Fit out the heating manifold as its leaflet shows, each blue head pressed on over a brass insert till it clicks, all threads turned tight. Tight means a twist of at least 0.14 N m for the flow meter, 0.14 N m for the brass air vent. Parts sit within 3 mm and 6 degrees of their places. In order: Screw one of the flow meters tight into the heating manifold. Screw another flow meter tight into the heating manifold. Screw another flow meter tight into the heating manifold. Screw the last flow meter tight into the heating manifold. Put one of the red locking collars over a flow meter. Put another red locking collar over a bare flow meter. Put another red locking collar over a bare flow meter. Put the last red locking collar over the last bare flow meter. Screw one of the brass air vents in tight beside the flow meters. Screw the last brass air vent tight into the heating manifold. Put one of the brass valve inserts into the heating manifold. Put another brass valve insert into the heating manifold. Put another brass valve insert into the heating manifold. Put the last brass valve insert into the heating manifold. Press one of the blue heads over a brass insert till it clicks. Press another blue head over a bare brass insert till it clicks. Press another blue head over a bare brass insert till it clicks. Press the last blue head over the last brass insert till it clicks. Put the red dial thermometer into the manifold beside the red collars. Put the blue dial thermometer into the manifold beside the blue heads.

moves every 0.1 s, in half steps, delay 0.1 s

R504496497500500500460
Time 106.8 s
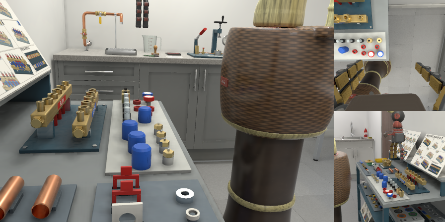C517 R475504542500600500482500598132e545360517

R502500484500496500460
R502506461500492500460
R502518435500484500500
R501532415500474502500
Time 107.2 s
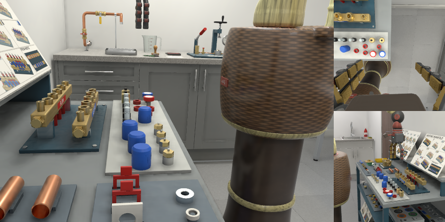C517 R475506537501600500478500598131e544360515

R504546404500468500460
R503550402498462500460
R501550403498458500460
R502550405498456502460
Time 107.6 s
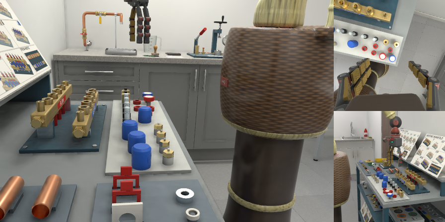C517 R475516516501600501454500589100e540363508

R502550405498454502460
R504550404498452500460
R502550405498452500462
R502550405498454500500
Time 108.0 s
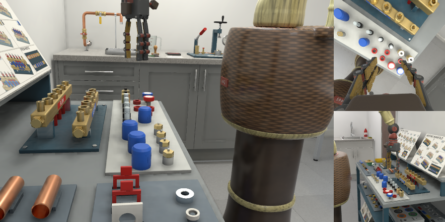C517 R475527496501600501427500568063e533369498

R502550405498454500500
R502550405496456503500
R502550405496460501500
R502548405498464500500
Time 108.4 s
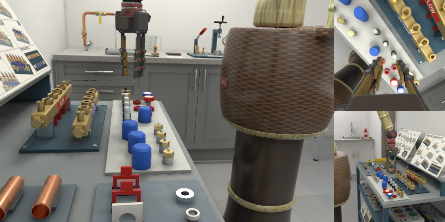C517 R475538475500600501409500541039e526376486

R500544407498468500500
R501540413496476501500
R501532429496484501500
R501522451
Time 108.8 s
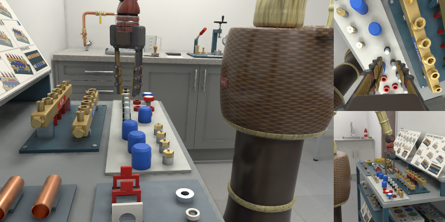C517 R475548456501600501402500521039e521385473

R500510474
hold
hold
hold
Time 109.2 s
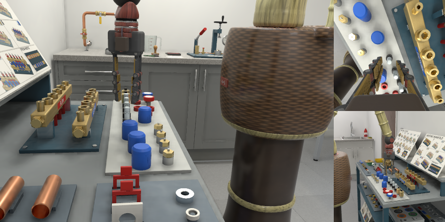C517 R475551450500600500402500519039e520388469

hold
hold
R502494502
hold
hold
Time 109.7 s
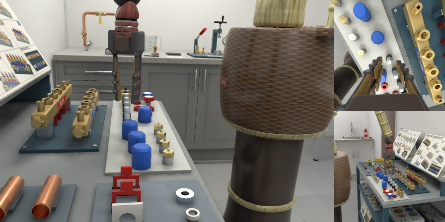C517 R475550450500600500402500519039e520388469

hold
R503502504
R503520506
R505544507
R505560505
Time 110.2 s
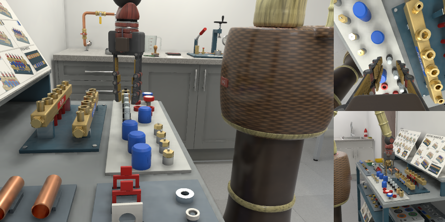C517 R475552451500600500402500519039e519389469

R503564504500500502500
R500550502
R503532504
R502512502
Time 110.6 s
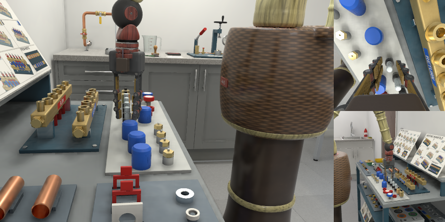C517 R475566451500600501402500519039e514399467

hold
hold
hold
R500496502500500500462
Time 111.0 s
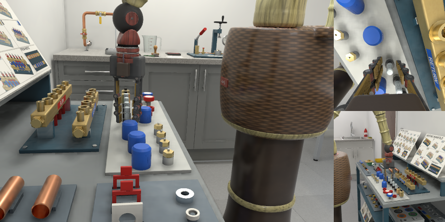C517 R475567451500600500402500519039e513401466

hold
hold
hold
hold
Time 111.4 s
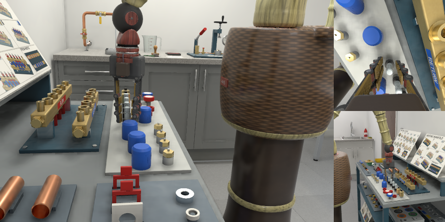C517 R475567451500600500402500519032e513401466

hold
hold
hold
R500494502
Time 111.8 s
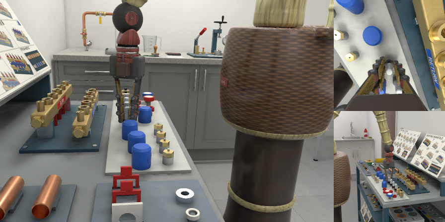C517 R475567451500600500402500519023e513401466

R498476502500496500500
R492454499500490500500
R470436490500474500500
R449428484500458500500
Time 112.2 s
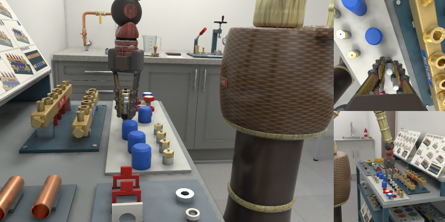C517 R473561451500600500401499513023e515398467

R428430477500442498500
R417436472500430498500
R413444471500424500500
R410450469498422502500
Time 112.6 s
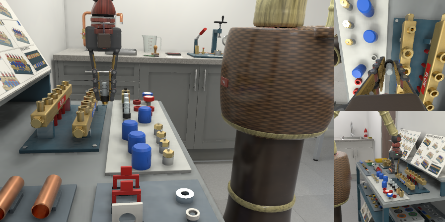C517 R457548445501600500405501468023e515393468

R408456469498424502500
R408464467500430500500
R410478469500442500500
R417490472498456502500
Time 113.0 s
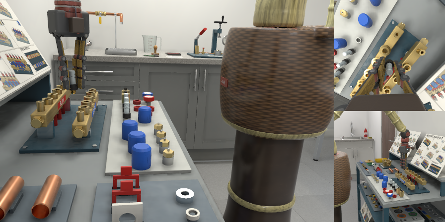C517 R437540438501600501435501424023e509397466

R438500481498474502500
R460502488498490502500
R483502495
hold
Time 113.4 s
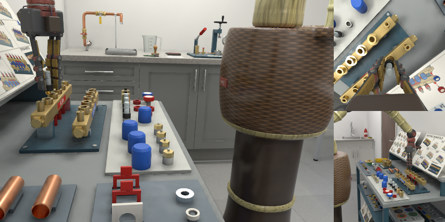C517 R424541434501600500449501414023e503406464

hold
hold
R500506502
R500518500
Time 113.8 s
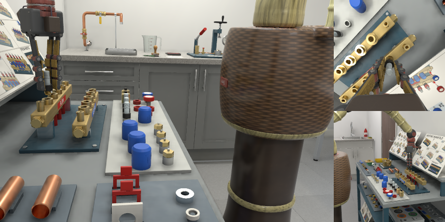C517 R424541433500600500448500414023e503406464

R500522500
R502516502500508502500
R503506504500548502500
R502500502498592502500
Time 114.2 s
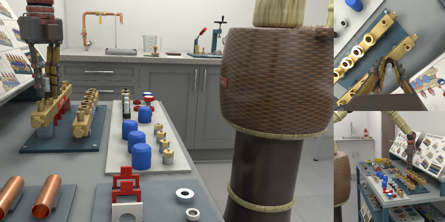C517 R424545433500600501443500418024e502410463

R502500502498616500500
R500500502498620500500
R500500502498620500500
R500500502498620500500
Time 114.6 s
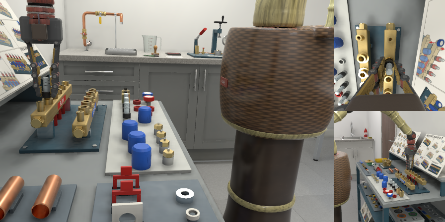C517 R424545433500600500401500487023e502410463

R501500504500620500500
R501500504500620500500
R503500504498622500500
R503500504498622500500
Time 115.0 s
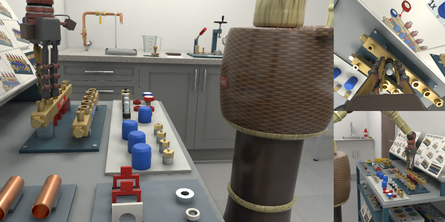C517 R424545433500600501427500569023e501410463

R503500504500620500500
R503500504500620500500
R503500504500620500500
R503500504500620500500
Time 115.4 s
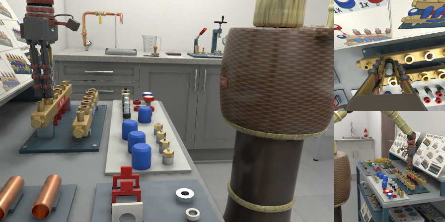C517 R424545433500600500508500600023e501410463

R503500504500620500500
R503500504500620500500
R503500504500620500500
R503500504500622500500
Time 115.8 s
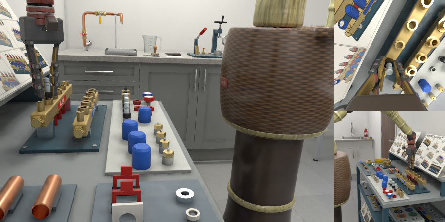C517 R424545433500600500582500557023e501410463

R503500504500622500500
R505500503500620500500
R504500501500620500500
R502500502500612500500
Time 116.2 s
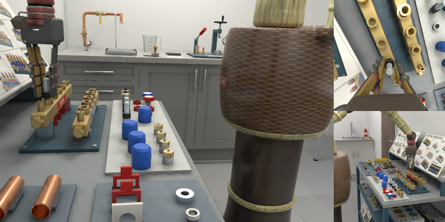C517 R424545433500600500596500472023e502410463

R502500502500572500500
hold
hold
hold
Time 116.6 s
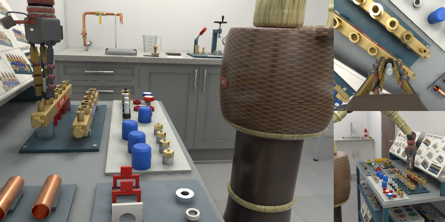C517 R424545433500600500576500435023e502410463

R503500504500500500511
hold
hold
hold
hold
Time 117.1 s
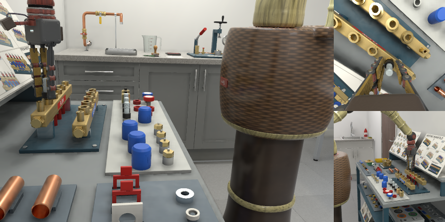C517 R424546433500600500576500435033e501410463

hold
R502494502500474500500
R502496502500426500500
R500496502500392500500
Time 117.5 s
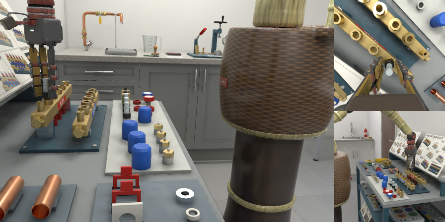C517 R424546433500600500584500446035e502410463

R502496502500382500500
R502494502498382500500
R502494502498380500500
R501494504500380500500
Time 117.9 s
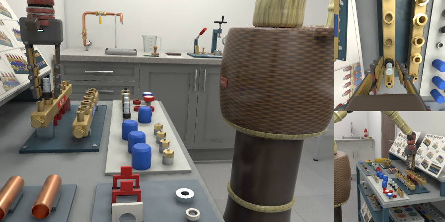C517 R424546433500600500595500530035e502410463

R503496504500380500500
R502496502500382500500
R502496502500382500500
R502496502500380500500
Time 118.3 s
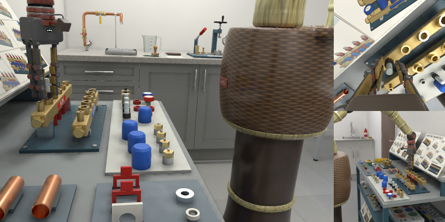C517 R424545433500600500537500593035e502410463

R503496504500380500500
R503496504500380500500
R502496502500380500500
R502496502500382500500
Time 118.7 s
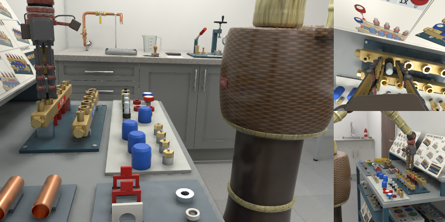C517 R424545433500600501451500587035e502410463

R500496502498382500500
R501496504498380500500
R503496504500380500500
R502496502500380502500
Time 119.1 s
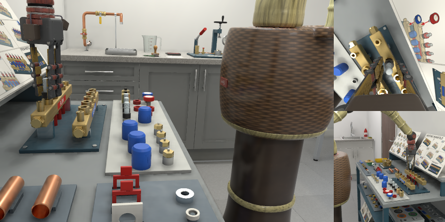C517 R424545434500600500401500517035e502410463

R502496502500380502500
R502496502500382500500
R502496502500382500500
R502496502500408500500
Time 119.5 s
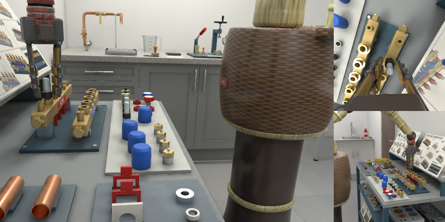C517 R424545433500600500424500434035e502410463

R503496504500454500500
hold
hold
hold
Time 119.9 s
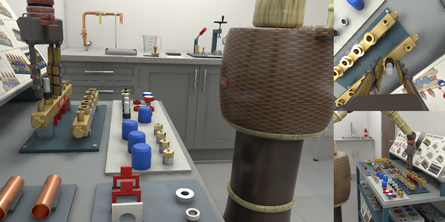C517 R424545433500600501449500414035e502410463

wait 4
R505496503498500500466
hold
hold
R500496502
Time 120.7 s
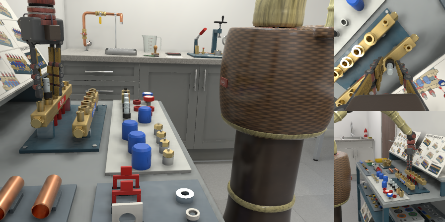C517 R424545434500600500448500414035e502409464

hold
R502496502
hold
hold
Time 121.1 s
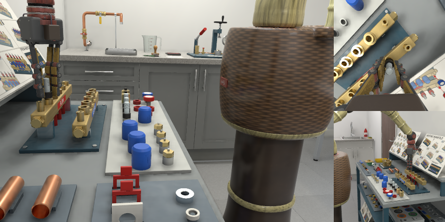C517 R424545433500600500448500414024e502410463

hold
hold
R505496503500526500500
R505496503500572500500
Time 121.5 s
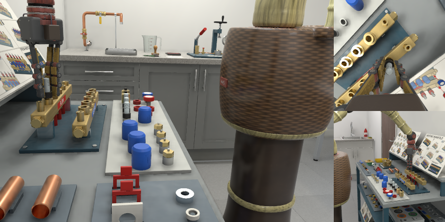C517 R424545433500600500447500416023e502409463

R505496503500606500500
R505496503500620500500
R505498503500622498500
R505498503500620498500
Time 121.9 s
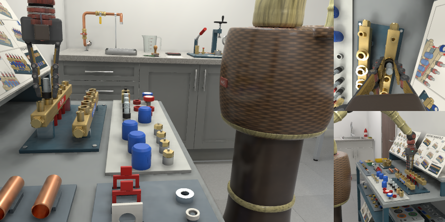C517 R424545433499600500403499476023e502409463

R505498503500620500500
R505498503500620498500
R505498503500620498500
R505498503500620500500
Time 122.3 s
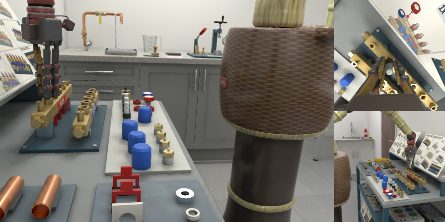C517 R424545433500600500420499561023e502410463

R505498503500620500500
R505498503500620498500
R505498503498620500500
R505498503500620500500
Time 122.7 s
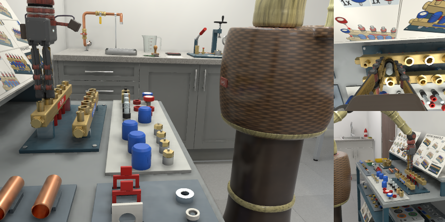C517 R424546433500600501497499600023e502410463

R505498503500620500500
R503498504498620500500
R503498504498620500500
R503498504500620500500
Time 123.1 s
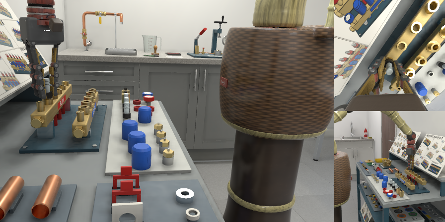C517 R424546433500600500576500565023e502410463

R503498504500620500500
R503498504498620500500
R503498504500620500500
R503498504500620500500
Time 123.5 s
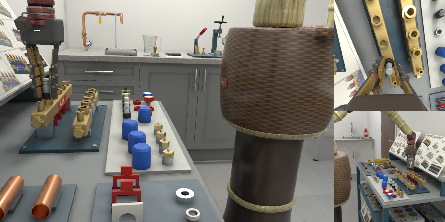C517 R424546433500600500598500482023e502410463

R503498504500592500500
R503498504500546500500
hold
hold
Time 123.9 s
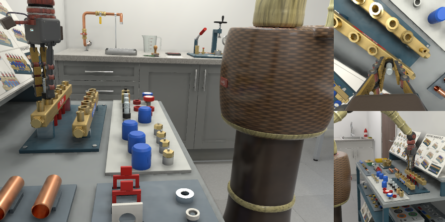C517 R424546433500600500575500434023e502410463

hold
R503498504500498500511
hold
hold
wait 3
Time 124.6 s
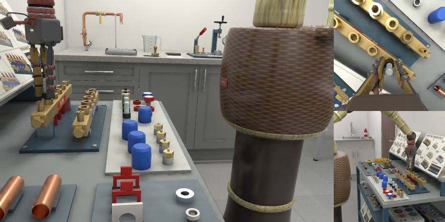C517 R424546434500600500575500434027e502410463

hold
hold
R502494502500474500500
R502494502500426500500
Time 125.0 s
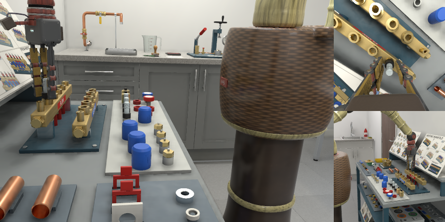C517 R424546434500600500577500436034e502410463

R502494502500392500500
R502496502500382500500
R502496502500382500500
R503496504500380500500
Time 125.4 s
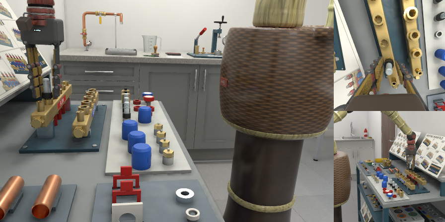C517 R424546433500600501600500508034e502410463

R503494504500380500500
R503496504500380500500
R502496502500380500500
R502496502500382500500
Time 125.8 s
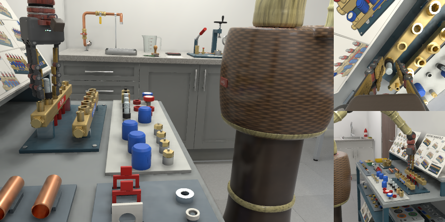C517 R424546433500600501556500583034e502410463

R500496502500382500500
R501496504500380500500
R503496504500380500500
R503496504500382500500
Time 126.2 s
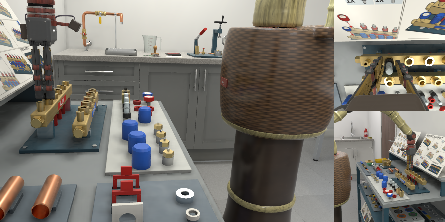C517 R424545433500600501471499596034e502410463

R502496502500382500500
R502498502500380500500
R502496502500380500500
R502496502500380500500
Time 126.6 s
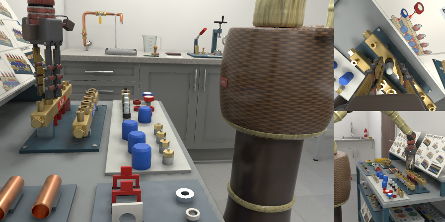C517 R424546433500600500408500538034e502410463

R502496502500380500500
R503496504500380500500
R503496504500382500500
R502496502500382500500
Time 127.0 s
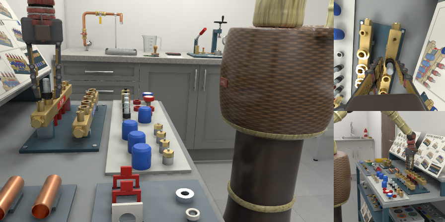C517 R424546434500600500412500452034e502410463

R502496502498408500500
R502496502498454500500
hold
hold
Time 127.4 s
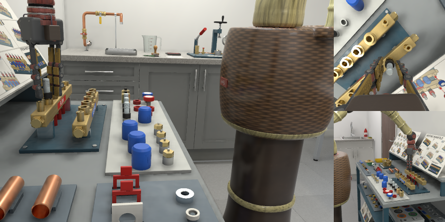C517 R424546433500600500449500414034e502410463

R500496502500500500466
hold
hold
hold
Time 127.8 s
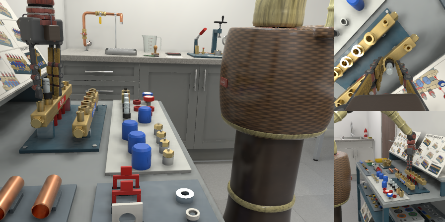C517 R424546433500600500449500414033e502410463

hold
hold
hold
hold
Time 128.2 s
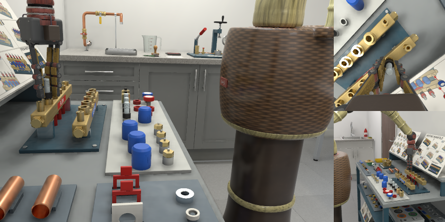C517 R424546433500600500449500414024e502410463

R505496503500508500500
R505496503500550500500
R505496503500594500500
R505496503500616500500
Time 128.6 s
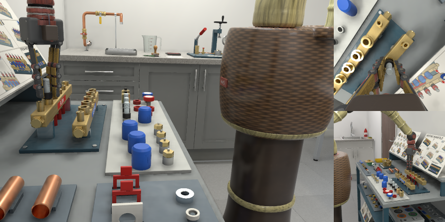C517 R424546433500600500429500429023e502410463

R505496503500620500500
R505496503500620500500
R505498503500620500500
R505498503500620500500
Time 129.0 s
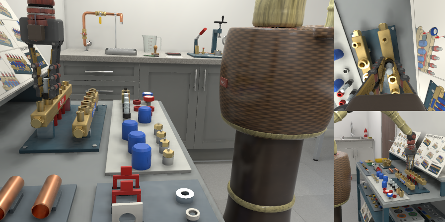C517 R424546433500600500400500509023e502410463

R505498503500622500500
R505498503500622500500
R505498503500620498500
R505498503500620498500
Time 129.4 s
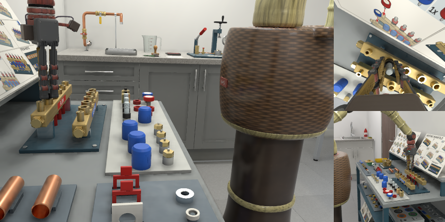C517 R424546433499600500444499583023e502410463

R505498503500622500500
R505498503500622500500
R505498503500620500500
R505498503500620500500
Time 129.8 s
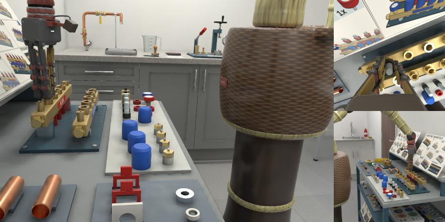C517 R424546433500600501530500595023e502410463

R505498503500620500500
R503498504500620500500
R503498504498620500500
R503498504498620500500
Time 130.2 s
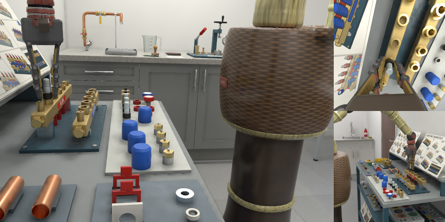C517 R424546433500600501593500537023e502410463

R503498504500620500500
R503498504500620500500
R503498504500612500500
R503498504500570500500
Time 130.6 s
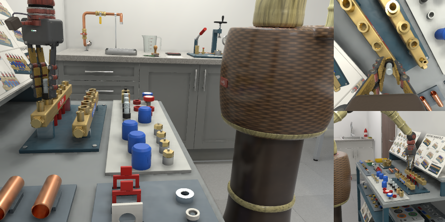C517 R424546433500600500588500452023e502410463

R503496504500526500500
hold
hold
R503496504500498500511
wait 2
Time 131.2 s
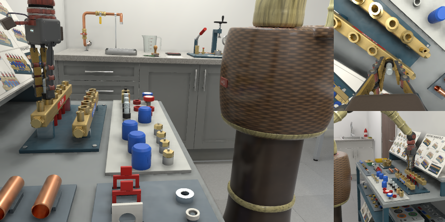C517 R424546433500600500575500434023e502410463

hold
hold
R502496502500500500500
R502496500500492500500
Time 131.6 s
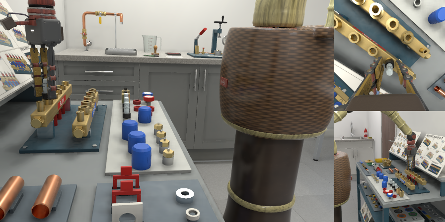C517 R424546434500600500576500434035e502410463

R502496500500450500500
R502496502500406500500
R503496504500386500500
R503494504500382500500
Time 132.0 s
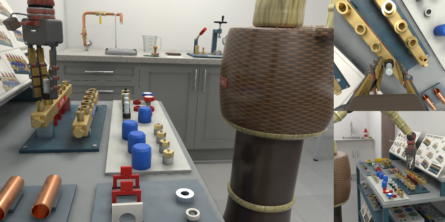C517 R424546433500600500594500465035e502410463

R502494502500380500500
R502496502500380500500
R500496502500380500500
R501496504498380500500
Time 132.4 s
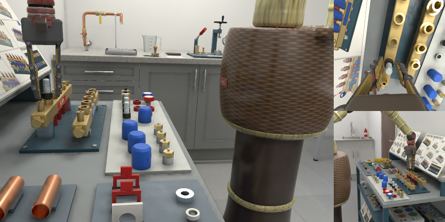C517 R424546433500600501586500550035e502410463

R503496504498380500500
R503496504500382500500
R502496502500382500500
R502496502500380500500
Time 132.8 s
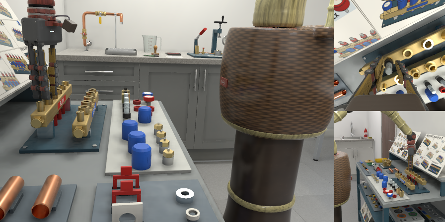C517 R424546434500600500516500599035e502410463

R502496502500380500500
R502496502500380502500
R502496502500380502500
R503496504500382500500
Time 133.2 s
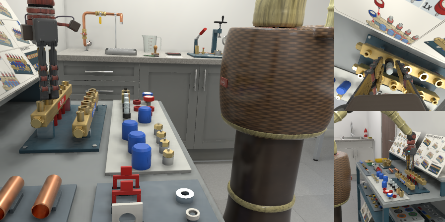C517 R424546433500600500433500574035e502410463

R503496504500382500500
R501498504500380500500
R500496502500380500500
R502496502500380500500
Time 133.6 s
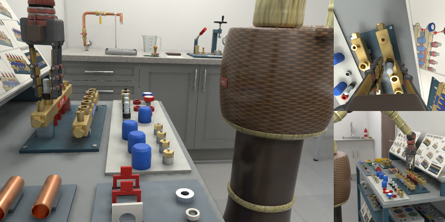C517 R424546434500600500400500495035e502410463

R502494502500382500500
R502496502500390500500
R502496502498430500500
R502496502498474500500
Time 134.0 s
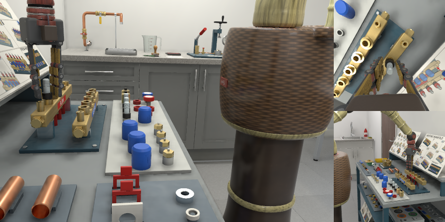C517 R424546433500600501439501421035e502410463

hold
R503496504
R503496504500500500466
hold
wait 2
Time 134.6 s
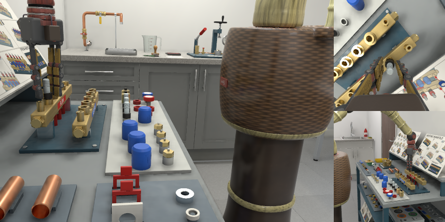C517 R424546434500600500449500414035e502410463

hold
hold
hold
hold
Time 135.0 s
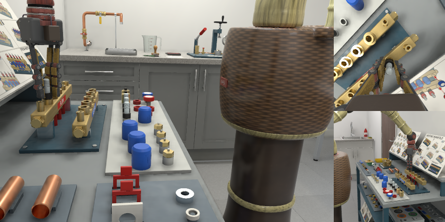C517 R424546433500600500449500414024e502410463

R503496504500508500500
R503496504500550500500
R503498504500594500500
R503498504500616500500
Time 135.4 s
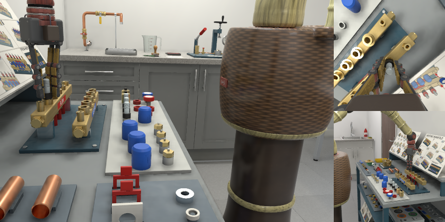C517 R424546433500600500436500423023e502410463

R505498503500620500500
R505498503500618500500
R505498503500618500500
R505498503500620500500
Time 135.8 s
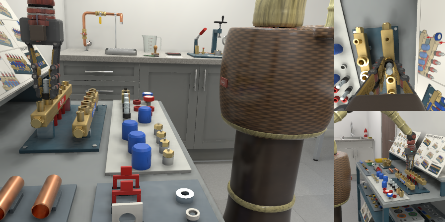C517 R424546433500600500400500499023e502410463

R505498503500620500500
R505498503500620498500
R505498503500620498500
R505498503500620500500
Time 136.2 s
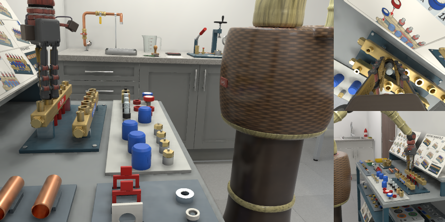C517 R424546433500600500436500577023e502410463

R505498503500620500500
R505498503500620500500
R505498503500620500500
R505498503500618500500
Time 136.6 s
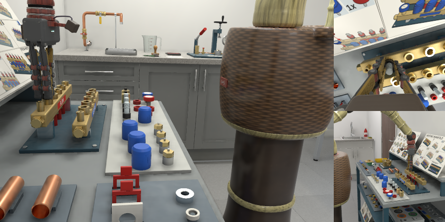C517 R424546433500600501520499598023e502410463

R505498503498618500500
R505498503498620500500
R503498504500620500500
R503498504500620500500
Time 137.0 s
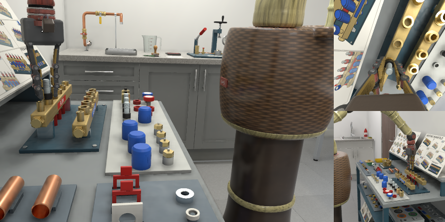C517 R424546433500600500588500547023e502410463

R503498504500620500500
R503498504500620500500
R503498504500614500500
R503498504500572500500
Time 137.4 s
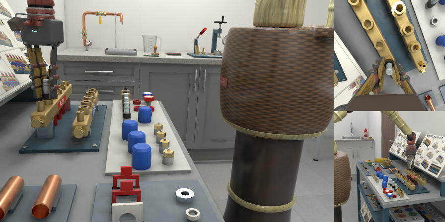C517 R424546433500600500592500462024e502410463

R503498504500528500500
hold
hold
R503498504500500500515
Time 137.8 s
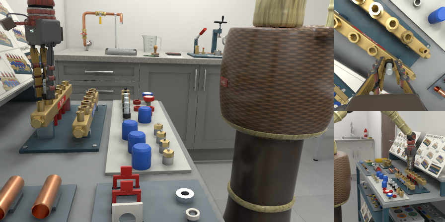C517 R424546433500600500576500435023e502410463

hold
hold
hold
hold
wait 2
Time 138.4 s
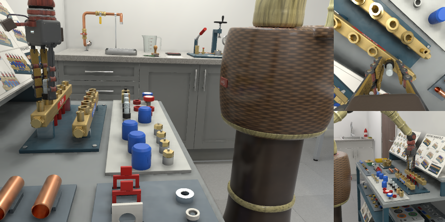C517 R424547434500600500576500434037e501410463

R502494500
R502490502
R502468502
R502442502
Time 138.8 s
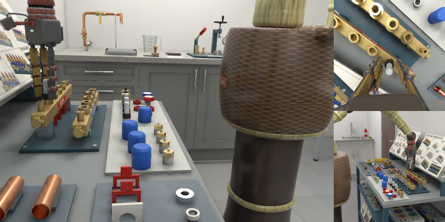C517 R424546434500600500576500435039e502410463

R503426504500496500500
R509428507500488500500
R523448517500472500500
R541470528500456498500
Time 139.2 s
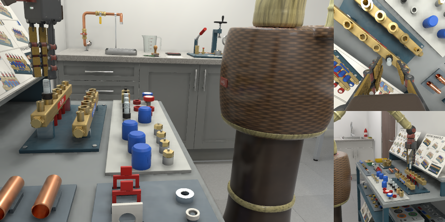C517 R425532434499600500580501440039e505401465

R552490539500436498500
R559502542500420500500
R561514541500414500500
R556516538502414500500
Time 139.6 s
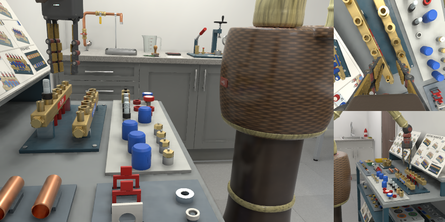C517 R437531442499600500599501486039e511392469

R550518537502412498500
R548520535500412498500
R550522535500414498500
R550520535500414500500
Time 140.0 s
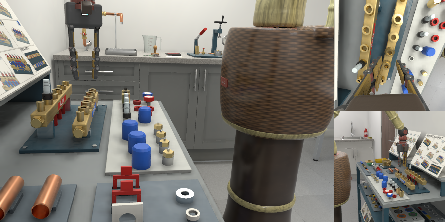C517 R447536449500600500587500549039e515388472

R550522535500412500500
R550524535500412500500
R552528537502412500500
R554530538502414500500
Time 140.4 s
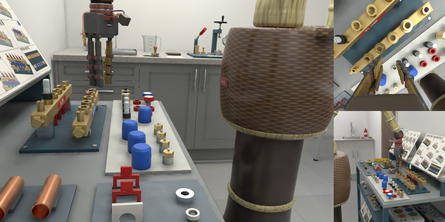C517 R458541456500600500540500592039e517387474

R559534542500422500500
R559536542500432500500
R550530535500458500500
R534520523
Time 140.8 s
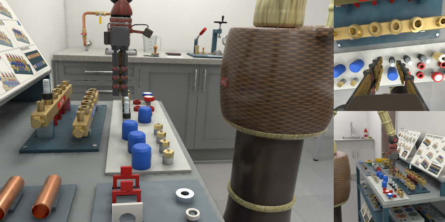C517 R470549464500600500487500599039e518387477

R516508512
hold
hold
R502522502
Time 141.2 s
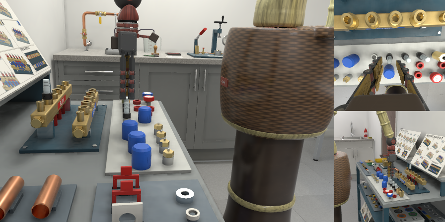C517 R473551466500600500484500599039e518388478

R503546504
R503560504
R500556502
R502546502
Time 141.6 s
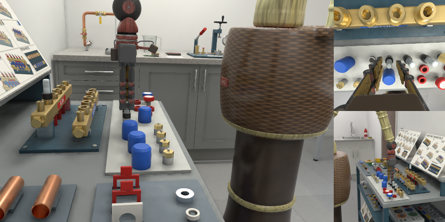C517 R473562466500600500484500599039e514395477

R505528503
R502510502
hold
hold
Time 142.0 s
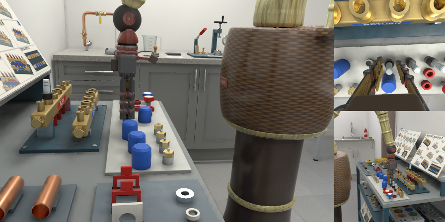C517 R473567466500600500484500599039e511400476

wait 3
R503498504500500500462
hold
hold
R500496502
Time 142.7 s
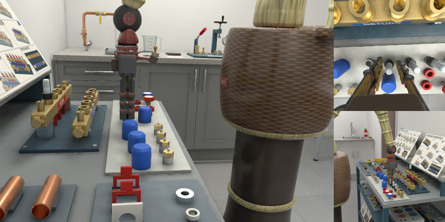C517 R473567466500600500484500599037e511401476

hold
hold
hold
hold
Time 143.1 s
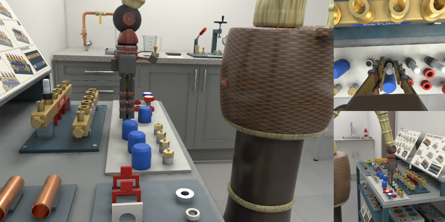C517 R473567466500600500484500599024e511401476

R502484502
R502462502
R498446500500494500500
R490444498500484500500
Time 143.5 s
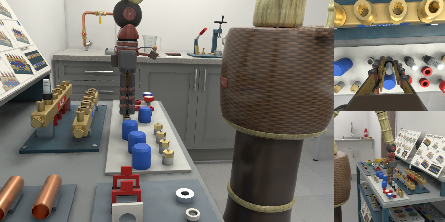C517 R473563466500600500484500599023e513398477

R474448492500462500500
R453450485500434500500
R442456480500416498500
R445462482500412498500
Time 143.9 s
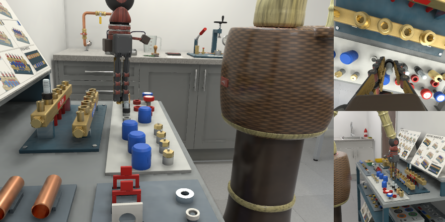C517 R465552463500600500450500587023e515391477

R447466484500410500500
R449468484500410502500
R453472483500410502500
R451474483498410502500
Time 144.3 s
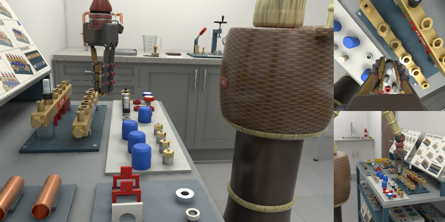C517 R454546459500600501407500537023e514391476

R451476485498408500500
R449478485500408500500
R445478482500410502500
R440480481498410502500
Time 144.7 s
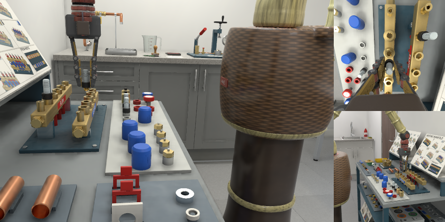C517 R442542455500600501405500470023e511393475

R436486479498412502500
R430492476498416502500
R434498478500436502500
R449504484500466502500
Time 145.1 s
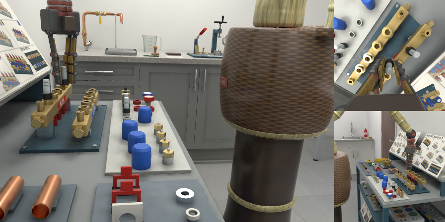C517 R428540450500600500441500420023e505399473

R471504492498488502500
R492500499
hold
hold
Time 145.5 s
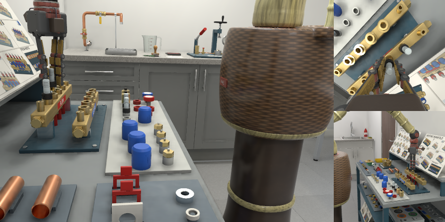C517 R422541448499600500448499414023e502405472

hold
R500508502502500498500
R500518502
R500520502500500500500
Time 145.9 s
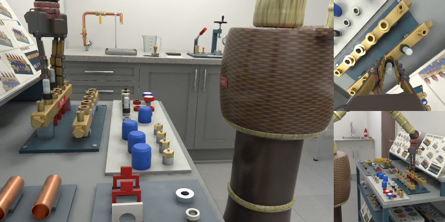C517 R422542448500600500448501414023e501406472

R500514502498508502500
R503506504500548502500
R503502504500594500500
R503502504498616500500
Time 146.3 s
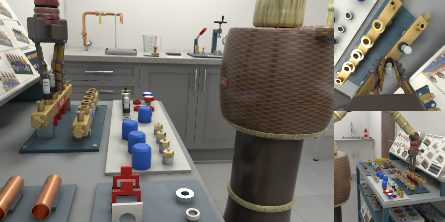C517 R422545448500600501430500429023e500408471

R503502504498620500500
R503502504500620500500
R505502503500620500500
R505502503498622500500
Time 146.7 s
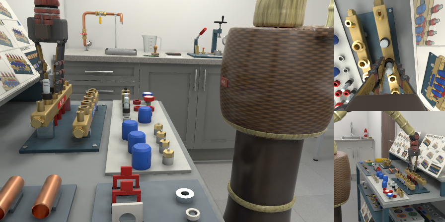C517 R422545448500600500400500509023e500408471

R505502503498622500500
R502502502500620500500
R502502502500620500500
R502502502498620500500
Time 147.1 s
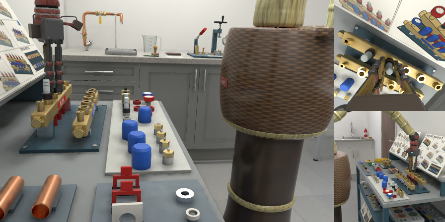C517 R422545448500600501444499583023e500408471

R502502502498620500500
R502502502498622500500
R502502502498622500500
R502502502498620500500
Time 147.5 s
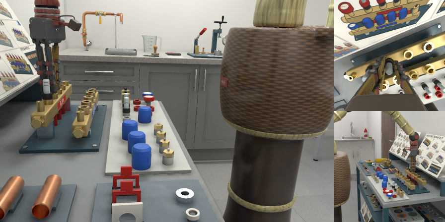C517 R422545448500600500530500595023e500408471

R502502502498620500500
R503502504500622500500
R503502504500622500500
R503502504498620500500
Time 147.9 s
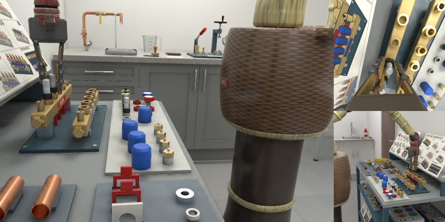C517 R422545448500600501593500537023e500409471

R503502504500620500500
R503502504500620500500
R503502504500612500500
R503502504500572500500
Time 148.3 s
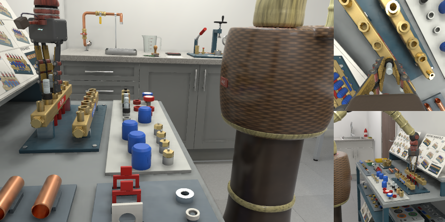C517 R422545448500600500588500452023e500409471

R503502504500528500500
hold
hold
R503502504500500500511
hold
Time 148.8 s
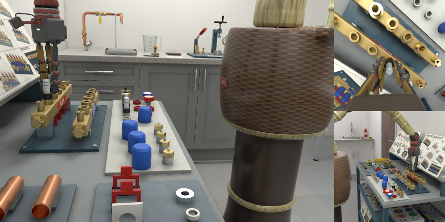C517 R422545448500600500576500434023e500409471

hold
hold
hold
hold
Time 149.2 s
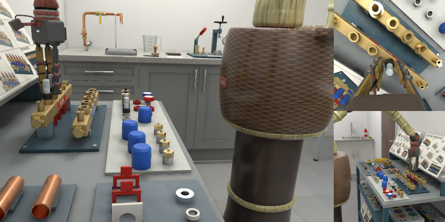C517 R422546448500600500576500434035e500409471

R504494501500492502500
R502494502500450500500
R503494504500406500500
R501494504500386500500
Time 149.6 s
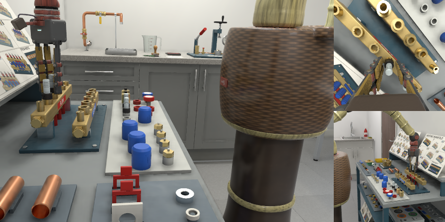C517 R422546448500600500589500455035e500409471

R503494504500382500500
R502494502500380500500
R502496502500380500500
R502496502500380500500
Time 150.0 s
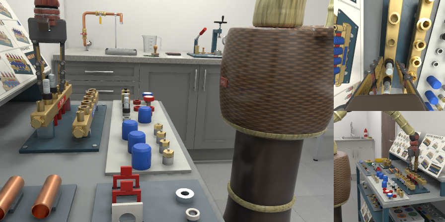C517 R422545448500600500591500540035e500408471

R503496504500380500500
R503496504500380500500
R503496504500382500500
R502496502500382500500
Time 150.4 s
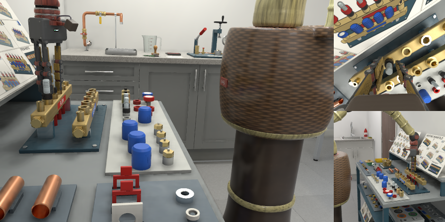C517 R422545448500600500526500597035e500408471

R502496502500380500500
R502498502500380500500
R502498502500380500500
R503496504500382500500
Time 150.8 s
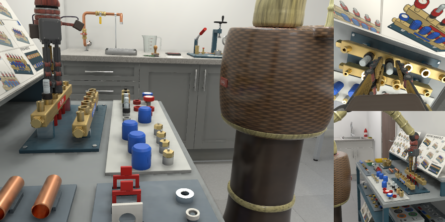C517 R422546448500600500442500581035e500408471

R501496504500382500500
R500496502500380500500
R502496502500380500500
R502496502500380500500
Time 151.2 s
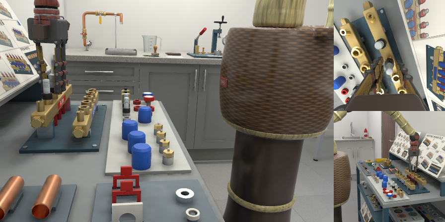C517 R422546448500600500400500506035e500408471

R502496502500380500500
R502496502500382500500
R502496502498390500500
R503496504498430500500
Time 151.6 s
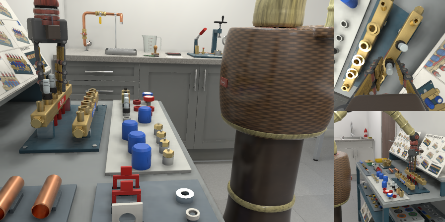C517 R422546448500600501432501427035e500408471

R503496504500474502500
hold
R502496502500500500500
hold
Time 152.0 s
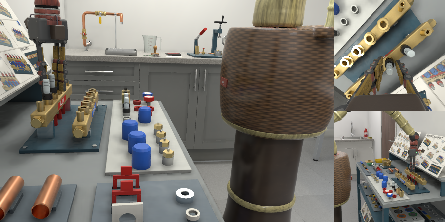C517 R422545448500600501449500414035e500408471

hold
R502496502500500500466
hold
hold
R503496504
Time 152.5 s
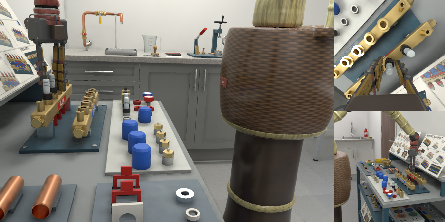C517 R422545448500600501449501414034e500408471

hold
hold
hold
hold
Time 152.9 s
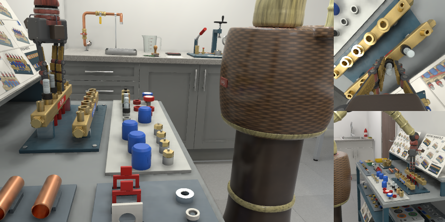C517 R422545448500600501449501414024e500408471

R503496504500508500500
R503498504498550500500
R503498504498594500500
R503498504500616500500
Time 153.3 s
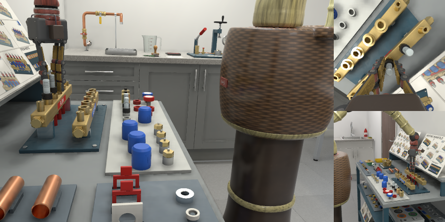C517 R422545448500600500437500423023e500408471

R503498504500620500500
R503498504500620500500
R503498504500620500500
R503498504500620500500
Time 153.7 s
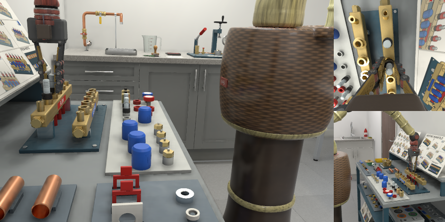C517 R422545448500600500400500499023e500408471

R503498504500620500500
R505498503500620500500
R505498503500620500500
R505498503500618500500
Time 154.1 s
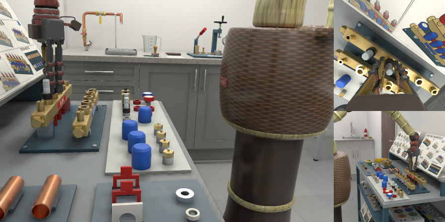C517 R422546448500600500436500577023e500408471

R505498503500618500500
R505498503500620500500
R505498503500620500500
R504498501500620500500
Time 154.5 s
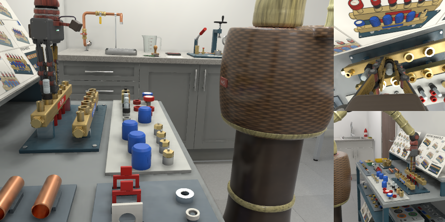C517 R422546448500600500519500598023e500408471

R504498501500620500500
R502498502500620500500
R502498502500620500500
R502498502500618500500
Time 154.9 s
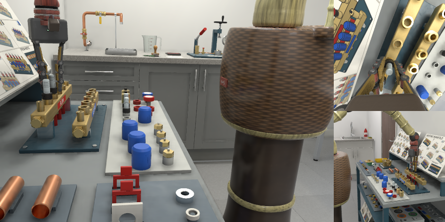C517 R422546448500600501588500547023e500408471

R502498502500618500500
R502498502500620500500
R502498502500612500500
R502498502500570500500
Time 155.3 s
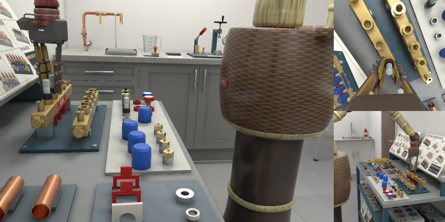C517 R422546448500600501592500461023e500409471

R502498502500526500500
hold
hold
R502498502500500500511
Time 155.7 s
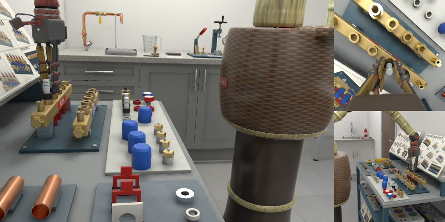C517 R422546448500600501575500434023e500409471

hold
hold
hold
hold
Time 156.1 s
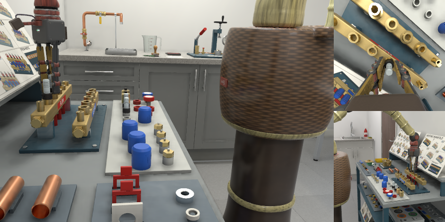C517 R422546448500600501575500434031e500409471

hold
R503494504498490502500
R503496504498450500500
R501496504500406500500
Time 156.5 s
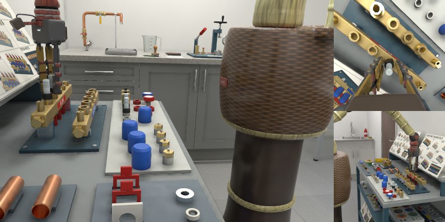C517 R422546448500600500580500440034e500408471

R500496502500384500500
R502496502500380500500
R502496502500382500500
R502494502500382500500
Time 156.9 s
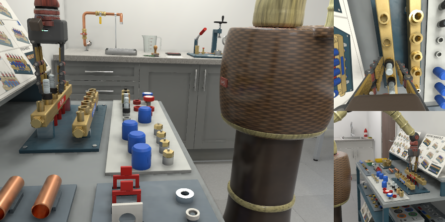C517 R422546448500600500598500520034e500408471

R502494502500380500500
R503496504500380500500
R503498504500380500500
R503496504500380500500
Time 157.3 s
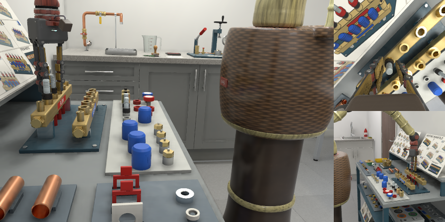C517 R422546448500600501547500588034e500408471

R502496502500382500500
R500496502500382500500
R502496502500380500500
R503496504500380500500
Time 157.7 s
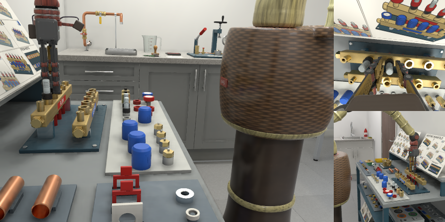C517 R422546448500600501461499592034e500408471

R503496504500380500500
R502498502500382500500
R502496502500382500500
R502496502500380500500
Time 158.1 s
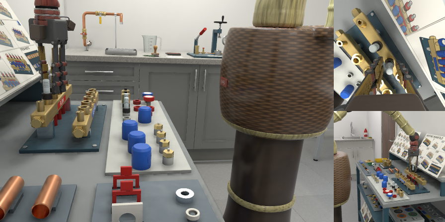C517 R422546448500600500404500528034e500408471

R500496502500380500500
R502496502500380500500
R503496504500380500500
R503496504498390500500
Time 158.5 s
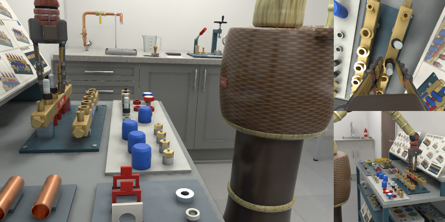C517 R422546448500600501418500443034e500408471

R502496502498430500500
R502496502
hold
R503496504500500500500
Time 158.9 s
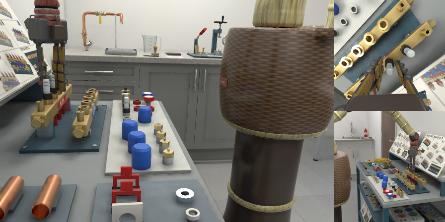C517 R422546448500600500449500414034e500408471

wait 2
R502498502500500500466
hold
R502496502
hold
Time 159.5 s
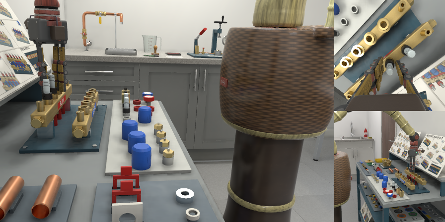C517 R422546448500600500449500414034e500408471

hold
hold
hold
hold
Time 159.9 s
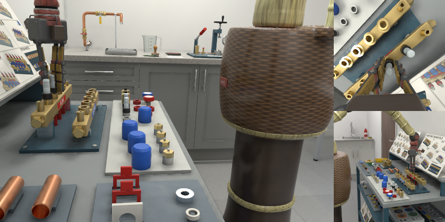C517 R422546448500600500449500414024e500408471

R503496504500508500500
R503496504500550500500
R503498504500594500500
R503498504500616500500
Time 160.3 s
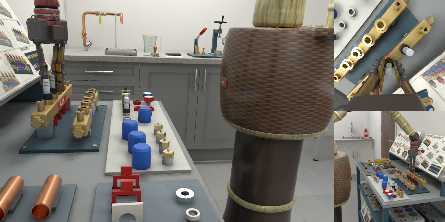C517 R422546448500600500437500423023e500408471

R503498504500620500500
R503498504500620500500
R503498504500620500500
R503498504500620500500
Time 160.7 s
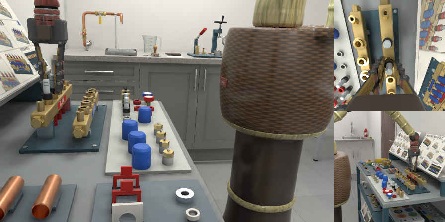C517 R422546448500600500400500498023e500408471

R503498504500620500500
R505498503500620500500
R505498503500620500500
R505498503500620500500
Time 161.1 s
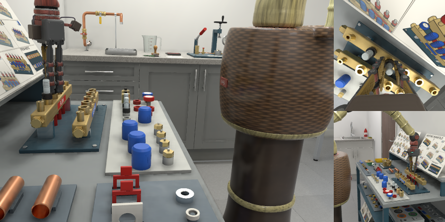C517 R422546448500600500436500577023e500408471

R505498503500620500500
R505498503500620500500
R505498503500620500500
R504498501500620500500
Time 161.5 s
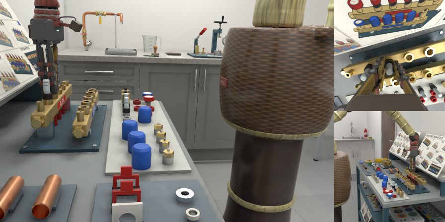C517 R422546448500600500519500598023e500408471

R502498502500620500500
R502498502498620500500
R502498502498620500500
R502498502500620500500
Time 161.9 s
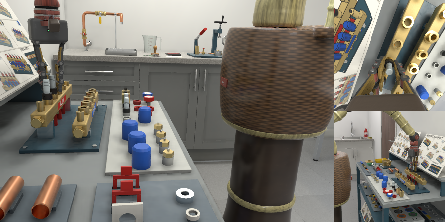C517 R422546448500600500588500547023e500408471

R502498502500620500500
R502498502500620500500
R502498502500610500500
R502498502500570500500
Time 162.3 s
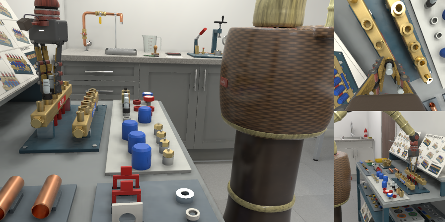C517 R422546448500600500592500461023e500409471

hold
R502498502500504500500
hold
hold
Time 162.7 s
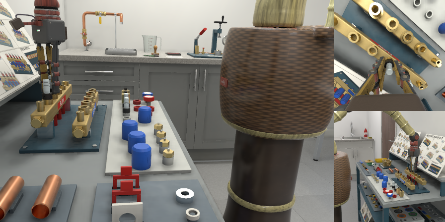C517 R422546448500600500575500434023e500409471

R503498504500500500511
hold
hold
hold
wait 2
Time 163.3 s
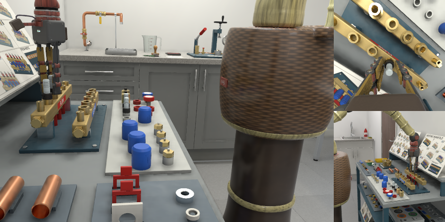C517 R422546448500600501575500434034e500409471

R502496502500490500500
R502496502500450500500
R500496502498406500500
R500494502498384500500
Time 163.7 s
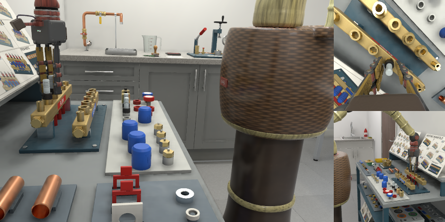C517 R422546448500600501585500447035e500409471

R502494502500382500500
R502494502500382502500
R502496502500380500500
R503496504500380500500
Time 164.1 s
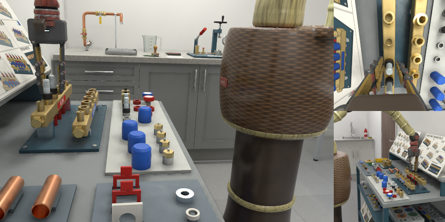C517 R422546448500600500595500530035e500408471

R503498504500380500500
R503496504500380500500
R502496502500382500500
R502496502500382500500
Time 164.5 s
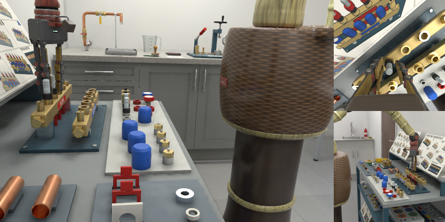C517 R422546448500600500537500593035e500408471

R502496502500380500500
R500496502500380500500
R501496504500380500500
R503498504500380500500
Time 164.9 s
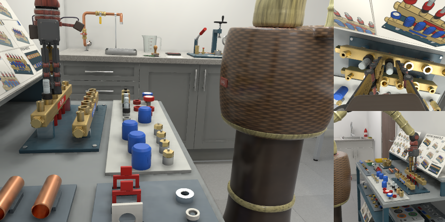C517 R422546448500600500451500587035e500408471

R502496502500382500500
R502496502500382500500
R502496502500380500500
R503496504500380500500
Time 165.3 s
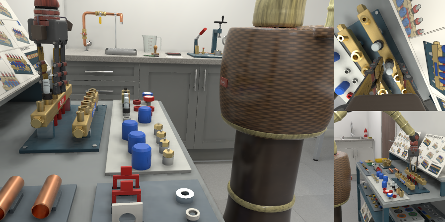C517 R422546448500600500402500517035e500409471

R502496502500380500500
R502496502498382500500
R502496502498390500500
R503496504500430500500
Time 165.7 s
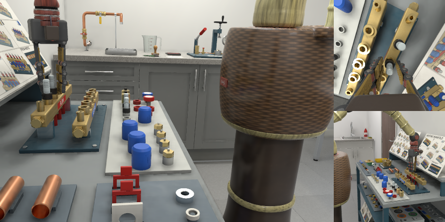C517 R422546448500600500425500434035e500409471

R503496504500474500500
hold
hold
R502496502500500502466
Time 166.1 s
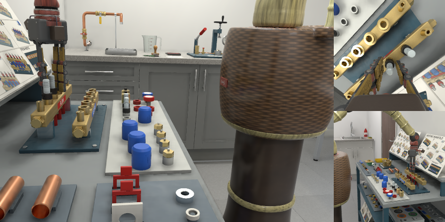C517 R422546448500600500449500414035e500409471

hold
hold
hold
hold
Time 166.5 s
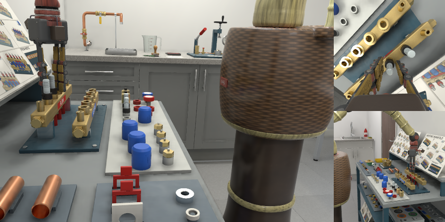C517 R422546448500600500449500414034e500408471

hold
hold
hold
R503496504500508500500
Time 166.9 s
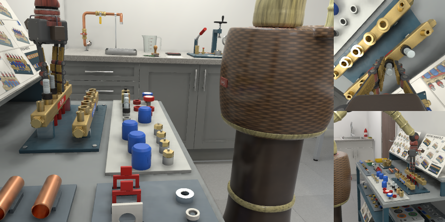C517 R422546448500600500449500414024e500408471

R503496504500550500500
R503498504500594500500
R503498504500614500500
R503498504500620500500
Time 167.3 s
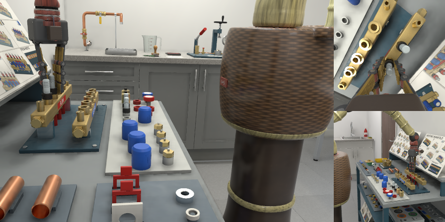C517 R422546448500600500422500437023e500408471

R503498504498620500500
R503498504498620500500
R503498504500620500500
R503498504500620500500
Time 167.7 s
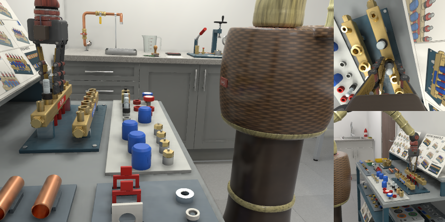C517 R422546448500600500402500521023e500408471

R505498503500620500500
R505498503500620500500
R505498503500618500500
R505498503500618500500
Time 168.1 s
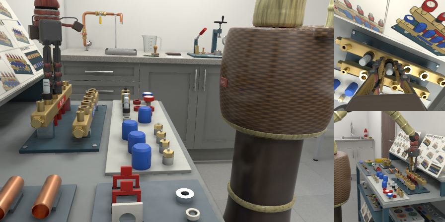C517 R422546448500600500455499589023e500408471

R505498503498620500500
R505498503498620500500
R504498501500620500500
R504498501500620498500
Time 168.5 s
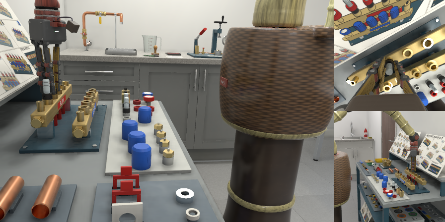C517 R422546448499600500540500592023e500408471

R504498501498620500500
R502498502498620500500
R502498502500618500500
R502498502500620500500
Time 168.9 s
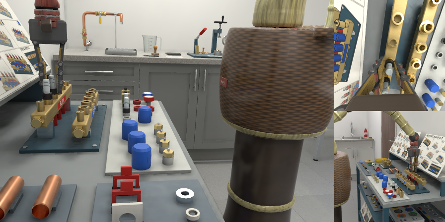C517 R422546448500600500597500526023e500409471

R502498502500620500500
R503498504500614500500
R503498504498572502500
hold
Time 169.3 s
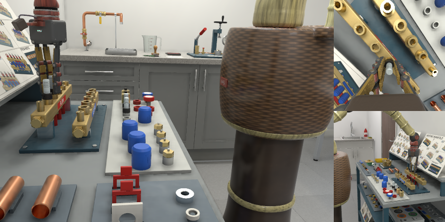C517 R422546448500600501583500444024e500409471

R502498502500506500500
hold
hold
R503498504500500500515
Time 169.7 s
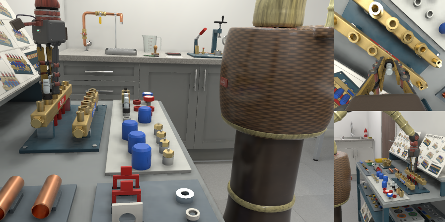C517 R422546448500600500576500435023e500409471

hold
hold
hold
hold
hold
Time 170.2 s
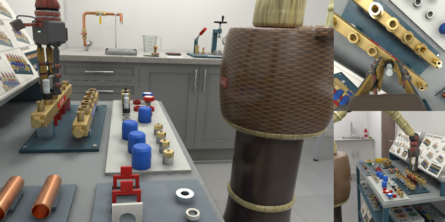C517 R422547448500600500576500435034e500409471

R500490500
R502466502
R502442502
R503426504500496500500
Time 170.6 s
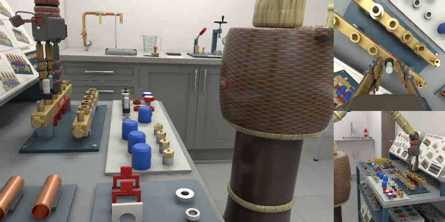C517 R422543448499600500576501435038e501407471

R509430507500488498500
R523446517500472500500
R541470528500456500500
R552490537500436498500
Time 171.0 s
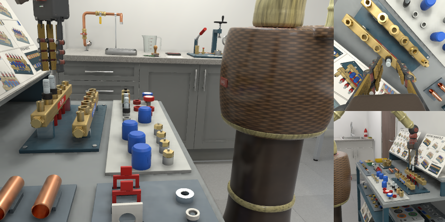C517 R425530450499600500584501446038e506397473

R559504542500420498500
R561514541502414498500
R556516538500412500500
R550518537500412500500
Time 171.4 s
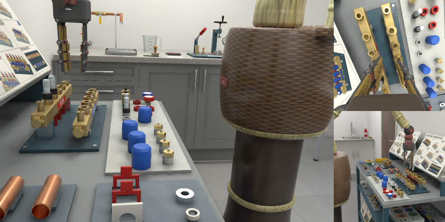C517 R437532458500600500600500502038e511390477

R550520535500414500500
R548520533502414500500
R550520533502412500500
R548522535500412500500
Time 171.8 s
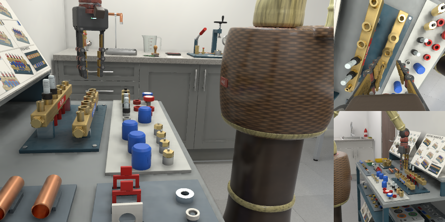C517 R447537465499600500578500562038e514387480

R550524537500414498500
R552528539502414498500
R556532538502414500500
R559534540500420500500
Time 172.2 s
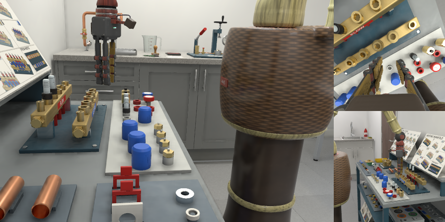C517 R458543473500600500525500597038e516386483

R561536541500432500500
R550530535500458500500
R534520523
R516508512
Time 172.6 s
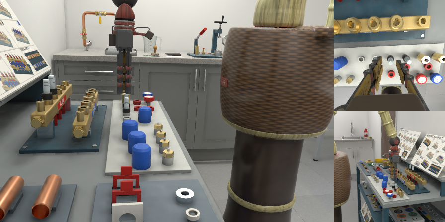C517 R469550480500600500484500599038e517387487

hold
hold
hold
R502522502
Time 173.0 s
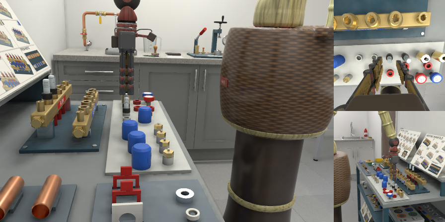C517 R470551481500600500484500599038e517388488

R503548504
R505562503
R500556502
R502544502
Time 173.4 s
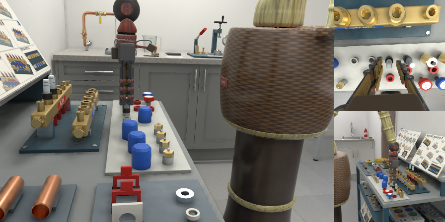C517 R471562481500600500484500599038e512395487

R502528502
R502512502
hold
hold
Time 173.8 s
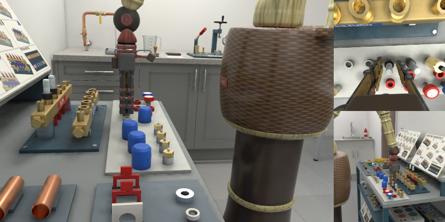C517 R471568481500600500484500599038e509401487

hold
R502496502500500500462
hold
hold
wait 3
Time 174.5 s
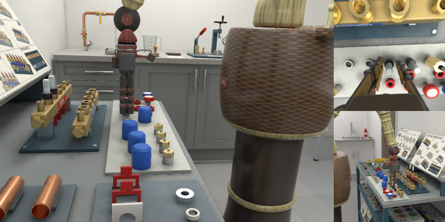C517 R471567481500600500484500599035e509400487

hold
hold
R500494502500498500500
R496478501500492500500
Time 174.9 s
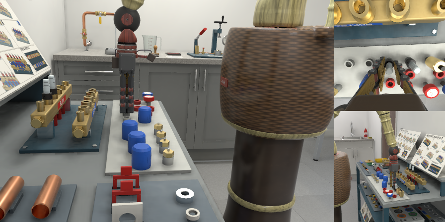C517 R471567481500600500484500599024e509400487

R490460498500482500500
R470444488500456500500
R451440483500430500500
R442446480500414500500
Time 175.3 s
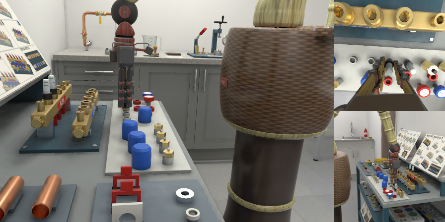C517 R468561480500600500468500595023e511396486

R445454482500408500500
R447460484500408500500
R449462484498408500500
R451464483498408500500
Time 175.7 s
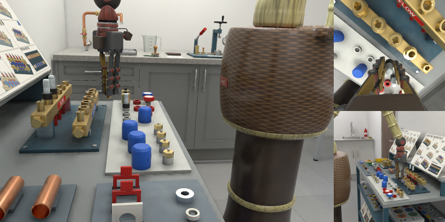C517 R455551475500600501417500555023e511393485

R451468483500408502500
R449470484500408502500
R447472482500408502500
R442472480500406500500
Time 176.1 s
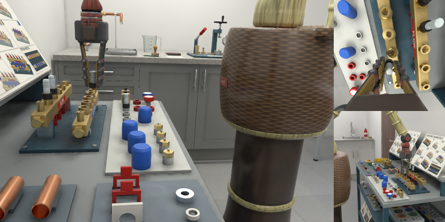C517 R444545472500600501401500490023e509393483

R438476479500408500500
R430482476498412500500
R426488477498422502500
R438496481498448502500
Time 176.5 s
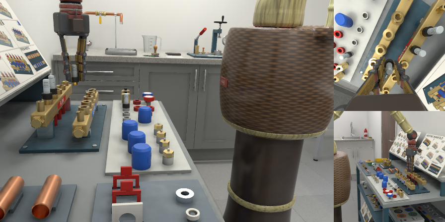C517 R430540466501600501429501429023e505398481

R459502486498476502500
R481502495
R496498501
hold
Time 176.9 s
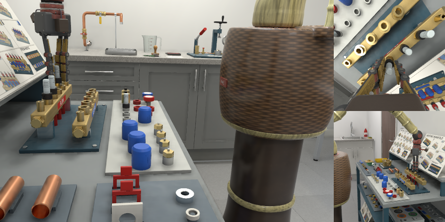C517 R420541463500600500449500414023e500404480

hold
R500506502
R500518502
R500522502
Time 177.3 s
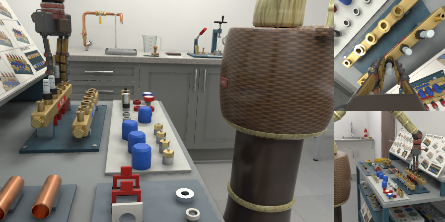C517 R420542463499600500448500414023e500405480

R500516502500508500500
R502506502500548500500
R503502504500592500500
R503502504500616500500
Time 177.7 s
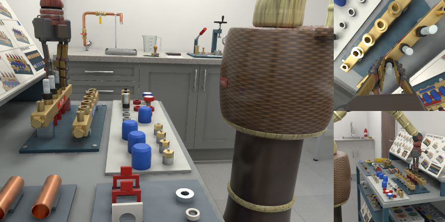C517 R419545463500600500437500423023e499407479

R503502504500620500500
R505502503500620500500
R505502503500622500500
R504502501500622500500
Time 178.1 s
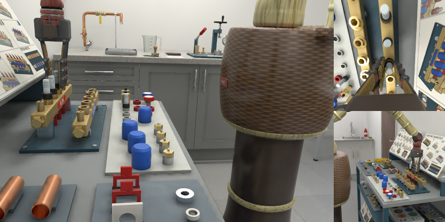C517 R420545463500600500400500498023e499407479

R504502501500620500500
R504502501498620500500
R502502502498622500500
R502502502500622500500
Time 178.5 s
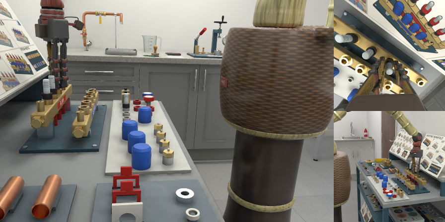C517 R420545463500600500435500576023e499407479

R502502502500620500500
R502502502498620500500
R502502502498622500500
R502502502500622500500
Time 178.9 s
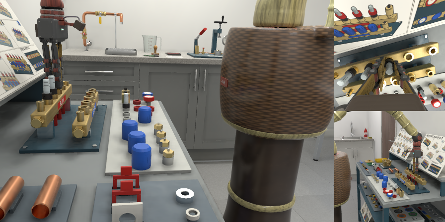C517 R420545463500600500518500598023e499408479

R502502502500620500500
R502502502498620500500
R502502502498622502500
R502502502500622502500
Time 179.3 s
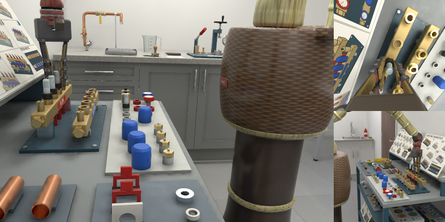C517 R420545463500600500588500548023e499408479

R502502502500620500500
R502502502500620500500
R503502504500614500500
R503502504500572500500
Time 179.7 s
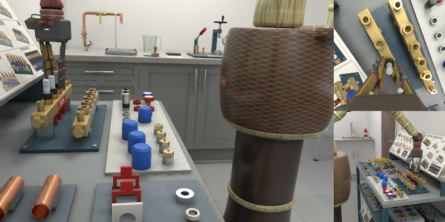C517 R420545463500600500592500462023e499408479

R503502504500528500500
hold
hold
R502502502500500500511
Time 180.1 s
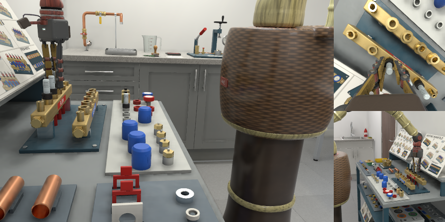C517 R420545463500600500575500434023e499408479

hold
hold
hold
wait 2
R505494503500492502500
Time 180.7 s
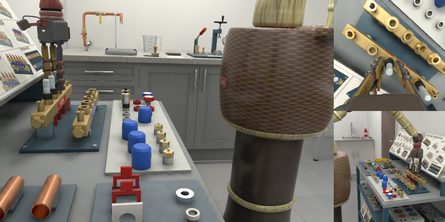C517 R419547463500600500575500434034e498408479

R505494503500450500500
R505494503500406500500
R503494504500384500500
R503496504500380500500
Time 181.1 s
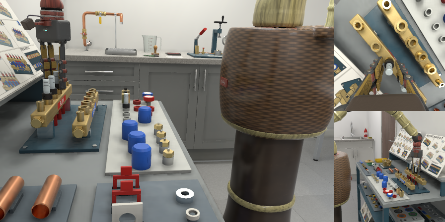C517 R420546463500600501594500465035e499408479

R500496502498380500500
R500494502500382500500
R503494504500382500500
R502496502500380500500
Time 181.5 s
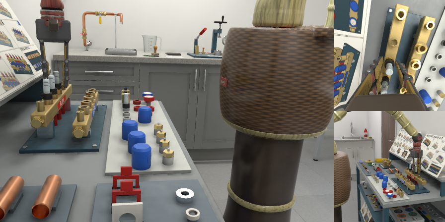C517 R420546463500600500586500550035e499407479

R502496502500380500500
R502496502500380500500
R503496504500380500500
R503496504500382500500
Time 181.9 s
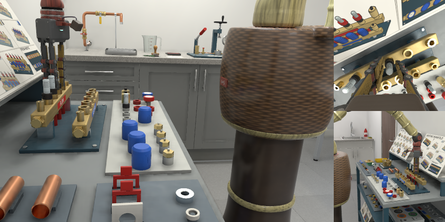C517 R420545463500600500515500599035e499407479

R500496502500382500500
R500496502500380500500
R502498502500380500500
R502498502500382500500
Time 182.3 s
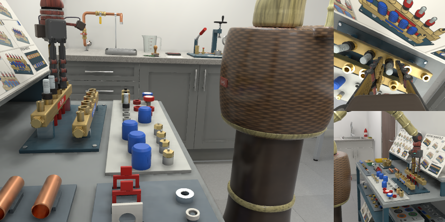C517 R420545463500600500433500574035e499407479

R502496502500382500500
R503496504500380500500
R503496504500380500500
R502496502500380500500
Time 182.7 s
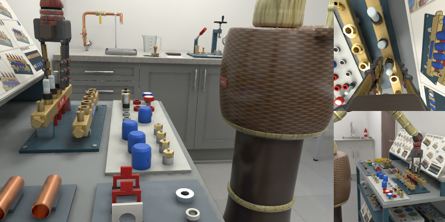C517 R420546463500600500400500495035e499408479

R502496502498380500500
R502498502498388500500
R503498504500430500500
hold
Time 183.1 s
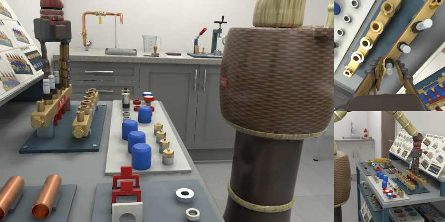C517 R420546463500600500440500420035e499408479

hold
hold
R502496502500500502466
hold
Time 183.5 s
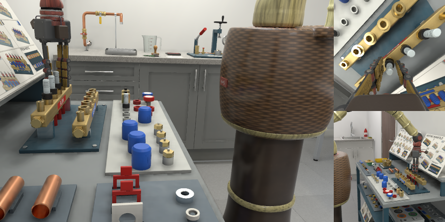C517 R420546463500600501449501414035e499408479

hold
hold
hold
hold
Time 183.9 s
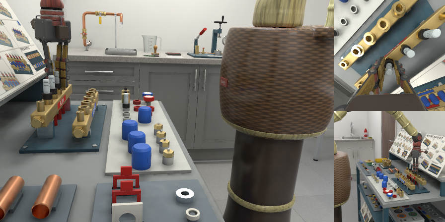C517 R420546463500600501449500414024e499407479

hold
hold
R503496504498526500500
R503496504498574500500
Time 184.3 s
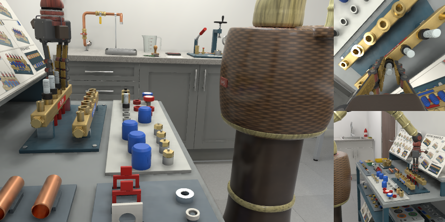C517 R420546463500600501447500415023e499407479

R503496504500608500500
R503496504500618500500
R503498504500618500500
R503498504500620500500
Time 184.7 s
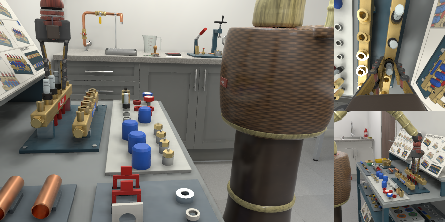C517 R420546463500600500403500477023e499407479

R503498504500620500500
R503498504500620500500
R505498503500620500500
R505498503500620500500
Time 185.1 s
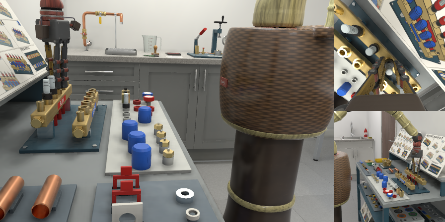C517 R420546463500600501421500561023e499408479

R505498503500618500500
R505498503500618500500
R504498501500620500500
R504498501500620500500
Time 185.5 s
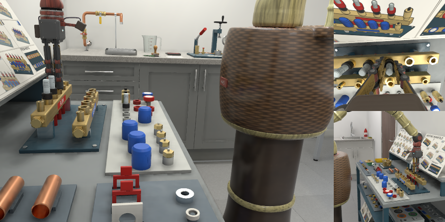C517 R420546463500600500497500600023e499408479

R502498502500620500500
R502498502500620500500
R502498502500620500500
R502498502500620500500
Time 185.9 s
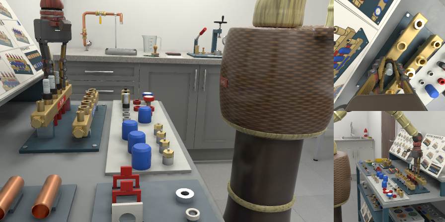C517 R420546463500600500576500565023e499408479

R502498502500620500500
R502498502500618500500
R502498502500618500500
R502498502500620500500
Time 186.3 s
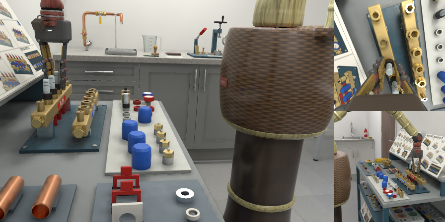C517 R420546463500600500599500483023e499408479

R502498502500594500500
R502498502500546500500
hold
hold
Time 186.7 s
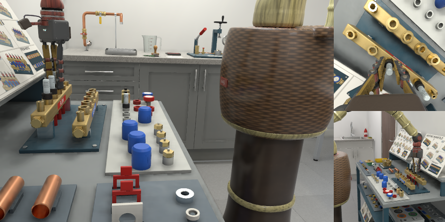C517 R420546463500600500576500435023e499408479

R502498502500500500511
hold
hold
hold
hold
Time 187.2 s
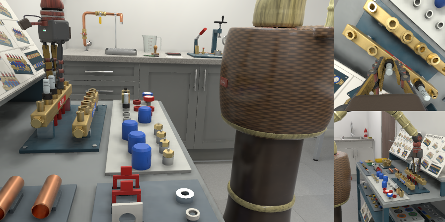C517 R420546463500600500575500434027e499408479

hold
R503494504500492500500
R503494504500450500500
R501494504500406500500
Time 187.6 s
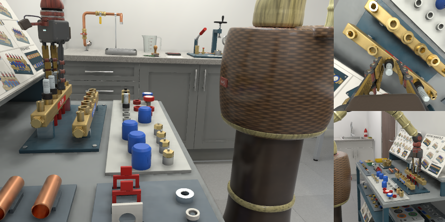C517 R420546463500600500580500440034e499408479

R500496502500386500500
R502496502500382500500
R502496502500380500500
R502496502500380500500
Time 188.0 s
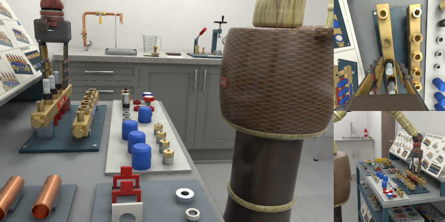C517 R420546463500600501598500519034e499408479

R503496504500380500500
R503496504500380500500
R502496502498380500500
R502496502500382500500
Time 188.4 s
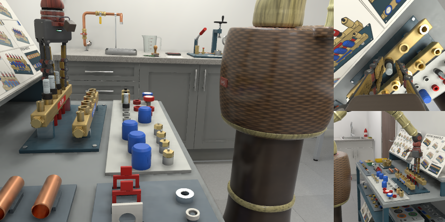C517 R420546463500600501547500588034e499407479

R503496504500382500500
R502496502500380500500
R500496502500380500500
R500496502500380500500
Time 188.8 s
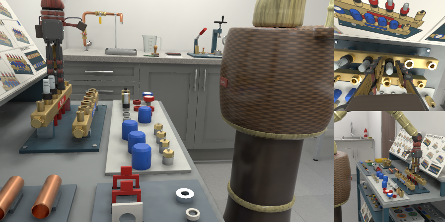C517 R420546463500600500461500592034e499407479

R502496502500380500500
R503498504500382500500
R503498504500382500500
R502496502500380500500
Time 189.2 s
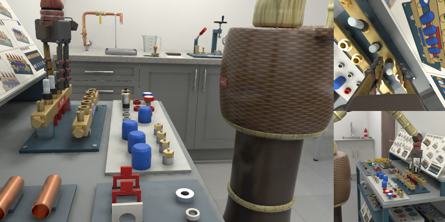C517 R420546463500600500404500528034e499408479

R502496502500380500500
R502496502500380500500
R502496502500382500500
R502496502498390500500
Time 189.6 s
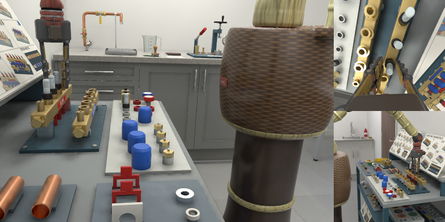C517 R420546463500600501418501443034e499408479

R502496502498430500500
R503496504500474500500
hold
hold
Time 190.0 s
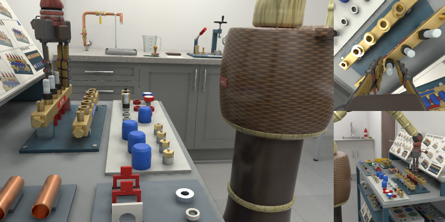C517 R420546463500600501449501414034e499408479

R502498502500500500466
hold
hold
hold
hold
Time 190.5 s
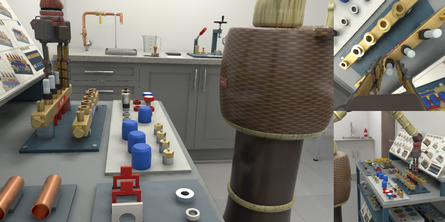C517 R420546463501600501449501414031e499408479

hold
hold
hold
R503496504498508500500
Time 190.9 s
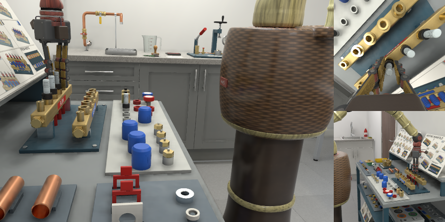C517 R420546463500600501449501414024e499408479

R503496504500550502500
R503496504500594502500
R503496504500616500500
R503496504498620500500
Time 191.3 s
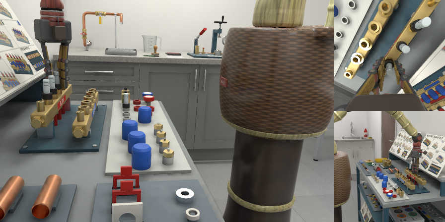C517 R420546463500600501422500437023e499407479

R503496504498620500500
R503498504500620500500
R503498504500620500500
R503498504500618500500
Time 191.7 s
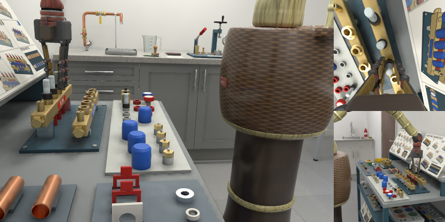C517 R420546463500600500402500521023e499408479

R505498503500618500500
R505498503500620500500
R505498503500620500500
R505498503500620500500
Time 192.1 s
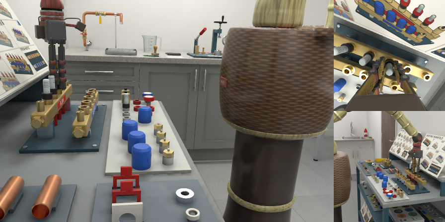C517 R420546463500600500454499589023e499408479

R504498501500620500500
R504498501500620500500
R504498501498618500500
R502498502498618500500
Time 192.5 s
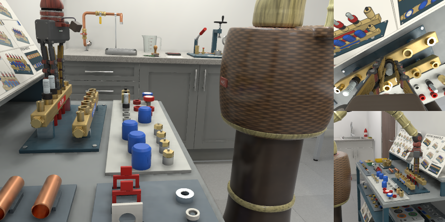C517 R420546463500600501541499591023e499408479

R502498502500620500500
R502498502500620500500
R502498502500620500500
R502498502500620500500
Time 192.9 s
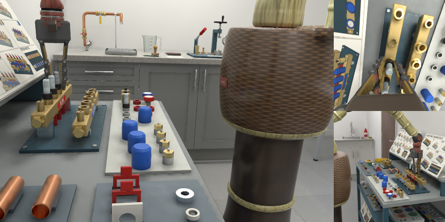C517 R420546463500600500596500527023e499408479

R502498502500620500500
R502498502500612500500
R502496502500570500500
hold
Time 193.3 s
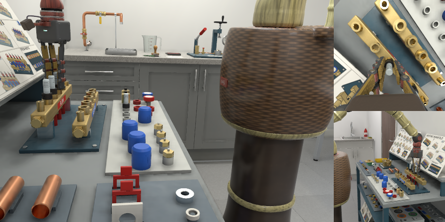C517 R420546463500600500582500443023e499408479

R502496502500504500500
hold
hold
R502496502500500500511
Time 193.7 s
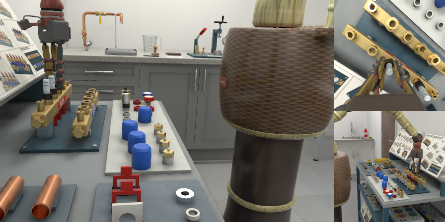C517 R420546463500600500575500434023e499408479

hold
hold
hold
hold
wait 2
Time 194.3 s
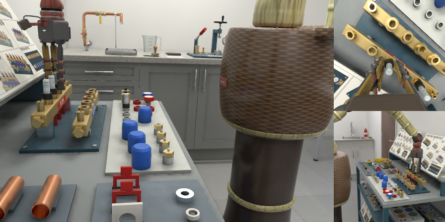C517 R420546463500600501575500434034e499408479

hold
R503498504500492500500
R503496504500450500500
R503496504498406500500
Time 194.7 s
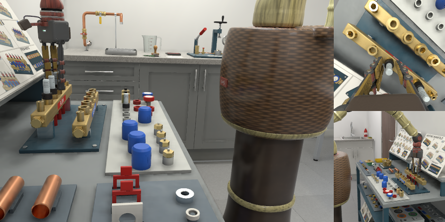C517 R420546463500600501580500440035e499408479

R500496502498384500500
R502496502500382500500
R502494502500380502500
R502496502500380500500
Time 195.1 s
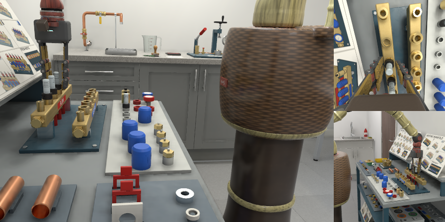C517 R420546463500600500598500519035e499408479

R503496504500380500500
R501496504500382500500
R503496504500382500500
R502496502500380500500
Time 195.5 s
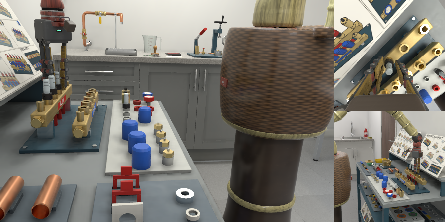C517 R420546463500600500547500588035e499408479

R502496502500380500500
R502496502500380500500
R502496502500380500500
R500496502500382500500
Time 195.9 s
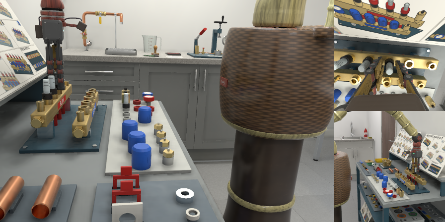C517 R420546463500600500461500592035e499408479

R500496502500382500500
R503498504500380500500
R503498504500380500500
R502496502500380500500
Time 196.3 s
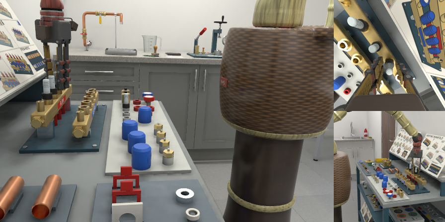C517 R420546463500600500404500528035e499408479

R502496502500382500500
R502496502500382500500
R502496502500380500500
R502496502498388500500
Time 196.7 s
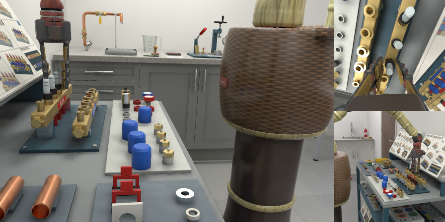C517 R420546463500600501418501443035e499408479

R502496502498430500500
R503496504500474500500
hold
hold
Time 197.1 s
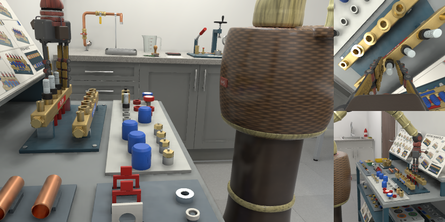C517 R420546463500600500449501414035e499408479

R502498502500502500466
hold
hold
hold
hold
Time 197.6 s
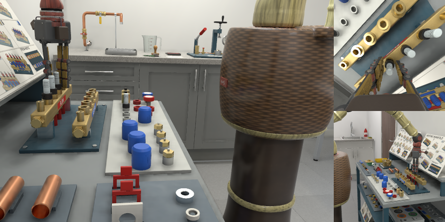C517 R420546463500600501449501414031e499408479

hold
hold
hold
R503496504500508500500
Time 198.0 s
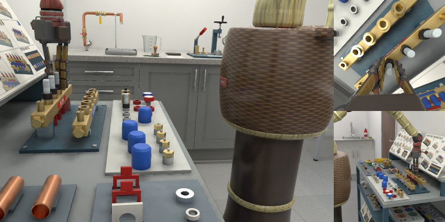C517 R420546463500600501448501414023e499408479

R503496504500548500500
R503496504500592500500
R503496504500616502500
R503496504500620500500
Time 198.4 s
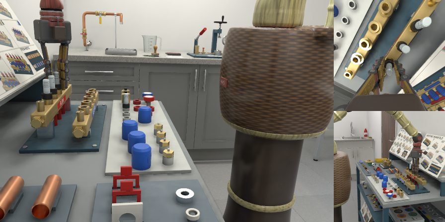C517 R420546463500600500422501437023e499408479

R503496504500620500500
R503496504500620500500
R503498504500620500500
R505498503500620500500
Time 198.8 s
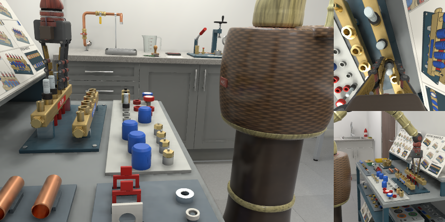C517 R420546463500600500402500521023e499408479

R505498503500620500500
R505498503500620500500
R505498503500618500500
R505498503500618500500
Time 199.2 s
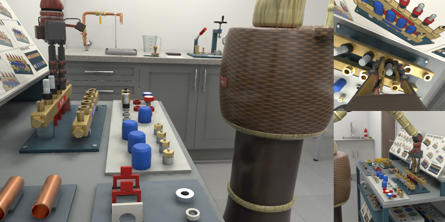C517 R420546463500600500455500589023e499408479

R504498501500620500500
R504498501500620500500
R504498501500620500500
R502496502500620500500
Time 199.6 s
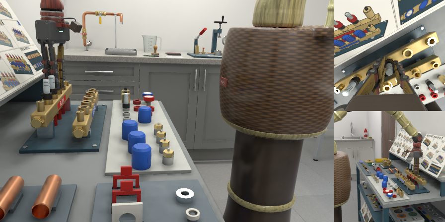C517 R420546463500600500540500592023e499408479

R502496502500620500500
R502496502500620500500
R502496502500618500500
R502496502500620500500
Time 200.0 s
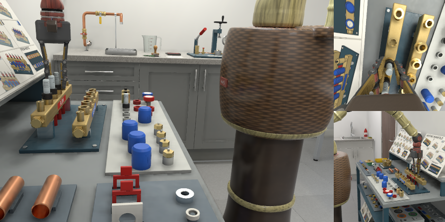C517 R420547463500600500596500526023e499408479

R502498502500620500500
R503498504500614500500
R503498504500572500500
R503496504500528500500
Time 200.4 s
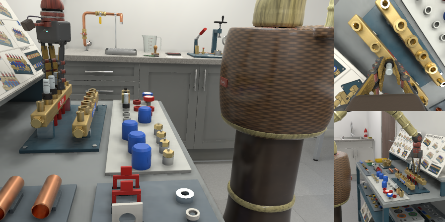C517 R420547463500600500583500444024e499408479

hold
hold
R502494502
R502490502
R502488502
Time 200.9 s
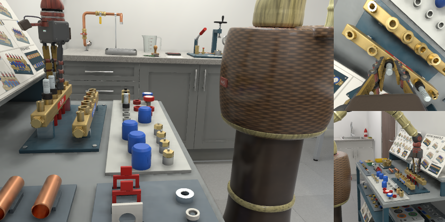C517 R420547463500600500576500435023e499408479

R502486502
hold
hold
R502484502500500500515
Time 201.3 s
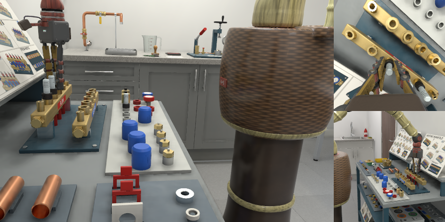C517 R420547463500600500576500435023e499407479

hold
hold
hold
hold
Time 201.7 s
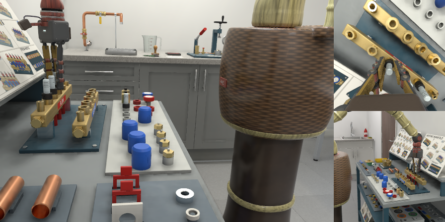C517 R420546463500600500576500435026e499407479

R503498504
hold
hold
R500484502
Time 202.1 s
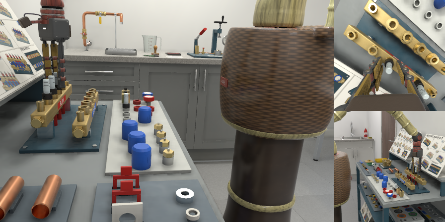C517 R420545463500600500576500435038e499407479

R504456501
R505434503500496500500
R507428505500490500500
R518444513500474500500
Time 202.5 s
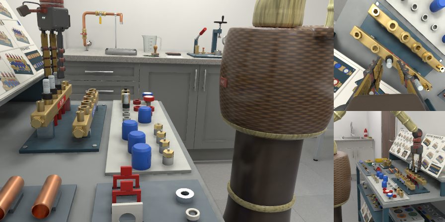C517 R420536463500600501577501436038e501402480

R534466525500452500500
R550486535500434498500
R552498539500420498500
R552508539500414498500
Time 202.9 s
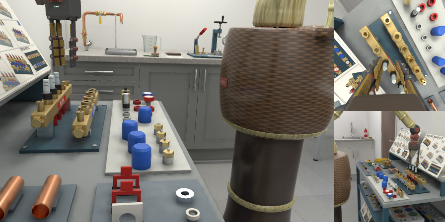C517 R428530468500600500595501470038e507393482

R550514533500414500500
R547514531500414500500
R543514532502412500500
R543516530502412500500
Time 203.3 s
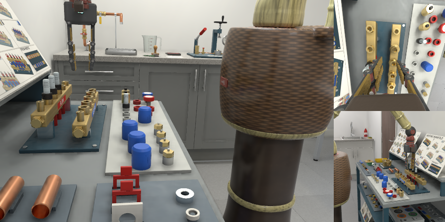C517 R438533475499600500594501534038e511388486

R543516528500412498500
R543518528500412498500
R541518530500414500500
R543520530502414500500
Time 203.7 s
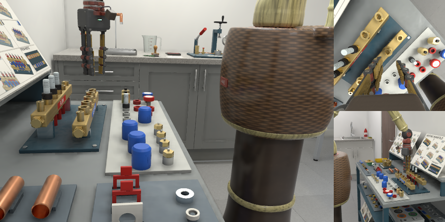C517 R446538481500600500554500584038e513387489

R541518530500412500500
R545522530500412500500
R548526533500414500500
R552530535502416500500
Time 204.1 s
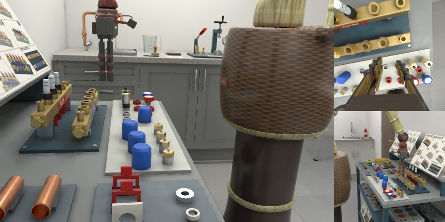C517 R456543487500600500492500600038e515386492

R556534538502420500500
R552532535500440500500
R541524528500470500500
R525512516
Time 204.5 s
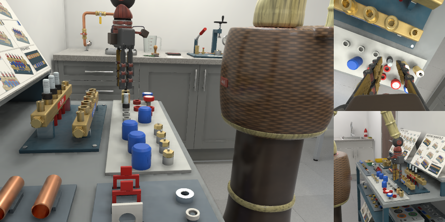C517 R466550494500600500445500583038e516388496

R511504506
R502498502
R500496500500500500500
R502496500
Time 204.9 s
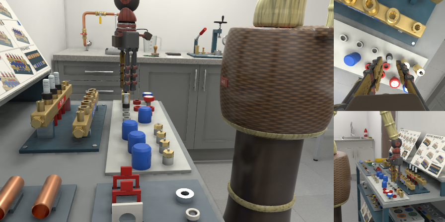C517 R468552496500600500444500583038e516388497

hold
R502510502
R502534502
R502554502
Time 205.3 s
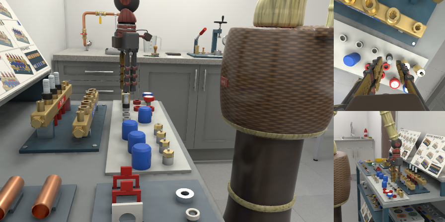C517 R468553496500600500444500583038e515389497

R502560500
R502552500
R504536501
R502518502
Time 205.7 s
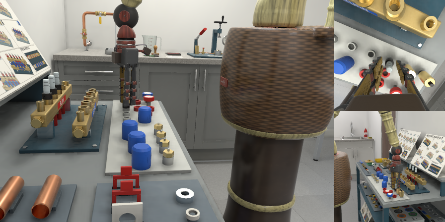C517 R468566495501600500444500583038e509399497

hold
R502498500
hold
hold
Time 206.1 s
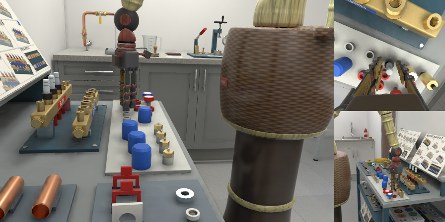C517 R468567495500600500444500583038e508401497

hold
hold
hold
R502498500
hold
hold
hold
R502496502500500500462
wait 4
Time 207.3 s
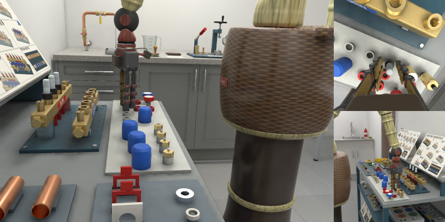C517 R468568495500600500444500583035e508401497

hold
hold
hold
R500486500500498500500
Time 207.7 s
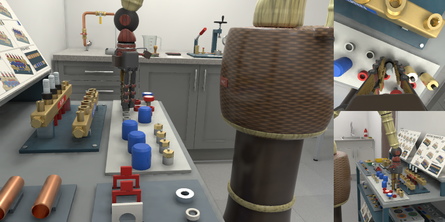C517 R468568495500600500444500583024e508401497

R498468498500494500500
R481450493500478500500
R457440484500452500500
R440438479500428500500
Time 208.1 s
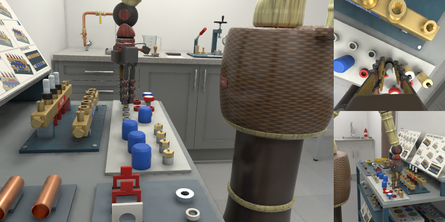C517 R467562495500600500438500578023e510397496

R436444477500414500500
R436452477500408500500
R438456477500408500500
R438458479500408500500
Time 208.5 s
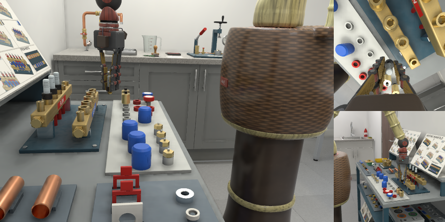C517 R453551490500600501404500529023e510393494

R438462479498406500500
R434466478498406500500
R429470474498406502500
R425474473500412502500
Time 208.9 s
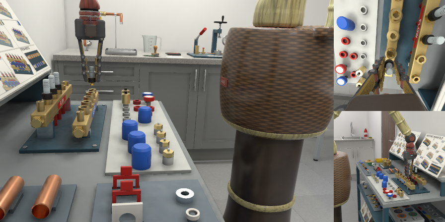C517 R439543485501600500408501461023e507394491

R419482472500418502500
R425492475500438502500
R444502480498468502500
R470504488498488502500
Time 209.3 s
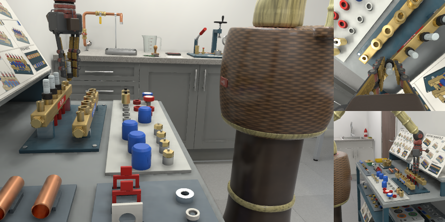C517 R422540479501600501445501417023e501401488

R491500497
hold
hold
hold
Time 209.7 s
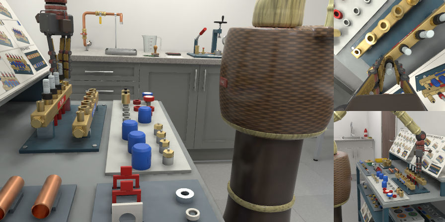C517 R417541477500600500449500414023e499404487

R500508502
R500516502
R502520502
R502516502500510500500
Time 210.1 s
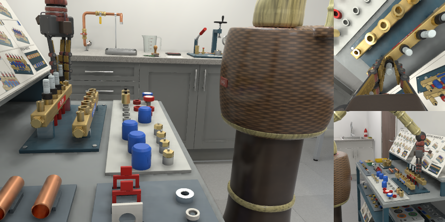C517 R417543478500600500449500414023e498406487

R502508502500550500500
R502502502500594500500
R502502502500616500500
R502502502500620500500
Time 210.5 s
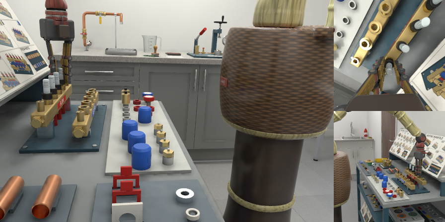C517 R417545478500600500422500437023e497408487

R502502502500620500500
R502502502500620500500
R502502502500620500500
R502502502500622500500
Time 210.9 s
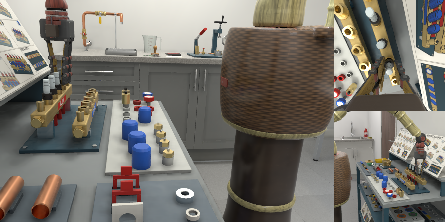C517 R417545478500600500402500520023e497408487

R502502502500622500500
R502502502500620500500
R502502502500620500500
R502502500500622500500
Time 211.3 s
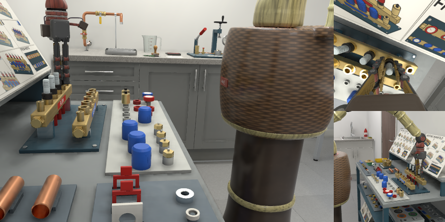C517 R417545478500600500454500589023e497408487

R502502500500622500500
R502502500500620502500
R502502500500620502500
R502502500500620500500
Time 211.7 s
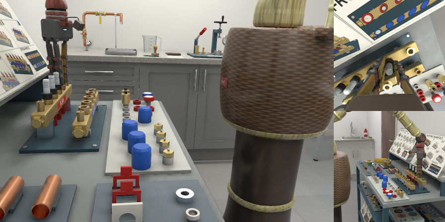C517 R417545478500600501540500592023e497408487

R502502500498620500500
R502502500500622500500
R502502500500622500500
R502502500500620502500
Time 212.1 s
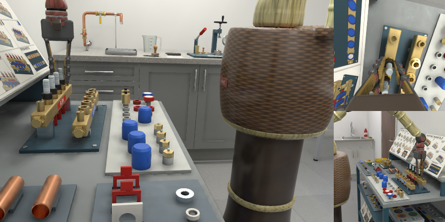C517 R417546478500600501596499527023e497408487

R502502500500620502500
R502502500500614502500
R502502500500572502500
R502502500500526502500
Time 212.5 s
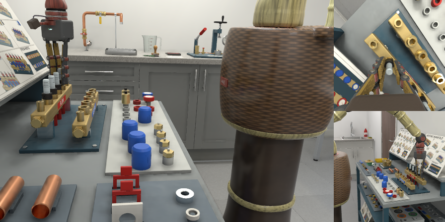C517 R417546478500600501583500444023e497408487

hold
hold
R502502500500502500511
hold
hold
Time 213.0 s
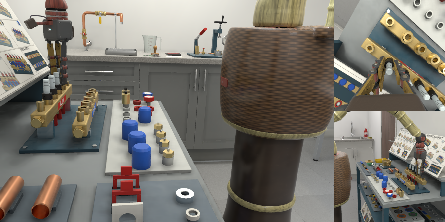C517 R417546478500600501576500434023e497408487

hold
hold
hold
hold
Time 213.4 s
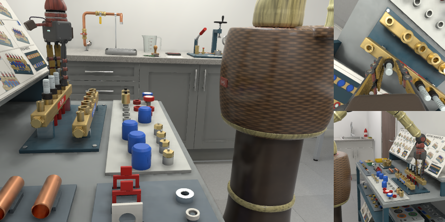C517 R417547477501600501575500434034e497409487

R505494503
R503496504498472500500
R502496502498426500500
R502496502500392500500
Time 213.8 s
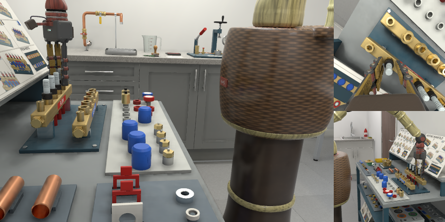C517 R417546477500600500580500440035e497408487

R502494502500382500500
R502494502500380500500
R502494502500380500500
R502494502500380500500
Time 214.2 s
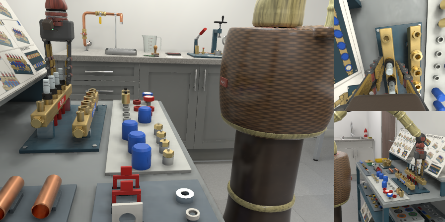C517 R417546478500600500598500519035e498408487

R502496502500382500500
R502496502500382500500
R502496502500380500500
R502496502500380500500
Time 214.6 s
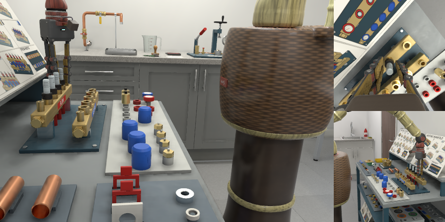C517 R417546478500600501547499588035e498407487

R502496502500382500500
R502496502500382500500
R502496502500380500500
R502498502500380500500
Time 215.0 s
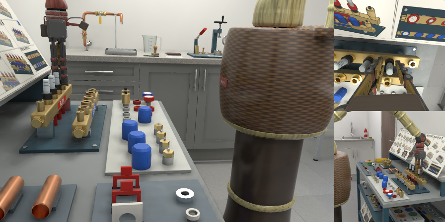C517 R417545478500600501461499592035e498407487

R502498502500380500500
R502496502500380500500
R502496502500382500500
R502496502500382500500
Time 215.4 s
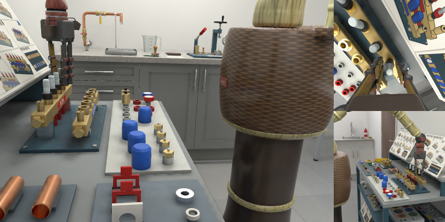C517 R417546478500600501404500528035e498407487

R502496500500380500500
R502496500500380500500
R502496502500380500500
R502496502498408500500
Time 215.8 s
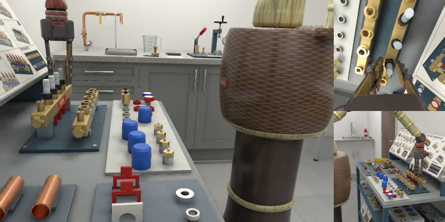C517 R417545477500600501418500443035e498407487

R502496502498454500500
hold
hold
hold
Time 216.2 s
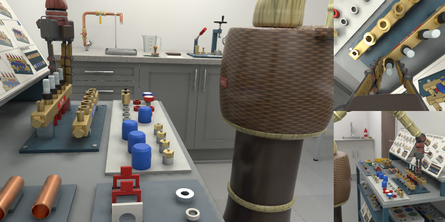C517 R417545478500600500449500414035e498407487

R502498502500502500466
hold
hold
hold
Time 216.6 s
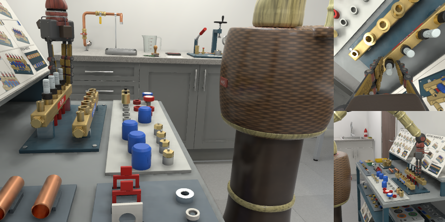C517 R417546478500600500448500414034e498407487

hold
hold
hold
hold
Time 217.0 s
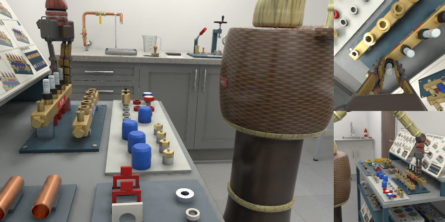C517 R417546478500600500448500415023e498407487

R502496502500526500500
R502496502500572500500
R502496502500606500500
R502496502500618500500
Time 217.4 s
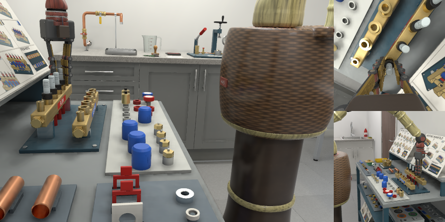C517 R417546478500600500422500437023e498407487

R502496502500620500500
R502498502500620500500
R502498502500620500500
R502498502500620500500
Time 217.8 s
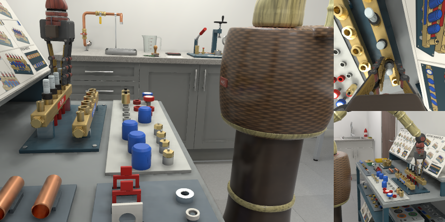C517 R417546478500600500402500521023e498407487

R502498502500618500500
R504498501500618500500
R504498501500620500500
R504498501500620500500
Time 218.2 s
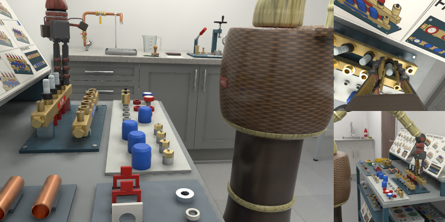C517 R417546478500600500454499589023e498407487

R504498501500620500500
R504498499500620500500
R504498499500620500500
R504498499498620500500
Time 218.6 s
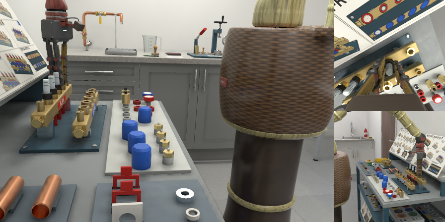C517 R417546478500600501541499591023e498407487

R504498499498620500500
R502498500500620500500
R502498500500618500500
R502498500500618500500
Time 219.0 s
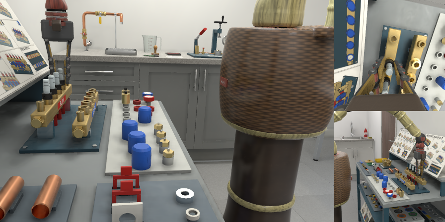C517 R417546478500600501597500526023e497408487

R502498500500620500500
R502498500500620500500
R502498500500594500500
R502498500500546502500
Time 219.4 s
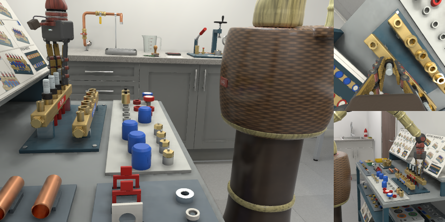C517 R417546478500600501582500443023e497408487

hold
hold
R502496500500500500511
hold
hold
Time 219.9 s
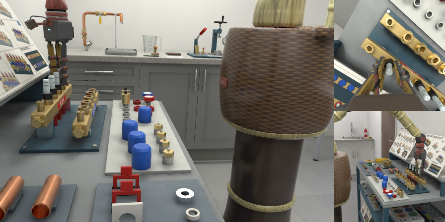C517 R417546478500600501575500434023e497408487

hold
hold
hold
hold
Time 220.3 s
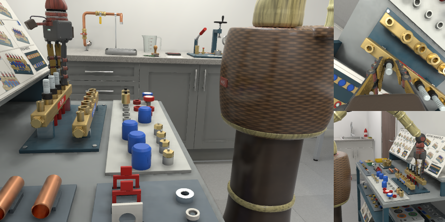C517 R417546477500600501575500434032e497408487

hold
R502496502498492500500
R502496502498450500500
R502496502500406500500
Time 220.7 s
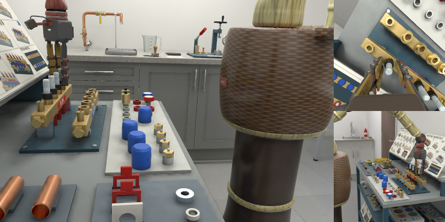C517 R417546477500600500577500436034e497408487

R502496502500386500500
R502496502500382500500
R502496502500380500500
R502496502500380500500
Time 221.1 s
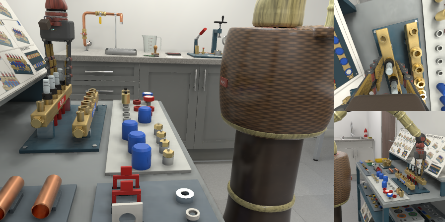C517 R417546478500600500600500508034e498408487

R502496502500380500500
R502496502500380500500
R502496502500380500500
R500496502500382500500
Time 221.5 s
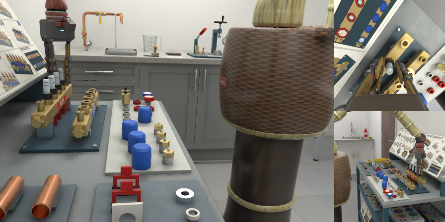C517 R418546477500600501556499583034e498407487

R500496502500382500500
R502498502500380500500
R502498502500380500500
R502496502500380500500
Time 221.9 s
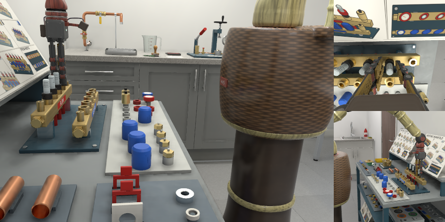C517 R417546478500600501471499596034e498408487

R502496502500380500500
R502496502500382500500
R502496502500382500500
R502496502500380500500
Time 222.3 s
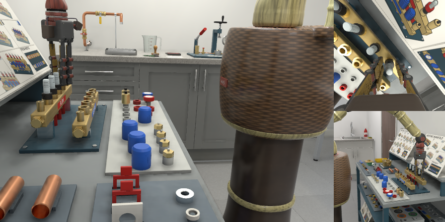C517 R417546478500600500408500538034e498408487

R502496502500380500500
R502496502500380500500
R502496500500382500500
R502498500500390500500
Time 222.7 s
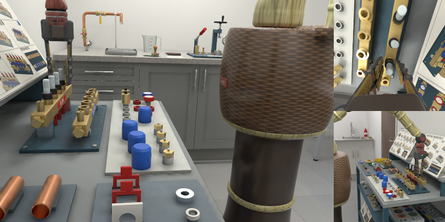C517 R417546478500600501412500452034e498408487

R502498502498430500500
R502496502498474500500
hold
hold
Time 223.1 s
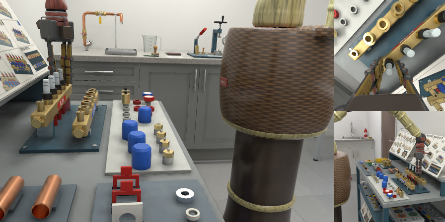C517 R417546478500600500449500414034e497408487

R502498502500500500466
hold
R502496502
hold
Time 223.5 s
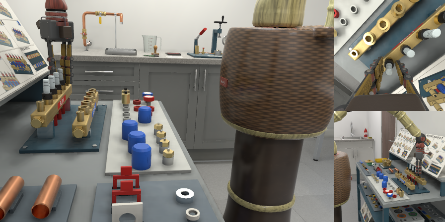C517 R417546478500600500449500414034e497408487

hold
hold
hold
hold
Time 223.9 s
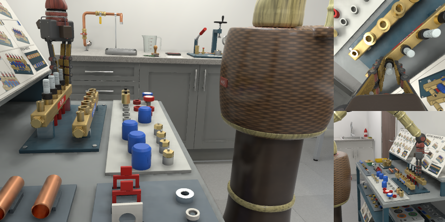C517 R417546478500600500449500414024e497408487

R502496502500508500500
R502498502500550500500
R502498502500594500500
R502498502500614500500
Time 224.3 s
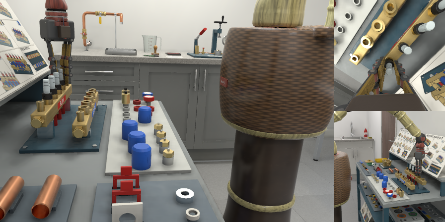C517 R417546478500600500429500430023e497408487

R502498502500618500500
R502498502500620500500
R502498502500620500500
R502498500500620500500
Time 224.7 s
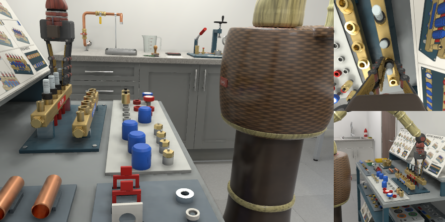C517 R417546478500600500400500510023e498408487

R502498500500620500500
R502498500500620500500
R502498500500620500500
R502498500500620500500
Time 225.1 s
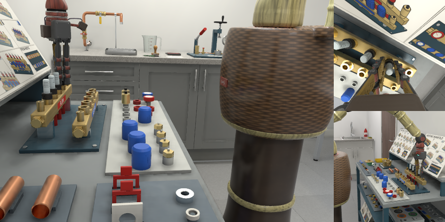C517 R417546478500600501445499584023e497408487

R502498500500620500500
R502498500498618500500
R502498500498618500500
R502498500500620500500
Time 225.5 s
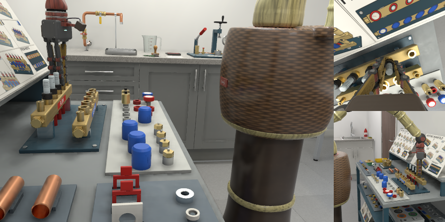C517 R417546478500600500530500595023e497408487

R502498500500620500500
R502498500500620500500
R502498500500620502500
R502498500500620502500
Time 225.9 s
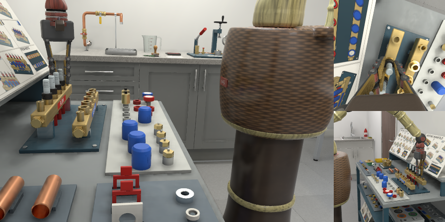C517 R417546478500600500593500537023e497408487

R502498500500620500500
R502498500498620500500
R502498500500612502500
R502498500500570500500
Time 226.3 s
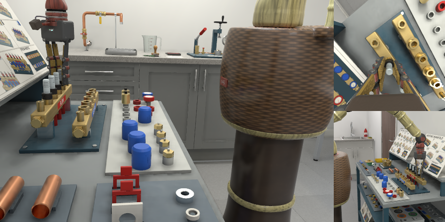C517 R417546478500600500587500451023e497408487

R502498500500526500500
hold
hold
R502498502498498500511
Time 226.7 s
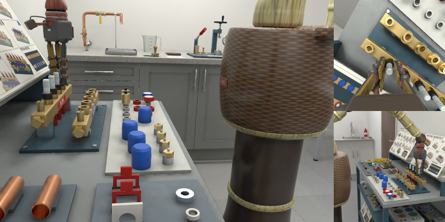C517 R417546478500600501575500434023e497408487

hold
hold
R502498500500500500500
hold
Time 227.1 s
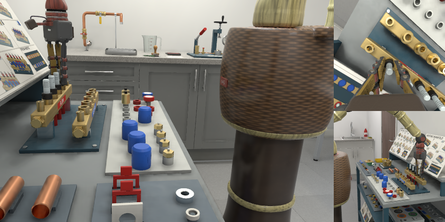C517 R417546478500600500576500435024e497408487

hold
hold
hold
R503496504500492502500
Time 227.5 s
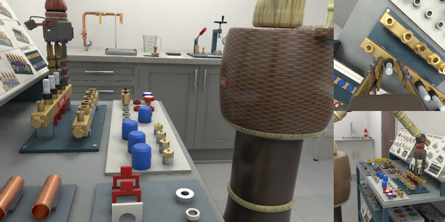C517 R417546477500600500576500434035e497408487

R502496502500450500500
R502496502500406500500
R502496502500386500500
R502496502500382500500
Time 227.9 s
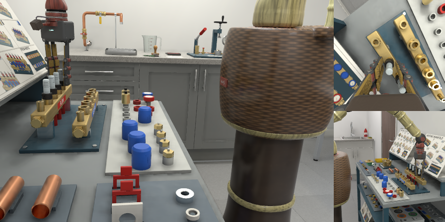C517 R417546478500600500597500475035e497408487

R502496502500380500500
R502496502500380500500
R502496502500380500500
R502496502500380500500
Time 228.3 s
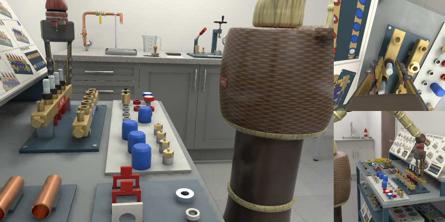C517 R417546478500600501580500560035e497408487

R502496502500380500500
R502496502500382500500
R502496502500382500500
R502496502500380500500
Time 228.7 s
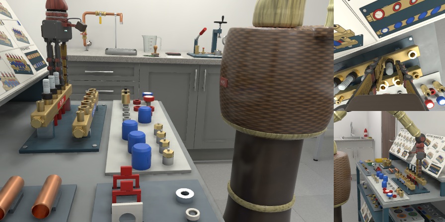C517 R417546478500600500505500600035e498408487

R502496502500380500500
R500496502500380500500
R500496502500380500500
R502498502500382500500
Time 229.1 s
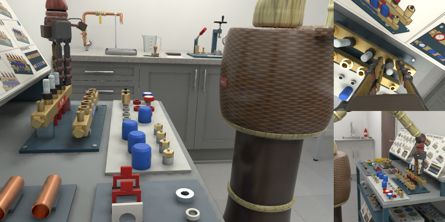C517 R417546478500600500425500566035e497408487

R504498499500382500500
R502496500500380500500
R502496502500380500500
R502496502500380500500
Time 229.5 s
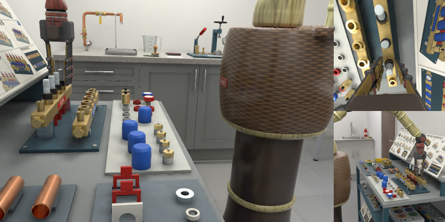C517 R417546477500600500401500484035e497408487

R502498502500382500500
R502496502500390500500
R502496502500430500500
R502496502498474502500
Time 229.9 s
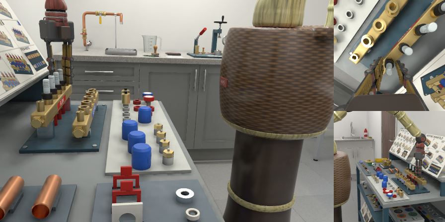C517 R417546478500600501445501417035e497408487

hold
R504496501500500500500
hold
hold
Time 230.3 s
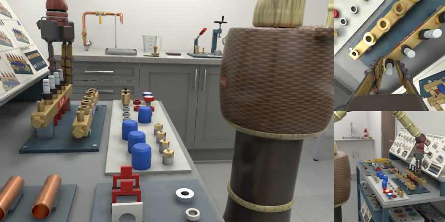C517 R418546478500600500449500414035e498408487

R500496502500500500466
hold
R502496502
hold
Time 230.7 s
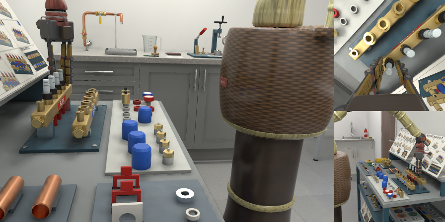C517 R417546478500600500449500414035e497408487

hold
hold
hold
hold
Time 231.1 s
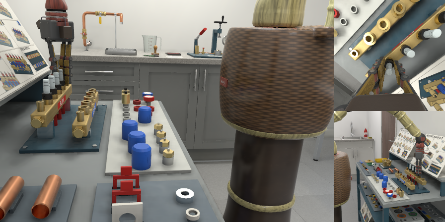C517 R417546478500600500449500414024e497408487

R502498502500508500500
R502498502500550500500
R502498502500594500500
R502498502500616500500
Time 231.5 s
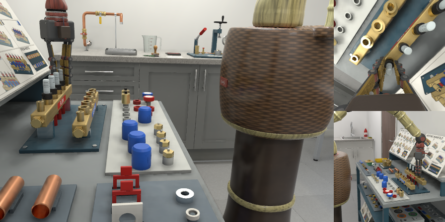C517 R417546478500600500429500429023e497408487

R502498502500620500500
R502498502500620500500
R502500502500618500500
R502500502500618500500
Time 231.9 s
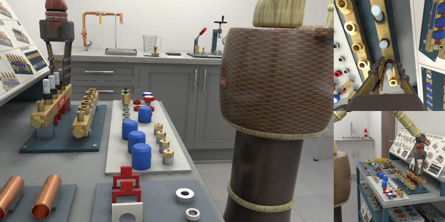C517 R417546478500600500401500510023e497408487

R502500502500620500500
R504500501500620500500
R504500501500620500500
R504500501500620500500
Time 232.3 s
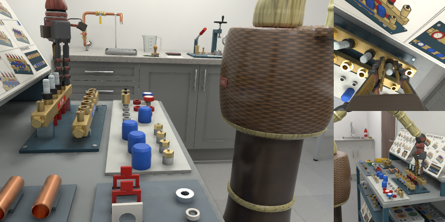C517 R417546478500600500445500583023e497408487

R504500501500620500500
R504500499500620500500
R504500499500618500500
R504500499500618500500
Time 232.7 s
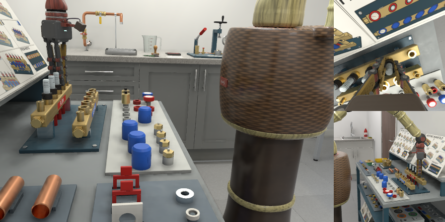C517 R417546478500600500530500595023e497408487

R504500499500620500500
R502500500500620500500
R502500500500620500500
R502500500500620500500
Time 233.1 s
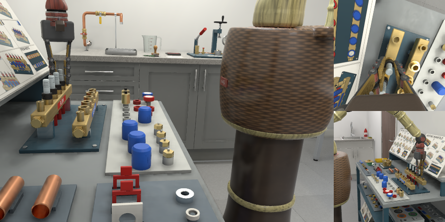C517 R417546478500600500593500537023e497408487

R502500500500620500500
R502500500500620500500
R502500502500612500500
R502498500500572502500
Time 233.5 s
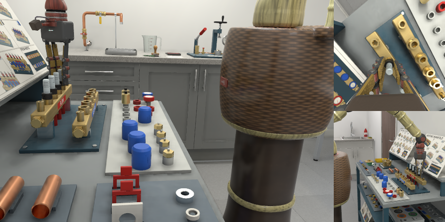C517 R417546478501600500588499452024e497408487

R502498502500528502500
hold
hold
R502498500500500500520
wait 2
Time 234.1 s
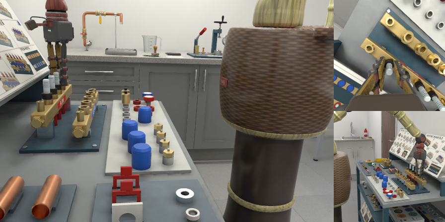C517 R417546478500600501576500435023e497408487

hold
hold
hold
hold
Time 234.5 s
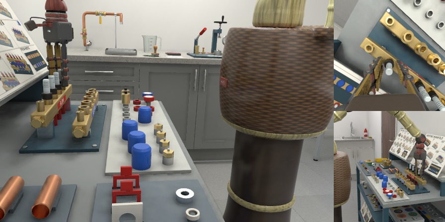C517 R417547477500600501576500435041e497408487

hold
R503480504
R502454502
R502434502
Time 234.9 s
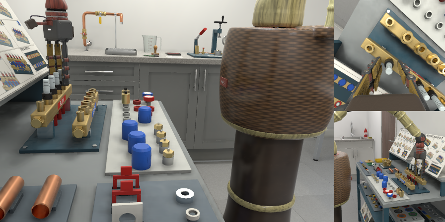C517 R417544478500600501576500435044e498407487

R504430501
R519442503500494500500
R539460504500486500500
R568478506500474498500
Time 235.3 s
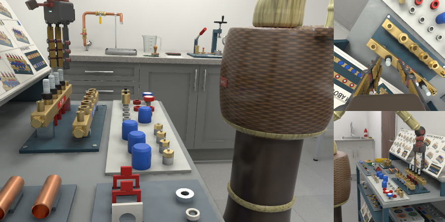C517 R420532478499600501578501437044e502398488

R590492508500462498500
R605504510500454500500
R609514512500446500500
R607522510500442498500
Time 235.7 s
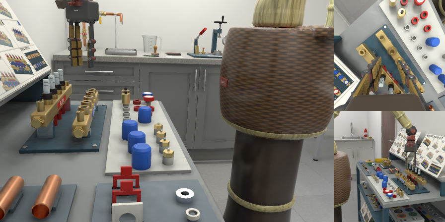C517 R439531479499600500593501463044e512387488

R603530511500440498500
R601534511502440498500
R599538511502440498500
R597544510500442498500
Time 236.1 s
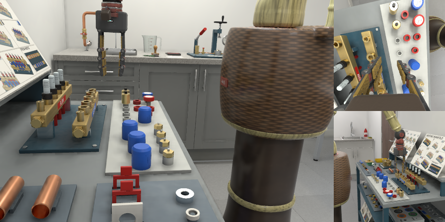C517 R461538481499600501600501507044e519382489

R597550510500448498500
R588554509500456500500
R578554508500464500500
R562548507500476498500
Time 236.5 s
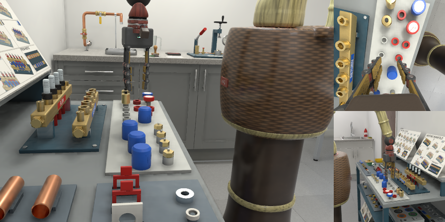C517 R481550483499600500591500542044e522383489

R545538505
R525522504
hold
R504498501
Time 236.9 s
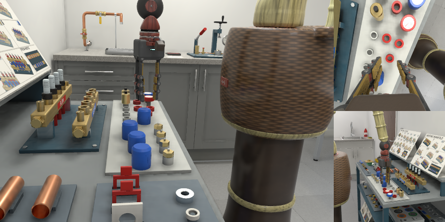C517 R488557483500600500587500549044e520388488

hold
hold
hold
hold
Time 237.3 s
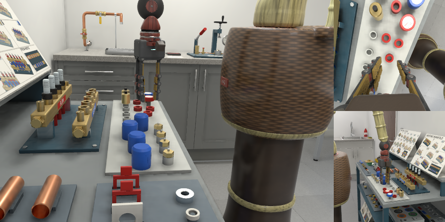C517 R489557483500600500587500549044e520388488

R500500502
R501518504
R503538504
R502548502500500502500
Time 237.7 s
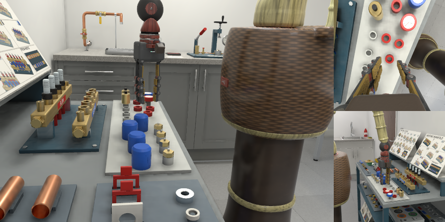C517 R489560484501600500587499549044e519389488

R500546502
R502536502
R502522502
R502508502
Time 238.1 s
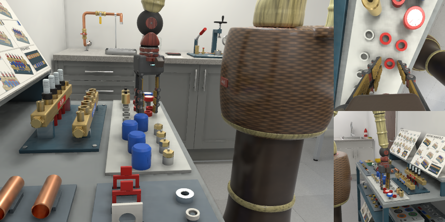C517 R489570483500600501587500549044e514398487

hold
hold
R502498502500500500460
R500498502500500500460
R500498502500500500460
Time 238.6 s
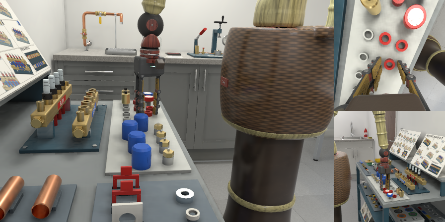C517 R489570484500600500587500549044e513399487

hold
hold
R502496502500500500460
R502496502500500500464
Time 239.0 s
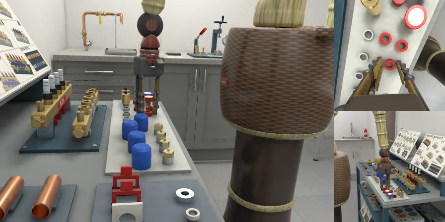C517 R489571484500600501587500549036e513399487

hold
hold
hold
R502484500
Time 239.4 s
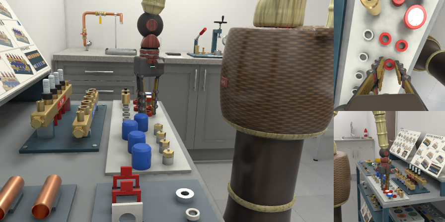C517 R489571484500600501587500549028e513399487

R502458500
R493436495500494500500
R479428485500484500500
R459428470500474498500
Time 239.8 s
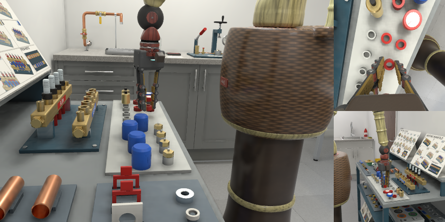C517 R488563483499600501587500550028e517393487

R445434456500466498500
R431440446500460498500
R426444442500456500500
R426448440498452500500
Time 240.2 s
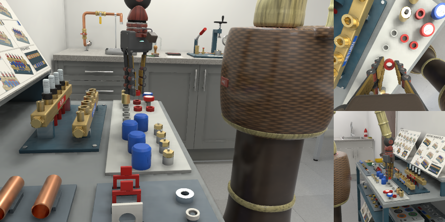C517 R477550474500600501572499569028e520385483

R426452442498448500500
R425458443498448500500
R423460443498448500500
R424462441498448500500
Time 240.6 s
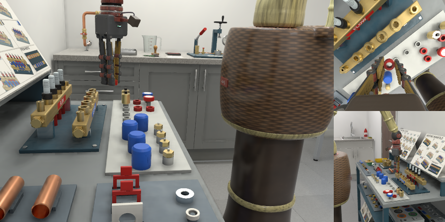C517 R460540461500600501542499591028e519385478

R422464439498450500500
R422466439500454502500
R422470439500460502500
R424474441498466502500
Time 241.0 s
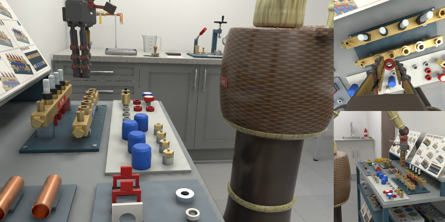C517 R443533448501600501506499600028e514389472

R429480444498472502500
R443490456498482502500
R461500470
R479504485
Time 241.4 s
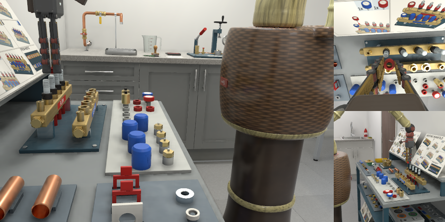C517 R427529435500600501485499599028e507398466

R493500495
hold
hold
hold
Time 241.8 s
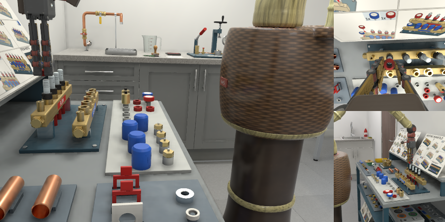C517 R424531433500600500485500599028e506400465

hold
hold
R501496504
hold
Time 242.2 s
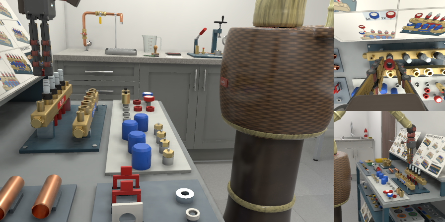C517 R424531433500600500485500599028e506401465

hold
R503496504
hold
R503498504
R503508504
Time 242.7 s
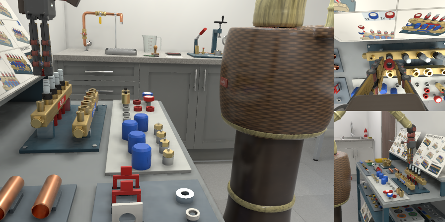C517 R424531433500600500485500599028e506400465

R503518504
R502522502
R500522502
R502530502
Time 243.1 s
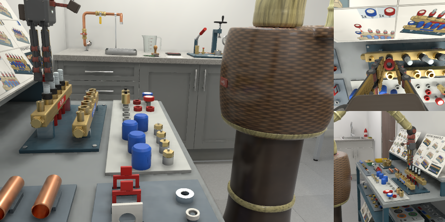C517 R424535433500600500485500599028e505403464

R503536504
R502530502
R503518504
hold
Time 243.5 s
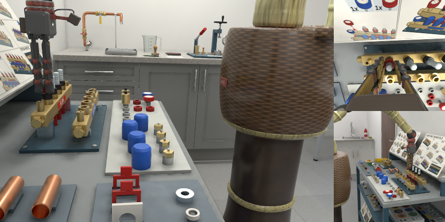C517 R424542433500600500485500599028e503408464

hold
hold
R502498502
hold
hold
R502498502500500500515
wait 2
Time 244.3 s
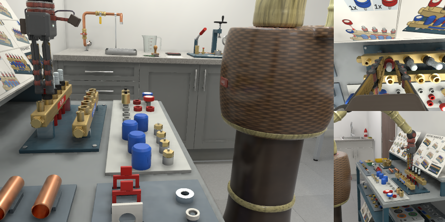C517 R424543434500600500485500599028e503408464

hold
hold
hold
hold
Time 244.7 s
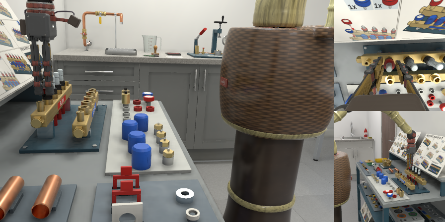C517 R424543433500600500485500599039e502408463

hold
R503480504
R503456504
R505440505500498500500
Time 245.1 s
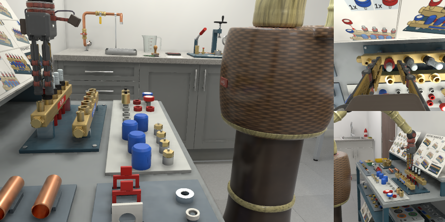C517 R424542433500600500485500599043e503407464

R512444510
R527460528500494500500
R551478553500488498500
R569492570500484498500
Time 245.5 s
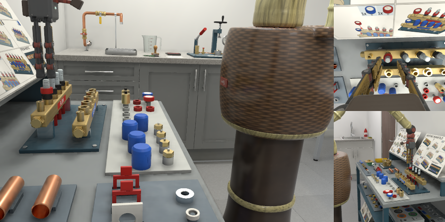C517 R427531436499600500482499598043e507399466

R577500577500480500500
R579508579500476500500
R579514579500474500500
R577520579502472498500
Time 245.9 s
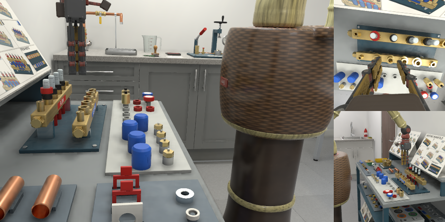C517 R442532451499600500468500595043e514388474

R577524579502472498500
R577526577502472498500
R574528576502472500500
R574532576500472500500
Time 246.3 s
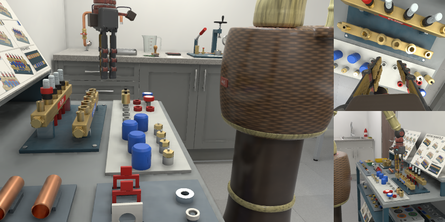C517 R458537468500600500449500586043e519383482

R576538575500472500500
R574542574502474500500
R572546572502478498500
R565548569502482500500
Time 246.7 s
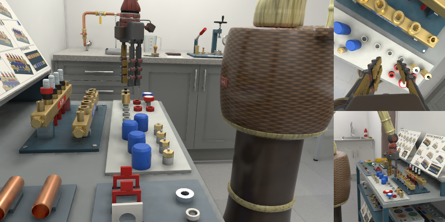C517 R474546483499600500432500574043e522382490

R560550564502486500500
R552544551502490500500
R536532535
R521518521
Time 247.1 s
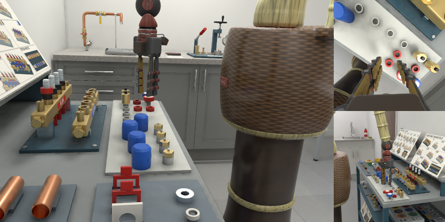C517 R487556496500600500425500566043e520387497

R511506508
R506500501500500500500
hold
hold
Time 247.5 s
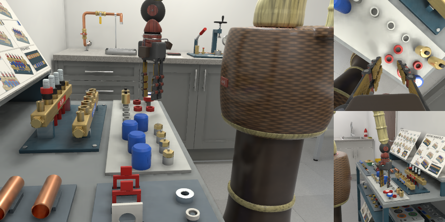C517 R490559499500600500424500565043e519389499

hold
hold
R500516500
R502534500
R502542502
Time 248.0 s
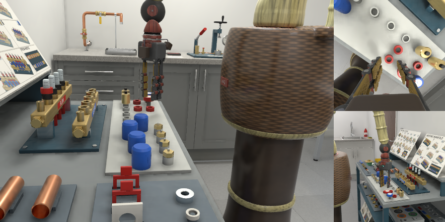C517 R490560499500600500424500565043e518390499

R500536502
R502528502
R502518500
R502508500
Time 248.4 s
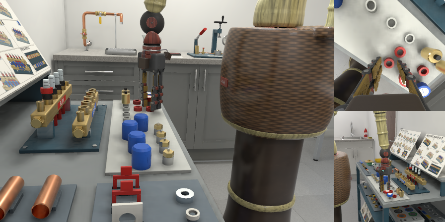C517 R490569499500600500424500565043e514398499

hold
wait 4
R502496500
hold
hold
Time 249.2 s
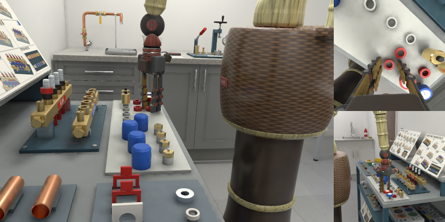C517 R490570499500600500424500565043e513399499

hold
R502498502500500500460
R502498502500500500460
R502496500500500500460
R502496500
R502498502500500500460
R502498502
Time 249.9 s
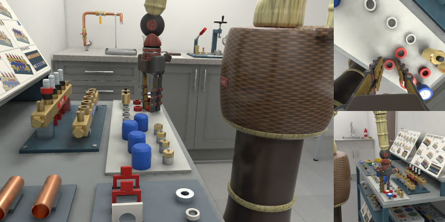C517 R490570499500600500424500565033e513399499

hold
hold
R502482500
R502456500
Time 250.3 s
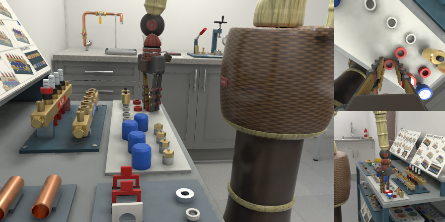C517 R490570499500600500424500565028e513399499

R497440496500502500500
R489440492500504500500
R470444476500508500500
R443444458500514500500
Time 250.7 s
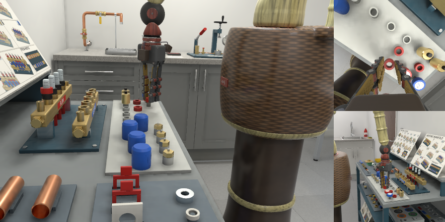C517 R489560498500600500425500566028e518390498

R427446444500520498500
R420448439498526498500
R420450437498528500500
R418452438498530502500
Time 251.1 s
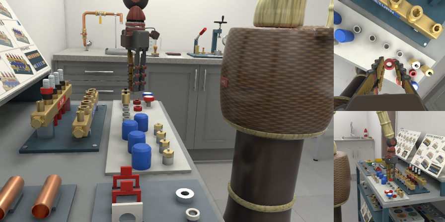C517 R474549487501600501436500576028e519385491

R418454438498532502500
R420458439498532500500
R418458440498532500500
R416460438498530500500
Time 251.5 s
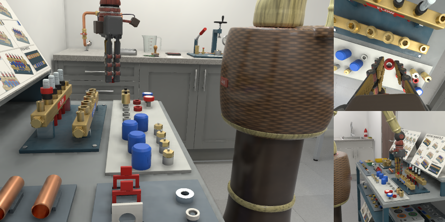C517 R456540474500600501455500589028e517385485

R416462438500528502500
R415466436500526502500
R418470440498522502500
R423474443498518502500
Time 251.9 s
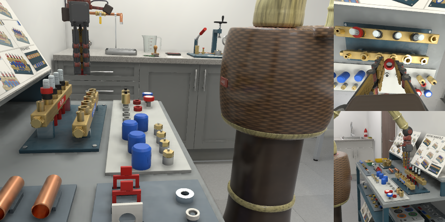C517 R438533460501600501475499597028e511390478

R436484453498512502500
R454496466
R475502484
R493500495
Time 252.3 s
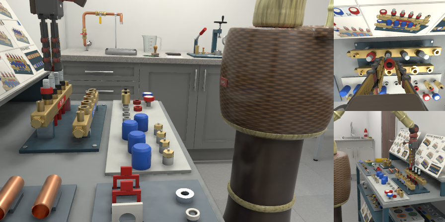C517 R423530449500600501484499599028e505398473

hold
hold
R503496504
hold
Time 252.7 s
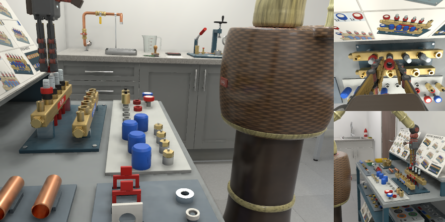C517 R422530448499600500484500599028e505399472

R501498504
hold
R501496504
hold
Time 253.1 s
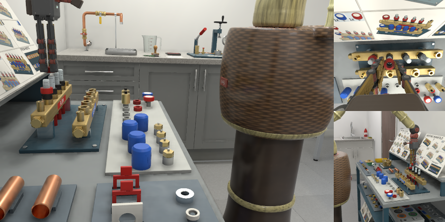C517 R422531448500600500484500599028e505399472

R503496504
hold
R503498504
R503506504
R503516504
R502522502
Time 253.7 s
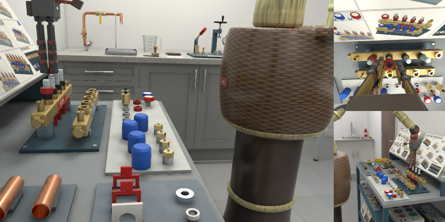C517 R422532448500600500484500599028e504399472

R500524502
R502532502
R503536504
R503530504
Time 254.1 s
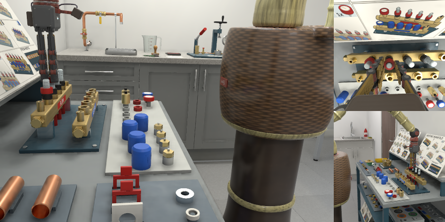C517 R422539448500600500484500599028e502403472

R503518504
R502504502
R502498502
hold
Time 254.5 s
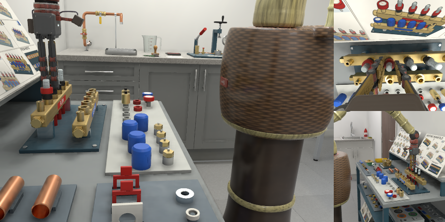C517 R422542448500600500484500599028e501406472

hold
R502498502500502500515
hold
hold
hold
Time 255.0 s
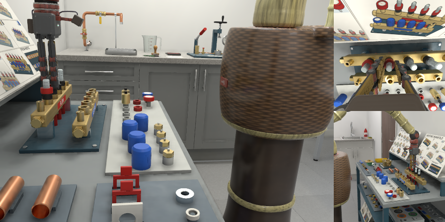C517 R422542448500600501485499599030e501406471

hold
hold
R503480504
R503454504
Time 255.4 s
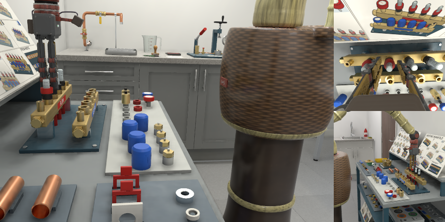C517 R422542448500600501485499599043e501406471

R505438505
R512440510
R526456524
R547478543
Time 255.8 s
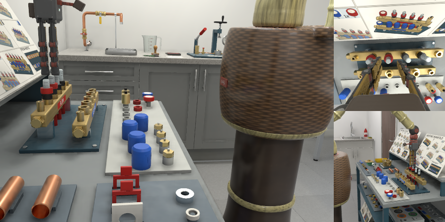C517 R423531449499600500485500599043e505399473

R566504559
R575520565
R577530569
R577536569
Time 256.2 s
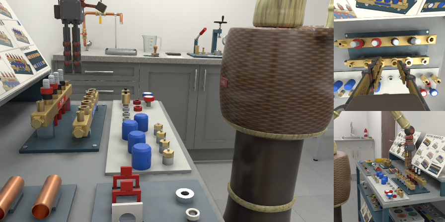C517 R437533462499600500485500599043e511390478

R575542567
R575544565
R575546567
R575548565
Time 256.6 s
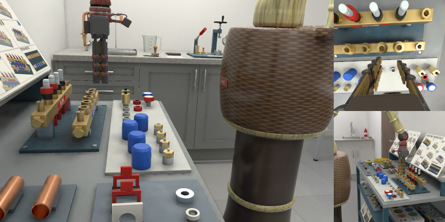C517 R453543476499600500485500599043e514388485

R575550565
R570552564
R568552562
R563550557
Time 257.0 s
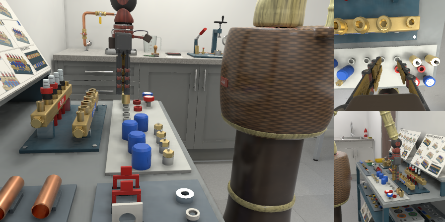C517 R469554489500600500485500599043e515390492

R554544546
R537534531
R521520517
R509506507
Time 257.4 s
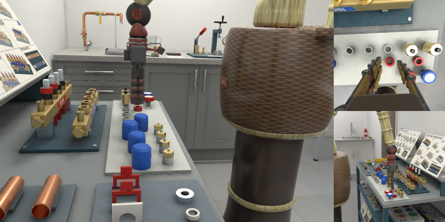C517 R478563498500600500485500599043e513395498

hold
hold
hold
hold
R502496500
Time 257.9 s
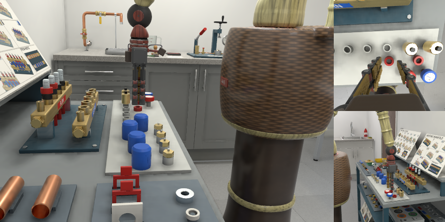C517 R479564498500600500485500599043e513395499

hold
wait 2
R502514500
R502528500500498500500
R502530500
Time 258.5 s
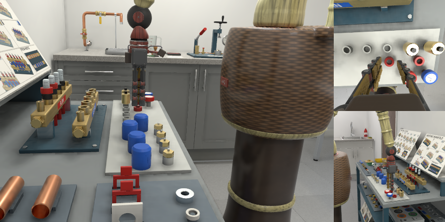C517 R479566498500600500485500599043e513396498

R500522500
hold
R504500501
hold
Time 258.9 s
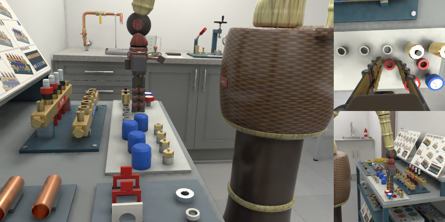C517 R479570498500600500484500599043e510401498

hold
R502498500500500500460
R500498500500500500460
R500498500500500500460
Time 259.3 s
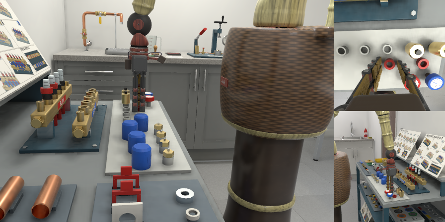C517 R479570498500600500484500599043e510401498

R502496502
R502496502500500500461
hold
hold
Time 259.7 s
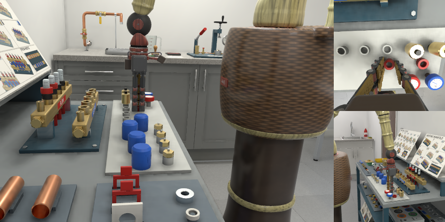C517 R479570498500600500484500599029e510401498

hold
R502494500
R497478496
R491458493
R471440482
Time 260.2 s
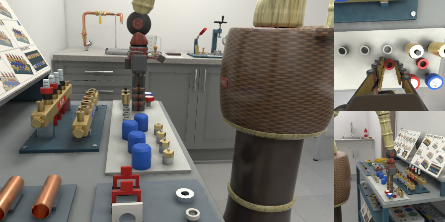C517 R478569498500600500484500599028e511400498

R449434469
R435434459
R429436456
R427438457
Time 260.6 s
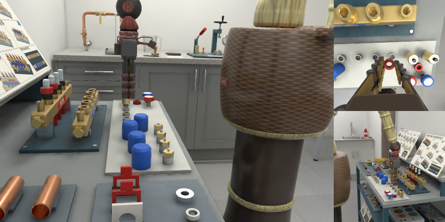C517 R469556492500600501484499599028e513392494

R427440457
R426442455
R426444455
R424446455
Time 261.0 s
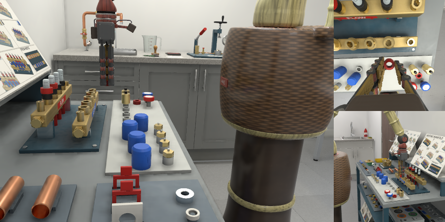C517 R452544482500600501484499599028e513389489

R422448455
R422452453
R422456455
R427466459
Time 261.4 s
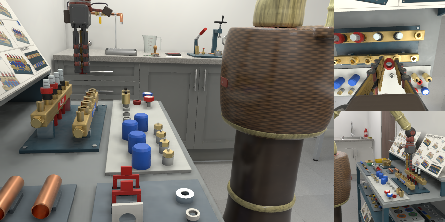C517 R435533472501600501484499599028e510390484

R437476461
R455494472
R474506486
R491508497
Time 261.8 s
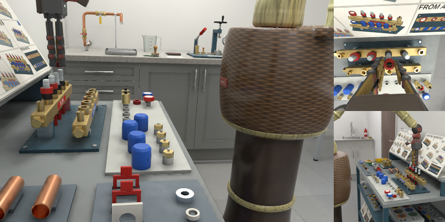C517 R421529463501600501484499599028e504397480

hold
R505496503
hold
R502498502
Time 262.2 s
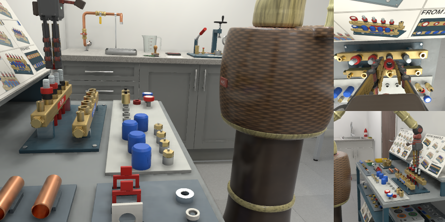C517 R420530463500600501484499599028e503398480

R500508502
R503518504
R503524504
R502524502498502502500
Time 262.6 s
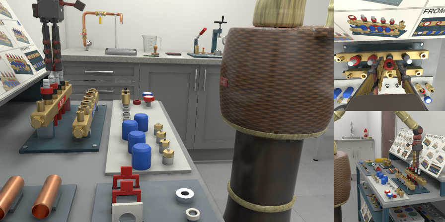C517 R420533463500600501484499599028e502400480

R502530502
R502536502
R502530502
R502518502
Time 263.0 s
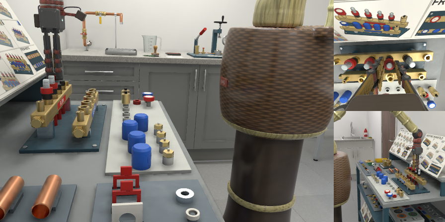C517 R420540463500600500485500599028e501404480

R502504502
hold
hold
R502498502500500498515
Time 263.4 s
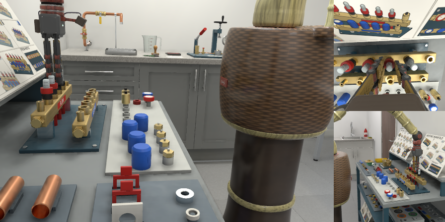C517 R420542463499600500485500599028e500405479

hold
hold
hold
hold
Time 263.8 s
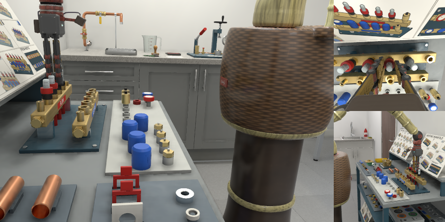C517 R420542463500600500485500599029e500406479

hold
hold
hold
R503482504
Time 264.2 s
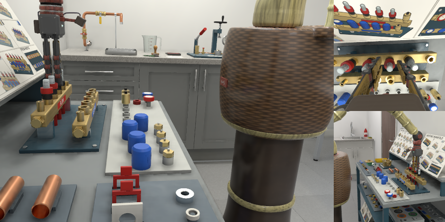C517 R420543463500600500485500599043e500406479

R502456502
R505440505
R510444511
R527460528500500500500
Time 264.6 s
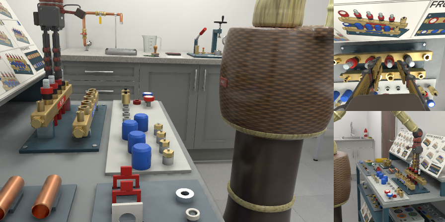C517 R420536463500600500485500599043e502401480

R546476552
R565492569500502500500
R575502578500504500500
R577510579500504500500
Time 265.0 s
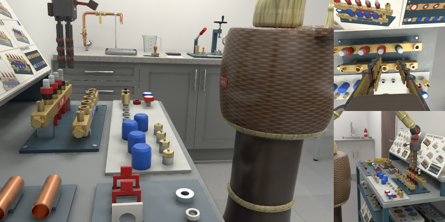C517 R429531472499600500485500599043e508391485

R575516580500504498500
R575522578502504498500
R573526578502504498500
R575528578502504500500
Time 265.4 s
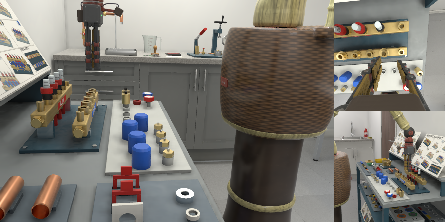C517 R445534489499600500488500599043e514385494

R574532576500504500500
R572536574
R572540574502504498500
R567542569
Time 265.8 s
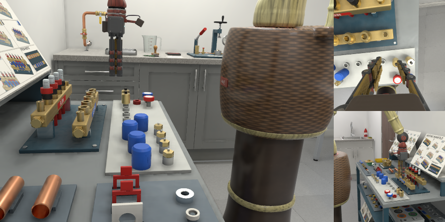C517 R460542505499600499491501600043e518384503

R560546562502502500500
R550542549
R536530535
R521516521
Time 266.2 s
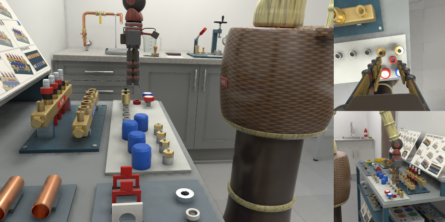C517 R473552518500600500493500600043e518388511

R509504507
R504498499
hold
hold
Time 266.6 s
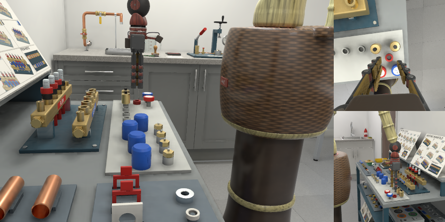C517 R475554521500600500493500600043e518389513

hold
R502522500
R502548500
R504562499
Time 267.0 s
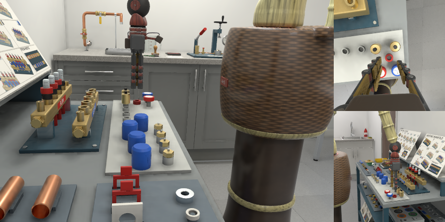C517 R475556521500600500493500600043e517390513

R500558500
R504544499
R504528499
R504512499
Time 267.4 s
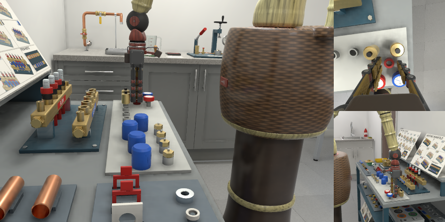C517 R475569521501600500493500600043e511401514

hold
hold
hold
hold
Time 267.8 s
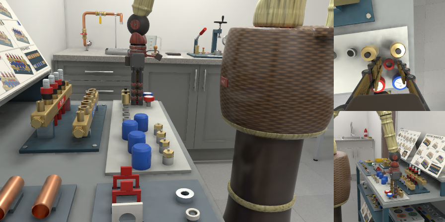C517 R476570521500600500493500600043e510402515

hold
R502496498
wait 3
R502498500500500500460
R502498500500500500460
R502496498500500500460
R502496498
R502496500500500500461
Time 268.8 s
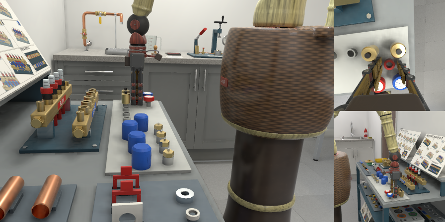C517 R475570521500600500493500600039e510402514

hold
hold
hold
R502482500
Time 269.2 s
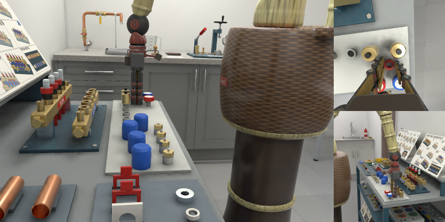C517 R475570521500600500493500600028e510402515

R502452498
R499430496
R495424493
R477428479
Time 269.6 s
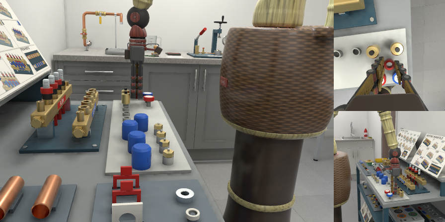C517 R475562520500600500493500600028e514395514

R450430461500498500500
R431436446500496500500
R422440439500496500500
R419446435498496500500
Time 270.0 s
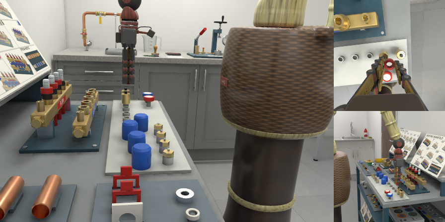C517 R466548513500600501491499600028e517387508

R417450436498496500500
R418454438498496500500
R417458436498496500500
R415460434498494502500
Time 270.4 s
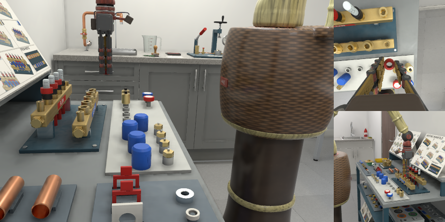C517 R448538500501600501489500599028e514386499

R415464434
R417468436500496502500
R420476439
R434486451
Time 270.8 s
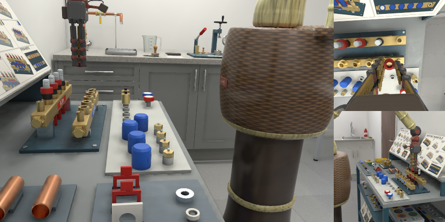C517 R429531486500600501485499599028e508391492

R454500466
R477504481
hold
hold
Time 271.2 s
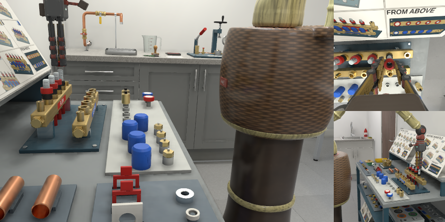C517 R418531477500600501485499599028e502398488

R503496504
hold
R500504502
R501514504
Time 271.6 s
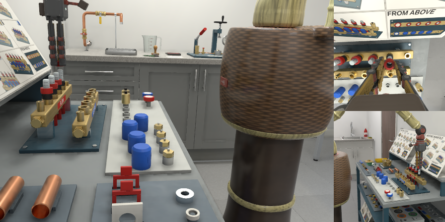C517 R417530477500600500485499599028e502398488

R503520504
R502522502
R502526502
R502534502
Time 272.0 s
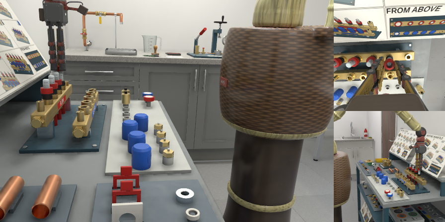C517 R417535478500600501485499599028e501401488

R502534502
R502526502
R502512502
R502500502
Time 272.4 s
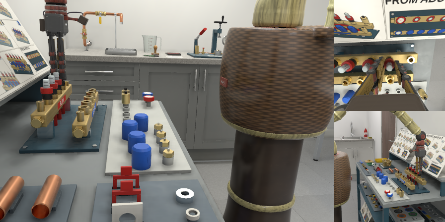C517 R417542478500600501485499599028e499405487

hold
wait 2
R502498502500500500517
hold
hold
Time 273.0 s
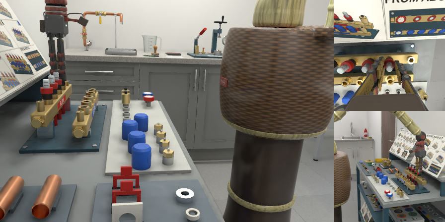C517 R417542478500600501485499599028e499406487

hold
hold
hold
hold
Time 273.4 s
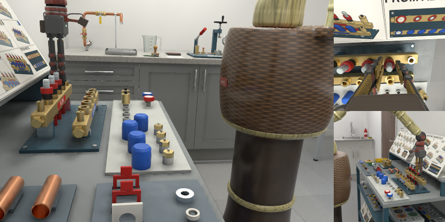C517 R417543478500600501485499599039e499406487

hold
R504492501
R502468502
R502444502498498500500
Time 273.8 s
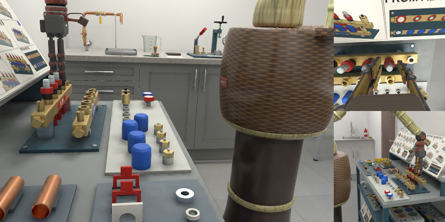C517 R417542478500600501485499599045e499405487

R509438507498494500500
R522450515500488500500
R547470531500474500500
R570488548500458500500
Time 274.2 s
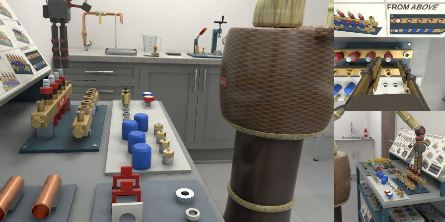C517 R420531480499600500478500597045e503397489

R588506559500442498500
R591516563502430498500
R591528563502424500500
R588536561500424500500
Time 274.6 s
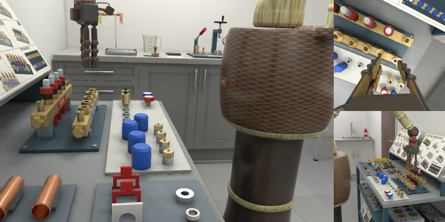C517 R439533492500600500437500578045e511388494

R586544558500426498500
R583548556502430498500
R577554551502440500500
R567554544502454500500
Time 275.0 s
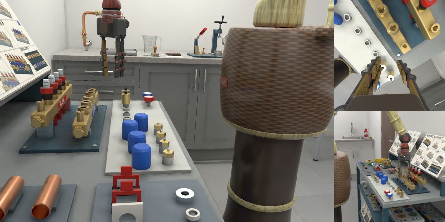C517 R456543504500600500406500535045e515386501

R549544531502474500500
R532530521
R518514509
R507502503500500500500
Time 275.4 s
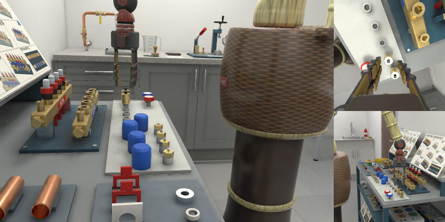C517 R466553510500600500402500519045e515390506

R502496500
hold
R502500500
R502516500
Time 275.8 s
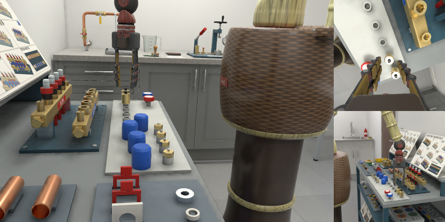C517 R466553510500600500402500519045e515390506

R504534499
R504542499
R500540500
R502530500
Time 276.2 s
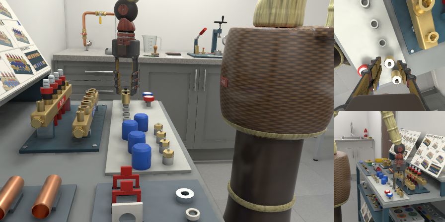C517 R466560510500600500402500519045e511395506

R504520499
R502508500
hold
hold
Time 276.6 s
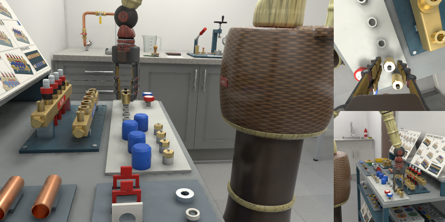C517 R466565510500600500402500519045e509399507

hold
R502496500500500500460
R502496500500500500460
R502496500500500500460
hold
R500498500500500500460
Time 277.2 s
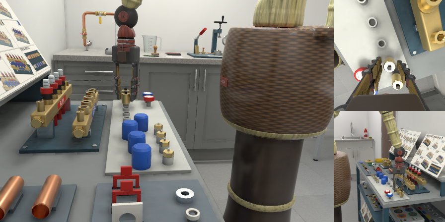C517 R466565510500600500402500519040e509399507

R500498500500500500464
R502498500
hold
R500488500500498500500
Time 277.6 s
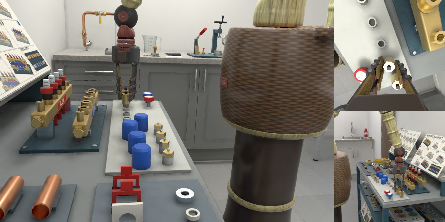C517 R466565510500600500402500519031e509400507

R498470498500496500500
R481450493500484502500
R455436487500468502500
R436432479500452500500
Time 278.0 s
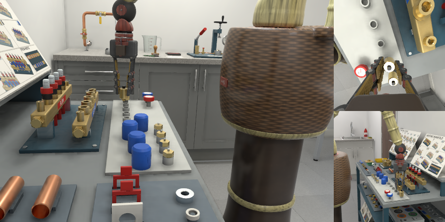C517 R463558509500600500401499511031e511396506

R421434474500436498500
R415440473500426498500
R411444473500422500500
R411448471500422502500
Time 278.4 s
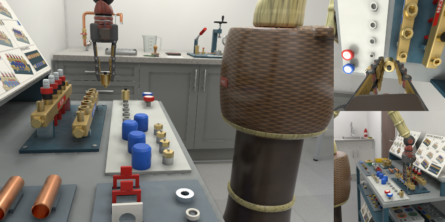C517 R445545504501600500407501463031e510392502

R409454471498426502500
R409466471498434502500
R411480473498446502500
R428492477500464502500
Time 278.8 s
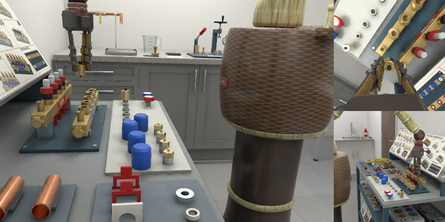C517 R425537498501600500438501421031e504396499

R449500484500482502500
R472502490
R491500497
hold
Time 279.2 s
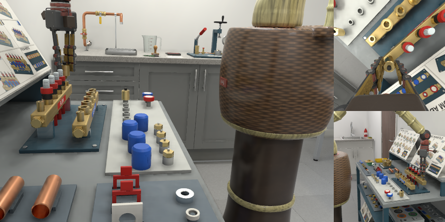C517 R415538495501600501449501414031e499404497

hold
hold
hold
R500506500
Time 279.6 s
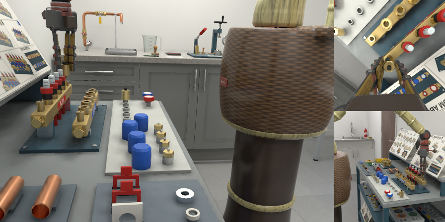C517 R415538495500600501448500414031e499404497

R502516500
R502520500
R502516500500508502500
R502506500500548502500
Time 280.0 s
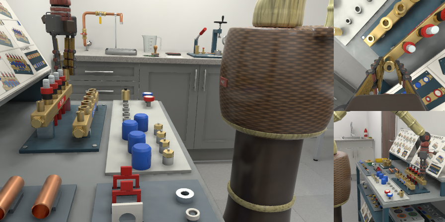C517 R415542495500600501448501415031e498406497

R502502500500594500500
R502502500498616500500
R502502500498620500500
R502502500500620500500
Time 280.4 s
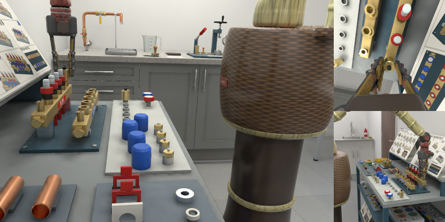C517 R415542495500600501406500466031e497407497

R502502502500620500500
R502502500500620502500
R502502500500622502500
R502502500498622500500
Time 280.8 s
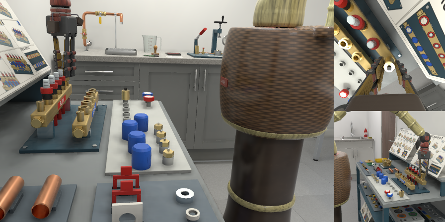C517 R415542495500600501414500551031e497407497

R502502500498620500500
R502500500500620502500
R502500500500620502500
R502500500500622502500
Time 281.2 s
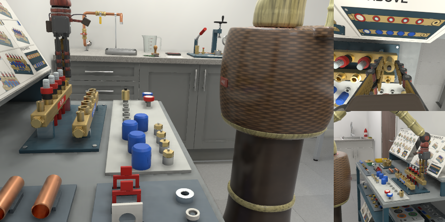C517 R415542495500600501486499599031e497407497

R502500500500622500500
R502500500500620500500
R502500500500620502500
R502500500500620502500
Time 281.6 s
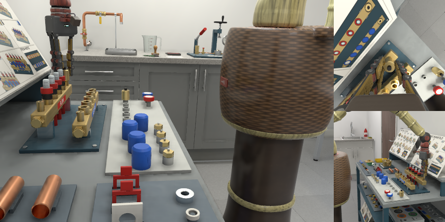C517 R415543495501600500568499574031e497407497

R502500500500620502500
R502500500500622502500
R502500500500622502500
R502500500498620502500
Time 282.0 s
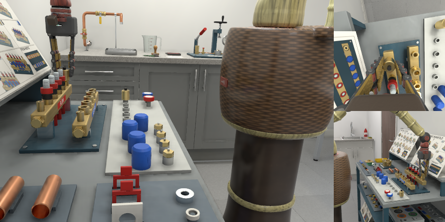C517 R415543495500600501600500493031e497407497

R502500500498612502500
R502500500500572500500
hold
hold
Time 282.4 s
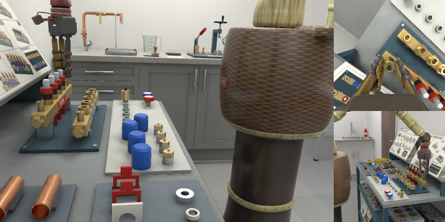C517 R415543495500600500576500435031e497407497

hold
R502502500500502500511
hold
hold
hold
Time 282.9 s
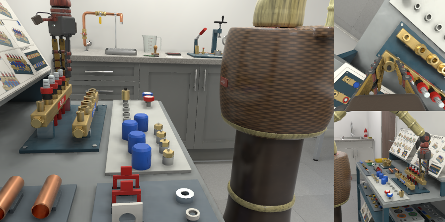C517 R415543495500600500575500434031e497407497

hold
hold
R504494501500472502500
R502494502500426502500
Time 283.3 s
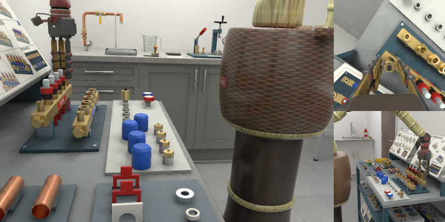C517 R415543495500600500575500434042e497407497

R502494500500392500500
R502494500500382500500
R502494500500382500500
R502494502500380500500
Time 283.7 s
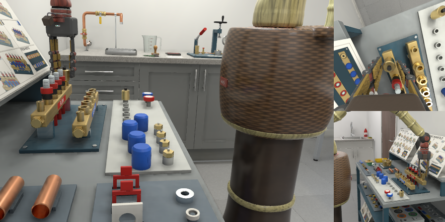C517 R415543495500600500600500497042e497407497

R502494502500380500500
R502496502500380500500
R502496500500382500500
R502496500500382500500
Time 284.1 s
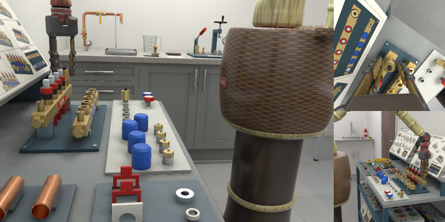C517 R415543495500600500565500576042e497406497

R502496500500380500500
R502498502500380500500
R502496502500380500500
R502496500500382500500
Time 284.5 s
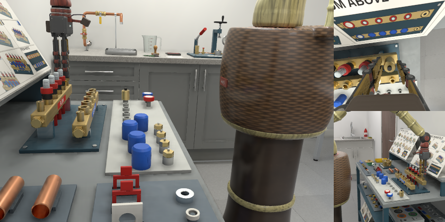C517 R415543495500600500482500598042e497407497

R502496500500382502500
R504498499500380502500
R504496501500380500500
R502496500500380500500
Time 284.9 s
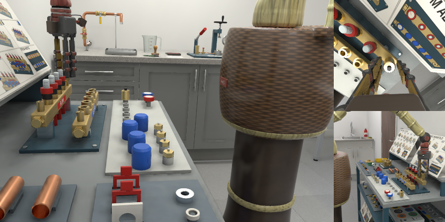C517 R415543495500600500412500548042e497407497

R500496500500380500500
R502496500500382502500
R502496500500382502500
R504496501500380500500
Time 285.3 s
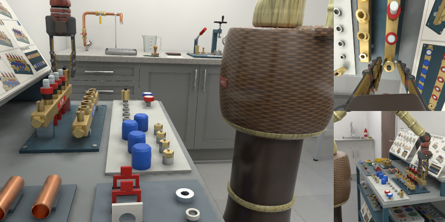C517 R414543495500600500407500463042e497407497

R502496502500406500500
R502496500500454500500
hold
hold
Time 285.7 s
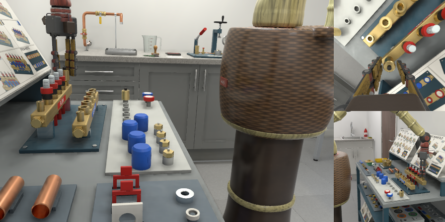C517 R415543495500600500449500414042e497407497

hold
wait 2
R504496501
hold
R502496502
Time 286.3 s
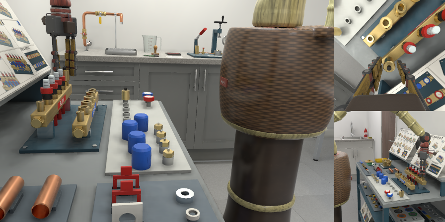C517 R415543495500600500449500414042e497407497

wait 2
R502496500500500500460
R502496500500500500460
R504496501500500502460
R504498501
R502496500500500500500
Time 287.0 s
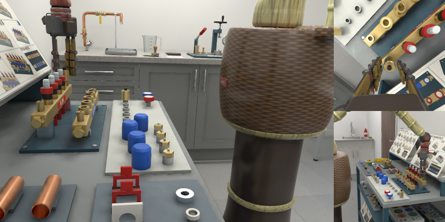C517 R415542495500600500449500414042e497406497

R502496500500500498462
hold
hold
R504496501500508502500
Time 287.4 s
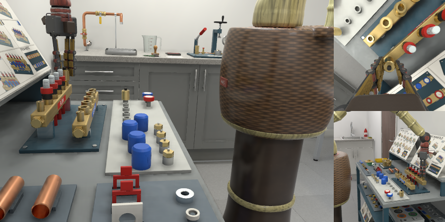C517 R415542495500600500449500414031e497407497

R502498502500550502500
R502498502500594500500
R502498502500614500500
R502498502500618500500
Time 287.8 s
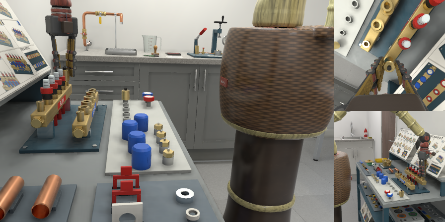C517 R415543495500600500422500438030e497406497

R502498502500620500500
R504498501500620500500
R504498501500620500500
R504498501500620500500
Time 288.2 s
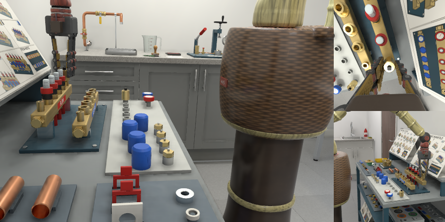C517 R415543495500600501402500521030e497407497

R504498501500620500500
R504498501500618500500
R504498501500618500500
R504498501500620500500
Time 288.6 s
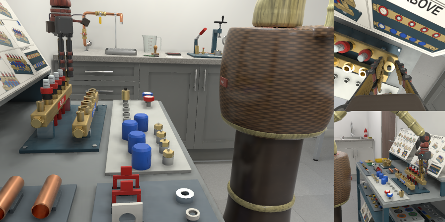C517 R415543495500600501454500589030e497407497

R504498501500620500500
R504498501500620500500
R504498501500620500500
R504498501500620500500
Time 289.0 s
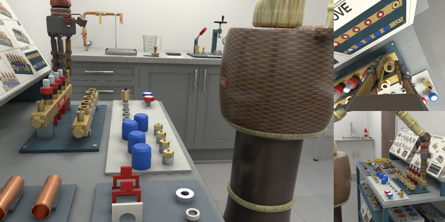C517 R415543495500600500541500591030e497407497

R502498502500620500500
R502498502500620500500
R502498502500618500500
R502498502500618500500
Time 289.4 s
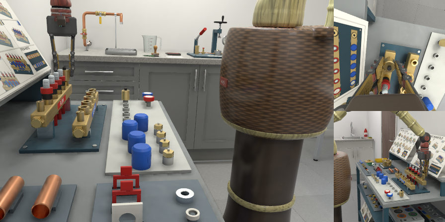C517 R415543495500600500597500526030e497407497

R502498502500620500500
R502498502500612500500
R502498502502570500500
R502498502502526500500
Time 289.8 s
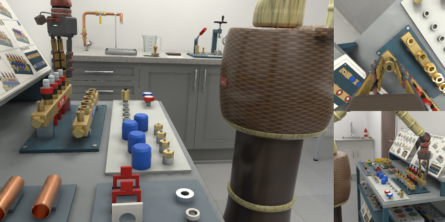C517 R415543495500600500582500443030e497407497

hold
hold
R502498502500500500511
hold
hold
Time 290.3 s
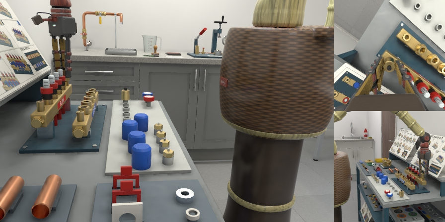C517 R415543495500600500575500434030e497407497

hold
hold
hold
R502496500500492502500
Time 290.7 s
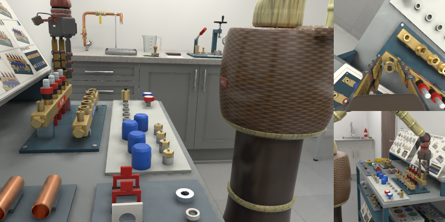C517 R415543495500600500575500434042e497407497

R504496499500450500500
R504496499500406500500
R502494500500384500500
R502496500500380500500
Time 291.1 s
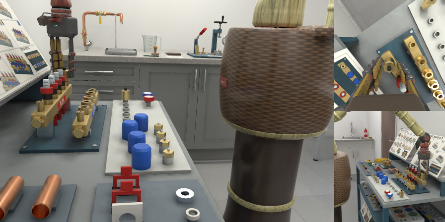C517 R415543495500600501597500475042e497407497

R502496500500380500500
R502496502500382500500
R502494502500382500500
R502496502500380500500
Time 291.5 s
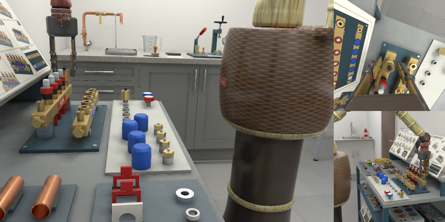C517 R415543495500600500581500559042e497407497

R502496500500380500500
R504498499500380500500
R502496500500380500500
R502496502500382500500
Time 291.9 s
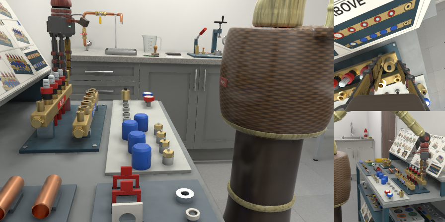C517 R415543495500600500504500600042e497406497

R502496502500382500500
R504498499500380500500
R502496500500380500500
R502496500500382500500
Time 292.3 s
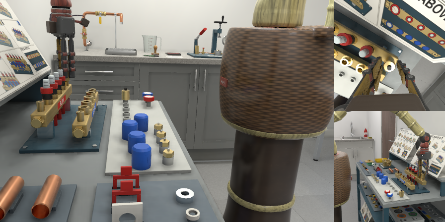C517 R415543495500600500425500566042e497407497

R502496500500382502500
R502498500500380502500
R502496500500380500500
R502496502500380500500
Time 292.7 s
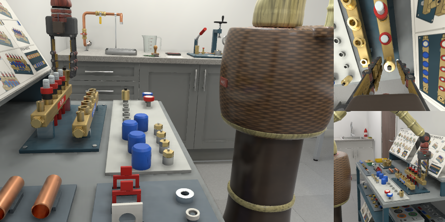C517 R415543495500600500401500484042e497407497

R502496502500380500500
R504496499500390500500
R502496500500430500500
hold
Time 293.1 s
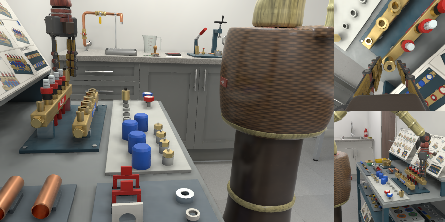C517 R415543495500600500445501417042e497407497

hold
hold
R504496499500500502460
hold
hold
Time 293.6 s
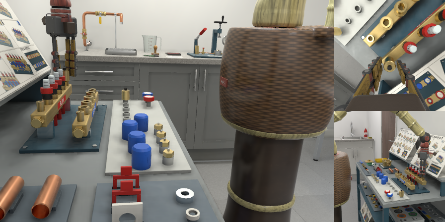C517 R415543495500600501449500414042e497407497

hold
hold
hold
hold
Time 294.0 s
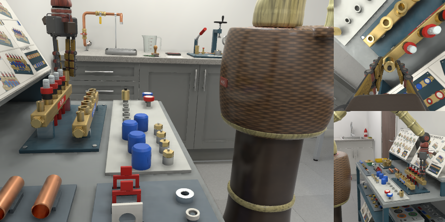C517 R415543495500600501449500414032e497406497

hold
R502496502500526500500
R502498502500574500500
R502498502500608500500
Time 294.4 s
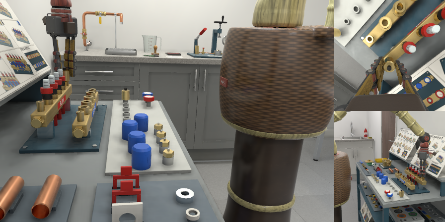C517 R415543495500600500443500418031e497406497

R502498502500618500500
R502498502500620500500
R504498501500620500500
R504498501500618500500
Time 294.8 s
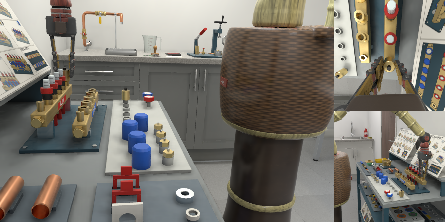C517 R415543495500600501401500488031e497407497

R504498501498618500500
R504498501498620500500
R504498501500620500500
R504498501500620500500
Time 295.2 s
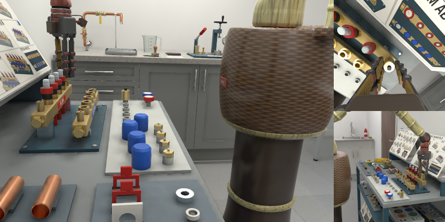C517 R415543495500600500428500569031e497407497

R504498501500620500500
R504498501500620500500
R504498501500620500500
R504498501500618500500
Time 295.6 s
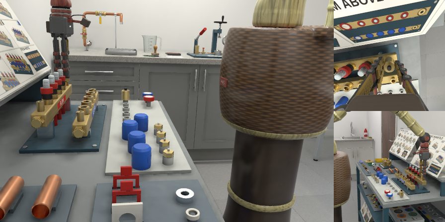C517 R415543495500600500509500600031e497407497

R504498501500618500500
R504498499500620500500
R502498500500620500500
R502498500498620500500
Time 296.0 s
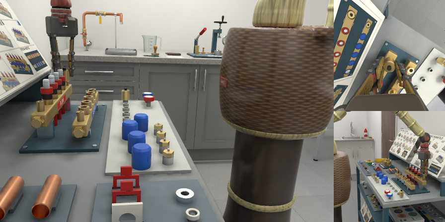C517 R415543495500600501583500556031e497407497

R502498502500620500500
R502498502500620500500
R502498502500618500500
R502498502500592500500
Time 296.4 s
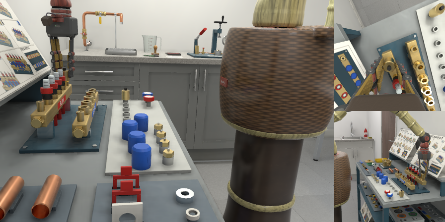C517 R415543495500600500596500471031e497407497

R502498502500546500500
hold
hold
R502498502500500500511
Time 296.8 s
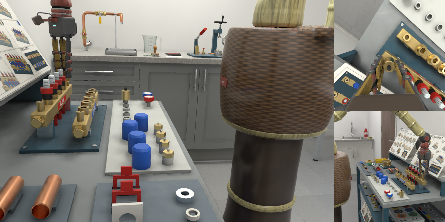C517 R415543495500600500576500434031e497407497

hold
hold
hold
hold
hold
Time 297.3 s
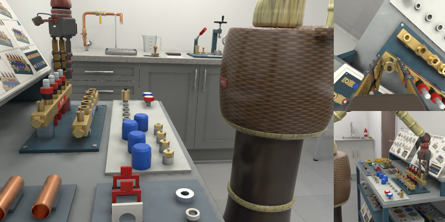C517 R415543495500600500575500434041e497407497

R502496500500492500500
R502496500500450500500
R502496500500406502500
R502494500500386502500
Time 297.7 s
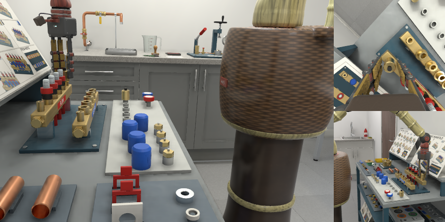C517 R415543495500600500589500455042e497407497

R504494499500382500500
R504494499500380500500
R502496500500380500500
R502496502500380500500
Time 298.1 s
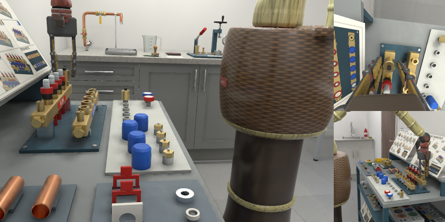C517 R415543495500600500591500540042e497406497

R502496502500380500500
R502496502500382500500
R502496500500382500500
R502498500500380500500
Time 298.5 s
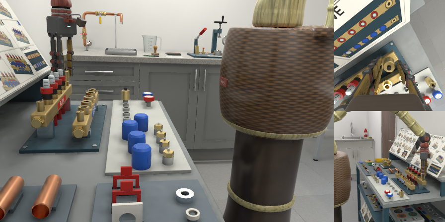C517 R415543495500600500527500596042e497407497

R502498500500380500500
R502496502500380500500
R502496502500382502500
R504496499500382502500
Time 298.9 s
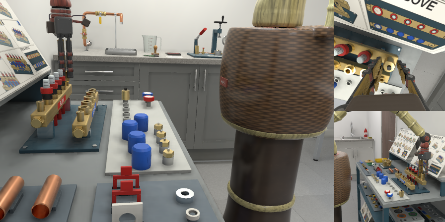C517 R415543495500600500442500581042e497407497

R504496499500380500500
R502496500500380500500
R502498500500380500500
R502498500500382502500
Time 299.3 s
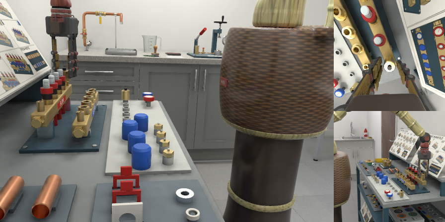C517 R415543495500600500400500506042e497407497

R502496500500382502500
R502496502500380500500
R502496502500388500500
R502496500500430500500
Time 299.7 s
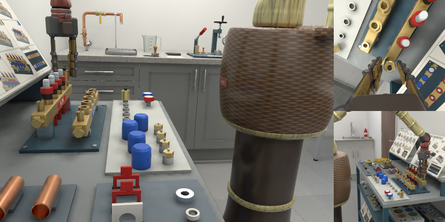C517 R415543495500600500432500427042e497407497

hold
R502496500500496500500
hold
hold
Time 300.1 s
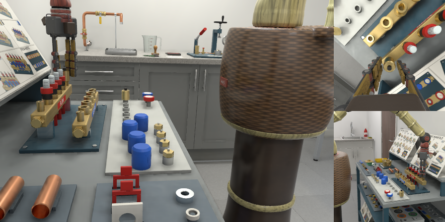C517 R415543495500600500449501414042e497407497

R504496501500502502460
hold
R502496500500500500500
R502496500
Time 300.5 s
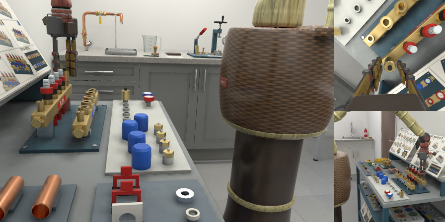C517 R415543495500600501448500414042e497406497

hold
hold
hold
hold
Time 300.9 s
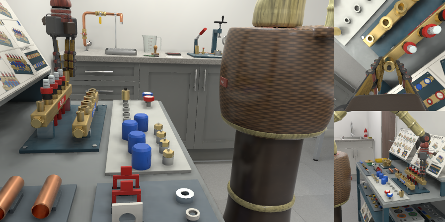C517 R415543495500600500449500414031e497407497

R504496501500508500500
R504496501500550500500
R504498501500594500500
R504498501500616500500
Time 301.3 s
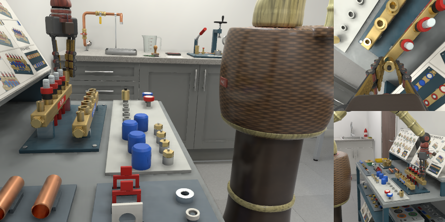C517 R415543495500600500429500429030e497407497

R504498501500620500500
R504498501500620500500
R504498501500620500500
R504498501500620500500
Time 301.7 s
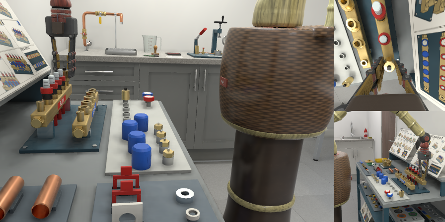C517 R415543495500600500400500509030e497407497

R504498501500620500500
R504498501500622500500
R502498502500622500500
R502498502500620500500
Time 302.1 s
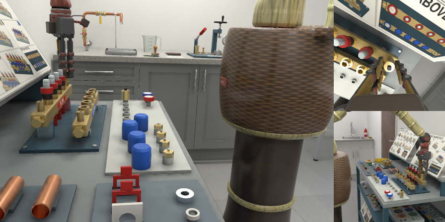C517 R415543495500600500445500583030e497407497

R502498502500620500500
R502498502500620500500
R502498502500620500500
R502498502500618500500
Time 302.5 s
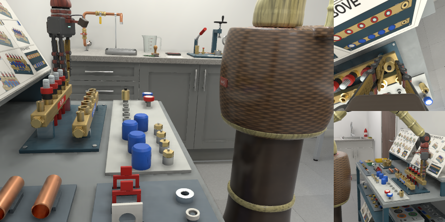C517 R415543495500600500530500595030e497407497

R502498502500618500500
R502498502500620500500
R502498502500620500500
R502498502500620500500
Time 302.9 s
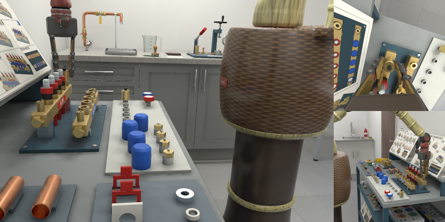C517 R415543495500600500593500537030e497407497

R502498502500620500500
R502498502500620500500
R502498502500612502500
R502498502500572502500
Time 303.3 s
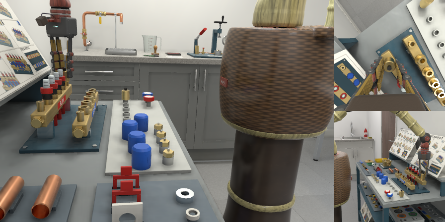C517 R415543495501600500588499452031e497407497

R502498502500528502500
hold
R502498500500502500500
hold
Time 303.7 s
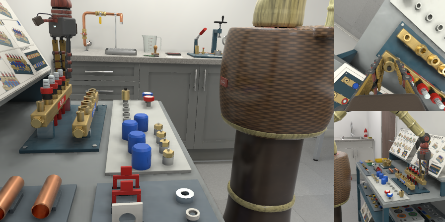C517 R415543495500600500576500435031e497407497

R502498502500500500514
hold
hold
hold
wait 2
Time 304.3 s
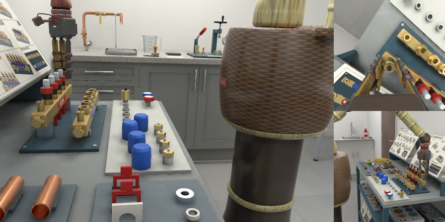C517 R415544495500600500576500435037e497407497

hold
hold
R502490500
R502468500
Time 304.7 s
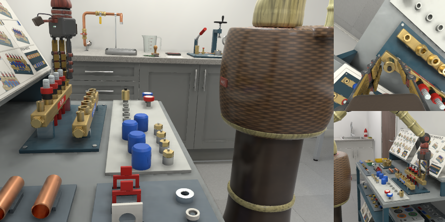C517 R415544495500600500576500435045e497407497

R504444499500498500500
R511436504500488500500
R522446511500474500500
R542470526500450500500
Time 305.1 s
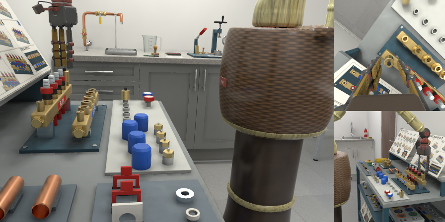C517 R416533496500600500580501440045e500401497

R560490537500428500500
R565506541500414498500
R561512539500410498500
R558520536502408498500
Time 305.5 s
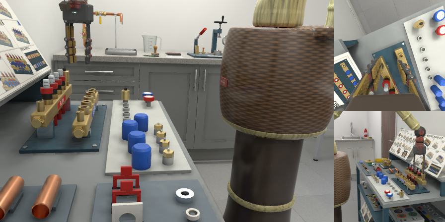C517 R428532503500600500599500490045e506392501

R554520534502408500500
R553522530500408500500
R551522531500408500500
R553524532500408500500
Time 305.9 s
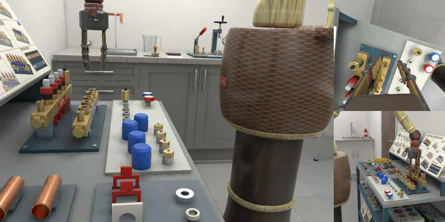C517 R439538510500600500584500555045e510390505

R553524532502408500500
R558528534502408500500
R558530534502408500500
R564536537500414498500
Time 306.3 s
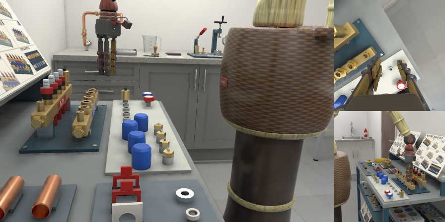C517 R451544517499600500530500595045e512389509

R562538537500426500500
R552532533500452500500
R538522523502480500500
R520510511
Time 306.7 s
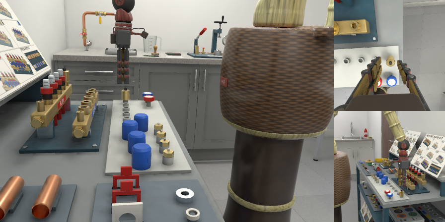C517 R462552525500600499485500599045e514391514

hold
R502496498500500500500
R504496497
hold
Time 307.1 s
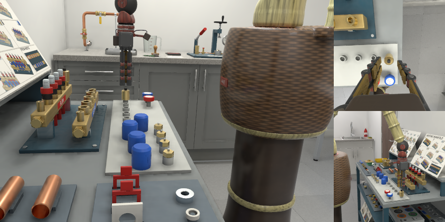C517 R464553525500600500484500599045e514391515

hold
hold
R502496498
hold
R502498498
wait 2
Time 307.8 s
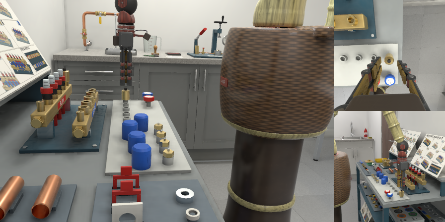C517 R464553525500600500484500599045e514391515

hold
R502514498
R502534498
R504544497
R502540500
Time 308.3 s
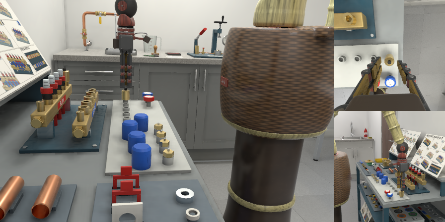C517 R464557525500600500484500599045e512395516

R502530500
R504520499
R502506500
hold
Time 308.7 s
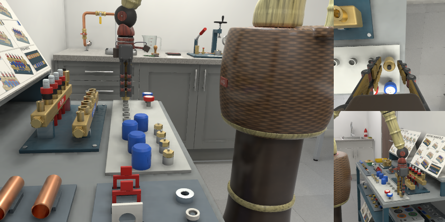C517 R464564525500600500484500599045e509400516

hold
R502498498500500500460
R502498498500500500460
R502496500500500500460
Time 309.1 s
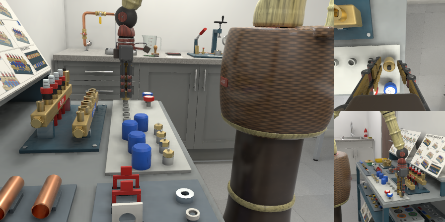C517 R464565525500600500484500599045e509401516

R502496500
R502496500500500500460
R502496498500500500462
hold
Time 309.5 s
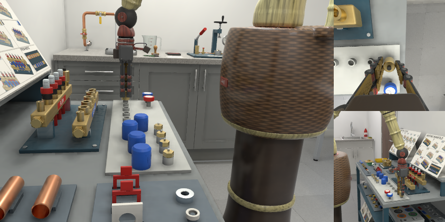C517 R464565525500600500484500599031e509401516

hold
R502494500502498502500
R499478496500492502500
R497462490500480500500
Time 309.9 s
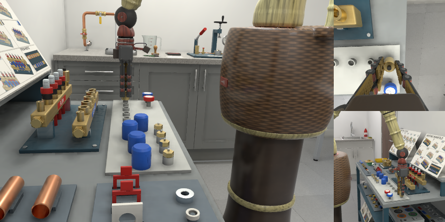C517 R464565525500600500484500599031e509400516

R485452482500454500500
R475454469500428500500
R473462466500414500500
R471468468500412500500
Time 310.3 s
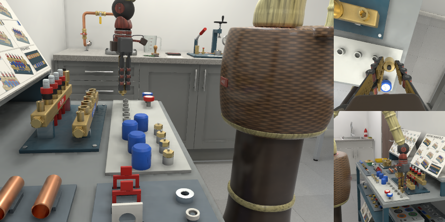C517 R460557521500600500453500588031e511395513

R473470472500412500500
R476472473500410500500
R476474473500410500500
R476476473500412500500
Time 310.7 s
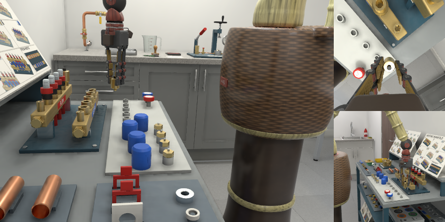C517 R454551515500600500408500540031e511393509

R475478471500412502500
R475478471498412502500
R473478470498410500500
R471478466500410500500
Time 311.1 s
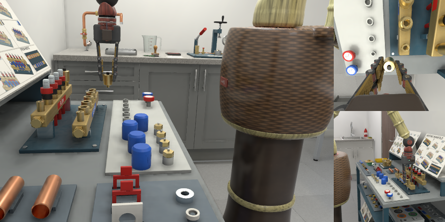C517 R448547509500600500403500476031e510392505

R468480462500412500500
R466482461500418500500
R471492466500444502500
R478502475498472502500
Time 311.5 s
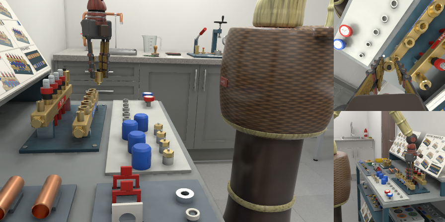C517 R441543502500600500438500422031e508393500

R492506487498490500500
hold
hold
hold
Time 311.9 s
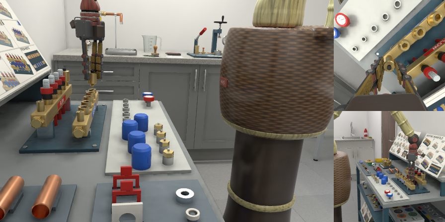C517 R438545498500600500448500414031e507395499

hold
R502496500500498500500
R500502500
R500512502
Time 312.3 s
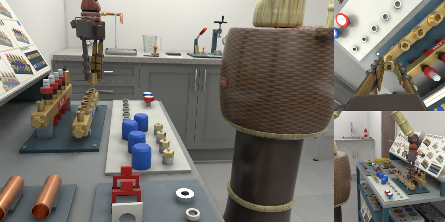C517 R438544498500600500448500414031e507395499

R500518502
R500516502
R502510500502526502500
R502504500502574502500
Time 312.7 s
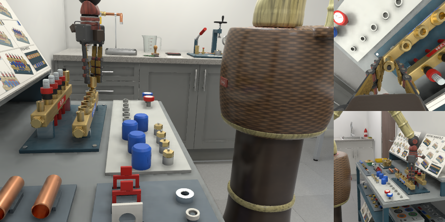C517 R438548498500600500449500414031e505397499

R500500502500608500500
R502500502498618500500
R502500502500620500500
R502500502500620500500
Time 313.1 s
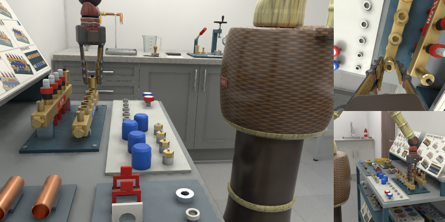C517 R438549499500600500406500466031e505398499

R502500502500620502500
R502500502500620502500
R502500502500620500500
R502500500500620500500
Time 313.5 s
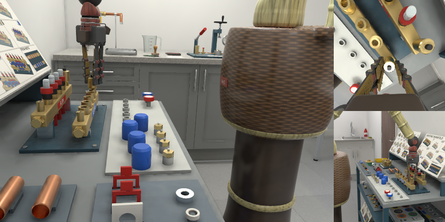C517 R438549499500600501414500551031e505398499

R504500499500620502500
R504500499500620502500
R504500499500620502500
R502500500500620500500
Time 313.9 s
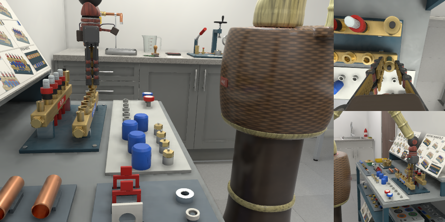C517 R438549498500600501486499599031e505398499

R502500500500620500500
R502500500500620500500
R502500500500620502500
R502500498500620502500
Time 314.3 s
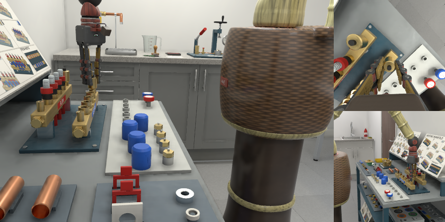C517 R438549498500600500568499573031e505398499

R502500498500620500500
R502500498498620500500
R502500500498620502500
R502500500500620502500
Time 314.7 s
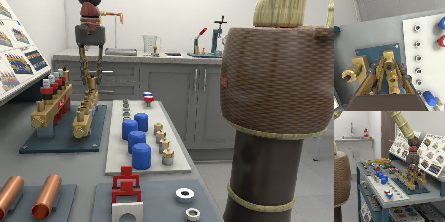C517 R438549498500600500600500494031e505398499

R500500500500594500500
R502500498500546500500
hold
hold
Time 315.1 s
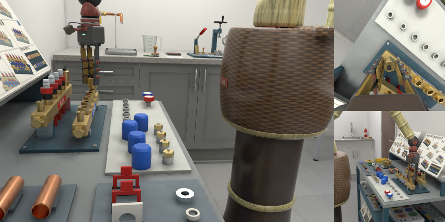C517 R438549498500600500576500435031e505398499

R502500500500500502511
hold
hold
hold
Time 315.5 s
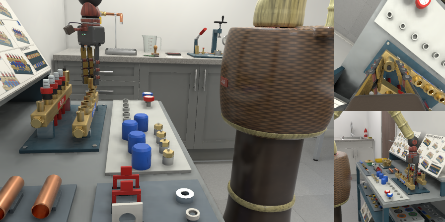C517 R438549498500600500576500434031e505398498

hold
R504496499
R504496499500492500500
R504496501500450500500
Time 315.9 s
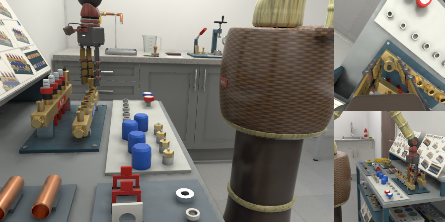C517 R438550498500600500576501435042e505398498

R503496504500406500500
R502494502500386500500
R502494502500382500500
R502494500500380500500
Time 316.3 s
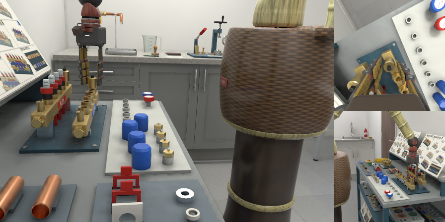C517 R438549498500600500599500486042e505398499

R502496500500380500500
R502496500500380500500
R502496502500380500500
R502496502500380500500
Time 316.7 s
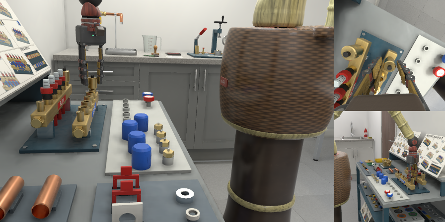C517 R438549498500600500573500568042e505398499

R502496502500382500500
R502498500500382500500
R502498500500380500500
R502498500500380500500
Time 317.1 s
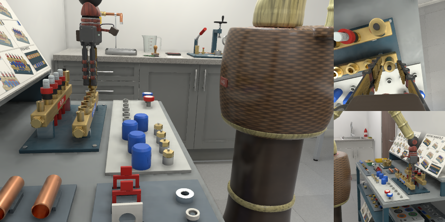C517 R438549498500600500493500600042e505398499

R502496502500380500500
R502496502500382502500
R502496500500382502500
R504496499502380500500
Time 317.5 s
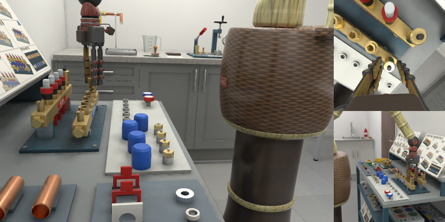C517 R438549498500600500418500558042e505398499

R502496500502380500500
R502498500500380500500
R502498500500382500500
R502496502500382500500
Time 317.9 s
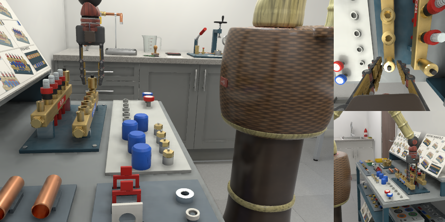C517 R438549498500600501407500462042e505398498

R502496502500388500500
R502496502500430500500
R502496500500474500500
hold
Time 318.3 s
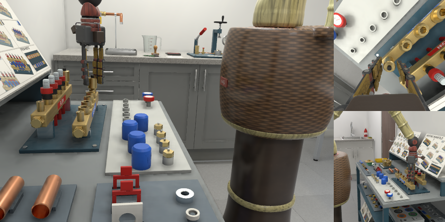C517 R438549498500600501447501415042e505398499

hold
R502498500498502500460
R502498500498502500460
R502498502500500500460
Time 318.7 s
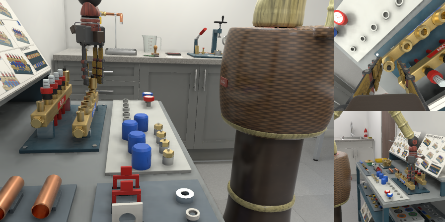C517 R438549498500600500449500414042e505398499

hold
R504496499500500500461
hold
hold
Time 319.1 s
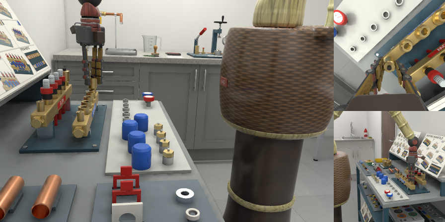C517 R438549498500600500449500414031e505398499

hold
R504496499500508500500
R504496499500550500500
R504496499500594500500
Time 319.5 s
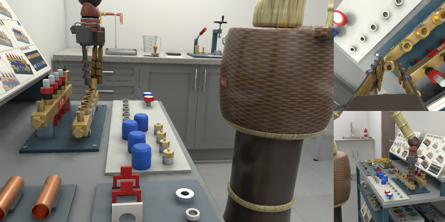C517 R438549498500600500447500415031e505398499

R502496500500616500500
R502498500500620500500
R502498500500620500500
R502498500500620500500
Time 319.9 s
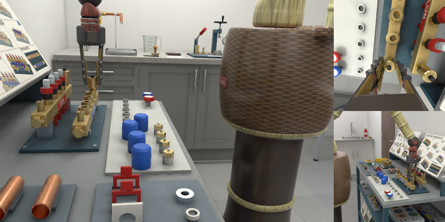C517 R438549499500600500403500477031e505398499

R502498498500620500500
R502498498500620500500
R502498498500618502500
R502498500500618502500
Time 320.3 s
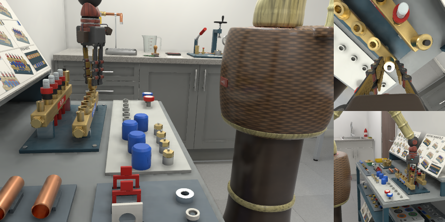C517 R438549499500600501421500561031e505398499

R502498500498620500500
R500498500498620500500
R500498500500620500500
R500498500500620502500
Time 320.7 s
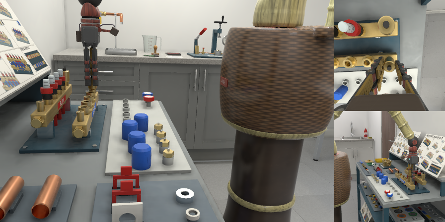C517 R438549498500600500497500600030e505398499

R500498500500620502500
R500498500500620502500
R500498500500620502500
R500498500500620502500
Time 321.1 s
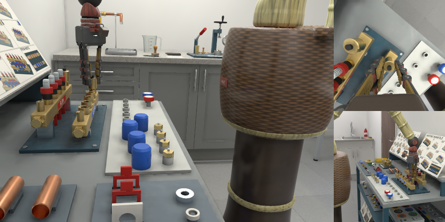C517 R438549498500600500576499565030e505398499

R500498500500618502500
R502498502498618502500
R502498502498620502500
R502498502500612500500
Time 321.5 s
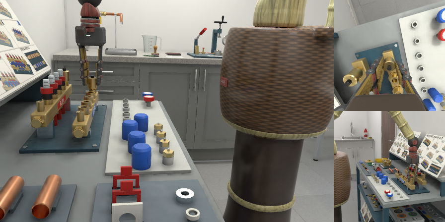C517 R438549498500600500599500483030e505398499

R502498500502570500500
R502498500500526500500
hold
hold
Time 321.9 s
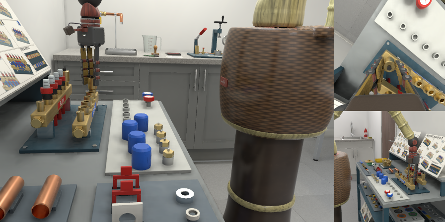C517 R438549498500600500576500435030e505398499

hold
hold
R502498502500500500511
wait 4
R502496500
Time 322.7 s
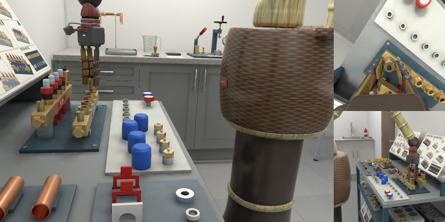C517 R438550498500600500576500435034e505399499

hold
hold
R502496500500474502500
R502496500500426502500
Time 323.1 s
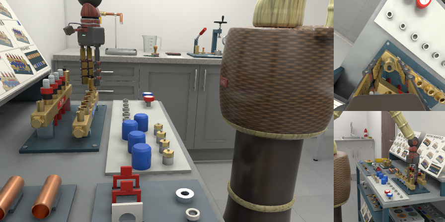C517 R438550498500600500576500435042e505398499

R502496502500392500500
R502496502500382500500
R502496500500380500500
R502496500500380500500
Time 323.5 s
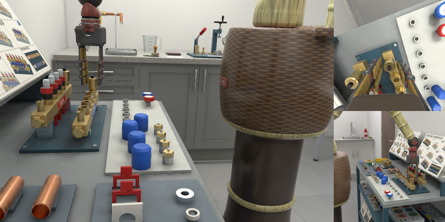C517 R438549498500600500600500497042e505398499

R502496500500380500500
R502496502500382500500
R502496502500382500500
R502496502500380500500
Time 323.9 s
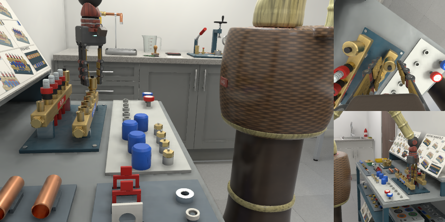C517 R438549498500600500565500576042e505398499

R502496500500380500500
R502498500500380500500
R502498500500382500500
R502496502500382502500
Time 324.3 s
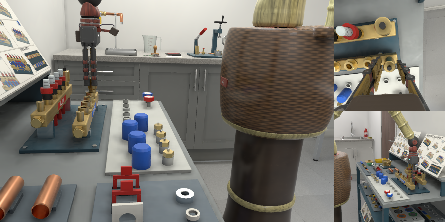C517 R438549498500600500482500598042e505398499

R502496502500380502500
R504496499500380500500
R502496500500380500500
R500496500500382500500
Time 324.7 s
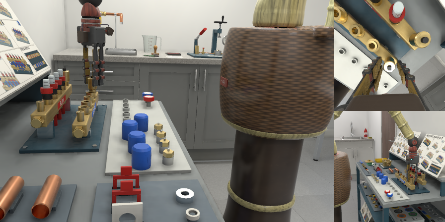C517 R438549498500600500412500548042e505398499

R502498500500382500500
R502498500500380500500
R502496502500380502500
R502496502500380502500
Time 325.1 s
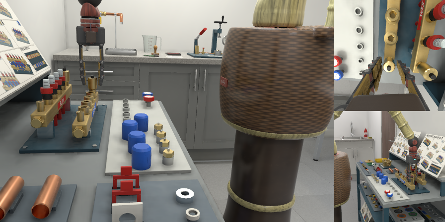C517 R438549498500600500407500462042e505398499

R504496499500408500500
R502496500500456500500
R502496500500488500500
hold
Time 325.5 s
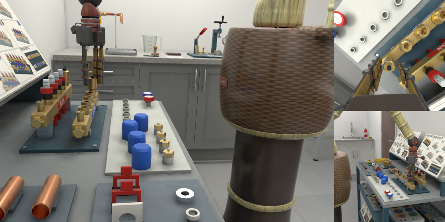C517 R438549498500600500448500414042e505398499

hold
R502496500500502500460
hold
hold
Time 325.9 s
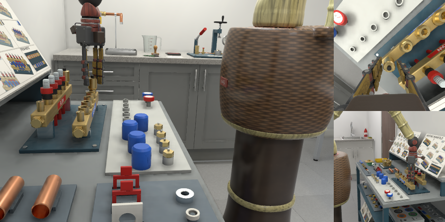C517 R438549498500600500449500414042e505398499

R502498502
hold
hold
hold
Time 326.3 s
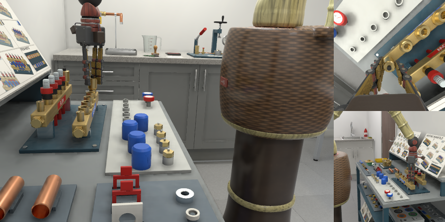C517 R438549498500600500448500414031e505398499

hold
R502498500500526500500
R502498500500574500500
R502498500500606502500
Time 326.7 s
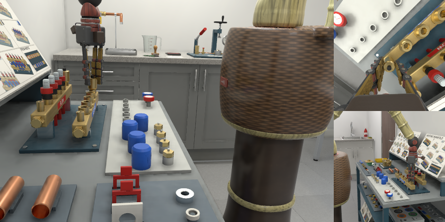C517 R438549498500600500442500418031e505398499

R502498500500618500500
R502498500500620500500
R502500500500620500500
R502500500500618500500
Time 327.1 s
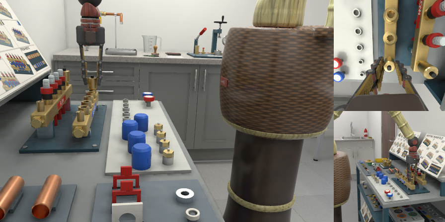C517 R438549498500600501401500488031e505398499

R502500500500620500500
R502500500500620502500
R502500500500620502500
R502500500500620500500
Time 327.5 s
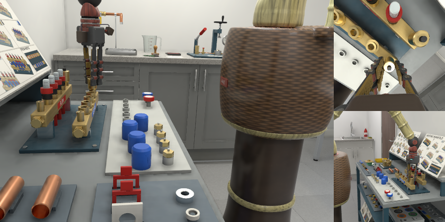C517 R438549498500600501428500569031e505398498

R502500500498620500500
R502500500500618502500
R502500500500618502500
R502500500500620500500
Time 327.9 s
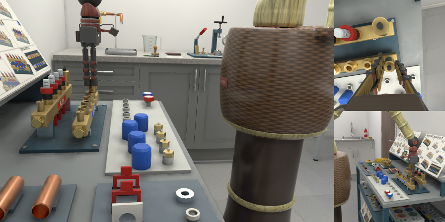C517 R438549498500600501508499600031e505399499

R502500500498620500500
R502500500500620502500
R502498500500620502500
R502498500500620502500
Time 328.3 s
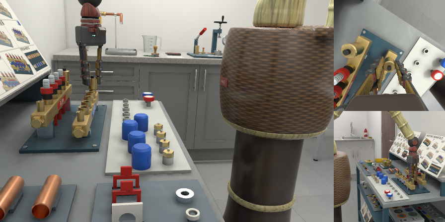C517 R438549498500600501582499557031e505399499

R502498500498620500500
R502498500498618502500
R502498500500618502500
R500498500500594500500
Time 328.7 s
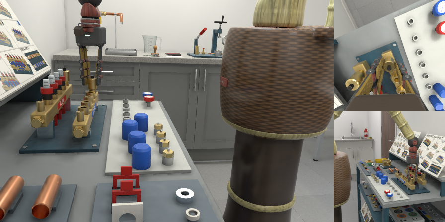C517 R438549498500600500596500472031e505398499

R500498500500546500500
hold
hold
R502498500500500500511
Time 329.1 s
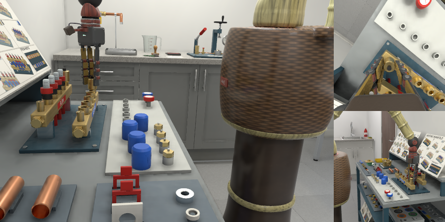C517 R438550498500600500576500435031e505399499

hold
hold
hold
hold
hold
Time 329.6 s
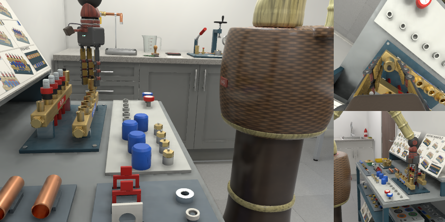C517 R438550498500600500576500435042e505399499

R502496502500492502500
R502496502500450502500
R502496500500406500500
R500496500500386500500
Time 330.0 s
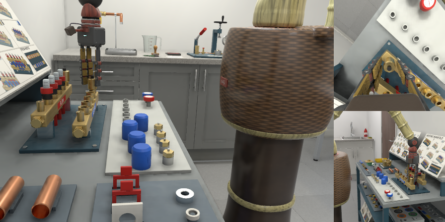C517 R438550498500600500585500447042e505398499

R500496500500382500500
R502496500500380500500
R504496499500380500500
R504496501500380500500
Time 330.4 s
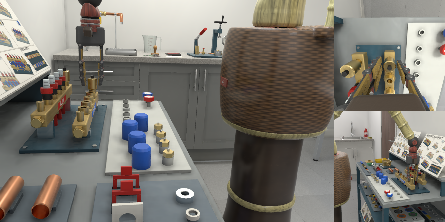C517 R438550498500600500595500530042e505398499

R502496502500380500500
R500496502500382500500
R502498500500382500500
R502498500500380500500
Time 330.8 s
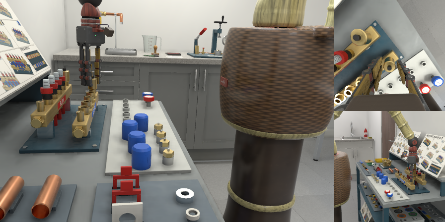C517 R438549498500600500537500593042e505398499

R502498500500380500500
R502496502500380500500
R504496501500380500500
R502496500500382502500
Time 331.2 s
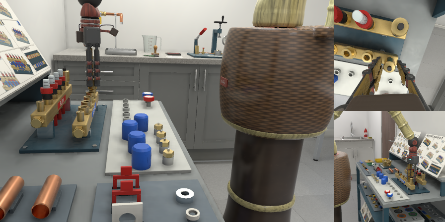C517 R438550498500600500451500587042e505399499

R502496500500382502500
R502496500500380500500
R502496500500380500500
R502498500500382500500
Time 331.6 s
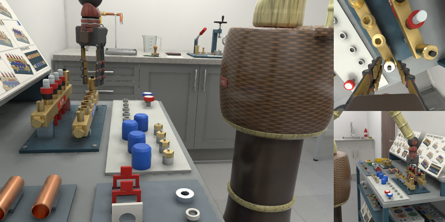C517 R438549498500600500401500517042e505398499

R502498502500382500500
R502496502500380502500
R502496500500388502500
R504496499500430500500
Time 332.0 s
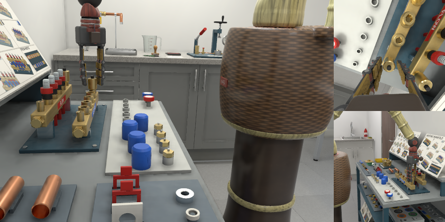C517 R438550498500600500425500434042e505398499

R502496500500474500500
hold
hold
R502498502500502500460
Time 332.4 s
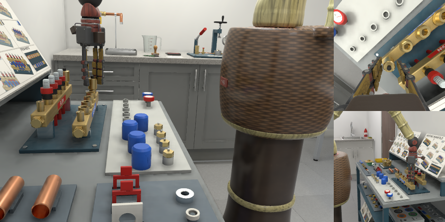C517 R438549498500600500449500414042e505398499

R502496502500502500460
R502496500500500500460
hold
hold
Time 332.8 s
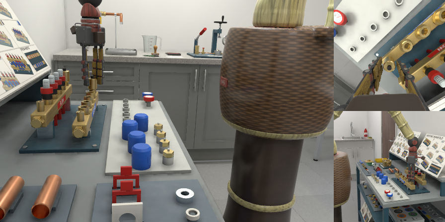C517 R438549498500600500449500414037e505398499

hold
hold
hold
R502498500500508500500
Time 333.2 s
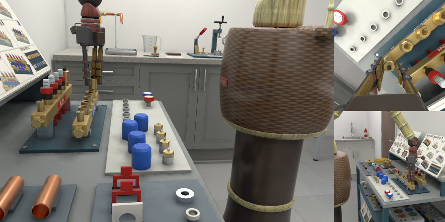C517 R438549498500600500449500414031e505398499

R502498500500550500500
R502498500500594500500
R502498500500616500500
R502498500500620500500
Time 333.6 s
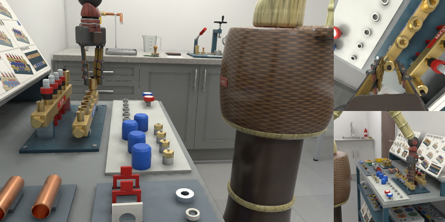C517 R438549498500600500422500437031e505399499

R502498500500620500500
R502500500500618500500
R502500500500618500500
R502500500500620500500
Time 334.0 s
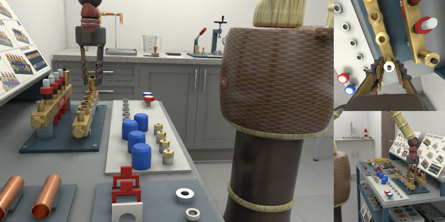C517 R438550498500600500402500521031e505399499

R502500500500620500500
R502500500500620500500
R502500500500620502500
R502500500500620502500
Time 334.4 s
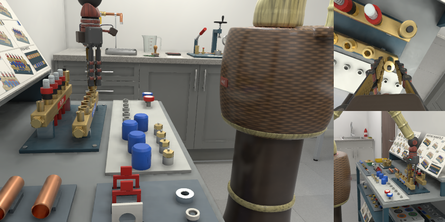C517 R438550498500600500454500589031e505399499

R502500500500618500500
R502500500500618500500
R502500500500620502500
R502500500500620502500
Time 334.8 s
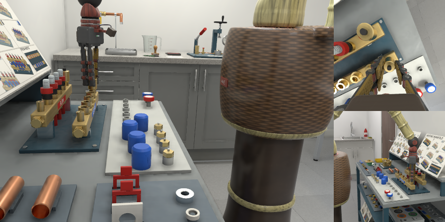C517 R438550498501600500540500592031e505399499

R500498500500620500500
R500498500500620500500
R502498500500620502500
R502498500500620502500
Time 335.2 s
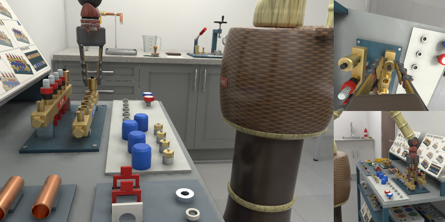C517 R438550498500600500596499527031e505399499

R502498500500620500500
R500498500498612500500
R502498502500572500500
R502498500500528502500
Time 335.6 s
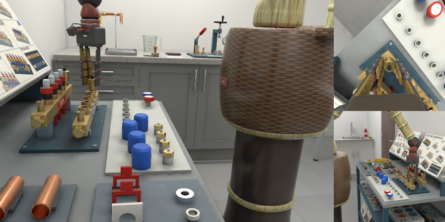C517 R438550498501600500583500445031e505399499

hold
hold
R500498500500500500510
hold
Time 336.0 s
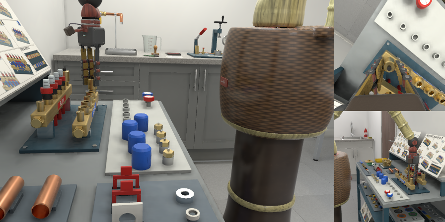C517 R438550498500600500576500435031e505399499

hold
hold
hold
hold
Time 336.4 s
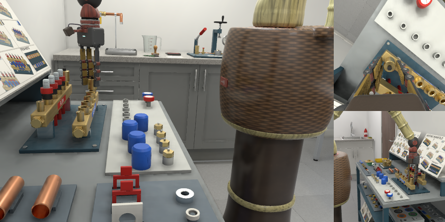C517 R437550498500600500576500435041e504399499

R504490501
R504468501
R504446499
R509442491500496500500
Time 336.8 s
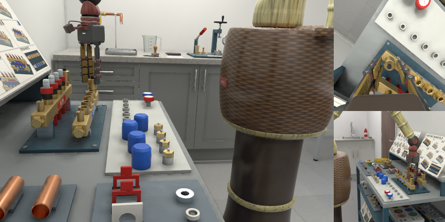C517 R438546498500600500576500435041e506397499

R517452477500488500500
R533470450500474500500
R549484426500462500500
R561496410500450500500
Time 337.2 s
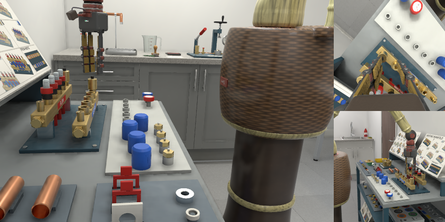C517 R443538491500600500584500446041e511389496

R562500406500440500500
R565506407500434498500
R563508409500430498500
R563510409498424498500
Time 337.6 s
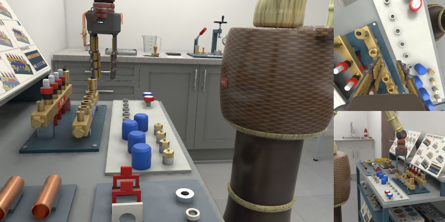C517 R456539471499600501599501488041e517385485

R563512407498422498500
R561514410498420498500
R563514409500418498500
R563514409498418500500
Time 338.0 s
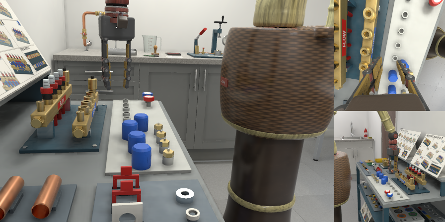C517 R469542451500600501589500545041e522384473

R563516409498418500500
R561518410498420498500
R561518410498424498500
R561518410498428498500
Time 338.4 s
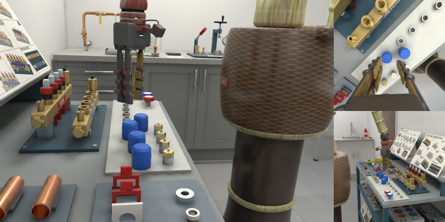C517 R482546431500600501548499588041e527386460

R561520410498432498500
R561522410498438498500
R561522412498446500500
R558522416498456500500
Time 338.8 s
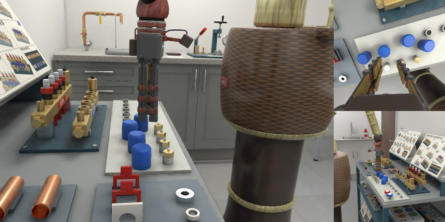C517 R495551411500600501501499600041e533390447

R553522423498468498500
R540518443498484498500
R525514464
R512508484
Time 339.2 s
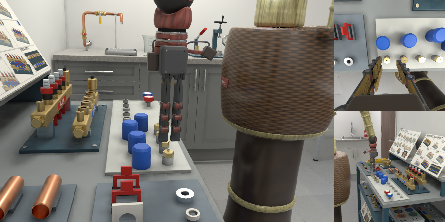C517 R505556396500600501481499598041e539395436

hold
hold
hold
hold
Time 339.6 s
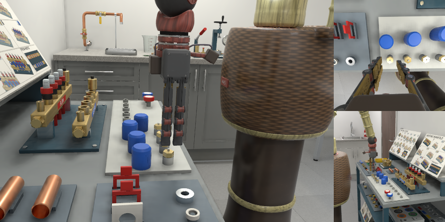C517 R505557395500600500482500598041e539396434

hold
hold
R501496504
hold
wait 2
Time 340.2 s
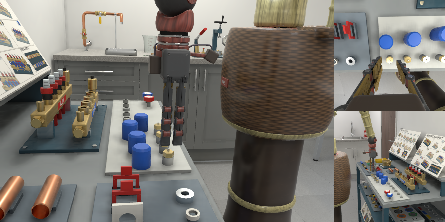C517 R505557395500600500482500598041e539396434

R503518504500502500500
R503540504500504500500
R503544506
R500530502
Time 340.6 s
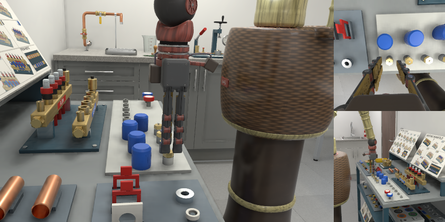C517 R506563396501600501484499599041e538400433

R500512502
R503500504
hold
hold
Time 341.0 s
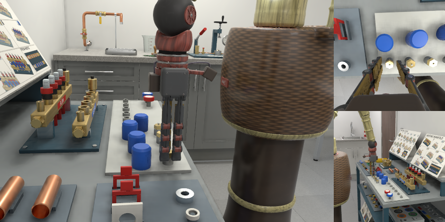C517 R505566396500600500484500599041e536403432

R500498502500500500460
hold
hold
hold
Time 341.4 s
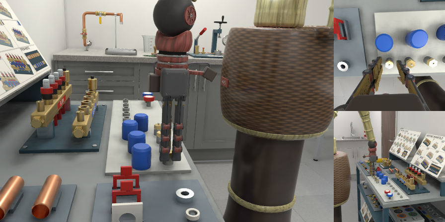C517 R505566396500600501484500599041e536403432

hold
hold
hold
hold
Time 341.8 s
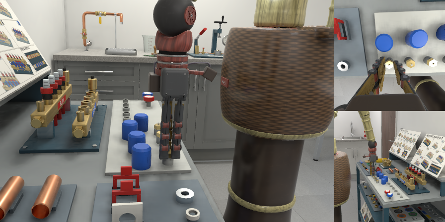C517 R505566396500600500484500599024e536403432

hold
hold
R502492502
R502476502
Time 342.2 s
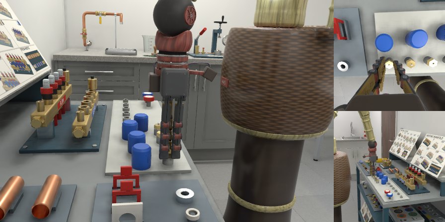C517 R505566396500600500484500599023e536403432

R499458504
R482448515
R464446528
R446448543
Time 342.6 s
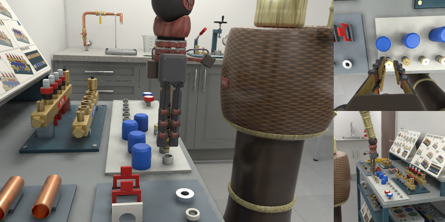C517 R503558397500600500484500599023e537398435

R433454553
R424458556
R422462556500500502500
R422468558
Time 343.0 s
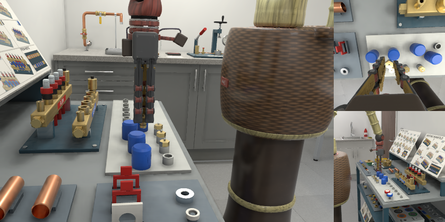C517 R488549408501600500484500599023e532392444

R422472560
R420476561
R418480559
R418486561
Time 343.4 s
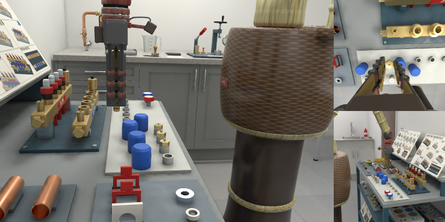C517 R470544420500600500484500599023e525390454

R418490561
R426496556
R435504550
R451506538
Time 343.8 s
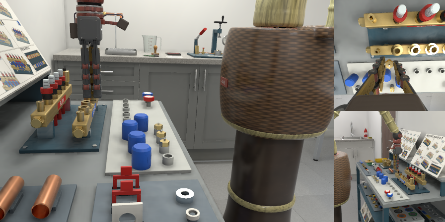C517 R453544432501600500484500599023e516394461

R470504527
R488502514
R497496505
hold
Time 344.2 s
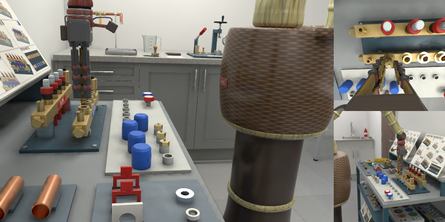C517 R447545437500600500484500599023e512397464

hold
R502508502
R502518502
R503522504
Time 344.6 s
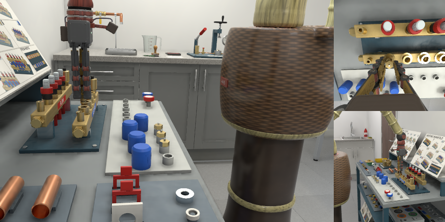C517 R447547437500600500484500599023e512397464

R502520502
R502518502
R502514502
hold
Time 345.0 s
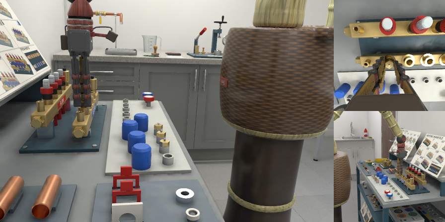C517 R447552437500600500484500599023e510401463

hold
R503496504
hold
hold
hold
R502496502500500500515
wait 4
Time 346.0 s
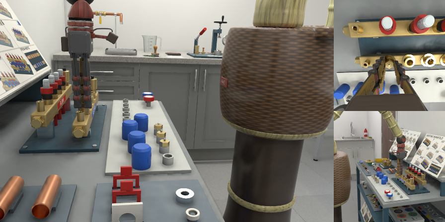C517 R447552437500600500484500599023e510402463

hold
hold
hold
R502486502
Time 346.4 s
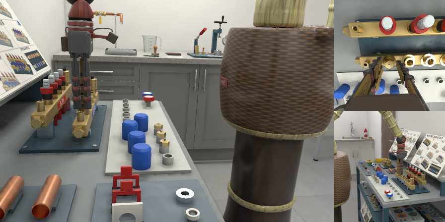C517 R447552437500600500484500599039e510402463

R502466502
R514456496
R536462486
R563476474
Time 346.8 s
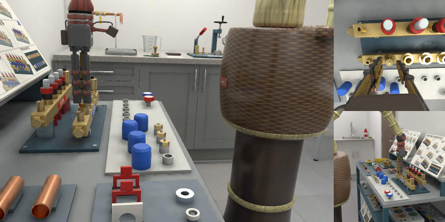C517 R448547436500600500484500599039e512398464

R583488463
R595498457
R597504457500498500500
R595508457
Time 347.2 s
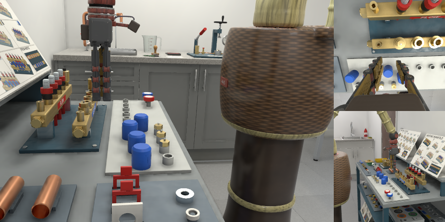C517 R467545428499600500484499599039e523390457

R595514459
R595518459
R595524459500498498500
R589528460
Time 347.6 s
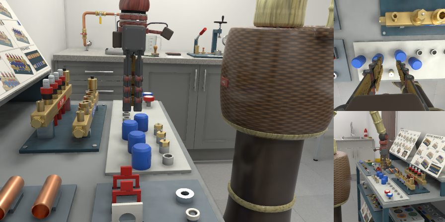C517 R484548419499600501483499599039e530389452

R580534466
R561534473498500498500
R538534486
R517524495
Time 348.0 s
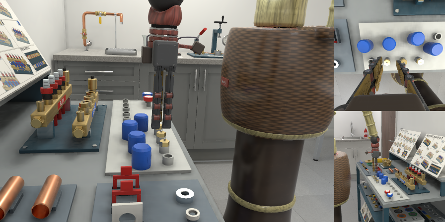C517 R501555411499600501482499598039e536392443

hold
R502498502
hold
hold
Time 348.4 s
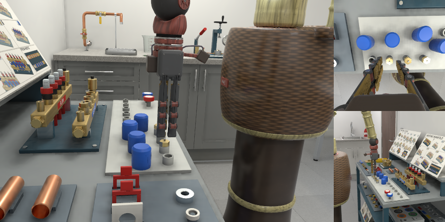C517 R503559410500600500482500598039e535394442

hold
R500514502500502500500
R500532502500504500500
R503536504500504500500
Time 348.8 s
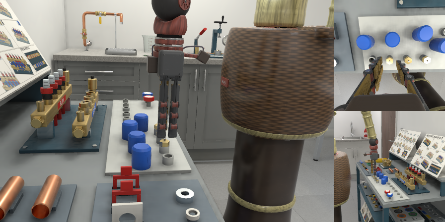C517 R503560410500600500483500598039e535395441

R500524502
R503510504
hold
hold
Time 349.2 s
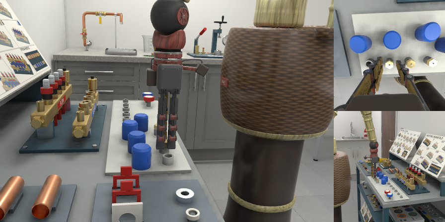C517 R503566410500600501484499599039e533400439

R502496502
R502496500500500500462
hold
R500498502
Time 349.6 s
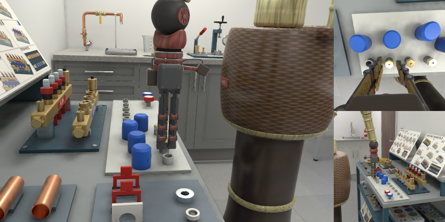C517 R503566410500600500484500599039e533400439

hold
hold
hold
hold
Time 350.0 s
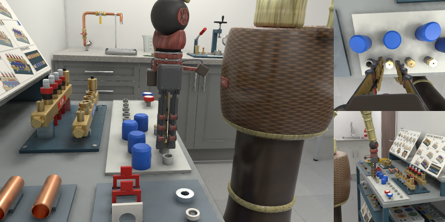C517 R503566410500600500484500599029e533400439

hold
R502492502
R501474504
R495452507
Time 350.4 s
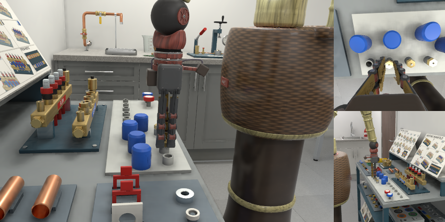C517 R503566410500600501484499599023e533400439

R475442520
R453442537
R429450553
R416458561500500500500
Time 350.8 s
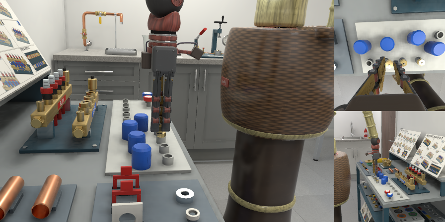C517 R498556414500600500484500599023e533392445

R411466566
R409470566
R411474566
R411478568
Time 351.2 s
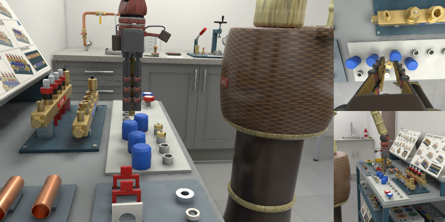C517 R479549427501600499484501599023e526389457

R409478566
R409482568
R413486564
R422492560
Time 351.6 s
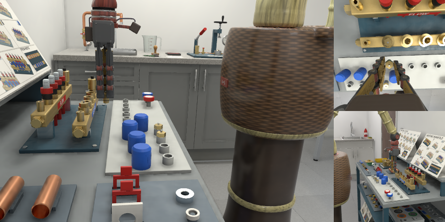C517 R459545441501600500484500599023e517391466

R440498546
R462502530
R484500515
R497496505
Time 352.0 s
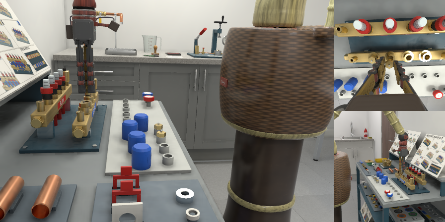C517 R446545451501600500484500599023e511395472

R502496502
hold
R500498502
R501508504
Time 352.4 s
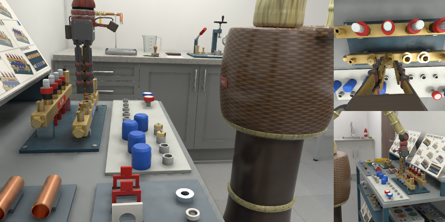C517 R445545452500600500484500599023e511395472

R501516504
R502522502
R502520502
R504518501
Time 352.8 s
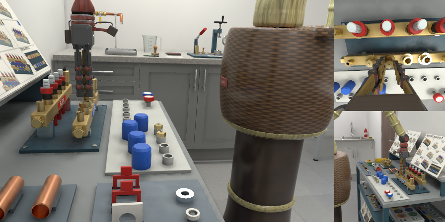C517 R445549452500600500484500599023e509398472

R503514504
hold
hold
hold
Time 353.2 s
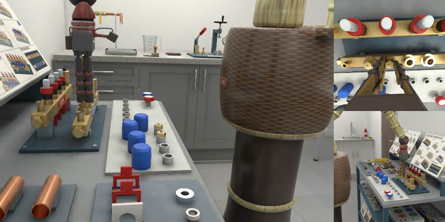C517 R445552452500600500484500599023e508400472

R500496502500500500515
hold
hold
R502496502
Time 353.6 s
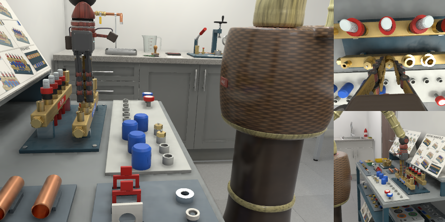C517 R445552452500600500484500599023e508400472

hold
hold
hold
hold
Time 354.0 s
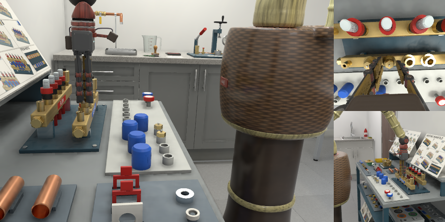C517 R445552452500600500484500599039e508400472

R502486502
R502466502
R514456496
R535462489
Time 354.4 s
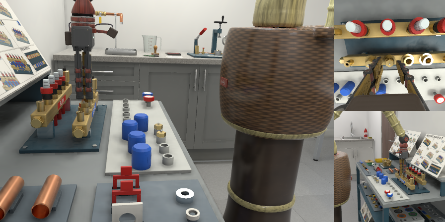C517 R445548452500600500484500599039e509398472

R559478477
R580490466
R593504458500498500500
R595510457
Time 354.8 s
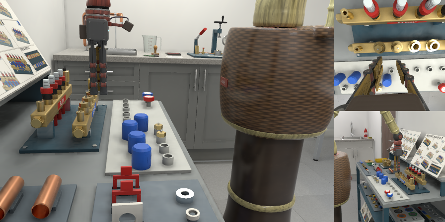C517 R458544445500600500484499599039e516391469

R595516459
R593520460500498498500
R591524460
R591528460
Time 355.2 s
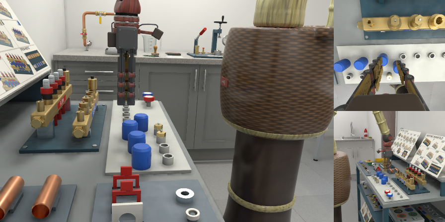C517 R478549436499600501483499598039e524388462

R587530462
R582532465498498500500
R566528472
R546522481
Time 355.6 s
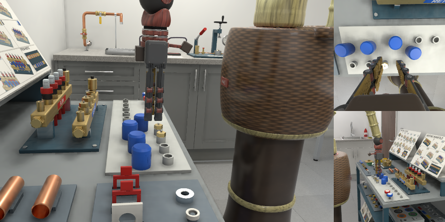C517 R496556427499600501482499598039e530390453

R527512492
R512504498
hold
hold
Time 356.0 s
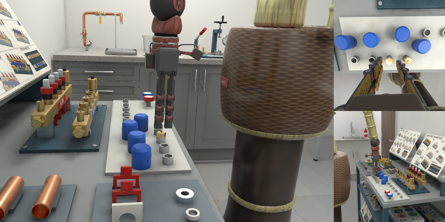C517 R501559425499600500482499598039e532392450

hold
R502514502500504498500
R502532502500506498500
R501536504
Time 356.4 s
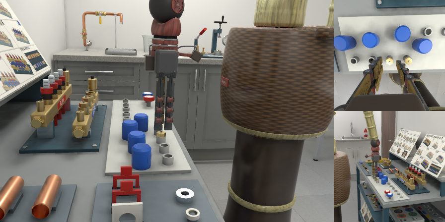C517 R501561425500600500483500599039e532393449

R500524502
R502510502
hold
hold
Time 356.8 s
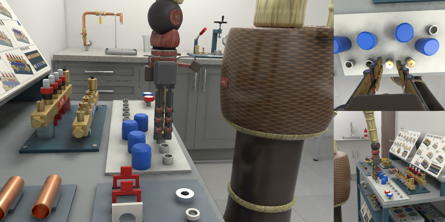C517 R501566425500600500484500599039e529398447

R501496504500500502462
hold
hold
hold
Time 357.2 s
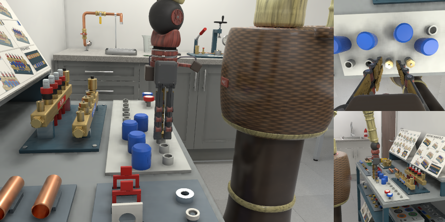C517 R501566425500600501484499599039e529398447

hold
R502496502
hold
hold
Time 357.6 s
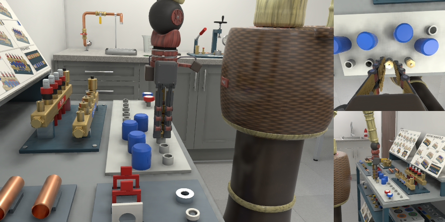C517 R501566425500600501484499599024e529398447

R502494502
R502478502
R499462504
R484454515
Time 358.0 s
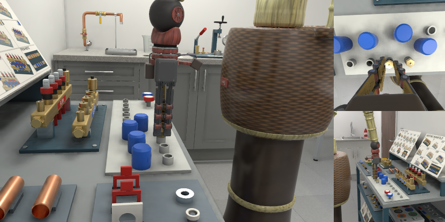C517 R501564425499600500484499599023e530397448

R464456528
R444456543
R429456553
R424458556500500500500
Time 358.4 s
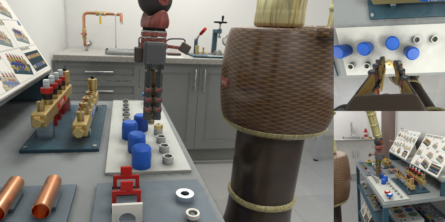C517 R492555432500600500484500599023e529390454

R424462558
R422466558
R422470558
R420472559
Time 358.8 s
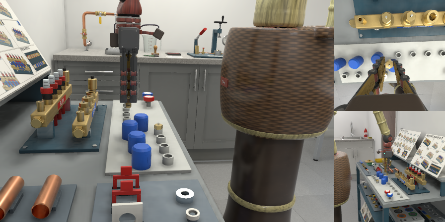C517 R472547445500600500484500599023e522387467

R420476561
R418480561
R420488561
R424494556
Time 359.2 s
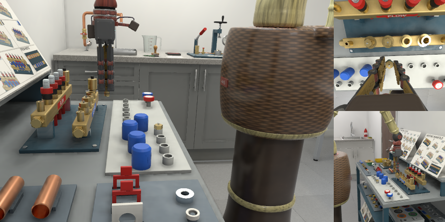C517 R457544456500600500484500599023e517389474

R435500550
R451504538
R467504525
R486502514
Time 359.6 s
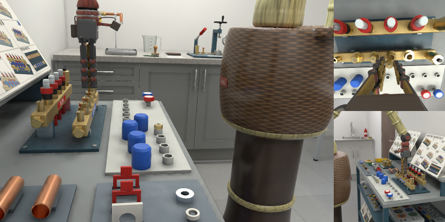C517 R444545466500600500484500599023e510394480

hold
hold
hold
R500506502
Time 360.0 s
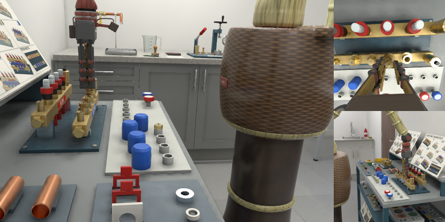C517 R443545466500600500484500599023e509395481

R500516502
R500522502
R500522502
R502518502
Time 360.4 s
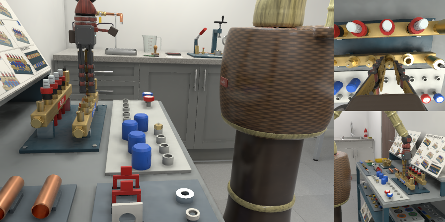C517 R442549466500600500484500599023e508397480

R502514502
hold
R502496502
hold
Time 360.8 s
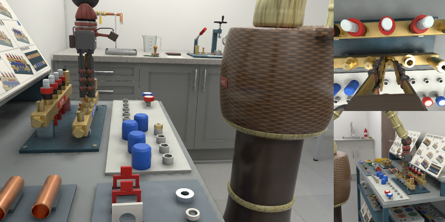C517 R442552466500600500484500599023e507400480

hold
R502496502500500500515
hold
hold
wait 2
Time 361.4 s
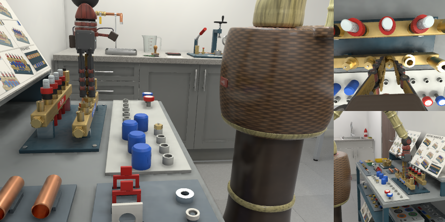C517 R442552466500600501484499599024e507399480

hold
hold
hold
R503486504
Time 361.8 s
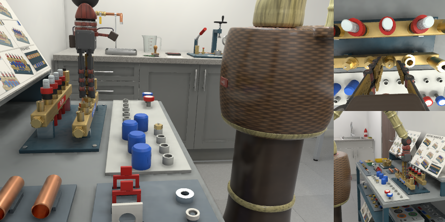C517 R442552466500600501484499599039e507399480

R503468504
R512458498
R530462487
R557478475
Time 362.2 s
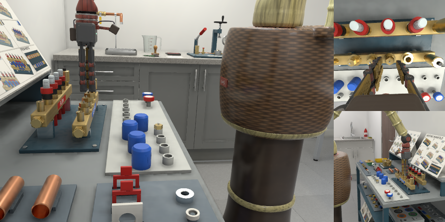C517 R444546466500600500484500599039e509395480

R577494464
R591506460
R595510457
R595516459498498498500
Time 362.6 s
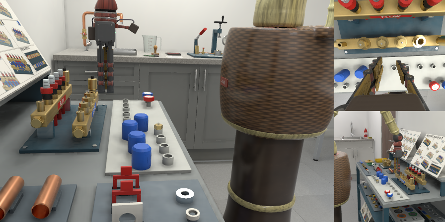C517 R461546458499600501484499599039e516389476

R593520460
R591522460500498498500
R591524460
R589526460
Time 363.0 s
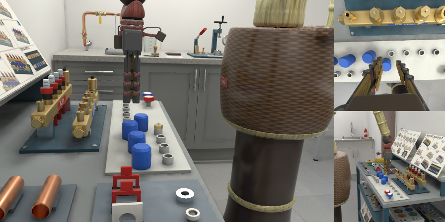C517 R480551448500600501483499599039e523387468

R581526463
R566522472
R548514481
R529506490
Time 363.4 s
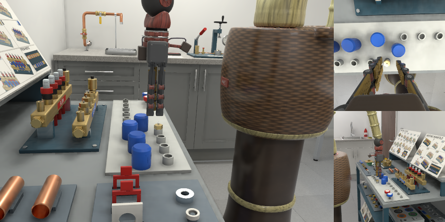C517 R496556441500600501483499599039e528389460

R514502498
R504498501
hold
hold
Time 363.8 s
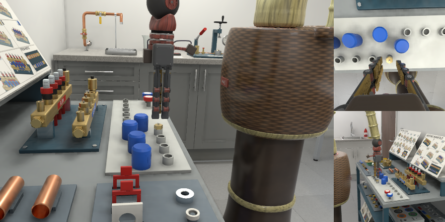C517 R499557440500600500483500599039e529389459

R502518502
R502540502498502500500
R503544504
R498530502500502502500
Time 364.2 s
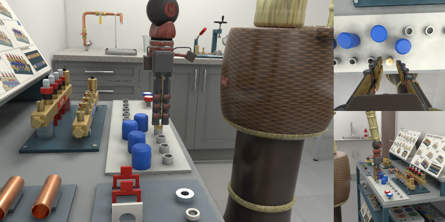C517 R499563440500600500484500599039e527393457

R503514504
Re487508494
hold
hold
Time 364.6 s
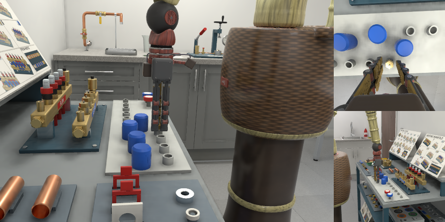C517 R499566440500600500484500599039e525396456

R500498502500500500462
hold
hold
hold
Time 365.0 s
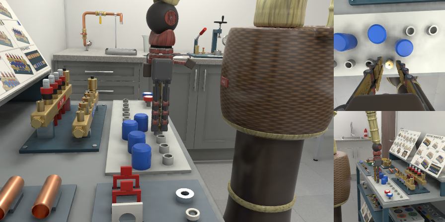C517 R499566440500600500484499599035e525397456

hold
hold
hold
hold
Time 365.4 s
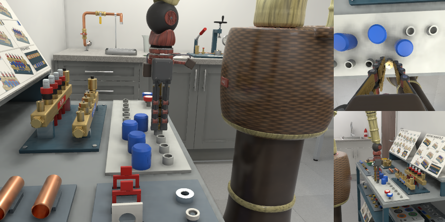C517 R499566440500600500484500599024e525397456

R502492502
R502472502
R501452504
R491438509
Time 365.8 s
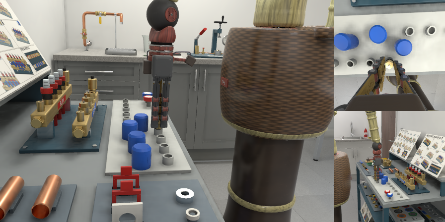C517 R499563440500600500484500599023e526395456

R479436519
R455442535
R433448551
R420458559
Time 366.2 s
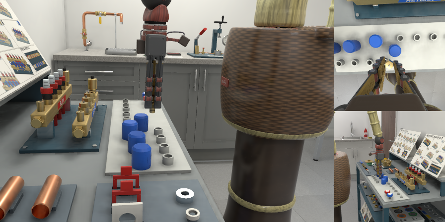C517 R492551445500600500484500599023e529385463

R418466561500500500500
R420472561
R418476561
R417482563
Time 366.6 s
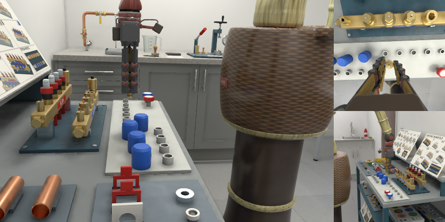C517 R474544457501600499484501599023e524383474

R417488563
R415492564
R417496563
R422502558
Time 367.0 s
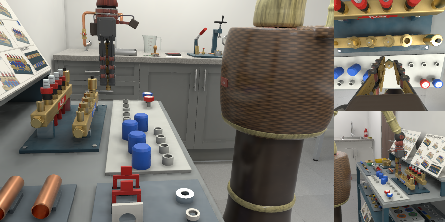C517 R455542471501600500484501599023e516387482

R431506553
R449508540
R468506527
R486502512
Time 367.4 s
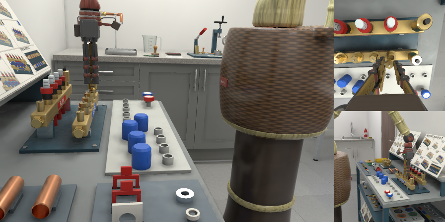C517 R441545480501600500484500599023e509393488

hold
R502496500
hold
R500498502
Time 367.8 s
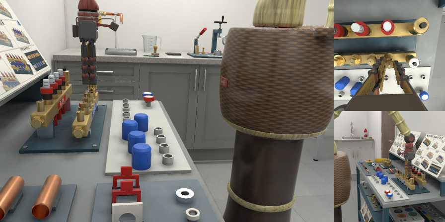C517 R440545481500600500484500599023e508394489

R500508502
R500516502
R502522502
R502522502
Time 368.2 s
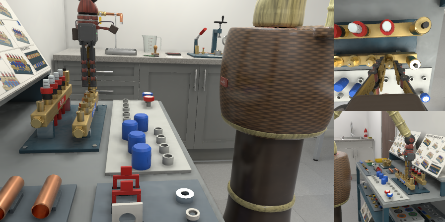C517 R440548481500600500484500599023e507396489

R502520502
R502514502
hold
hold
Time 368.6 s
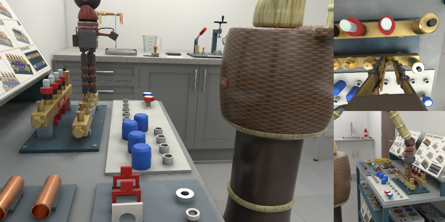C517 R440552481500600500484500599023e505399489

R502496502
hold
hold
R502496500500500500532
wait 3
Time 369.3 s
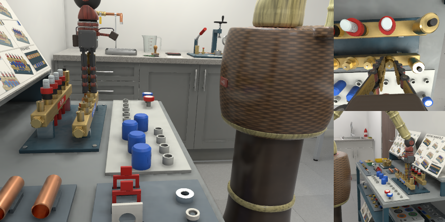C517 R440552481500600500484500599023e505399489

hold
hold
hold
hold
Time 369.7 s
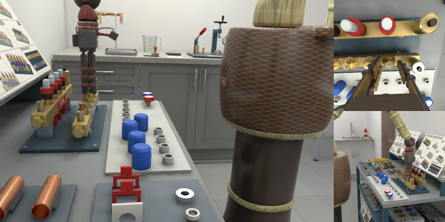C517 R440552481500600500484500599047e505399489

hold
hold
R502486502
R502466502
R510456486
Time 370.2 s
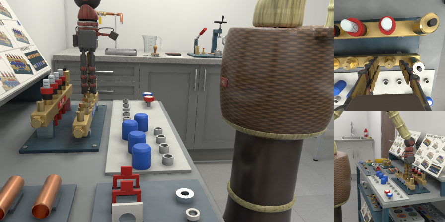C517 R440551481500600500484500599056e505399489

R525462462
R539474437
R548484418
R555492407
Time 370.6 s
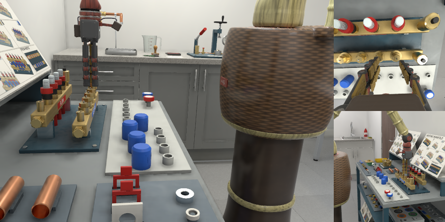C517 R444544474500600500484500599056e510392485

R556496404
R555500407
R555504407
R555506409
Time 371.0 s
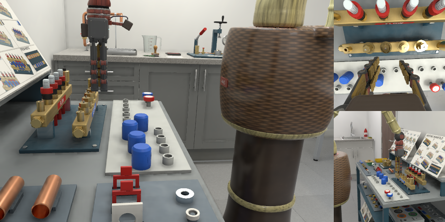C517 R456544453500600501484499599056e516389473

R555506409
R555508407
R555510407
R555512409
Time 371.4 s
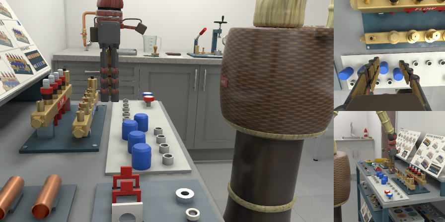C517 R467546433500600501484499599056e521390460

R555514409
R557516408
R555518409
R552518413
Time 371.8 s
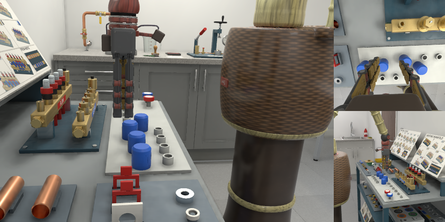C517 R479549412500600501484499599056e527393448

R548520420
R540518431
R529514453
R516506473
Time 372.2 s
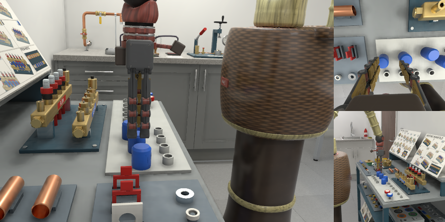C517 R489554395500600501484499599056e532398436

R507500493
hold
hold
R502496502
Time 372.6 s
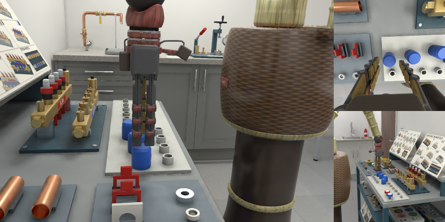C517 R491556391500600500484500599056e532399434

R502500500
R502520500
R502540502
R503544504
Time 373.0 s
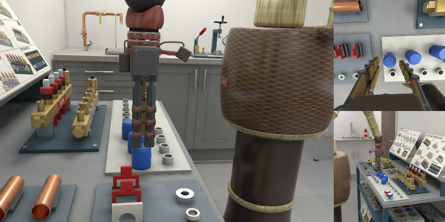C517 R491557391500600500484500599056e532401434

R500530502
R501514504
hold
hold
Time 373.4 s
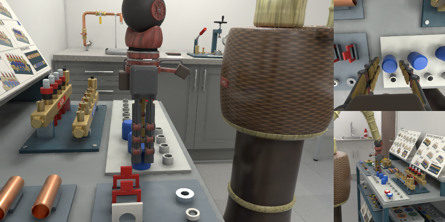C517 R491565391500600500484500599056e530407432

R502496502
R502496502500500500460
R502496502500500500460
R502496502500500500460
hold
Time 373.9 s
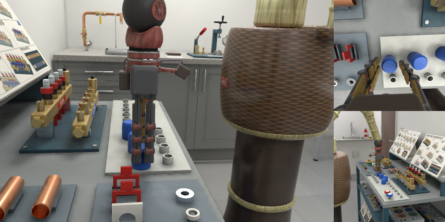C517 R491565391500600500484500599056e530407432

hold
R500496502500500500460
R500496502500500500460
R502496502500500500490
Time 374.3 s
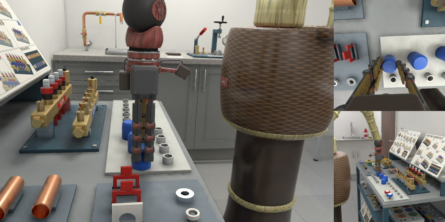C517 R491565391500600500484500599041e530407432

R503492504500500500490
R499472506500500500490
R492450511
R480434525
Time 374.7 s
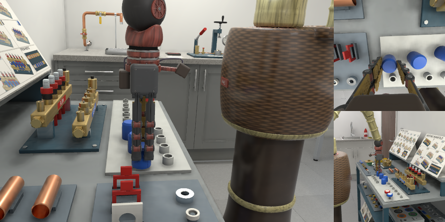C517 R491563391500600501484499599040e530405432

R468432541500500500500
R450436554
R441444564
R436454570
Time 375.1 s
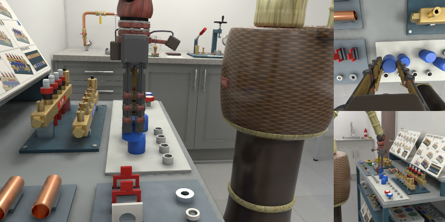C517 R484550399500600500484500599040e530395441

R435462575
R433468575
R433470575
R431476577
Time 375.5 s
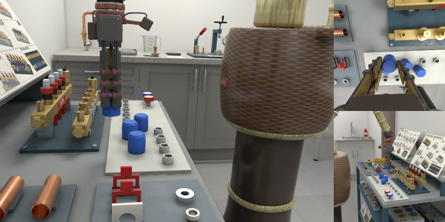C517 R469542414500600500484500599040e524391451

R431480577
R436488572
R443492565
R457498549
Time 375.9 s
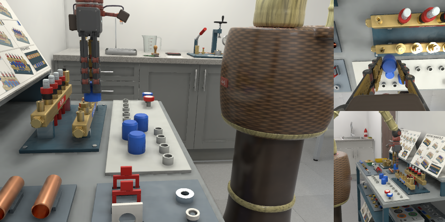C517 R454539429501600500484500599040e518391461

R473502533
R488502516
hold
hold
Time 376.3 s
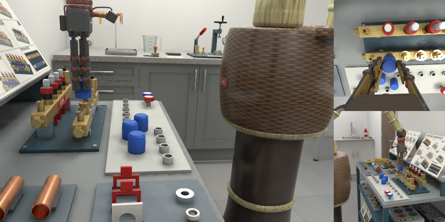C517 R447539437500600500484500599040e514393465

hold
R503506504
R503516504
R503522504
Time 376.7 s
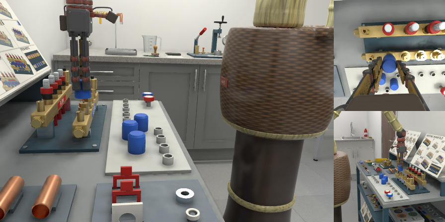C517 R447540437500600501484499599040e514393465

R503522504
R502526502
R502530502
R502526502
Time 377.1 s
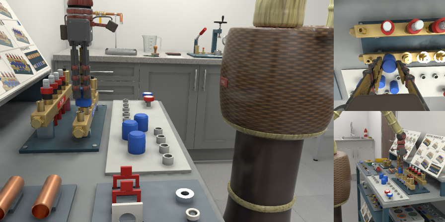C517 R447546437500600501484500599040e512397464

R502516502498500502500
R502512502
R503516504
R503516504
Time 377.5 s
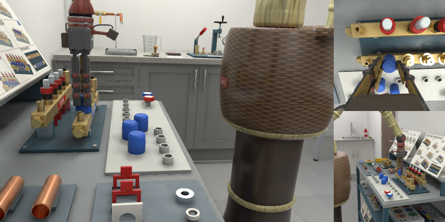C517 R447550437499600500484500599040e511400464

R502514502
R502502502
R502490502
R502488502
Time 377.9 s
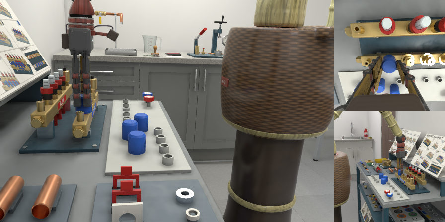C517 R447550437499600500484500599040e510401463

hold
hold
R502488502500500500515
hold
hold
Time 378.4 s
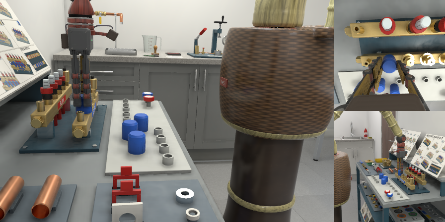C517 R447550437500600500484500599040e511400464

hold
hold
hold
hold
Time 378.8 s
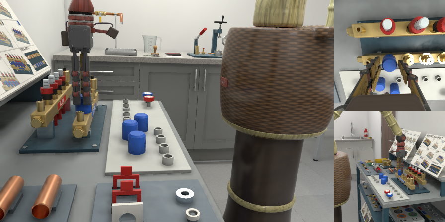C517 R448549437500600500484500599054e511399464

hold
R501488504
R503466504
R512454496
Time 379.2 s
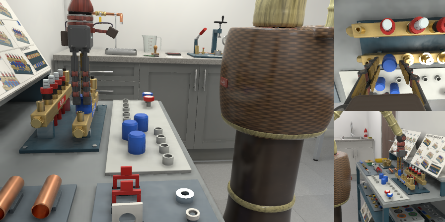C517 R447548437500600500484500599055e511399464

R530458483
R552474470
R570484455
R583496445
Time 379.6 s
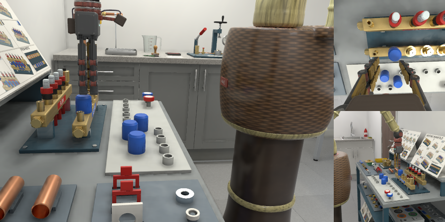C517 R455541432499600500484500599055e516392463

R586506442
R585520445
R581530447
R576542454
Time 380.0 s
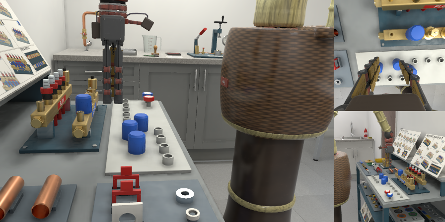C517 R473544419499600501484499599055e525389455

R565546460
R552546470
R533534481
R519520491
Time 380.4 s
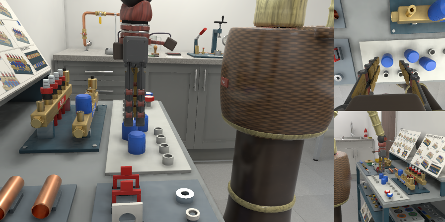C517 R485554411500600501484499599055e528394446

hold
hold
hold
R502496502
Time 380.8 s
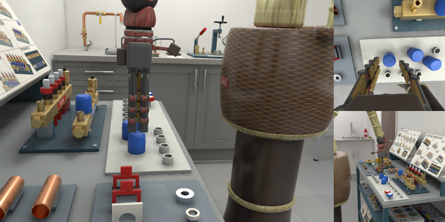C517 R486556410500600500484500599055e528396444

R502500502
R502520502
R500542502
R500544502
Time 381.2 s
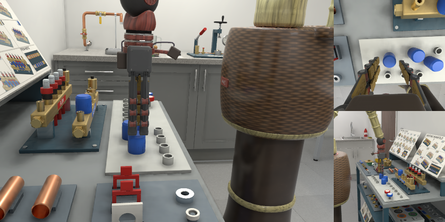C517 R487559410500600500484500599055e528397444

R500530502
R502512502
hold
hold
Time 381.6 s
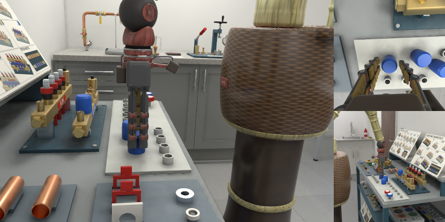C517 R486565410500600500484500599055e525403442

hold
R500498502500500500460
R500498502500500500460
R500496502500500500460
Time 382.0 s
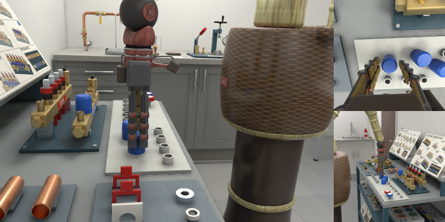C517 R486565410500600500484500599055e525403442

hold
hold
R503496504498500500460
R502496502498500500460
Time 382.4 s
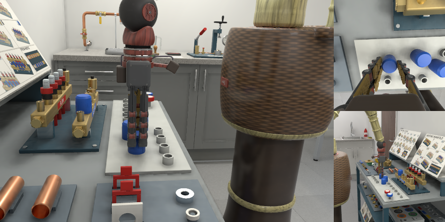C517 R486565410500600500484500599041e525403442

R502498502500500500490
R500492502500500500490
R497472507500506500490
R488446514500514500500
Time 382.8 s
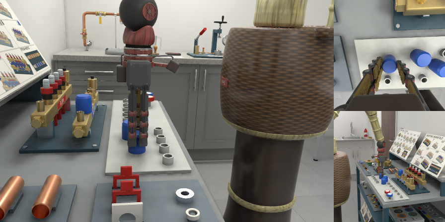C517 R486564410500600500485500599040e525403442

R476426530500524500500
R464420544500536500500
R452422554500544500500
R446430559502550500500
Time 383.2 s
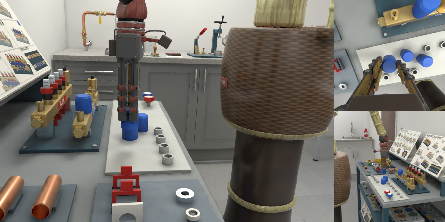C517 R480550417499600499506501600040e527393449

R441438562502554500500
R439444564502554500500
R435452567500554500500
R432460569500552500500
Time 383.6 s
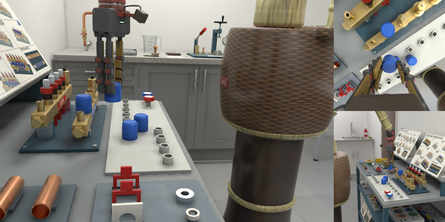C517 R467537429500600500544500590040e525385460

R434476573502548500500
R436490570502542500500
R441506564500534502500
R450522554500526502500
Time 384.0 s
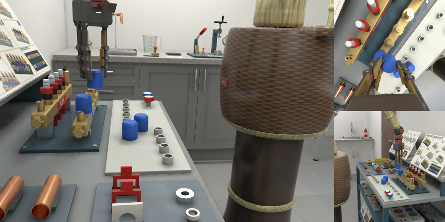C517 R452534444501600500572500570040e519385469

R464526540
R478522526502504502500
R492510513
R499500504500500502500
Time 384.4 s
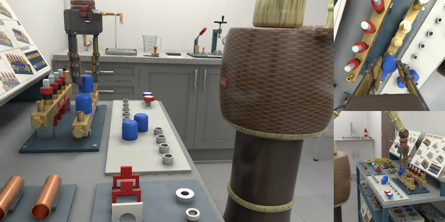C517 R445539452500600501578499563040e513391473

hold
hold
R502506502
R502516502
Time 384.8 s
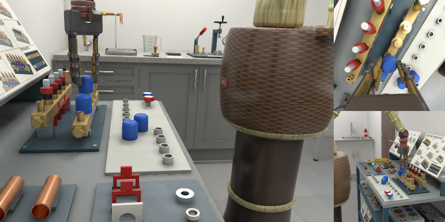C517 R445539452500600501578500563040e513391473

R502522502
R500520502
R503526504
R503530504
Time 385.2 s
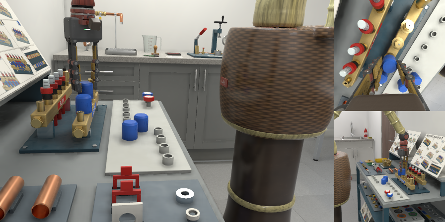C517 R445545451500600501578500563040e511395472

R503528504
R500518502
R502514502
R502514502
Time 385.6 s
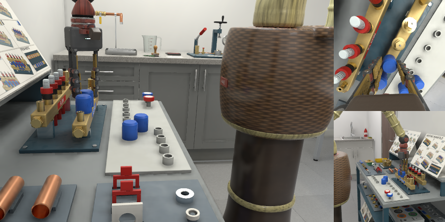C517 R445550452500600501578500563040e509399472

R502516502
R502514502
R502502502
R502492502
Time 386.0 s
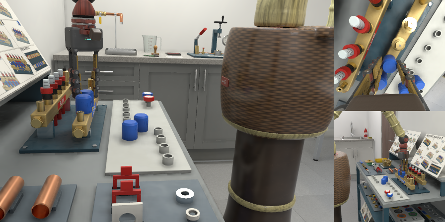C517 R445550452500600501578500563040e508400471

R502488502
hold
hold
R502488502498500500515
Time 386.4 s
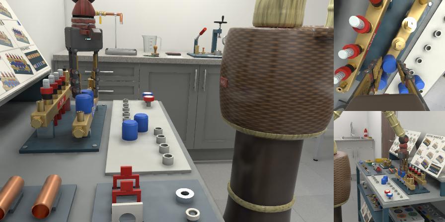C517 R445550452500600501578500563040e509398472

hold
hold
hold
R502490502
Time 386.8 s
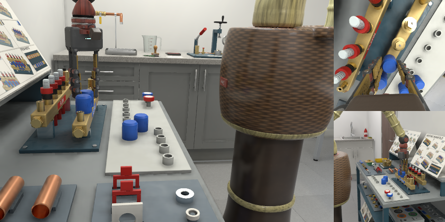C517 R445549452500600500578500563043e509398472

hold
hold
hold
R502488502
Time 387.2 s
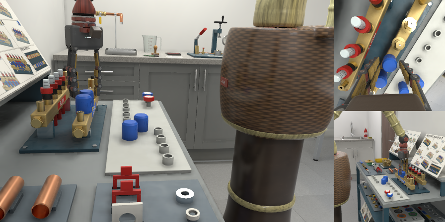C517 R445549452500600500578500563055e509398472

R503466504
R510454498
R525454490
R549466476
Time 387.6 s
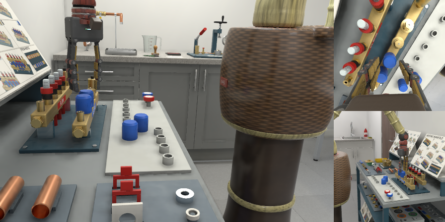C517 R446543451499600500578501563055e511394473

R567474461
R580490453
R582504451
R580520455
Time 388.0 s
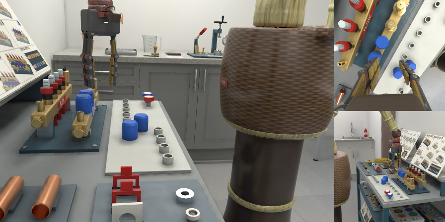C517 R460539442499600500578501563055e519387468

R573534461
R562546468
R553554474
R539550480
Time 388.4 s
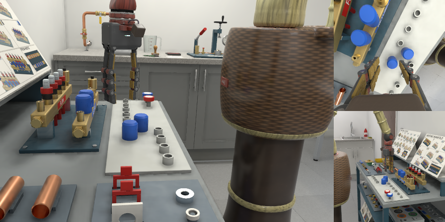C517 R475548434499600500578500563055e524388461

R526540488500500500500
R513522494
R508508499
R502496502
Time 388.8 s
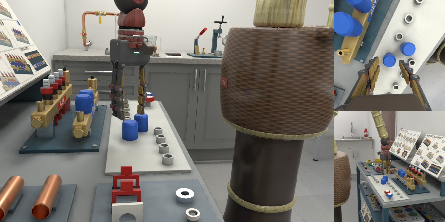C517 R480556431500600501578500563055e523394456

hold
hold
hold
R502522502
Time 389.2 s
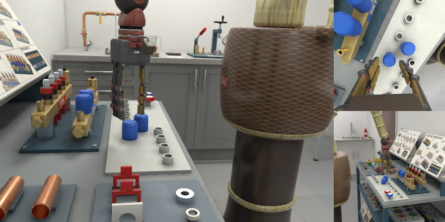C517 R480556431500600500578500563055e523393456

R502542502
R503546504
R500530502
R502514502
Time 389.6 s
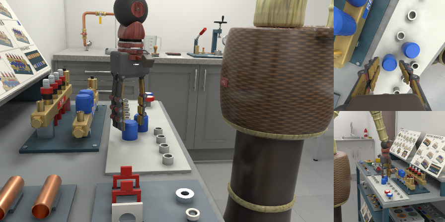C517 R480564431500600501578500563055e520399455

hold
R503496504
hold
hold
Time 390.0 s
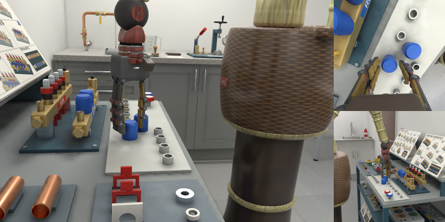C517 R480565431500600500578500563055e519401454

hold
R500496502500500500460
R502496502500500500460
R502496502500500500460
hold
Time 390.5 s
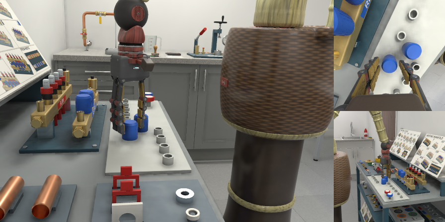C517 R480565431500600501578500563055e519401454

hold
R500498502498500500460
R500498502498500500460
hold
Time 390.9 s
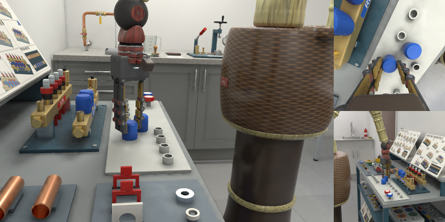C517 R480565431500600500578500563041e519401454

R499482504
R494454511
R481428523
R467412537
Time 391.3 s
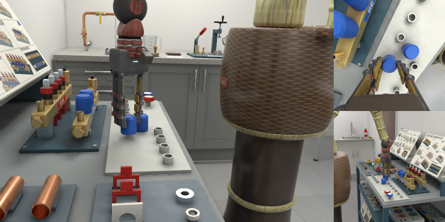C517 R478559432499600500578501563040e520398456

R453412550
R444418557
R437428562
R433438567
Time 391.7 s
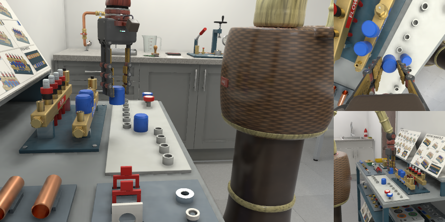C517 R468542442500600499578501563040e522386466

R430450569
R430466571
R434486569
R441510562
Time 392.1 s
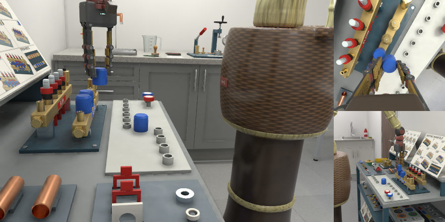C517 R452533457500600499578500563040e519383476

R451522550
R469528535
R483520521
hold
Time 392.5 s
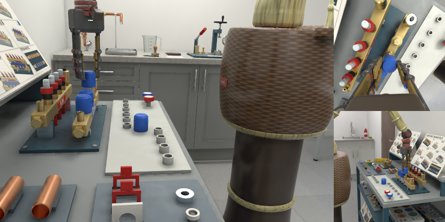C517 R443539466500600500578500563040e512390481

hold
hold
hold
R502508502
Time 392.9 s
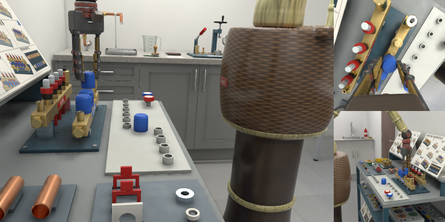C517 R443539466500600500578500563040e511390481

R502518502
R502522502
R500520502
R502526502
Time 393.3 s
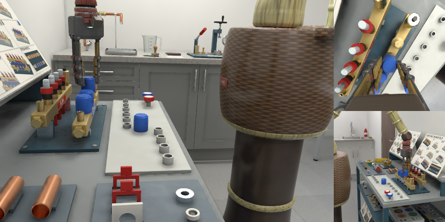C517 R443543466500600500578500563040e510393481

R502532502
R502528502
R502520502
R502512502
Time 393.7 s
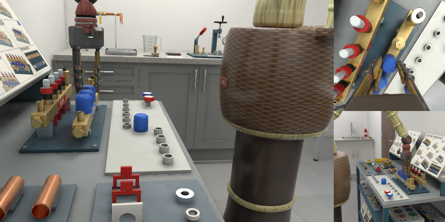C517 R443550466500600500578500563040e507398480

R502514502
R502516502
R502514502
R502504502
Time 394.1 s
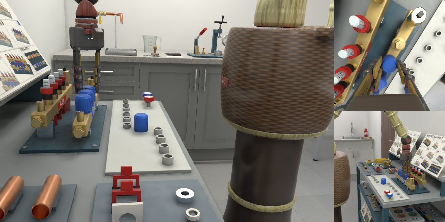C517 R443550466499600500578500563040e507398480

R502492502
R502490502
hold
hold
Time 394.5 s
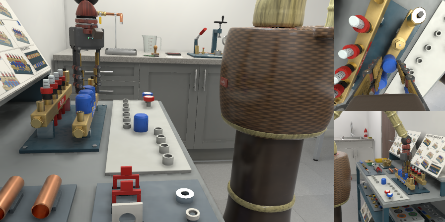C517 R443550466500600500578500563040e507398480

R502490502500500500515
hold
hold
hold
hold
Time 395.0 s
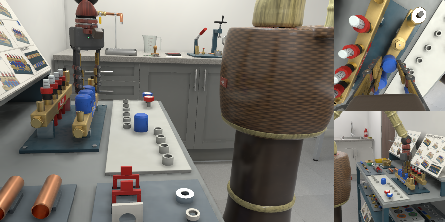C517 R443550466499600500578500563042e508397480

hold
hold
hold
R500486502
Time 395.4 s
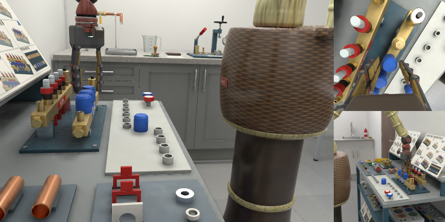C517 R443549466500600500578500563055e508397480

R502466502
R512456498
R531460491
R556472479
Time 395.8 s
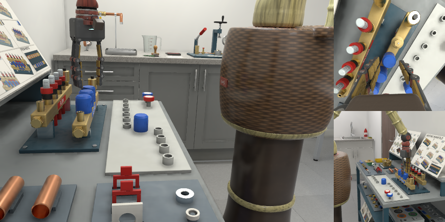C517 R444543466499600500578501563055e510393481

R576484468
R591496462
R595508459
R593520460
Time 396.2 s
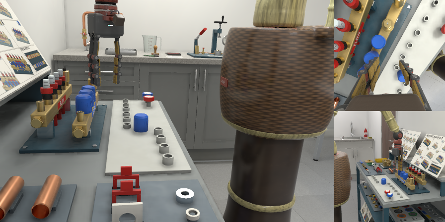C517 R461541458499600500578501563055e518386477

R589530462
R582540467
R571548473
R556546479
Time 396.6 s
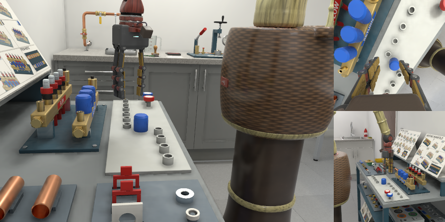C517 R479549450499600500578500563055e524385470

R536536486
R519520493
hold
hold
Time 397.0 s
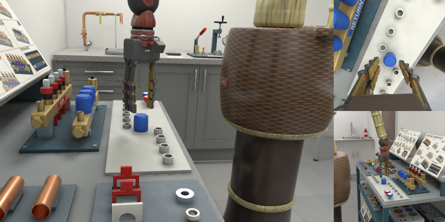C517 R486556447500600500578500563055e523390465

R503496504500500500500
hold
hold
R500520502
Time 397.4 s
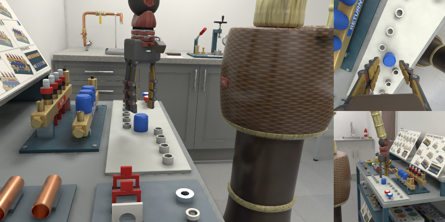C517 R486556447500600500578500563055e523390465

R500542502
R503546504
R500532502
R502514502
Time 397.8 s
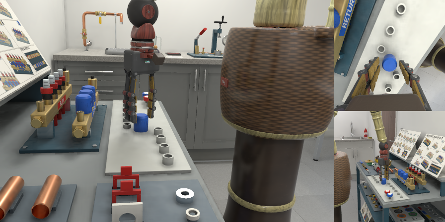C517 R485564447500600500578500563055e520396463

hold
hold
hold
R500496502500500500460
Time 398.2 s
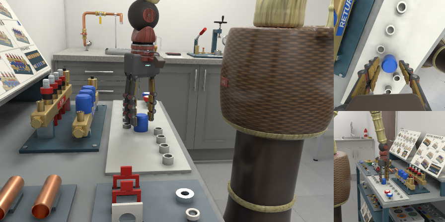C517 R486565447500600500578500563055e519397463

R500498502500500500460
R500498502500500500460
R502496502
hold
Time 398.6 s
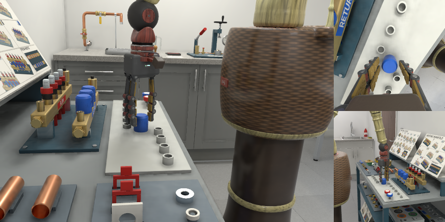C517 R486565447500600500578500563055e519398463

hold
R503498504500500500460
R500498502500500500460
hold
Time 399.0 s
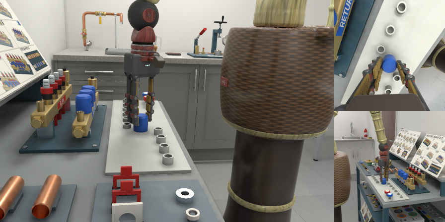C517 R486565447500600501578500563041e519397463

hold
R501494504
R495474507
R486448514
R468430529
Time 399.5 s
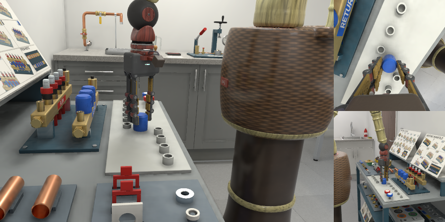C517 R485563447500600501578500563040e520396464

R452426542
R439430550
R433436553
R431442553
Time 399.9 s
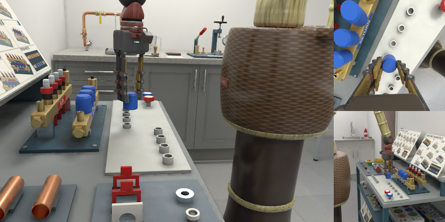C517 R475549455500600500578500563040e522387472

R429444553
R428450558
R426456560
R426466560
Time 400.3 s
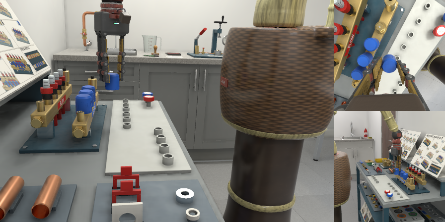C517 R460538466500600500578500563040e520383481

R428478558
R439496550
R453512537
R473526522
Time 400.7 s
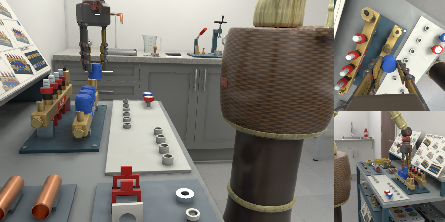C517 R444534478501600500578499563040e514386488

R490528512
R499516504
hold
hold
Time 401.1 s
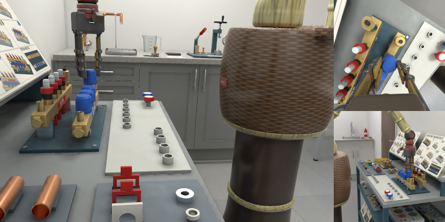C517 R440539481500600501578499563040e510391489

hold
R504508501
R504518501
R504522501
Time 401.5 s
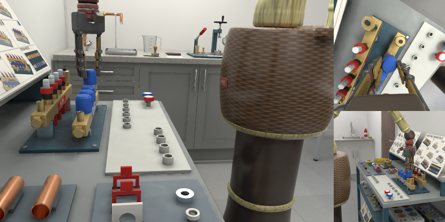C517 R440540481500600501578500563040e510391489

R502520500
R502526502
R502532502
R502528502
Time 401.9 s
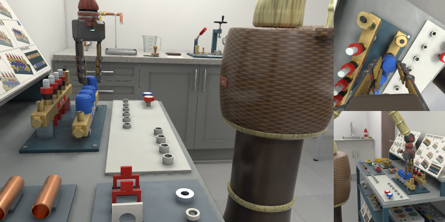C517 R441546481500600501578499563040e508395489

R502520502
R502512502
R502514502
R502516502
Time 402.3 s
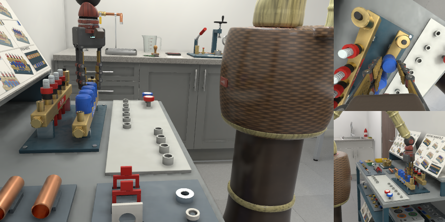C517 R441550481500600501578500563040e506398489

R502514502
R502502502
R502488502
R504486501
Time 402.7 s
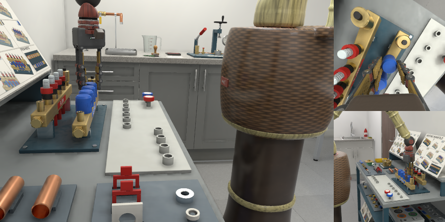C517 R441551481500600501578500563040e505399488

hold
hold
R502486502498500500515
hold
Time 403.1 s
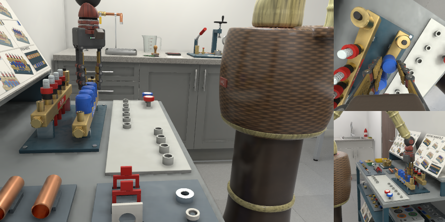C517 R441551481500600501578500563040e506398489

hold
hold
hold
hold
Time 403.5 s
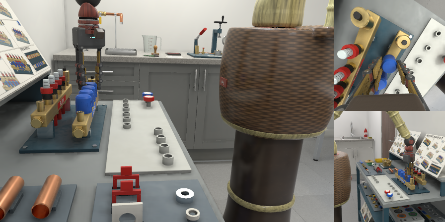C517 R441550481500600500578500563042e506397489

hold
hold
R500486500
R502462502500498500500
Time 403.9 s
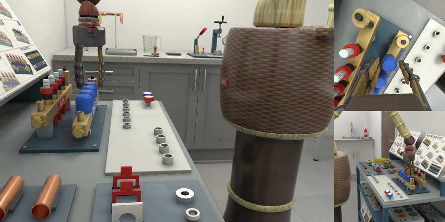C517 R441549481500600500578500563055e506397489

R511448506
R525452516500496500500
R543470530500492500500
R562488545500488500500
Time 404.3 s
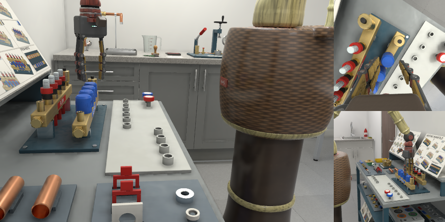C517 R443541482500600500577500564055e511390490

R577506555500484498500
R582516558500480498500
R582526558502480500500
R581530556502480500500
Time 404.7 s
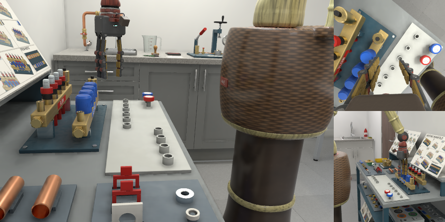C517 R458541493500600500569501573055e517385496

R581534554502480498500
R579538555500480500500
R575540551500484500500
R568538546502488500500
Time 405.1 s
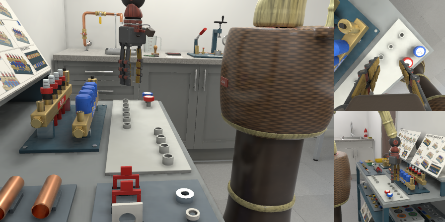C517 R474549505500600500557501582055e520385503

R554532536502492500500
R540524526
R527514516
hold
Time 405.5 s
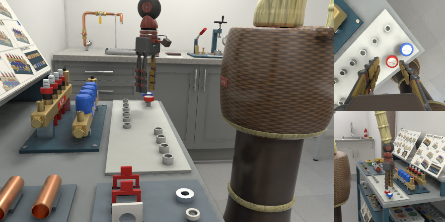C517 R486557513500600500551500586055e520388509

hold
R502496498500498500500
hold
hold
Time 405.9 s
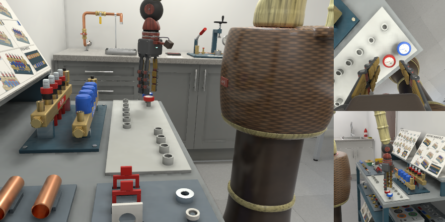C517 R487558513500600500551500586055e520388509

hold
R502516502
R502532500
R502534500
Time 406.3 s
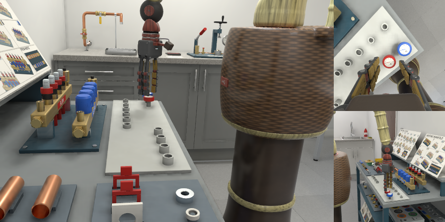C517 R488560514500600500551500586055e519389510

R500524500
hold
R504500499
hold
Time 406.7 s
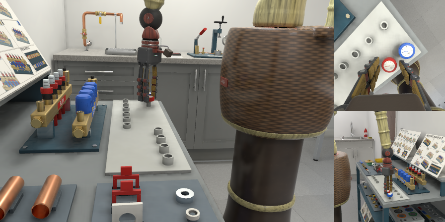C517 R487565514500600500551500586055e516395510

hold
hold
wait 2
R500498500
hold
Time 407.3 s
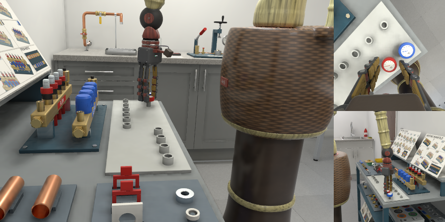C517 R487565513500600500551500586055e516395510

hold
hold
R504496499500500500460
R504496499500500500460
R502498500500500500460
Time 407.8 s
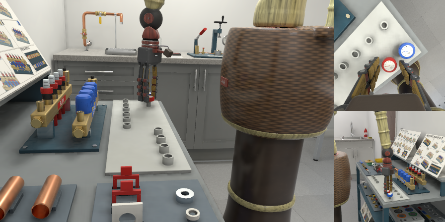C517 R487565513500600500551500586055e516395510

hold
R502496500500500500460
R502496500500500500460
R502496500500500500490
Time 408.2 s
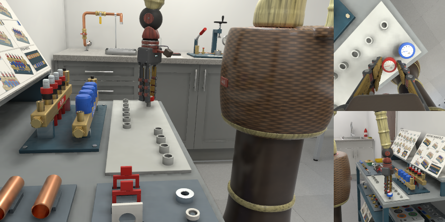C517 R487565513500600500551500586041e516395510

R502498500500500500490
R502486500500500500490
R502466500
R497454490
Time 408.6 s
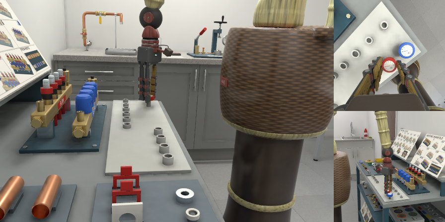C517 R487563513500600500551500586040e516394510

R488456476
R472460452
R459460431
R451458418
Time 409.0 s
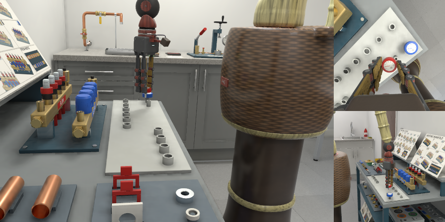C517 R483555507500600500551500586040e519388505

R451460414
R449460415
R451462416
R449462417
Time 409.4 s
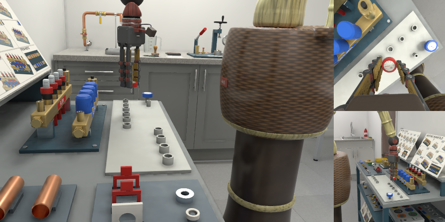C517 R472547488500600501551499586040e520384494

R449466415
R447466415
R449468415
R449468415
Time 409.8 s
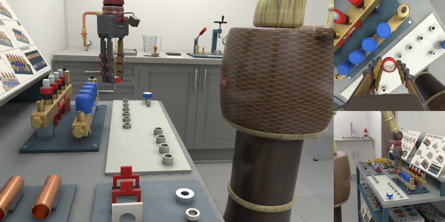C517 R460540470500600501551499586040e519384483

R449470415
R447470415
R447472417
R447476415
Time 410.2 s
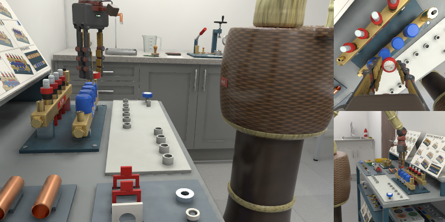C517 R448534451500600501551499586040e517386474

R447478415
R449482415
R448486413
R449496419
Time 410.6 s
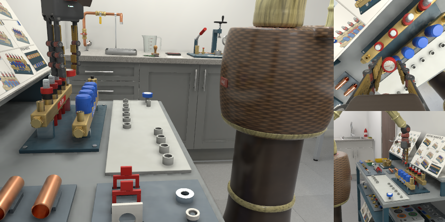C517 R435531430501600501551499586040e511396462

R454506426
R465518445
R481524468
R494520489
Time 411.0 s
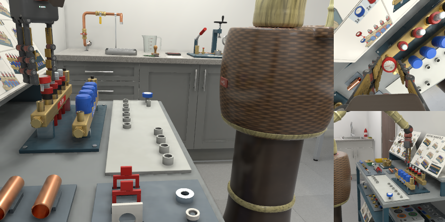C517 R427534417501600501551499586040e507405456

R500506500498502502500
hold
hold
R502498502
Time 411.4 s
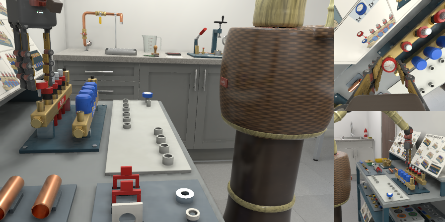C517 R427536416500600500552500586040e506407455

hold
hold
R503496504
hold
hold
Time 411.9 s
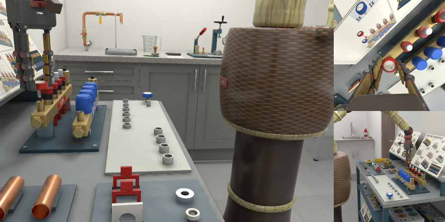C517 R426536416500600500552500586040e506407455

R503496504
hold
R503498504
R503508504
R503518504
R503526504
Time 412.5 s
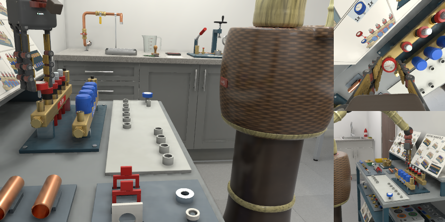C517 R427537416500600500552500586040e506408455

R502528502
R502524502
R502518502
hold
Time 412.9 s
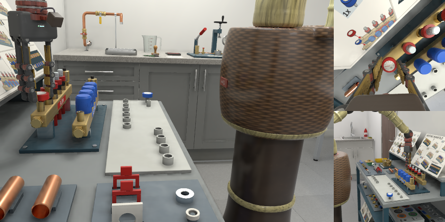C517 R427544417500600501552499586040e504412454

hold
R503498504
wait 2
R503498504500500500515
hold
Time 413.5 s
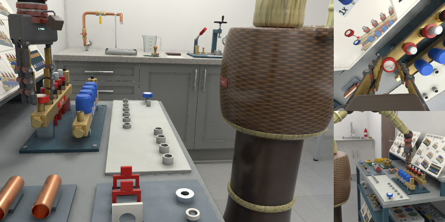C517 R427544417500600500552500586040e504413454

hold
hold
hold
hold
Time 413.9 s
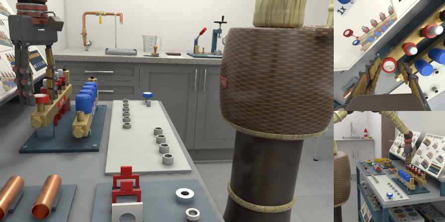C517 R427545417500600500552500586055e504413454

R505478503
R505452503
R509430517500498500500
R522428539
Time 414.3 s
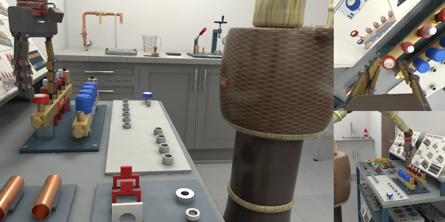C517 R427539417500600500552500586055e505410455

R534440564500498500500
R544458586500496500500
R552478599500496498500
R552492601500496498500
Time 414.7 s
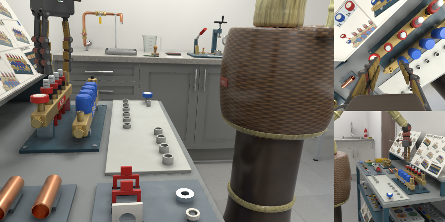C517 R435528431499600500549500587055e511395463

R552502601502496498500
R552508601502494498500
R554514599502494500500
R554516599502496500500
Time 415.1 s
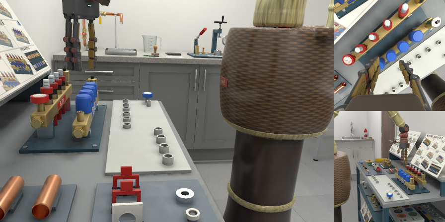C517 R445529453500600500546500589055e516386474

R554520601502496500500
R552522599500494500500
R552526599500494498500
R551528597502494498500
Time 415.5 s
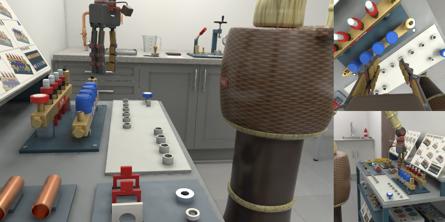C517 R457534474499600499543501590055e520381484

R551530597502494500500
R551532597
R551534597502496500500
R551536595502496500500
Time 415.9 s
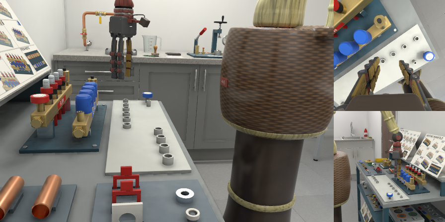C517 R468542494500600499539501592055e521381495

R549536594502496500500
R549538594502496500500
R548540590
R545540584502498500500
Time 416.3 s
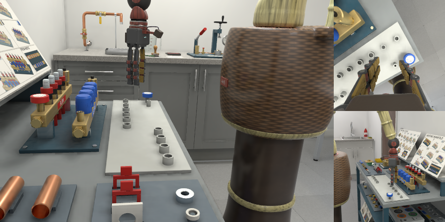C517 R478550514500600499536501593055e521384508

R539534571
R528524550
R516514528
R507504509
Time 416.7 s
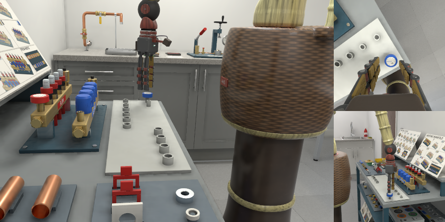C517 R485557528500600499536501593055e520389518

hold
R502496498
hold
hold
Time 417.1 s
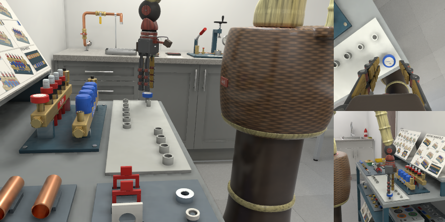C517 R485558528500600500536500593055e520390519

hold
hold
R504496497
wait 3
R502514498
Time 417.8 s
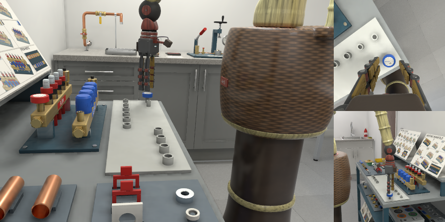C517 R485558528500600500536500593055e520390519

R502532498
R502534500
R498522500
R502510500
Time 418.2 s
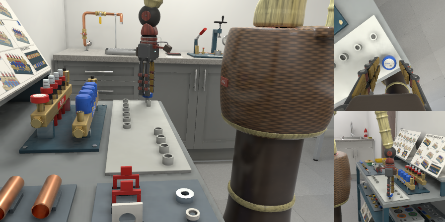C517 R485563528501600500536500593055e517394520

hold
hold
hold
hold
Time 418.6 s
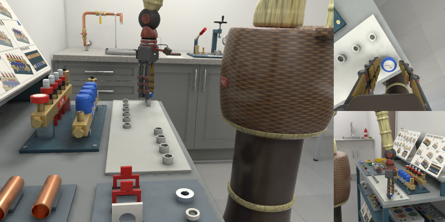C517 R485565528500600500536500593055e516396520

R502498498500500500460
R502498498500500500460
R502496500500500500460
R502496500
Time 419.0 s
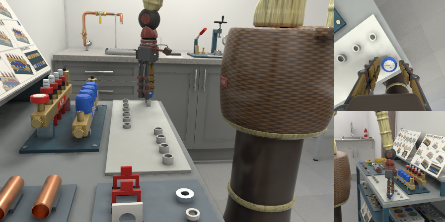C517 R485565528500600500536500593055e516396520

hold
R504498499500500502460
R502498500500500502460
R502498498500500500490
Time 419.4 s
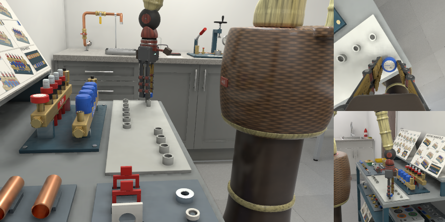C517 R485565528500600500536500593041e517396520

R502498498500500500490
R502498500500500500490
R502486500
R502464500
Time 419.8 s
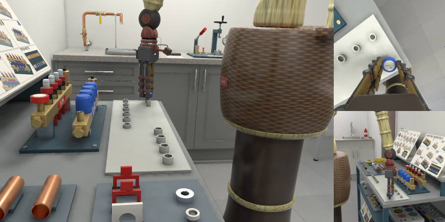C517 R485565528500600500536500593040e516396520

R498450486
R493448465
R482452438
R475454417
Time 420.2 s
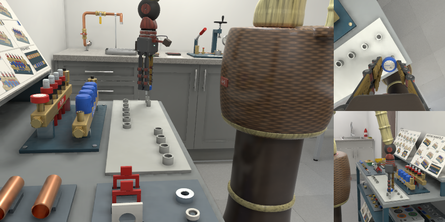C517 R484555524500600500536500593040e520389517

R471454403
R468456398
R468458398
R470464397
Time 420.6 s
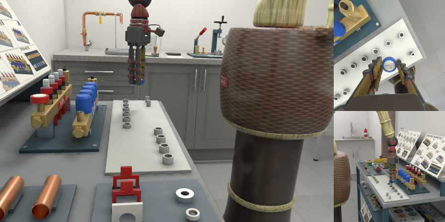C517 R477547503500600501536499593040e522383503

R468466398
R468468396
R468472396
R468474396
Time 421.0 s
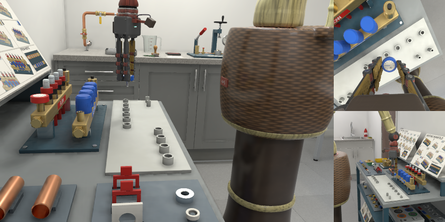C517 R470540481500600501536499593040e523380490

R468478396
R466482396
R468488396
R466490394
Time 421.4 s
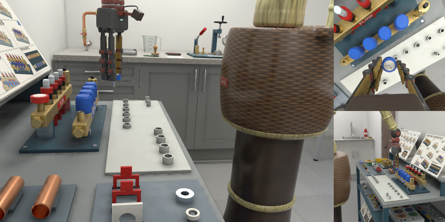C517 R462536458500600501536499593040e522381478

R466496396
R466504396
R469514402
R472520407
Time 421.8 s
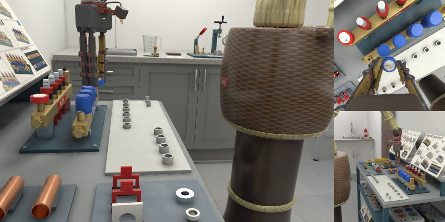C517 R455537435500600501536499593040e519387466

R478522424
R484518448
R492512473
R497502492
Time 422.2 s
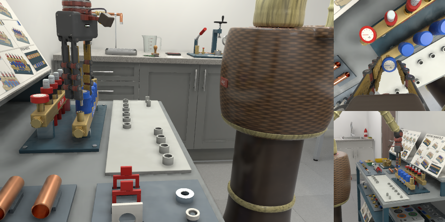C517 R450542420500600501536499593040e515396456

hold
hold
R502498502
hold
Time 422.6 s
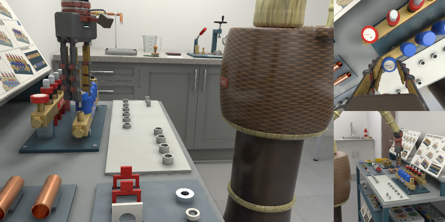C517 R450542420500600500536500593040e515397456

R502498502
R503506504
R503518504
R503526504
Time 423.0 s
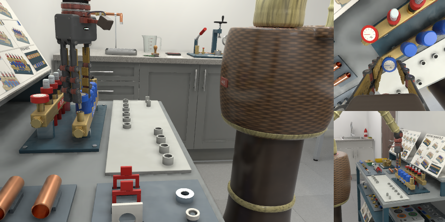C517 R450544420500600500536500593040e515398455

R503528504
R502528502
R502520502
hold
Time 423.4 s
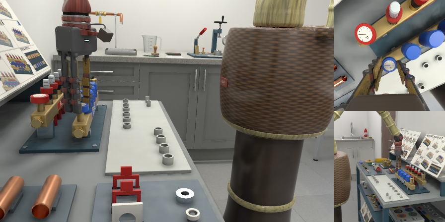C517 R450550420500600501536499593040e513402454

R502498502
hold
hold
R502498502500500500513
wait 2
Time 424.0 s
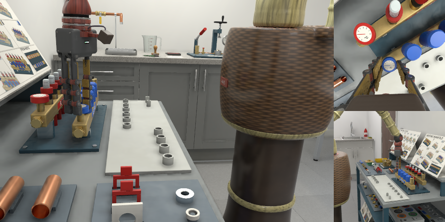C517 R450551420500600501536500593040e513403454

hold
hold
R502496502
hold
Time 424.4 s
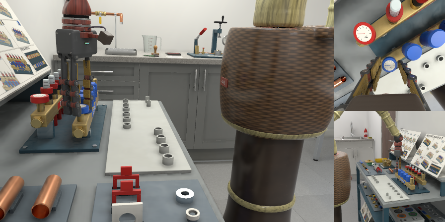C517 R450551420500600501536500593051e512403454

hold
R503484504
R502462502
R507442503500496500500
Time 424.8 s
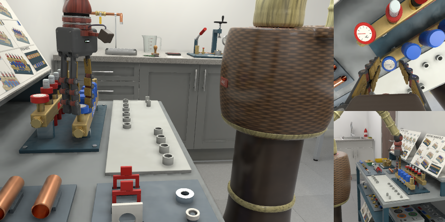C517 R450549420500600500536500593053e513402454

R517432505500490500500
R533426507500484500500
R548418509500476500500
R554418510500472498500
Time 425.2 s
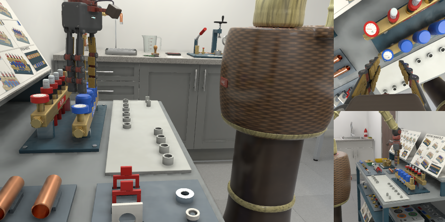C517 R455535421499600500527500596053e519392457

R554424510502474498500
R548442509502480498500
R537464506
R523484507500496498500
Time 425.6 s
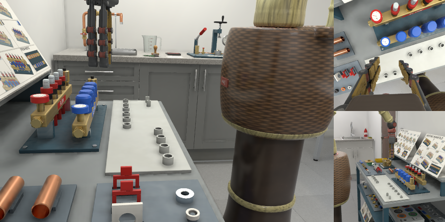C517 R465521422499600500511500599053e530378460

hold
R503496504
hold
hold
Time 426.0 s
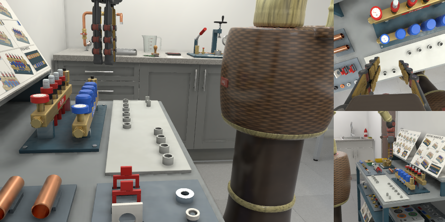C517 R467520422500600500510500600053e532376461

hold
hold
R503496504
R503496506
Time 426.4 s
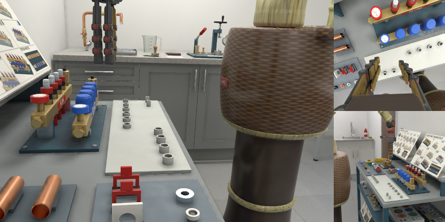C517 R467520422500600500510500600053e532376461

hold
hold
hold
hold
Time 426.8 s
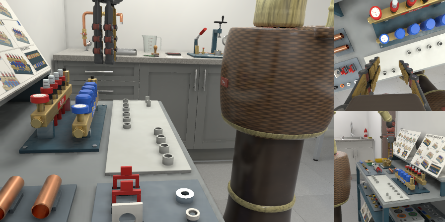C517 R467520423500600500510500600053e532376462

hold
hold
hold
hold
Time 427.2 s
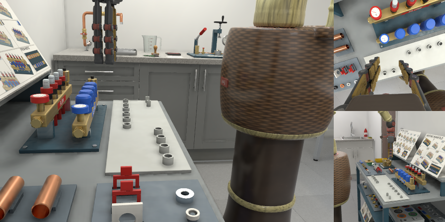C517 R467520423500600500510500600053e532376461

hold
hold
hold
hold
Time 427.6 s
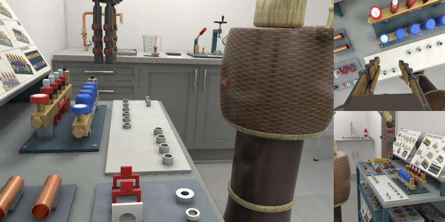C517 R467520423500600500510500600053e532376461

done
